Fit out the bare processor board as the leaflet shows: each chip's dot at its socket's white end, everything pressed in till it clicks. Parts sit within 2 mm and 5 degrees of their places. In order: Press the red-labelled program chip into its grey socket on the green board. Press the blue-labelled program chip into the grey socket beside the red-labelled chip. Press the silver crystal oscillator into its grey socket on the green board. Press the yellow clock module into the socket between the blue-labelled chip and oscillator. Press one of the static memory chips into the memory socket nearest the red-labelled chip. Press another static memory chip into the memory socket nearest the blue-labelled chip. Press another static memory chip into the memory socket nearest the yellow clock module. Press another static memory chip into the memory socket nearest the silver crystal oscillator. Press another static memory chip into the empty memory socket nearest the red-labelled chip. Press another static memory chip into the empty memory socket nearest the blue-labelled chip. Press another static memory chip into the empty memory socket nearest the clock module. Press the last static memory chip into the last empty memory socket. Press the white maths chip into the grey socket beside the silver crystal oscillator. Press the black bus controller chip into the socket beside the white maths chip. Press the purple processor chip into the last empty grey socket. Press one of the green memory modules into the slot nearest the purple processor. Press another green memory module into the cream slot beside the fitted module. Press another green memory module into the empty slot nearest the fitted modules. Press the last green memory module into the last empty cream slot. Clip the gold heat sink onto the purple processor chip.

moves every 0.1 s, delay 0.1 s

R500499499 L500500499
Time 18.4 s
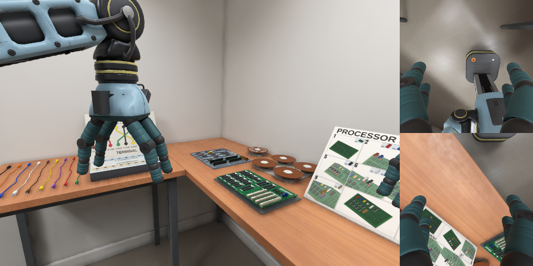C511 R592537316500600500403500523112t519434631i519566631m481566631r481434631e592512245 L469529327500600500597500477112t519566631i519434631m481434631r481566631e425505272 E513512

R499498499 L500498499
R499495499e500496501 L500495499e501496501
R499490499e500491501 L499490499e500490501
R500484499e500484501 L499484499e500484501
R500478498e500478501 L499478498e500478501
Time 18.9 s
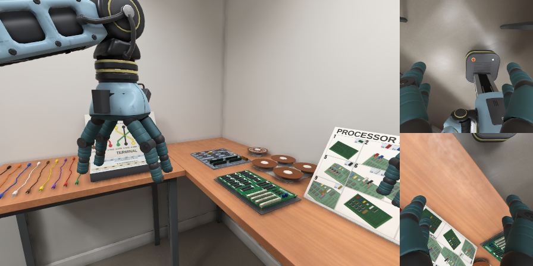C511 R591537316500600500403500523112t519434631i519566631m481566631r481434631e592512246 L469528327500600500597500477112t519566631i519434631m481434631r481566631e426505272 E513512

R500472499e499474501 L499472499e501474501
R499467499e498471503 L500467499e503471501
R499464499e496470504 L500464499e504470502
R499466499e497471503 L500466499e503470502
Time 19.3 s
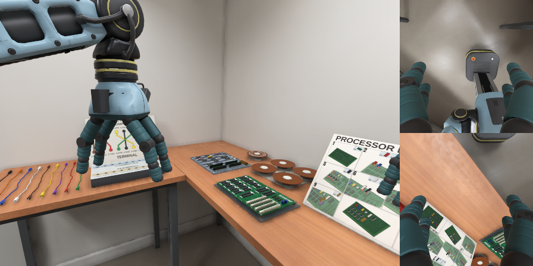C511 R592537316500600500403500523112t519434631i519566631m481566631r481434631e592512246 L469528327500600500597500477112t519566631i519434631m481434631r481566631e426505273 E513512

R500468499e499471502 L500469499e502471501
R500470499e500471501 L500470499e501471501
R500470499e500471501 L500470499e500471501
R500470499e500471501 L499470499e500471501
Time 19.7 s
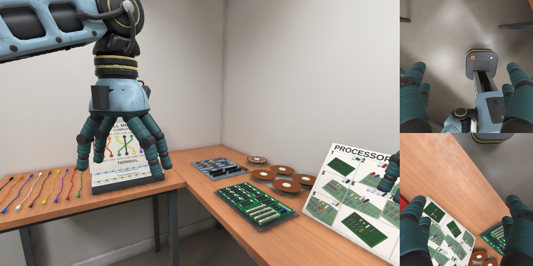C511 R592536316500600500403500523112t519434631i519566631m481566631r481434631e591512246 L469527327500600500597500477112t519566631i519434631m481434631r481566631e426504273 E513512

R499469499e499471501 L499469499e501471501
R499470499e500471501 L499471499e501471501
R499470498e499471501 L500470498e501471501
R500471498e500472501 L500471498e501471501
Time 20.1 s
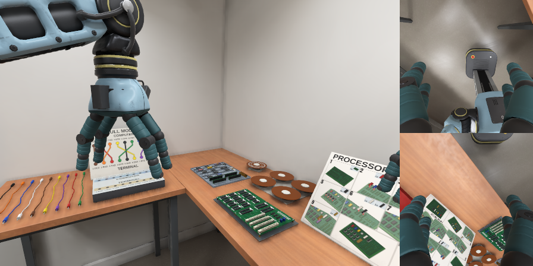C511 R592536316500600500403500523112t519434631i519566631m481566631r481434631e591512246 L469527327500600500597500477112t519566631i519434631m481434631r481566631e426505273 E513512

R500470498e499472501 L500470498e501472501
R500471499e500472502 L499471499e501472501
R499471499e499472502 L499471499e501471501
R499472499e500472501 L499472499e500471501
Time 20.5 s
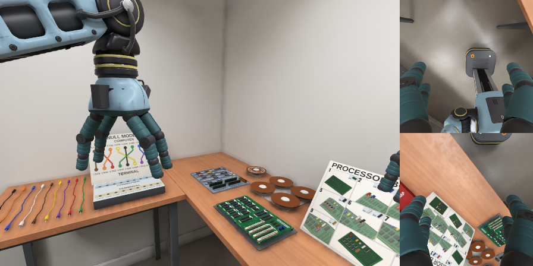C511 R592535316500600500403500523112t519434631i519566631m481566631r481434631e591512246 L469527327500600500597500477112t519566631i519434631m481434631r481566631e426504273 E513512

R499472499e500471501 L500472499e500471501
R500470499e500471501 L500470499e501471501
R500470499e500471501 L500470499e501471501
R500470499e500471501 L499470499e501471501
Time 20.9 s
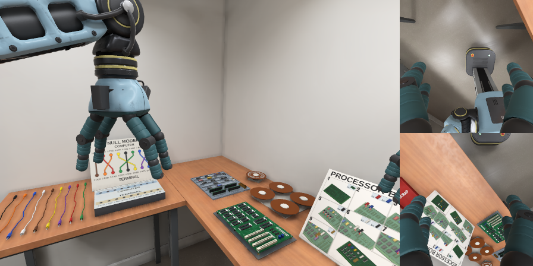C511 R591536316500600500403500523112t519434631i519566631m481566631r481434631e591512246 L469527327500600500597500477112t519566631i519434631m481434631r481566631e426504273 E513512

R499470498e499471501 L499470498e501471501
R499471498e500472501 L499471498e500472501
R499471498e499472501 L500471498e501472501
R500472499e500472501 L500472499e501472501
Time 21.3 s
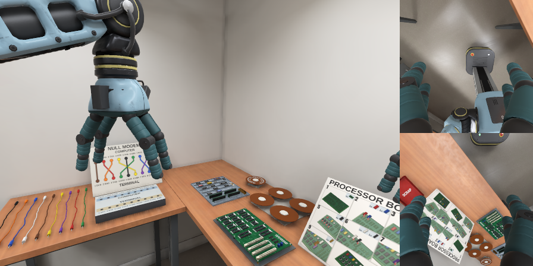C511 R592536316500600500403500523112t519434631i519566631m481566631r481434631e591512246 L469527327500600500597500477112t519566631i519434631m481434631r481566631e426504272 E513512

R500474499e501472500 L500475499e499472501
R500478499e503474499 L499479499e498473500
R499484499e502480499 L499485499e498480500
L499490498
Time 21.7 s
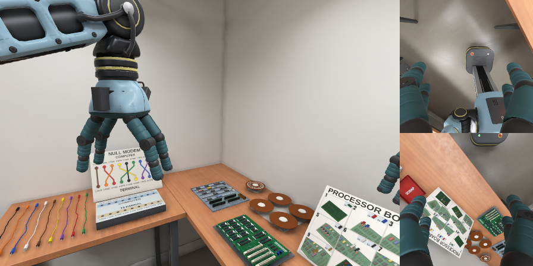C511 R592537316500600500403500523112t519434631i519566631m481566631r481434631e592512246 L469528327500600500597500477112t519566631i519434631m481434631r481566631e426505272 E513512

hold
hold
hold
R500499498
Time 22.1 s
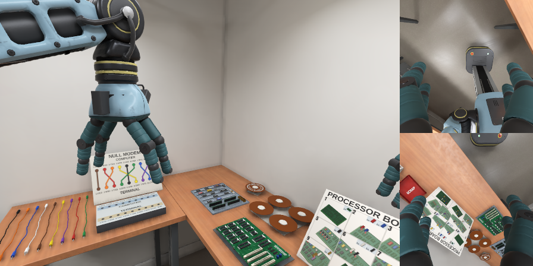C511 R591538316500600500403500523112t519434631i519566631m481566631r481434631e592512245 L469529327500600500597500477112t519566631i519434631m481434631r481566631e425505272 E513512

hold
hold
hold
B501502498
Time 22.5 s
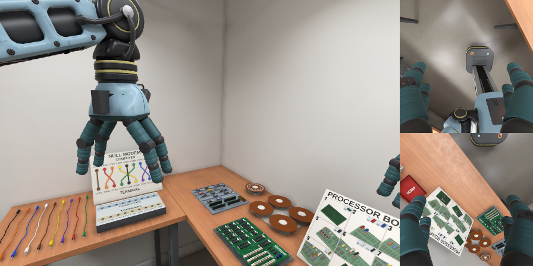C511 R592537316500600500403500523112t519434631i519566631m481566631r481434631e592512245 L469529327500600500597500477112t519566631i519434631m481434631r481566631e425505272 E513512

B504506494
L499500500 B507512489
B511518484
B514524478
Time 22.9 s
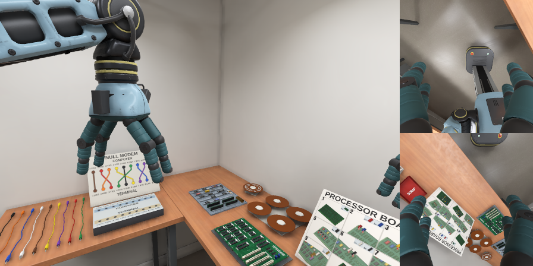C511 R592538316500600500403500523112t519434631i519566631m481566631r481434631e592512246 L469528327500600500597500477112t519566631i519434631m481434631r481566631e425505272 E513512

B518530473
B521535468
B524539464
B527543460
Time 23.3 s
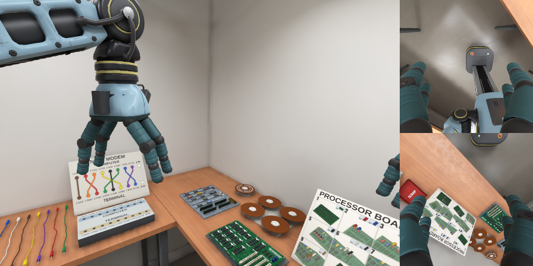C511 R592537316500600500403500523112t519434631i519566631m481566631r481434631e593512246 L469529328500600500597500477112t519566631i519434631m481434631r481566631e426505270 E513512

B530547456
B533551452
B535555449
R498499500 B537558447
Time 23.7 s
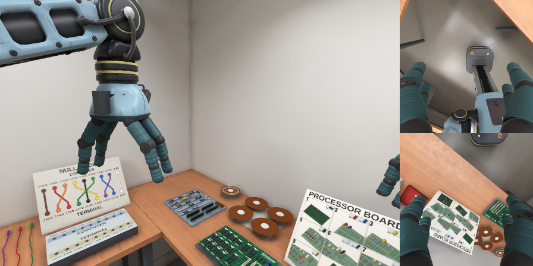C511 R592538316500600500403500523112t519434631i519566631m481566631r481434631e594512246 L469529328500600500597500477112t519566631i519434631m481434631r481566631e427505269 E513512

B539560444
B540562442
B541563440
B542565439
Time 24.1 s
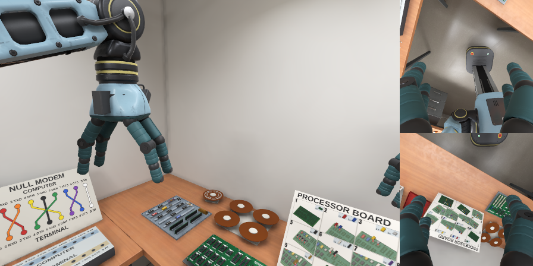C511 R592537316500600500403500523112t519434631i519566631m481566631r481434631e594512245 L469529327500600500597500477112t519566631i519434631m481434631r481566631e427505269 E513512

B543565438
B543566438
B543565439
B542565440
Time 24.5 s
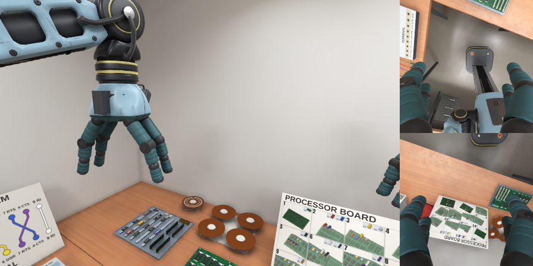C511 R592537316500600500403500523112t519434631i519566631m481566631r481434631e594512245 L469529327500600500597500477112t519566631i519434631m481434631r481566631e428505268 E513512

B541563441
B540562442
B539559444
B537557447
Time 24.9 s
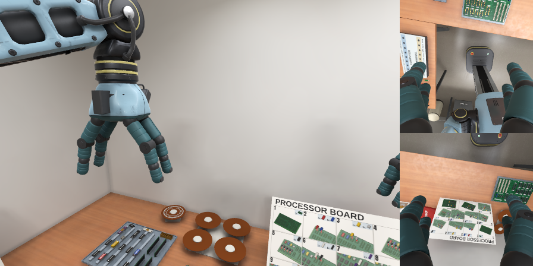C511 R592537316500600500403500523112t519434631i519566631m481566631r481434631e594512245 L469529327500600500597500477112t519566631i519434631m481434631r481566631e427505268 E513512

B534554450
B532550453
B529546457
B527542461
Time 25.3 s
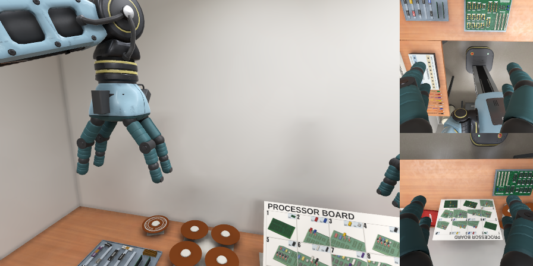C511 R592537316500600500403500523112t519434631i519566631m481566631r481434631e594512244 L469529327500600500597500477112t519566631i519434631m481434631r481566631e427505269 E513512

B523538465
B520533470
B517528475
B514522479
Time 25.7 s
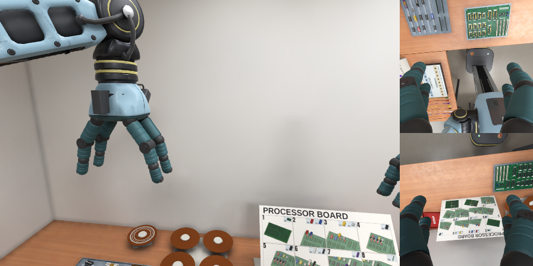C511 R592537316500600500403500523112t519434631i519566631m481566631r481434631e593512244 L469529327500600500597500477112t519566631i519434631m481434631r481566631e426505270 E513512

B510517484
B506511490
hold
hold
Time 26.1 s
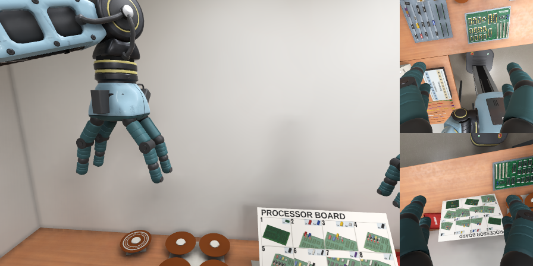C511 R592537316500600500403500523112t519434631i519566631m481566631r481434631e593512244 L469529327500600500597500477112t519566631i519434631m481434631r481566631e426504271 E513512

hold
hold
hold
hold
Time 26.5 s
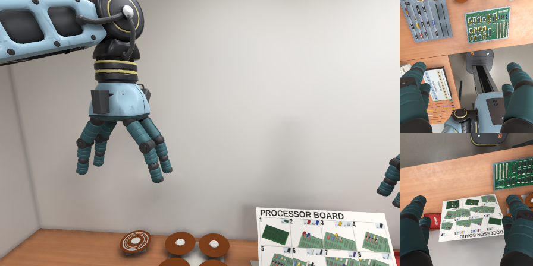C511 R591537316500600500403500523112t519434631i519566631m481566631r481434631e592512246 L469528327500600500597500477112t519566631i519434631m481434631r481566631e425505273 E513512

hold
hold
hold
hold
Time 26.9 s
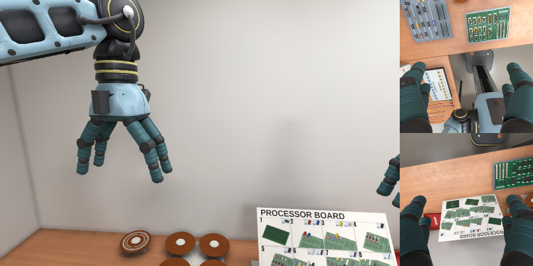C511 R592537316500600500403500523112t519434631i519566631m481566631r481434631e592512245 L469529327500600500597500477112t519566631i519434631m481434631r481566631e425505272 E513512

hold
hold
E500501
E500514
E501541
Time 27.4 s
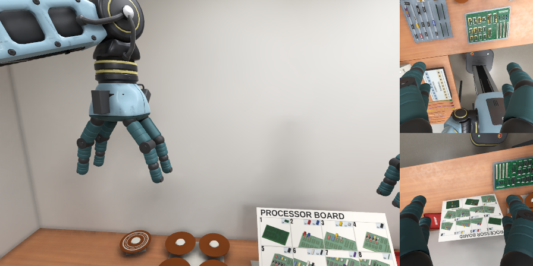C511 R592537316500600500403500523112t519434631i519566631m481566631r481434631e592512245 L469529327500600500597500477112t519566631i519434631m481434631r481566631e425505272 E513512

E502576
E502606
E502621
E502617
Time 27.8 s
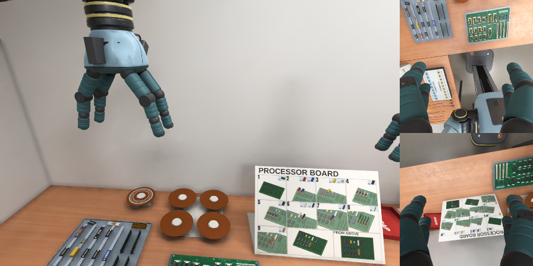C525 R592532316500600500403500524112t519434631i519566631m481566631r481434631e592507245 L470523328500600500597500476112t519566631i519434631m481434631r481566631e426499273 E513525

E502594
E502559
hold
hold
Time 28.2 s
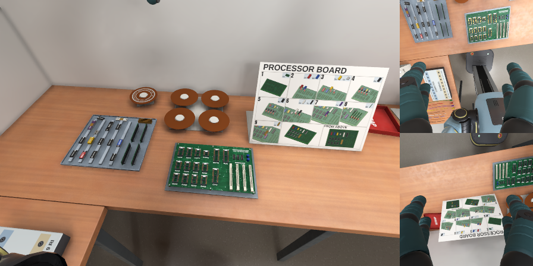C549 R593523320500600500403500525112t519434631i519566631m481566631r481434631e592498249 L471515332500600500597500475112t519566631i519434631m481434631r481566631e426490278 E514550

hold
hold
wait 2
B501501499
B504509493
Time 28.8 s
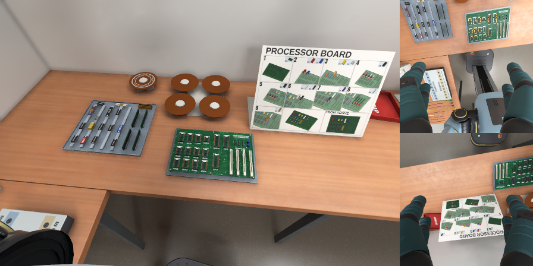C551 R593523320500600500403500525112t519434631i519566631m481566631r481434631e592497249 L471514333500600500597500475112t519566631i519434631m481434631r481566631e426490279 E514552

B511522483
B518537472
B524547464
B527552461
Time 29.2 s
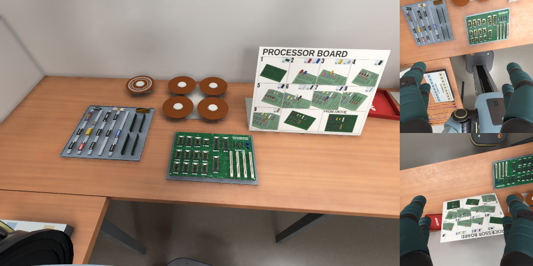C551 R593523321499600500403499525112t519434631i519566631m481566631r481434631e590498252 L470513334500600500597501475112t519566631i519434631m481434631r481566631e424490281 E514552

B527551461
B523545466
B517534474
B509519485
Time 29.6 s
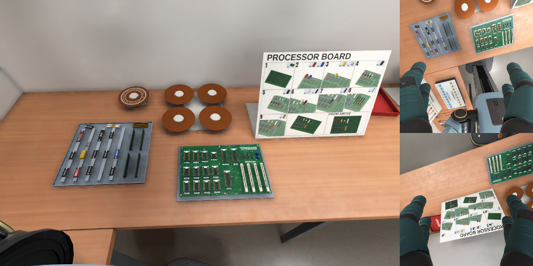C552 R593522320500600500403500525112t519434631i519566631m481566631r481434631e594497248 L471514333501600499597499475112t519566631i519434631m481434631r481566631e428490278 E514552

hold
hold
hold
hold
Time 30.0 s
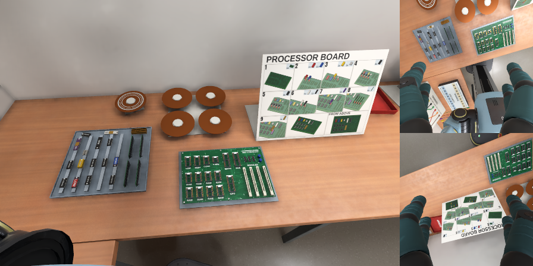C552 R593522319500600500403500525112t519434631i519566631m481566631r481434631e593497248 L471514332500600500597500475112t519566631i519434631m481434631r481566631e427490278 E514552

hold
hold
hold
hold
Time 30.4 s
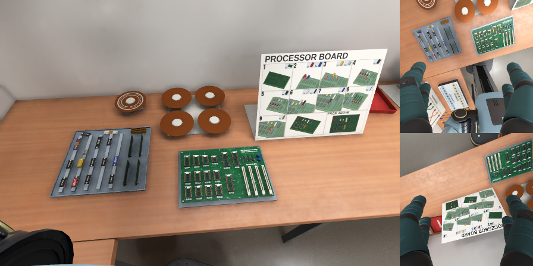C552 R593523320500600500403500525112t519434631i519566631m481566631r481434631e592498249 L471514333500600500597500475112t519566631i519434631m481434631r481566631e426490279 E514552

hold
hold
hold
hold
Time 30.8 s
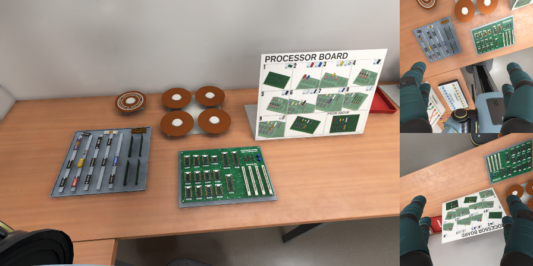C551 R593522320500600500403500525112t519434631i519566631m481566631r481434631e592497249 L471514333500600500597500475112t519566631i519434631m481434631r481566631e426490279 E514552

hold
hold
hold
hold
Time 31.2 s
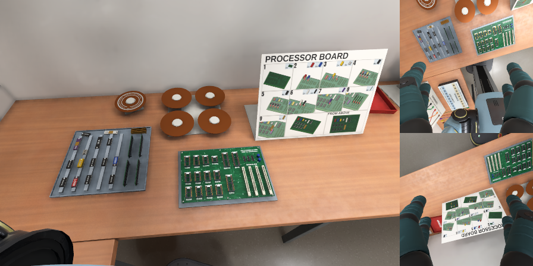C551 R593523320500600500403500525112t519434631i519566631m481566631r481434631e592497249 L471514333500600500597500475112t519566631i519434631m481434631r481566631e426490279 E514552

hold
hold
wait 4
L495506497t500494500i500506500m500506500r500494500e492504503
L490514496500499500500t500488500i500512500m500512500r500488500e481509504
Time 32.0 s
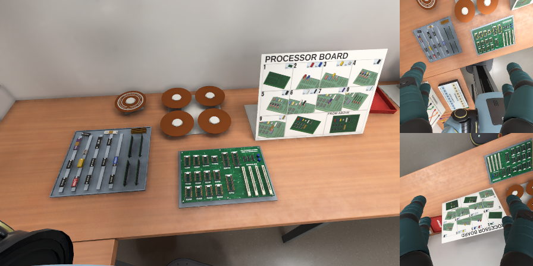C551 R593523320500600500403500525112t519434631i519566631m481566631r481434631e592497249 L471514333500600500597500475112t519566631i519434631m481434631r481566631e426490279 E514552

L481527494500498500500t500488500i500512500m500512500r500488500e465516506
L474538493500497500500t500489500i500511500m500511500r500489500e454524508
L467548492500496500500t500489500i500511500m500511500r500489500e445535510
L464555490500496500500t500489495i500511497m500511497r500489497e442545512
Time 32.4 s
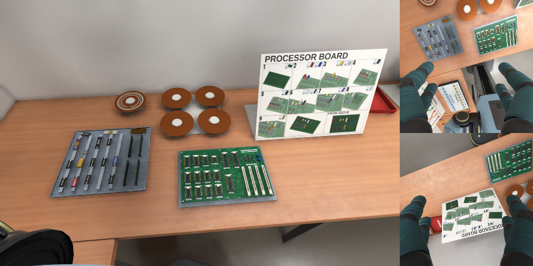C551 R593523320500600500403500525112t519434631i519566631m481566631r481434631e592498249 L466521332500600500597500477090t519553631i519446631m481446631r481554631e417494280 E514552

L462558490500495500500t500489489i500511492m500511492r500489492e443554512
L461559489500495500500t500484482i500514485m500514485r500486485e446561511
L461559489500495500500t500486485i500515483m500515483r500485483e452563506
L461559489500495500500t500489489i500513486m500513486r500487486e457565500
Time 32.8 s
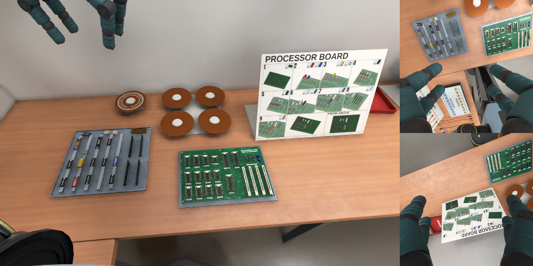C551 R593523320500600500403500525112t519434631i519566631m481566631r481434631e592498249 L455538329500600500598500481059t519536621i519461625m481461625r481539625e399509284 E514552

L461560489500495500500t500491494i500509490m500509490r500491490
L461560489500495500500t500491497i500509495m500509495r500491495
L461560489500495500500t500490499i500509497m500509497r500491497
L462559488500495501500t500495500i500510499m500510499r500490499
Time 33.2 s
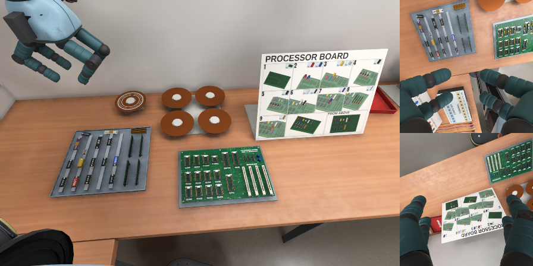C551 R593522320500600500403500525112t519434631i519566631m481566631r481434631e592497249 L443557327501600500599499487031t519522610i519475610m481475610r481525610e386529282 E514552

L462559488500496501500t500496500i500506499m500506499r500494499
L462559488500496501500t500499499i500501499m500501499r500499499
L462560489500496500500t500495498i500504497m500504497r500496497e488550462
L462560489500495500500t500499500i500501500m500501500r500499500e492540458
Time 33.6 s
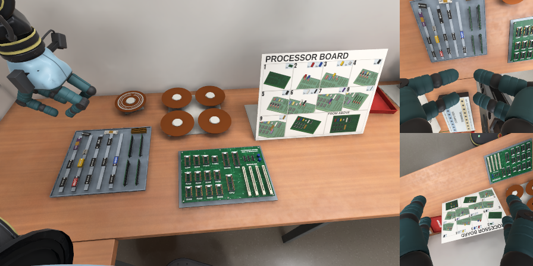C551 R593522320500600500403500525112t519434631i519566631m481566631r481434631e592497249 L431576324501600500600499492017t519516609i519483609m481483609r481517609e379548274 E514552

L461560489500495501500t500497498i500506497m500506497r500494497e493530453
L461559488500495501500t500501501i500501501m500501501r500499501e496522453
L461559488500495501500e498515455
L461559489500495501500
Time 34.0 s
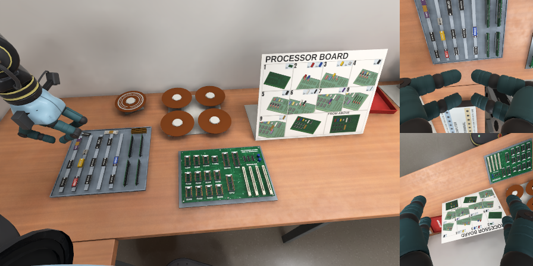C551 R593522320500600500403500525112t519434631i519566631m481566631r481434631e593498249 L419595321501600500600499497010t519513608i519487607m481487607r481513607e376561260 E514552

L461559489501495501500i500499501m500499501r500501501
L461559489501496501500
L465554490501496501500e503506473
L469547491500497501500e503506481
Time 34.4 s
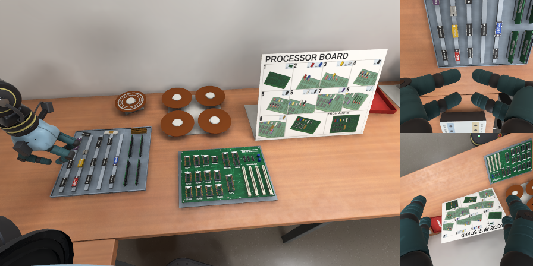C551 R593523320500600500403500525112t519434631i519566631m481566631r481434631e593498250 L407614318501600500600499503013t519514609i519486609m481486609r481514609e377564247 E514552

L477535493500497501500
L484524495
L492513497
hold
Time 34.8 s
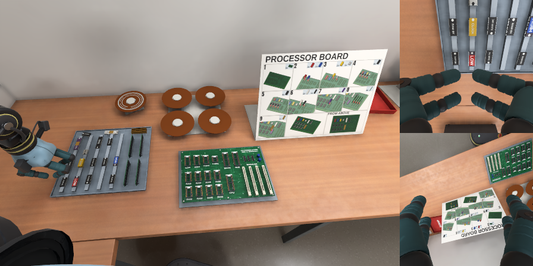C551 R593523320500600500403500525112t519434631i519566631m481566631r481434631e593498250 L398627316500600499600500506013t519514609i519485609m481485609r481515609e377565242 E514552

hold
L500500499
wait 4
L501498499
hold
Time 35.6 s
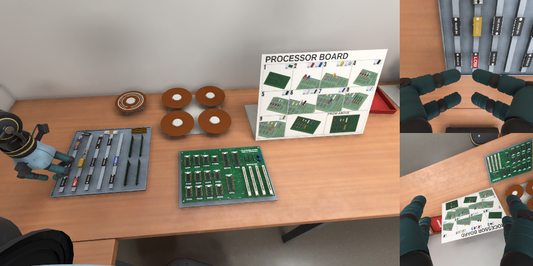C551 R593523320500600500403500525112t519434631i519566631m481566631r481434631e593498250 L397629315500600500600500506013t519514609i519485609m481485609r481515609e377565242 E514552

hold
L501499498
hold
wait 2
L507501495
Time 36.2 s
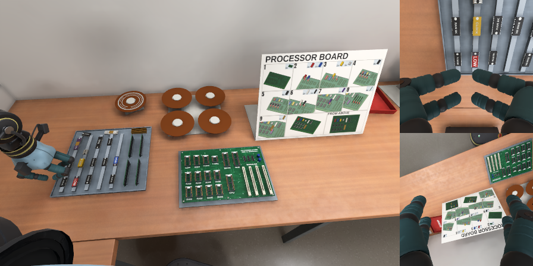C551 R593523320500600500403500525112t519434631i519566631m481566631r481434631e593498250 L397629315500600500600500506013t519514609i519485609m481485609r481515609e377565242 E514552

L513504492
L515514491
L513525492501499500500
L509531494e497491505
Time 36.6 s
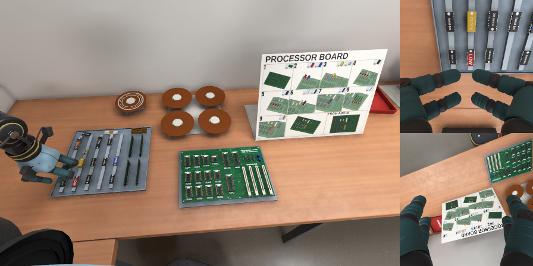C551 R593523320500600500403500525112t519434631i519566631m481566631r481434631e593498250 L400631313500600500600500506013t519514609i519485609m481485609r481515609e377565241 E514552

L505531496e496487510
L502525497e496486511
L501518498
L501511499
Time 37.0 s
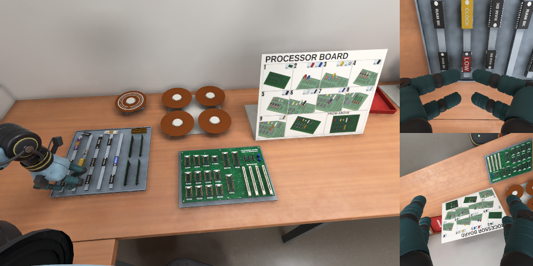C551 R593523320500600500403500525112t519434631i519566631m481566631r481434631e593498250 L402640312500600500600500507013t519514609i519485609m481485609r481515609e377562244 E514552

hold
hold
hold
hold
L500506499e499495507
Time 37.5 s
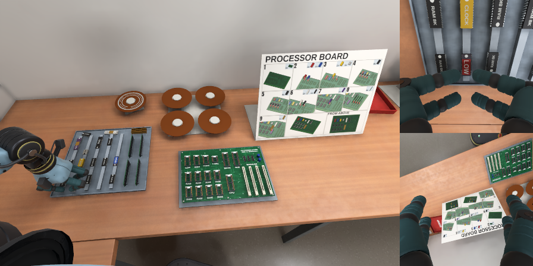C551 R593523320500600500403500525112t519434631i519566631m481566631r481434631e593498250 L402643312500600500600500507013t519514609i519485609m481485609r481515609e376560245 E514552

L500512499500500499500e498490512
L500515499e498490514
L500513499e498490512
L501509499500500500500e499494510
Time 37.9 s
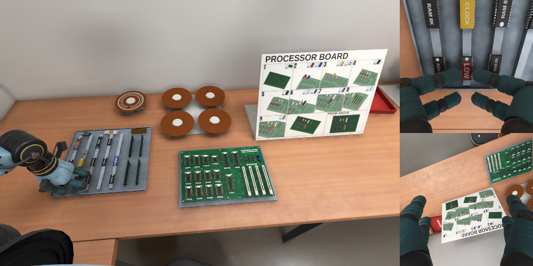C551 R593523320500600500403500525112t519434631i519566631m481566631r481434631e593498250 L402646313500600500600499507013t519514609i519485609m481485609r481515609e376558248 E514552

L501505499e499493509
Le500497506
hold
L500500499
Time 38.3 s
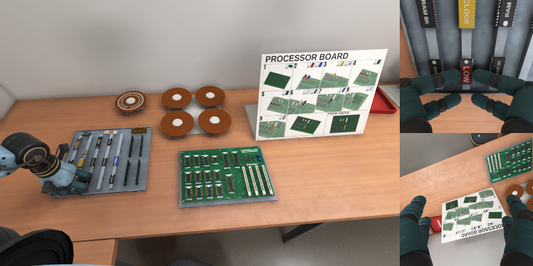C551 R593523320500600500403500525112t519434631i519566631m481566631r481434631e593498250 L402648312500600500600500507013t519514609i519485609m481485609r481515609e375556250 E514552

Lt500495500i500505500m500505500r500495500
hold
Lt500495500i500505500m500505500
Lt500501499i500499500m500505500r500495500
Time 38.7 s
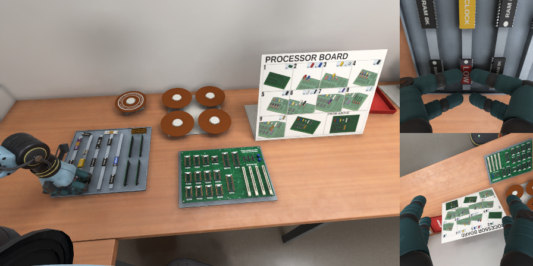C551 R593523320500600500403500525112t519434631i519566631m481566631r481434631e593498250 L402648313500600500600500507006t519511609i519488609m481489609r481511609e375556251 E514552

Lt500502500m500505500r500495500
Lm500505500r500495500
Lt500499500i500501500m500500499r500500499
Lt500497499i500504499m500501498r500499498
hold
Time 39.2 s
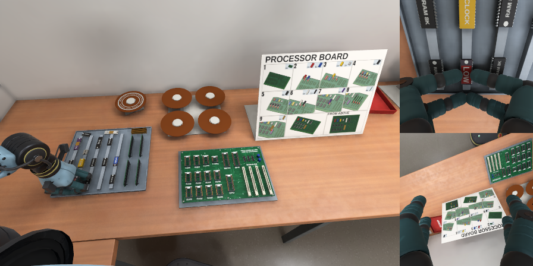C551 R593523320500600500403500525112t519434631i519566631m481566631r481434631e593498250 L402648312500600500600500507008t519512609i519488608m481493609r481507609e375556250 E514552

L501499499
Lm500502499r500498499e499495503
L501498499
L500495499t500498499i500503498
L501488499
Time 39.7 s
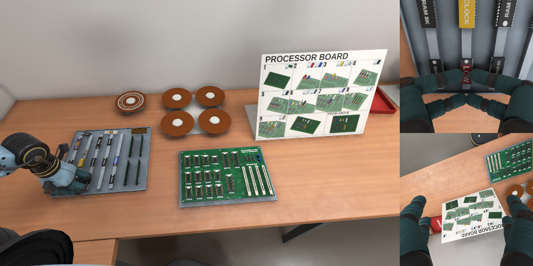C551 R593523320500600500403500525112t519434631i519566631m481566631r481434631e593498250 L402648312500600500600500507006t519511609i519489609m481493608r481507608e375555251 E514552

L502480499
L511471501
L522465503
L540466506
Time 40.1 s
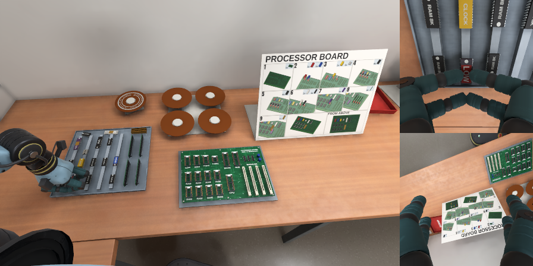C551 R593522320500600500403500525112t519434631i519566631m481566631r481434631e593498250 L403643312500600500600500507006t519511609i519489609m481493608r481507608e375555249 E514552

L555472509
L567482511
L572490512
L574495512
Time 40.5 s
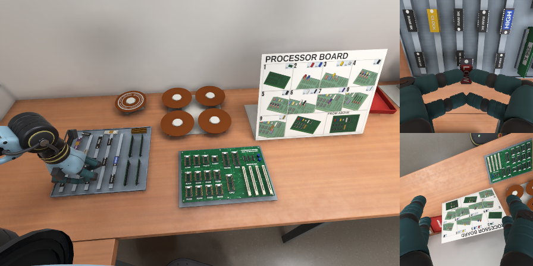C551 R593522320500600500403500525112t519434631i519566631m481566631r481434631e593498250 L417634315500600500600500507006t519511609i519489609m481494608r481507608e375554256 E514552

L575498512
L575498512
L576499512e536495576
L576499511e544494573
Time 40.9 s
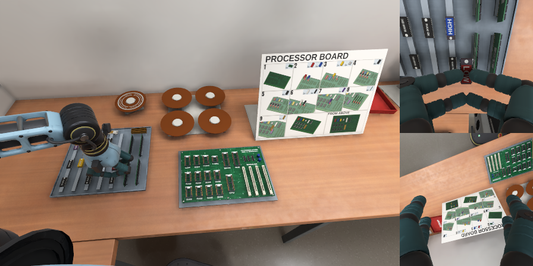C551 R593522320500600500403500525112t519434631i519566631m481566631r481434631e593498249 L440633319499600500600501507006t519511609i519489609m481494608r481507608e381553278 E514552

L575499512e551495568
L575500512e556496562
L574501512
L572504511
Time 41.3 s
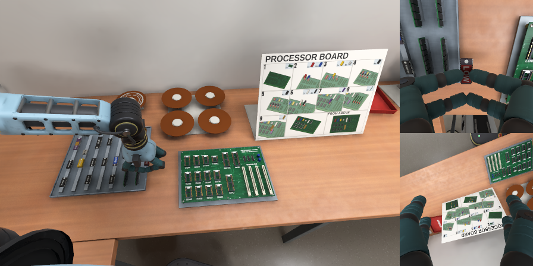C551 R593522320500600500403500525112t519434631i519566631m481566631r481434631e592497249 L463632323499600500600501507006t519511609i519489609m481494608r481507608e395551300 E514552

L567509511
L555516508
L541521507
L525522504
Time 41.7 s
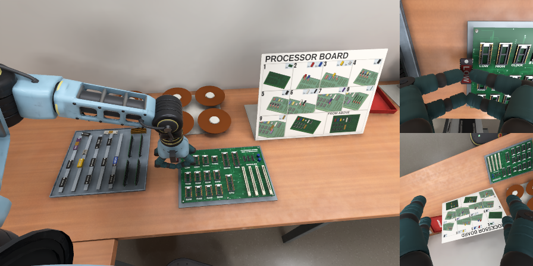C551 R593522320500600500403500525112t519434631i519566631m481566631r481434631e592497249 L484635326499600500600501507006t519511609i519489609m481494608r481507608e414553313 E514552

L512520502
L504513501
hold
hold
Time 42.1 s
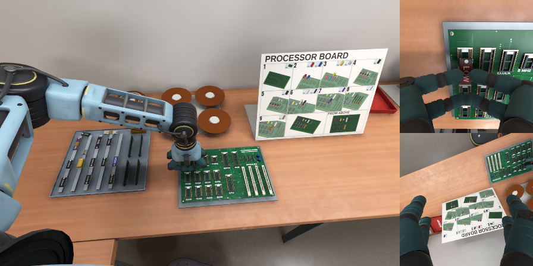C551 R593522320500600500403500525112t519434631i519566631m481566631r481434631e592497249 L490641327500600500600500507006t519511609i519489609m481494608r481507608e421557316 E514552

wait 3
L499500499
L498500499
hold
hold
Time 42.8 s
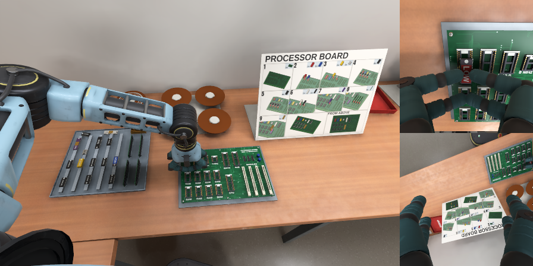C551 R593522320500600500403500525112t519434631i519566631m481566631r481434631e592497249 L490642328500600500600500507006t519511609i519489609m481494608r481507608e421557316 E514552

hold
hold
L499501503t500496498i500506497m500504498r500496498
L498503505i500507496m500505497r500495497
L498504505
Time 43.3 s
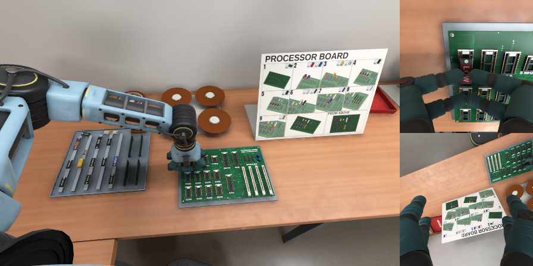C551 R593522320500600500403500525112t519434631i519566631m481566631r481434631e592497249 L490642328500600500600500507006t519511609i519489609m481494608r481506608e421557316 E514552

L498504503t500495497i500507495
L499504501
L500505500
L500508499499500500500
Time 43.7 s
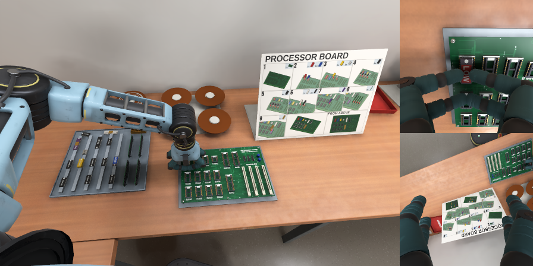C551 R593522320500600500403500525112t519434631i519566631m481566631r481434631e592497249 L490644329500600500600500507006t519511609i519489609m481494608r481506608e421558316 E514552

L500511499498500499500
L499514499496500499500
L499517499495500499500
hold
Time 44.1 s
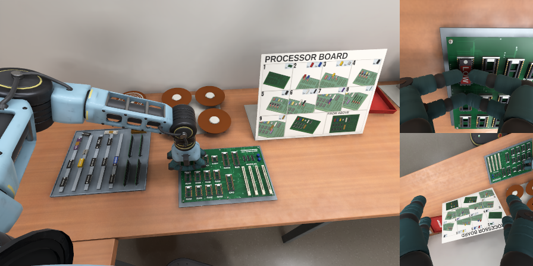C551 R593522320500600500403500525112t519434631i519566631m481566631r481434631e592498250 L490645330501600499600499507006t519510607i519488607m481494608r481506608e421559317 E514552

L498514499
L498508499499500501500
L498502499501500501500
L498498499502500501500
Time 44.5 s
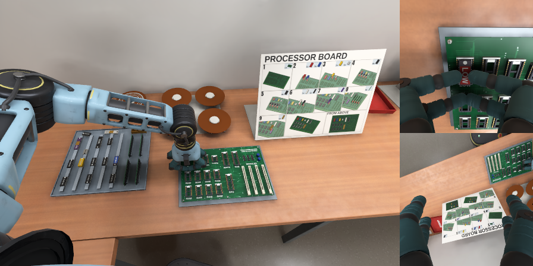C551 R593523320500600500403500525112t519434631i519566631m481566631r481434631e592498251 L490645330501600498600499507006t519510606i519487606m481494608r481506608e421559317 E514552

L498496499
L498496499
L498497499500500500500
hold
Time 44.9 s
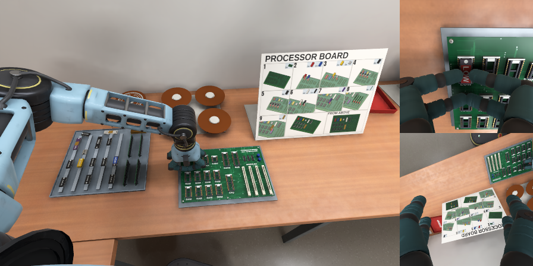C551 R593522320500600500403500525112t519434631i519566631m481566631r481434631e592497249 L490644329500600500600500507006t519510609i519488609m481494608r481506608e421558316 E514552

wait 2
Lt500497498i500504497m500502498r500498498
Lt500500499i500499500m500499500r500499500
Lt500502500i500498500m500498500r500502500
Lt500505500i500495500m500496500r500504500
Li500497500m500495500r500506500
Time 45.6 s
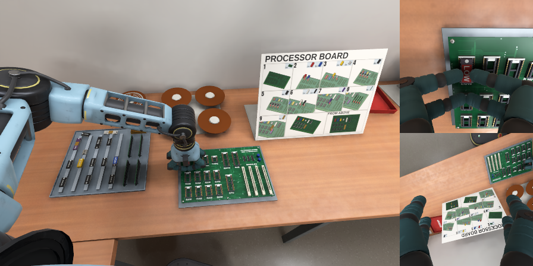C551 R593522320500600500403500525112t519434631i519566631m481566631r481434631e592497249 L490644329500600500600500507008t519512609i519488609m481492608r481507608e421558315 E514552

L500500499t500502500m500494500r500506500
Lm500495501r500505501
hold
L499494499500497500500e501494501
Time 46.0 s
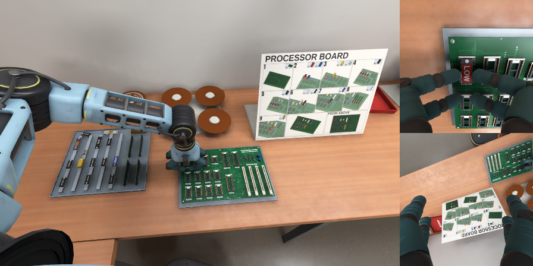C551 R593522320500600500403500525112t519434631i519566631m481566631r481434631e592497249 L490644329500600500600500507013t519515609i519485609m481486609r481513609e421558315 E514552

L498485499500492500500
L494477500500484500500
L488473502500475500500
L481476502500468500500
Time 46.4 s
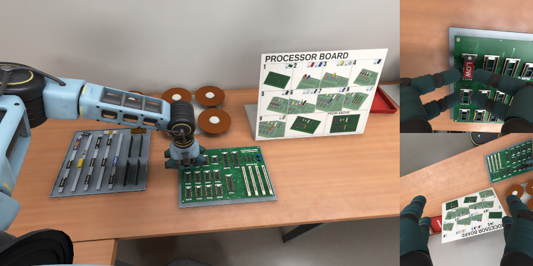C551 R593522320500600500403500525112t519434631i519566631m481566631r481434631e592497249 L489640329500600500599499517013t519515609i519485609m481486609r481514609e420556315 E514552

L476481504500464500500
L473486504500462500500
L471490504500461500500
L471493504500461500500
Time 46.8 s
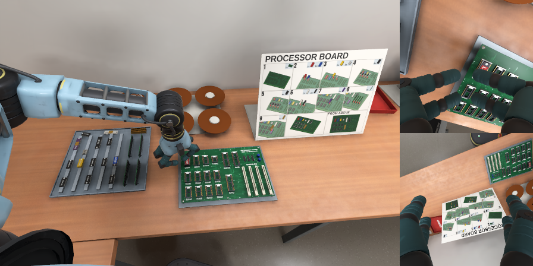C551 R593522320500600500403500525112t519434631i519566631m481566631r481434631e592497249 L482634331501600500585499552013t519515609i519485609m481486609r481514609e413553312 E514552

L471495504500461500500
L471497504499461500500
L470498504499461500500e482497487
L470499504499461500500
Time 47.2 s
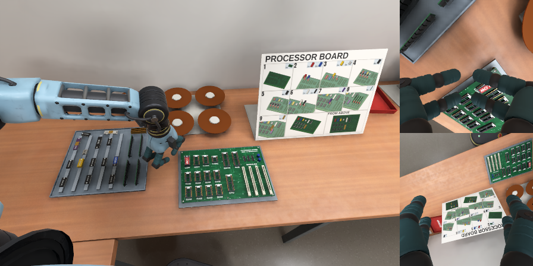C551 R593522320500600500403500525112t519434631i519566631m481566631r481434631e592497249 L473632332501600500556499583013t519515609i519485609m481486609r481514609e405553308 E514552

L470499504500462501500
L470499504500462501500
L470499504500461501500
L470500504500461500500
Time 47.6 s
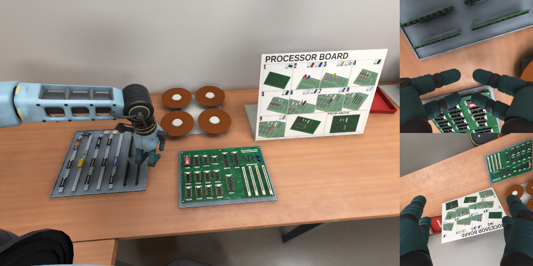C551 R593523320500600500403500525112t519434631i519566631m481566631r481434631e592497249 L463632334500600500517500598013t519515609i519485609m481486609r481514609e399553303 E514552

L470500504500461500500
L470500504500461500500
L471499504500461500500
L471500504500461500500
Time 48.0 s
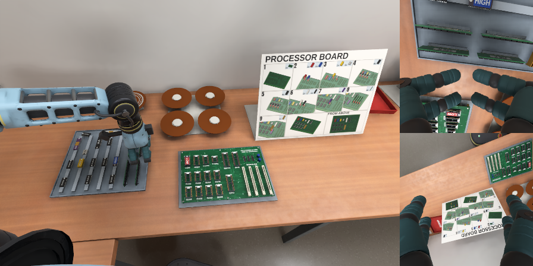C551 R593522320500600500403500525112t519434631i519566631m481566631r481434631e593497249 L454632336501600500475500597013t519515609i519485609m481486609r481514609e393553297 E514552

L471500504500461500500
L470501504500461501500
L470501504500461501500
L471503504500461501500
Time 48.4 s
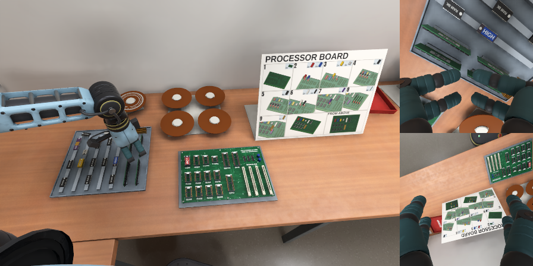C551 R593522320500600500403500525112t519434631i519566631m481566631r481434631e593497249 L445633337501600500437500578013t519515609i519485609m481486609r481514609e389553292 E514552

L471504504500462500500
L472507504500462500500
L472509504500461500500
L475512504500461500500
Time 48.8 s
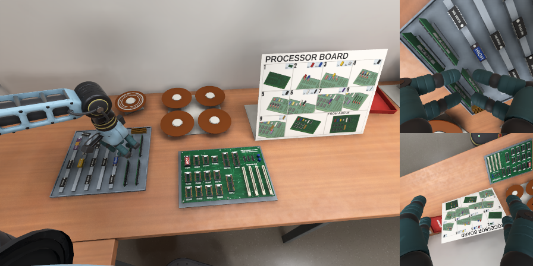C551 R593522320500600500403500525112t519434631i519566631m481566631r481434631e593498249 L436634339500600500411500545013t519515609i519485609m481486609r481514609e386554288 E514552

L478516503500462500500
L483519502500466500500
L489519501500472500500e501500503
L494516500500480500500
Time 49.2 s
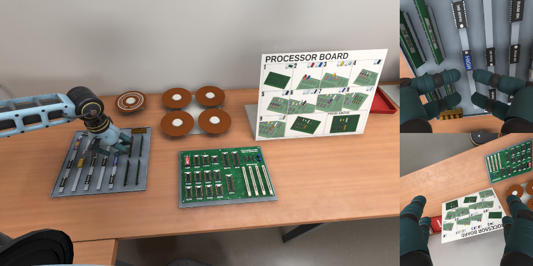C551 R593522320500600500403500525112t519434631i519566631m481566631r481434631e593498249 L429639340500600500400501507013t519515609i519485609m481486609r481514609e384555285 E514552

hold
hold
hold
hold
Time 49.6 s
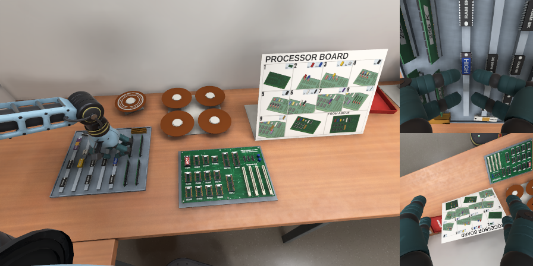C551 R593523320500600500403500525112t519434631i519566631m481566631r481434631e593497249 L428643340501600500400501493013t519515609i519485609m481486609r481514609e385555286 E514552

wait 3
L501499498
L502499498
hold
L501499499
hold
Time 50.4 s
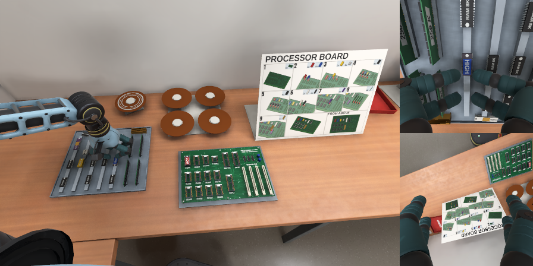C551 R593522320500600500403500525112t519434631i519566631m481566631r481434631e593497249 L429643340501600500400500493013t519515609i519485609m481486609r481514609e385555286 E514552

hold
L500506499
L500512498501499501500
L500515498
L500513498
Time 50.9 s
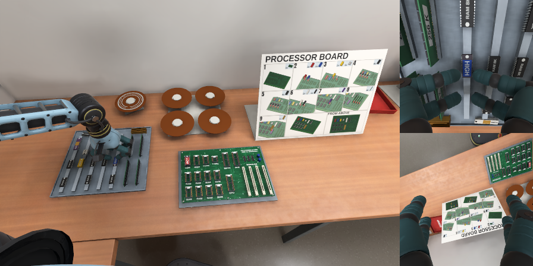C551 R593522320500600500403500525112t519434631i519566631m481566631r481434631e593497249 L428645340500600500400500493013t519515609i519485609m481486609r481514609e385555287 E514552

L500508499
L500505499t500495500i500505500m500505500r500495500
hold
Lt500495500i500505500m500505500r500495500
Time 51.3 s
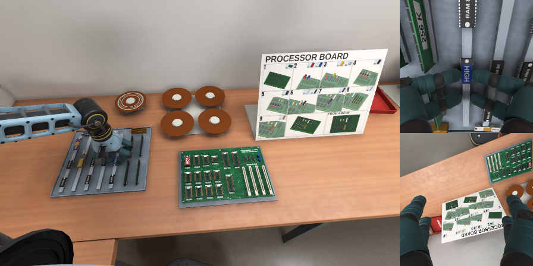C551 R593522320500600500403500525112t519434631i519566631m481566631r481434631e593497249 L428648340500600500400500493009t519513609i519487609m481487609r481512609e386556288 E514552

Lt500500499i500499500m500505500r500495500
Li500500499m500505500r500495500
Lm500505500r500495500
Lt500497499i500503498m500501498r500499498
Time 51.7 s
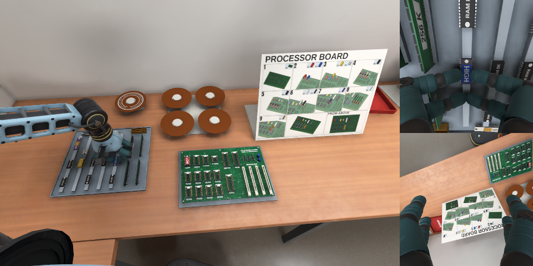C551 R593523320500600500403500525112t519434631i519566631m481566631r481434631e593498249 L428648340500600500400500493008t519512609i519488609m481493609r481507609e386556288 E514552

Li500504498m500501497r500499497
hold
L500499499t500498499
Lr500499499
L500497499
L500495499
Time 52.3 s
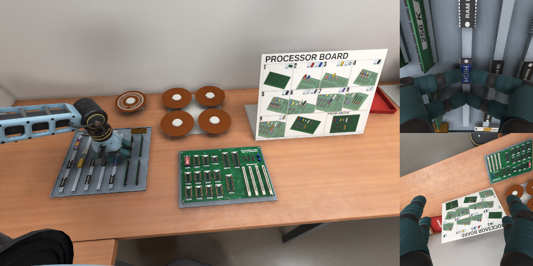C551 R593523320500600500403500525112t519434631i519566631m481566631r481434631e593497249 L428648340500600500400500493006t519511609i519488608m481493608r481507607e386556288 E514552

L501488499
L502481499500501500500
L506474498500506500500
L512471497500512500500
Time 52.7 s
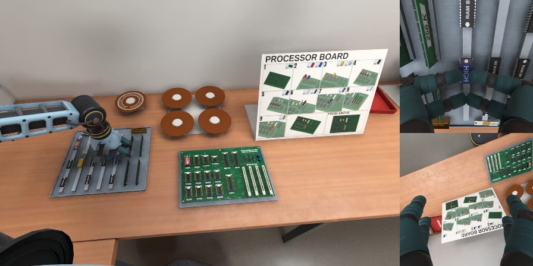C551 R593522320500600500403500525112t519434631i519566631m481566631r481434631e593497249 L429644340500600501400500493006t519511609i519489609m481493607r481507607e385555287 E514552

L518473496500521500500
L523477496500528500500
L527483495500534500500
L529487496500537501500
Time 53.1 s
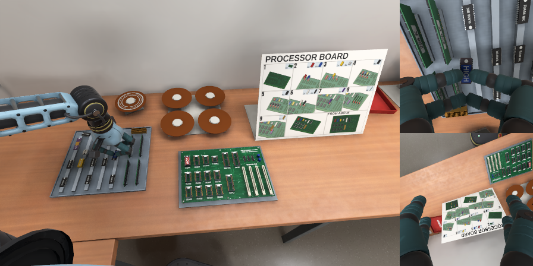C551 R593522320500600500403500525112t519434631i519566631m481566631r481434631e593498249 L434636339500600501401500515006t519511609i519489609m481493607r481507607e385554286 E514552

L530491494499539501500
L531493495500539501500
L532495494499539500500e513497519
L532497494500539500500
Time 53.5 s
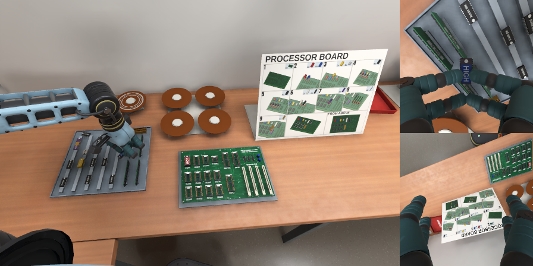C551 R593523320500600500403500525112t519434631i519566631m481566631r481434631e592497249 L443633338499600501416499554006t519511609i519489609m481493607r481507607e387554290 E514552

L532498494500539500500
L532499495500539500500
L532499495500539500500
L532499495500538500500
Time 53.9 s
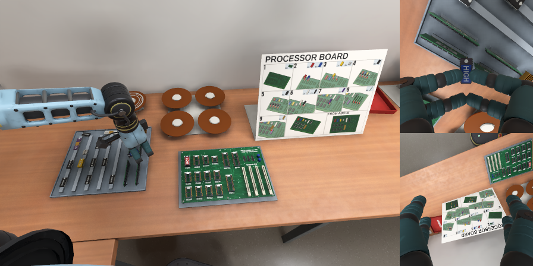C551 R593523320500600500403500525112t519434631i519566631m481566631r481434631e593497249 L453633337499600501446499584006t519511609i519489609m481493607r481507607e392553296 E514552

L532499494500538500500
L532499494500539500500e521497520
L532500494500539499500
L532500494500539499500
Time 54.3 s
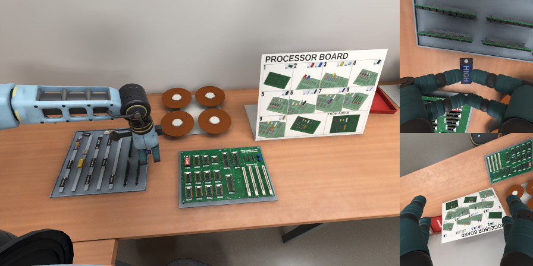C551 R593523320500600500403500525112t519434631i519566631m481566631r481434631e593497249 L463633335499600501485499599006t519511609i519489609m481493607r481507607e397553302 E514552

L532499495500539500500
L532499495500539500500
L532499495500539500500
L532500494500539500500
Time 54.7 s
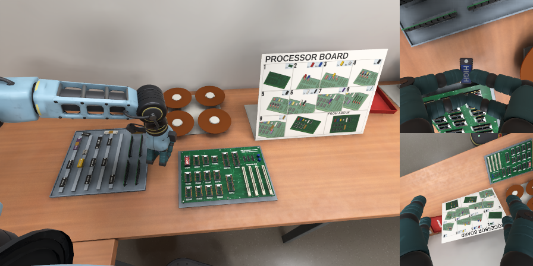C551 R593522320500600500403500525112t519434631i519566631m481566631r481434631e592497249 L473633334500600501527500596006t519511609i519489609m481493607r481507607e404553308 E514552

L532501494500539500500
L531501494500538500500
L531502495500538500500
L531504494500539500500
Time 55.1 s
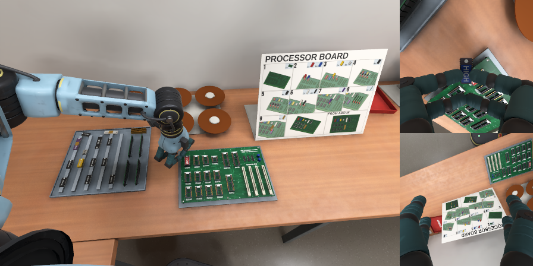C551 R593522320500600500403500525112t519434631i519566631m481566631r481434631e592497249 L483633332499600500564500577006t519511609i519489609m481493607r481507607e412553312 E514552

L531507495500539500500e529501512
L530509494500539500500
L527514495500538499500
L522517496500537500500
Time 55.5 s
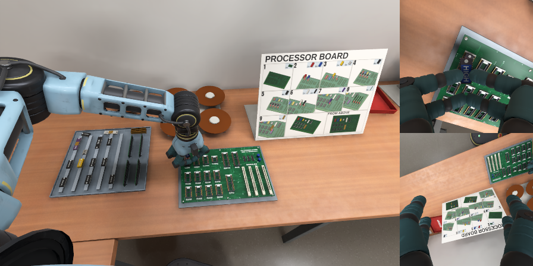C551 R593522320500600500403500525112t519434631i519566631m481566631r481434631e592497249 L493635331499600500590501544006t519511609i519489609m481493607r481507607e421554316 E514552

L515519497500532500500
L508518498500525500500
L503513499500515499500
hold
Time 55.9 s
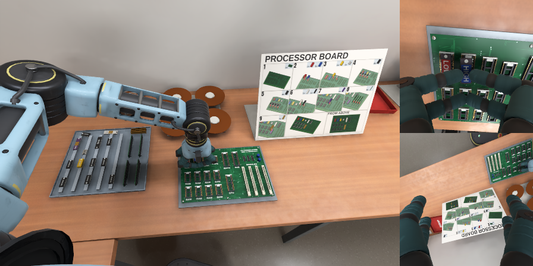C551 R593522320500600500403500525112t519434631i519566631m481566631r481434631e592497249 L497641330499600500599501511006t519511609i519489609m481493607r481507607e428557318 E514552

L499502499501503499500
L499500499
hold
hold
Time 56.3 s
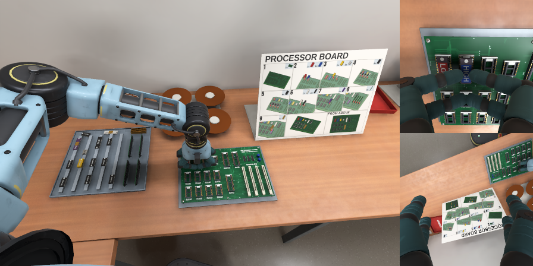C551 R593522320500600500403500525112t519434631i519566631m481566631r481434631e592497249 L498642330500600500600500507006t519511609i519489609m481493607r481507607e428557318 E514552

hold
hold
L499499499
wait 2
L499501499t500497498i500506496m500503498r500497498
L499504498t500496498i500507496m500504498r500496498
L499506498
L499507498m500504498r500496498
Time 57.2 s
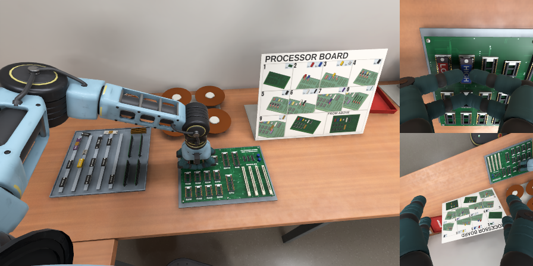C551 R593522320500600500403500525112t519434631i519566631m481566631r481434631e592497249 L497643330500600501600500507006t519511609i519489609m481494607r481506607e428558318 E514552

L499508499499499500500t500495497
L499511499497499500500
L499513499496500500500
L499517499495500500500
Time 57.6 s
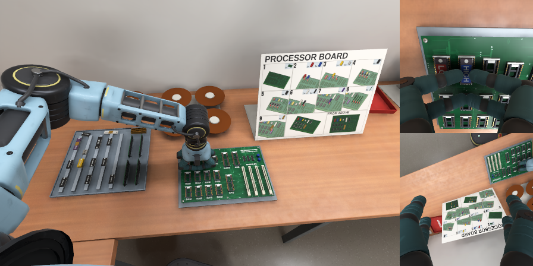C551 R593522320500600500403500525112t519434631i519566631m481566631r481434631e592497249 L497645330500600500600500508006t519511608i519488608m481494608r481506608e428559318 E514552

hold
L498514499
L498508499499500500500
L497502499501500500500
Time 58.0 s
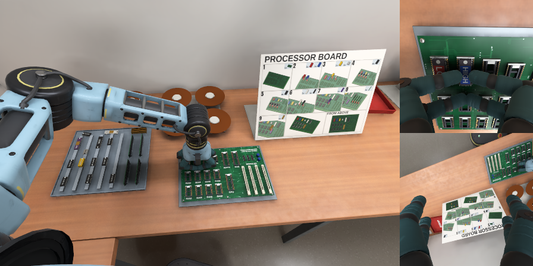C551 R593523320500600500403500525112t519434631i519566631m481566631r481434631e592498251 L498646331500600498600500508006t519510606i519487606m481494608r481506608e429560319 E514552

L497498499502500500500
L497496499
L498496499
hold
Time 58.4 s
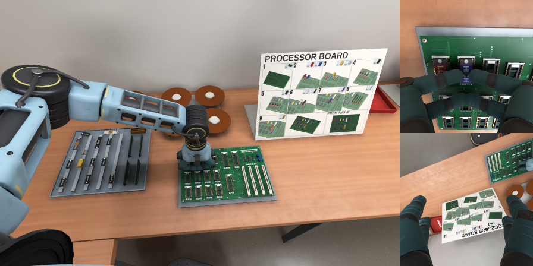C551 R593522320500600500403500525112t519434631i519566631m481566631r481434631e592498250 L497645330500600501600500507006t519511609i519489608m481494608r481506608e428559318 E514552

L499498499500500500500
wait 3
Lt500497498i500504498m500502499r500498499
Lt500500499i500500499m500501500r500501500
Lt500502500i500498500m500498500r500502500
Lt500505500i500495500m500496500r500504500
Lt500504500i500496500m500493500r500506500
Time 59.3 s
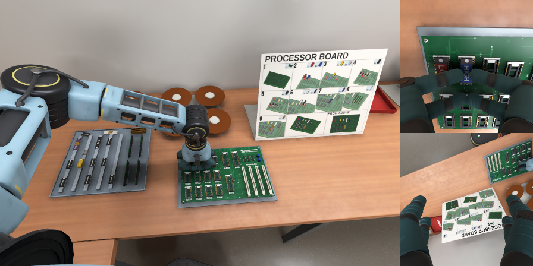C551 R593522320500600500403500525112t519434631i519566631m481566631r481434631e592497249 L497644330500600500600500507006t519511609i519489609m481493608r481507608e428559318 E514552

Lt500502500r500506500
Lm500495501r500505501
hold
L499494499500497500500
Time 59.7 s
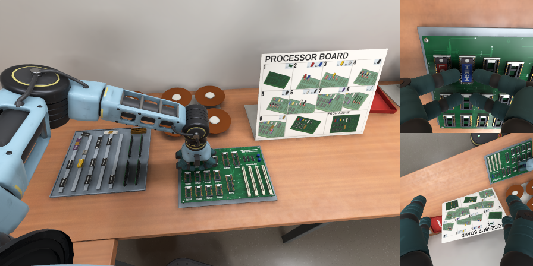C551 R593522320500600500403500525112t519434631i519566631m481566631r481434631e592497249 L497644330500600500600500507014t519515609i519485609m481487608r481513608e428559318 E514552

L497484500500492500500
L491475501500484500500
L481470503500475500500e481483496
L471472505500468500500e471483492
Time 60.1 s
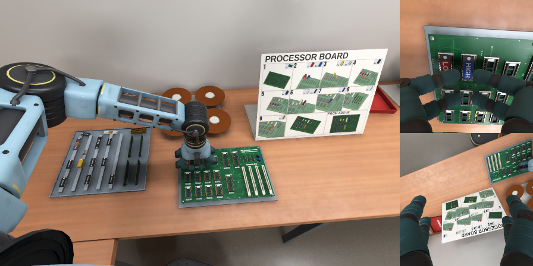C551 R593522320500600500403500525112t519434631i519566631m481566631r481434631e592497249 L497641330500600500599500514014t519515609i519485609m481486609r481515609e427557317 E514552

L462478506500464500500
L456485507500462500500
L454491507500462500500
L453495508499461501500
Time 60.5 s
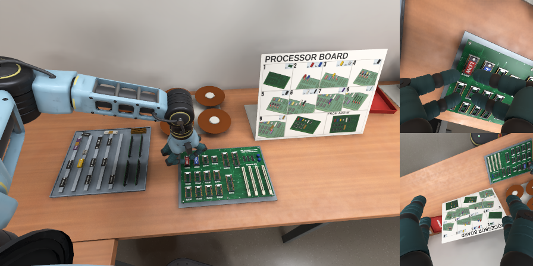C551 R593523320500600500403500525112t519434631i519566631m481566631r481434631e592497249 L487633332500600501588499548014t519515609i519485609m481486609r481515609e416553314 E514552

L453498508499461501500
L453499508499461501500
L452500508500461501500
L452500508500461500500
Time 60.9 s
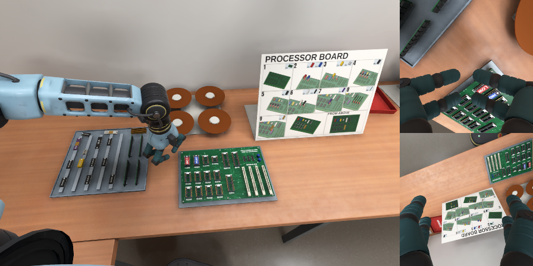C551 R593523320500600500403500525112t519434631i519566631m481566631r481434631e592497249 L472632335500600500560500580014t519515609i519485609m481486609r481515609e405552308 E514552

L452499507500461500500
L453499507500461500500
L453499508500462501500
L453500508500462501500
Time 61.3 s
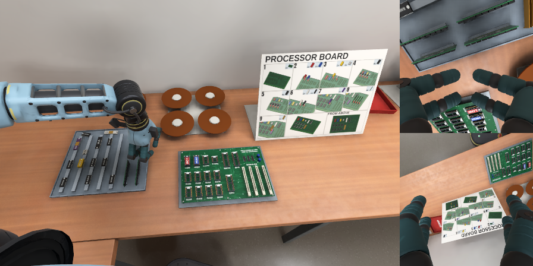C551 R593523320500600500403500525112t519434631i519566631m481566631r481434631e593497249 L457632338500600500521500598014t519515609i519485609m481486609r481515609e395553300 E514552

L453499508500462501500
L453499508500461501500
L453499508500461501500
L453500508500461500500
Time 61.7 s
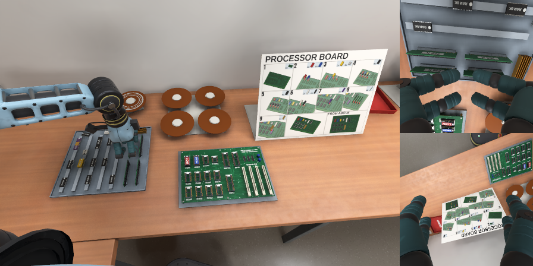C551 R593523320500600500403500525112t519434631i519566631m481566631r481434631e593497249 L443632341500600499480501598014t519515609i519485609m481486609r481515609e389553292 E514552

L453500508501461500500
L453500508501461500500
L453499508501461501500
L453500507500461501500
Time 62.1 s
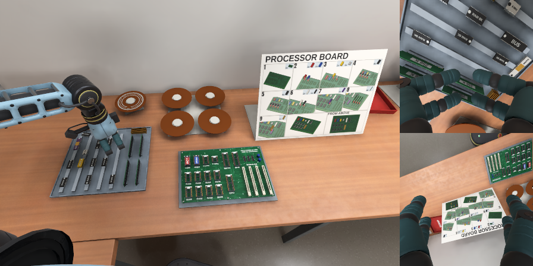C551 R593523320500600500403500525112t519434631i519566631m481566631r481434631e593497249 L428632343501600500441501581014t519515609i519485609m481485609r481515609e384553285 E514552

L454501507500461501500
L454504507500461500500
L455507508500461500500
L458512507500462500500
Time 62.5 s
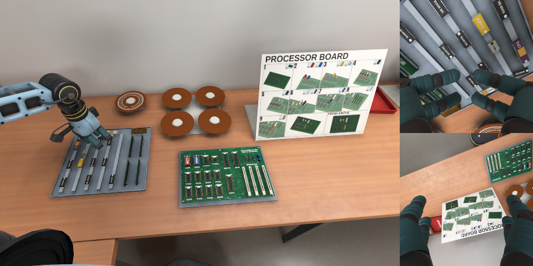C551 R593523320500600500403500525112t519434631i519566631m481566631r481434631e593497249 L413633346500600500413500549014t519515609i519485609m481485609r481515609e382553281 E514552

L463518506500463501500
L471522504500466501500
L483522502501472501500
L492517500501480501500
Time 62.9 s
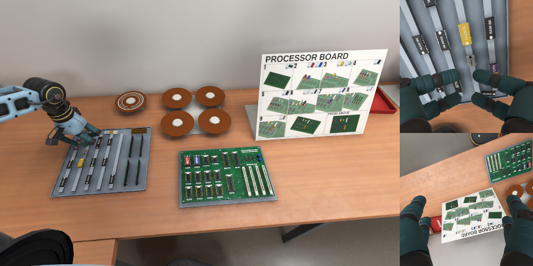C551 R593522320500600500403500525112t519434631i519566631m481566631r481434631e593498249 L401638349501600499401501511014t519515609i519485609m481485609r481515609e382554281 E514552

hold
hold
L500500499
hold
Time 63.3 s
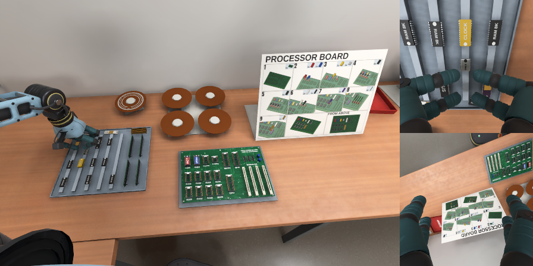C551 R593523320500600500403500525112t519434631i519566631m481566631r481434631e593497249 L399642349500600500400500493014t519515609i519485609m481485609r481515609e382555281 E514552

L500499499500500500500
L501499499
L501503499
L502509499500501500500
L502514500
L502514500
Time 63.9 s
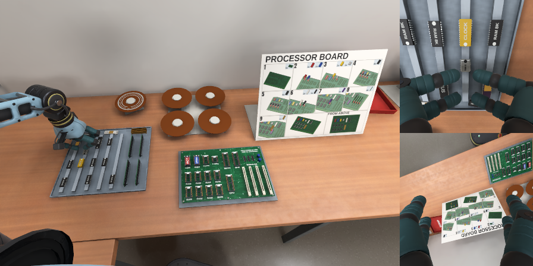C551 R593523320500600500403500525112t519434631i519566631m481566631r481434631e593497249 L399643349500600500400500493014t519515609i519485609m481485609r481515609e383555282 E514552

L501511499
L501507499
Lt500495500i500505500m500505500r500495500
L501501499
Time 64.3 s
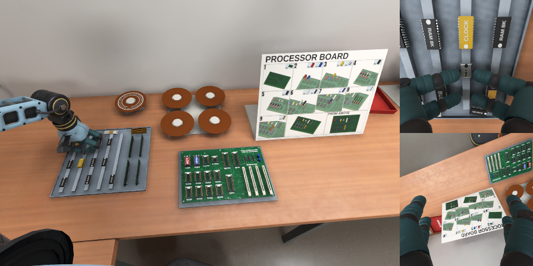C551 R593523320500600500403500525112t519434631i519566631m481566631r481434631e593497249 L399647349500600500400500494014t519515609i519485609m481485609r481515609e384556284 E514552

Lt500495500i500505500m500505500r500495500
Lt500500499i500499500m500505500r500495500
Lt500500499m500505500r500495500
Li500499500m500505500r500495500
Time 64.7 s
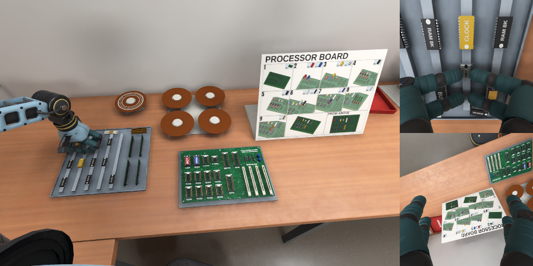C551 R593523320500600500403500525112t519434631i519566631m481566631r481434631e593498249 L399648349500600500400500494006t519511609i519488609m481491609r481509609e384556284 E514552

Lt500498500i500502499m500501499r500499499
Lt500497499i500504498m500501497r500499497
L500499499m500501497r500499497
Li500504499m500502498r500498498
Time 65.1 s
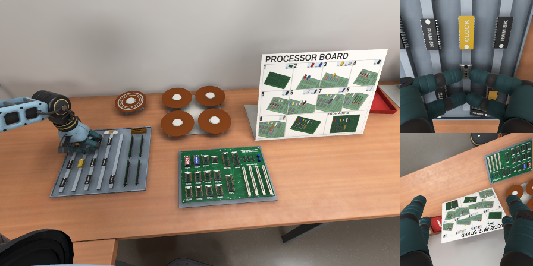C551 R593523320500600500403500525112t519434631i519566631m481566631r481434631e593498249 L399648349500600500400500494006t519510609i519488608m481493609r481507609e384556284 E514552

L500498499
L500496499
L501492499i500504498
L501484499
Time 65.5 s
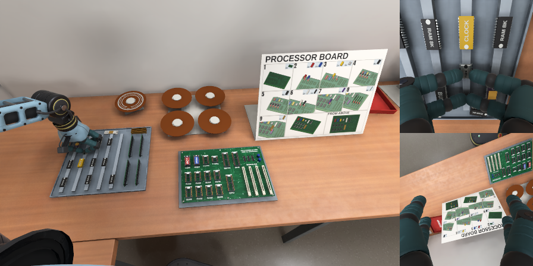C551 R593523320500600500403500525112t519434631i519566631m481566631r481434631e593498249 L399647349500600500400500494006t519510609i519488609m481493608r481507608e383556284 E514552

L506475498500503500500
L514467497500508500500
L525466495500516500500
L536471493500525500500
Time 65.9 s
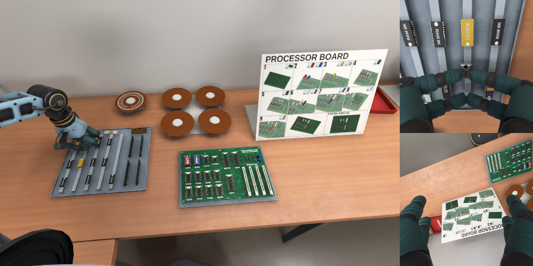C551 R593522320500600500403500525112t519434631i519566631m481566631r481434631e593497249 L400641349500600500400500496006t519510609i519488609m481493608r481507608e382554281 E514552

L544478492500532500500
L549486492500536500500
L552491492500538500500
L552495491500538500500
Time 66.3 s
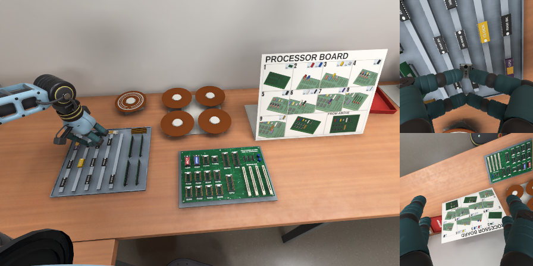C551 R593523320500600500403500525112t519434631i519566631m481566631r481434631e593498249 L412634347500600500403500526006t519510609i519488609m481493608r481507608e382554281 E514552

L553498490500539500500
L552499490500539499500
L553499491500539499500e514501523
L553499491500539499500e516499525
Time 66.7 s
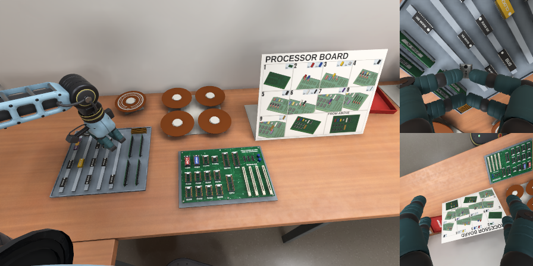C551 R593523320500600500403500525112t519434631i519566631m481566631r481434631e593497249 L429633345499600500422499563006t519510609i519488609m481493608r481507608e385554286 E514552

L552499491500539500500e519499527
L552499491500539500500e521502527
L552499490500539500500e523504527
L552499490500539500500e526504528
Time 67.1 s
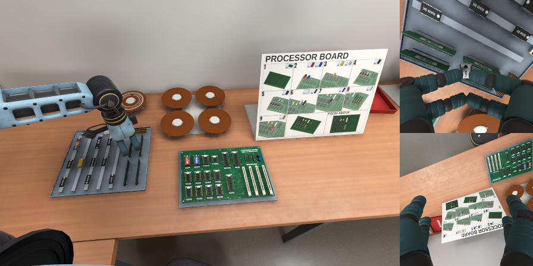C551 R593522320500600500403500525112t519434631i519566631m481566631r481434631e592497249 L445632342500600500455500590006t519510609i519488609m481493608r481507608e390554294 E514552

L552500490500538500500e528504528
L552500491500538499500e530501528
L552499491500539499500e532502527
L552499491500539499500t500498499i500505496
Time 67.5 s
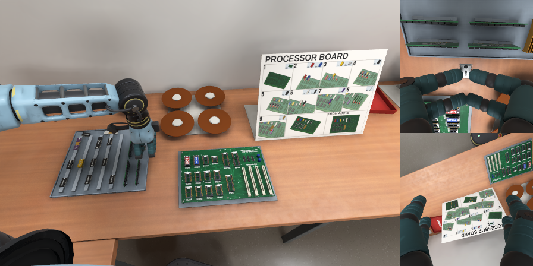C551 R593523320500600500403500525112t519434631i519566631m481566631r481434631e592497249 L461633339499600500496500600006t519510609i519488609m481493608r481507608e398555302 E514552

L552499490500539500500
L552499490500539500500
L552499490500539500500
L552499491500539499500
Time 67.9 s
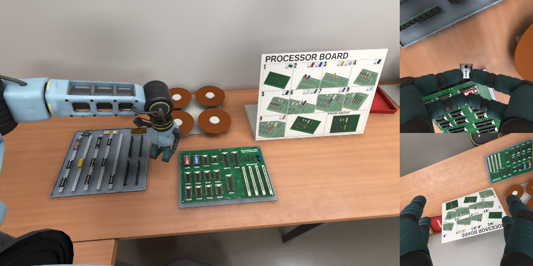C551 R593522320500600500403500525112t519434631i519566631m481566631r481434631e592497249 L477633337499600500538500593006t519511609i519489609m481493608r481507608e409556310 E514552

L552500491500538499500
L552501491500538499500
L551503490500538499500
L551506490500539499500
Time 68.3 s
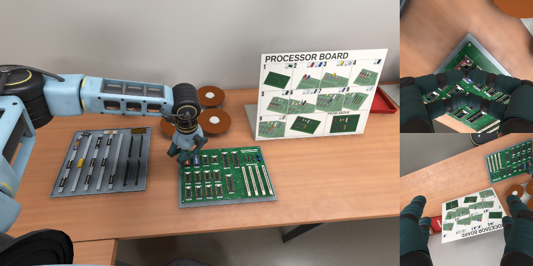C551 R593522320500600500403500525112t519434631i519566631m481566631r481434631e592497249 L494633334500600500572501569006t519511609i519489609m481493608r481507608e422557316 E514552

L547511491500539499500
L541517493501538500500
L529521495501534500500
L517521496501528499500
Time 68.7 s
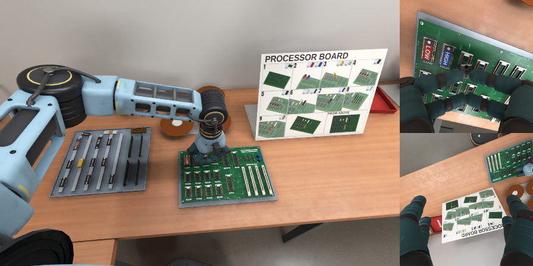C551 R593522320500600500403500525112t519434631i519566631m481566631r481434631e592497249 L509636331500600499594501533006t519511609i519489609m481493608r481507608e436560319 E514552

L507517498500520499500
hold
hold
hold
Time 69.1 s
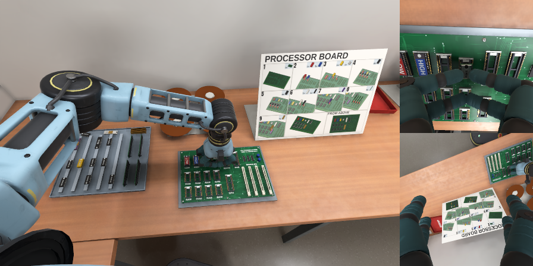C551 R593522320500600500403500525112t519434631i519566631m481566631r481434631e592497249 L513641331500600499600500508006t519511609i519489609m481493608r481507608e441563319 E514552

hold
hold
L499502499t500496498i500506496m500504498r500497498
L498504500t500495497i500507495m500504497r500496497
L498506500m500504497
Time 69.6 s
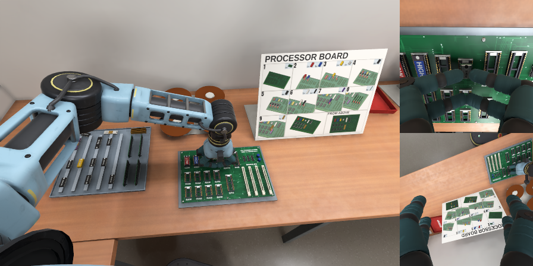C551 R593522320500600500403500525112t519434631i519566631m481566631r481434631e592497249 L513642331500600499600500507006t519511609i519489609m481494608r481507608e441563319 E514552

L499507500m500504497r500496497
L499509499499500500500
L499511499498500500500
L499514499497500500500
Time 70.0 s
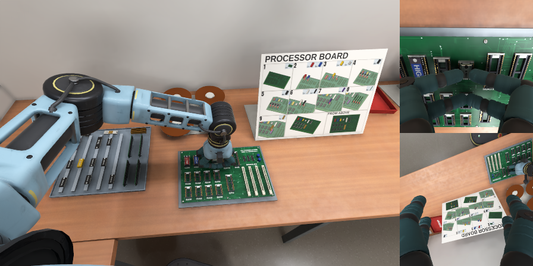C551 R593522320500600500403500525112t519434631i519566631m481566631r481434631e592497249 L513644331500600499600500507006t519510609i519488609m481494607r481506607e442564319 E514552

L499517499496500500500
L499516499496500500500
L498513499
L498508499499500500500i500508499e501500500
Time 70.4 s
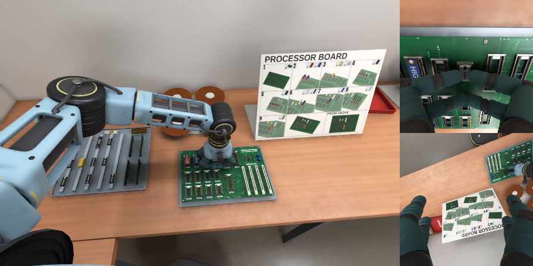C551 R593522320500600500403500525112t519434631i519566631m481566631r481434631e592498251 L514645332500600498600500507006t519510606i519487606m481494607r481506607e443565320 E514552

L498502499501500500500
L498498499502500500500
L498496499
L498496499
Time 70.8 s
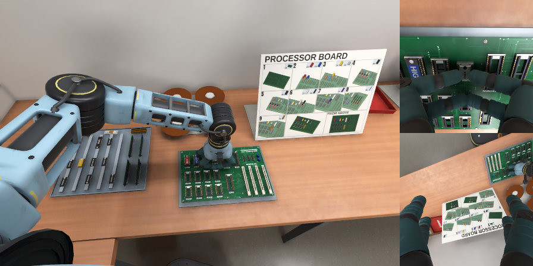C551 R593523320500600500403500525112t519434631i519566631m481566631r481434631e592498250 L513645332500600499600500507006t519510607i519487607m481494607r481506607e442564319 E514552

L498497499500500500500
hold
L499498499
hold
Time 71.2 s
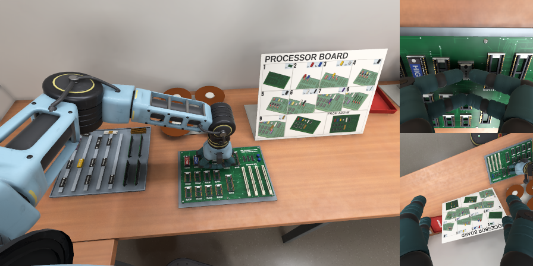C552 R593523320500600500403500525112t519434631i519566631m481566631r481434631e592497249 L513644331500600500600500507006t519510609i519488609m481494607r481506607e442563319 E514552

hold
Lt500497498i500504498m500502499r500498499
Lt500500499i500500499m500499500r500499500
Lt500502500i500498500m500498500r500502500
Lt500505500i500495500m500496500r500504500
Li500496500m500494500r500506500
Li500498500m500494501r500506501
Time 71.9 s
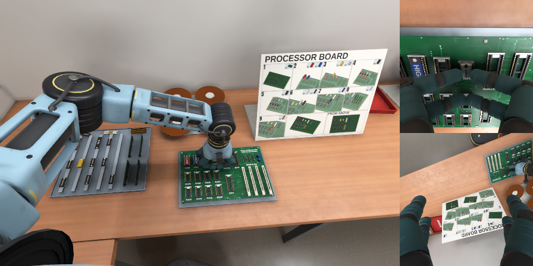C551 R593523320500600500403500525112t519434631i519566631m481566631r481434631e592497249 L513644331500600500600500507009t519512609i519487609m481492608r481508608e442563319 E514552

Lm500495501
Lr500503501
L499494499
L498485499
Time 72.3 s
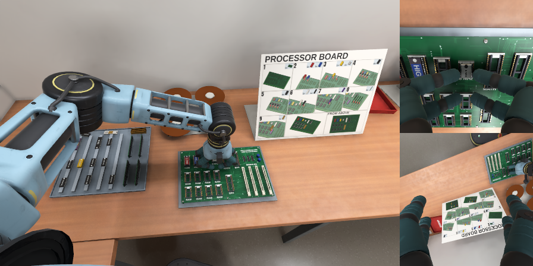C551 R593523320500600500403500525112t519434631i519566631m481566631r481434631e592497249 L513644331500600500600500507014t519515609i519485609m481486609r481514608e442563319 E514552

L490476499
L476470499
L459471498
L444477498
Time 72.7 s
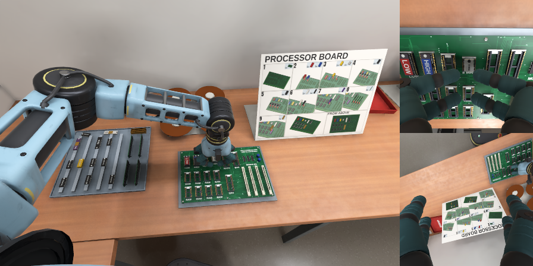C551 R593523320500600500403500525112t519434631i519566631m481566631r481434631e592497249 L511638331500600500600500507015t519515609i519485609m481486609r481514609e438560319 E514552

L434485497
L428493497
L426497497500500501500
L425500497
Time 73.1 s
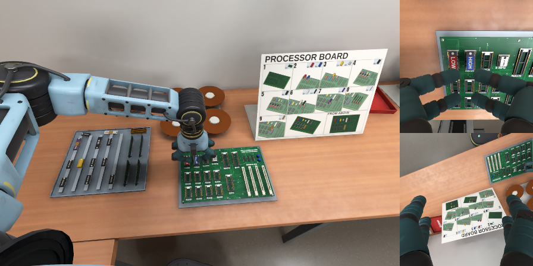C551 R593523320500600500403500525112t519434631i519566631m481566631r481434631e592497249 L493632331501600500600499507015t519515609i519485609m481486609r481514609e420556316 E514552

L425500497
L425501496
L425501496
L426501496
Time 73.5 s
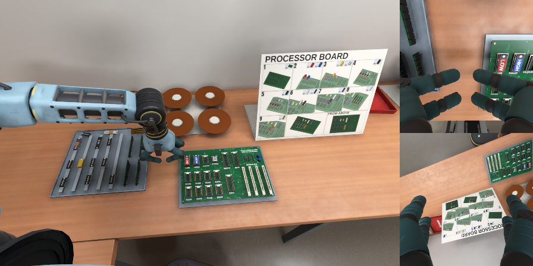C551 R593523320500600500403500525112t519434631i519566631m481566631r481434631e592497249 L470632330501600501600499507015t519515609i519485609m481486609r481514609e401554305 E514552

L426500497
L426500497
L426500497
L426500496
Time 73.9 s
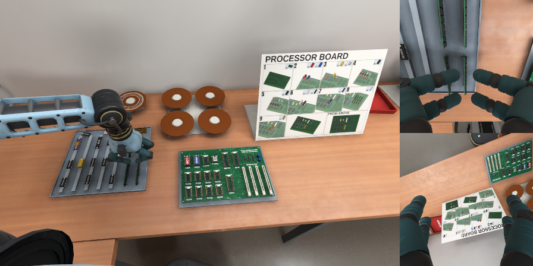C551 R593523320500600500403500525112t519434631i519566631m481566631r481434631e593497249 L447632330501600500600499507015t519515609i519485609m481486609r481514609e386554289 E514552

L427500496
L427501497
L429504497e489499460
L433507497e493501466
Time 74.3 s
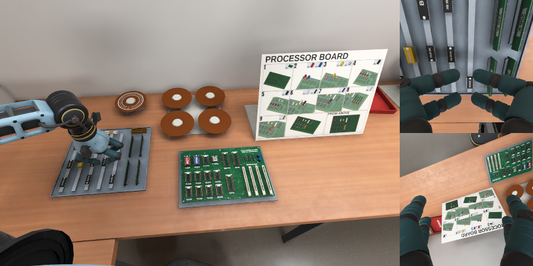C551 R593523320500600500403500525112t519434631i519566631m481566631r481434631e593498249 L424633329501600500600499507015t519515609i519485609m481486609r481514609e378553272 E514552

L443512497
L455517498
L469520498
L482520498
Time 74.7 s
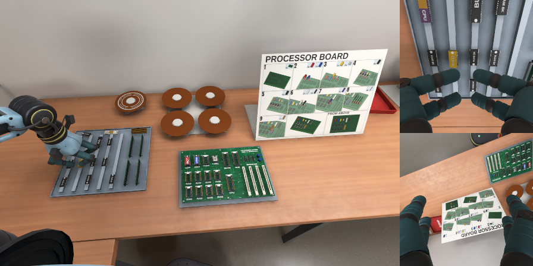C551 R593522320500600500403500525112t519434631i519566631m481566631r481434631e593498250 L405636329501600500600499507015t519515609i519485609m481486609r481514609e376553263 E514552

L492515498
L497509499
hold
hold
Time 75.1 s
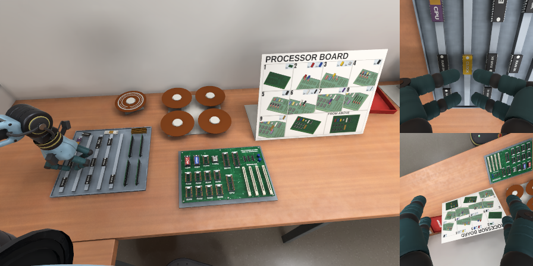C551 R593523320500600500403500525112t519434631i519566631m481566631r481434631e593498249 L400641329500600500600500507015t519515609i519485609m481486609r481514609e376553264 E514552

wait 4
L502499499
L503499499
hold
hold
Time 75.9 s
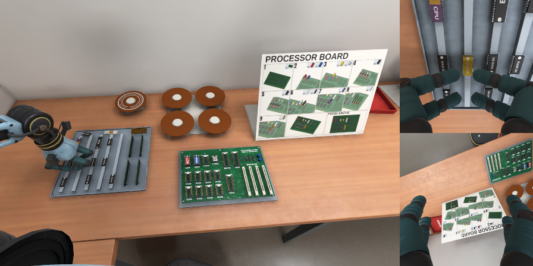C551 R593522320500600500403500525112t519434631i519566631m481566631r481434631e593498249 L400642329500600500600500507015t519515609i519485609m481486609r481514609e376553264 E514552

hold
hold
L500505498
L501510498
L501513498
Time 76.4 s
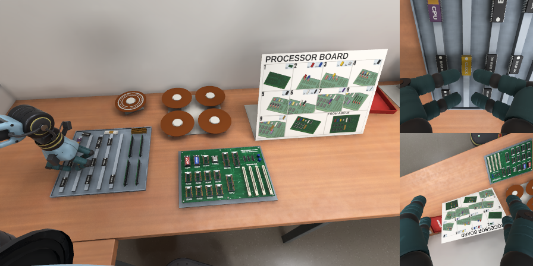C551 R593522320500600500403500525112t519434631i519566631m481566631r481434631e593498249 L401642329500600500600500507015t519515609i519485609m481486609r481514609e376553264 E514552

L501512499
L501508499
L500505499
hold
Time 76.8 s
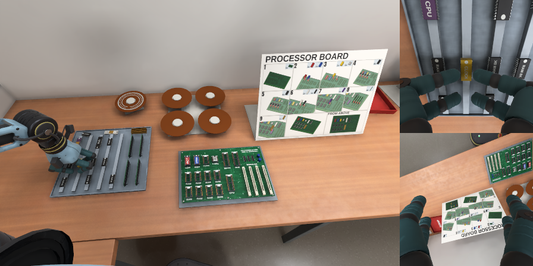C551 R593523320500600500403500525112t519434631i519566631m481566631r481434631e593498249 L401646329500600500600500507015t519515609i519485609m481486609r481514609e377553266 E514552

hold
hold
L501499499t500495500i500505500m500505501r500495501
hold
Lt500495500i500505500m500505500r500495500
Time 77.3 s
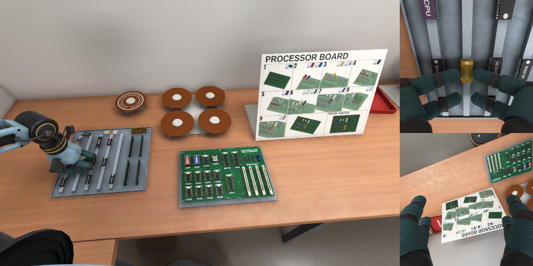C551 R593522320500600500403500525112t519434631i519566631m481566631r481434631e593498249 L401647329500600500600500507013t519514609i519485609m481486609r481514609e377553266 E514552

Lt500500499i500500499m500505500r500494500
Li500500499m500505499r500494499
Lt500499500i500501500m500503500r500497500
Lt500497499i500503499m500501498r500499498
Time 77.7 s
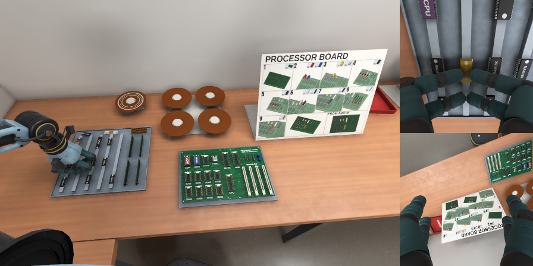C551 R593523320500600500403500525112t519434631i519566631m481566631r481434631e593498249 L401647329500600500600500507007t519511609i519488609m481492609r481507609e377553267 E514552

Li500504498m500502497r500499497
Lt500497499i500504498
hold
L500499499r500498499
L500497499
L500495499
L501488499
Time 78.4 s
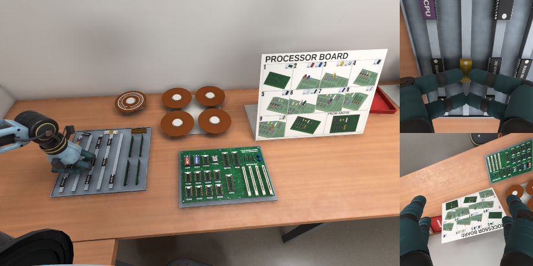C551 R593523320500600500403500525112t519434631i519566631m481566631r481434631e593498249 L401646329500600500600500507006t519510609i519488609m481493607r481507608e377553266 E514552

L503480499
L513471499
L526466499
L544469500
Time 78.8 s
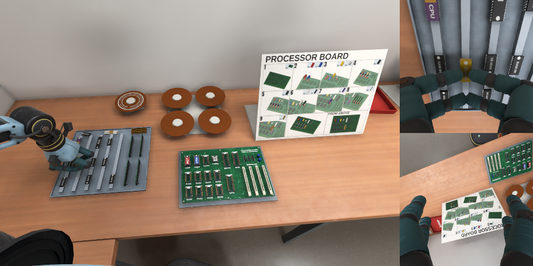C551 R593522320500600500403500525112t519434631i519566631m481566631r481434631e593498249 L402642329500600500600500507006t519510609i519488609m481493608r481506608e376553264 E514552

L559475501
L570485501
L575492501
L577496500
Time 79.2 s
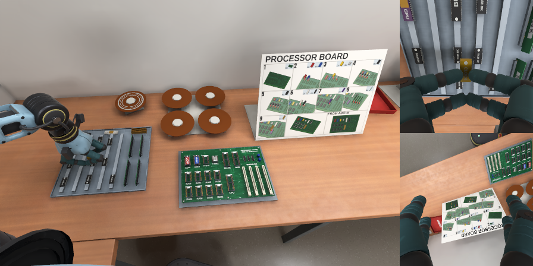C551 R593522320500600500403500525112t519434631i519566631m481566631r481434631e593498250 L417633329500600500600500507006t519510609i519488609m481493608r481506608e377552269 E514552

L577498500e523501554
L577499500e529500557
L577499500e535498558
L576499500
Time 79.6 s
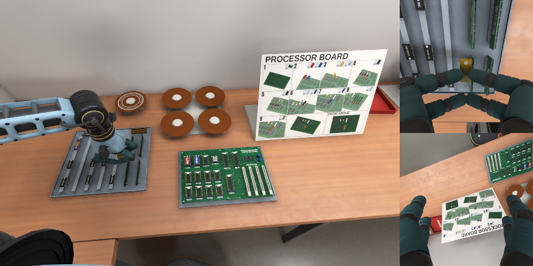C551 R593523320500600500403500525112t519434631i519566631m481566631r481434631e593498249 L441633329500600500600500507006t519510609i519488609m481493608r481506608e384554285 E514552

L576499500
L576499501
L577499500
L577499500
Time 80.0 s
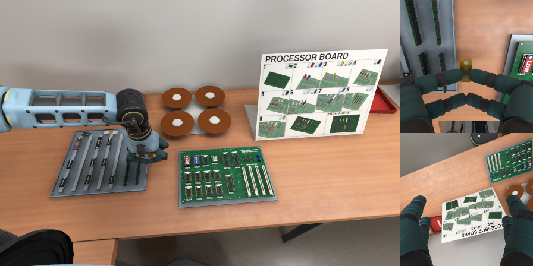C551 R593522320500600500403500525112t519434631i519566631m481566631r481434631e592497249 L464632330499600500600501507006t519510609i519488609m481493608r481506608e398553302 E514552

L576500500e565504537
L573503501
L568507501
L557512500
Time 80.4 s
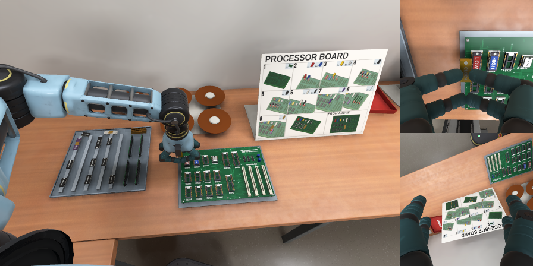C551 R593522320500600500403500525112t519434631i519566631m481566631r481434631e592497249 L488633330499600500600501507006t519510609i519488609m481493608r481506608e417555314 E514552

L544517500
L527519500
L514518500
L505513500
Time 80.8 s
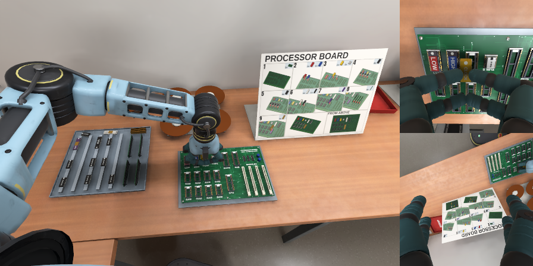C551 R593522320500600500403500525112t519434631i519566631m481566631r481434631e592497249 L504637330499600500600501507006t519510609i519488609m481493608r481506608e432558318 E514552

hold
hold
hold
hold
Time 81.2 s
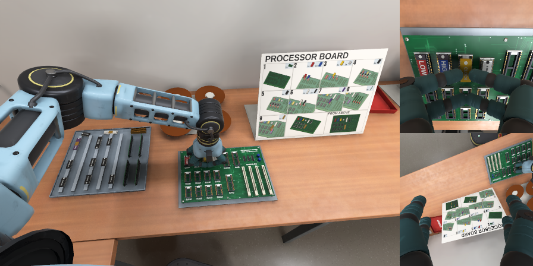C551 R593522320500600500403500525112t519434631i519566631m481566631r481434631e592497249 L505640330500600500600500507006t519510609i519488609m481493608r481506608e434560319 E514552

hold
hold
L498500499
L497500499
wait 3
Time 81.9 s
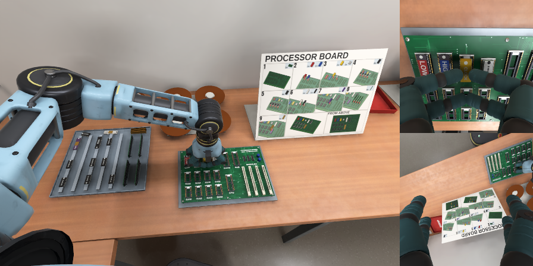C551 R593522320500600500403500525112t519434631i519566631m481566631r481434631e592497249 L505640330500600500600500507006t519510609i519488609m481493608r481506608e434560318 E514552

hold
L500502500t500496497i500507496m500504498r500496498
L501505500i500508495r500495497
L501507499t500495497m500504497
L500507499m500504497
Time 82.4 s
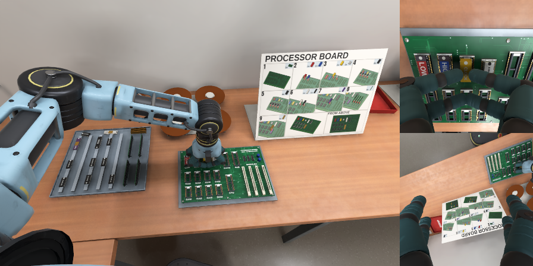C551 R593522320500600500403500525112t519434631i519566631m481566631r481434631e592497249 L505641331500600500600500507006t519510609i519488610m481494608r481506608e434560318 E514552

L500508499499499500500
L499510499498499499500
L499514499496499499500
L499517499495500499500
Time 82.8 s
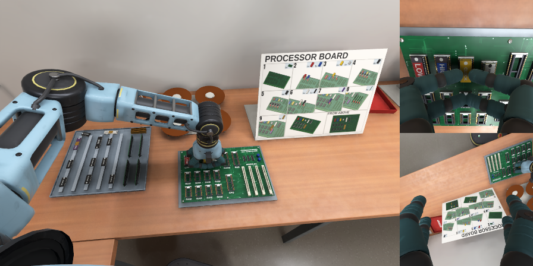C551 R593522320500600500403500525112t519434631i519566631m481566631r481434631e592497250 L505643331500600500600500508006t519510609i519488609m481494607r481506608e434561319 E514552

hold
hold
L498508499499500501500
L498502499501500501500
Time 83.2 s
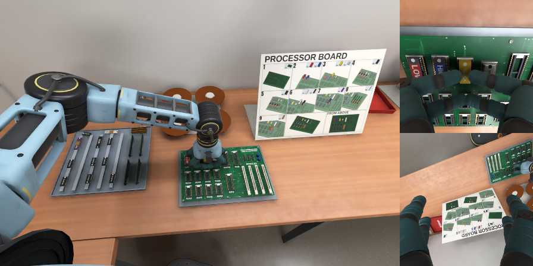C551 R593522320500600500403500525112t519434631i519566631m481566631r481434631e592498251 L506644332501600498600499508006t519510606i519487606m481494607r481506608e435563320 E514552

L498498499502500501500
L498496499
L498496499
L498497499500500500500
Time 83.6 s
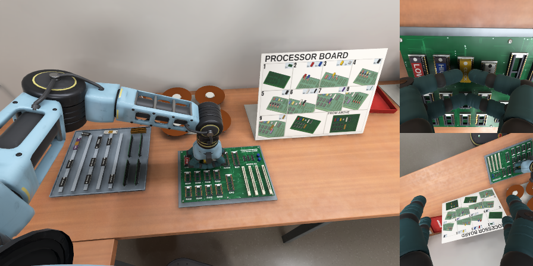C551 R593522320500600500403500525112t519434631i519566631m481566631r481434631e592498250 L505643330500600500600500507006t519510609i519488609m481494607r481506608e434561318 E514552

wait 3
Lt500497498i500504497m500502499r500498499
Lt500500499i500500499m500499500r500499500
Lt500502500i500498500m500498500r500502500
Lt500505500i500495500m500496500r500504500
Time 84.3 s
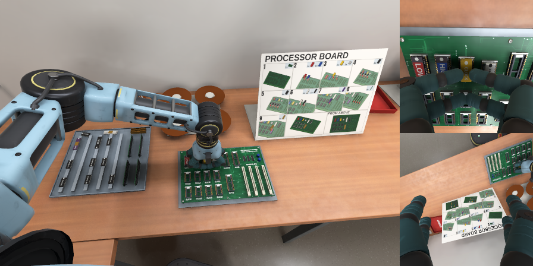C552 R593522320500600500403500525112t519434631i519566631m481566631r481434631e592497249 L505643330500600500600500507006t519511610i519489609m481493608r481506608e434561318 E514552

Lm500494500r500507500
Li500498500r500507501
Lm500496501
Lt500500499
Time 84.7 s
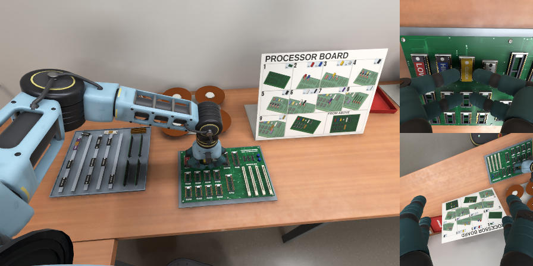C551 R593522320500600500403500525112t519434631i519566631m481566631r481434631e592497249 L505643330500600500600500508015t519515610i519485610m481487608r481513609e434561318 E514552

L499495499
L498486499r500501500
L490477497m500499500
L476472494
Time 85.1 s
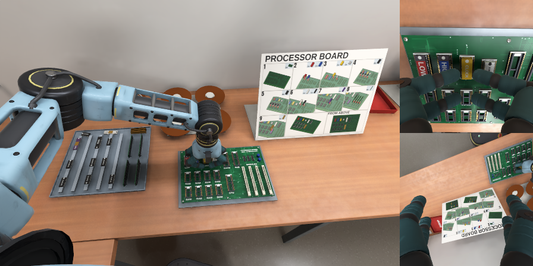C551 R593522320500600500403500525112t519434631i519566631m481566631r481434631e592497249 L505641330500600500600500507014t519515609i519485610m481486609r481514609e434561318 E514552

L460474490
L445480488
L436487485e439487478
L431493484e439489472
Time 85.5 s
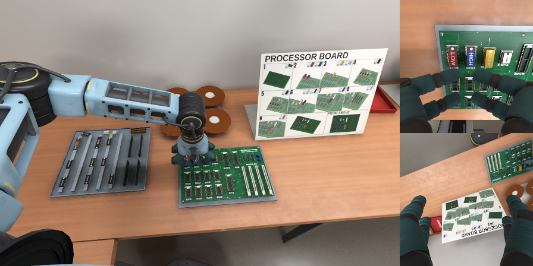C551 R593522320500600500403500525112t519434631i519566631m481566631r481434631e592497249 L493633328501600501600499508014t519515609i519485610m481485609r481515609e423556316 E514552

L429497483
L429499482
L429500482
L429501482
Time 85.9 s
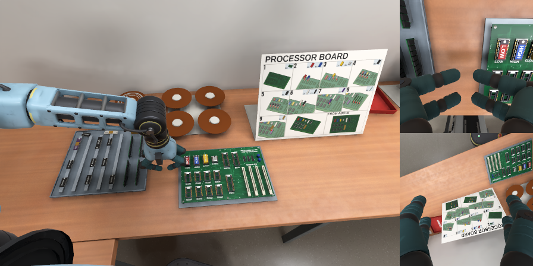C551 R593523320500600500403500525112t519434631i519566631m481566631r481434631e592497249 L471632323501600501600499508014t519515609i519485610m481485609r481515609e403554306 E514552

L428501483
L428502483
L431505483
L436510483
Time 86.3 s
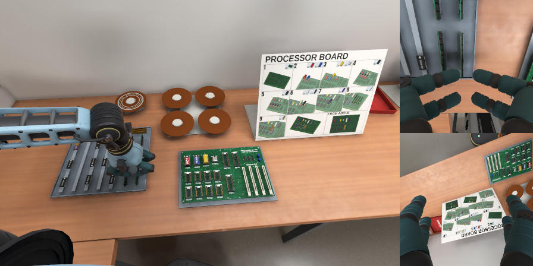C551 R593523320500600500403500525112t519434631i519566631m481566631r481434631e593498249 L449632319501600501600499508014t519515609i519485610m481485609r481515609e386553288 E514552

L446516486
L458522489
L472523493
L484522496
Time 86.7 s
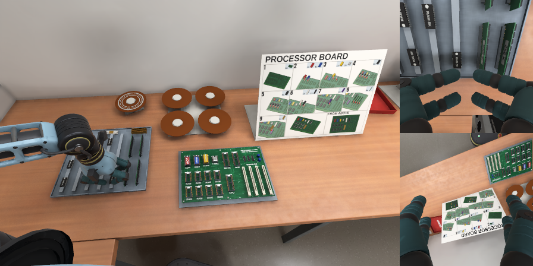C551 R593523320500600500403500525112t519434631i519566631m481566631r481434631e593498250 L433638315501600500600499508014t519515609i519485610m481485609r481515609e378553271 E514552

L492516497
hold
hold
hold
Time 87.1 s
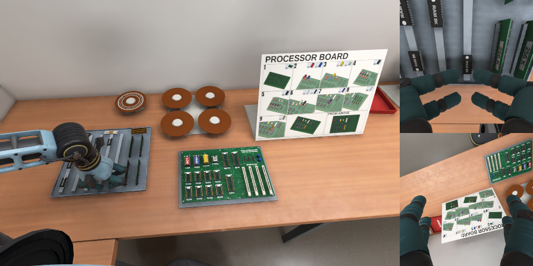C551 R593523320500600500403500525112t519434631i519566631m481566631r481434631e593498249 L430643314500600500600500508014t519515609i519485610m481485609r481515609e378553269 E514552

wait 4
L501499499
L502499499
hold
hold
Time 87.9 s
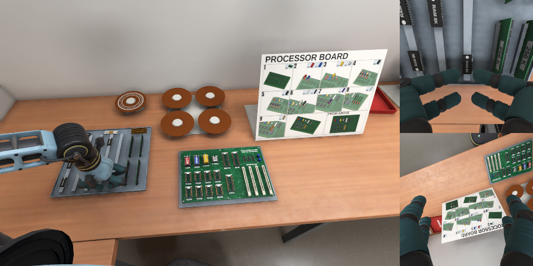C551 R593523320500600500403500525112t519434631i519566631m481566631r481434631e593498249 L430643314500600500600500508014t519515609i519485610m481485609r481515609e378554270 E514552

hold
hold
L500506500500501500500
L500513500
L500516500
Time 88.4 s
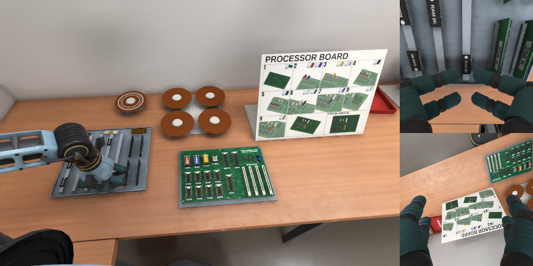C551 R593523320500600500403500525112t519434631i519566631m481566631r481434631e593498249 L430643314500600500600500507014t519515609i519485610m481485609r481515609e378554270 E514552

L500514499
L500509499
hold
L501502499
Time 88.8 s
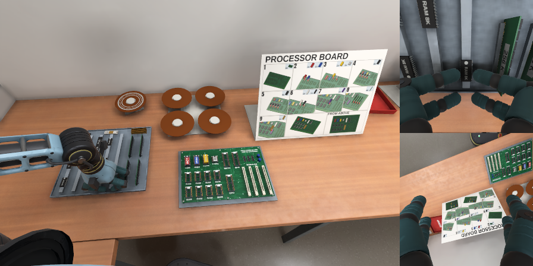C551 R593523320500600500403500525112t519434631i519566631m481566631r481434631e593498249 L430648314500600500600500507014t519515609i519485610m481485609r481515609e379554273 E514552

hold
hold
Lt500495500i500506499m500505500r500495500
L500499499
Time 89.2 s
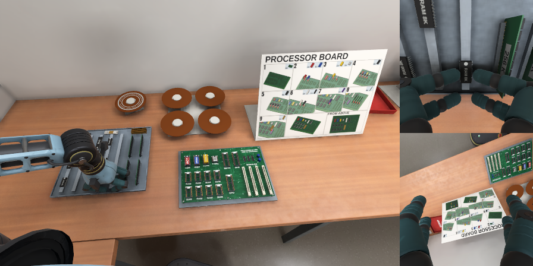C551 R593523320500600500403500525112t519434631i519566631m481566631r481434631e593498249 L430648314500600500600500507014t519515609i519485610m481485609r481515609e379554273 E514552

Lt500495500r500495500
Lt500501500i500499500m500505500r500495500
Li500498500m500505500r500495500
Lm500505500r500495500
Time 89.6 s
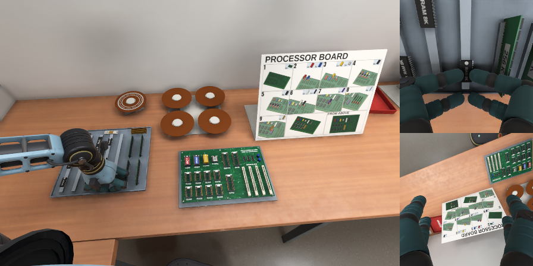C551 R593523320500600500403500525112t519434631i519566631m481566631r481434631e592498249 L430648314500600500600500507006t519511609i519489609m481490609r481509609e379554273 E514552

Lt500499500i500501500m500500499r500500499
Lt500497498i500504498m500501498r500498497
hold
Lr500498498
L500499499
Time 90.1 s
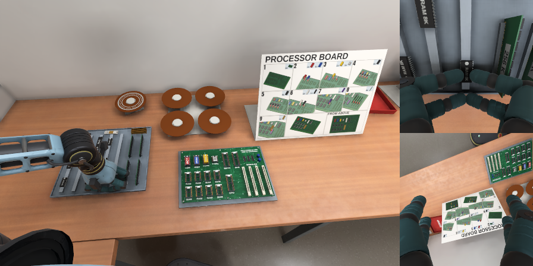C551 R593523320500600500403500525112t519434631i519566631m481566631r481434631e593498249 L430648314500600500600500507006t519511608i519489608m481493608r481507608e379554273 E514552

L500498499
L500495499
L501489499
L502481499
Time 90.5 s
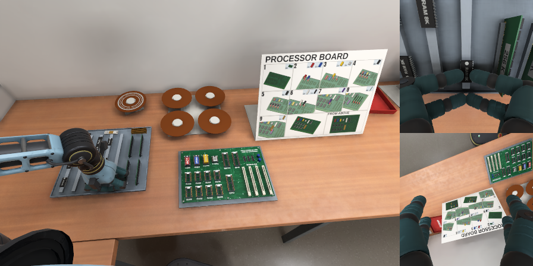C551 R593523320500600500403500525112t519434631i519566631m481566631r481434631e593498249 L430647314500600500600500507006t519511608i519489608m481493608r481506608e379554273 E514552

L509472499
L519466499
L535467499
L550472500
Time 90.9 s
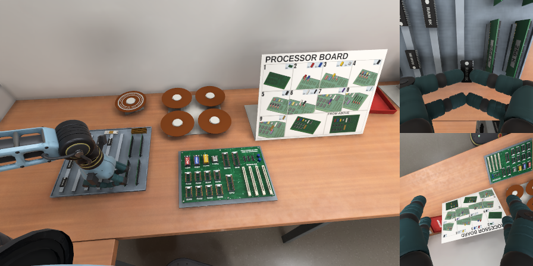C551 R593523320500600500403500525112t519434631i519566631m481566631r481434631e593498249 L434639314500600500600500507006t519511608i519489608m481493608r481506608e378553271 E514552

L562481500e523501555
L568489500e534500565
L571494500
L571498499
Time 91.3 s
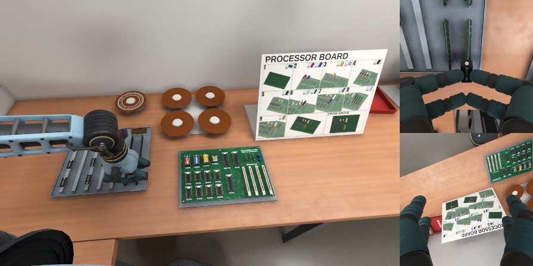C551 R593523320500600500403500525112t519434631i519566631m481566631r481434631e593497249 L452633315500600500600500507006t519511608i519489608m481493608r481506608e384554284 E514552

L571500499
L571502498
L568506499
L562510498
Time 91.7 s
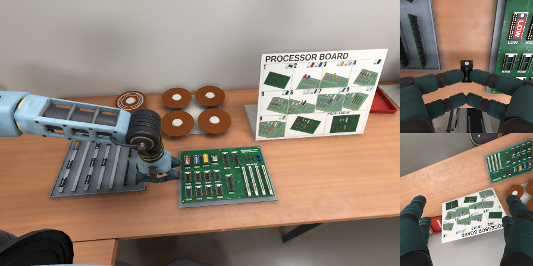C551 R593522320500600500403500525112t519434631i519566631m481566631r481434631e592497249 L474633315499600500600501507006t519511608i519489608m481493608r481506608e400554304 E514552

L550516499e550509527
L536521499e538512517
L521521499e526509510
L510519499e513510504
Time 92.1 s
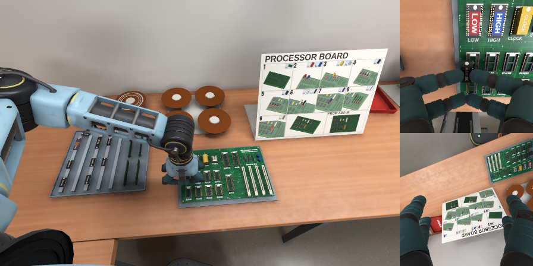C551 R593523320500600500403500525112t519434631i519566631m481566631r481434631e592497249 L489638314499600500600501507006t519511608i519489608m481493608r481506608e416557314 E514552

L503512499
hold
hold
L500501499500500500500
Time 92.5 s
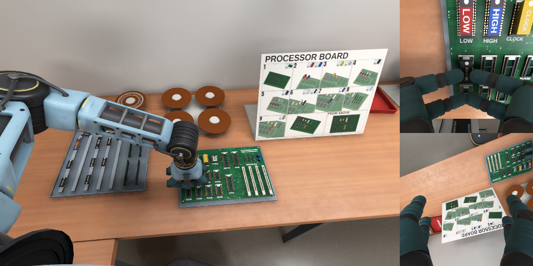C551 R593522320500600500403500525112t519434631i519566631m481566631r481434631e592497249 L491642314500600500600500507006t519511608i519489608m481493608r481506608e420560315 E514552

hold
hold
L499502500i500504498m500502499r500498499
L499505500t500496498i500506496m500504497r500496497
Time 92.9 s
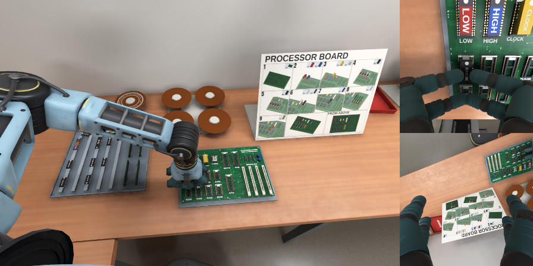C551 R593522320500600500403500525112t519434631i519566631m481566631r481434631e592497249 L491642314500600500600500507006t519511608i519489608m481493608r481506608e420560315 E514552

L499507500
L499507499m500504497r500496497
L499508499499500500500
L499511499498500500500
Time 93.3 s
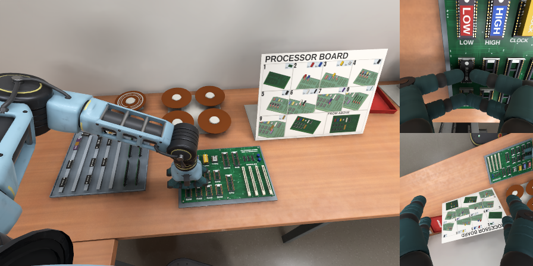C551 R593522320500600500403500525112t519434631i519566631m481566631r481434631e592497249 L491644314500600500600500507006t519511608i519489608m481494607r481506607e420561315 E514552

L499514499496500500500
L499517499495500500500
L499517499
L499514499
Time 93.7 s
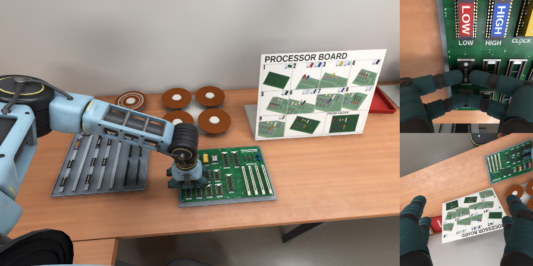C551 R593523320500600500403500525112t519434631i519566631m481566631r481434631e592498250 L491646316500600498600500507006t519511605i519488605m481494607r481506607e420562316 E514552

L498508499499500500500
L498503499501500500500
L498499499502500500500
L498496499
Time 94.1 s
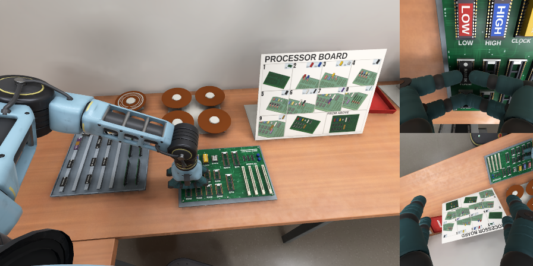C551 R593523320500600500403500525112t519434631i519566631m481566631r481434631e592498250 L491645315500600499600500507006t519511606i519488606m481494607r481506607e420562316 E514552

hold
L499497499
hold
hold
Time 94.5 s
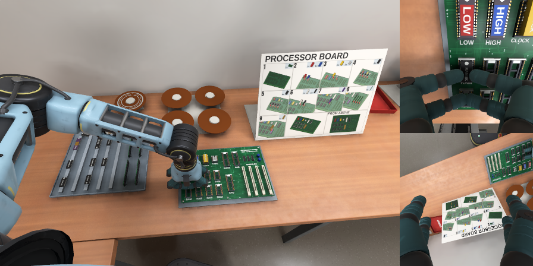C551 R593522320500600500403500525112t519434631i519566631m481566631r481434631e592497249 L491645314500600500600500507006t519511608i519489608m481494607r481506607e420561315 E514552

hold
Lt500498499i500503498m500502499r500498499
Lt500500499i500500499m500500499r500501500
Lt500502500i500498500m500498500r500502500
Lt500504500i500496500m500496500r500504500
Lt500503500m500494500r500506500
Lt500502500m500494501r500506501
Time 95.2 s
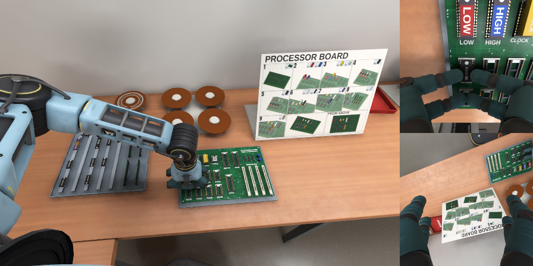C551 R593522320500600500403500525112t519434631i519566631m481566631r481434631e592497249 L491644314500600500600500507009t519513608i519487608m481492607r481508608e420561315 E514552

Lr500505501
Lm500497501
L499495499500497500500t500500501
L498485499500492500500m500499501
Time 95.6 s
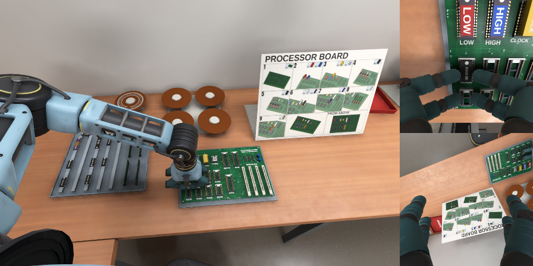C551 R593522320500600500403500525112t519434631i519566631m481566631r481434631e592497249 L491644314500600500600500507014t519515608i519485609m481486608r481514608e420561315 E514552

L493476500500484500500
L485472501500475500500
L477474502500468501500
L470479503500464501500
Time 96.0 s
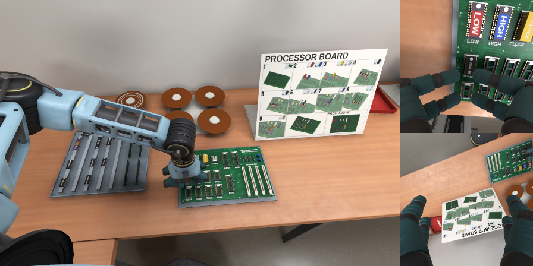C551 R593522320500600500403500525112t519434631i519566631m481566631r481434631e592497249 L489639315500600500598500520014t519515609i519485609m481485609r481514609e416559314 E514552

L465485503500462501500
L463490503500461500500e465493479
L462494503500461500500e465493477
L461496503500461500500
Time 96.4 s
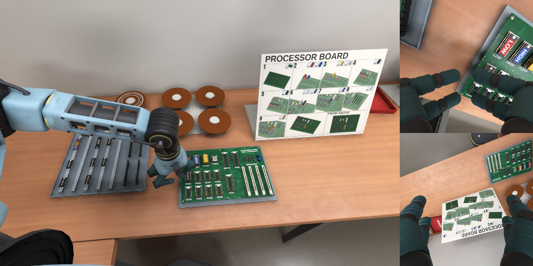C551 R593522320500600500403500525112t519434631i519566631m481566631r481434631e592497249 L479633316500600500582500557014t519515609i519485609m481485609r481514609e406557309 E514552

L461498503500461501500
L462499503500461501500
L462500503500461501500
L462500503500461500500
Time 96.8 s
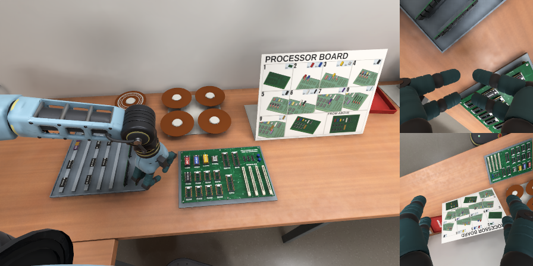C551 R593523320500600500403500525112t519434631i519566631m481566631r481434631e592497249 L467632317500600500551500586014t519515609i519485609m481485609r481514609e396555300 E514552

L461499503500461500500
L461499503500461500500
L461499503500461501500
L461500503500462501500
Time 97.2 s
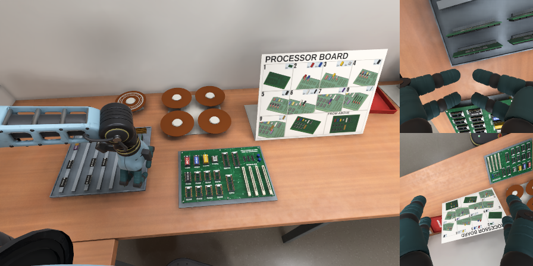C551 R593523320500600500403500525112t519434631i519566631m481566631r481434631e592498249 L455632319501600500511500599014t519515609i519485609m481485609r481514609e387555291 E514552

L461500503500462501500
L462500503500461500500
L462500503500461500500
L461500503500461500500
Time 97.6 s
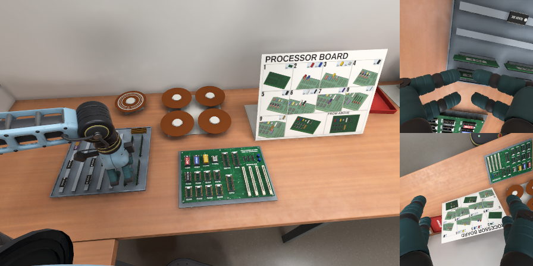C551 R593523320500600500403500525112t519434631i519566631m481566631r481434631e593498249 L443632320500600500470500595014t519515609i519485609m481485609r481514609e382554281 E514552

L461500503500461501500
L462500503500461501500
L462501503500461501500
L462502503500461500500
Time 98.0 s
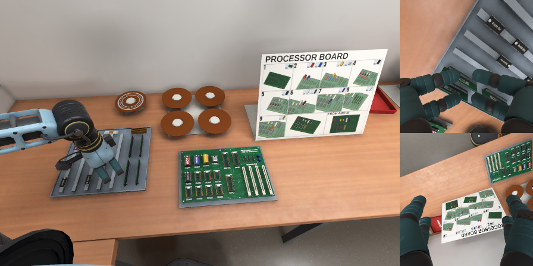C551 R593523320500600500403500525112t519434631i519566631m481566631r481434631e593498249 L431633321500600500433500574014t519515609i519485609m481485609r481514609e378553272 E514552

L462505503500462500500
Re499500501 L463508503500462500500e496501483
L466513503500462500500
L470518502500462501500
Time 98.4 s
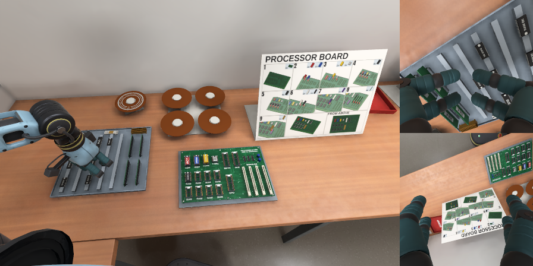C551 R593523320500600500403500525112t519434631i519566631m481566631r481434631e593498249 L419634323501600500409501540014t519515609i519485609m481485609r481514609e377551265 E514552

L477521502500466501500
L485521500500472501500
L493517500501480500500
hold
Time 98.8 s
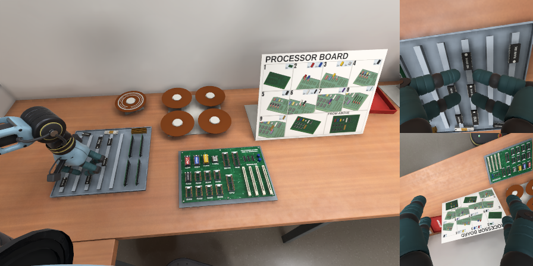C551 R593523320500600500403500525112t519434631i519566631m481566631r481434631e593497249 L411640324500600499400500503014t519515609i519485609m481485609r481514609e376552264 E514552

hold
hold
hold
hold
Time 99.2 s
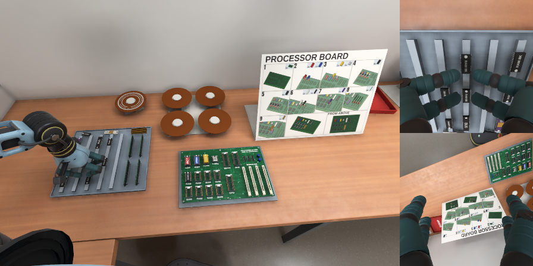C551 R593523320500600500403500525112t519434631i519566631m481566631r481434631e592497249 L410643324500600500400500493014t519515609i519485609m481485609r481514609e376552265 E514552

L501506498500499501500
L501512498
L501515498
L501512498
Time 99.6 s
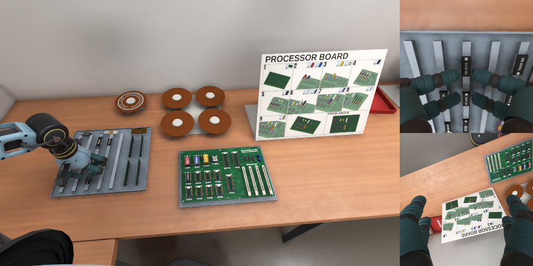C551 R593523320500600500403500525112t519434631i519566631m481566631r481434631e592497249 L410645324500600500400500493014t519515609i519485609m481485609r481514609e377552266 E514552

L501508499
L500505498t500495500i500505501m500505500r500496501
hold
Lt500495500i500505500m500505500r500495500
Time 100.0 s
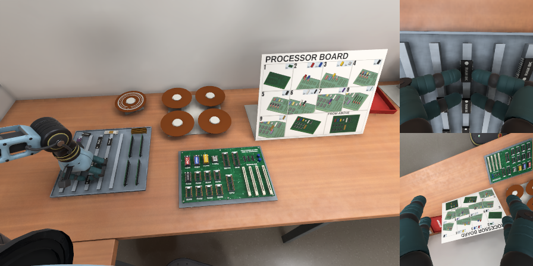C551 R593523320500600500403500525112t519434631i519566631m481566631r481434631e592497249 L411648323500600500400500492009t519512609i519487609m481487609r481513609e377553267 E514552

Lt500500499i500500499m500505500r500495500
Li500500499m500505500r500495500
L500501500500500500500t500501500m500505500r500495500
Lt500499500i500502500m500501499r500499499
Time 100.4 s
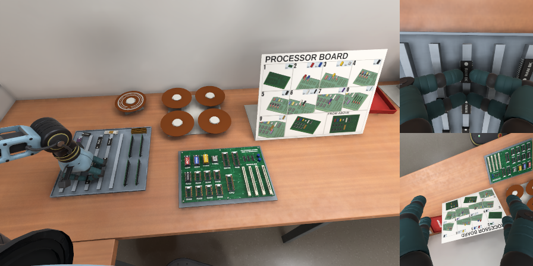C551 R593523320500600500403500525112t519434631i519566631m481566631r481434631e592497249 L410648323500600500400500492007t519511609i519488608m481493609r481507609e377553267 E514552

Lt500497499i500504499m500501498r500498498
L501500499
L501499499m500502498
hold
L500498499
L500495499
L501488499
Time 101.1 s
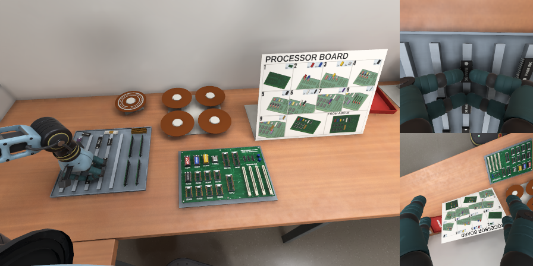C551 R593523320500600500403500525112t519434631i519566631m481566631r481434631e592497249 L411648323500600500400500492006t519511609i519489609m481493608r481507608e377553267 E514552

L502481499500501500500
L507474498500505500500
L514470498500511500500
L522471497500521500500
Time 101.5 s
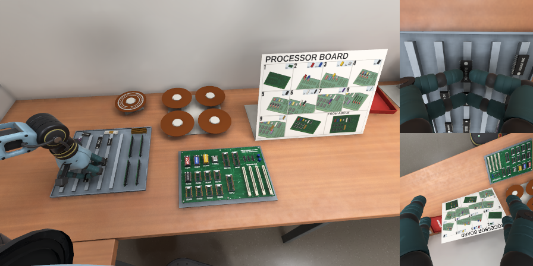C551 R593523320500600500403500525112t519434631i519566631m481566631r481434631e592497249 L411643324500600500400500494006t519511609i519488609m481493608r481507608e377552265 E514552

L529475497500529500500
L535481496500535500500
L538487496499537500500
L539491496499538500500
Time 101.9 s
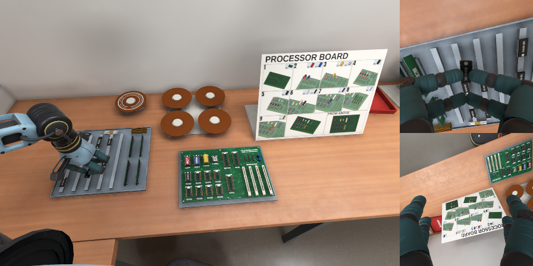C551 R593523320500600500403500525112t519434631i519566631m481566631r481434631e592497249 L419635323500600500402500520006t519510609i519488609m481493608r481507608e377552266 E514552

L540495495499539500500
L541497495500539500500
L541498495500539500500i500504497
L541499495500539499500
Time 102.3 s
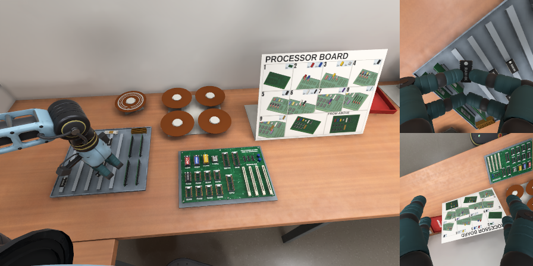C551 R593523320500600500403500525112t519434631i519566631m481566631r481434631e592497249 L431633322499600499419500558006t519510609i519488609m481493608r481507608e379553273 E514552

L541499495500539499500
L541500495500539499500e516502534
L541500495500539500500
L540499496500539500500
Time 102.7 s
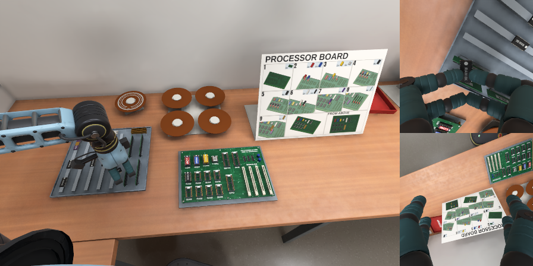C551 R593523320500600500403500525112t519434631i519566631m481566631r481434631e592497249 L444633320500600500450500586006t519511609i519488609m481493608r481507608e382554282 E514552

L540499496500539500500
L540499495500539500500
L541500495500539499500
L541500495500539499500
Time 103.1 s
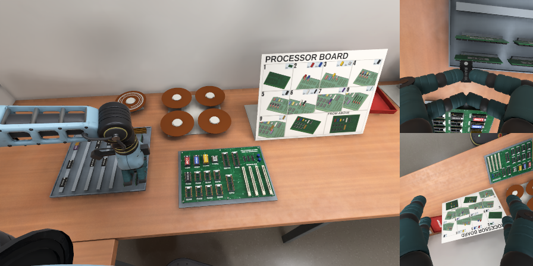C551 R593523320500600500403500525112t519434631i519566631m481566631r481434631e592497249 L456633319499600500490500599006t519511609i519488609m481493608r481507608e389555293 E514552

L541500495500539499500
L541499495500539500500
L540499495500539500500
L540500495500539500500e534499527
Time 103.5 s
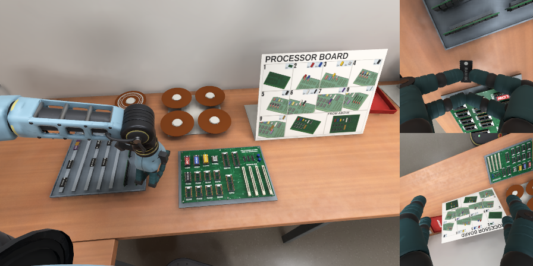C551 R593523320500600500403500525112t519434631i519566631m481566631r481434631e592497249 L469633318499600500532500595006t519511609i519488609m481493608r481507608e398556302 E514552

L540501496500539499500
L540502496500538499500
L540503496500538499500
L540505495500539499500
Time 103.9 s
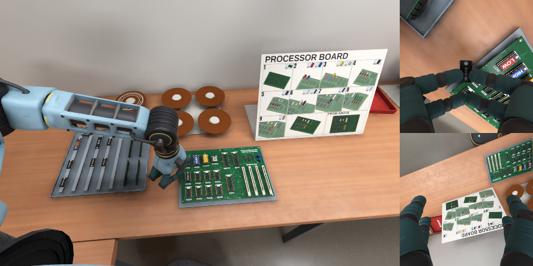C551 R593523320500600500403500525112t519434631i519566631m481566631r481434631e592497249 L482633317499600500568501573006t519511609i519488609m481493608r481507608e409556310 E514552

L539508495500539499500
L535514495500538500500
L529519496500537500500
L519521497500531500500
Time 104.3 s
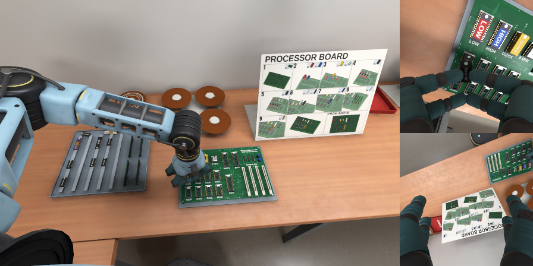C551 R593523320500600500403500525112t519434631i519566631m481566631r481434631e592497249 L494636316499600500592501539006t519511609i519488609m481493608r481507608e421558316 E514552

L510519498500525499500
L503513499500515499500t500498499i500505496
hold
hold
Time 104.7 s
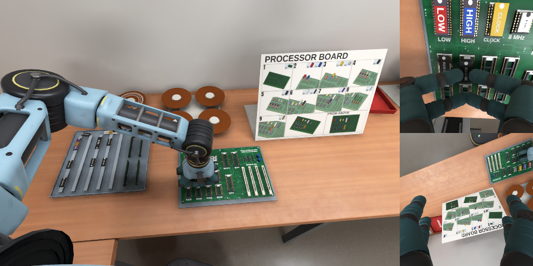C551 R593523320500600500403500525112t519434631i519566631m481566631r481434631e592497249 L499642315499600499600501510006t519511609i519489609m481493608r481507608e427561317 E514552

hold
hold
hold
hold
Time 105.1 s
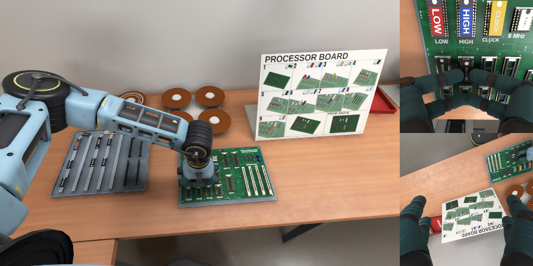C551 R593523320500600500403500525112t519434631i519566631m481566631r481434631e592497249 L499643315499600500600501507006t519511609i519489609m481493608r481507608e427561317 E514552

L498499499
hold
hold
L499500499
hold
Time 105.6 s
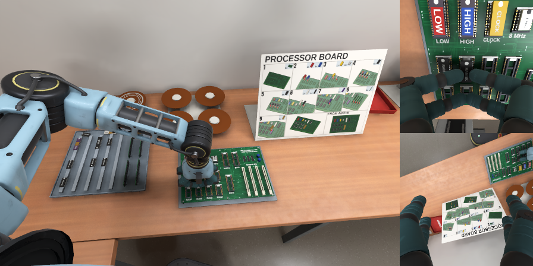C551 R593523320500600500403500525112t519434631i519566631m481566631r481434631e592497249 L498643315499600500600501507006t519511609i519489609m481493608r481507608e427561317 E514552

hold
L500502499t500496497i500506496m500504497r500497497
L500503499500501500500t500495497i500507495r500496496
L500505499m500505497
L500506499m500504497r500496497
L500509499499500500500
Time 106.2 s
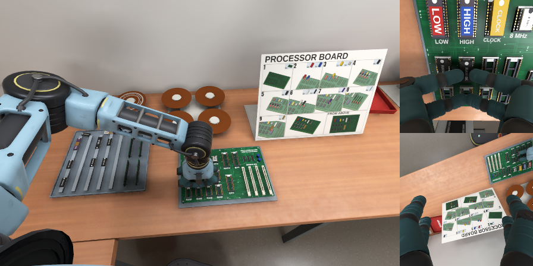C551 R593523320500600500403500525112t519434631i519566631m481566631r481434631e592497249 L498644315499600499600501507006t519511609i519489609m481494608r481506607e427561317 E514552

L499511499498500500500
L499514499496500500500
L499517499495500500500
hold
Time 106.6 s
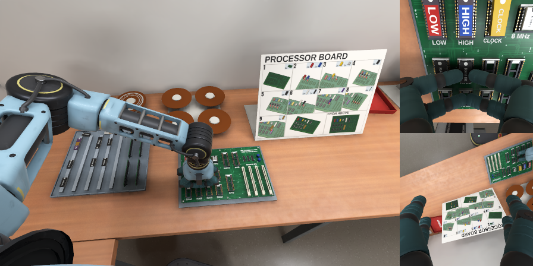C551 R593523320500600500403500525112t519434631i519566631m481566631r481434631e592497250 L499645316500600499600500507006t519510608i519488607m481494607r481506607e428562318 E514552

L498514499497500500500i500508498
L498508499499500500500e503499501
L498502499501500500500e501497501
L498498499502500500500
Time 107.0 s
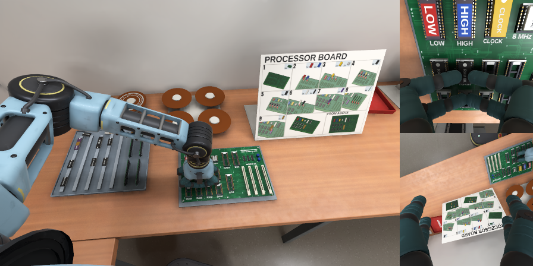C551 R593523320500600500403500525112t519434631i519566631m481566631r481434631e592498251 L499646316500600497600500507006t519510606i519487605m481494607r481506607e428563318 E514552

L498496499
L498496499501500500500
hold
hold
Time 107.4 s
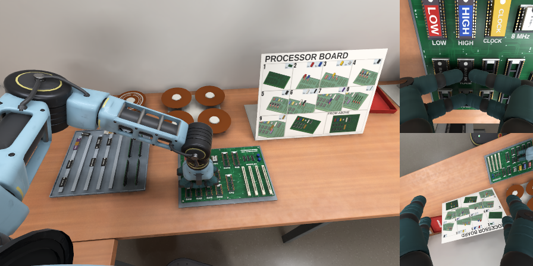C551 R593522320500600500403500525112t519434631i519566631m481566631r481434631e592497249 L499644315500600500600500507006t519510609i519488609m481494607r481506607e428561317 E514552

hold
Lt500496497i500506496m500503498r500497498
Lt500499499i500502499m500501500r500499500
Lt500501500i500499500m500499500r500501500
Lt500503500i500496500m500497500r500503500
Lt500505500i500495500m500495500r500504500
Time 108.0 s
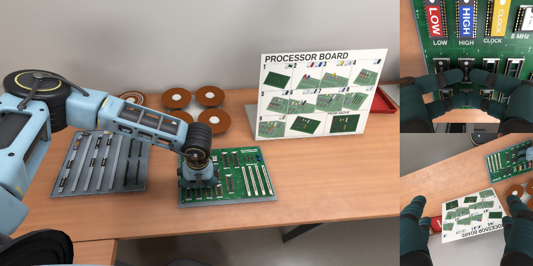C551 R593522320500600500403500525112t519434631i519566631m481566631r481434631e592497249 L498644315500600500600500507006t519511609i519488609m481493608r481507608e428561317 E514552

Lt500503500i500497500m500493500r500506500
Lm500494501r500506501
hold
L499498499
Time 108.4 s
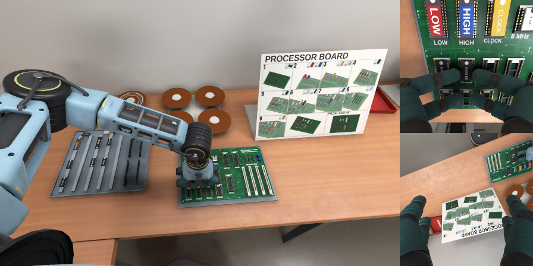C551 R593522320500600500403500525112t519434631i519566631m481566631r481434631e592497249 L498644315500600500600500507014t519515609i519485609m481487608r481513608e428561317 E514552

L498490499
L495480499
L482472499
L466469498
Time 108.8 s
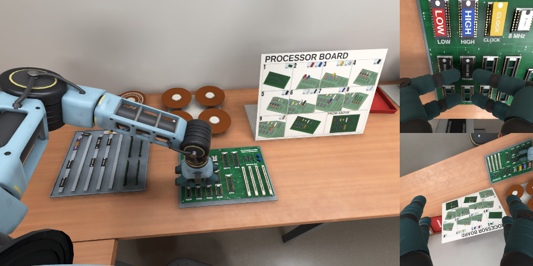C551 R593522320500600500403500525112t519434631i519566631m481566631r481434631e592497249 L498641315500600500600500507014t519515609i519485609m481486609r481514609e427560317 E514552

L448474497
L435481496
L427490496
L424495496
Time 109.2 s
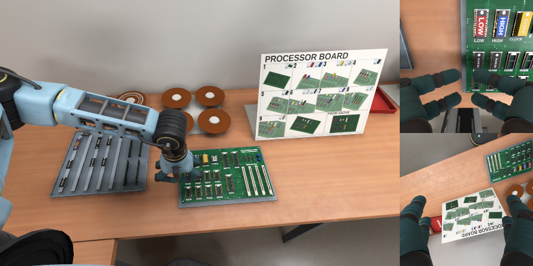C551 R593522320500600500403500525112t519434631i519566631m481566631r481434631e592497249 L482633315500600500600500507014t519515609i519485609m481486609r481514609e412555312 E514552

L423499496
L423500496
L423500495
L423500495
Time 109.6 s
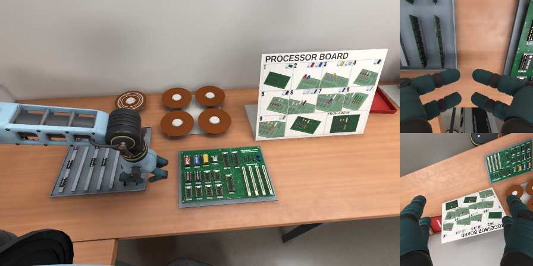C551 R593522320500600500403500525112t519434631i519566631m481566631r481434631e592497249 L459632314501600500600499507014t519515609i519485609m481486609r481514609e391553296 E514552

L422500495
L422500495
L422500496e482502427
L422501496
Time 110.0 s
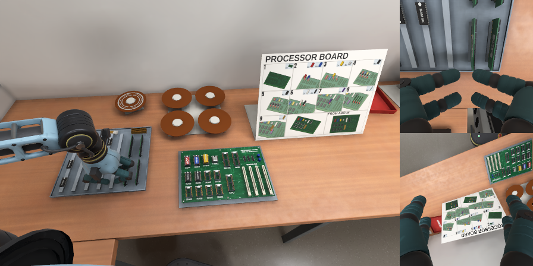C551 R593522320500600500403500525112t519434631i519566631m481566631r481434631e592497249 L435632314501600500600499507014t519515609i519485609m481486609r481514609e378553272 E514552

L423501496
L423503495
L426506495e501499459
L432511496e502502470
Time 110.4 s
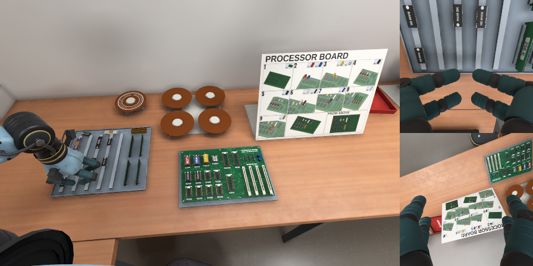C551 R593522320500600500403500525112t519434631i519566631m481566631r481434631e592497250 L412633313501600500600499507014t519515609i519485609m481486609r481514609e375553252 E514552

L444518497
L458523497
L473524498
L486520498
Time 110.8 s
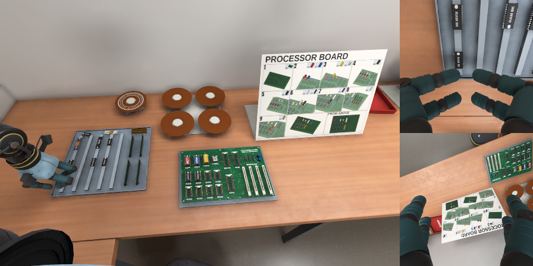C551 R593523320500600500403500525112t519434631i519566631m481566631r481434631e593498250 L395638312501600500600499507014t519515609i519485609m481486609r481514609e376554244 E514552

L494513498
hold
hold
hold
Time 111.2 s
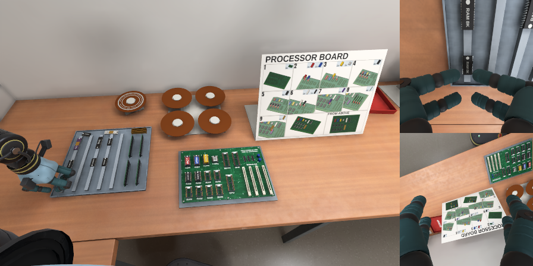C551 R593523320500600500403500525112t519434631i519566631m481566631r481434631e593497249 L392643312500600500600500507014t519515609i519485609m481486609r481514609e376554245 E514552

hold
hold
hold
L502499500
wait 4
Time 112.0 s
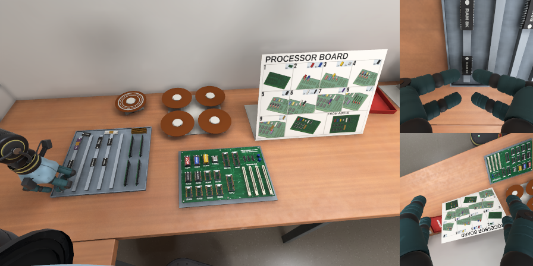C551 R593523320500600500403500525112t519434631i519566631m481566631r481434631e593497250 L392643312500600500600500507014t519515609i519485609m481486609r481514609e376554246 E514552

L501506498
L502511498
L502514498
L501513499
L501509499
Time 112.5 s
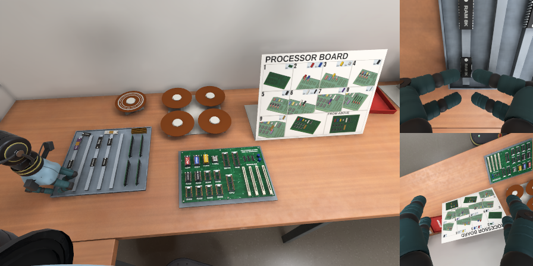C551 R593523320500600500403500525112t519434631i519566631m481566631r481434631e593498250 L393646312500600500600500507014t519515609i519485609m481486609r481514609e375554247 E514552

L501505499501499500500
hold
hold
L500500499500500500500
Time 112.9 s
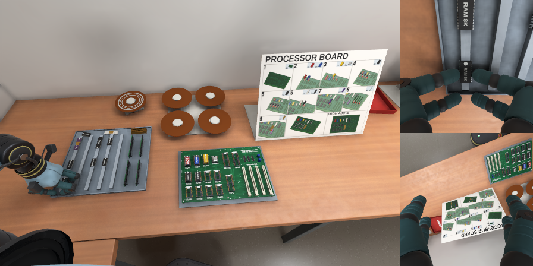C551 R593523320500600500403500525112t519434631i519566631m481566631r481434631e593497249 L393648312500600500600500507014t519515609i519485609m481486609r481514609e375554248 E514552

Lt500495499i500505499m500505500r500495500
hold
Lt500495500i500505500m500505500r500495500
Lt500501500i500499500m500505500r500495500
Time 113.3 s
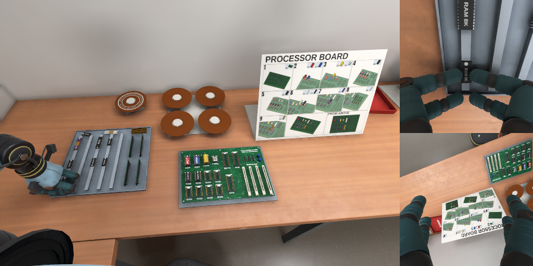C551 R593523320500600500403500525112t519434631i519566631m481566631r481434631e593497250 L393648312500600500600500507007t519511609i519488609m481489609r481511609e375554249 E514552

Lm500505500r500495500
Lm500505500r500495500
Lt500498499i500502499m500500499r500500499
Lt500497499i500504498m500501498r500499498
L501499499
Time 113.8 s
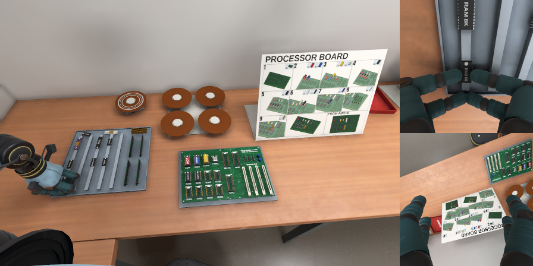C551 R593523320500600500403500525112t519434631i519566631m481566631r481434631e593497250 L393648312500600500600500507007t519511608i519488608m481493609r481507609e375554249 E514552

hold
L500498499
L500497499
L500495499t500498499
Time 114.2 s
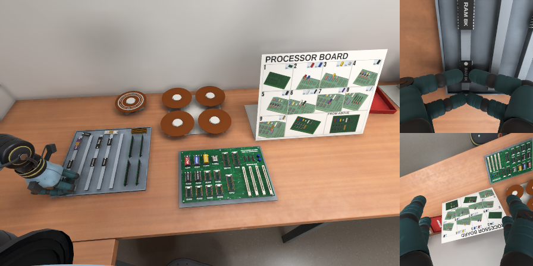C551 R593523320500600500403500525112t519434631i519566631m481566631r481434631e593497250 L393648312500600500600500507006t519511608i519488608m481493608r481507608e375554249 E514552

L501488499e501503494
L503480498
L512470499
L523465499
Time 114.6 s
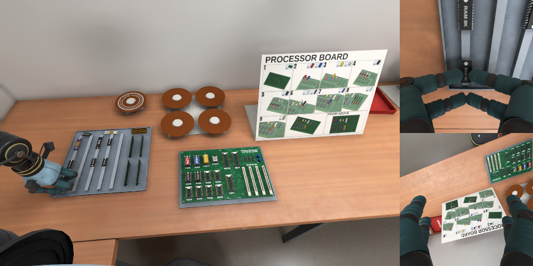C551 R593523320500600500403500525112t519434631i519566631m481566631r481434631e593498249 L393645312500600500600500507006t519511608i519488608m481493608r481507608e376554247 E514552

L541466501
L556472501e499501515
L568482502e498502528
L573490502e500503542
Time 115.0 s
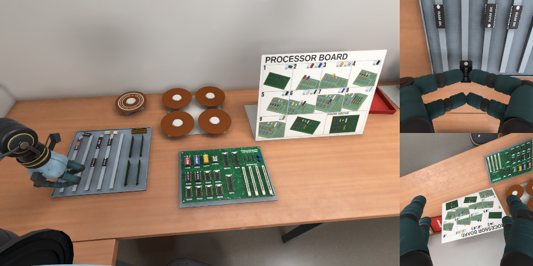C551 R593523320500600500403500525112t519434631i519566631m481566631r481434631e593497250 L405635313500600500600500507006t519511608i519488608m481493608r481507608e376554246 E514552

L576495502
L576498502
L576499501
L577500501
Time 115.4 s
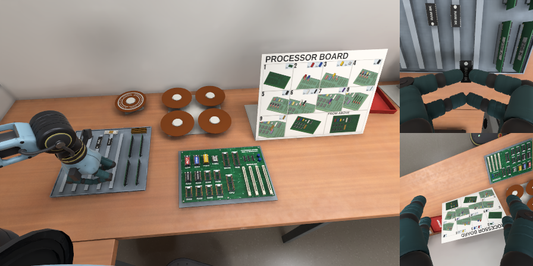C551 R593522320500600500403500525112t519434631i519566631m481566631r481434631e592497250 L428632314499600500600501507006t519511608i519488608m481493608r481507608e376554261 E514552

L577500501
L577500501e538496579
L577500501
L577499502
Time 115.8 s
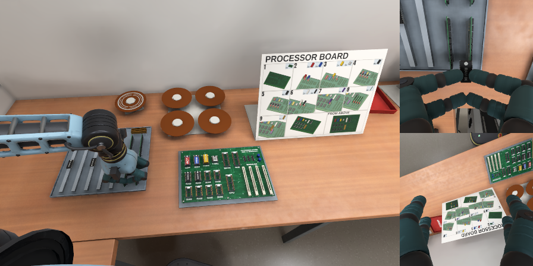C551 R593522320500600500403500525112t519434631i519566631m481566631r481434631e592497249 L452633314499600500600501507006t519511608i519488608m481493608r481507608e383553284 E514552

L577499502
L577499502
L578500501
L577502501e571504541
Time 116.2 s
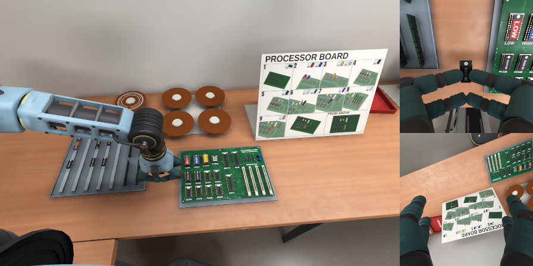C551 R593522320500600500403500525112t519434631i519566631m481566631r481434631e592497249 L475632315499600500600501507006t519511608i519488608m481493608r481507608e401553305 E514552

L574505501
L568509501
L556516501
L542521500
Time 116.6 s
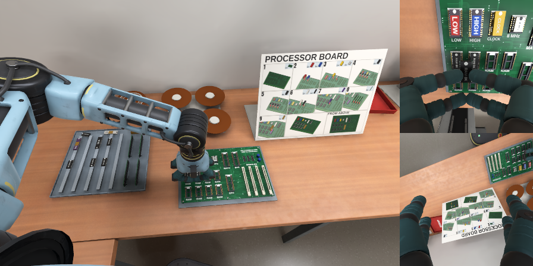C551 R593523320500600500403500525112t519434631i519566631m481566631r481434631e592497249 L497634315499600500600501507006t519511608i519488608m481493608r481507608e423555317 E514552

L526522500
L513520500
L505513500
L501507500
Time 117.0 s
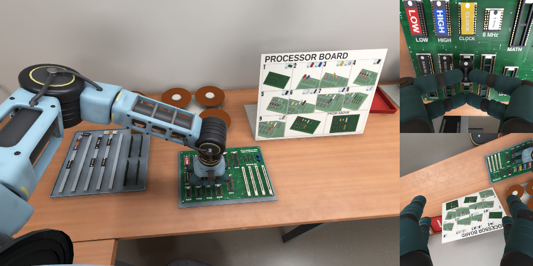C551 R593523320500600500403500525112t519434631i519566631m481566631r481434631e592497249 L506641316499600500600501507006t519511608i519488608m481493608r481507608e434559319 E514552

hold
hold
hold
hold
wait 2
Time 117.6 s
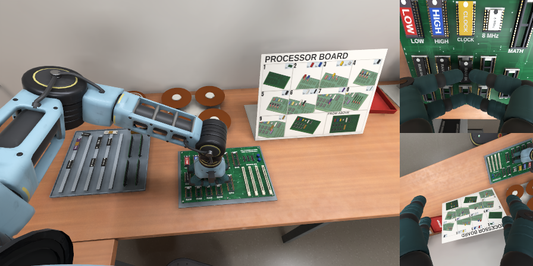C551 R593523320500600500403500525112t519434631i519566631m481566631r481434631e592497249 L506642316500600500600500507006t519511608i519488608m481493608r481507608e435560319 E514552

L498500499
hold
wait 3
L499502499t500496498i500505498m500503498r500497498
L499505499i500506497m500504497r500496497
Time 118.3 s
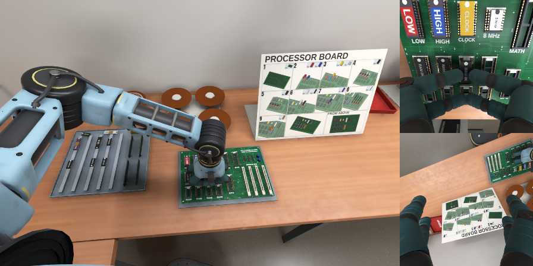C551 R593523320500600500403500525112t519434631i519566631m481566631r481434631e592497249 L506642316500600500600500507006t519511608i519488608m481493608r481507608e435560319 E514552

L499507499
L499507500t500496497i500508495m500504497r500496497
L499509500499500500500
L499511499498500500500
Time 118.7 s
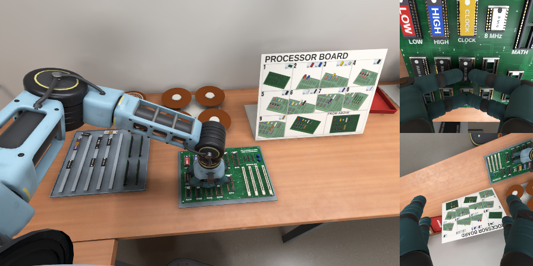C551 R593523320500600500403500525112t519434631i519566631m481566631r481434631e592497249 L506644316500600500600500507006t519510609i519488609m481494608r481506608e435561319 E514552

L499514499496500499500i500507496
L499517499495500499500
L499517499t500496499
L498514499497500500500
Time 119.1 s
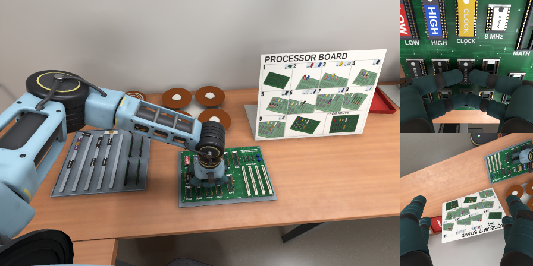C551 R593523320500600500403500525112t519434631i519566631m481566631r481434631e592498250 L507645317501600498600499507006t519510606i519488606m481494607r481506607e435562319 E514552

L498508500500500501500
L498502500501500501500
L498499499502500501500
L498496499
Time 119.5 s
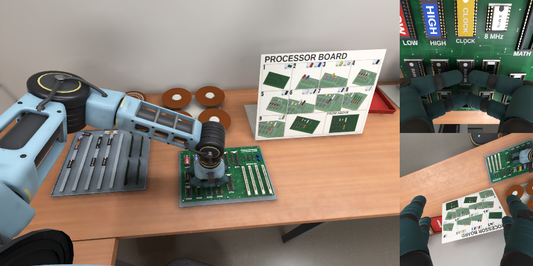C551 R593523320500600500403500525112t519434631i519566631m481566631r481434631e592498251 L507646317500600499600500507006t519510606i519488606m481494607r481506607e435562319 E514552

hold
L498497499500500500500t500495498
Li500507496
hold
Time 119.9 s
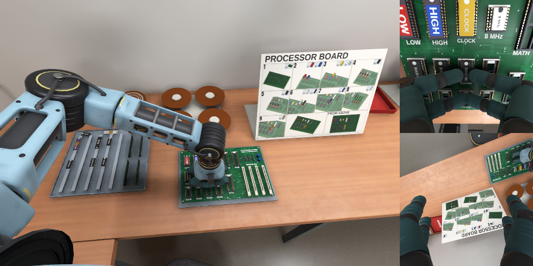C551 R593522320500600500403500525112t519434631i519566631m481566631r481434631e592497249 L506645316500600500600500507006t519511609i519489609m481494607r481506607e435561318 E514552

Li500507495
hold
Lt500496497i500505496m500503498r500497498
Lt500499499i500502499m500501499r500499499
Lt500501500i500499500m500499500r500501500
Lt500503500i500496500m500497500r500503500
Lt500505500i500495500m500495500r500505500
Lt500503500i500497500m500494500r500506500
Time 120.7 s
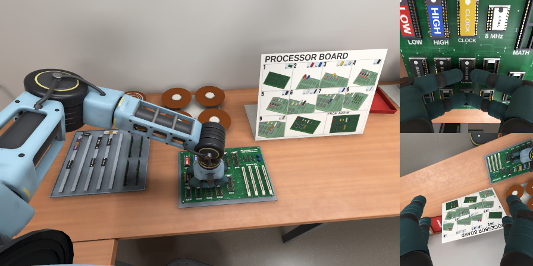C551 R593522320500600500403500525112t519434631i519566631m481566631r481434631e592497249 L506644316500600500600500507009t519513609i519487609m481492608r481508608e435561318 E514552

L500500500m500494501r500505501
Lr500504501
L500498499
L499490499
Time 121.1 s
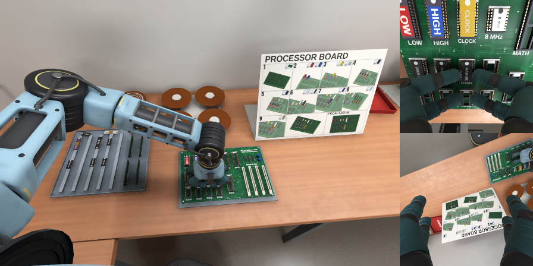C551 R593523320500600500403500525112t519434631i519566631m481566631r481434631e592497249 L506644316500600500600500507014t519515609i519485609m481486608r481514608e435561318 E514552

L495481499
L484472502
L471469504
L454473507
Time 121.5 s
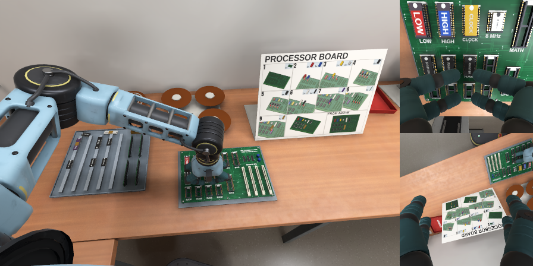C551 R593523320500600500403500525112t519434631i519566631m481566631r481434631e592497249 L504639316500600500600500507014t519515609i519485609m481486609r481514609e433559318 E514552

L441480508e443483483
L432488509e438485476
L428494510
L428498510
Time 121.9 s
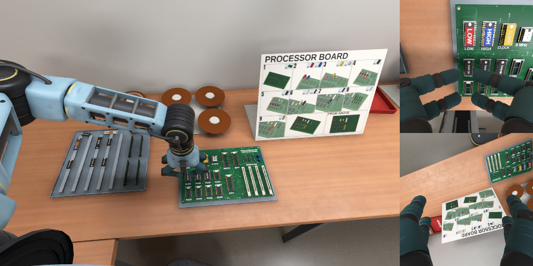C551 R593523320500600500403500525112t519434631i519566631m481566631r481434631e592497249 L487633319501600501600499507014t519515609i519485609m481486609r481515609e416554314 E514552

L428500510
L427500510
L427500510
L427500511
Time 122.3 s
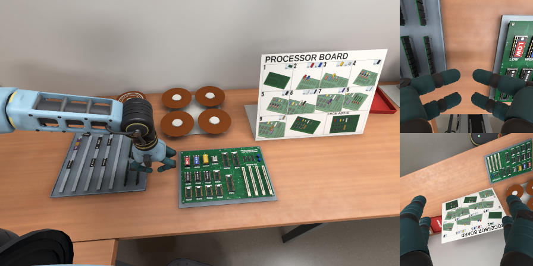C551 R593523320500600500403500525112t519434631i519566631m481566631r481434631e592497249 L464632323501600500600499507014t519515609i519485609m481486609r481515609e397552302 E514552

L427501510
L427501510
L428503510
L433507510
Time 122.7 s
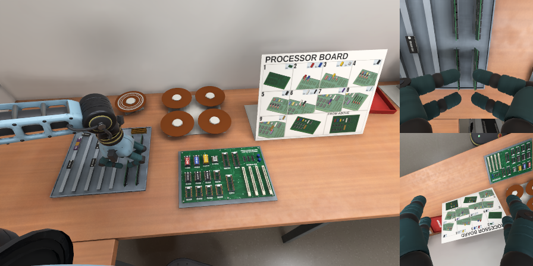C551 R593523320500600500403500525112t519434631i519566631m481566631r481434631e593497249 L442633327501600500600499507014t519515609i519485609m481486609r481515609e384553285 E514552

L439512509
L451518507
L464523505
L478522502
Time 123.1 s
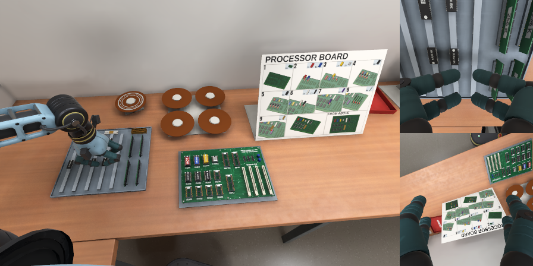C551 R593523320500600500403500525112t519434631i519566631m481566631r481434631e593497249 L424637330501600500600499507014t519515609i519485609m481486609r481515609e379553274 E514552

L489519500
L496512500
hold
L500502499
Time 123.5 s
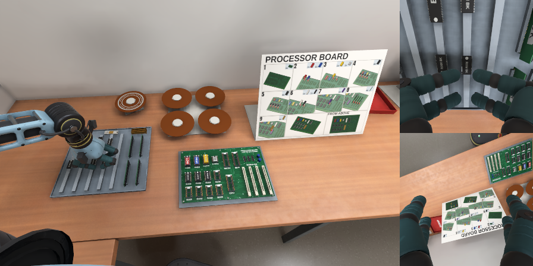C551 R593523320500600500403500525112t519434631i519566631m481566631r481434631e593497249 L419643330500600500600500507014t519515609i519485609m481486609r481515609e379554274 E514552

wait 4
L501499499
L502499499
hold
hold
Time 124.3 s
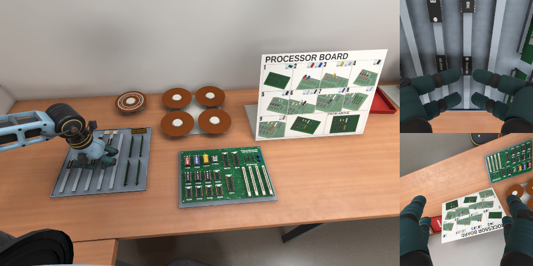C551 R593523320500600500403500525112t519434631i519566631m481566631r481434631e593497249 L419643330500600500600500507014t519515609i519485609m481486609r481515609e379554274 E514552

hold
hold
L500505498
L500511497
L500515497
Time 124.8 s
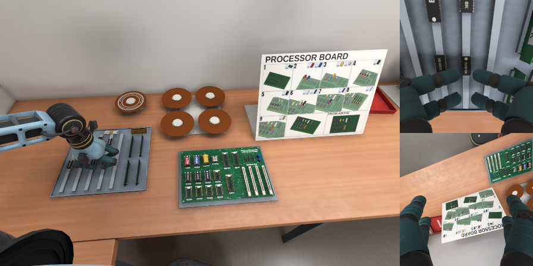C551 R593523320500600500403500525112t519434631i519566631m481566631r481434631e593497249 L420643330500600500600500507014t519515609i519485609m481486609r481515609e379554275 E514552

L500513498500501500500
L500509499
L501505499
hold
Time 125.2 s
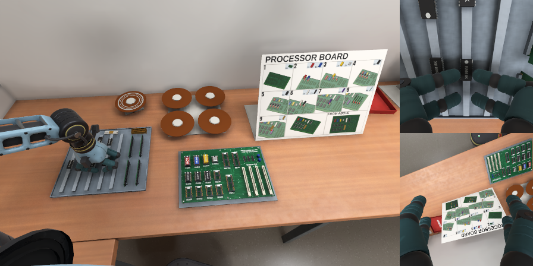C551 R593523320500600500403500525112t519434631i519566631m481566631r481434631e593497249 L420647330500600500600500507014t519515609i519485609m481486609r481515609e380554276 E514552

hold
hold
Lt500495500i500505500m500504501r500495501
hold
Lt500495500i500505500m500505500r500495500
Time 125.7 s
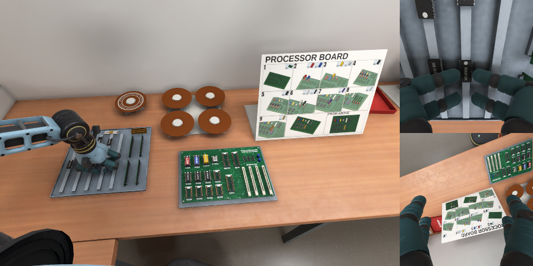C551 R593523320500600500403500525112t519434631i519566631m481566631r481434631e593497249 L420648330500600500600500506012t519514609i519486609m481486609r481514609e380554277 E514552

Lt500500499i500499500m500505500r500495500
Li500499500m500505500r500495500
Lm500505500r500495500
Lt500498500i500502499m500501499r500499499
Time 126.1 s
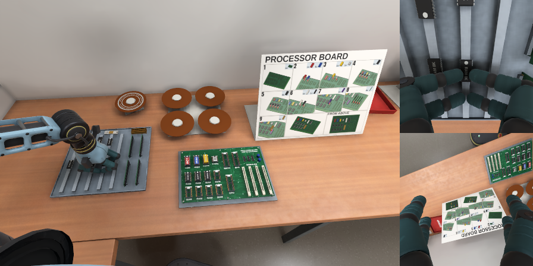C551 R593523320500600500403500525112t519434631i519566631m481566631r481434631e592497249 L420648330500600500600500506007t519511609i519488609m481492609r481508609e380554277 E514552

Lt500497499i500504498m500501497r500499497
hold
L500499499i500504498m500502498r500498498
hold
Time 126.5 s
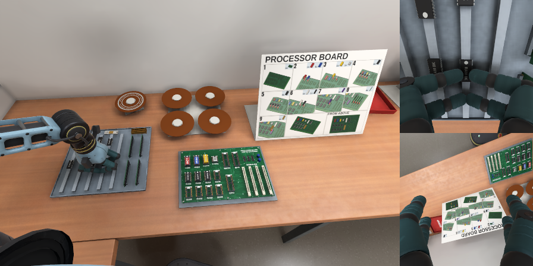C551 R593523320500600500403500525112t519434631i519566631m481566631r481434631e592497249 L420648330500600500600500506006t519511609i519488609m481493608r481506608e380554277 E514552

L500497499
L500495499
L501489499
L502482499
L510472498
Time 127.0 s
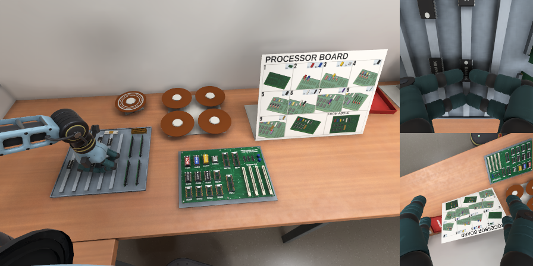C551 R593523320500600500403500525112t519434631i519566631m481566631r481434631e593497249 L420647330500600500600500506006t519511609i519488609m481493608r481506608e380554276 E514552

L519465496
L536466494
L551471492
L563481491e514498535
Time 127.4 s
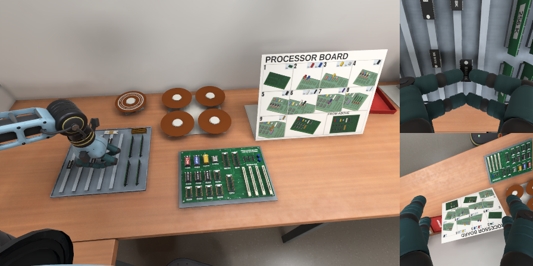C551 R593523320500600500403500525112t519434631i519566631m481566631r481434631e593497249 L424638329500600500600500506006t519511609i519488609m481493608r481506608e379553274 E514552

L568489489e521497545
L571495489
L571497488
L571498488
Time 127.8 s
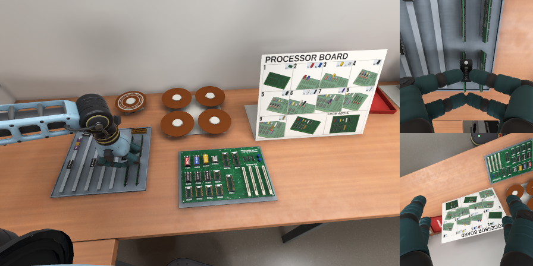C551 R593523320500600500403500525112t519434631i519566631m481566631r481434631e592497249 L444633326500600500600500506006t519511609i519488609m481493608r481506608e385553286 E514552

L572499488
L572500488e550501549
L572500488e556501546
L572499488e559502541
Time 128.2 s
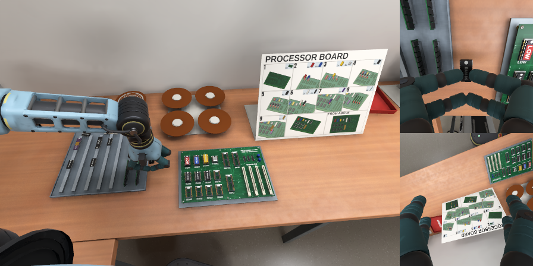C551 R593522320500600500403500525112t519434631i519566631m481566631r481434631e592497249 L466633323499600500600501506006t519511609i519489609m481493608r481506608e398552302 E514552

L572499488e563504536
L572500488e564507530
L571502488e566508524
Re500501502 L567506489e564509518
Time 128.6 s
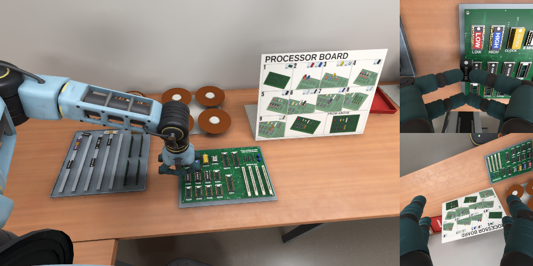C551 R593523320500600500403500525112t519434631i519566631m481566631r481434631e592497249 L489633320499600500600501506006t519511609i519489609m481493608r481506608e417553314 E514552

L561510490
L549516492
L536520494
L521521496
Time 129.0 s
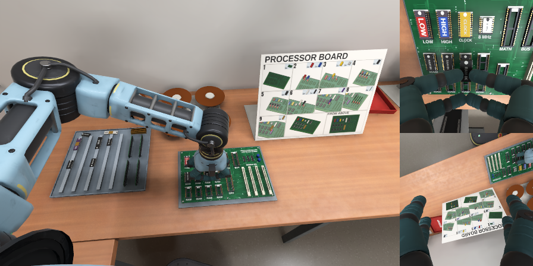C551 R593523320500600500403500525112t519434631i519566631m481566631r481434631e592497249 L508635317499600500600501506006t519511609i519489609m481493608r481506608e436556319 E514552

L510519498
L503513499
hold
hold
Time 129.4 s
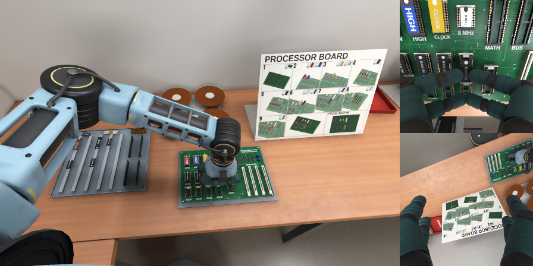C551 R593523320500600500403500525112t519434631i519566631m481566631r481434631e592497249 L514642316499600500600501506006t519511609i519489609m481493608r481506608e442560319 E514552

hold
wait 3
L498500500
hold
hold
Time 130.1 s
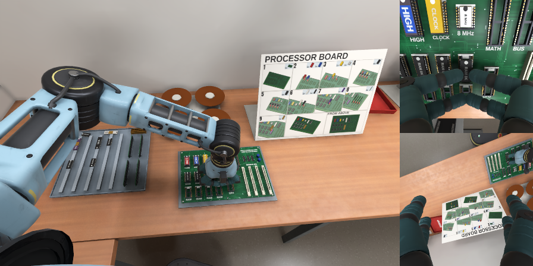C551 R593523320500600500403500525112t519434631i519566631m481566631r481434631e592497249 L514642316500600500600500506006t519511609i519489609m481493608r481506608e442561319 E514552

hold
hold
L499502500500499500500t500496498i500506496m500504498r500496498
L499504500i500507495m500504497r500496497
L499506500t500495497m500504497r500496497
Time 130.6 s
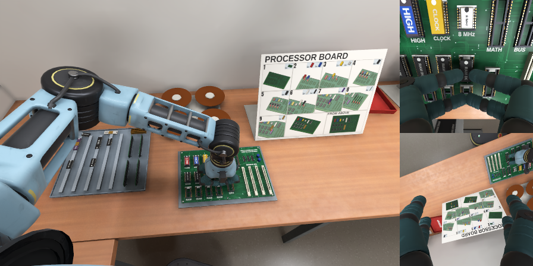C551 R593523320500600500403500525112t519434631i519566631m481566631r481434631e592497249 L514643316500600500600500507006t519511609i519489609m481494608r481506608e442561319 E514552

L499507499m500504497r500496497
L499509499499500500500
L499511499498500500500
L499514499496500499500
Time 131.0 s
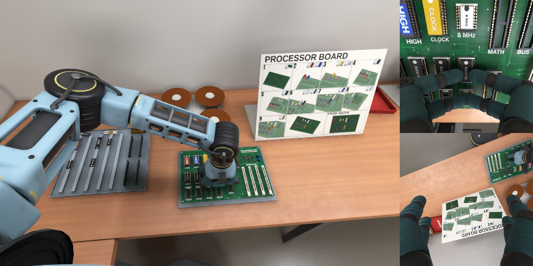C551 R593523320500600500403500525112t519434631i519566631m481566631r481434631e592497249 L514645316500600500600500507006t519510609i519488609m481494607r481506608e442562319 E514552

L498517499495500499500
hold
L498514499497500500500
L498508499499500501500
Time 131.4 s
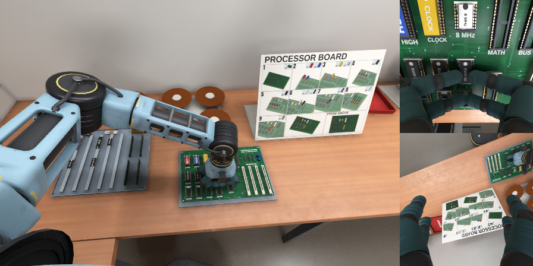C551 R593523320500600500403500525112t519434631i519566631m481566631r481434631e592498250 L514646317501600497600499507006t519510606i519487605m481494607r481506608e443563320 E514552

L497502499501500501500
L497498499502500501500
L498496499
L498496499
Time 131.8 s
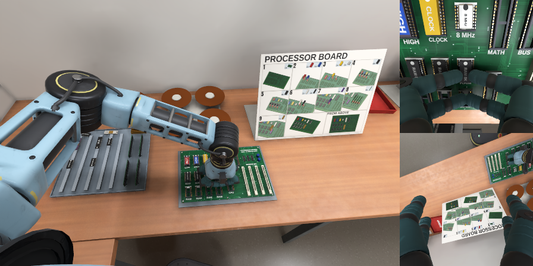C551 R593523320500600500403500525112t519434631i519566631m481566631r481434631e592498250 L514645316500600500600500507006t519510608i519488607m481494607r481506608e443562319 E514552

L498497499500499500500
hold
hold
hold
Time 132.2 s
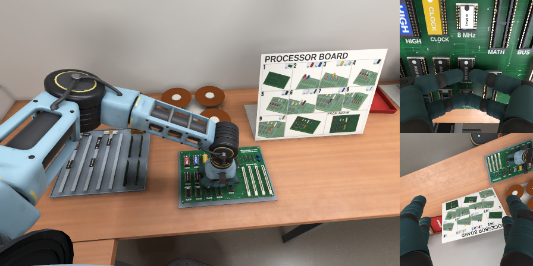C551 R593523320500600500403500525112t519434631i519566631m481566631r481434631e592497249 L514645316500600500600500508006t519511609i519489609m481494607r481506608e442562319 E514552

Lt500496497i500506496m500503498r500497498
Lt500499499i500502499m500501499r500499499
Lt500501500i500499500m500499500r500501500
Lt500503500i500496500m500497500r500503500
Lt500505500i500495500m500496500r500504500
Lt500503500i500497500m500494500r500506500
Lm500495501r500506501
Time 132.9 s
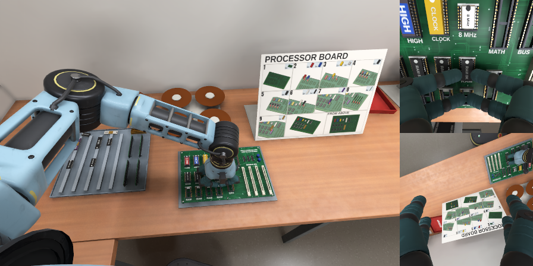C551 R593523320500600500403500525112t519434631i519566631m481566631r481434631e592497249 L514644316500600500600500508011t519514609i519486609m481491608r481508608e442562319 E514552

Lm500496501
L499498499
L498489499500495500500
L495479500500489500500
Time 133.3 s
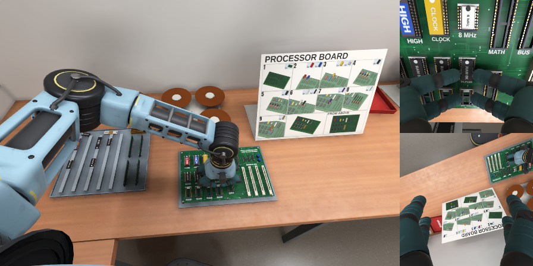C551 R593523320500600500403500525112t519434631i519566631m481566631r481434631e592497249 L514644316500600500600500508014t519515609i519485609m481486608r481514609e442562319 E514552

L485472503500479500500
L474470505500472500500
L463475507500466500500
L456482508500463500500
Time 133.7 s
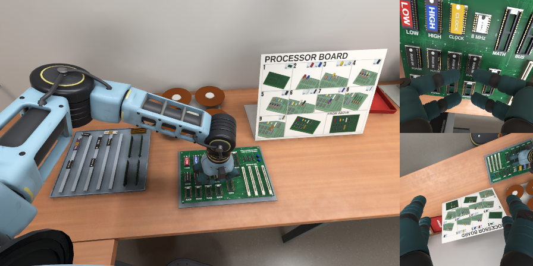C551 R593523320500600500403500525112t519434631i519566631m481566631r481434631e592497249 L510637317500600500597500525014t519515609i519485609m481486609r481514609e437559319 E514552

L451489509500461500500
L450494510500461500500e453493487
L449497510500461500500e454494484
L449499510500461501500
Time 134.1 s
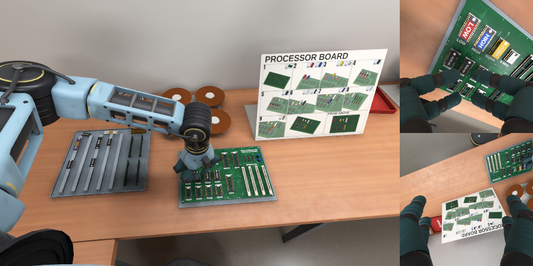C551 R593523320500600500403500525112t519434631i519566631m481566631r481434631e592497249 L497633320501600500579499561014t519515609i519485609m481486609r481514609e423556316 E514552

L449500509499461501500
L449500510499461501500
L449500509499461500500
L449500510500461500500
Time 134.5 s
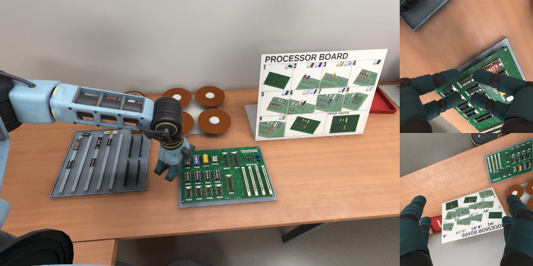C551 R593523320500600500403500525112t519434631i519566631m481566631r481434631e592497249 L481632323501600500547500588014t519515609i519485609m481486609r481514609e409555310 E514552

L449500509500461500500
L450499509500461501500
L450499509500461501500
L450499510500461501500
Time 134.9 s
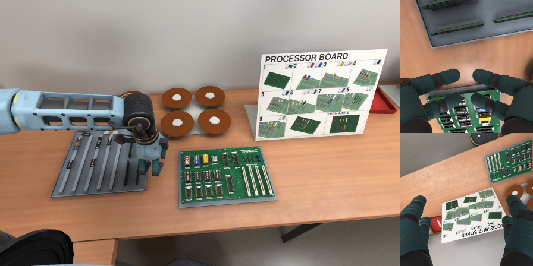C551 R593523320500600500403500525112t519434631i519566631m481566631r481434631e593497249 L465632327501600500506500600014t519515609i519485609m481486609r481514609e396555301 E514552

L450500510500461501500
L449500510500462501500
L449500509500462500500
L450500509500461500500
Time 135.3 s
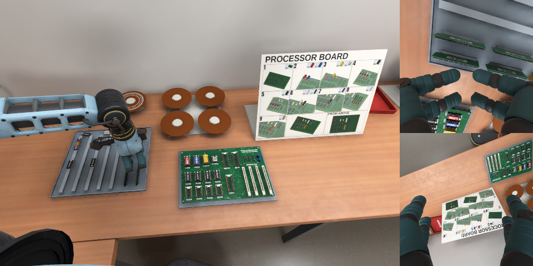C551 R593523320500600500403500525112t519434631i519566631m481566631r481434631e593498249 L450632330501600500464500593014t519515609i519485609m481486609r481514609e388554291 E514552

L450500509500461500500
L450500510500461501500
L450500510500461501500
L450502510500461501500
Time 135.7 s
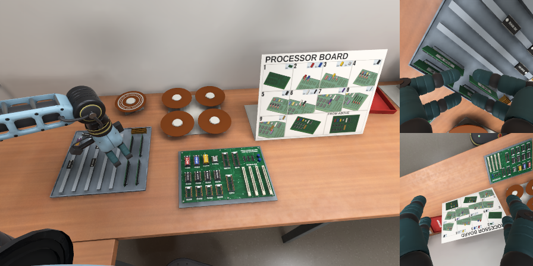C551 R593523320500600500403500525112t519434631i519566631m481566631r481434631e593498249 L434633334501600500429501570014t519515609i519485609m481486609r481514609e382554282 E514552

L451506509500461500500
L452510508500462500500
L458516507500462500500
L465521506500464501500
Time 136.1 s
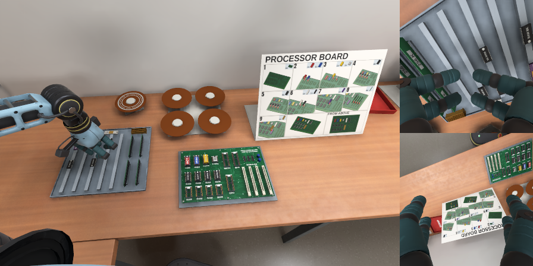C551 R593523320500600500403500525112t519434631i519566631m481566631r481434631e593498249 L418634337501600500406501535014t519515609i519485609m481486609r481514609e380553276 E514552

L477523504500469501500
L488520502500475501500
L495514500
L499507500501492501500
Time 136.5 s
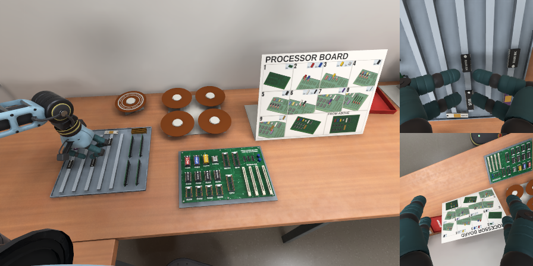C551 R593523320500600500403500525112t519434631i519566631m481566631r481434631e593498249 L409641339501600499400501500014t519515609i519485609m481486609r481514609e380554276 E514552

L500502499
hold
hold
hold
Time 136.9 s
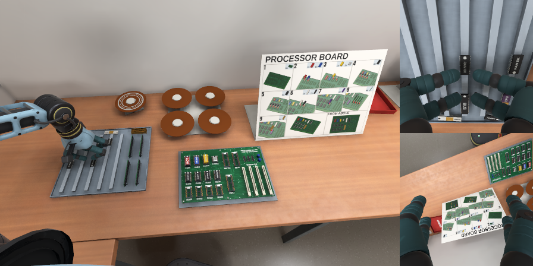C551 R593523320500600500403500525112t519434631i519566631m481566631r481434631e593498249 L409643339500600500400500493014t519515609i519485609m481486609r481514609e380554276 E514552

hold
L501499499
L502499498
hold
L502499498
hold
L501499499
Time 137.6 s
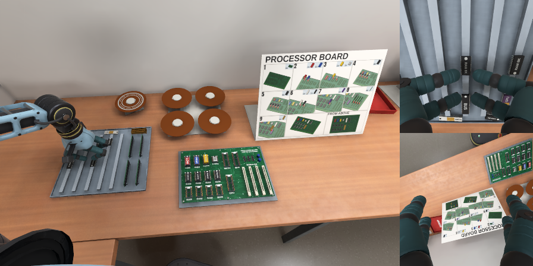C551 R593523320500600500403500525112t519434631i519566631m481566631r481434631e593498249 L409643339500600500400500493014t519515609i519485609m481486609r481514609e380554276 E514552

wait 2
L501505500
L501511500500500499500
L501514500
L501513500
L500509500
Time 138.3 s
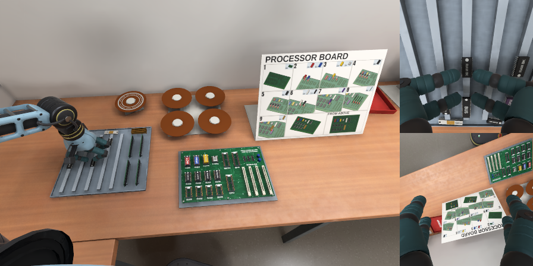C551 R593523320500600500403500525112t519434631i519566631m481566631r481434631e593498249 L409646339500600500400500493014t519515609i519485609m481486609r481514609e381554278 E514552

Lt500495500i500505500m500504501r500495501
L500502499
Lt500495500i500505500m500505500r500495500
Lt500500499i500500499m500505500r500495500
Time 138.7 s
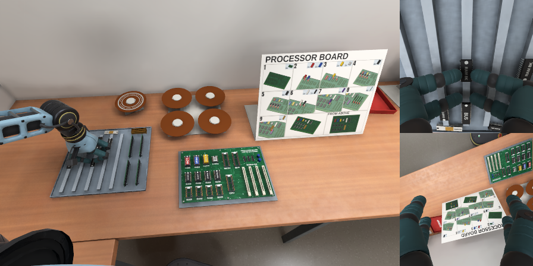C551 R593523320500600500403500525112t519434631i519566631m481566631r481434631e593498249 L409648339501600500400501493008t519512609i519488609m481488609r481511609e381555279 E514552

Li500499500m500505500r500495500
Lt500501500m500505500r500495500
Lt500498500i500502500m500501499r500499499
Lt500497499i500504498m500502497r500498497
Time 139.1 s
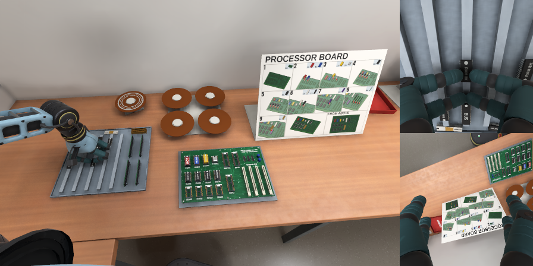C551 R593523320500600500403500525112t519434631i519566631m481566631r481434631e593498249 L409648339501600500400501493007t519511609i519488608m481493610r481506610e381555279 E514552

hold
L501499499i500504498
hold
L501497499
L500495499
L500488499
L502481498500501500500
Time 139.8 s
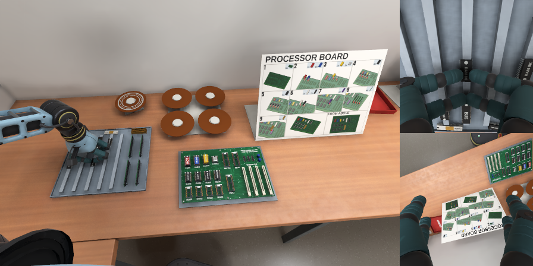C551 R593523320500600500403500525112t519434631i519566631m481566631r481434631e593498249 L409648339501600500400501493006t519511609i519488609m481493608r481506608e381555278 E514552

L507473496500505500500
L513469493500511500500
L521470490500520500500
L528475487500528500500
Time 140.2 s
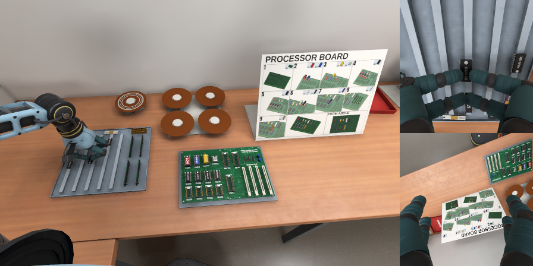C551 R593523320500600500403500525112t519434631i519566631m481566631r481434631e593498249 L411641339501600500400501497006t519511609i519488609m481493608r481506608e380554276 E514552

L533481485500534500500
L536487484500538501500
L537491483500539500500
L538495482500539500500
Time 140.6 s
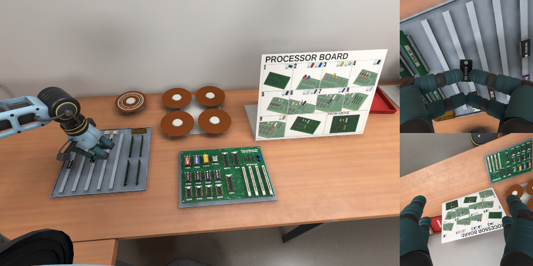C551 R593523320500600500403500525112t519434631i519566631m481566631r481434631e593498249 L420634335500600500404500529006t519511609i519488609m481493608r481506608e379553275 E514552

L538497482500539500500
L538498482500539500500
L538499483500539500500
L538499483500539500500
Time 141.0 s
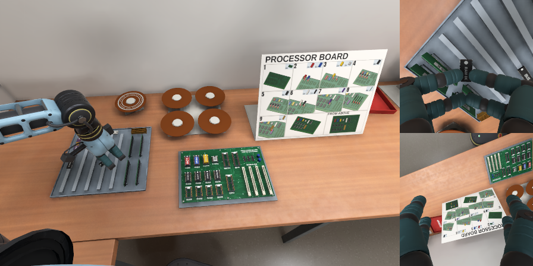C551 R593523320500600500403500525112t519434631i519566631m481566631r481434631e593498249 L432633329500600500425500566006t519511609i519488609m481493608r481506608e380554278 E514552

L538499483500539500500
L538499482500539500500
L538499482500539499500e512502522
L538499482500539499500
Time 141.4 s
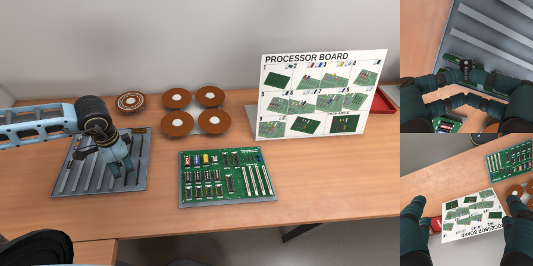C551 R593523320500600500403500525112t519434631i519566631m481566631r481434631e593498249 L443633324500600500459500591006t519511609i519488609m481493608r481506608e383555283 E514552

L538499482500539499500
L538499482500539500500
L538500482500539500500
L538500483500539500500
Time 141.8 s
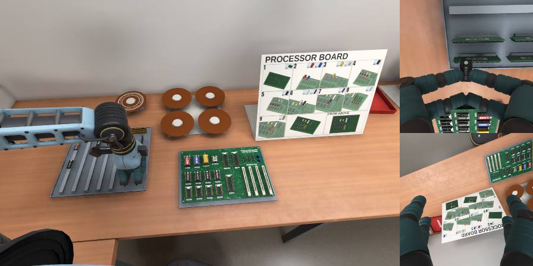C551 R593523320500600500403500525112t519434631i519566631m481566631r481434631e593498249 L455633319500600500501500600006t519511609i519488609m481493608r481506608e387556290 E514552

L538499482500538500500
L538499482500538500500
L538499482500539500500e528504528
L538500483500539500500e531503528
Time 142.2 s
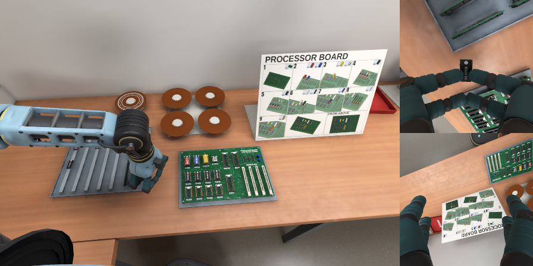C551 R593523320500600500403500525112t519434631i519566631m481566631r481434631e593497249 L467633314500600500542500591006t519511609i519488609m481493608r481506608e395558299 E514552

L538501483500539499500e535502527
L538503483500539499500
L537505483500539499500
L536509483500539500500
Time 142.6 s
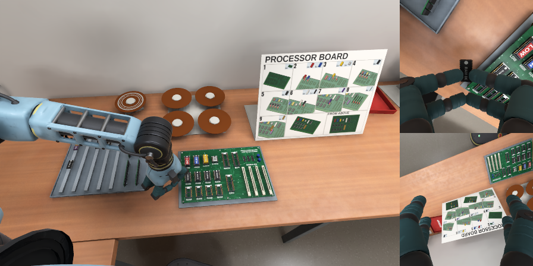C551 R593523320500600500403500525112t519434631i519566631m481566631r481434631e592497249 L479633308500600500576500566006t519511609i519488609m481493608r481506608e405559307 E514552

L532514484500538500500
L527519487500536500500
L518521491500531499500
L510519494500524499500
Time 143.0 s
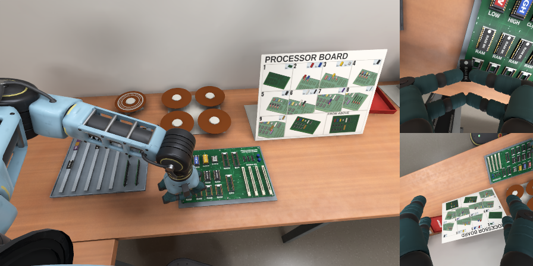C551 R593523320500600500403500525112t519434631i519566631m481566631r481434631e592497249 L489637304500600500596500529006t519511609i519488609m481493608r481506608e416562313 E514552

L504513497500515499500
hold
hold
hold
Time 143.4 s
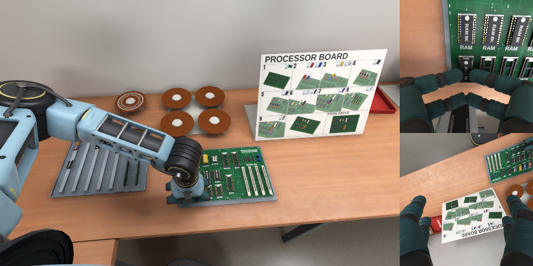C551 R593523320500600500403500525112t519434631i519566631m481566631r481434631e592497249 L492642303500600500600500508006t519511609i519488609m481493608r481506608e420564314 E514552

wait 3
L499500499
L498500499
hold
hold
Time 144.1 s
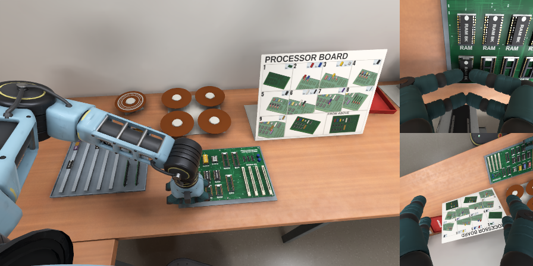C551 R593523320500600500403500525112t519434631i519566631m481566631r481434631e592497249 L492642303500600500600500508006t519511609i519488609m481493608r481506608e420564314 E514552

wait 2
L500503499t500496498i500507496m500504497r500496497
L500506498500501500500i500507495m500505497
L500507498i500508495r500495497
L500507498
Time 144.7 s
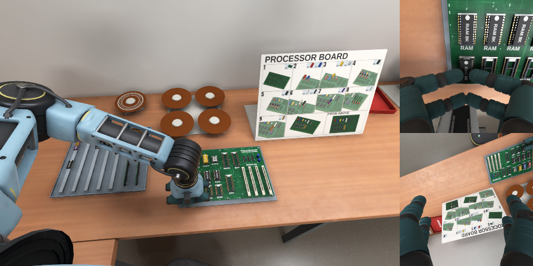C551 R593523320500600500403500525112t519434631i519566631m481566631r481434631e592497249 L492643302500600500600500508006t519511609i519489609m481494608r481506608e420564314 E514552

L500509499499500500500t500495497
L500511499498500500500
L499514499496500500500
L499517499496500499500
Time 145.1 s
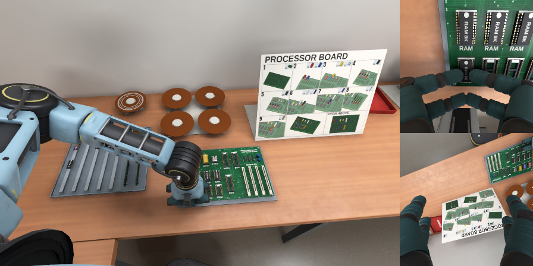C551 R593523320500600500403500525112t519434631i519566631m481566631r481434631e592498249 L492645302500600499600500507006t519510609i519488608m481494608r481506608e420566314 E514552

L499516499496500500500
hold
L498508499499500500500t500496500i500508499
L498502499501500500500
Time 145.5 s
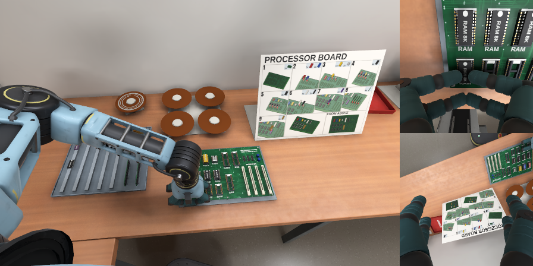C551 R593523320500600500403500525112t519434631i519566631m481566631r481434631e592498251 L492646303501600498600499507006t519510606i519487606m481494608r481506608e420566315 E514552

L498498499502500500500
L498496499e501496501
L499496499e502494502
Le502494502
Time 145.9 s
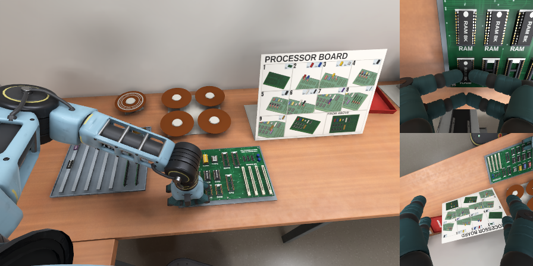C551 R593523320500600500403500525112t519434631i519566631m481566631r481434631e592498250 L492645302501600500600499507006t519510608i519488608m481494608r481506608e420566314 E514552

hold
L499498499500500500500
hold
hold
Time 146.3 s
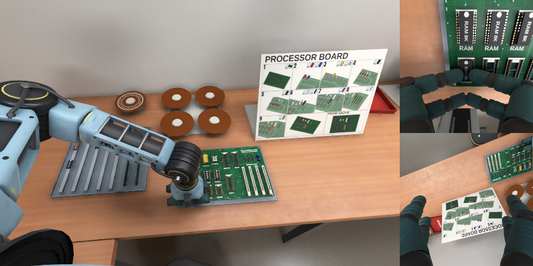C551 R593523320500600500403500525112t519434631i519566631m481566631r481434631e592497249 L492645302500600500600500507006t519511609i519489609m481494608r481506608e420564314 E514552

Li500506496m500503498r500497498
Lt500498499i500502499m500501499r500499499
Lt500501500i500499500m500499500r500501500
Lt500503500i500496500m500497500r500503500
Lt500505500i500494500m500495500r500505500
Lt500504500i500497500m500494500r500507500
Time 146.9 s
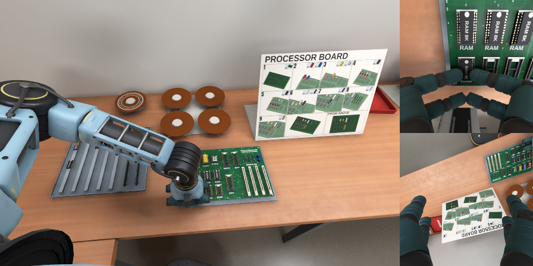C551 R593523320500600500403500525112t519434631i519566631m481566631r481434631e592497249 L492644302500600500600500507009t519512610i519487610m481492608r481508608e420564314 E514552

L500500500t500502500m500495501
Lm500496501
L500498499r500502501
L499490499
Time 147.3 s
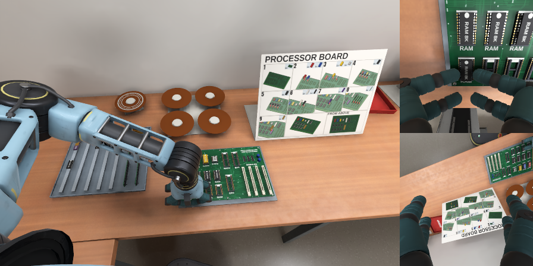C551 R593523320500600500403500525112t519434631i519566631m481566631r481434631e592497249 L492644302500600500600500507014t519515610i519485610m481486609r481514608e420564314 E514552

L495480500
L483472503r500501500
L468469507
L451474512
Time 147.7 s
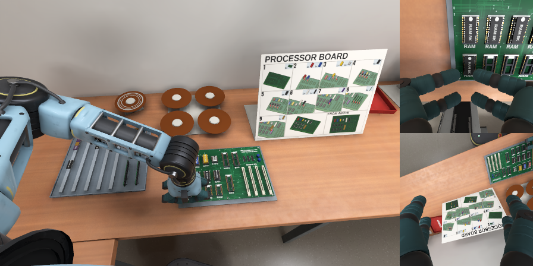C551 R593523320500600500403500525112t519434631i519566631m481566631r481434631e592497249 L489638303501600500600499507014t519515610i519485610m481485609r481515609e418562314 E514552

L439481514
L431490516
L428495516500500501500
L426498517
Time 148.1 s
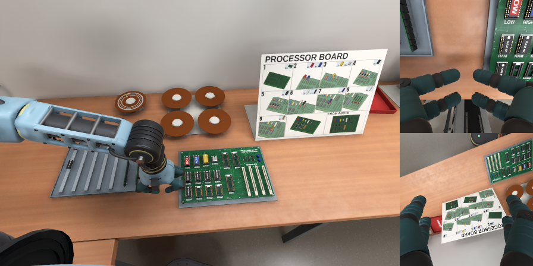C551 R593523320500600500403500525112t519434631i519566631m481566631r481434631e593497249 L471632308501600500600499507014t519515610i519485610m481485609r481515609e400556304 E514552

L426499517
L426500517
L426500517
L426501517
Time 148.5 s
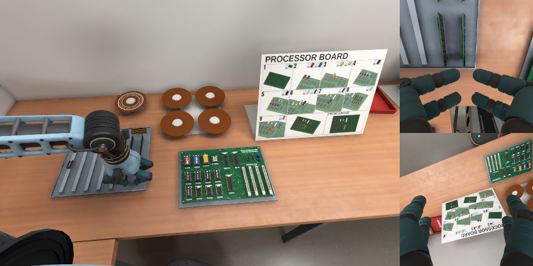C551 R593523320500600500403500525112t519434631i519566631m481566631r481434631e593498249 L449632314501600500600499507014t519515610i519485610m481485609r481515609e384554285 E514552

L426500517
L426500517
L426500517e493499462
L426501517e495501469
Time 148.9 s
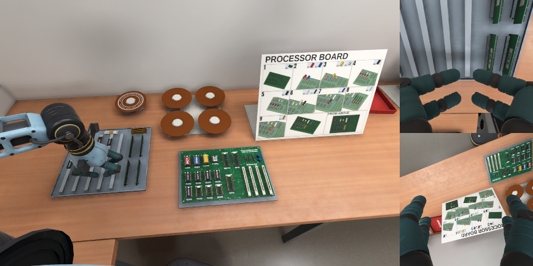C551 R593523320500600500403500525112t519434631i519566631m481566631r481434631e593498249 L426632319501600500600499507014t519515610i519485610m481485609r481515609e377552268 E514552

L427502517
L431506515
L436511514
L448518512
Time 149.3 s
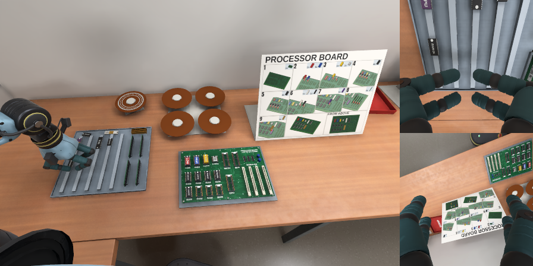C551 R593523320500600500403500525112t519434631i519566631m481566631r481434631e593498249 L404634325501600500600499507014t519515610i519485610m481485609r481515609e376553259 E514552

L461523509
L477523505
L488519502
L496513500
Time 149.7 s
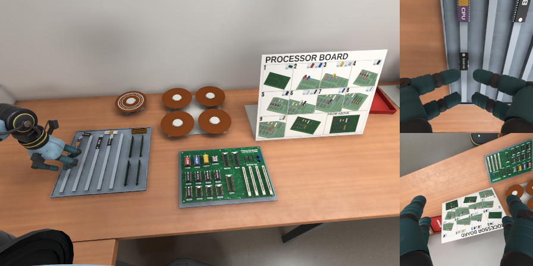C551 R593523320500600500403500525112t519434631i519566631m481566631r481434631e593498249 L392640328501600500600499507014t519515610i519485610m481485609r481515609e376552260 E514552

hold
hold
hold
hold
hold
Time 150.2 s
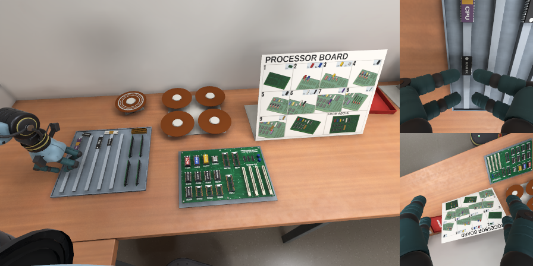C551 R593523320500600500403500525112t519434631i519566631m481566631r481434631e593498249 L391643328500600500600500507014t519515610i519485610m481485609r481515609e376553262 E514552

hold
hold
L502499499
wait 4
L500505498
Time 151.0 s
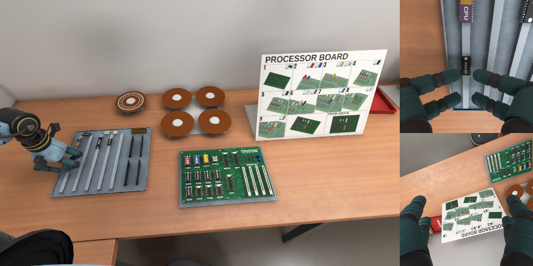C551 R593523320500600500403500525112t519434631i519566631m481566631r481434631e593498249 L391643328500600500600500507014t519515610i519485610m481485609r481515609e376553262 E514552

L500511497500500501500
L500514497
L500513498
L500509499
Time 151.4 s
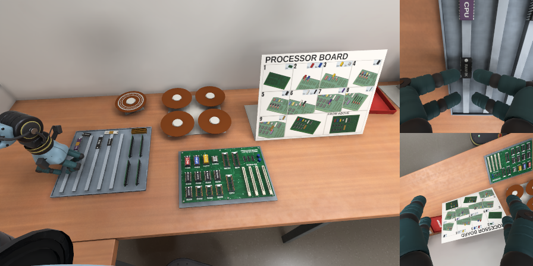C551 R593523320500600500403500525112t519434631i519566631m481566631r481434631e593498249 L391646328500600500600500507014t519515610i519485610m481485609r481515609e376553263 E514552

L501505499
hold
hold
hold
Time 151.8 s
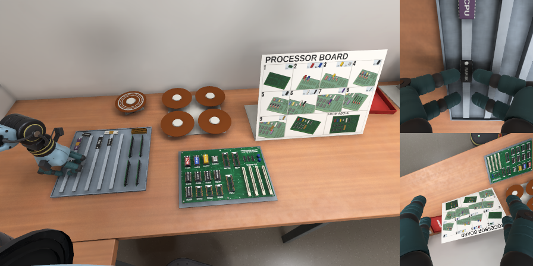C551 R593523320500600500403500525112t519434631i519566631m481566631r481434631e593498249 L391648328500600500600500507014t519515610i519485610m481485609r481515609e376553264 E514552

Lt500494499i500505499m500505500r500495500
hold
Lt500495500i500505500m500505500r500495500
Lt500501500i500499500m500505500r500495500
Lt500501500i500499500m500505500r500495500
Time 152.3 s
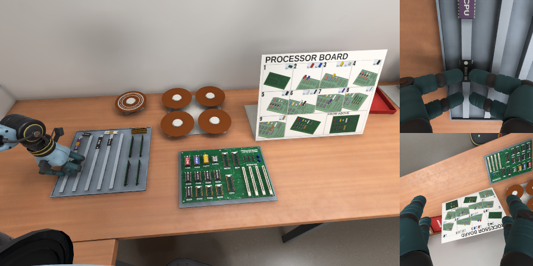C551 R593523320500600500403500525112t519434631i519566631m481566631r481434631e593498249 L391648328500600500600500507006t519510609i519488609m481490609r481511609e376553264 E514552

Lm500505500r500495500
Lt500499499i500502499m500501499r500500499
Lt500497499i500504498m500502498r500498498
hold
hold
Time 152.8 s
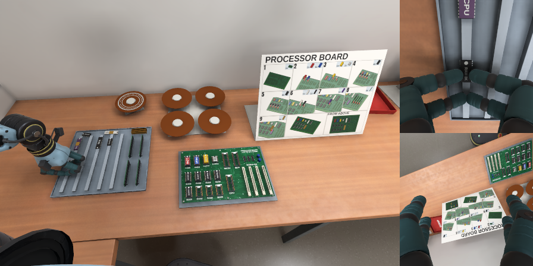C551 R593523320500600500403500525112t519434631i519566631m481566631r481434631e593498249 L391648328500600500600500507006t519511609i519488609m481494609r481507609e376553264 E514552

L500498499i500504498
L500497499
L500495499
L501488499
L503481499
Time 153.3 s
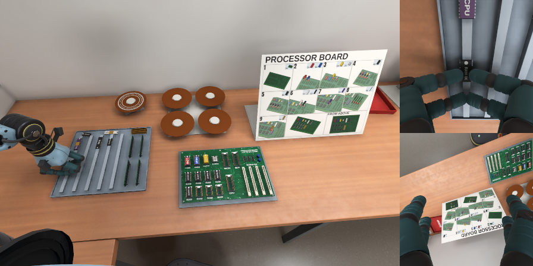C551 R593523320500600500403500525112t519434631i519566631m481566631r481434631e593498249 L391648328500600500600500507006t519511609i519488609m481494609r481507609e376553264 E514552

L511471497e499502487
L521465494
L539466491
L553472487
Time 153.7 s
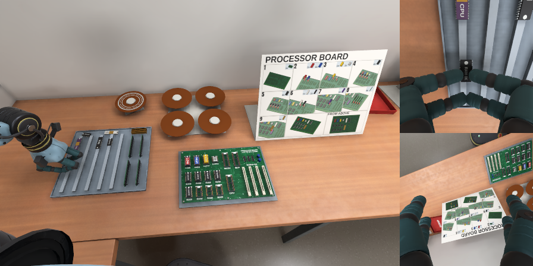C551 R593523320500600500403500525112t519434631i519566631m481566631r481434631e593498249 L394640327500600500600500507006t519511609i519488609m481494609r481507609e376553260 E514552

L565481484
L570489483
L572495482
L573498482
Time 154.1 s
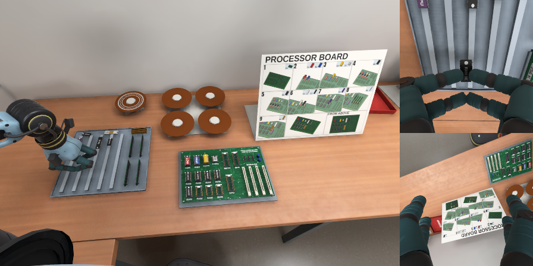C551 R593523320500600500403500525112t519434631i519566631m481566631r481434631e593498249 L411633324499600500600501507006t519511609i519488609m481494609r481507609e376552261 E514552

L573500482
L574500481
L574500482
L574500481e526504559
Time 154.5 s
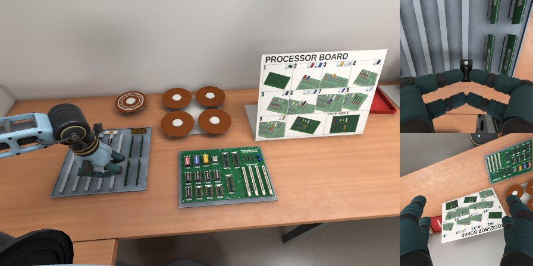C551 R593523320500600500403500525112t519434631i519566631m481566631r481434631e593498249 L434633318499600500600501507006t519511609i519488609m481494609r481507609e378553272 E514552

L573500482
L573500482
L573500482
L573500482e556507559
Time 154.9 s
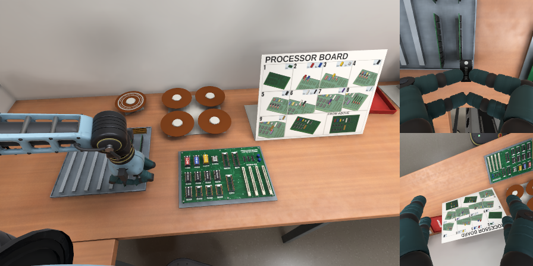C551 R593523320500600500403500525112t519434631i519566631m481566631r481434631e593498249 L456633313499600500600501507006t519511609i519489609m481494609r481507609e388554291 E514552

L573500481e562508554
L572501481e567508548
L570505483
L564510484
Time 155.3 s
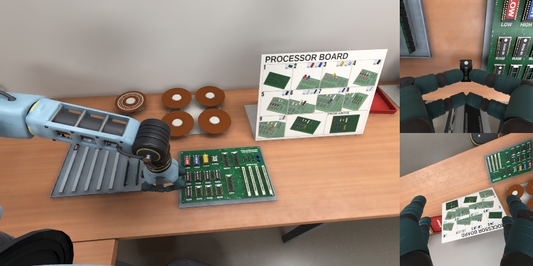C551 R593523320500600500403500525112t519434631i519566631m481566631r481434631e592497249 L479633307498600500600502507006t519511609i519489609m481494609r481507609e406557308 E514552

L552516487
L539521490
L524522493
L512520496
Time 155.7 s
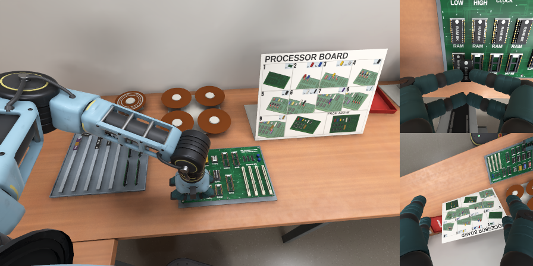C551 R593523320500600500403500525112t519434631i519566631m481566631r481434631e592497249 L496637303498600500600502507006t519511609i519489609m481494609r481507609e425561316 E514552

L504513498
hold
Lt500497498i500503499
hold
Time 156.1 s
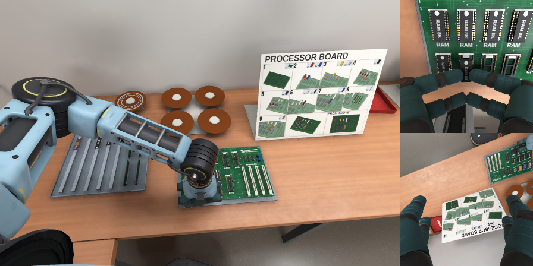C551 R593523320500600500403500525112t519434631i519566631m481566631r481434631e592497249 L500642302499600500600501507006t519511609i519489609m481494609r481507609e429564317 E514552

hold
hold
Li500505497
L499500500
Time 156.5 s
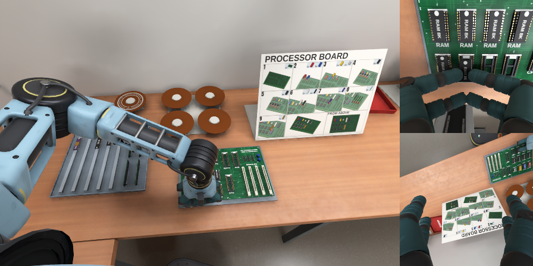C551 R593523320500600500403500525112t519434631i519566631m481566631r481434631e592497249 L499642302499600500600501507006t519510609i519488610m481494609r481507609e428564317 E514552

L498500500
hold
hold
hold
hold
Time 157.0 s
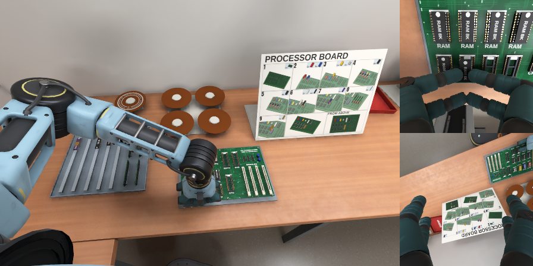C551 R593523320500600500403500525112t519434631i519566631m481566631r481434631e592497249 L499642302499600500600501507006t519510609i519488610m481494609r481507609e428564317 E514552

L500501500t500497498i500507495m500504497r500496497
L501503500t500496497i500508494m500505496r500495496
L501505500
L500506500
L500508500499500499500
L499511499498500499500
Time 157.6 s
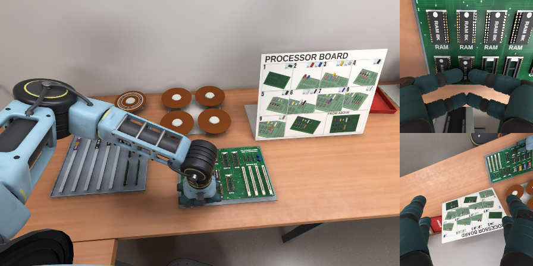C551 R593523320500600500403500525112t519434631i519566631m481566631r481434631e592497249 L499644303499600500600501507006t519510609i519488610m481494608r481506608e429565317 E514552

L499513499496500499500
L499516499496500500500
L499516499496500500500
L499514500
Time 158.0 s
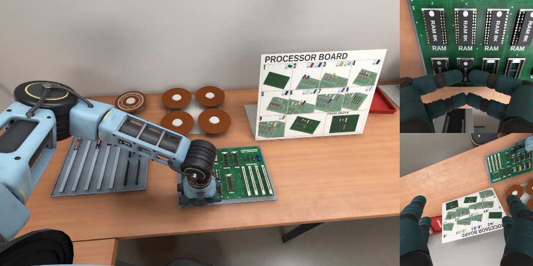C551 R593523320500600500403500525112t519434631i519566631m481566631r481434631e592498250 L500645303500600498600500507006t519510607i519488606m481494608r481506608e428566317 E514552

L498507499499500500500
L498501499501500500500
L498497499502500501500
L498495499
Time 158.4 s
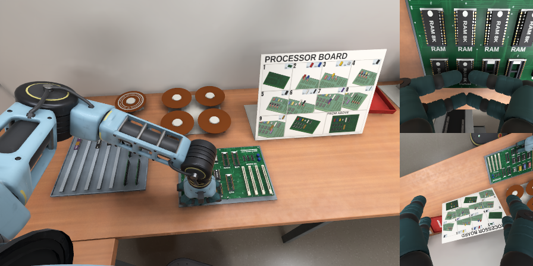C551 R593523320500600500403500525112t519434631i519566631m481566631r481434631e592498250 L500645304500600499600500507006t519510606i519487606m481494608r481506608e428566317 E514552

hold
hold
hold
hold
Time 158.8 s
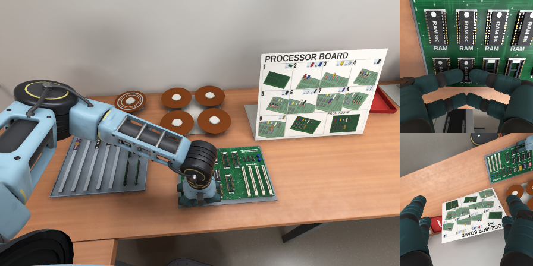C551 R593522320500600500403500525112t519434631i519566631m481566631r481434631e592497249 L499644303499600500600501507006t519511609i519489609m481494608r481506608e428566316 E514552

hold
L500498499t500497498i500504497m500502498r500498498
L500498499501500500500t500500499i500500499m500499500r500499500
Lt500502500i500498500m500498500r500502500
Lt500505500i500495500m500496500r500504500
Lt500504500i500496500m500493500r500507500
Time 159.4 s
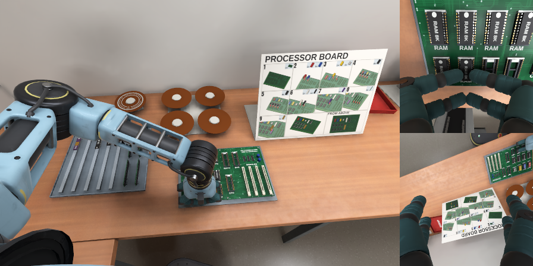C551 R593522320500600500403500525112t519434631i519566631m481566631r481434631e592497249 L500644303499600500600501507008t519512609i519488609m481492608r481507608e429565317 E514552

Lt500502500i500498500
Lm500495501r500505501
hold
L498494499
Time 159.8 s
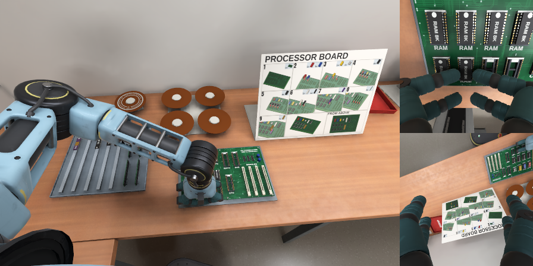C551 R593523320500600500403500525112t519434631i519566631m481566631r481434631e592497249 L500644303499600500600501507014t519515609i519485609m481486608r481514608e429565317 E514552

L497485500
L490475505
L478469512e472478496
L462470521e458477489
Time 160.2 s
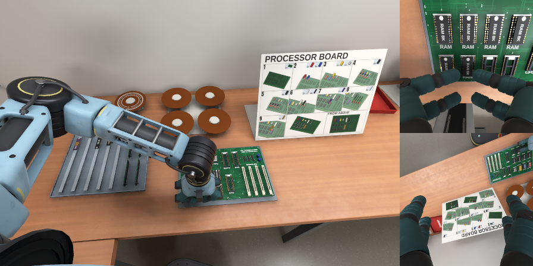C551 R593523320500600500403500525112t519434631i519566631m481566631r481434631e592497249 L498639303499600500600501507014t519515609i519485609m481485609r481515609e427564317 E514552

L449477528e445478481
L440486534e439483473
L435493536e443487468
L434497538500500500500e446490464
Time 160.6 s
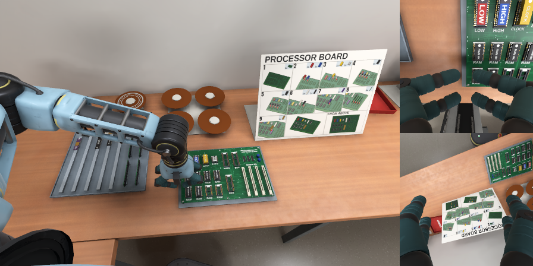C551 R593523320500600500403500525112t519434631i519566631m481566631r481434631e592498249 L483633313500600500600500507014t519515609i519485609m481485609r481515609e412557312 E514552

L433499537e453491463
L434500538
L433500537
L434500538
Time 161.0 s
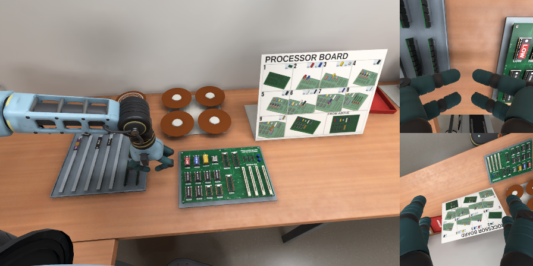C551 R593523320500600500403500525112t519434631i519566631m481566631r481434631e593497249 L463632325501600500600499507014t519515609i519485609m481485609r481515609e396554300 E514552

L434500538
L434500538
L434501537
L435504536
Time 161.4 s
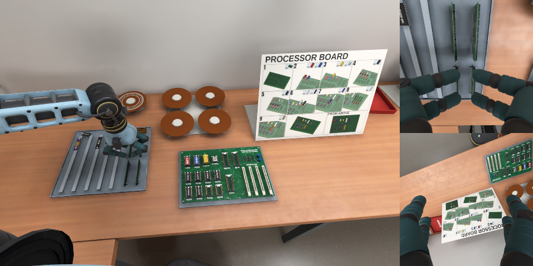C551 R593523320500600500403500525112t519434631i519566631m481566631r481434631e593498249 L442633337501600500600499507014t519515609i519485609m481485609r481515609e387553291 E514552

L439508535
L447514530
L458521524
L472523516
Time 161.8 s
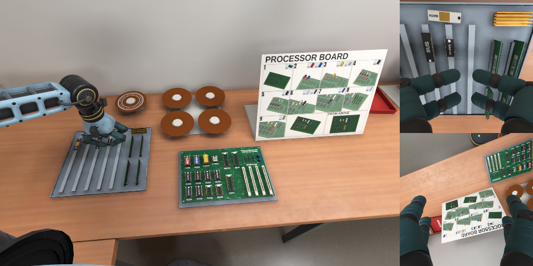C551 R593523320500600500403500525112t519434631i519566631m481566631r481434631e593498249 L424636348501600500600499507014t519515609i519485609m481485609r481515609e385554287 E514552

L484522509
L493517503
hold
hold
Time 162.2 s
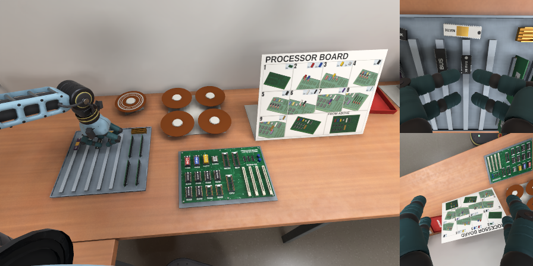C551 R593523320500600500403500525112t519434631i519566631m481566631r481434631e593497249 L418642351500600500600500507014t519515609i519485609m481485609r481515609e386555289 E514552

L501501499
hold
hold
hold
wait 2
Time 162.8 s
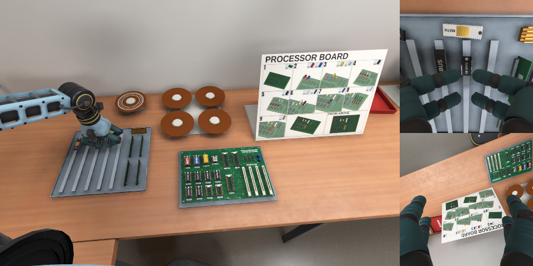C551 R593523320500600500403500525112t519434631i519566631m481566631r481434631e593497249 L418643351500600500600500507014t519515609i519485609m481485609r481515609e387556289 E514552

L502498499
hold
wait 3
L500506498
L500512497
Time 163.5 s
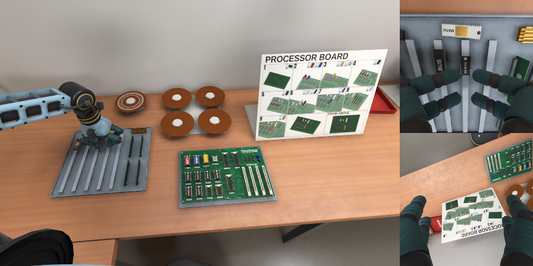C551 R593523320500600500403500525112t519434631i519566631m481566631r481434631e593497249 L418643351500600500600500507014t519515609i519485609m481485609r481515609e387555289 E514552

L500515497
L500513498
L500508499
L500505499
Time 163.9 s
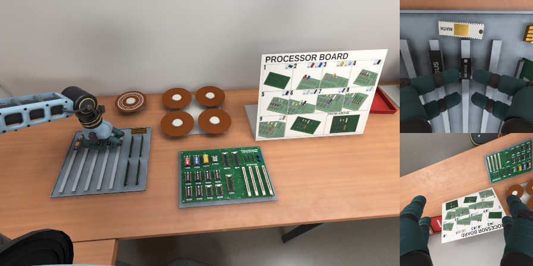C551 R593523320500600500403500525112t519434631i519566631m481566631r481434631e593497249 L418647351500600500600500507014t519515609i519485609m481485609r481515609e387557290 E514552

hold
hold
hold
Lt500495500i500505500m500505500r500495500
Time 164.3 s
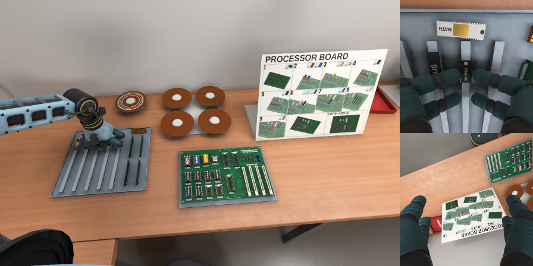C551 R593523320500600500403500525112t519434631i519566631m481566631r481434631e593497249 L418648351500600500600500507014t519515609i519485609m481485609r481515609e388557290 E514552

hold
Lt500495500i500505500m500505500r500495500
Lt500501500i500499500m500505500r500495500
Lm500505500r500495500
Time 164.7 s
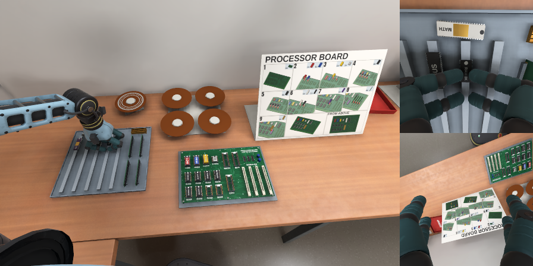C551 R593523320500600500403500525112t519434631i519566631m481566631r481434631e593498249 L418648351500600500600500507006t519510609i519488609m481490609r481510609e388557290 E514552

Li500499500m500505500r500495500
Lt500498499i500503499m500501499r500500499
Lt500496499i500505498m500501498r500499498
Li500504498
L500499499
L500499499
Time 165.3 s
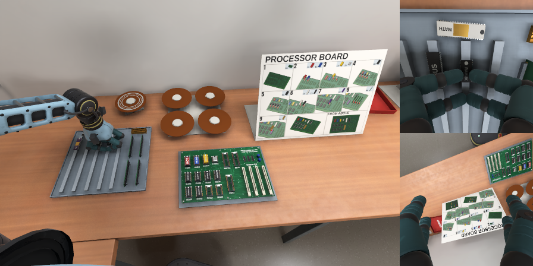C551 R593523320500600500403500525112t519434631i519566631m481566631r481434631e593497249 L418648351500600500600500507006t519511609i519489609m481493608r481507608e388557290 E514552

L500497499i500504498
L500495499
L501488499
L502480497
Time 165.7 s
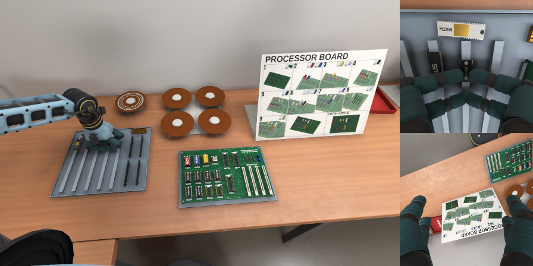C551 R593523320500600500403500525112t519434631i519566631m481566631r481434631e593497249 L418648351500600500600500507006t519511609i519489609m481493608r481507608e387557290 E514552

L510470494
L520464489
L535466480e497490498
L549472473
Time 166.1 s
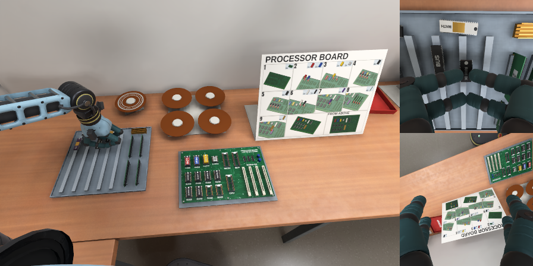C551 R593523320500600500403500525112t519434631i519566631m481566631r481434631e593497249 L420640350500600501600500507006t519511609i519489609m481493608r481507608e386555288 E514552

L559482468
L564490465
L566495464
L567498463
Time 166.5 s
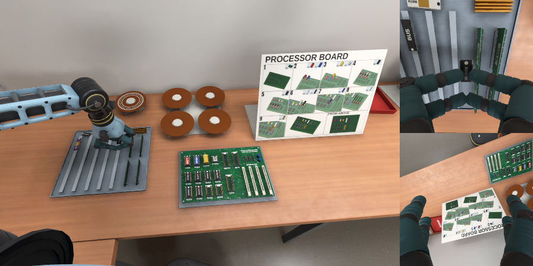C551 R593523320500600500403500525112t519434631i519566631m481566631r481434631e593498249 L436633341500600501600500507006t519511609i519489609m481493608r481507608e386553289 E514552

L567499463
L567500463
L567499463e535502536
L567499463
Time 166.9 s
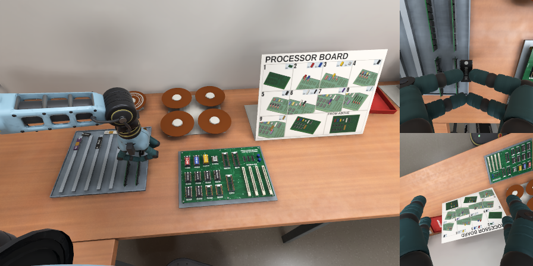C551 R593523320500600500403500525112t519434631i519566631m481566631r481434631e593497249 L457633330499600501600501507006t519511609i519489609m481493608r481507608e392554297 E514552

L567499463
L566500463
L566500463
L566501463
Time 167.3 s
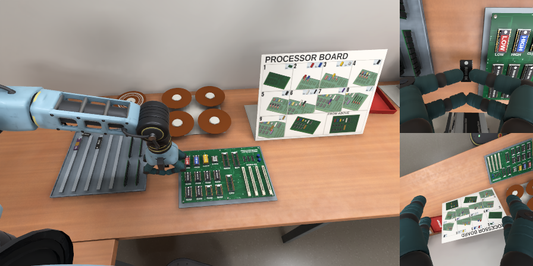C551 R593523320500600500403500525112t519434631i519566631m481566631r481434631e592497249 L478633319499600500600501507006t519511609i519489609m481493608r481507608e406555308 E514552

L563504465e562509525
L558509468
L547516474
L536521480
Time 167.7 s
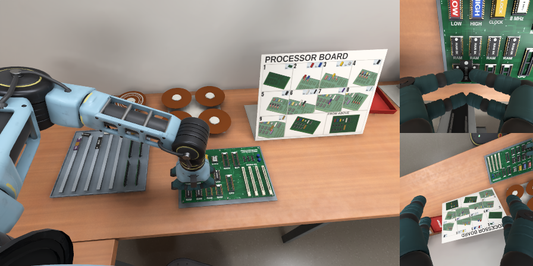C551 R593523320500600500403500525112t519434631i519566631m481566631r481434631e592497249 L498634308499600500600501507006t519511609i519489609m481493608r481507608e425559317 E514552

L521522487
L510520493
L503513497500501499500
L500507499
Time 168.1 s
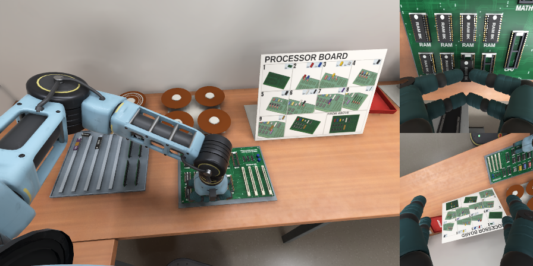C551 R593523320500600500403500525112t519434631i519566631m481566631r481434631e592497249 L507640303499600500600501507006t519511609i519489609m481493608r481507608e435563318 E514552

hold
hold
hold
hold
hold
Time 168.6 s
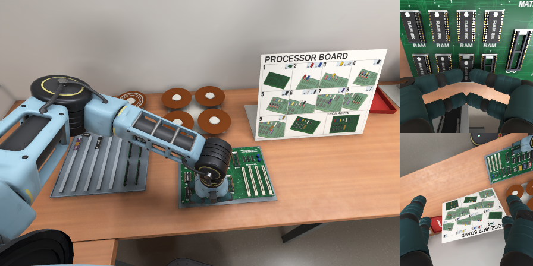C551 R593523320500600500403500525112t519434631i519566631m481566631r481434631e592497249 L507642303500600500600500506006t519511609i519489609m481493608r481507608e436564318 E514552

hold
L498500500
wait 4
L500502499500499500500t500496497i500505497m500503498r500497498
L500505500t500495496i500506496m500504497r500496497
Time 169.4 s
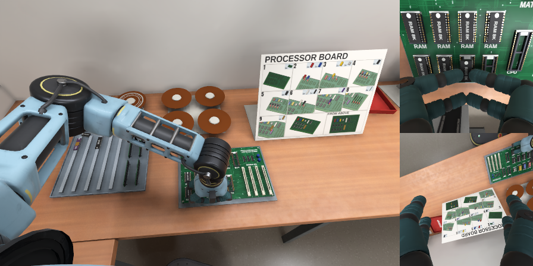C551 R593523320500600500403500525112t519434631i519566631m481566631r481434631e592497249 L507642303500600500600500506006t519511609i519489609m481493608r481507608e435564318 E514552

L500507500i500507496m500505497r500495497
L500507500500499500500
L500508500499499500500
L499511499498499500500
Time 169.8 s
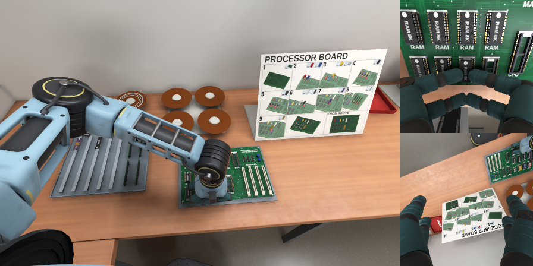C551 R593523320500600500403500525112t519434631i519566631m481566631r481434631e592497249 L507644303500600500600500507006t519510609i519489609m481494608r481506608e436565318 E514552

L499514499496500499500
L499517499495500499500
hold
L498513500497500500500
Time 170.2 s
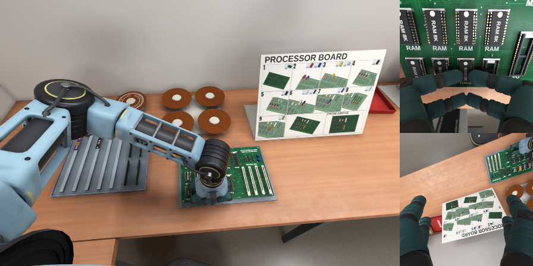C551 R593523320500600500403500525112t519434631i519566631m481566631r481434631e593498250 L508646304501600498600500508006t519510607i519488607m481494608r481506608e436566318 E514552

L498507500500500500500
L498502500501500501500
L498498500502500501500
L498496500
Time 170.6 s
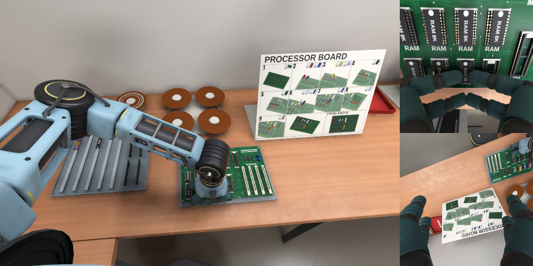C551 R593523320500600500403500525112t519434631i519566631m481566631r481434631e592498250 L507646304501600499600500508006t519510606i519488606m481494608r481506608e436566319 E514552

L498496499501500500500
hold
hold
hold
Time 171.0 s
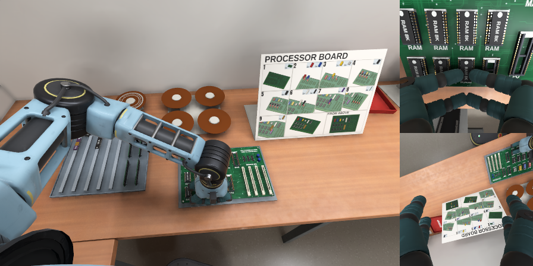C551 R593523320500600500403500525112t519434631i519566631m481566631r481434631e592497249 L507645303500600500600500508006t519511609i519489609m481494608r481506608e436566318 E514552

hold
Lt500497498i500504497m500502498r500498498
Lt500500499i500500499m500501500r500501500
Lt500502500i500498500m500498500r500502500
Lt500505500i500495500m500496500r500504500
Lt500504500i500496500m500493500r500506500
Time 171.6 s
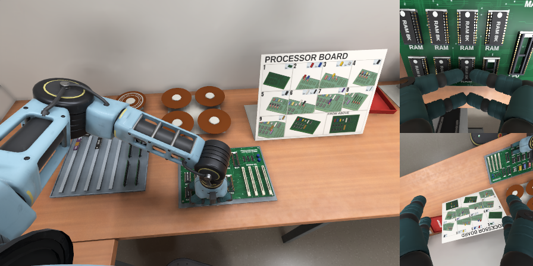C551 R593523320500600500403500525112t519434631i519566631m481566631r481434631e592497249 L507644303500600500600500508008t519512609i519488609m481493608r481508608e436566318 E514552

Lt500502500m500493501r500506501
hold
Lr500503501
L499494500
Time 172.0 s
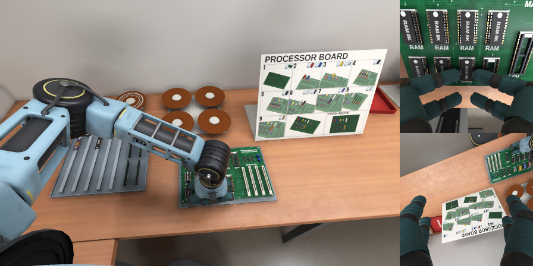C551 R593523320500600500403500525112t519434631i519566631m481566631r481434631e592497249 L507644303500600500600500508014t519515609i519485609m481486609r481514609e436566318 E514552

L498485500
L491476504500498500500
L479469510500495500500
L464470518500490500500
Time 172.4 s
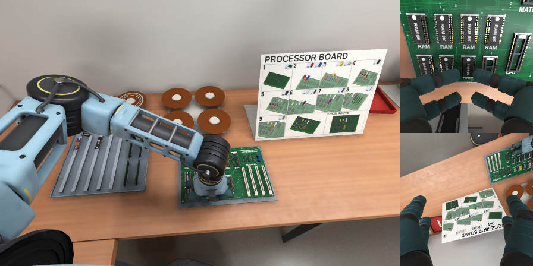C551 R593523320500600500403500525112t519434631i519566631m481566631r481434631e592497249 L506640304500600500600500508014t519515609i519485609m481486609r481515609e434564318 E514552

L450477526500486500500
L442485531500482500500
L437492534500481500500
L435497534500480501500e443488472
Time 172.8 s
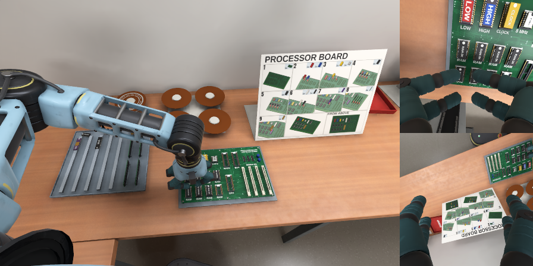C551 R593523320500600500403500525112t519434631i519566631m481566631r481434631e592497249 L491633312501600500597499523014t519515609i519485609m481486609r481515609e420559315 E514552

L434499535500480501500
L434500534500480501500
L435500534500480501500
L435500534500480501500
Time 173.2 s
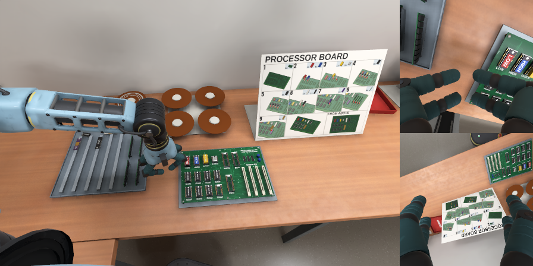C551 R593523320500600500403500525112t519434631i519566631m481566631r481434631e592497249 L471632323501600500590499544014t519515609i519485609m481486609r481515609e402555306 E514552

L434500535500480501500
L434500535500480501500
L434500535500480501500
L435500534500480500500
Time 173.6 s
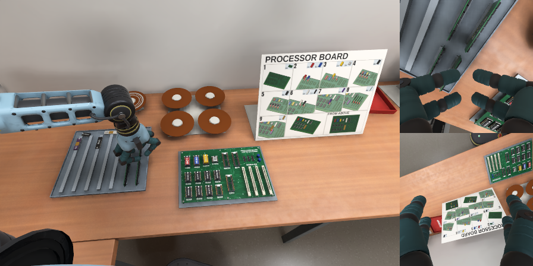C551 R593523320500600500403500525112t519434631i519566631m481566631r481434631e593498249 L451633335501600499578500562014t519515609i519485609m481486609r481515609e391554295 E514552

L435500534501480501500
L435499534501480501500
L435499535501480501500
L435500535500480501500
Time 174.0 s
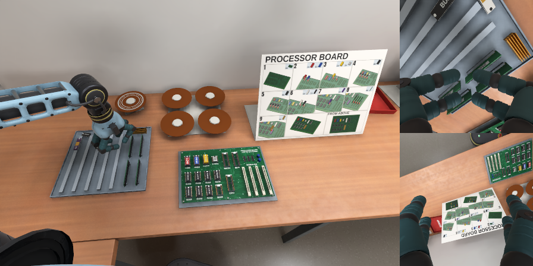C551 R593523320500600500403500525112t519434631i519566631m481566631r481434631e593498249 L431633346501600499563500578014t519515609i519485609m481486609r481515609e386554289 E514552

L436501535500480500500
L438505533501480501500e505500509
L442511531501480501500e509502514
L451517526501481501500e511504515
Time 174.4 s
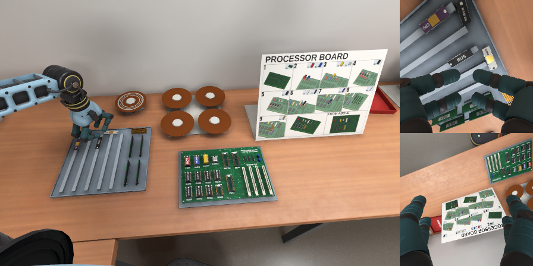C551 R593523320500600500403500525112t519434631i519566631m481566631r481434631e593498249 L411634357501600499545500589014t519515609i519485609m481486609r481515609e386554288 E514552

L463523520501480501500e513506518
L477525513501482501500e512509515
L488524507501484501500
L495517503501488501500
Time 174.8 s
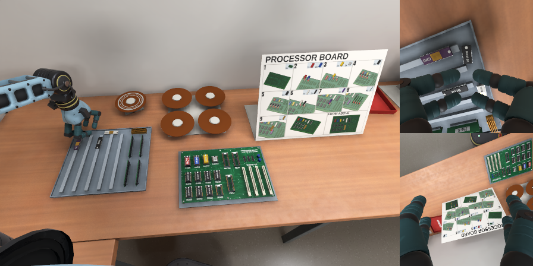C552 R593523320500600500403500525112t519434631i519566631m481566631r481434631e593497249 L399641363501600499525501597014t519515609i519485609m481486609r481515609e389556293 E514552

L499510500
hold
hold
hold
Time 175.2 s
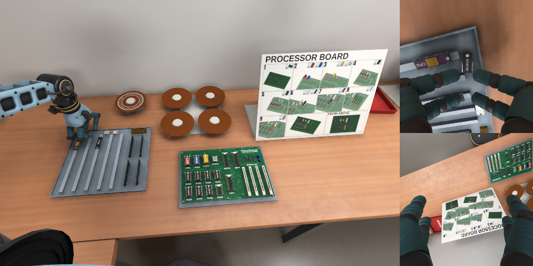C551 R593523320500600500403500525112t519434631i519566631m481566631r481434631e593497249 L398644364501600500517500598014t519515609i519485609m481486609r481515609e391557294 E514552

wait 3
L502498499
L503498499
hold
hold
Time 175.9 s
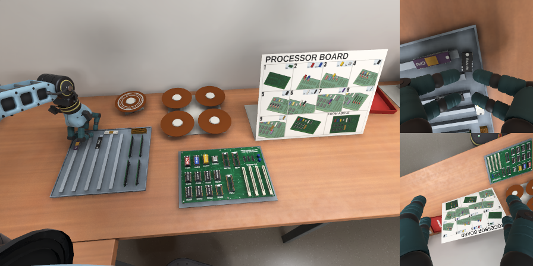C551 R593523320500600500403500525112t519434631i519566631m481566631r481434631e593497249 L398644364500600500517500598014t519515609i519485609m481486609r481515609e391557294 E514552

hold
hold
L499505499
L499510499500499501500
L499513499
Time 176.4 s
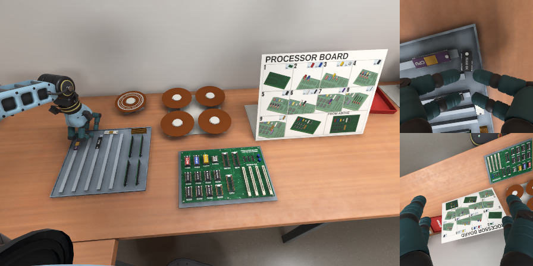C551 R593523320500600500403500525112t519434631i519566631m481566631r481434631e593497249 L398645364500600500517500598014t519515609i519485609m481486609r481515609e391557294 E514552

L500512499
L500508499500500500500
L500505499
hold
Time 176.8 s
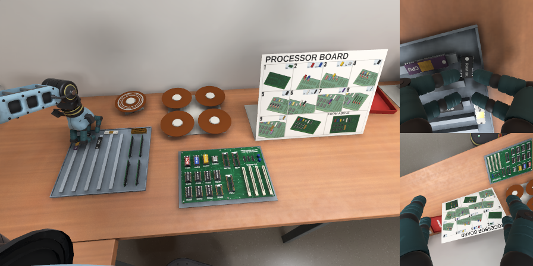C552 R593523320500600500403500525112t519434631i519566631m481566631r481434631e593497249 L398649364500600500517500599014t519515609i519485609m481486609r481515609e392559296 E514552

hold
hold
L501499499t500495500i500505500m500505500r500495500
hold
Lt500495500i500505500m500505500r500495500
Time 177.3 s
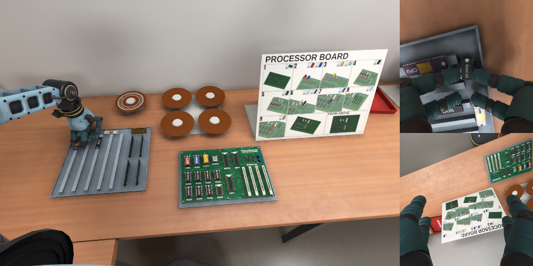C551 R593523320500600500403500525112t519434631i519566631m481566631r481434631e593497249 L398649364500600500517500599010t519513609i519487609m481487609r481513609e393559296 E514552

Lt500501500i500500499m500505500r500495500
Lt500501500i500499500m500505500r500495500
Lm500505500r500495500
Lt500498499i500502499m500501499r500499499
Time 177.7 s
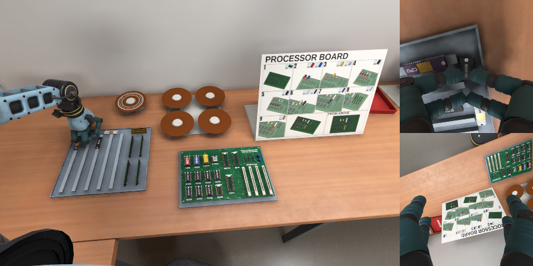C551 R593523320500600500403500525112t519434631i519566631m481566631r481434631e593497249 L398649364500600500517500599007t519512609i519488609m481493609r481507609e392559296 E514552

Lt500497498i500504498m500501497r500499497
Lr500498497
Lt500497499m500502498
L500498499
L501497499
L501495499i500504498
L501488499
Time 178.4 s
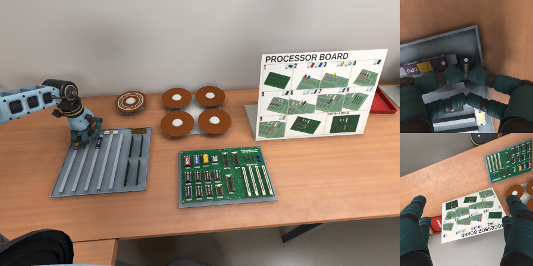C551 R593523320500600500403500525112t519434631i519566631m481566631r481434631e593497249 L398649364500600500517500599006t519510609i519488609m481493608r481507608e392559296 E514552

L502480498
L508470494500503500500
L517463490500507500500
L532463482500512500500
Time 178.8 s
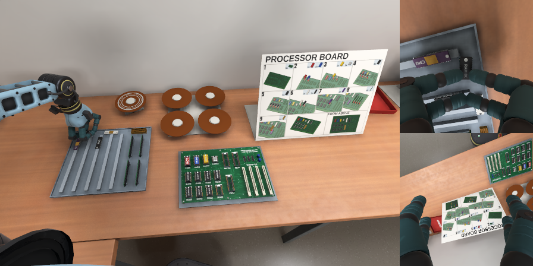C552 R593523320500600500403500525112t519434631i519566631m481566631r481434631e593497249 L399643364500600500518500598006t519510609i519488609m481493608r481507608e391557294 E514552

L545468476500515500500
L557478470500517500500
L563486467500518500500
L566493466499519500500
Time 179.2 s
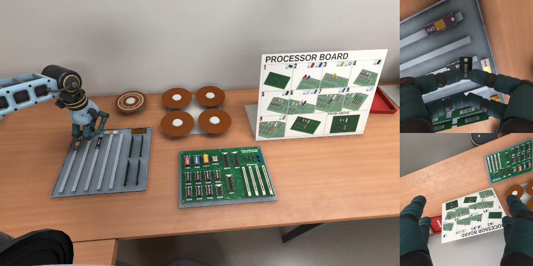C551 R593523320500600500403500525112t519434631i519566631m481566631r481434631e593497249 L413634357499600500533500594006t519510609i519488609m481493608r481507608e387554289 E514552

L566497465499519500500
L567499464499519499500e507499511
L567500464499519499500e510498515
L567500464499519499500
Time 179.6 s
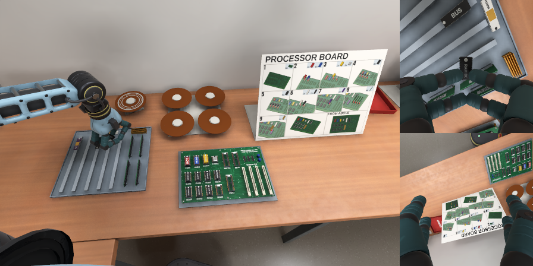C551 R593523320500600500403500525112t519434631i519566631m481566631r481434631e593498249 L433633346499600500551500586006t519510609i519488609m481493608r481507608e387554289 E514552

L567500464499519499500
L567500464500519499500
L567500464500519499500
L566500464500519499500
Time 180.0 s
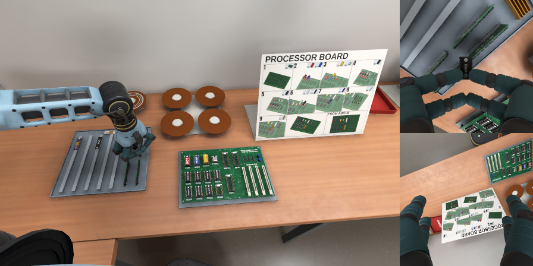C551 R593523320500600500403500525112t519434631i519566631m481566631r481434631e592497249 L453632336499600500568500574006t519510609i519488609m481493608r481507608e391554295 E514552

L566500464499519499500e538503534
L566499465499518499500
L566499465499518500500
L566499464500518500500
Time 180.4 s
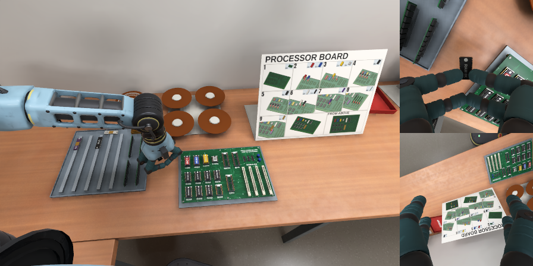C551 R593523320500600500403500525112t519434631i519566631m481566631r481434631e592497249 L474633325499600500581500559006t519510609i519488609m481493608r481507608e402555305 E514552

L566500464500519499500
L565500465500519499500
L565502465500519499500
L561505467500518499500
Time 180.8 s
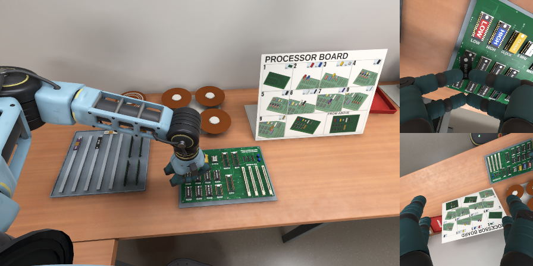C551 R593523320500600500403500525112t519434631i519566631m481566631r481434631e592497249 L494633314499600500591501541006t519510609i519488609m481493608r481507608e419557315 E514552

L556510469500518499500e561510510
L545516475500518499500
L534521481500518499500
L520522489500516499500
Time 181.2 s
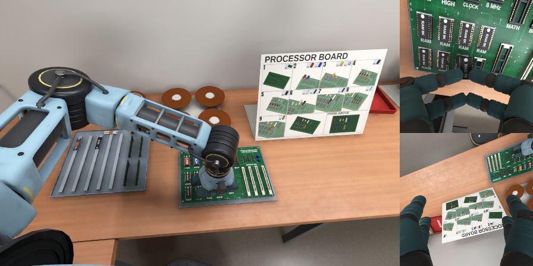C551 R593523320500600500403500525112t519434631i519566631m481566631r481434631e592497249 L511636305499600500598501522006t519510609i519488609m481493608r481507608e438561319 E514552

L509519494500514499500
L502513498500509499500
hold
hold
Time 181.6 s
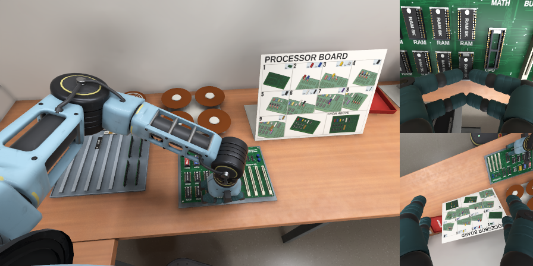C551 R593523320500600500403500525112t519434631i519566631m481566631r481434631e592497249 L515642303499600500600501508006t519510609i519488609m481493608r481507608e444564319 E514552

hold
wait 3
L498500500
hold
hold
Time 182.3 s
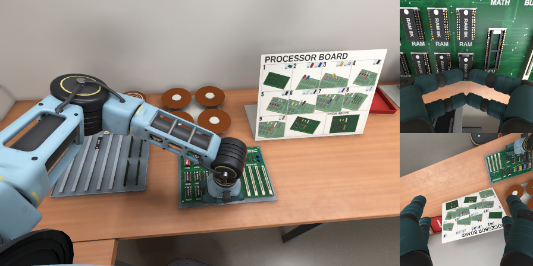C551 R593523320500600500403500525112t519434631i519566631m481566631r481434631e592497249 L515642303500600500600500507006t519510609i519488609m481493608r481507608e444564319 E514552

L498500499
hold
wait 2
L500502499i500506496
L500504499t500496497i500508494m500504497r500496497
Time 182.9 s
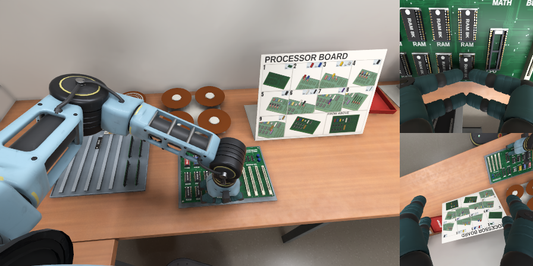C551 R593523320500600500403500525112t519434631i519566631m481566631r481434631e592497249 L515643303500600500600500507006t519510609i519488609m481493608r481507608e444564319 E514552

L500506499
L500507499m500504497
L499509499499500500500r500496497
L499511499497500500500
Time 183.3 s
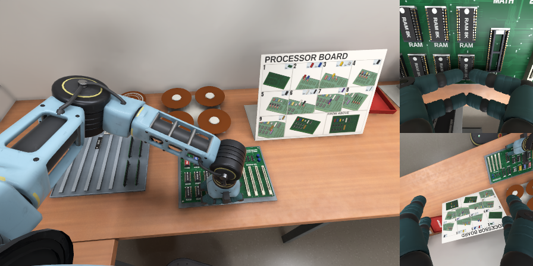C551 R593523320500600500403500525112t519434631i519566631m481566631r481434631e592497249 L515645303500600500600500507006t519510609i519489609m481494607r481506607e444565318 E514552

L499513499496500500500
L499516499495500500500
Li500508498
hold
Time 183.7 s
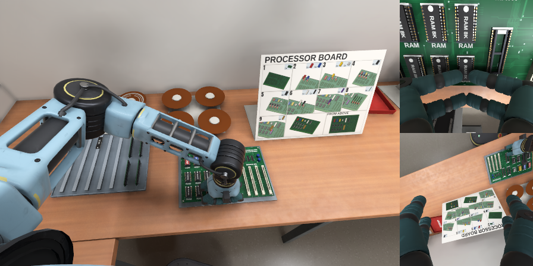C551 R593523320500600500403500525112t519434631i519566631m481566631r481434631e593498250 L515646304500600497600500507006t519510606i519488606m481494607r481506607e444566319 E514552

L498507499500500500500
L498502499501500500500
L498498499502500500500
L499496499
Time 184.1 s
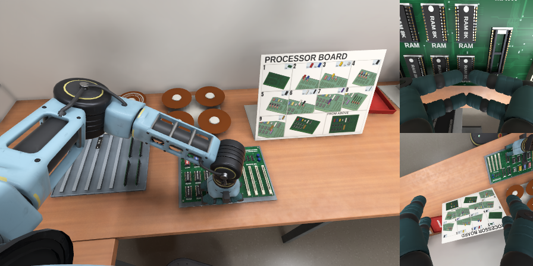C551 R593523320500600500403500525112t519434631i519566631m481566631r481434631e592498250 L515646304500600499600500507006t519510607i519488607m481494607r481506607e444566319 E514552

L499496499501500500500
hold
Lt500495497i500507495
hold
hold
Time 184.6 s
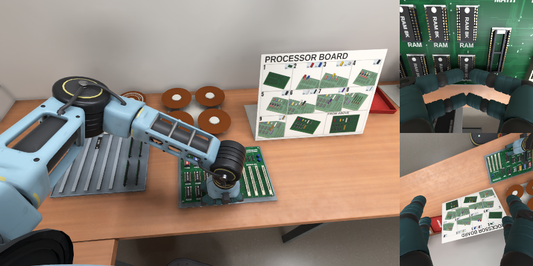C551 R593523320500600500403500525112t519434631i519566631m481566631r481434631e592497249 L515645303500600500600500507006t519511609i519489610m481494607r481506607e444565318 E514552

Lt500497498i500504497m500502499r500498499
Lt500501500i500501500m500499500r500500499
Lt500503500i500498500m500498500r500502500
Lt500505500i500495500m500496500r500504500
Lt500504500m500495500r500505500
Lt500502500i500498500m500494501r500506501
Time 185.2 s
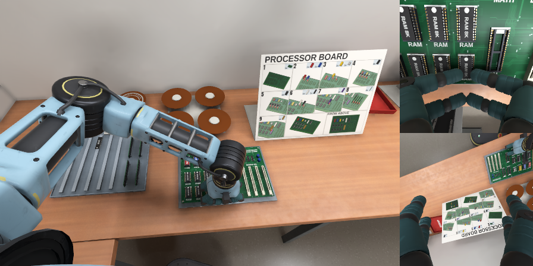C551 R593523320500600500403500525112t519434631i519566631m481566631r481434631e592497249 L515644303500600500600500507010t519513609i519487610m481492607r481508608e444565318 E514552

hold
Li500500499m500497501r500503501
L498494500500503500500m500498501r500502501
L498485500500507500500
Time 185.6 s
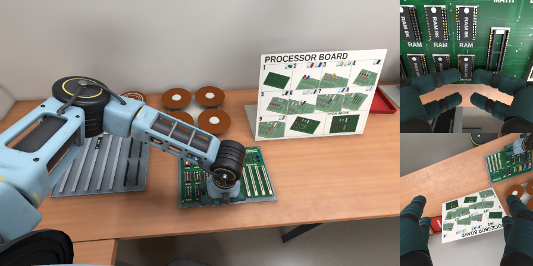C551 R593523320500600500403500525112t519434631i519566631m481566631r481434631e592497249 L515644303500600500600500507014t519515609i519485610m481486608r481513608e444565318 E514552

L490475505500513500500
L478469513500518500500
L463470523500522500500
L450477531500524500500
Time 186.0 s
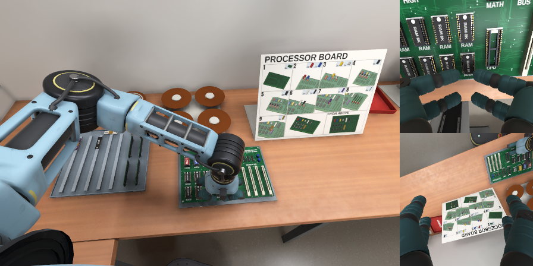C551 R593523320500600500403500525112t519434631i519566631m481566631r481434631e592497249 L513639304500600500600500496014t519515609i519485609m481485609r481514609e441561319 E514552

L440485536500525501500
L436492539500525501500
L435497540500525501500
L435499541500525501500e445488477
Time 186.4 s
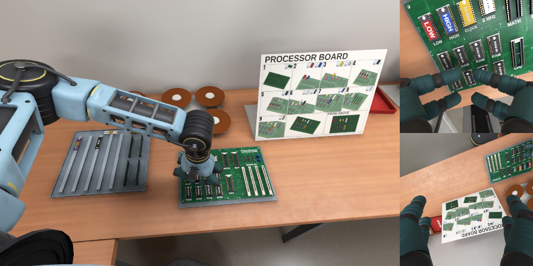C551 R593523320500600500403500525112t519434631i519566631m481566631r481434631e592497249 L496632315500600500596500470014t519515609i519485609m481485609r481515609e423555317 E514552

L435500541500525501500
L434500540500525501500
L435500540500525500500
L434500540500526500500
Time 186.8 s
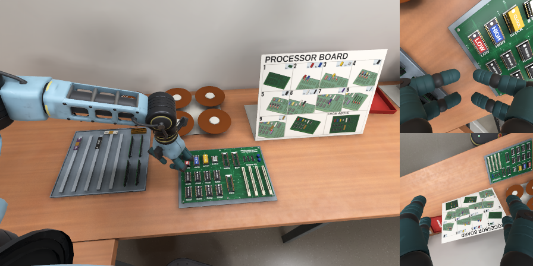C551 R593523320500600500403500525112t519434631i519566631m481566631r481434631e592497249 L476632328500600500584500446014t519515609i519485609m481485609r481515609e407552309 E514552

L435499541501526500500
L435499541501526501500
L435499540501525501500
L435499540501525501500
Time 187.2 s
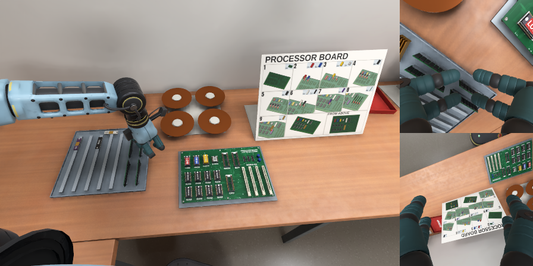C551 R593523320500600500403500525112t519434631i519566631m481566631r481434631e593497249 L456632341501600499566499425014t519515609i519485609m481485609r481515609e396552301 E514552

L435500540501525501500
L435501540501526501500e496497497
L437505539500526501500e501499500
L441509537500526501500
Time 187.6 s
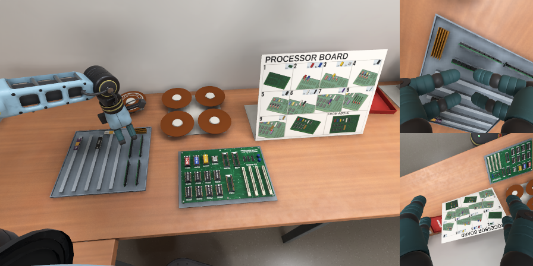C551 R593523320500600500403500525112t519434631i519566631m481566631r481434631e593497249 L436633354501600500544499410014t519515609i519485609m481485609r481515609e392552297 E514552

L450516532500525501500
L461523525501525501500
L474526516501524500500
L486524508501521500500
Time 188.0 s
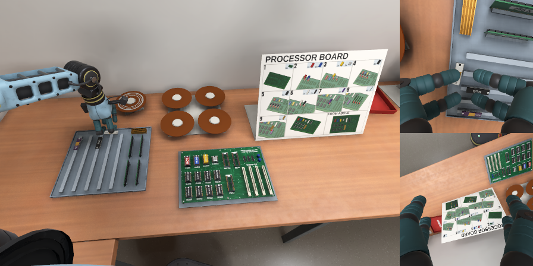C551 R593523320500600500403500525112t519434631i519566631m481566631r481434631e593497249 L419637365500600499518499402014t519515609i519485609m481485609r481515609e394553299 E514552

L495518503501516500500
hold
hold
L501501499
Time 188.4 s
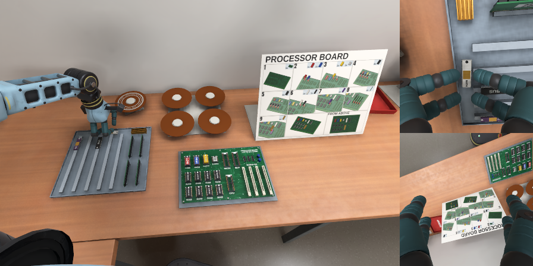C552 R593523320500600500403500525112t519434631i519566631m481566631r481434631e593497249 L415643368501600499499499400014t519515609i519485609m481485609r481515609e396556300 E514552

hold
hold
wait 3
L502499498
hold
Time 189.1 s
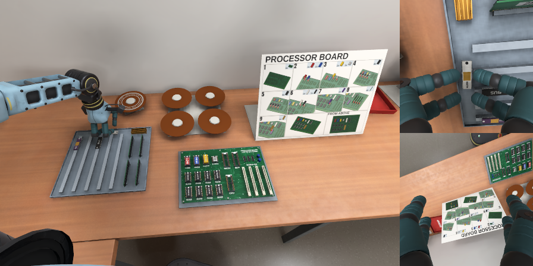C551 R593523320500600500403500525112t519434631i519566631m481566631r481434631e593497249 L415644368500600500498500400014t519515609i519485609m481485609r481515609e396556301 E514552

hold
hold
L500505499500499501500
L500512498500498501500
L500515498
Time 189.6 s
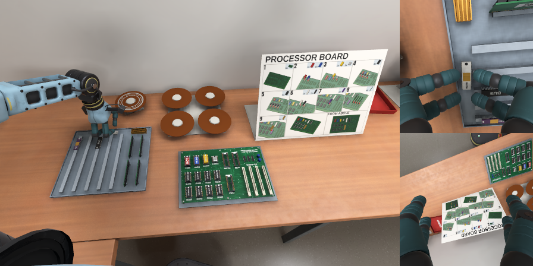C551 R593523320500600500403500525112t519434631i519566631m481566631r481434631e593497249 L416644368500600500498500400014t519515609i519485609m481485609r481515609e396556301 E514552

L500513499
L500509499
L500505499
hold
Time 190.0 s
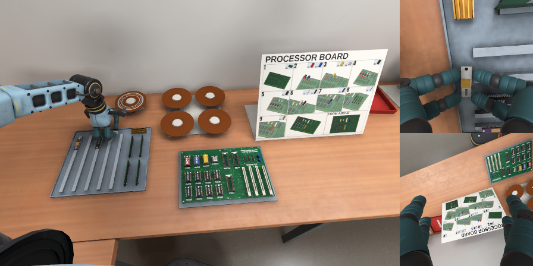C552 R593523320500600500403500525112t519434631i519566631m481566631r481434631e593497249 L416649367500600500500500400014t519515609i519485609m481485609r481515609e398558302 E514552

hold
hold
Lt500495500i500505500m500505500r500495500
hold
Lt500495500i500505500m500505500r500495500
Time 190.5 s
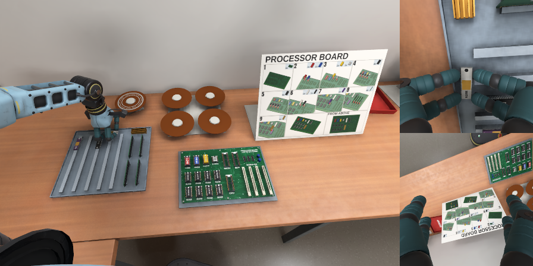C551 R593523320500600500403500525112t519434631i519566631m481566631r481434631e593497249 L416649368500600500500500400013t519514609i519485609m481486609r481514609e398559302 E514552

Lt500499499i500500499m500501499r500499499
Lt500499498i500502498m500502498r500498498
hold
Lt500498499i500503498m500504498r500497498
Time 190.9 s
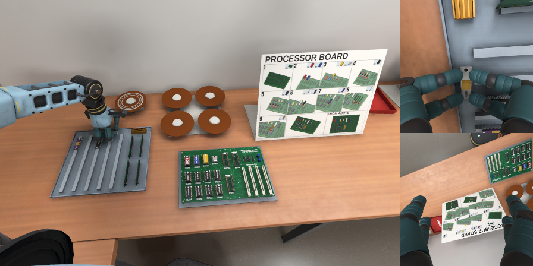C551 R593523320500600500403500525112t519434631i519566631m481566631r481434631e593497249 L416649368500600500500500400006t519511609i519488609m481489609r481511609e398558302 E514552

hold
L500498499i500503499
L500496499
L501492499m500503498
L501485498
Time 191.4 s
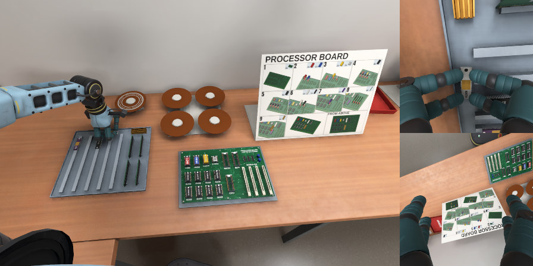C552 R593523320500600500403500525112t519434631i519566631m481566631r481434631e593497249 L415649368499600500500500400006t519511609i519489609m481489609r481511609e398558302 E514552

L505475497501498500500
L512465495501493500500
L525462492500488500500
L539465487500482500500
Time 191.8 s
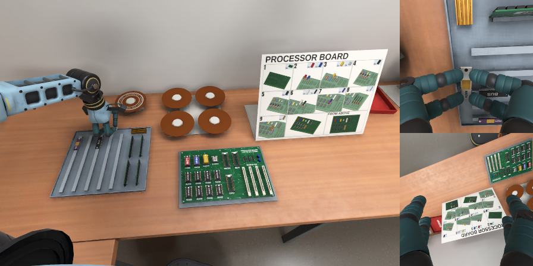C552 R593523320500600500403500525112t519434631i519566631m481566631r481434631e593497249 L417641367500600501503501400006t519511609i519489609m481489609r481511609e396556300 E514552

L552473484500478500500e502488503
L559483481500476500500e507491507
L563491480500475500500e513494513
L564496479499475499500e517497516
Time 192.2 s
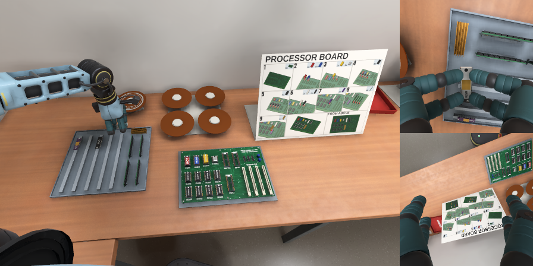C551 R593523320500600500403500525112t519434631i519566631m481566631r481434631e593497249 L433633362499600501526501403006t519511609i519489609m481489609r481511609e395552300 E514552

L565498479499475499500
L565499479500475499500
L565499479500476499500
L565500479500475499500
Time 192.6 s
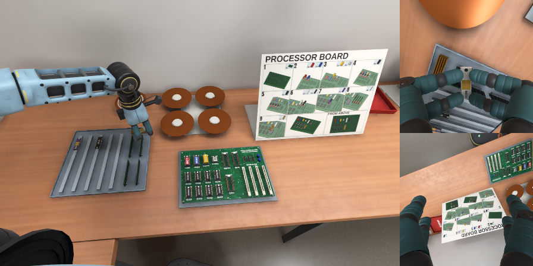C551 R593523320500600500403500525112t519434631i519566631m481566631r481434631e592497249 L453633356499600500551501414006t519511609i519489609m481489609r481511609e401551305 E514552

L565500479500475499500
L565499479500475499500
L565499479500475500500e541501521
L564499479500475500500e544500520
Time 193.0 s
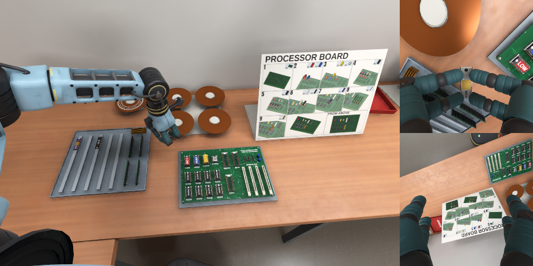C551 R593523320500600500403500525112t519434631i519566631m481566631r481434631e592497249 L473633350499600500572501430006t519511609i519489609m481489609r481511609e410552311 E514552

L564500479500475499500
L564500479501475499500
L564500480501475499500
L564501479500475499500
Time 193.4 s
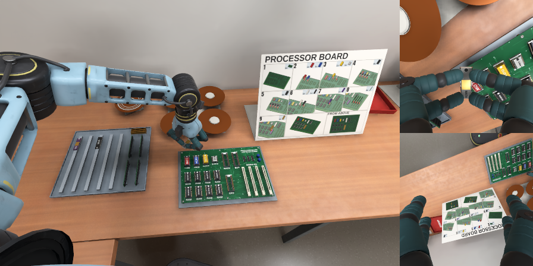C551 R593523320500600500403500525112t519434631i519566631m481566631r481434631e592497249 L493633344499600500588501452006t519511609i519489609m481489609r481511609e424552317 E514552

L563503480500475499500
L560507480500476499500
L553513483500476499500
L542519486501476499500
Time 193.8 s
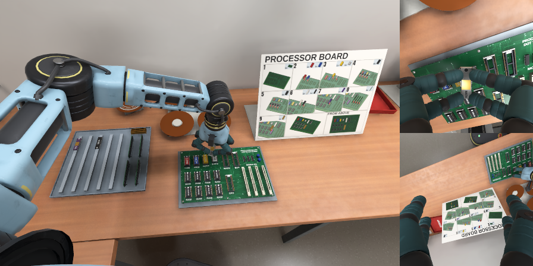C551 R593523320500600500403500525112t519434631i519566631m481566631r481434631e592497249 L513634338499600500597501477006t519511609i519489609m481489609r481511609e440555320 E514552

L528522490501477499500
L515521494501479500500
L505516497500485500500
L501509499500491499500
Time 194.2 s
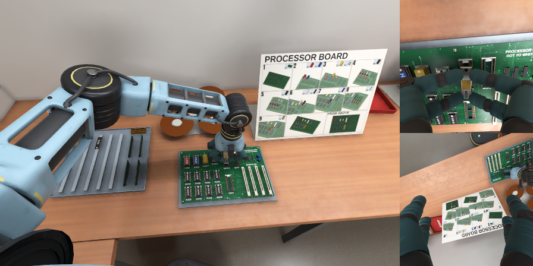C551 R593523320500600500403500525112t519434631i519566631m481566631r481434631e592497249 L522641335499600500600501501006t519511609i519489609m481489609r481511609e451560319 E514552

hold
hold
hold
hold
Li500504497r500497499
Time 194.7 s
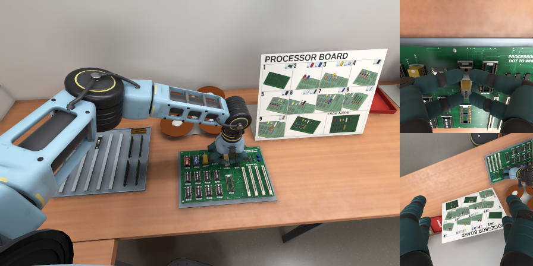C551 R593523320500600500403500525112t519434631i519566631m481566631r481434631e592497249 L522643335500600500600500507006t519511609i519489609m481489609r481511609e452561318 E514552

hold
L497500499
hold
hold
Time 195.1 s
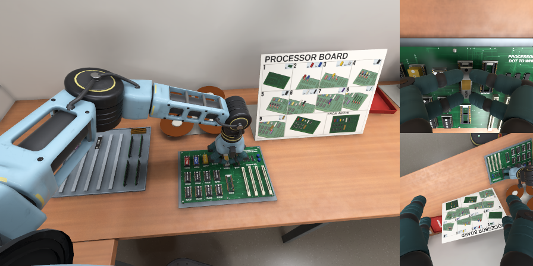C551 R593523320500600500403500525112t519434631i519566631m481566631r481434631e592497249 L522643335500600500600500506006t519511609i519489609m481489609r481511609e452561318 E514552

hold
L499499500
hold
hold
L499500500t500497498m500504498r500496497
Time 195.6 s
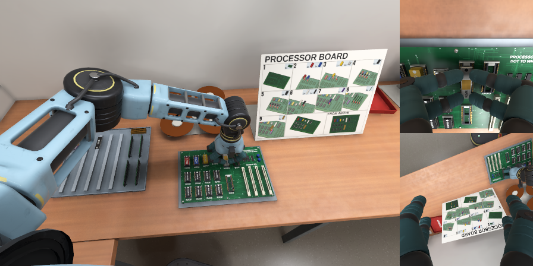C551 R593523320500600500403500525112t519434631i519566631m481566631r481434631e592497249 L522643335500600500600500506006t519511609i519489608m481489609r481511609e451561318 E514552

L499502501500499500500t500496497i500506496m500506497r500494496
L499504501m500506496
L500506501
L500508500
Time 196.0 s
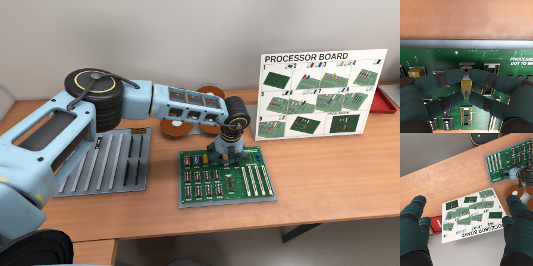C551 R593523320500600500403500525112t519434631i519566631m481566631r481434631e592497249 L522644335500600500600500507006t519511609i519489609m481489609r481511609e452561318 E514552

L499511500
L499513500
L499516500
hold
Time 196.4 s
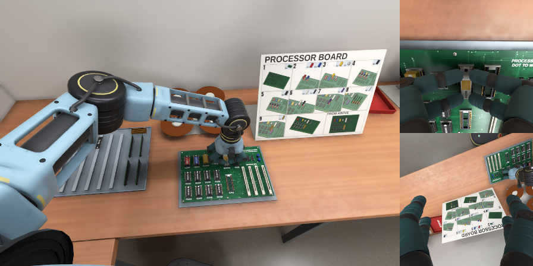C551 R593523320500600500403500525112t519434631i519566631m481566631r481434631e592498250 L522645336500600500600500507006t519511608i519488608m481489608r481511608e453563319 E514552

L498513500
L498508500
L498502500500500501500
L498499500
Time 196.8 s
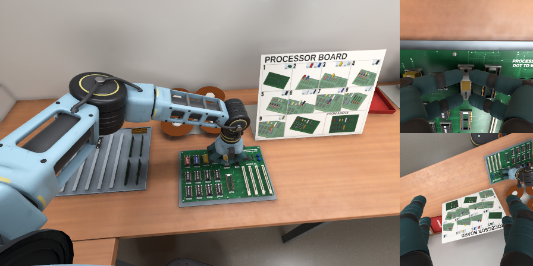C551 R593523320500600500403500525112t519434631i519566631m481566631r481434631e592498251 L522645337500600500600500507006t519511607i519488607m481488607r481511607e453563319 E514552

L499496500
hold
hold
L499497500
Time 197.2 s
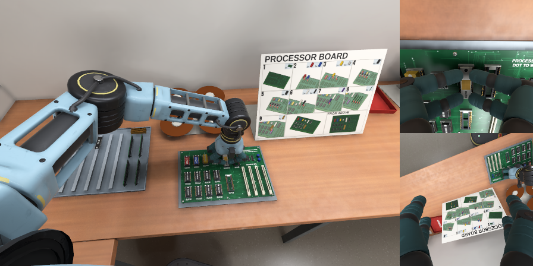C551 R593523320500600500403500525112t519434631i519566631m481566631r481434631e592497249 L522645335499600500600501507006t519511609i519488609m481489609r481511609e453562318 E514552

Lm500507496r500493496
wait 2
Lt500498499i500503498m500504498r500497498
Lt500501500i500500499m500500499r500500499
Lt500502500i500498500m500498500r500502500
Lt500504500i500496500m500496500r500504500
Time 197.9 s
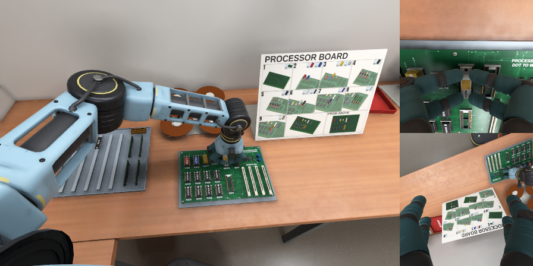C551 R593523320500600500403500525112t519434631i519566631m481566631r481434631e592497249 L522644336499600500600501507006t519511609i519488609m481489609r481511609e452562318 E514552

Li500497500m500497500
Li500498500
L498494499500497500500
L497484499500492500500e497489502
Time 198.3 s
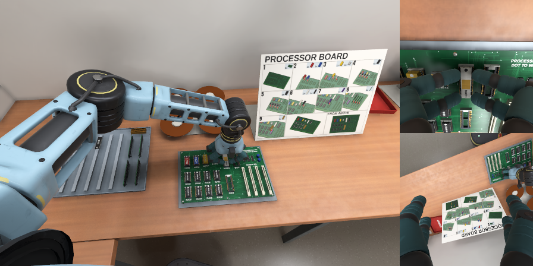C551 R593523320500600500403500525112t519434631i519566631m481566631r481434631e592497249 L522644336499600500600501507013t519515609i519485609m481486609r481514609e452562318 E514552

L490475501500484500500
L478469503500475500500
L465472505500468500500
L455478506500464499500
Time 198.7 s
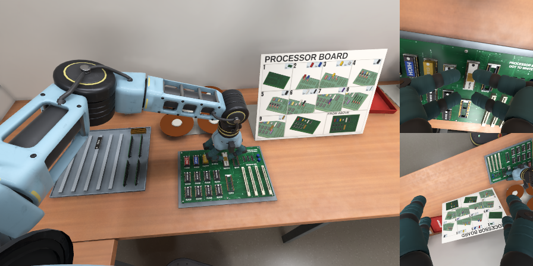C551 R593523320500600500403500525112t519434631i519566631m481566631r481434631e592497249 L518637336499600500597500525013t519515609i519485609m481485609r481515609e449558319 E514552

L448485507500462500500
L445491508500461500500
L444495508499461500500
L444498508499461500500
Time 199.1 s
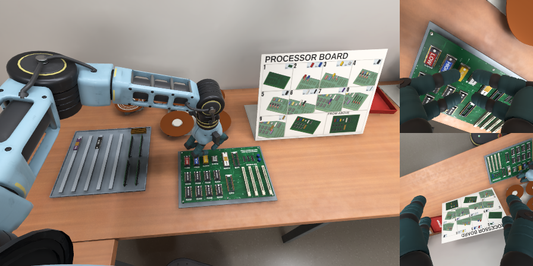C551 R593523320500600500403500525112t519434631i519566631m481566631r481434631e592497249 L503632339500600501579499561013t519515609i519485609m481485609r481515609e435553319 E514552

L445499508500461500500
L445500507500461501500
L445500507500461501500
L444500508500461501500e461496482
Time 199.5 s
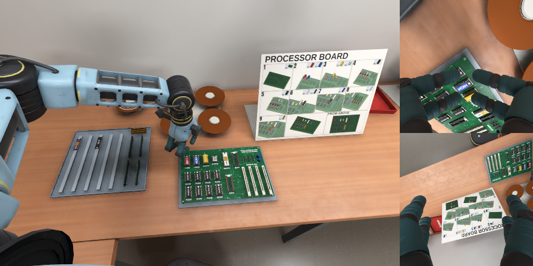C551 R593523320500600500403500525112t519434631i519566631m481566631r481434631e592497249 L486632342500600501547499588013t519515609i519485609m481485609r481515609e420553316 E514552

L444499508500461500500e462495480
L445499508500461500500
L445499508500461500500
L446500508500461500500
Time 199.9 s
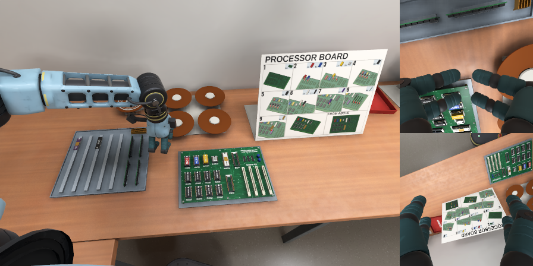C551 R593523320500600500403500525112t519434631i519566631m481566631r481434631e593497249 L469632345500600501506499600013t519515609i519485609m481485609r481515609e407552309 E514552

L445500508500461500500
L445500507500461501500
L445499507500461501500
L445499507500462501500
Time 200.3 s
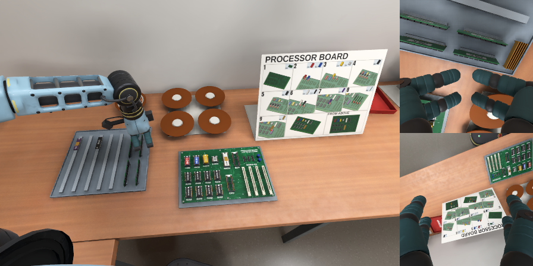C551 R593523320500600500403500525112t519434631i519566631m481566631r481434631e593497249 L452632347500600500464500593013t519515609i519485609m481485609r481515609e397552302 E514552

L446499508500462500500
L446499508500461500500
L445500508500461500500
L445501508500461500500
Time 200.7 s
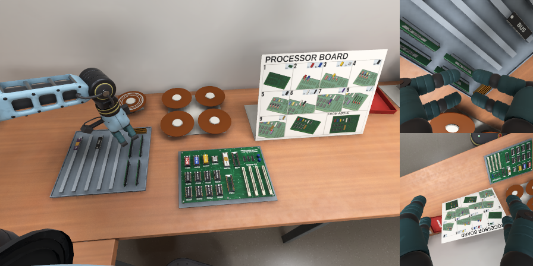C551 R593523320500600500403500525112t519434631i519566631m481566631r481434631e593497249 L435632350500600500429500571013t519515609i519485609m481485609r481515609e390552294 E514552

L446504507500461501500
L447507507500461501500
L451513507500462501500
L459519506500462500500
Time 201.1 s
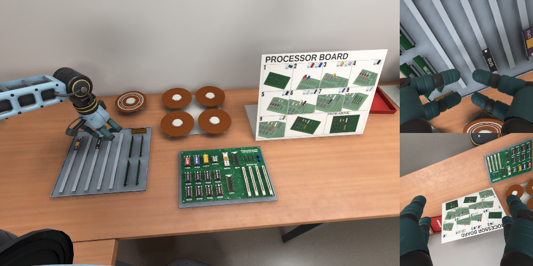C551 R593523320500600500403500525112t519434631i519566631m481566631r481434631e593497249 L418634353500600500406500535013t519515609i519485609m481485609r481515609e386553289 E514552

L470523504500466500500
L482522502501472501500e503502505
L492517500501480501500
hold
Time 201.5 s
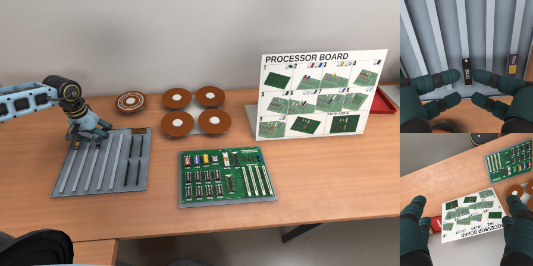C551 R593523320500600500403500525112t519434631i519566631m481566631r481434631e593498249 L408641355500600500400500500013t519515609i519485609m481485609r481515609e386554288 E514552

L500503499
hold
hold
hold
hold
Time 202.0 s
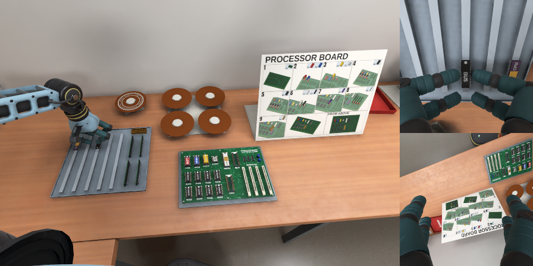C551 R593523320500600500403500525112t519434631i519566631m481566631r481434631e593498249 L408642355500600500400500493013t519515609i519485609m481485609r481515609e386554289 E514552

L502499498
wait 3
L501499499
hold
hold
L501507499
L500514499
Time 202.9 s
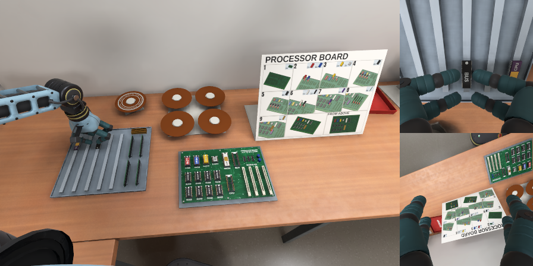C551 R593523320500600500403500525112t519434631i519566631m481566631r481434631e593498249 L408642355500600500400500493013t519515609i519485609m481485609r481515609e386554289 E514552

L500517499
L500514500500499500500
L501509499
L501505499t500495500i500505500m500505500r500495500
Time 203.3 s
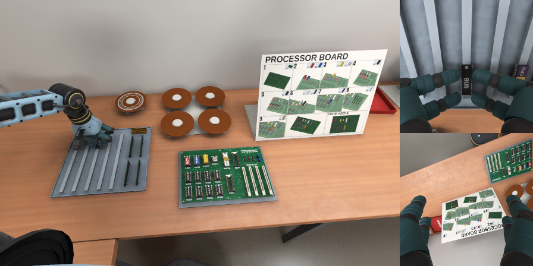C551 R593523320500600500403500525112t519434631i519566631m481566631r481434631e593498249 L408647355500600500400500493013t519515609i519485609m481485609r481515609e388555290 E514552

L501502499500500500500
L500500499t500495500i500505500m500505500r500495500
Lt500500499i500501500m500501500r500499500
Lt500498499i500503498m500503498r500497498
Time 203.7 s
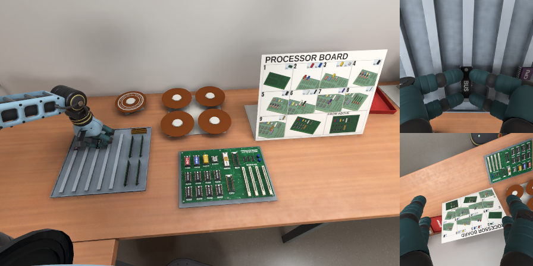C551 R593523320500600500403500525112t519434631i519566631m481566631r481434631e593498249 L408648355500600500400500492006t519511609i519489609m481489609r481511609e388556291 E514552

Lt500498498
hold
L500500499
L500499499
L500498499
L500495499t500498499m500504498
L501488499
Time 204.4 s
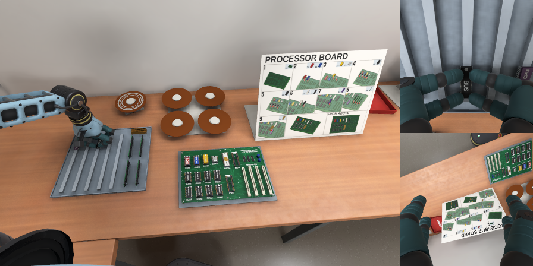C551 R593523320500600500403500525112t519434631i519566631m481566631r481434631e593498249 L408648355500600500400500493006t519511609i519489609m481489609r481511609e388556291 E514552

L503480498500501500500
L510471497500505500500
L520465496500512500500
L533467494500521500500
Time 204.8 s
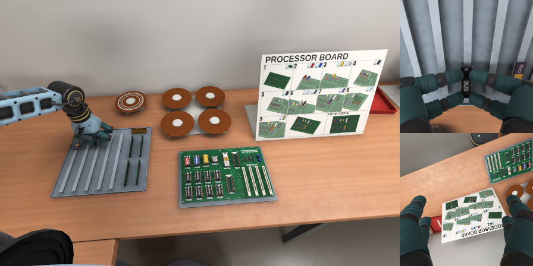C551 R593523320500600500403500525112t519434631i519566631m481566631r481434631e593497249 L409643355500600500400500494006t519511609i519489609m481489609r481511609e387555289 E514552

L543473493500529500500
L551482492500534500500
L554488491500537500500
L556493491500538500500e514496521
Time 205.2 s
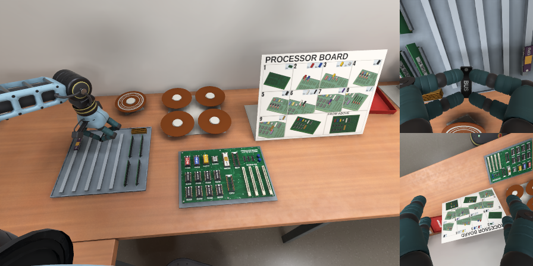C551 R593523320500600500403500525112t519434631i519566631m481566631r481434631e593498249 L420634353500600500402500520006t519511609i519489609m481489609r481511609e387553289 E514552

L557497490499539499500
L557499490499539499500
L556499490500539499500
L556499490500539500500
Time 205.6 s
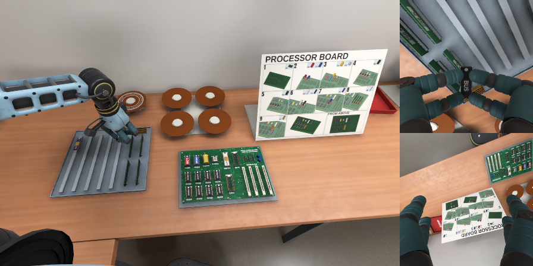C551 R593523320500600500403500525112t519434631i519566631m481566631r481434631e593497249 L438633351500600500419500558006t519511609i519489609m481489609r481511609e391552295 E514552

L556499491500539500500
L557499491500539500500
L557499491500539499500
L556499490500539499500e533498525
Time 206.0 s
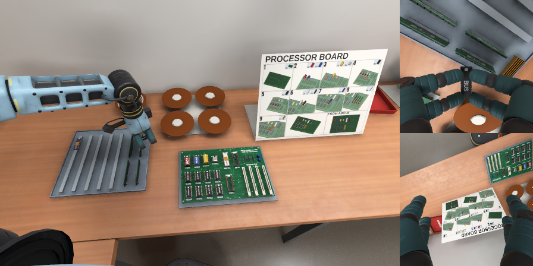C551 R593523320500600500403500525112t519434631i519566631m481566631r481434631e593497249 L455633348499600500450500586006t519511609i519489609m481489609r481511609e399552303 E514552

L556500490500539499500
L556499490500539500500
L556499491500539500500
L556499490500539499500
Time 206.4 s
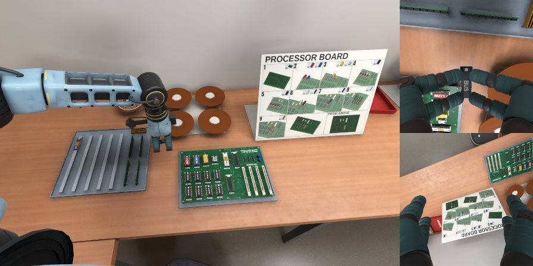C551 R593523320500600500403500525112t519434631i519566631m481566631r481434631e592497249 L473633345500600500490500600006t519511609i519489609m481489609r481511609e410552311 E514552

L556500490500539499500
L556500490500539499500
L556499490500539499500
L556499491501539499500
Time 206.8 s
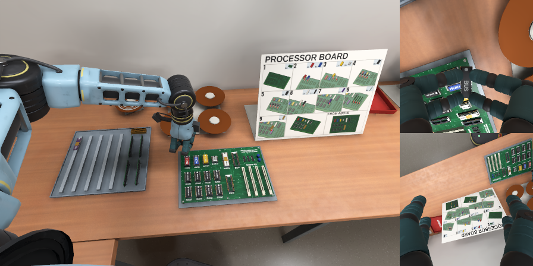C552 R593523320500600500403500525112t519434631i519566631m481566631r481434631e592497249 L490633342500600499532501595006t519511609i519489609m481489609r481511609e423553317 E514552

L556499491501539499500
L556500491501539499500
L556501490500538499500
L555505490500538499500
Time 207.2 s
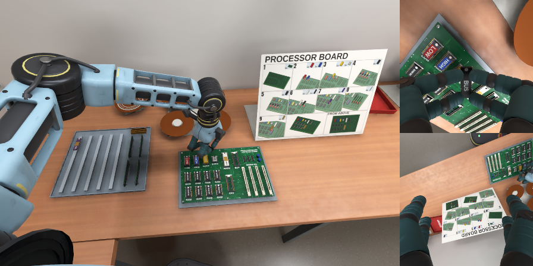C551 R593523320500600500403500525112t519434631i519566631m481566631r481434631e592497249 L508633340500600500568501573006t519511609i519489609m481489609r481511609e438555319 E514552

L553509490500538499500
L545515492501538499500
L536520494501537499500
L522522496501532499500
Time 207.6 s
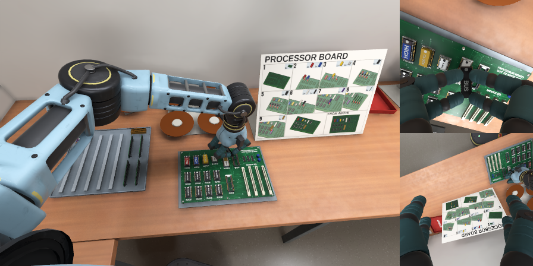C551 R593523320500600500403500525112t519434631i519566631m481566631r481434631e592497249 L525635337500600499592501539006t519511609i519489609m481489609r481511609e454558319 E514552

L511520498501525499500
L503513498501515499500
L500506499501508500500
L499502499
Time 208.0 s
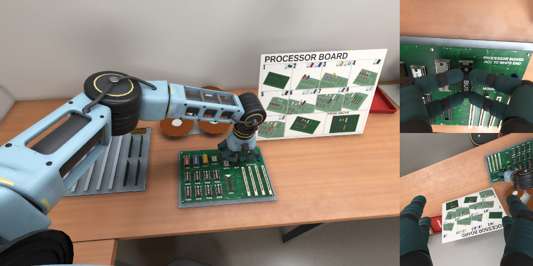C551 R593523320500600500403500525112t519434631i519566631m481566631r481434631e592497249 L531642336500600500600500510006t519511609i519489609m481489609r481511609e460562317 E514552

L499500499500501500500
hold
hold
L497502499i500505497m500505496r500496497
L496505499t500497498i500507495m500507495r500494496
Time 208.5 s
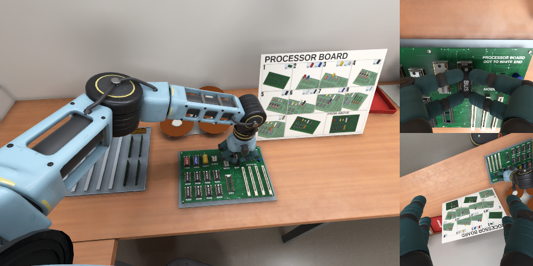C551 R593523320500600500403500525112t519434631i519566631m481566631r481434631e592497249 L531642336500600500600500507006t519511609i519489609m481489609r481511609e461562316 E514552

L496507499t500496498
L497507499m500507495
L498509499
L499511499
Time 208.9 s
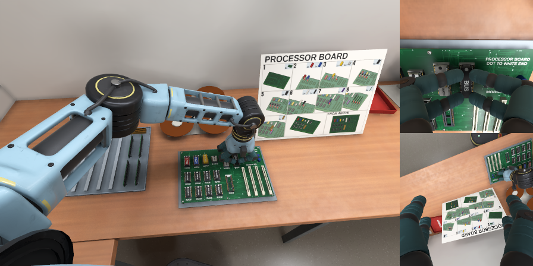C551 R593523320500600500403500525112t519434631i519566631m481566631r481434631e592497249 L530644336500600500600500507006t519511609i519489609m481489609r481511609e460563316 E514552

L499514499
L499517499
hold
L498514500
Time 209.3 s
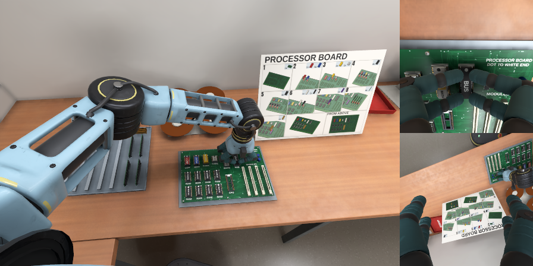C551 R593523320500600500403500525112t519434631i519566631m481566631r481434631e593498250 L531645337501600500600499507006t519511608i519489608m481489608r481511608e461564317 E514552

L498509500
L498503500
L498500500
L498498500
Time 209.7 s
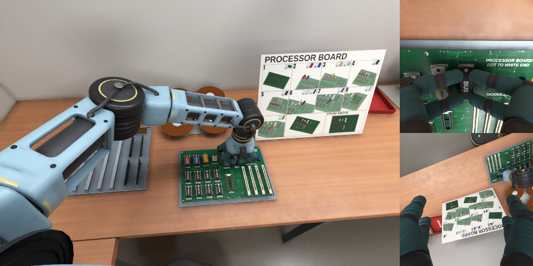C551 R593523320500600500403500525112t519434631i519566631m481566631r481434631e592498251 L531645337500600500600500507006t519511608i519488607m481489607r481511607e461564317 E514552

L498497499
hold
Lt500496497r500493496
hold
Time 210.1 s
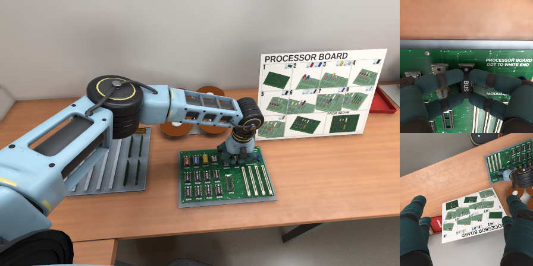C551 R593523320500600500403500525112t519434631i519566631m481566631r481434631e592497249 L530645336500600500600500507006t519511609i519489609m481489609r481511609e460564316 E514552

hold
Lt500498499i500503498m500503498r500496498
Lt500500501i500500499m500500499r500500499
Lt500502500i500498500m500498500r500502500
Lt500504500i500496500m500496500r500504500
Li500497500
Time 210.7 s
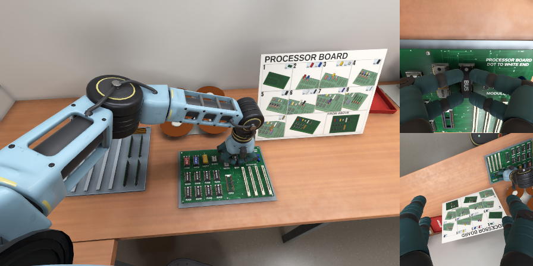C552 R593523320500600500403500525112t519434631i519566631m481566631r481434631e592497249 L530645336500600500600500507006t519511609i519489609m481489609r481511609e460563316 E514552

Li500498500
hold
hold
L498494500
L497485500
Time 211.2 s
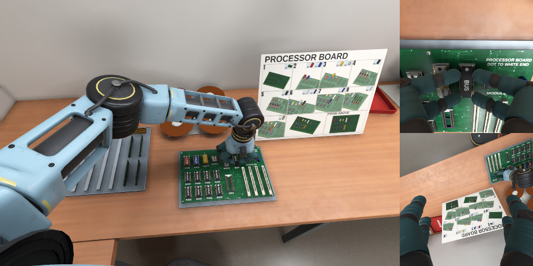C551 R593523320500600500403500525112t519434631i519566631m481566631r481434631e592497249 L530645336500600500600500507013t519515609i519486609m481485609r481515609e460563316 E514552

L488475501
L474469502e473478509
L456470504
L441476506
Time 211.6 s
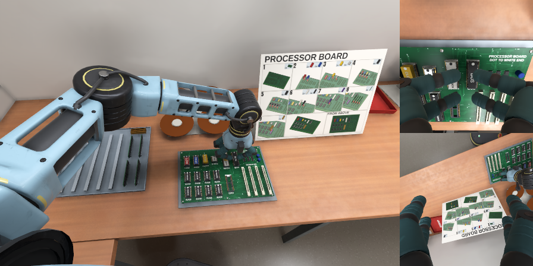C551 R593523320500600500403500525112t519434631i519566631m481566631r481434631e592497249 L526637337500600500600500507013t519515609i519485609m481485609r481515609e456559318 E514552

L430485507
L425492507
L423497507
L422499507
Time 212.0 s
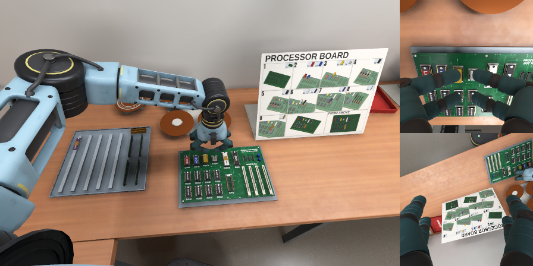C552 R593522320500600500403500525112t519434631i519566631m481566631r481434631e592497249 L506632339501600500600499507013t519515609i519485609m481485609r481515609e438553319 E514552

L422500507
L422501508
L422501508e444495474
L422501508
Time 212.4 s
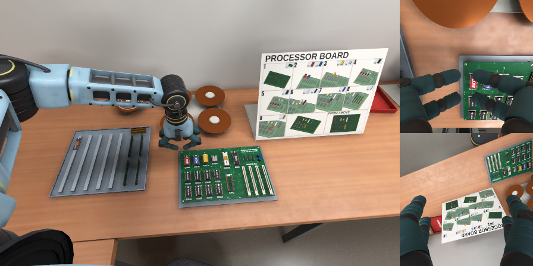C551 R593522320500600500403500525112t519434631i519566631m481566631r481434631e592497249 L482632342501600500600499507013t519515609i519485609m481485609r481515609e417552315 E514552

L423500507
L423500507
L423500507
L424500507
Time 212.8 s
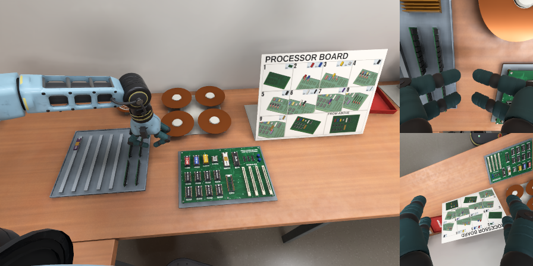C551 R593523320500600500403500525112t519434631i519566631m481566631r481434631e593497249 L458633345501600500600499507013t519515609i519485609m481485609r481515609e400551305 E514552

L424500507
L424500507
L424500508
L424500507
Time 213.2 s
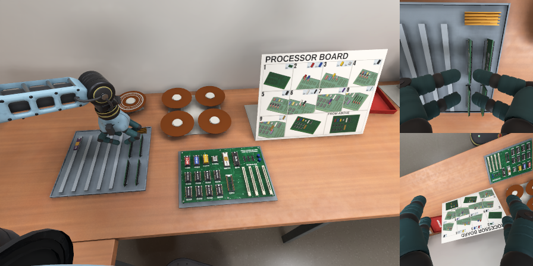C551 R593523320500600500403500525112t519434631i519566631m481566631r481434631e593497249 L434633348501600500600499507013t519515609i519485609m481485609r481515609e389552293 E514552

L424500507
L424500507
L427503507
L431508507
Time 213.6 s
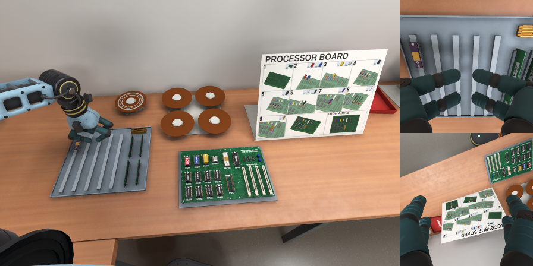C551 R593523320500600500403500525112t519434631i519566631m481566631r481434631e593497249 L410633351501600499600499507013t519515609i519485609m481485609r481515609e384552284 E514552

L440514506
L452520505
L467523503
L482522501e504500510
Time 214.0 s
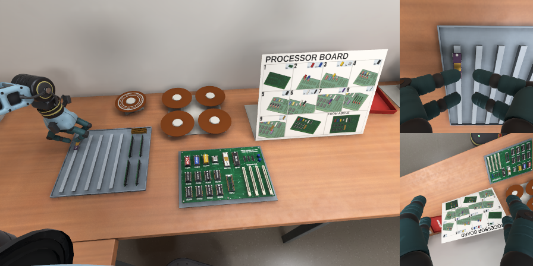C551 R593523320500600500403500525112t519434631i519566631m481566631r481434631e593497249 L392638353501600499600499507013t519515609i519485609m481485609r481515609e383553282 E514552

L493517500e505500508
hold
L500503499
hold
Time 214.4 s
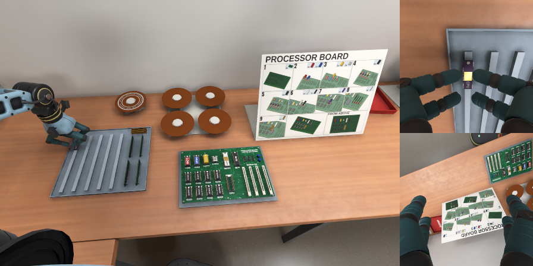C551 R593523320500600500403500525112t519434631i519566631m481566631r481434631e593497249 L389643353500600500600500507013t519515609i519485609m481485609r481515609e384554285 E514552

hold
L502505499
L503511500
L503514500
L502512500
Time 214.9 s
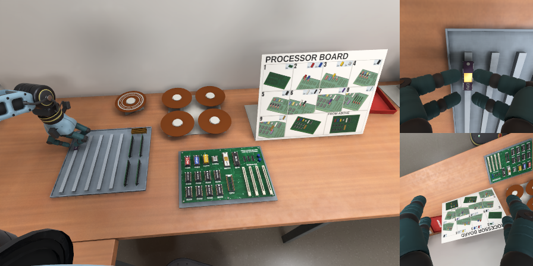C551 R593523320500600500403500525112t519434631i519566631m481566631r481434631e593498249 L389645353500600500600500507013t519515609i519485609m481485609r481515609e384554285 E514552

L502508499
L501505499
hold
hold
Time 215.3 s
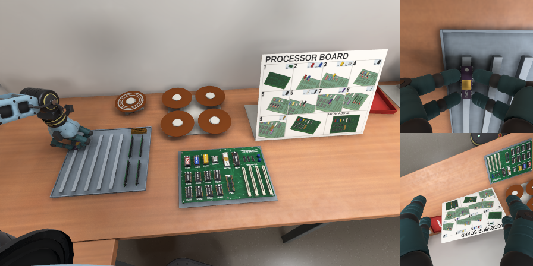C551 R593523320500600500403500525112t519434631i519566631m481566631r481434631e593497249 L389648353500600500600500507013t519515609i519485609m481485609r481515609e385555287 E514552

hold
Lt500495500i500505500m500505500r500495500
hold
Lt500499500i500502500m500505500r500495500
Lt500499498i500502498m500502498r500498498
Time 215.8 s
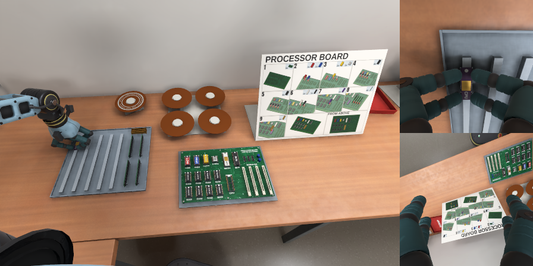C551 R593523320500600500403500525112t519434631i519566631m481566631r481434631e593497249 L389648354500600500600500507009t519512610i519487609m481487610r481513610e385555287 E514552

Li500503497m500503497r500498497
L500499499m500502497
Lt500498500i500502499m500502499r500498499
L500497499
L501495499
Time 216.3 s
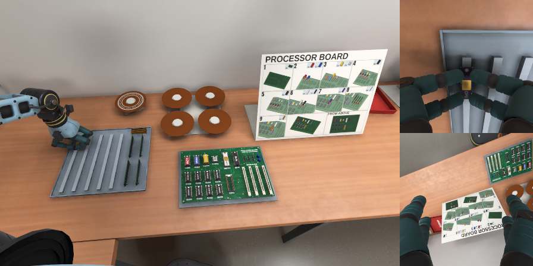C551 R593523320500600500403500525112t519434631i519566631m481566631r481434631e593498249 L389648354500600500600500507006t519511608i519489608m481489608r481511608e385555287 E514552

L501488498t500499499i500502499
L503480498
L512470495
L523463492
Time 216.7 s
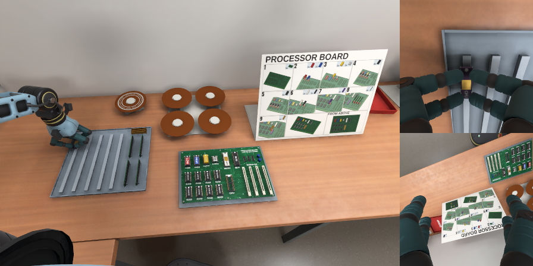C552 R593523320500600500403500525112t519434631i519566631m481566631r481434631e593497249 L389646353500600500600500507006t519511608i519489608m481489608r481511608e385554286 E514552

L541465488
L555472484
L567482481
L572490479
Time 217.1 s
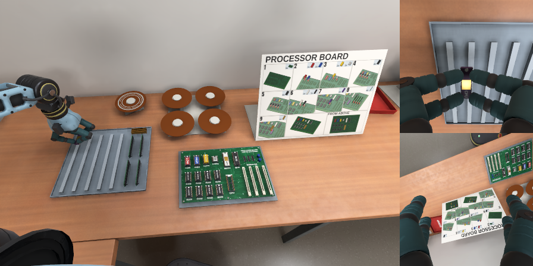C551 R593523320500600500403500525112t519434631i519566631m481566631r481434631e593498249 L399635351500600500600500507006t519511608i519489608m481489608r481511608e382553281 E514552

L574495478
L575498477
L575499477e512497524
L576500477500500499500e517496529
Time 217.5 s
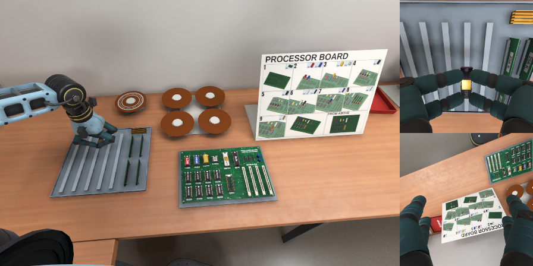C551 R593523320500600500403500525112t519434631i519566631m481566631r481434631e593497249 L421633345499600500600501507006t519511608i519489608m481489608r481511608e383552283 E514552

L575500477
L575500477
L575500478
L575500478
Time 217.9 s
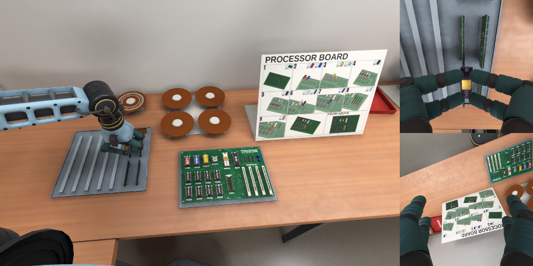C551 R593523320500600500403500525112t519434631i519566631m481566631r481434631e593498249 L444633338499600500600501507006t519511608i519489608m481489608r481511608e389552292 E514552

L575500477e541499541
L574499477
L574499477
L574499478m500502498
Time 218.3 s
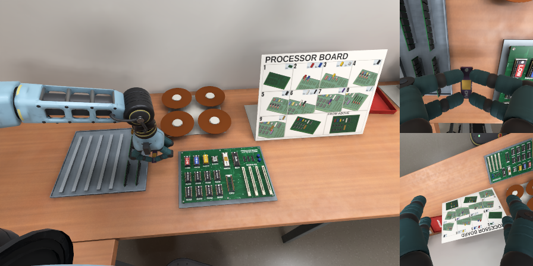C551 R593523320500600500403500525112t519434631i519566631m481566631r481434631e593497249 L468633331499600500600501507006t519511608i519489608m481489608r481511608e401552305 E514552

L574499478
L574499478
L574500477e567507522
L574501478e570505517
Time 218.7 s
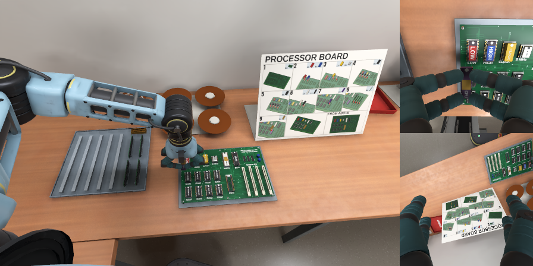C551 R593523320500600500403500525112t519434631i519566631m481566631r481434631e592497249 L490633325499600500600501507006t519511608i519489608m481489608r481511608e419553315 E514552

L571504479e568507511
L565509480
L553515483
L540521487
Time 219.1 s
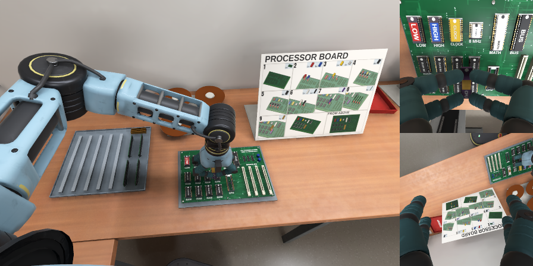C551 R593522320500600500403500525112t519434631i519566631m481566631r481434631e592497249 L513634318499600500600501507006t519511608i519489608m481489608r481511608e440555320 E514552

L525522492
L512520496
L504513499
L500507500
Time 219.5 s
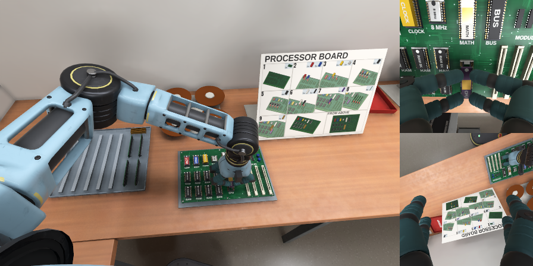C551 R593522320500600500403500525112t519434631i519566631m481566631r481434631e592497249 L523640315499600500600501507006t519511608i519489608m481489608r481511608e451560319 E514552

hold
hold
hold
hold
Lr500498498
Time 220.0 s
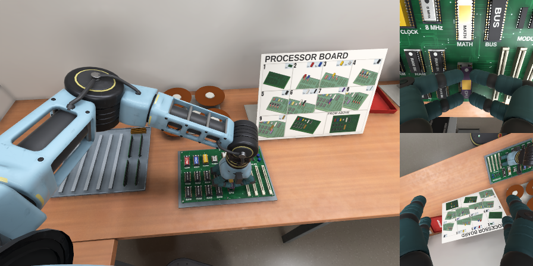C551 R593522320500600500403500525112t519434631i519566631m481566631r481434631e592497249 L524642315500600500600500507006t519511608i519489608m481489608r481511608e452561319 E514552

L498500499m500502499
L497500500
hold
Lr500498499
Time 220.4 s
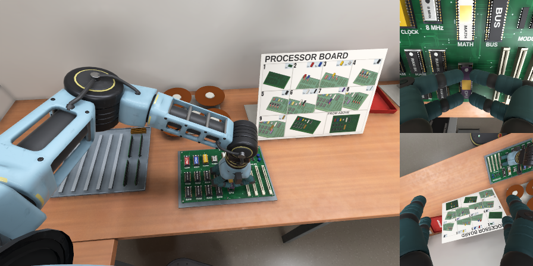C551 R593522320500600500403500525112t519434631i519566631m481566631r481434631e592497249 L523642315500600500600500507006t519511608i519489608m481489608r481511608e452561319 E514552

hold
hold
L499502498t500497498i500504497m500504497r500496497
L499504497500499500500i500505497m500505497r500495497
L499505497
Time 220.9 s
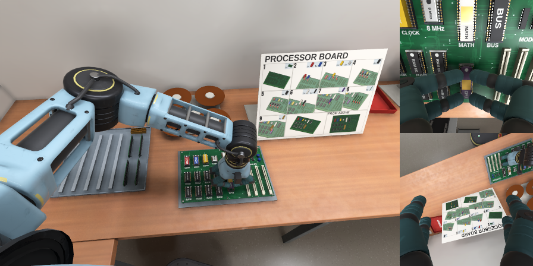C551 R593522320500600500403500525112t519434631i519566631m481566631r481434631e592497249 L523643315500600500600500507006t519511608i519489608m481489608r481511608e451561319 E514552

L499506498
L499508499
L499511499m500505496
L499513499
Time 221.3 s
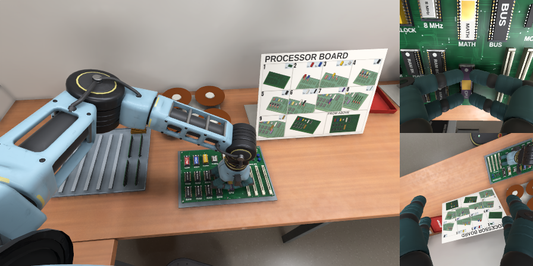C551 R593522320500600500403500525112t519434631i519566631m481566631r481434631e592497249 L523644315500600500600500508006t519511608i519489608m481489608r481511608e452562318 E514552

L499516499
hold
hold
L498508499
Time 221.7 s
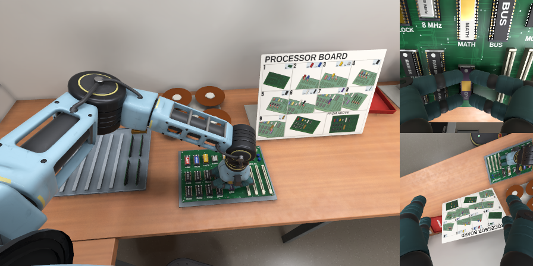C551 R593523320500600500403500525112t519434631i519566631m481566631r481434631e593498250 L524646316500600501600499508006t519511607i519488606m481488606r481511606e453563319 E514552

L498503499
L498499499
L498497499
L498497499
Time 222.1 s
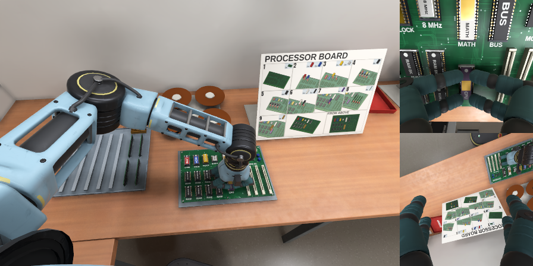C551 R593523320500600500403500525112t519434631i519566631m481566631r481434631e592498250 L523645315500600500600500508006t519511607i519489607m481489607r481511607e452562319 E514552

hold
hold
L499498499
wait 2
Lt500498499i500503498m500503498r500497498
Lt500501500i500500499m500500499r500500499
Lt500502500i500498500m500498500r500502500
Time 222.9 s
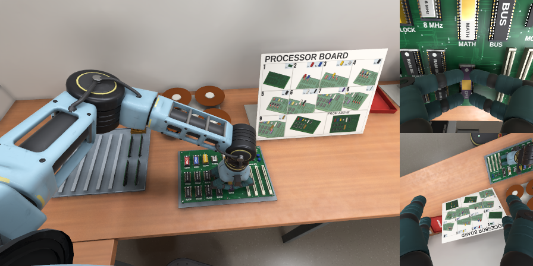C552 R593522320500600500403500525112t519434631i519566631m481566631r481434631e592497249 L523645314500600500600500508006t519511608i519489608m481489608r481511608e452562318 E514552

Lt500503500i500497500r500503500
Lt500502500m500497500
Lm500498501r500502501
L499496500t500501501i500499501
L499488500i500499501m500499501
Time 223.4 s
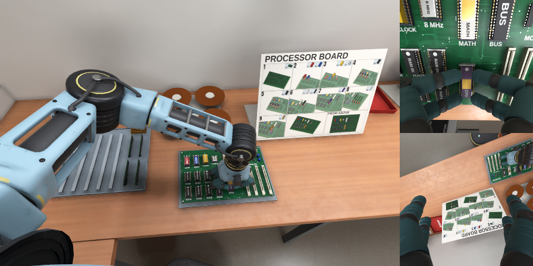C551 R593522320500600500403500525112t519434631i519566631m481566631r481434631e592497249 L523644314500600500600500508011t519514608i519486608m481486608r481514608e452562318 E514552

L498478500
L496468500
L490466500
L483470501
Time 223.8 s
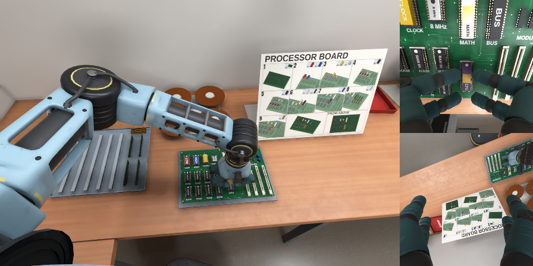C551 R593522320500600500403500525112t519434631i519566631m481566631r481434631e592497249 L523639314500600500600500508013t519515609i519486609m481486609r481514609e450559319 E514552

L478479502
L476488503
L480495502
L487498501
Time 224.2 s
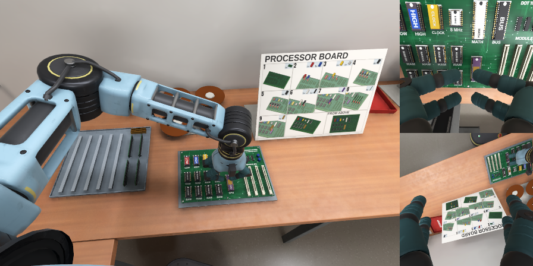C551 R593522320500600500403500525112t519434631i519566631m481566631r481434631e592497249 L517631315500600500600500508013t519515609i519486609m481486609r481514609e444555320 E514552

hold
hold
hold
hold
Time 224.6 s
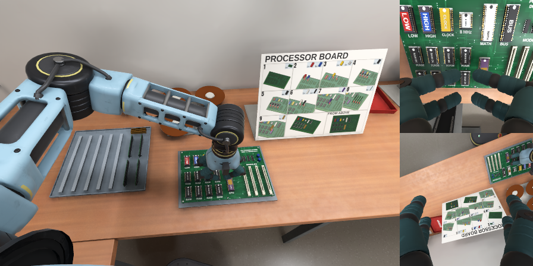C551 R593522320500600500403500525112t519434631i519566631m481566631r481434631e592497249 L514631316500600500600500508013t519515609i519486609m481486609r481514609e441554320 E514552

hold
Lt500502503i500498503m500498503r500502503
Lt500512514i500487514m500487514r500513514
Lt500529521i500469522m500469522r500531522
Lt500540518i500457519m500456519r500543519
Lt500538508i500462510m500462510r500538510
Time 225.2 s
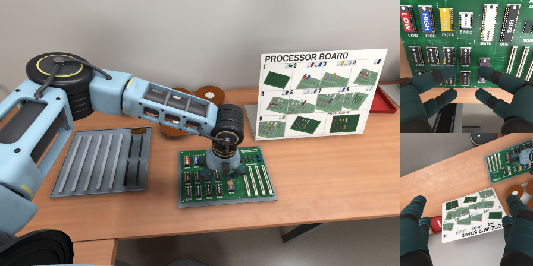C551 R593522320500600500403500525112t519434631i519566631m481566631r481434631e592497249 L514631316500600500600500508038t519528623i519474622m481474622r481526622e441554320 E514552

Li500474501m500475501r500526501
hold
Li500495499m500495499r500505499
hold
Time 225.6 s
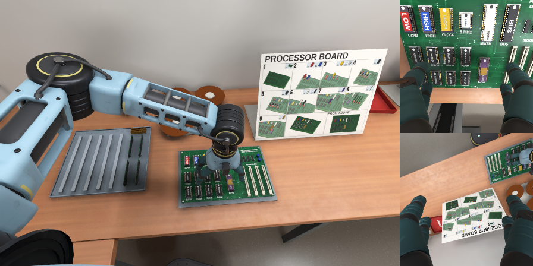C551 R593522320500600500403500525112t519434631i519566631m481566631r481434631e592497249 L514631316500600500600500508112t519565631i519436632m481436631r481564631e441554320 E514552

L497496500t500488500i500512500m500512500r500488500
L493489500i500512500m500512500r500488500
L483485501t500490499i500510499m500511499r500489499
L470486503t500490499i500509499m500510499r500490499
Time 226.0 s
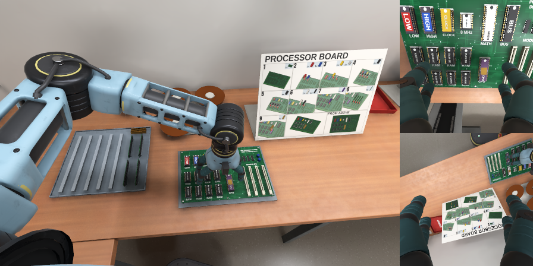C551 R593522320500600500403500525112t519434631i519566631m481566631r481434631e592497249 L514630316500600500600500508098t519556632i519442632m481443632r481558632e440554320 E514552

L457491504t500489500i500511500m500511500r500489500
L449495506t500488500i500512500m500512500r500488500
L446497506t500488500i500512500m500513500r500488500e450492488
L446498506t500488500i500511500m500512500r500488500
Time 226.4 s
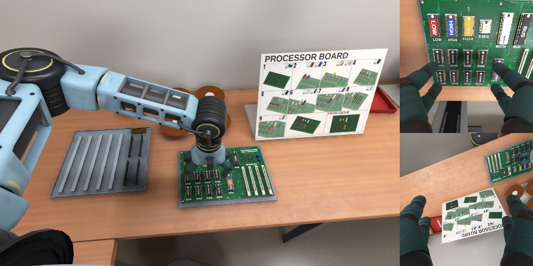C551 R593522320500600500403500525112t519434631i519566631m481566631r481434631e592497249 L503626317500600500600500508074t519544631i519454631m481455631r481546631e429552318 E514552

L446499505t500488500i500511500m500512500r500488500
L446500505t500488500i500512500m500512500r500488500
L446500505500501501500t500488500i500512500m500512500r500488500
L446500506t500488500i500512500m500512500r500488500
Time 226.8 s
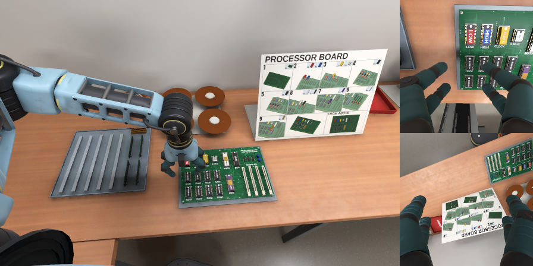C551 R593523320500600500403500525112t519434631i519566631m481566631r481434631e592497249 L486626319501600500600499508046t519529631i519467631m481469631r481532631e413550313 E514552

L446500506t500489500i500513500m500512500r500488500
L446501506t500494500i500512500m500507500r500489500
L446503506t500496500i500506500m500505500r500495500
L447507506i500502499r500498499
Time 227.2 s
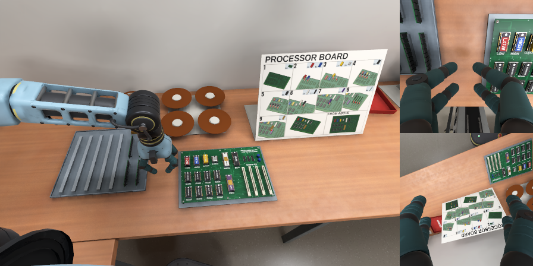C551 R593523320500600500403500525112t519434631i519566631m481566631r481434631e593497249 L470627322500600500600500507018t519516631i519481632m481482631r481518631e398550303 E514552

L451511505t500495499i500506498m500507498r500494498
L459517503t500500499i500502500m500502500r500498500
L470519502t500501500m500501500
L482519501
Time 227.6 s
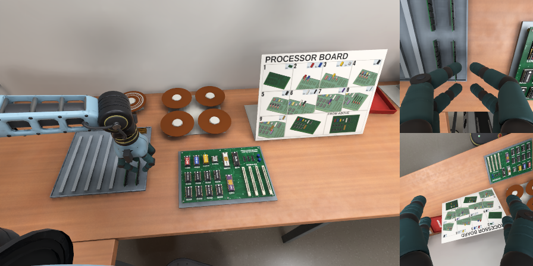C551 R593523320500600500403500525112t519434631i519566631m481566631r481434631e593498249 L454630324501600500600499507010t519512631i519486630m481486630r481513630e388552292 E514552

L491514500
L497508500
hold
L500501499
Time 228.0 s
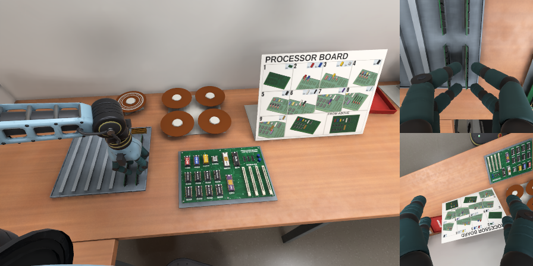C551 R593523320500600500403500525112t519434631i519566631m481566631r481434631e593498249 L450635324500600500600500507012t519514631i519485631m481486631r481514631e387553290 E514552

hold
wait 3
L502499499
hold
hold
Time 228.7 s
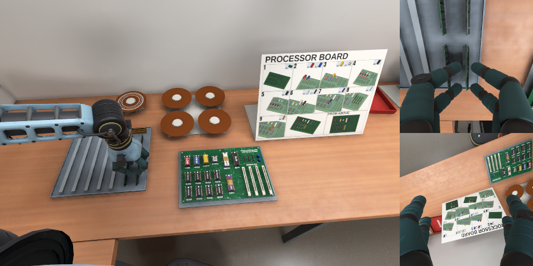C551 R593523320500600500403500525112t519434631i519566631m481566631r481434631e593498249 L450635324500600500600500507012t519514631i519485631m481486631r481514631e387553290 E514552

hold
hold
L500506499
L500511499
L500516499
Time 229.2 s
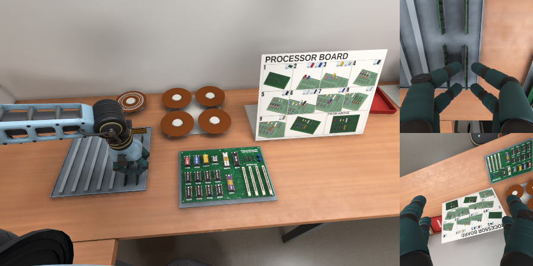C551 R593523320500600500403500525112t519434631i519566631m481566631r481434631e593498249 L450635324500600500600500507012t519514631i519485631m481486631r481514631e387553290 E514552

L500516499e504502506
L501513498500500499500e505501506
L501509499
hold
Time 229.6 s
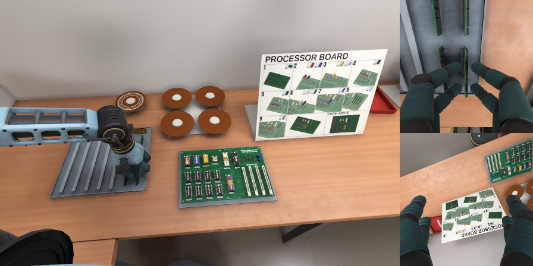C551 R593523320500600500403500525112t519434631i519566631m481566631r481434631e593497249 L450640324500600500600500507012t519514631i519485631m481486631r481514631e388554292 E514552

hold
hold
Lt500495500i500506500m500504500r500495500
hold
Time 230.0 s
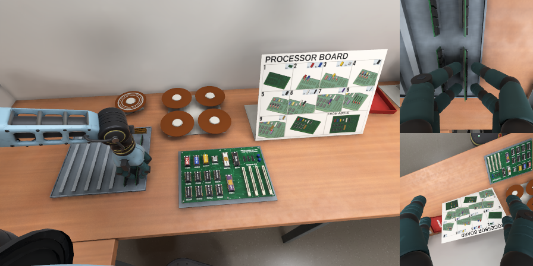C551 R593523320500600500403500525112t519434631i519566631m481566631r481434631e593497249 L450642324501600500600499507012t519514631i519486631m481486631r481514631e389554292 E514552

Lt500495500i500506500m500504500r500495500
Lt500495500i500506500m500504500r500495500
Lt500495500i500501499m500504500r500495500
Lt500500499m500505500r500499500
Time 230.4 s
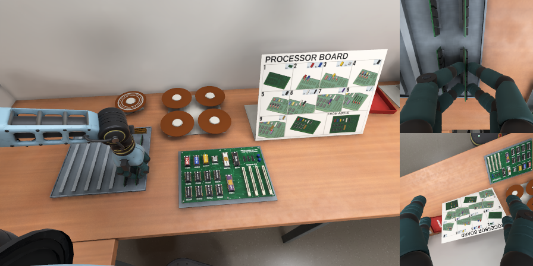C551 R593523320500600500403500525112t519434631i519566631m481566631r481434631e593497249 L450642324501600500600499507001t519508632i519491632m481490631r481509631e389554292 E514552

Lt500497498i500507497m500504498r500496498
Lt500494497i500513495m500509496r500491496
Lt500490496i500516493m500512493r500486493
L500498499t500491496m500512494
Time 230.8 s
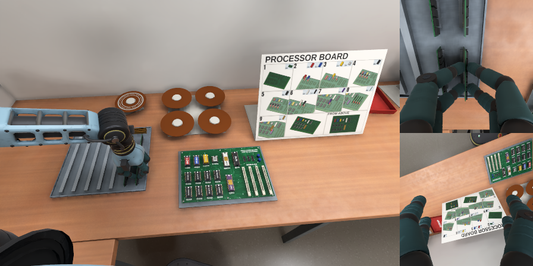C551 R593523320500600500403500525112t519434631i519566631m481566631r481434631e593498249 L450642324501600500600499507000t519508631i519492631m481492631r481508631e389554292 E514552

L500495499i500514494
L500488499r500488494
L501480498
L508470498
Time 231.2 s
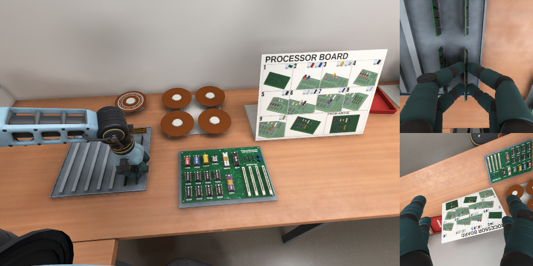C551 R593523320500600500403500525112t519434631i519566631m481566631r481434631e593498249 L450640324501600500600499507000t519507631i519492631m481492631r481507631e388554291 E514552

L519464496
L536465496
L552471494
L564481493e543492546
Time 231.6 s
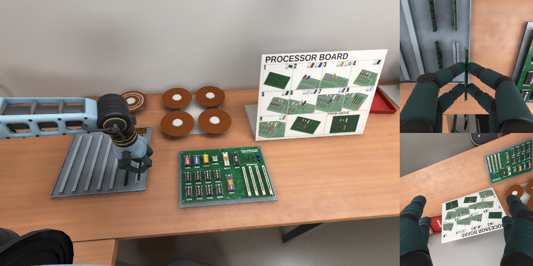C551 R593523320500600500403500525112t519434631i519566631m481566631r481434631e593498249 L457630324501600500600499507000t519507631i519492631m481492631r481507631e389552292 E514552

L571488492e553492549
L573494492
L574497491
L574499491
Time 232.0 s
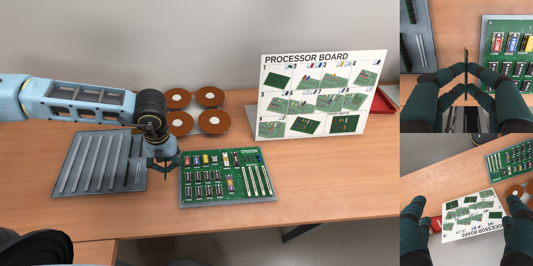C551 R593523320500600500403500525112t519434631i519566631m481566631r481434631e592497249 L478626322500600500600500507000t519507631i519492631m481492631r481507631e403550307 E514552

L574500491
L574499491
L574499491e573503518
L574500492
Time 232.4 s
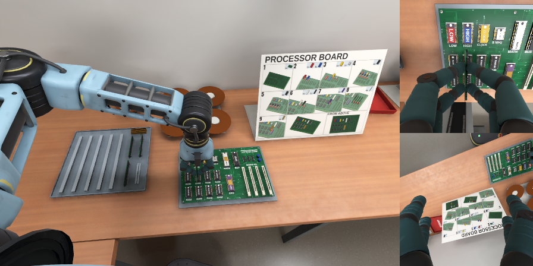C551 R593523320500600500403500525112t519434631i519566631m481566631r481434631e592497249 L501626319500600500600500507000t519507631i519492631m481492631r481507631e424551317 E514552

L573501492
L570504492
L564507492
L553513494
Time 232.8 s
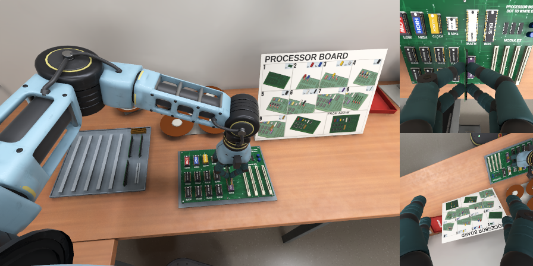C551 R593523320500600500403500525112t519434631i519566631m481566631r481434631e592497249 L523626317499600500600501507000t519507631i519492631m481492631r481507631e447552320 E514552

L540518496
L524520497
L512518499
L503513500
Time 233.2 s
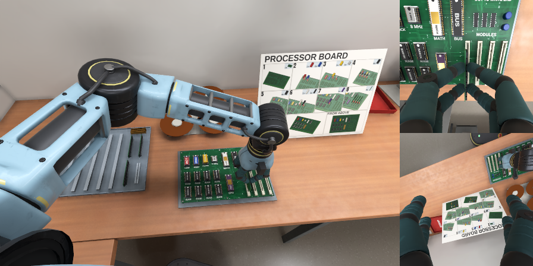C551 R593523320500600500403500525112t519434631i519566631m481566631r481434631e592497249 L536631315500600500600500507000t519507631i519492631m481492631r481507631e461556317 E514552

hold
hold
hold
hold
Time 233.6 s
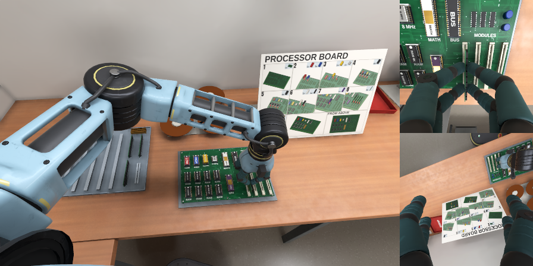C551 R593523320500600500403500525112t519434631i519566631m481566631r481434631e592497249 L537634315500600500600500507000t519507631i519492631m481492631r481507631e463558317 E514552

hold
hold
hold
L498499500
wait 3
L498502500501500497500t500489495i500519491m500517491r500483491
L497505500501500495500t500479488i500533478m500531479r500469479
L497507500501500495500t500469477i500544460m500542461r500458461
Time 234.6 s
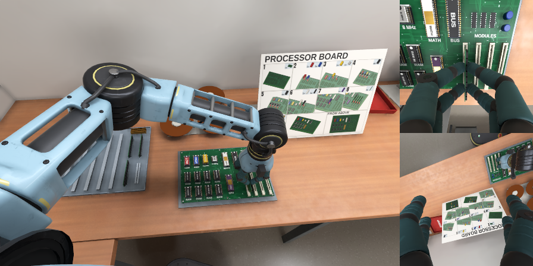C551 R593523320500600500403500525112t519434631i519566631m481566631r481434631e592497249 L536634316501600500600499507000t519507631i519492631m481492631r481507631e462558317 E514552

L497507499t500468476i500545457m500543459r500457459
L498509499
L499512499
L499515499
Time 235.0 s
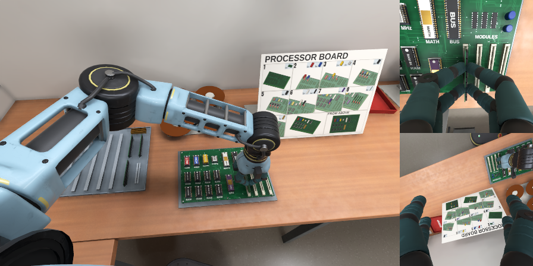C551 R593523320500600500403500525112t519434631i519566631m481566631r481434631e592497249 L536636316505600501600495507000t519506630i519493631m481493630r481506630e460559317 E514552

L499515499
L498515500
L499514500
L499509500
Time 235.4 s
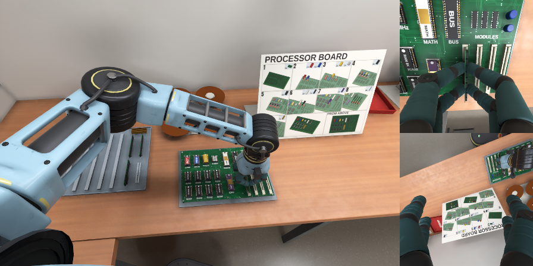C551 R593523320500600500403500525112t519434631i519566631m481566631r481434631e593498250 L537638317506600502600494507000t519506630i519493631m481493630r481506630e461560318 E514552

L500501501500500500500
hold
hold
hold
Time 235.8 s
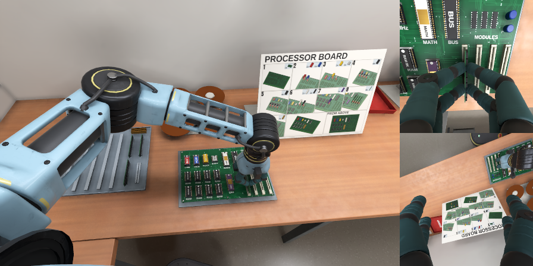C551 R593523320500600500403500525112t519434631i519566631m481566631r481434631e592498250 L536637316505600501600495507000t519506630i519493631m481493630r481506630e460560318 E514552

hold
L499501500
L499500500
L499499499
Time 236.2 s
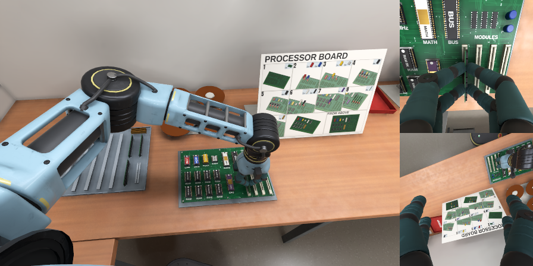C551 R593523320500600500403500525112t519434631i519566631m481566631r481434631e592498250 L536637316505600501600495507000t518506630i519493631m481493630r481506630e460560318 E514552

hold
L499498499
L499498500500499499500
hold
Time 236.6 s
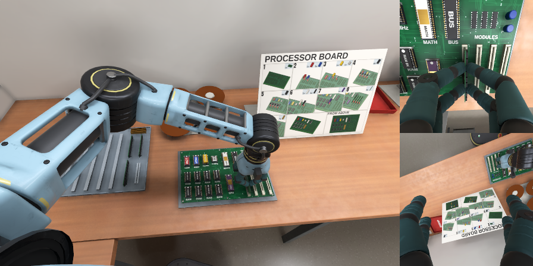C551 R593523320500600500403500525112t519434631i519566631m481566631r481434631e592497249 L536637316505600501600495507000t519506630i519493631m481493630r481506630e460559317 E514552

hold
Lt500475484i500537471m500535473r500465472
Lt500491496i500515493m500514493r500486493
Lt500501500i500499500m500499500r500501500
Lt500503500i500497500m500497500r500503500
Lt500503499i500497499m500497499r500503499
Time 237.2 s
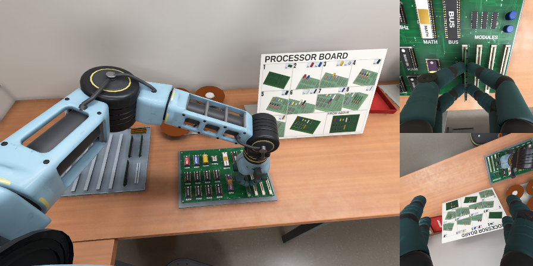C551 R593523320500600500403500525112t519434631i519566631m481566631r481434631e592497249 L536637316506600501600494508000t518508630i519492631m481491630r481507631e460559317 E514552

Lr500502499
Lt500501500
Li500498500m500500501r500502500
L498498499t500502501m500499501r500502501
L499489499m500499501r500502501
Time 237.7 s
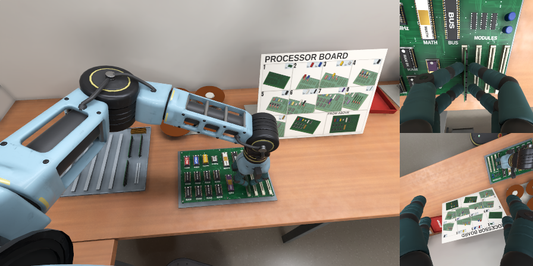C551 R593523320500600500403500525112t519434631i519566631m481566631r481434631e592497249 L536637316506600501599494508006t518511630i519489631m481489630r481510630e460559317 E514552

L497479499t500502501m500499501r500502501
L484472500
L466471501t500502500i500498500m500498500r500502500
L447477503500501501500
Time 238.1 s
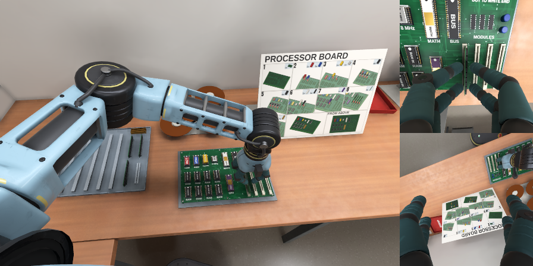C551 R593523320500600500403500525112t519434631i519566631m481566631r481434631e592497249 L535632316506600501599494508009t518513631i519487631m481487631r481512631e458557318 E514552

L433485504t500501500m500499500
L426492505
L423497505499500502500
L422499505
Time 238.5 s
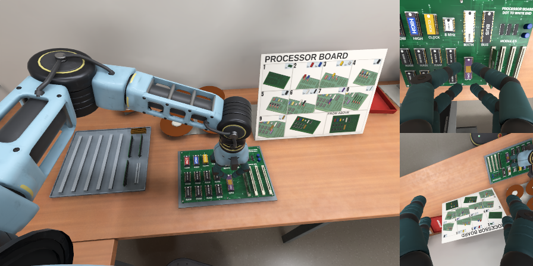C551 R593523320500600500403500525112t519434631i519566631m481566631r481434631e592497249 L518626318506600502600494507012t518514631i519486631m481486631r481514631e440552320 E514552

L422500504e429494481
L422500504499500502500e431492474
L422501504
L422501504499500502500
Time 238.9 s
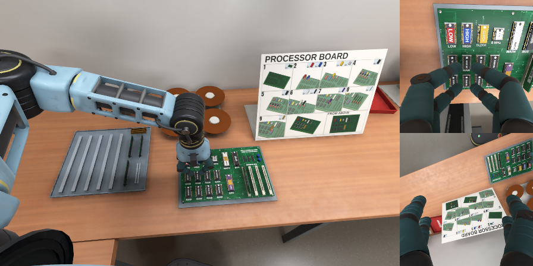C551 R593523320500600500403500525112t519434631i519566631m481566631r481434631e592497249 L494626320505600501600495507012t518514631i519486631m481486631r481514631e418550315 E514552

L422501504
L422501504499500503500
L422502504
L425505504
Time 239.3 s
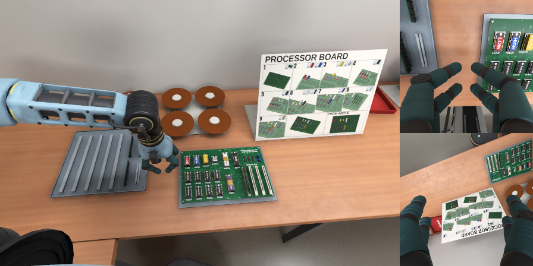C551 R593523320500600500403500525112t519434631i519566631m481566631r481434631e593498249 L470626322504600501600496508012t518514631i519486631m481486631r481514631e397550302 E514552

L430509503500500502500
L441514502500500502500
L454519501500501503500
L470520501
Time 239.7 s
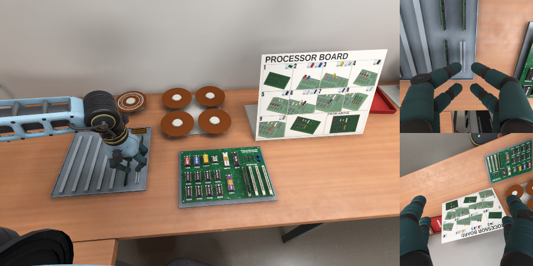C551 R593523320500600500403500525112t519434631i519566631m481566631r481434631e593498249 L449628323503600500600497508012t518514631i519486631m481486631r481514631e384552285 E514552

L484519500
L493513500
hold
hold
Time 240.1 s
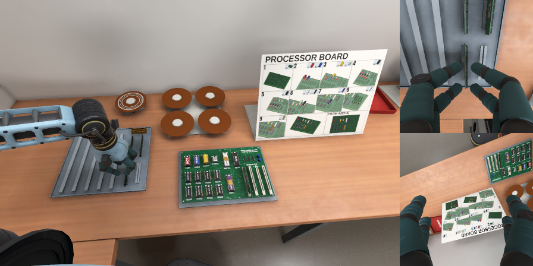C551 R593523320500600500403500525112t519434631i519566631m481566631r481434631e593498249 L441635324501600500600499507012t518514631i519486631m481486631r481514631e382553282 E514552

hold
hold
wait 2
L502499499
hold
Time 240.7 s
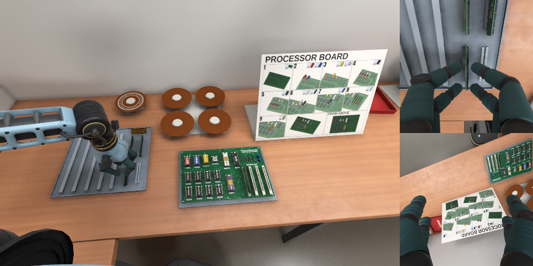C551 R593523320500600500403500525112t519434631i519566631m481566631r481434631e593498249 L441635324501600500600499507012t518514631i519486631m481486631r481514631e382553282 E514552

hold
hold
hold
L501506498500499500500
L501512498
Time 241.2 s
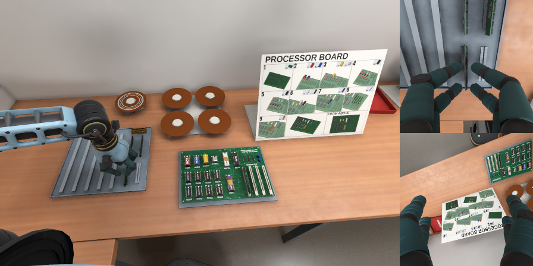C551 R593523320500600500403500525112t519434631i519566631m481566631r481434631e593498249 L441635324501600500600499507012t518514631i519486631m481486631r481514631e382553282 E514552

L501516498
L500516499500500501500
L500513499
L500509499
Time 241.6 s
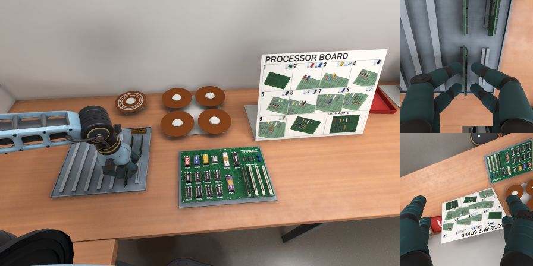C551 R593523320500600500403500525112t519434631i519566631m481566631r481434631e593498249 L441640324500600500600500507012t518514631i519486631m481486631r481514631e383554284 E514552

L501505499
hold
hold
Lt500495500i500504500m500505500r500496500
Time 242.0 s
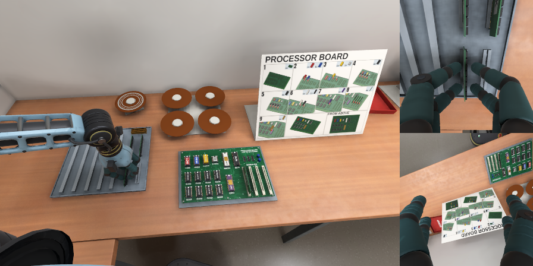C551 R593523320500600500403500525112t519434631i519566631m481566631r481434631e593498249 L441642324500600500600500507012t518514631i519486631m481486631r481514631e384554285 E514552

hold
Lt500495500i500504500m500505500
Lt500495500i500504500m500505500r500496500
Lt500495500i500504500m500501500r500496500
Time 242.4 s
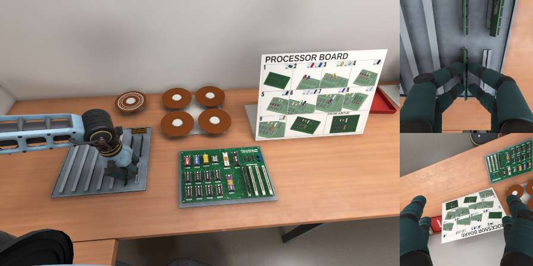C551 R593523320500600500403500525112t519434631i519566631m481566631r481434631e593498249 L441642324500600500600500507003t518509631i519489631m481490631r481510631e384554285 E514552

L500499499t500500499i500504500r500496500
Lt500498499i500501499m500503499r500499500
Lt500495498i500506497m500509497r500496498
Lt500491497i500511495m500513495r500491496
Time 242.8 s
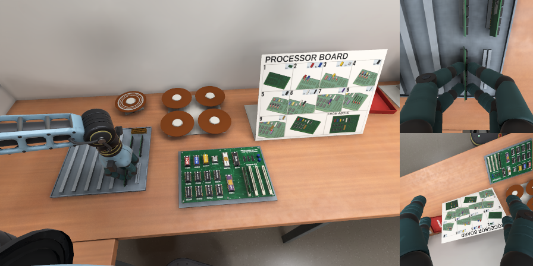C551 R593523320500600500403500525112t519434631i519566631m481566631r481434631e593498249 L441642324500600500600500507002t518508631i519490631m481490632r481508631e384554285 E514552

Lt500490496i500513494m500515493r500488494
hold
L500497499
L500494499
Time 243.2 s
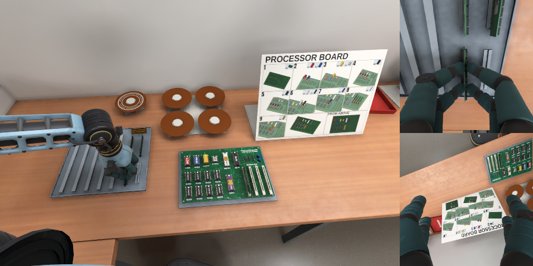C551 R593523320500600500403500525112t519434631i519566631m481566631r481434631e593498249 L441642324500600500600500507000t518507631i519491631m481492631r481507630e384554285 E514552

L500487499
L502480499
L510470498
L520464498
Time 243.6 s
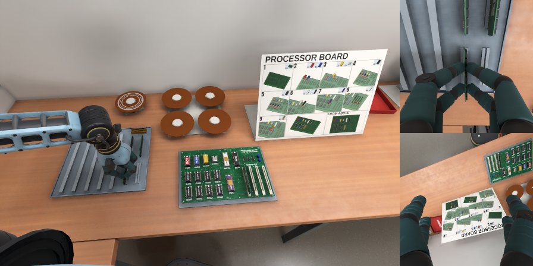C551 R593523320500600500403500525112t519434631i519566631m481566631r481434631e593498249 L441638324500600500600500507000t518507631i519491631m481492631r481507630e383554284 E514552

L538465496e513491524
L554471496e525490541
L566481495e537489552
L572490494e546492556
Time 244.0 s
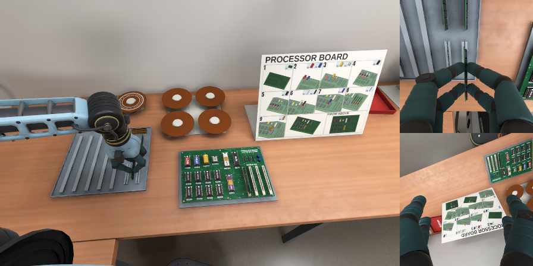C551 R593523320500600500403500525112t519434631i519566631m481566631r481434631e593498249 L453628323500600500600500507000t518507631i519491631m481492631r481507630e386552289 E514552

L574495494e555494555
L575498493e560497551
L576499493e566499546
L576499493e567501539
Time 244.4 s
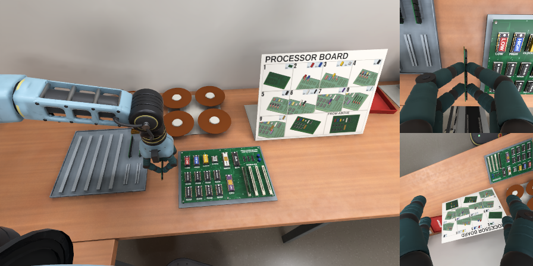C551 R593523320500600500403500525112t519434631i519566631m481566631r481434631e592497249 L476626321499600500600501507000t518507631i519491631m481492631r481507630e402549306 E514552

L577499493e570504533
L576500493e571505525
L576500493e572505518
L576500494500500498500
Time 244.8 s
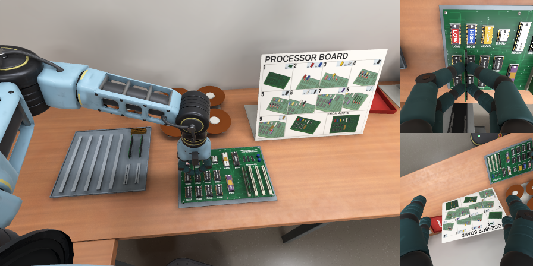C551 R593523320500600500403500525112t519434631i519566631m481566631r481434631e592497249 L499626320498600500600502507000t518507631i519491631m481492631r481507630e423550317 E514552

L576500494
L575501494
L572504494
L566508494
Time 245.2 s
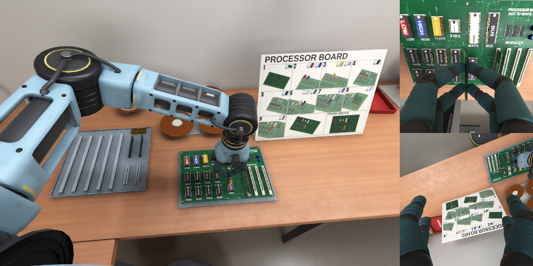C551 R593523320500600500403500525112t519434631i519566631m481566631r481434631e592497249 L522626318499600499600501507000t518507631i519491631m481492631r481507630e446552320 E514552

L555513495
L542518496
L526519498
L513519499
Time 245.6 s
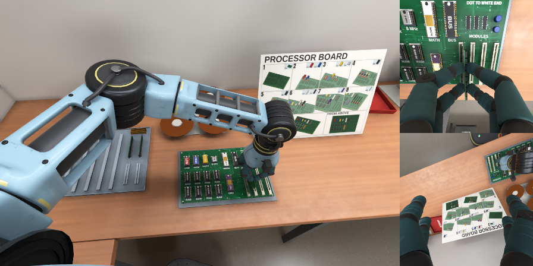C551 R593523320500600500403500525112t519434631i519566631m481566631r481434631e592497249 L540630316499600499600501507000t518507631i519491631m481492631r481507630e464556316 E514552

L504513500
hold
hold
hold
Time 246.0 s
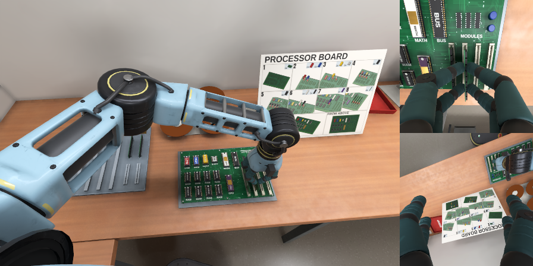C551 R593523320500600500403500525112t519434631i519566631m481566631r481434631e592497249 L542634316500600500600500507000t518507631i519491631m481492631r481507630e468559315 E514552

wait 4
L498499500
hold
hold
hold
L498502499501501498500t500489495i500518491m500518491r500484492
L497504498501502496500t500479487i500532478m500532478r500470479
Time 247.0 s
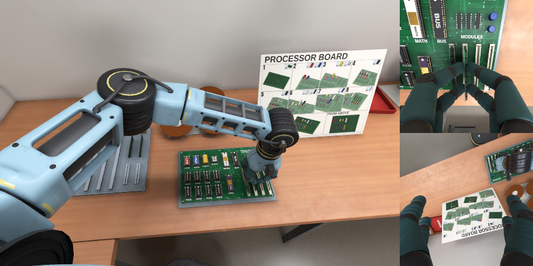C551 R593523320500600500403500525112t519434631i519566631m481566631r481434631e592497249 L542634316500600500600500507000t518507631i519491631m481492631r481507630e468559315 E514552

L497506498501502496500t500469477i500543461m500544461r500458462
L497507499t500468475i500544458m500544458r500457459
L498510499t500469476
L499513499500500499500
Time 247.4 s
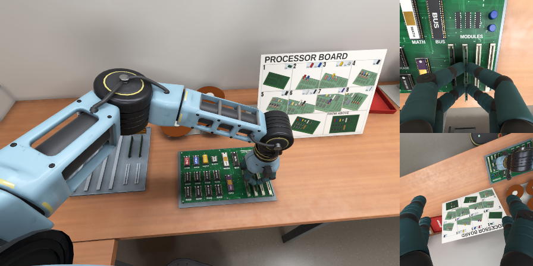C551 R593523320500600500403500525112t519434631i519566631m481566631r481434631e592497249 L542636316504600501600496505000t519505630i519492630m481493631r481506630e466560315 E514552

L499515499t500470477
L499518499
L498516500
L498514500
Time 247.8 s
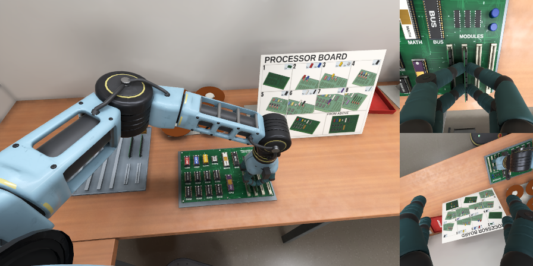C551 R593523320500600500403500525112t519434631i519566631m481566631r481434631e593498250 L542638317504600501600495505000t519505630i519492630m481493630r481506630e466561316 E514552

L498510500
L498505500i500543460r500458460
L498502500
L498500500
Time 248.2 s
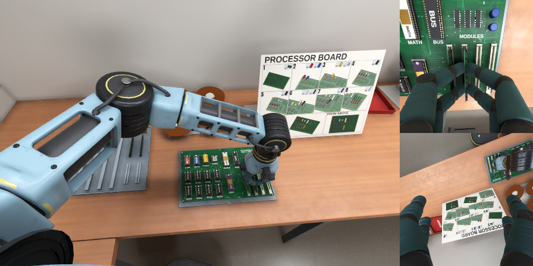C551 R593523320500600500403500525112t519434631i519566631m481566631r481434631e592498250 L542638317504600501600496505000t519505629i519493630m481493630r481506630e466561316 E514552

L498500500
hold
hold
hold
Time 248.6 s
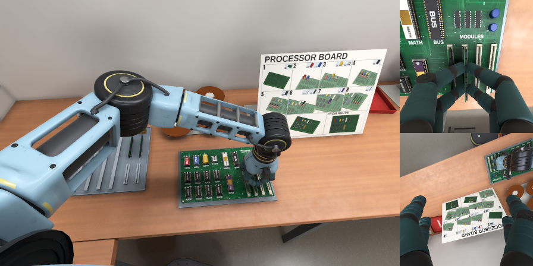C551 R593523320500600500403500525112t519434631i519566631m481566631r481434631e592498249 L542637316504600501600496505000t519505630i519493630m481493630r481506630e466561315 E514552

hold
L499499500
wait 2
L499497500t500470479i500541464m500542462r500460464
L499495500t500475484i500536472m500537471r500465472
L499493500t500480488i500530480m500531479r500471480
L498492499t500484492i500524486m500525485r500477486
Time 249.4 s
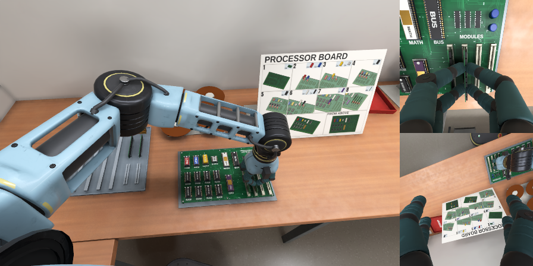C551 R593523320500600500403500525112t519434631i519566631m481566631r481434631e592497249 L542637316504600501600496505000t519505630i519492630m481493631r481506630e466560315 E514552

L498493499t500486493i500521488m500522487r500480489
Lt500488494i500519490m500520489r500483490
L499496499t500489495i500517492m500518491r500484492
Li500516492m500517491r500485492
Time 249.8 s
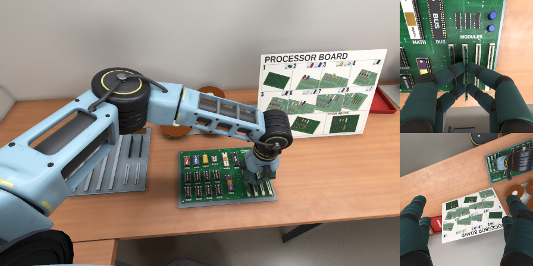C551 R593523320500600500403500525112t519434631i519566631m481566631r481434631e592497249 L541635316504600501600496506000t519506630i519492630m481493631r481507630e465559316 E514552

Lt500490496i500515493m500516492r500486493
Lm500515493r500487494
Lt500491496i500514493
Lm500514493r500488494
L499500499t500488494i500519490m500519490r500483491
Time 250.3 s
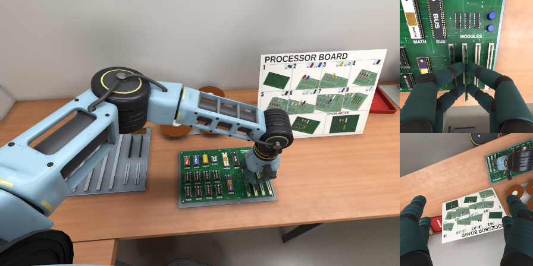C551 R593523320500600500403500525112t519434631i519566631m481566631r481434631e592497249 L541634316504600501600496505000t519506631i519491631m481492631r481508630e465559316 E514552

L500502499500500502500t500478487i500533478m500533477r500469479
L500505499500501504500t500468476i500544460m500544459r500458461
L500507499500501505500t500468475i500544458m500544457r500457459
L500508499r500458460
L499510499t500469476
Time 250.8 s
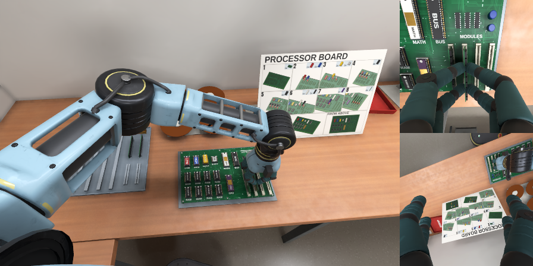C551 R593523320500600500403500525112t519434631i519566631m481566631r481434631e592497249 L542636316501600501600499505000t519505630i519492630m481493631r481506630e467560315 E514552

L499512499
L499515499
L499518499
L499518499
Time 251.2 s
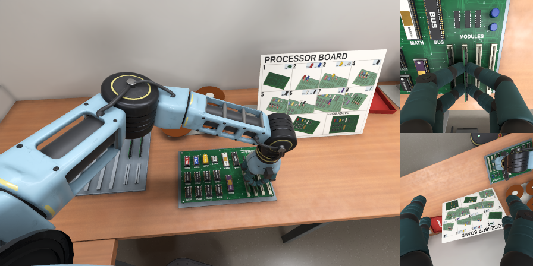C551 R593523320500600500403500525112t519434631i519566631m481566631r481434631e592498249 L542638317500600501600500505000t519505629i519492630m481493631r481506630e469561315 E514552

hold
L501501501500500500500
hold
hold
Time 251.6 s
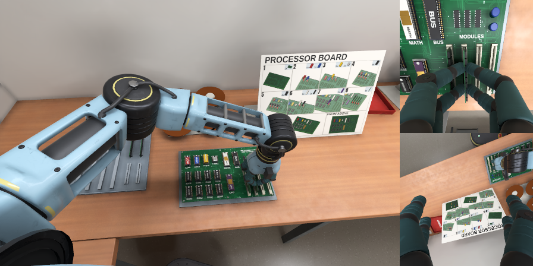C551 R593523320500600500403500525112t519434631i519566631m481566631r481434631e593498251 L543638317500600501600500505000t519505629i519492630m481493630r481506629e470561315 E514552

hold
hold
L500501501
hold
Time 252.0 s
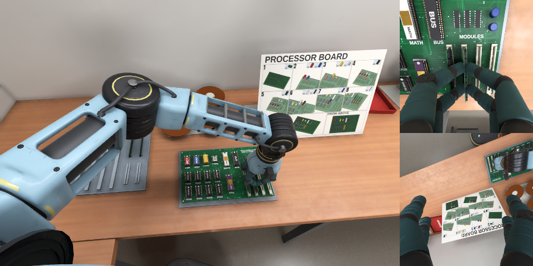C551 R593523320500600500403500525112t519434631i519566631m481566631r481434631e592498250 L542638317499600501600501505000t519505629i519492630m481493630r481506629e470561314 E514552

L499500500
L499499500
L498499499
hold
L498498499
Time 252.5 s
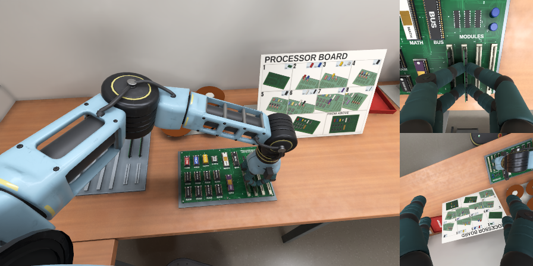C551 R593523320500600500403500525112t519434631i519566631m481566631r481434631e592498249 L542638316499600501600501505000t519505629i519492630m481493630r481506629e469561314 E514552

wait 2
Lt500470478i500542462m500542461r500459463
Lt500484491i500524486m500524485r500477486
Lt500501500i500499500m500499500r500501500
Lt500502500i500498500m500498500r500502500
Lt500503500i500497500m500497500r500503500
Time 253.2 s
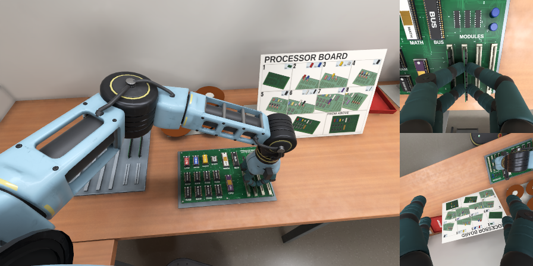C551 R593523320500600500403500525112t519434631i519566631m481566631r481434631e592497249 L542638316500600501600500505000t519506630i519491631m481492631r481508630e468560314 E514552

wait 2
Li500497500m500497500r500500499
hold
L498493499
L499484499i500497500
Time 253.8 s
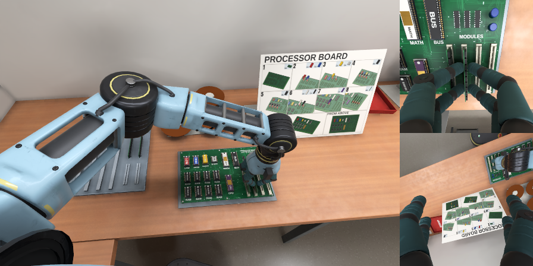C551 R593523320500600500403500525112t519434631i519566631m481566631r481434631e592497249 L542638316500600501600500505003t519509630i519490630m481491630r481510629e468560314 E514552

L492475502m500497501
L479471507t500502500m500497501r500501501
L462473513t500503501i500499501r500503502
L447480518t500504501
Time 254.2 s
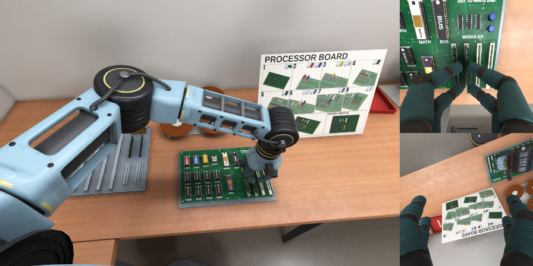C551 R593523320500600500403500525112t519434631i519566631m481566631r481434631e592497249 L540632317500600502600500505007t519510630i519487630m481488631r481510629e466557316 E514552

L437488521r500503501
L432494523499499500500m500499500
L430498523t500501500
L430499523
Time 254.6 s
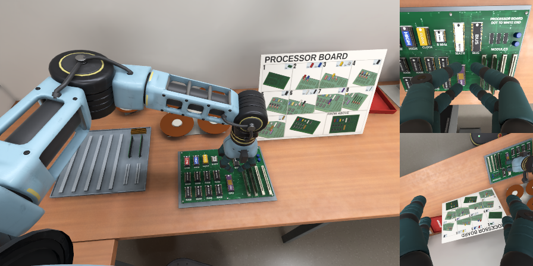C551 R593523320500600500403500525112t519434631i519566631m481566631r481434631e592497249 L523627323501600502600499505011t519513631i519486631m481486631r481513631e448553320 E514552

L429500523
L429500523
L429500523
L430500523e445495481
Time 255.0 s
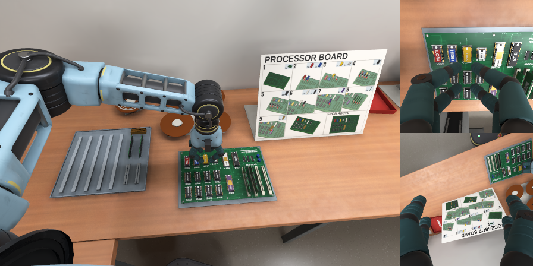C551 R593523320500600500403500525112t519434631i519566631m481566631r481434631e592497249 L502626331501600501600499505012t519514631i519486631m481486631r481514631e428552318 E514552

L430500523500499501500e448495478
L431500523e453495477
L431501523
L431501523
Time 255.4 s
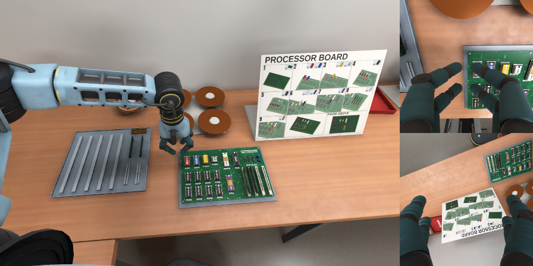C551 R593523320500600500403500525112t519434631i519566631m481566631r481434631e593498249 L480627338501600501600499506012t519514631i519486631m481486631r481514631e411551312 E514552

L433504522
L437507521
L447512517500499501500
L458517514
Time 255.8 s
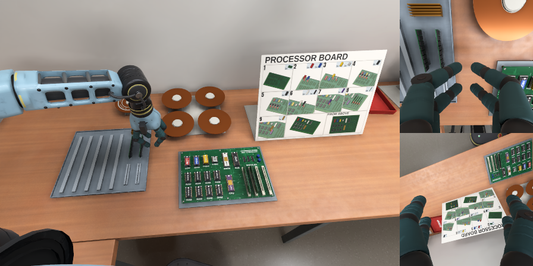C551 R593523320500600500403500525112t519434631i519566631m481566631r481434631e593498249 L460628346501600501600499506012t519514631i519486631m481486631r481514631e399551303 E514552

L471519509
L483518505
L492514502500500500500
hold
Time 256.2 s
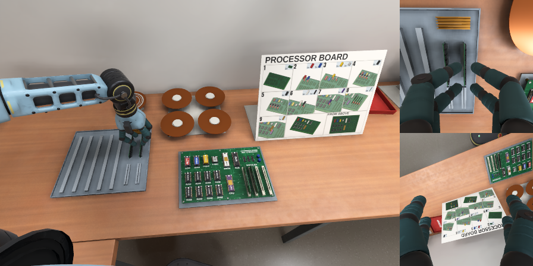C551 R593523320500600500403500525112t519434631i519566631m481566631r481434631e593498249 L448633350500600500600500507012t519514631i519486631m481486631r481514631e395553300 E514552

hold
hold
hold
hold
hold
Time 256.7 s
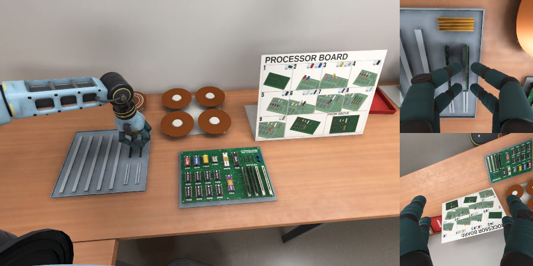C551 R593523320500600500403500525112t519434631i519566631m481566631r481434631e593498249 L448635350500600500600500507012t519514631i519486631m481486631r481514631e396554300 E514552

L502499498
hold
hold
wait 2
L501505499
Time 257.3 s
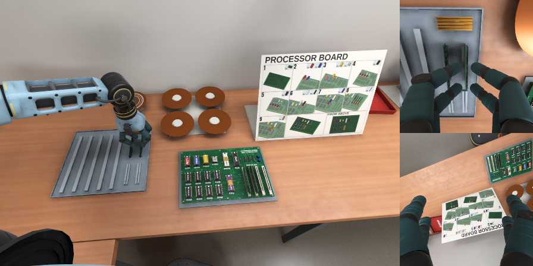C551 R593523320500600500403500525112t519434631i519566631m481566631r481434631e593498249 L448635350500600500600500507012t519514631i519486631m481486631r481514631e396554300 E514552

L501512499
L501517499
L500517500
L500513500
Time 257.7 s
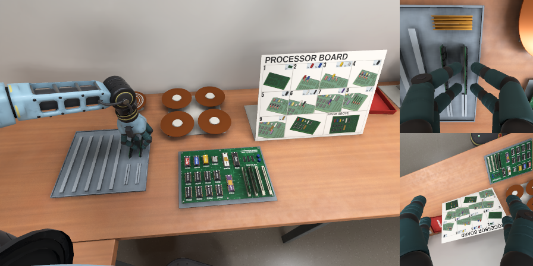C551 R593523320500600500403500525112t519434631i519566631m481566631r481434631e593498249 L448639350500600500600500507012t519514631i519486631m481486631r481514631e396554301 E514552

L500509499
hold
hold
hold
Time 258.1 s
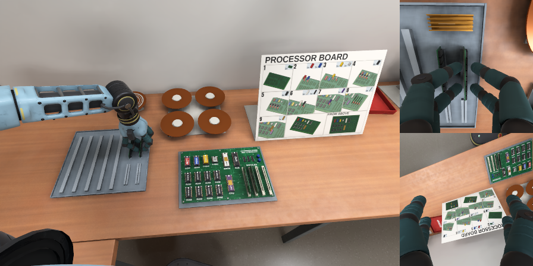C551 R593523320500600500403500525112t519434631i519566631m481566631r481434631e593498249 L448642350500600500600500507012t519514631i519486631m481486631r481514631e397556301 E514552

Lt500496500i500505500m500505500r500495500
hold
Lt500496500i500505500r500495500
Lt500496500i500505500m500505500r500495500
Lt500496500i500505500m500505500r500495500
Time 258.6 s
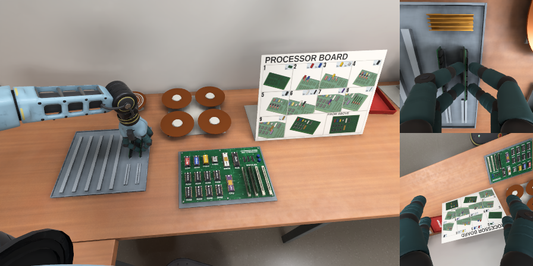C551 R593523320500600500403500525112t519434631i519566631m481566631r481434631e593498249 L448642350500600500600500507004t519510631i519490631m481490631r481510631e397556301 E514552

Lt500499500i500502500m500501500r500499500
Lt500497498i500506497m500506497r500494497
Lt500494496i500511494m500511494r500489494
Lt500492496i500514493m500513493r500486493
L500497499m500512494r500487494
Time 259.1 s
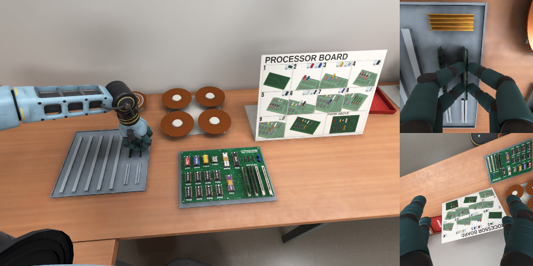C551 R593523320500600500403500525112t519434631i519566631m481566631r481434631e593498249 L448642350500600500600500507000t519508630i519492631m481492631r481508631e397556301 E514552

L501494499i500512494
L501487499
L502479498
L510469496e500489501
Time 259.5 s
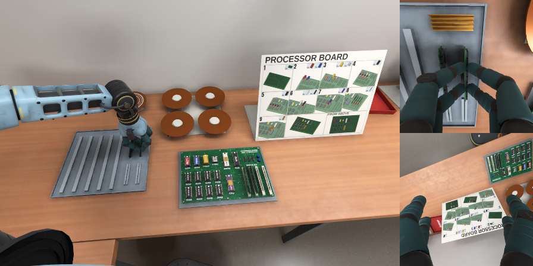C551 R593523320500600500403500525112t519434631i519566631m481566631r481434631e593498249 L448641350500600500600500507000t519508630i519492631m481492631r481508631e397555301 E514552

L521462492e503486504
L538464487
L554471481
L565482478
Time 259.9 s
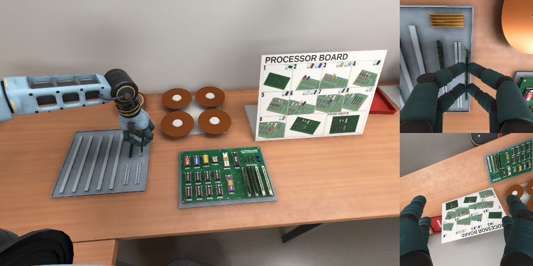C551 R593523320500600500403500525112t519434631i519566631m481566631r481434631e593498249 L453631348501600501600499507000t519508630i519492631m481492631r481508631e397552301 E514552

L571490476
L573496475
L573498474e551499530
L573499474
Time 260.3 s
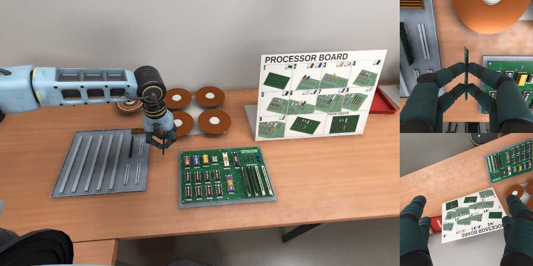C551 R593523320500600500403500525112t519434631i519566631m481566631r481434631e593497249 L474626342500600500600500507000t519508630i519492631m481492631r481508631e407551310 E514552

L573499474
L574500474
L574500474
L573500474
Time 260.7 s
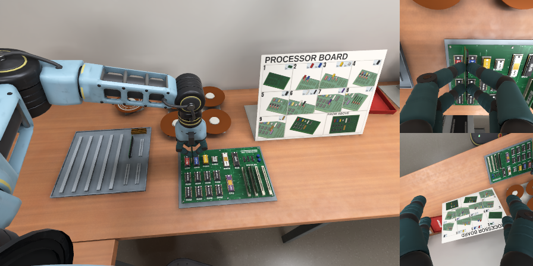C551 R593523320500600500403500525112t519434631i519566631m481566631r481434631e593497249 L497626334500600500600500507000t519508630i519492631m481492631r481508631e425551317 E514552

L573499474
L573500474
L573500475
L570503476
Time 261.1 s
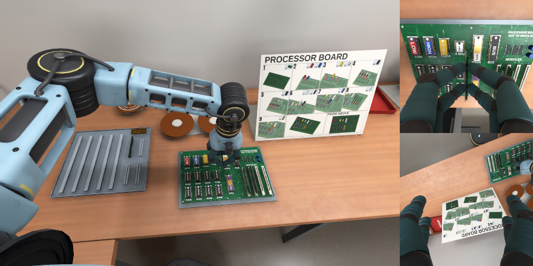C552 R593523320500600500403500525112t519434631i519566631m481566631r481434631e592497249 L520626326499600500600501507000t519508630i519492631m481492631r481508631e446553320 E514552

L565507477
L554512481
L542517485
L526520490
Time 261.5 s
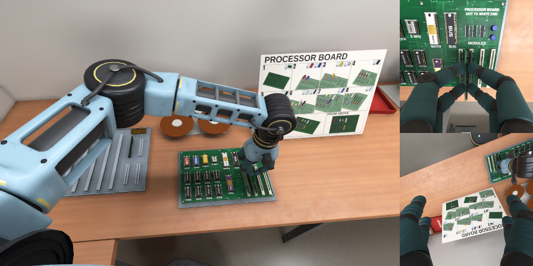C551 R593523320500600500403500525112t519434631i519566631m481566631r481434631e592497249 L541628319499600500600501507000t519508630i519492631m481492631r481508631e466556316 E514552

L513519495
L504513499
L500507500
hold
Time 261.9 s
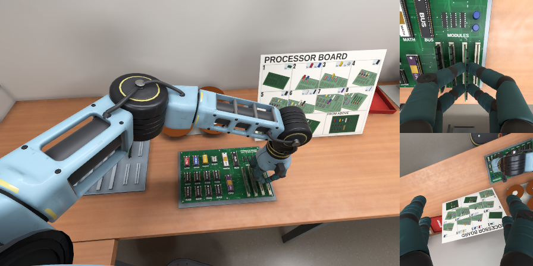C551 R593523320500600500403500525112t519434631i519566631m481566631r481434631e592497249 L548634317500600500600500507000t519508630i519492631m481492631r481508631e473560312 E514552

hold
hold
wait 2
L497499500
hold
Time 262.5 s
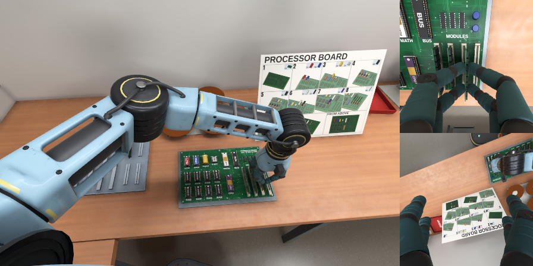C551 R593523320500600500403500525112t519434631i519566631m481566631r481434631e592497249 L548635317500600500600500507000t519508630i519492631m481492631r481508631e473560312 E514552

L497499500
hold
Lt500494497r500487493
hold
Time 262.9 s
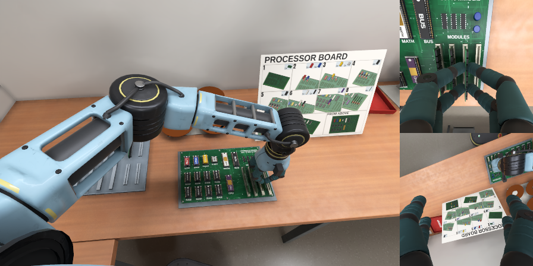C551 R593523320500600500403500525112t519434631i519566631m481566631r481434631e592497249 L547635317500600500600500507000t519508630i519492631m481492631r481508631e473560312 E514552

hold
L498502499500499496500t500486493i500524486m500524486r500476485
L497504498500499493500t500475485i500537471m500537471r500463470
L497506497t500470479i500543459m500543459r500457459
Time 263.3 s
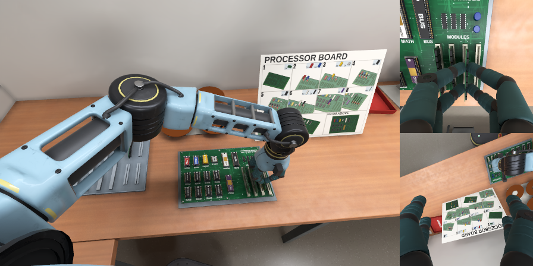C551 R593523320500600500403500525112t519434631i519566631m481566631r481434631e592497249 L547635317502600500600498508000t519508630i519493630m481492630r481507630e472560312 E514552

L497507498m500543459
L498509498500500498500
L499512499
L499514499
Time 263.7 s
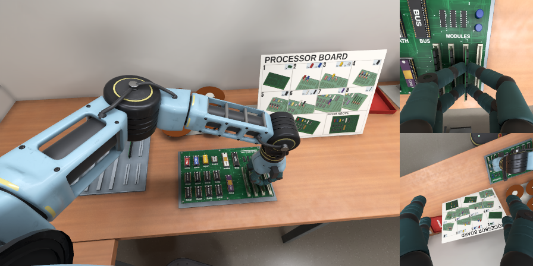C551 R593523320500600500403500525112t519434631i519566631m481566631r481434631e592497249 L547638316506600500599494508000t519507629i519494630m481493630r481506630e470562314 E514552

L499516499
Lt500470478
L499514500
L499510500
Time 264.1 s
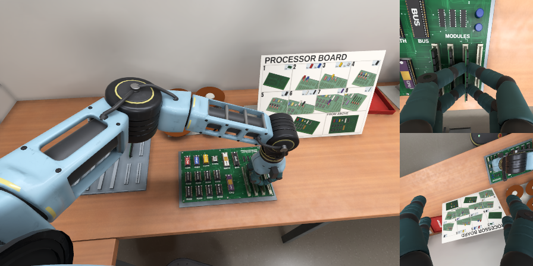C551 R593523320500600500403500525112t519434631i519566631m481566631r481434631e593498250 L548638318507600501599493508000t519507629i519494630m481494630r481506630e471563314 E514552

L499505500
L498502500
L498500499
L499499499
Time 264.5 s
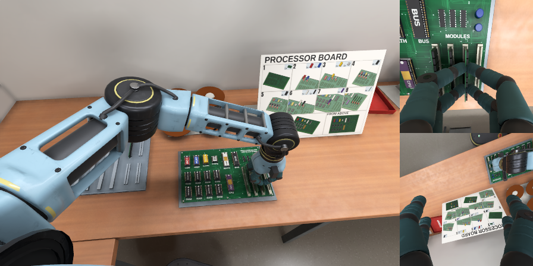C551 R593523320500600500403500525112t519434631i519566631m481566631r481434631e592498250 L547638317507600500599493508000t519507629i519494630m481493630r481506630e470562314 E514552

hold
L499500499
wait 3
L499498499t500474483i500538468m500538468r500461468
L499497499t500479488i500533476m500532477r500467476
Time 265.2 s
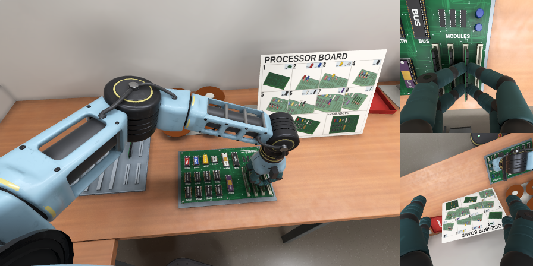C551 R593523320500600500403500525112t519434631i519566631m481566631r481434631e592497249 L547638316507600500599493508000t519507629i519494630m481493630r481506630e470562314 E514552

L499494499t500484492i500526484m500526484r500474484
L499492499t500487494i500522487m500522488r500478488
L499492499t500489495i500520489m500519490r500481490
Lt500490496i500517491m500517491r500483491
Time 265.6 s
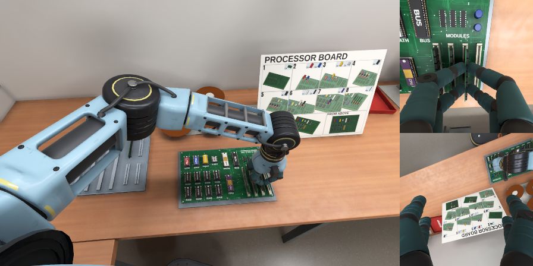C551 R593523320500600500403500525112t519434631i519566631m481566631r481434631e592497249 L547636316507600500599493508000t519507630i519493630m481493630r481507630e469561314 E514552

L499496500t500491496i500516492m500516492r500484492
Li500515492m500515492r500485492
Lt500492496i500514493m500514493r500486493
Li500513493
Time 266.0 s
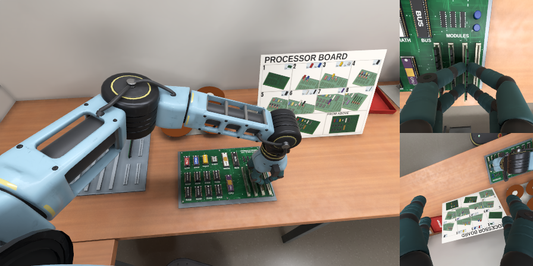C551 R593523320500600500403500525112t519434631i519566631m481566631r481434631e592497249 L547635317507600500599493508000t519508630i519493631m481492630r481507630e469561314 E514552

L498500499t500492497m500513494r500487494
Li500513494
Lt500489495i500518491m500518491r500483491
L499502499500500503500t500479488i500532478m500532478r500469479
L499503499500499505500t500470478i500543460m500543460r500457461
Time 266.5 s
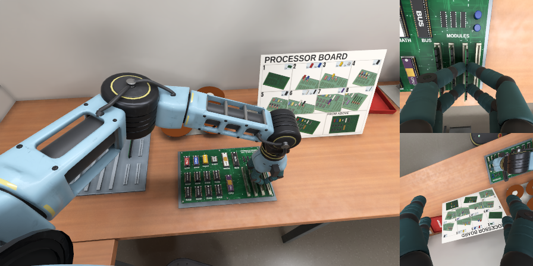C551 R593523320500600500403500525112t519434631i519566631m481566631r481434631e592497249 L547635316507600500599493508000t519507630i519493631m481492631r481507630e469561314 E514552

L500505499500499505500t500470477i500543458m500543458r500457459
L500506499
L499509499t500471478
L498512499
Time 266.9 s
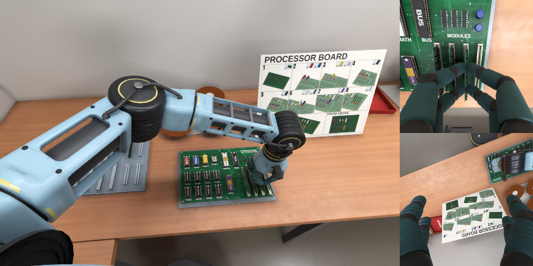C551 R593523320500600500403500525112t519434631i519566631m481566631r481434631e592497249 L547637316502600500600498509000t519506629i519493630m481493630r481506630e472561313 E514552

L498515499
L498518499
L499519499
L499517500500500501500
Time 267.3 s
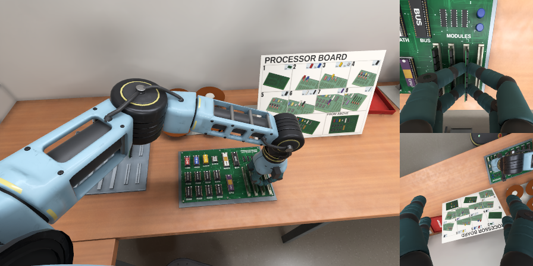C551 R593523320500600500403500525112t519434631i519566631m481566631r481434631e593498250 L548639317502600501600498509000t519507629i519494630m481494630r481506630e473563313 E514552

L498510499i500542460m500542461
L498504499
L498501499
L498499499
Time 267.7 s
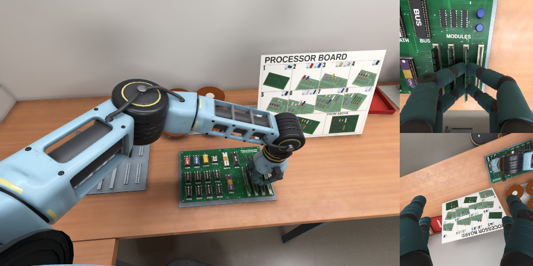C551 R593523320500600500403500525112t519434631i519566631m481566631r481434631e592498250 L547638317501600500600499509000t519507629i519494630m481494630r481506630e473562313 E514552

hold
L498499499
hold
hold
Lt500477485i500535472m500535472r500465472
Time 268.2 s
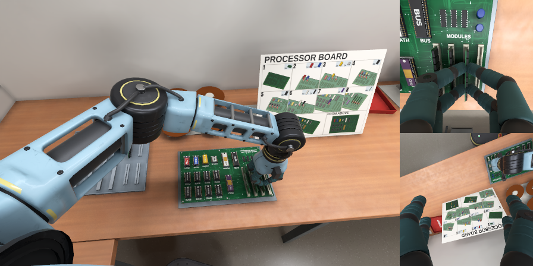C551 R593523320500600500403500525112t519434631i519566631m481566631r481434631e592497249 L547638316501600500600499509000t519507629i519494630m481493630r481506630e472562312 E514552

Lt500491496i500514493m500514493r500486493
Lt500501500i500499500m500499500r500501500
Lt500502500i500498500m500498500r500502500
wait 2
L498498499i500499500m500499500
L499490499
L498480500m500498500
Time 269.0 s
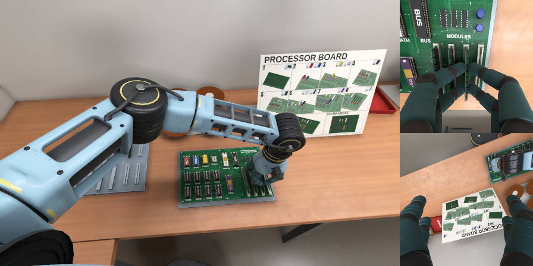C551 R593523320500600500403500525112t519434631i519566631m481566631r481434631e592497249 L547638316501600501600499509001t519510629i519492630m481492630r481510630e472562312 E514552

L486472503t500499499i500499500r500499499
L472470508t500499500i500497500m500497500r500502500e470479514
L453476513t500502502i500496501m500497501r500503501
L440483517t500504502i500496501m500497501r500504501
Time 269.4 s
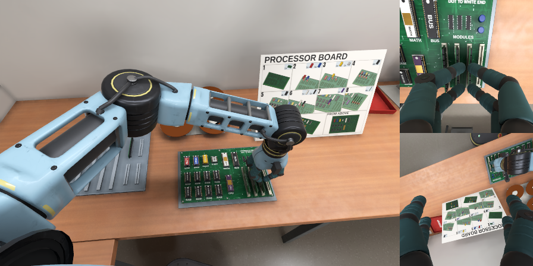C551 R593523320500600500403500525112t519434631i519566631m481566631r481434631e592497249 L544631317501600501600498509002t519509629i519491630m481490630r481509630e468558315 E514552

L432491519i500497501m500497501r500503501
L428496520t500503501
L428498520499501501500
L428499520i500499500r500501500
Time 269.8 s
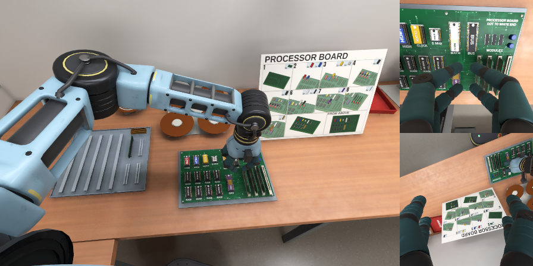C552 R593523320500600500403500525112t519434631i519566631m481566631r481434631e592497249 L525627323502600501600498509010t519513631i519487631m481487631r481513631e450553319 E514552

L428500520
L427501520
L427501520
L427500521e443495481
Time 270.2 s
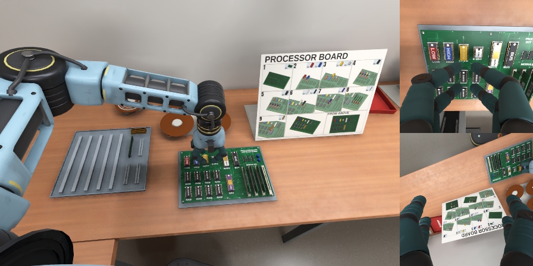C551 R593523320500600500403500525112t519434631i519566631m481566631r481434631e592497249 L504626330502600501600498508012t519514631i519486631m481486631r481514631e429551318 E514552

L428500521
L428500520
L429500520
L429500520500501501500
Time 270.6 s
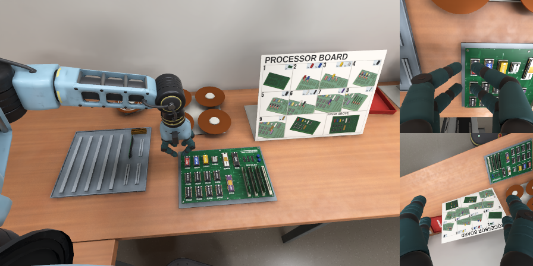C551 R593523320500600500403500525112t519434631i519566631m481566631r481434631e593498249 L481627337502600500600498508012t519514631i519486631m481486631r481514631e411551312 E514552

L429500520
L429502519
L433505518500500502500
L438509517
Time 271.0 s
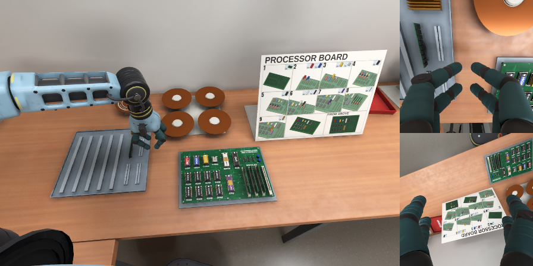C551 R593523320500600500403500525112t519434631i519566631m481566631r481434631e593498249 L459627344502600500600498507012t519514631i519486631m481486631r481514631e397551302 E514552

L449514514
L461518511
L475519506
L486517503e501500502
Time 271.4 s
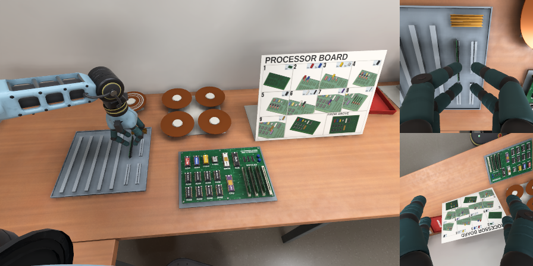C551 R593523320500600500403500525112t519434631i519566631m481566631r481434631e593498249 L442631349501600500600499507012t519514631i519486631m481486631r481514631e392552296 E514552

L495511500e502500502
L499505500
hold
hold
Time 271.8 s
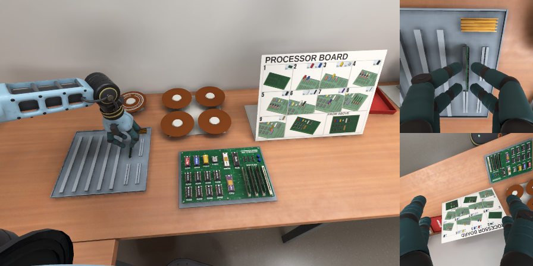C551 R593523320500600500403500525112t519434631i519566631m481566631r481434631e593498249 L439635350500600500600500507012t519514631i519486631m481486631r481514631e391553296 E514552

hold
hold
hold
L502500498
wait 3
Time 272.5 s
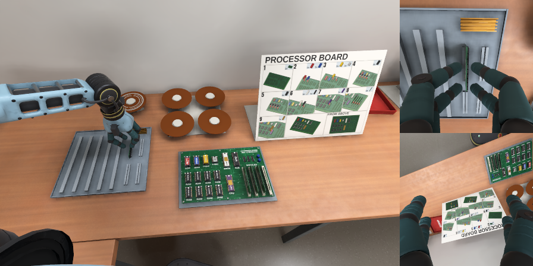C551 R593523320500600500403500525112t519434631i519566631m481566631r481434631e593498249 L439636350500600500600500507012t519514631i519486631m481486631r481514631e392553296 E514552

hold
L501504499500501500500
L502510498
L502515498
L501516498
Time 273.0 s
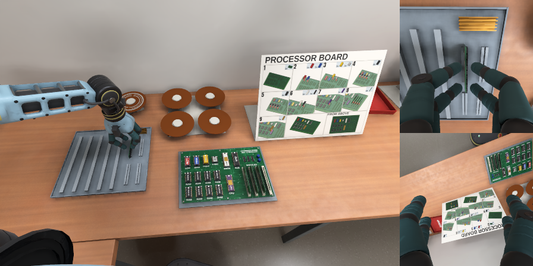C551 R593523320500600500403500525112t519434631i519566631m481566631r481434631e593498249 L439638350500600500600500507012t519514631i519486631m481486631r481514631e392553296 E514552

L501513499
L500509499
hold
hold
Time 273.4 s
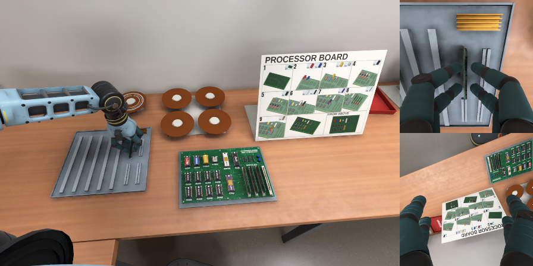C551 R593523320500600500403500525112t519434631i519566631m481566631r481434631e593498249 L439642349500600500600500506012t519514631i519486631m481486631r481514631e393554297 E514552

hold
Lt500495500i500505500m500504500r500496500
hold
Lt500495500i500505500m500505500r500496500
Lt500495500i500505500m500505500r500496500
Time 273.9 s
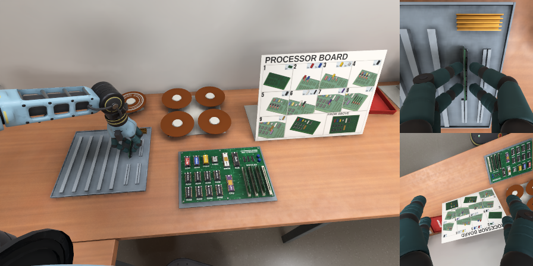C551 R593523320500600500403500525112t519434631i519566631m481566631r481434631e593498249 L439642349500600500600500506005t519511631i519489631m481488631r481512631e393555297 E514552

Lt500495500i500501500m500504500r500496500
Lt500500499m500499500r500495500
Lt500497498i500505498m500504498r500497499
Lt500494497i500511495m500510495r500493496
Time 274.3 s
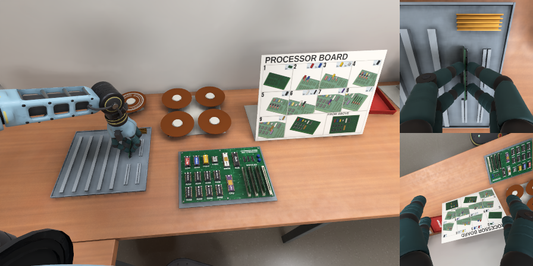C551 R593523320500600500403500525112t519434631i519566631m481566631r481434631e593498249 L439642349500600500600500506002t519508632i519490632m481490632r481508631e393555297 E514552

Lt500491496i500516493m500515493r500489494
hold
Lm500513494
L501497499
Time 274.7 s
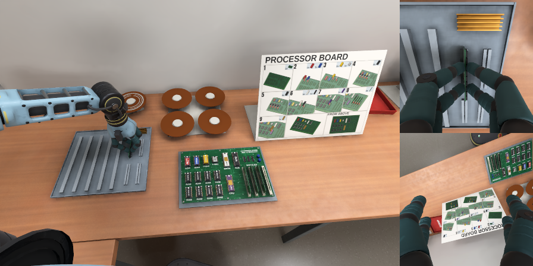C551 R593523320500600500403500525112t519434631i519566631m481566631r481434631e593498249 L439642349500600500600500506000t519507631i519492631m481492630r481507631e393555297 E514552

L501494499i500514494
L501487499
L502479499
L510469496
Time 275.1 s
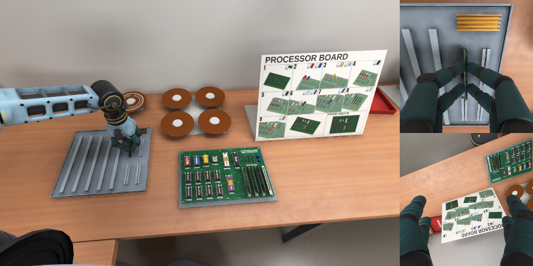C551 R593523320500600500403500525112t519434631i519566631m481566631r481434631e593498249 L440640349500600500600500506000t519507631i519492631m481492630r481507631e393554297 E514552

L521462493
L539464487
L555471483e518491520
L567482480e528493528
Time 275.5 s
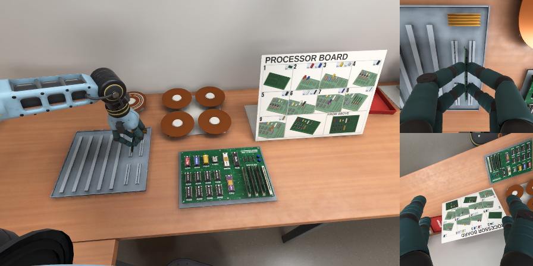C551 R593523320500600500403500525112t519434631i519566631m481566631r481434631e593498249 L447630347500600500600500507000t519507631i519492631m481492630r481507631e392552297 E514552

L573490479e537494532
L575496478e542497534
L575498477
L575499477
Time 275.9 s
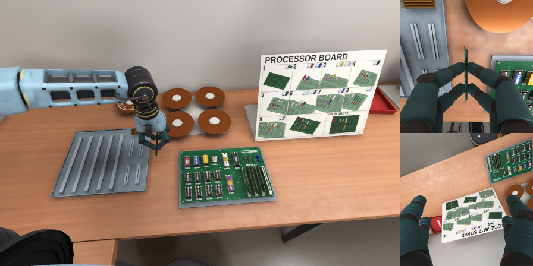C551 R593523320500600500403500525112t519434631i519566631m481566631r481434631e593497249 L469626341499600500600501506000t519507631i519492631m481492630r481507631e402550306 E514552

L575499476
L575500477
L575500477
L575500477e565504517
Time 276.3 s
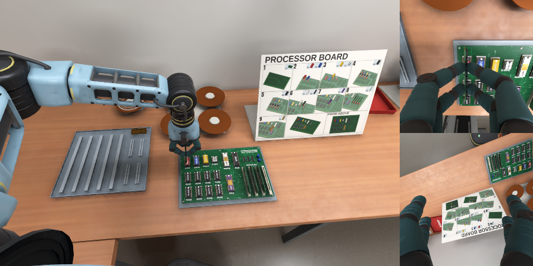C551 R593523320500600500403500525112t519434631i519566631m481566631r481434631e593497249 L492626334499600500600501506000t519507631i519492631m481492630r481507631e419550315 E514552

L575499477e567504512
L575499477e570503507
L574499477
L574500477
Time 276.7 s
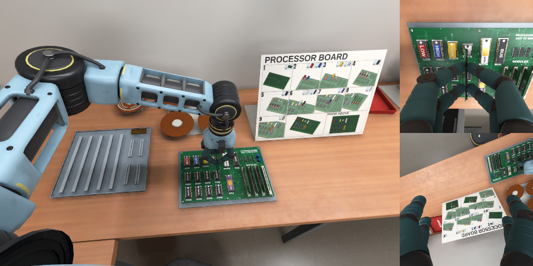C551 R593523320500600500403500525112t519434631i519566631m481566631r481434631e592497249 L515626327499600500600501506000t519507631i519492631m481492630r481507631e439551320 E514552

L574500478
L571503478
L567506480
L556512483
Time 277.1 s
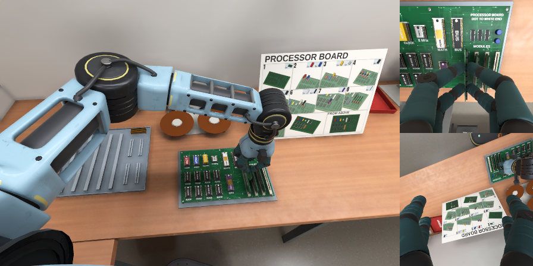C551 R593523320500600500403500525112t519434631i519566631m481566631r481434631e592497249 L538626321499600500600501506000t519507631i519492631m481492630r481507631e462553317 E514552

L544517487
L527519492
L513518496
L503513499
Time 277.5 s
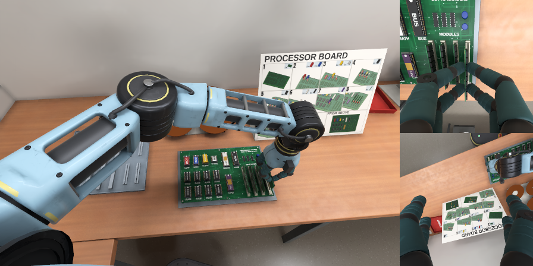C551 R593523320500600500403500525112t519434631i519566631m481566631r481434631e592497249 L552631316499600500600501506000t519507631i519492631m481492630r481507631e477558310 E514552

L500507499
hold
hold
hold
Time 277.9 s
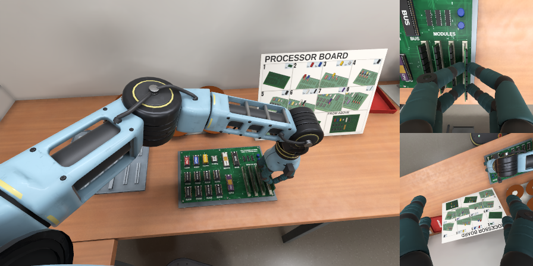C551 R593523320500600500403500525112t519434631i519566631m481566631r481434631e592497249 L553634316500600500600500506000t519507631i519492631m481492630r481507631e479560309 E514552

hold
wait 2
L497499500
hold
L497499500t500492497i500515493m500512495r500488494
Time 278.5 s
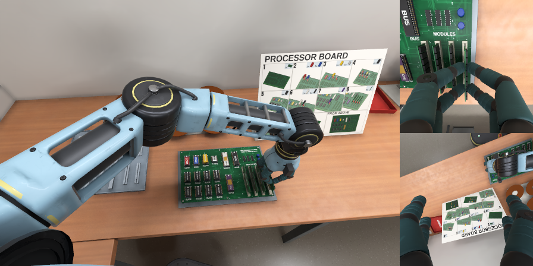C551 R593523320500600500403500525112t519434631i519566631m481566631r481434631e592497249 L553634316500600500600500506000t519507631i519492631m481492630r481507631e479560309 E514552

hold
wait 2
L498502501501500497500t500489495i500519490m500517492r500484492
L498505501501500494500t500479488i500533477m500531479r500470479
L498507501501500494500t500469477i500544458m500543461r500458461
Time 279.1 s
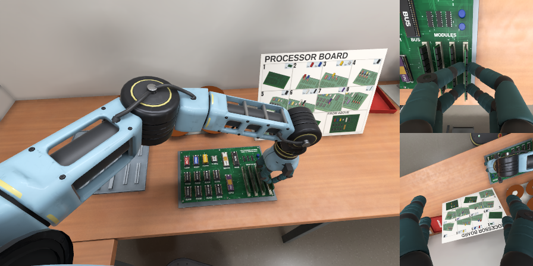C551 R593523320500600500403500525112t519434631i519566631m481566631r481434631e592497249 L552634317501600501600499506000t519507631i519492631m481492631r481507630e478559310 E514552

L498508500t500468476i500545456m500543459r500457459
L499510499
L499512499t500469477
L499514500
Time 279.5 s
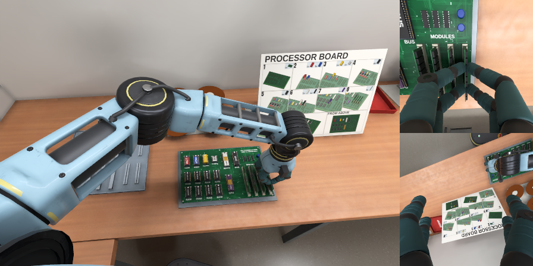C551 R593522320500600500403500525112t519434631i519566631m481566631r481434631e592497249 L553637317505600501600495506000t519506630i519493631m481493630r481506630e476561311 E514552

L498516499
Lt500468476i500544458r500458460
L499514500
L499509500
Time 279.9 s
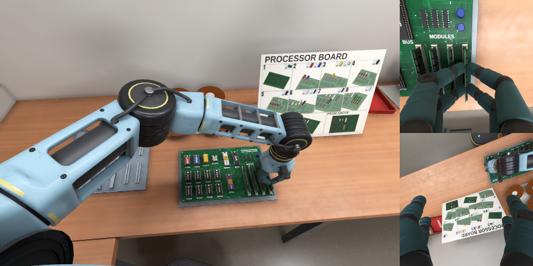C551 R593523320500600500403500525112t519434631i519566631m481566631r481434631e593498250 L553638318506600502600494506000t519506630i519493630m481494630r481507630e477562312 E514552

L498504500
L498501500
L498499500
hold
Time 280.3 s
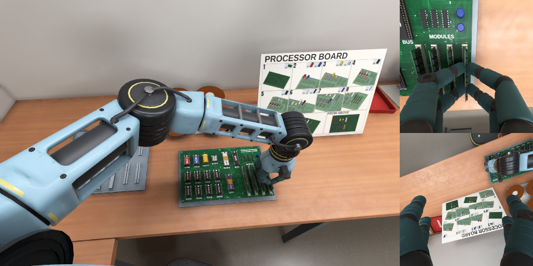C551 R593523320500600500403500525112t519434631i519566631m481566631r481434631e592498250 L553637317505600501600495506000t519506630i519493630m481494630r481507630e476561311 E514552

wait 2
Lt500482490i500527483m500526484r500474484
Lt500499500i500499500m500499500r500499500
Lt500502500i500498500m500498500r500502500
Lt500504500i500496500m500496500r500504500
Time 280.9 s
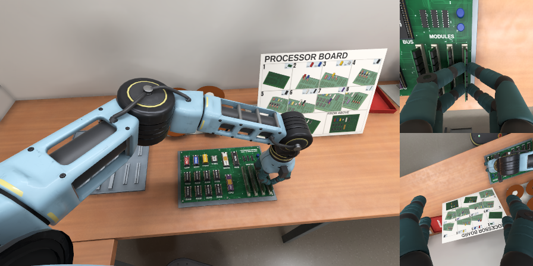C551 R593522320500600500403500525112t519434631i519566631m481566631r481434631e592497249 L552637317505600501600495506000t519507630i519492631m481493630r481507630e476561311 E514552

hold
Lm500497500
Lm500497500r500500499
Li500496501m500496501
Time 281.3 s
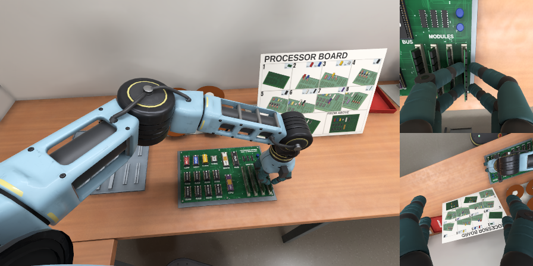C551 R593523320500600500403500525112t519434631i519566631m481566631r481434631e591497249 L552637317505600501600495506003t519511630i519491630m481491629r481511630e476561311 E514552

L498494500m500496501
L499485500i500495501
L494476500m500495501
L486471501m500498500
L479475502t500501500i500499500r500502501
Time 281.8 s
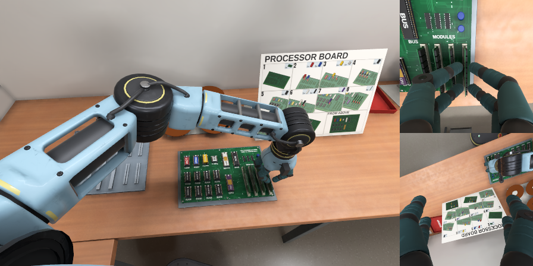C551 R593522320500600500403500525112t519434631i519566631m481566631r481434631e592497249 L552633317505600501600495506008t519511630i519487631m481488630r481510629e475559311 E514552

L475483503t500502500m500500501
L477492503i500501500m500500501r500502501
L484497501r500502501
hold
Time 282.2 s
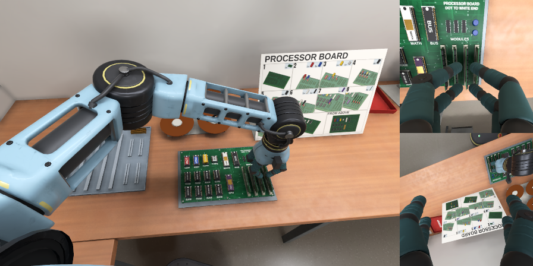C551 R593522320500600500403500525112t519434631i519566631m481566631r481434631e592497249 L545628318506600501600494506010t519513630i519487631m481487631r481512630e468555315 E514552

hold
hold
hold
hold
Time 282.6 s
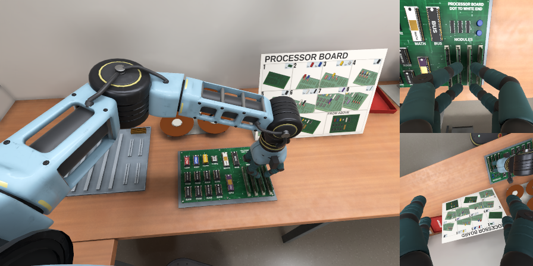C551 R593523320500600500403500525112t519434631i519566631m481566631r481434631e592497249 L544628318505600501600494506009t519513631i519487631m481487631r481513631e466555316 E514552

Lt500503501i500497501m500497501r500503501
Lt500516504i500484504m500484504r500516504
Lt500534504i500466504m500466504r500534504
Lt500544500i500455500m500455500r500545500
Lt500537496i500460496m500461496r500539496
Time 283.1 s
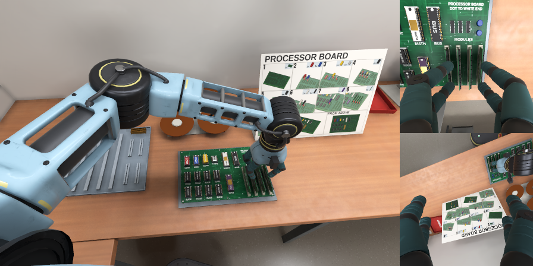C551 R593523320500600500403500525112t519434631i519566631m481566631r481434631e592497249 L544628318505600501600495506054t519537635i519466636m481466636r481534635e467555316 E514552

Lt500522496m500475495
Li500488497r500512497
hold
hold
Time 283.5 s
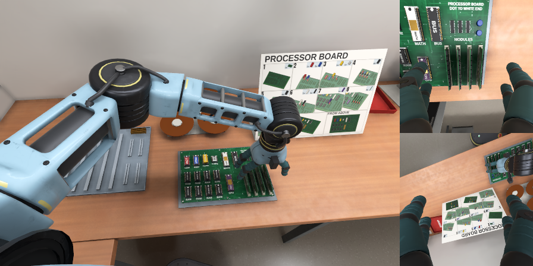C551 R593523320500600500403500525112t519434631i519566631m481566631r481434631e592497249 L544628318505600501600495506112t519566631i519435631m481435631r481565631e467555316 E514552

L492497503t500488500i500512500m500512500r500488500
L485494506500499500500i500512500r500488500
L471494513500495500500t500489500i500511500m500511500r500489500
L458496519500490500500t500490499i500510499m500511499r500490499
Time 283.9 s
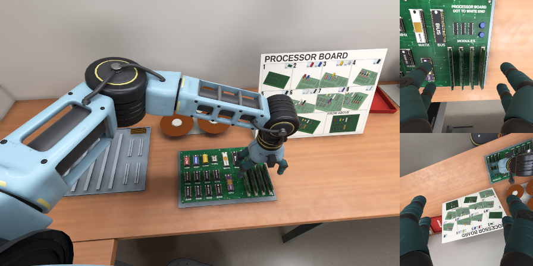C551 R593523320500600500403500525112t519434631i519566631m481566631r481434631e592497249 L542627319505600501600495507095t519555631i519444632m481445632r481556632e465555316 E514552

L446498525500484500500t500489498i500510499m500511498r500490499
L439499528500479501500t500489493i500510496m500511493r500489495
L435500530499476501500t500485485i500512488m500514486r500488488
L434500531499475501500t500484483i500517482m500516483r500483482
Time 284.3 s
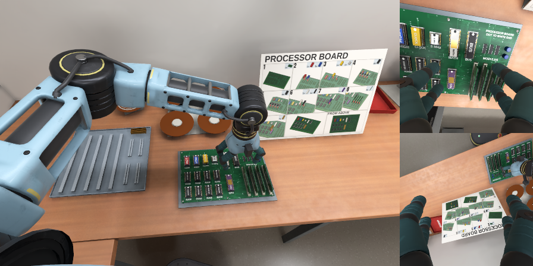C551 R593523320500600500403500525112t519434631i519566631m481566631r481434631e592497249 L526626327505600502597494524070t519542627i519456629m481458628r481544629e451553319 E514552

L433500531499475501500t500487487i500515484m500513486r500486485
L433499531499475502500t500491491i500511488m500509489r500489488e448494494
L433499530499474502500t500492496i500509493m500508494r500491493e450494491
L434500530499474502500t500491498i500508496m500509497r500492496e454494489
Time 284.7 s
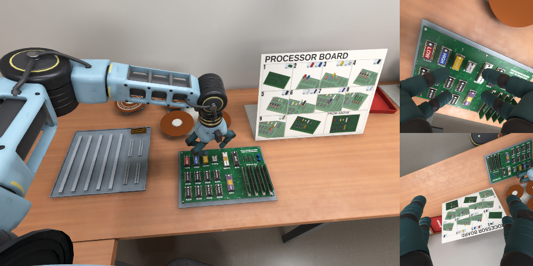C552 R593523320500600500403500525112t519434631i519566631m481566631r481434631e592498249 L506626337504600502587495549036t519525610i519473612m481473611r481527612e434552319 E514552

L434500530500474501500t500495499i500509498m500509499r500491498
L434500531500474501500t500496499i500506499m500506499r500494499
L434499531500474501500t500498499i500503498m500503498r500497498
L434500531499474501500t500493497i500508495m500508495r500492495
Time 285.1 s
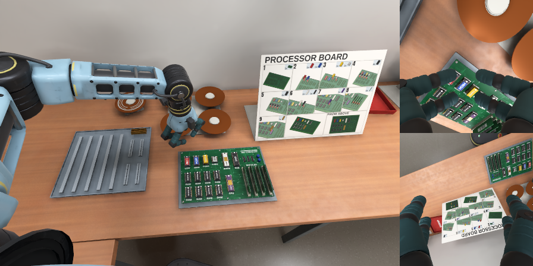C551 R593523320500600500403500525112t519434631i519566631m481566631r481434631e593497249 L486627347503600502570496571020t519518609i519481609m481482609r481519609e419551315 E514552

L434500531499475501500t500498499i500504498m500504498r500496498
L434500531499475501500t500496498i500508497m500507497r500492497
L434502530499475501500t500503502i500497503m500497503r500503503
L435506529499474501500
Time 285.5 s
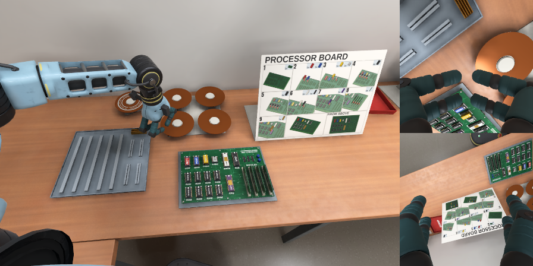C551 R593523320500600500403500525112t519434631i519566631m481566631r481434631e593497249 L465627357502600502548498588010t519514607i519488606m481488606r481512606e408551310 E514552

L440514527500474501500
L448521524500474501500i500498501r500502501e495506496
L461528518500474501500
L474531512500475501500
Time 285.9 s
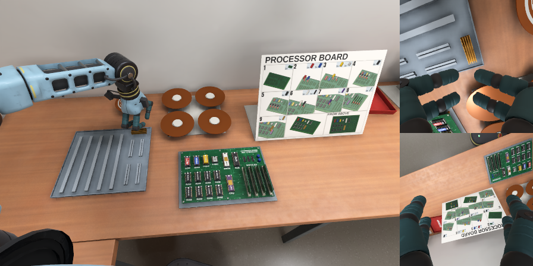C551 R593523320500600500403500525112t519434631i519566631m481566631r481434631e593497249 L447632366501600501521499598017t519517609i519483609m481484609r481517609e403553307 E514552

L486528506500478501500
L494522502500482500500
L498513500500488500500
hold
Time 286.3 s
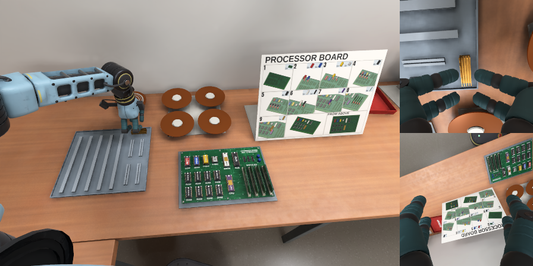C552 R593523320500600500403500525112t519434631i519566631m481566631r481434631e593497248 L442640369500600500498500600017t519517609i519483609m481484609r481517609e405556307 E514552

hold
hold
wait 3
L502499498
hold
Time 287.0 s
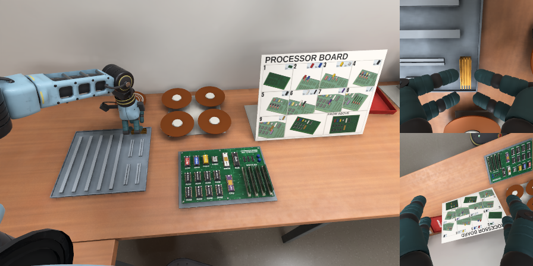C552 R593523320500600500403500525112t519434631i519566631m481566631r481434631e593497249 L442641369500600500494500600017t519517609i519483609m481484609r481517609e405557308 E514552

L502499498
hold
hold
hold
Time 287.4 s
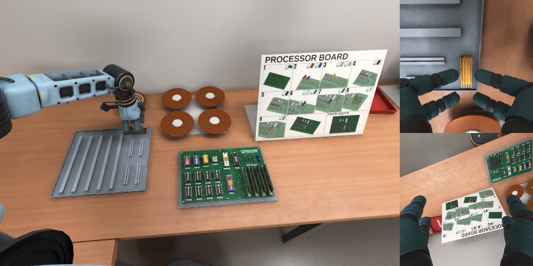C552 R593523320500600500403500525112t519434631i519566631m481566631r481434631e593497249 L442641369500600500494500600017t519517609i519483609m481484609r481517609e405557308 E514552

L500505498500499500500
L499511498500498500500
L499516498
L499516499
L500513499
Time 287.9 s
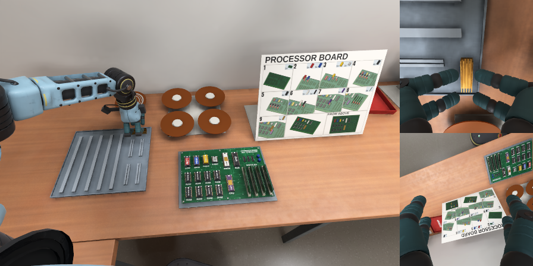C551 R593523320500600500403500525112t519434631i519566631m481566631r481434631e593497249 L442645368500600500493500600017t519517609i519483609m481484609r481517609e406558308 E514552

L500509499
hold
hold
hold
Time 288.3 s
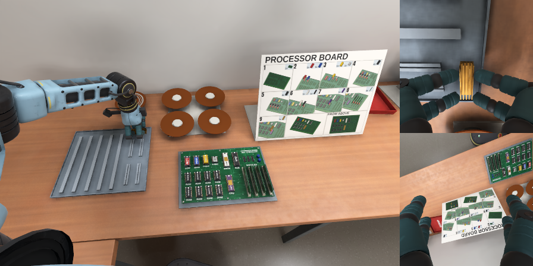C552 R593523320500600500403500525112t519434631i519566631m481566631r481434631e593497249 L442648368500600500493500600017t519517609i519483609m481484609r481517609e407559308 E514552

Lt500495500i500505500m500505500r500495500
hold
Lt500495500i500505500m500505500r500495500
Lt500499500i500501500
Lt500499499i500502499m500502499r500498499
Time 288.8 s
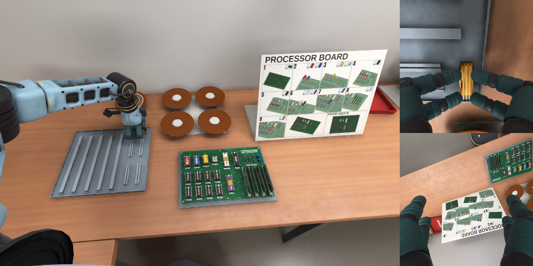C551 R593523320500600500403500525112t519434631i519566631m481566631r481434631e593497249 L442648368500600500493500600009t519513609i519487609m481487609r481513609e407560308 E514552

Lt500498499i500503498m500503498r500497498
hold
Lt500498499
L500499499
L500498499
L500495499
L500489499
L501480498500501500500
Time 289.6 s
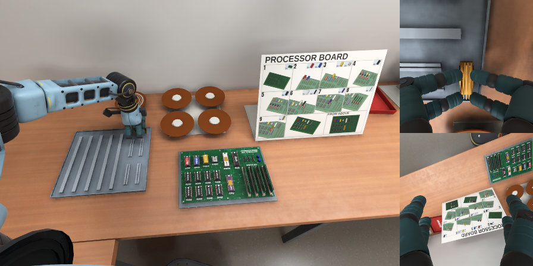C552 R593523320500600500403500525112t519434631i519566631m481566631r481434631e593497249 L442647368500600500493500600008t519512609i519488609m481488609r481512609e407559308 E514552

L506469495500505501500
L512460491500510501500
L524459483500516500500
L535462476500521500500
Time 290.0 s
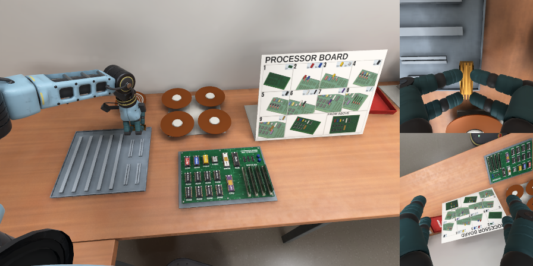C552 R593523320500600500403500525112t519434631i519566631m481566631r481434631e593497249 L443640367500600500497500600008t519512609i519488609m481488609r481512609e405556307 E514552

L546472469500524500500e503488503
L552481465499525500500e509490507
L556491463499526500500
L557496462499526500500
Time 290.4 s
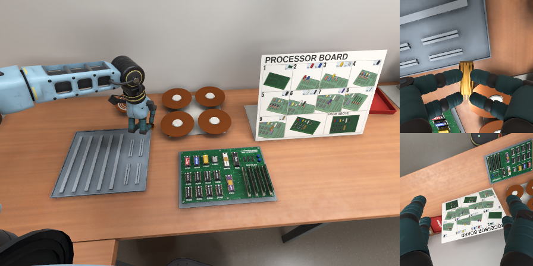C551 R593523320500600500403500525112t519434631i519566631m481566631r481434631e593498249 L456630360500600501520499598008t519512609i519488609m481488609r481512609e404552307 E514552

L557498462499526500500
L557499462500526500500
L557499462500526499500
L557499462500526499500
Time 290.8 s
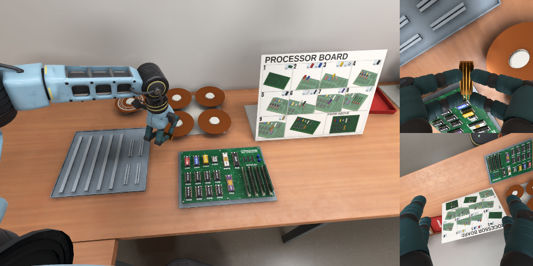C552 R593523320500600500403500525112t519434631i519566631m481566631r481434631e593497249 L473629348499600500546500589008t519512609i519488609m481488609r481512609e410551311 E514552

L556499461499525499500e537500516
L556500461499525500500e542499516
L556500462500526500500
L556500462500526499500
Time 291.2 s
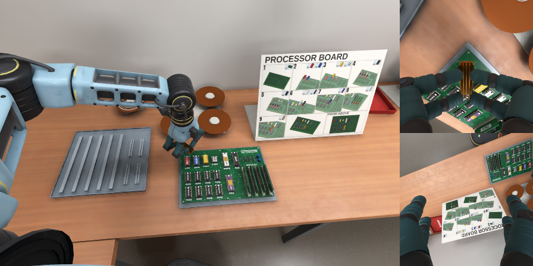C551 R593523320500600500403500525112t519434631i519566631m481566631r481434631e593497249 L491629336499600500569500572008t519512609i519488609m481488609r481512609e421551316 E514552

L556500462500526499500
L556502462499526499500
L554507463500526499500
L550513466500525499500
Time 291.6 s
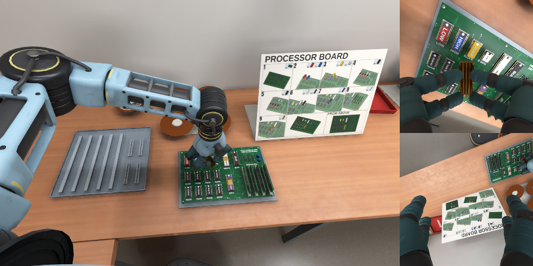C551 R593523320500600500403500525112t519434631i519566631m481566631r481434631e592497249 L508629325499600500587500550008t519512609i519488609m481488609r481512609e435552319 E514552

L538520473500525499500
L526525481500525499500
L513525489500523500500
L505521495500519499500
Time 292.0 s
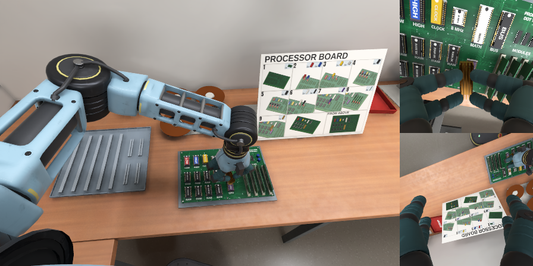C551 R593523320500600500403500525112t519434631i519566631m481566631r481434631e592497249 L522634316499600500597501525008t519512609i519488609m481488609r481512609e449556319 E514552

L501513498500512499500
hold
hold
L499500499500501500500
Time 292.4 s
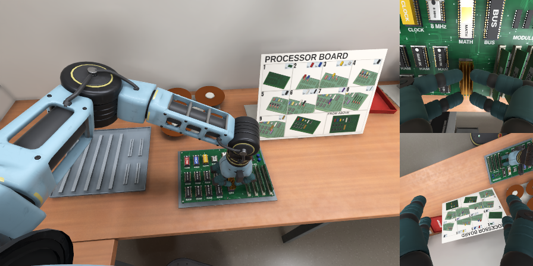C551 R593523320500600500403500525112t519434631i519566631m481566631r481434631e592497249 L524639315500600500600500508008t519512609i519488609m481488609r481512609e452559319 E514552

L499500499
hold
Lt500497498i500504497m500504497r500496497
L498502499t500496497i500506496m500506496r500494496
L498503498501501499500
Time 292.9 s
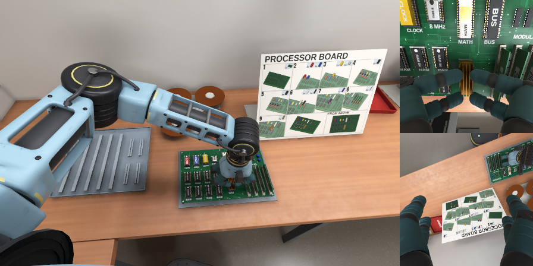C551 R593523320500600500403500525112t519434631i519566631m481566631r481434631e592497249 L524640315500600500600500507008t519512609i519488609m481488609r481512609e452559319 E514552

L498505498m500507496
L498506499
L498509499
L499511499
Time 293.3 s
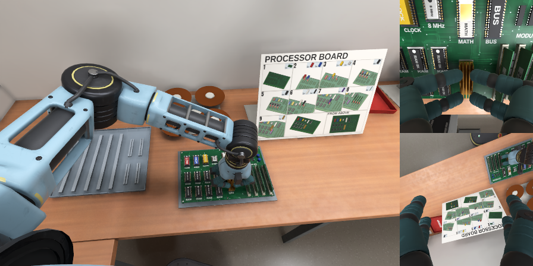C551 R593523320500600500403500525112t519434631i519566631m481566631r481434631e592497249 L523641314500600500600500506008t519512609i519488609m481488609r481512609e451559319 E514552

L499514499
L499517499
hold
L499514500
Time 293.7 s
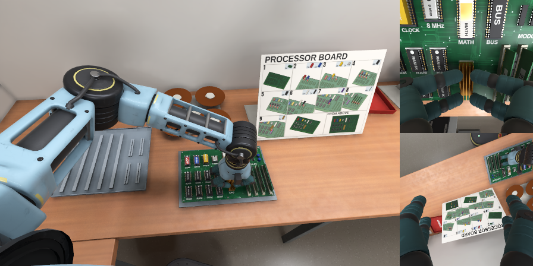C551 R593523320500600500403500525112t519434631i519566631m481566631r481434631e593498250 L524642315501600501600499506008t519512607i519488607m481488607r481512607e452560320 E514552

L499509499
L499503499
L499500499
L499497499
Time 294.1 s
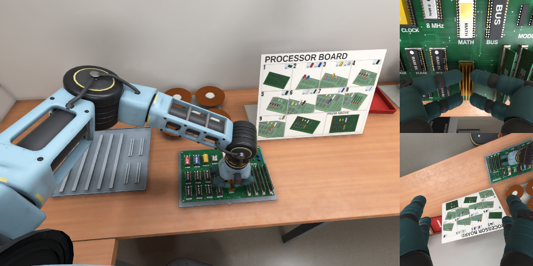C551 R593523320500600500403500525112t519434631i519566631m481566631r481434631e592498250 L524642315501600500600499506008t519512607i519488607m481488607r481512607e452560319 E514552

hold
hold
L499498499500500500500
hold
hold
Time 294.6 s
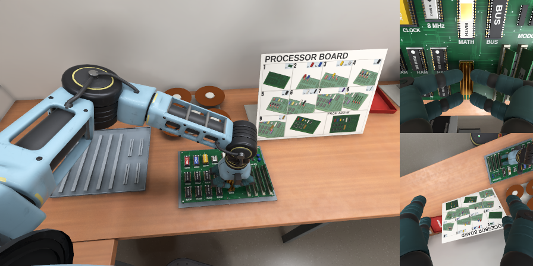C551 R593523320500600500403500525112t519434631i519566631m481566631r481434631e592497249 L523642314500600500600500506008t519512609i519488609m481488609r481512609e451560319 E514552

hold
Lt500498499i500503498m500503498r500496498
Lt500500499i500500499m500500499r500500499
Lt500502500i500498500m500498500r500502500
Lt500505500i500496500m500496500r500505500
Lt500504500i500496500m500495500r500504500
L499500500t500503500i500497500r500503500
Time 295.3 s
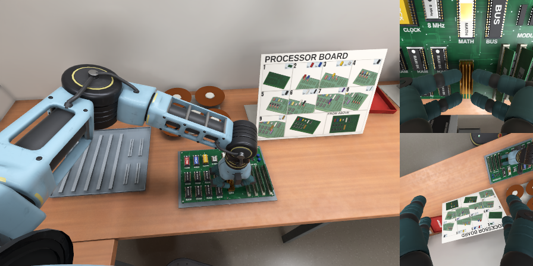C551 R593523320500600500403500525112t519434631i519566631m481566631r481434631e592497249 L523641314500600500600500506013t519515609i519486609m481486609r481515609e451560319 E514552

Lm500498500
hold
L499494499
L499484499i500499500
L497470500
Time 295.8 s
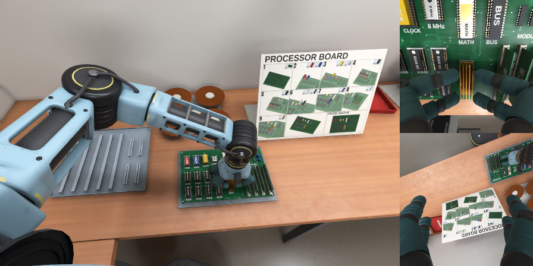C551 R593523320500600500403500525112t519434631i519566631m481566631r481434631e592497249 L523641314500600500600500506017t519517609i519484609m481483609r481517609e451560319 E514552

L493457501
L482449503t500510502i500490502m500490502r500510502e478472503
L469447506t500512504i500488504m500488504r500512504e464469501
L453451510
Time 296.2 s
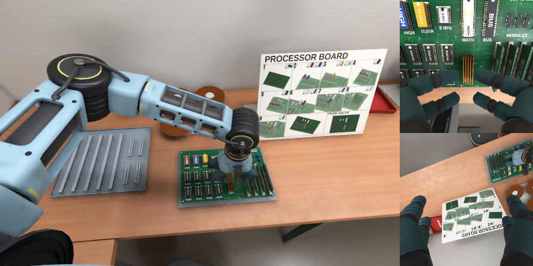C551 R593523320500600500403500525112t519434631i519566631m481566631r481434631e592497249 L522630315501600500600499506021t519519609i519481609m481482609r481518609e448554320 E514552

L442460513t500504502
L433469516i500498501
L429477517
L428484517
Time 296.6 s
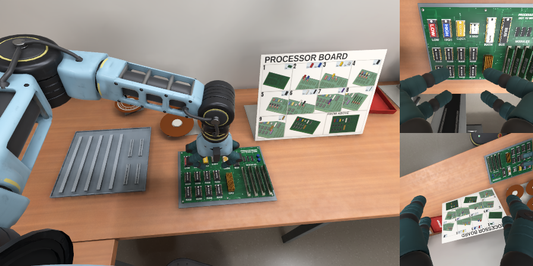C551 R593523320500600500403500525112t519434631i519566631m481566631r481434631e592497249 L506617319501600501600499506041t519528613i519472613m481472613r481528613e430546319 E514552

L429489516
L434493515
L441496513e452500471
L451498510e465498475
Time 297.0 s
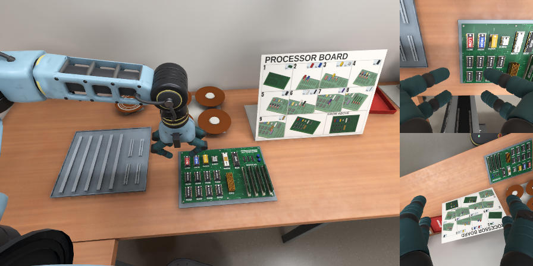C551 R593523320500600500403500525112t519434631i519566631m481566631r481434631e593498249 L485612324501600500600498506041t519528613i519471613m481472613r481529613e410545311 E514552

L462499508e474499480
L474499505
L485499503
hold
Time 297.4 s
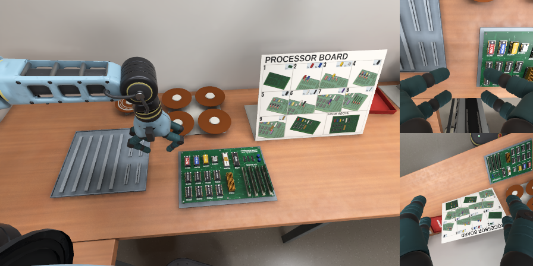C551 R593523320500600500403500525112t519434631i519566631m481566631r481434631e593498249 L472612328501600500600499506041t519528613i519471613m481472613r481529613e399545303 E514552

hold
hold
hold
hold
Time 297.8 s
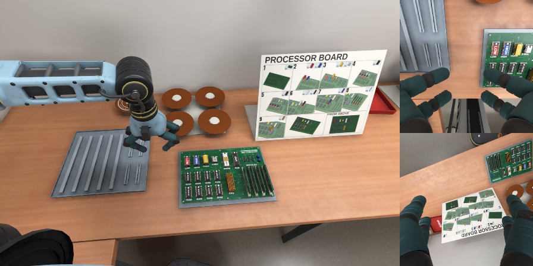C551 R593523320500600500403500525112t519434631i519566631m481566631r481434631e593498249 L470612328501600500600499506041t519528613i519471613m481472613r481529613e398545302 E514552

hold
hold
hold
hold
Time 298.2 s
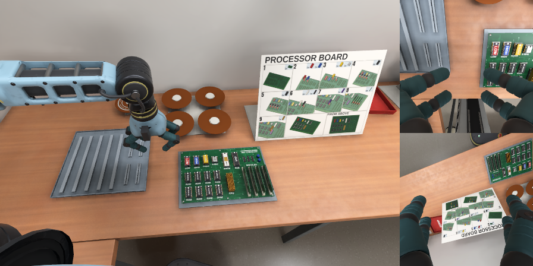C551 R593523320500600500403500525112t519434631i519566631m481566631r481434631e593498249 L470612328501600500600499506041t519528613i519471613m481472613r481529613e398545302 E514552

hold
hold
hold
hold
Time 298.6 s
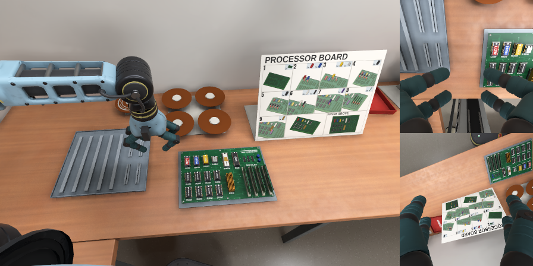C551 R593523320500600500403500525112t519434631i519566631m481566631r481434631e593498249 L470612328501600500600499506041t519528613i519471613m481472613r481529613e398545302 E514552

done
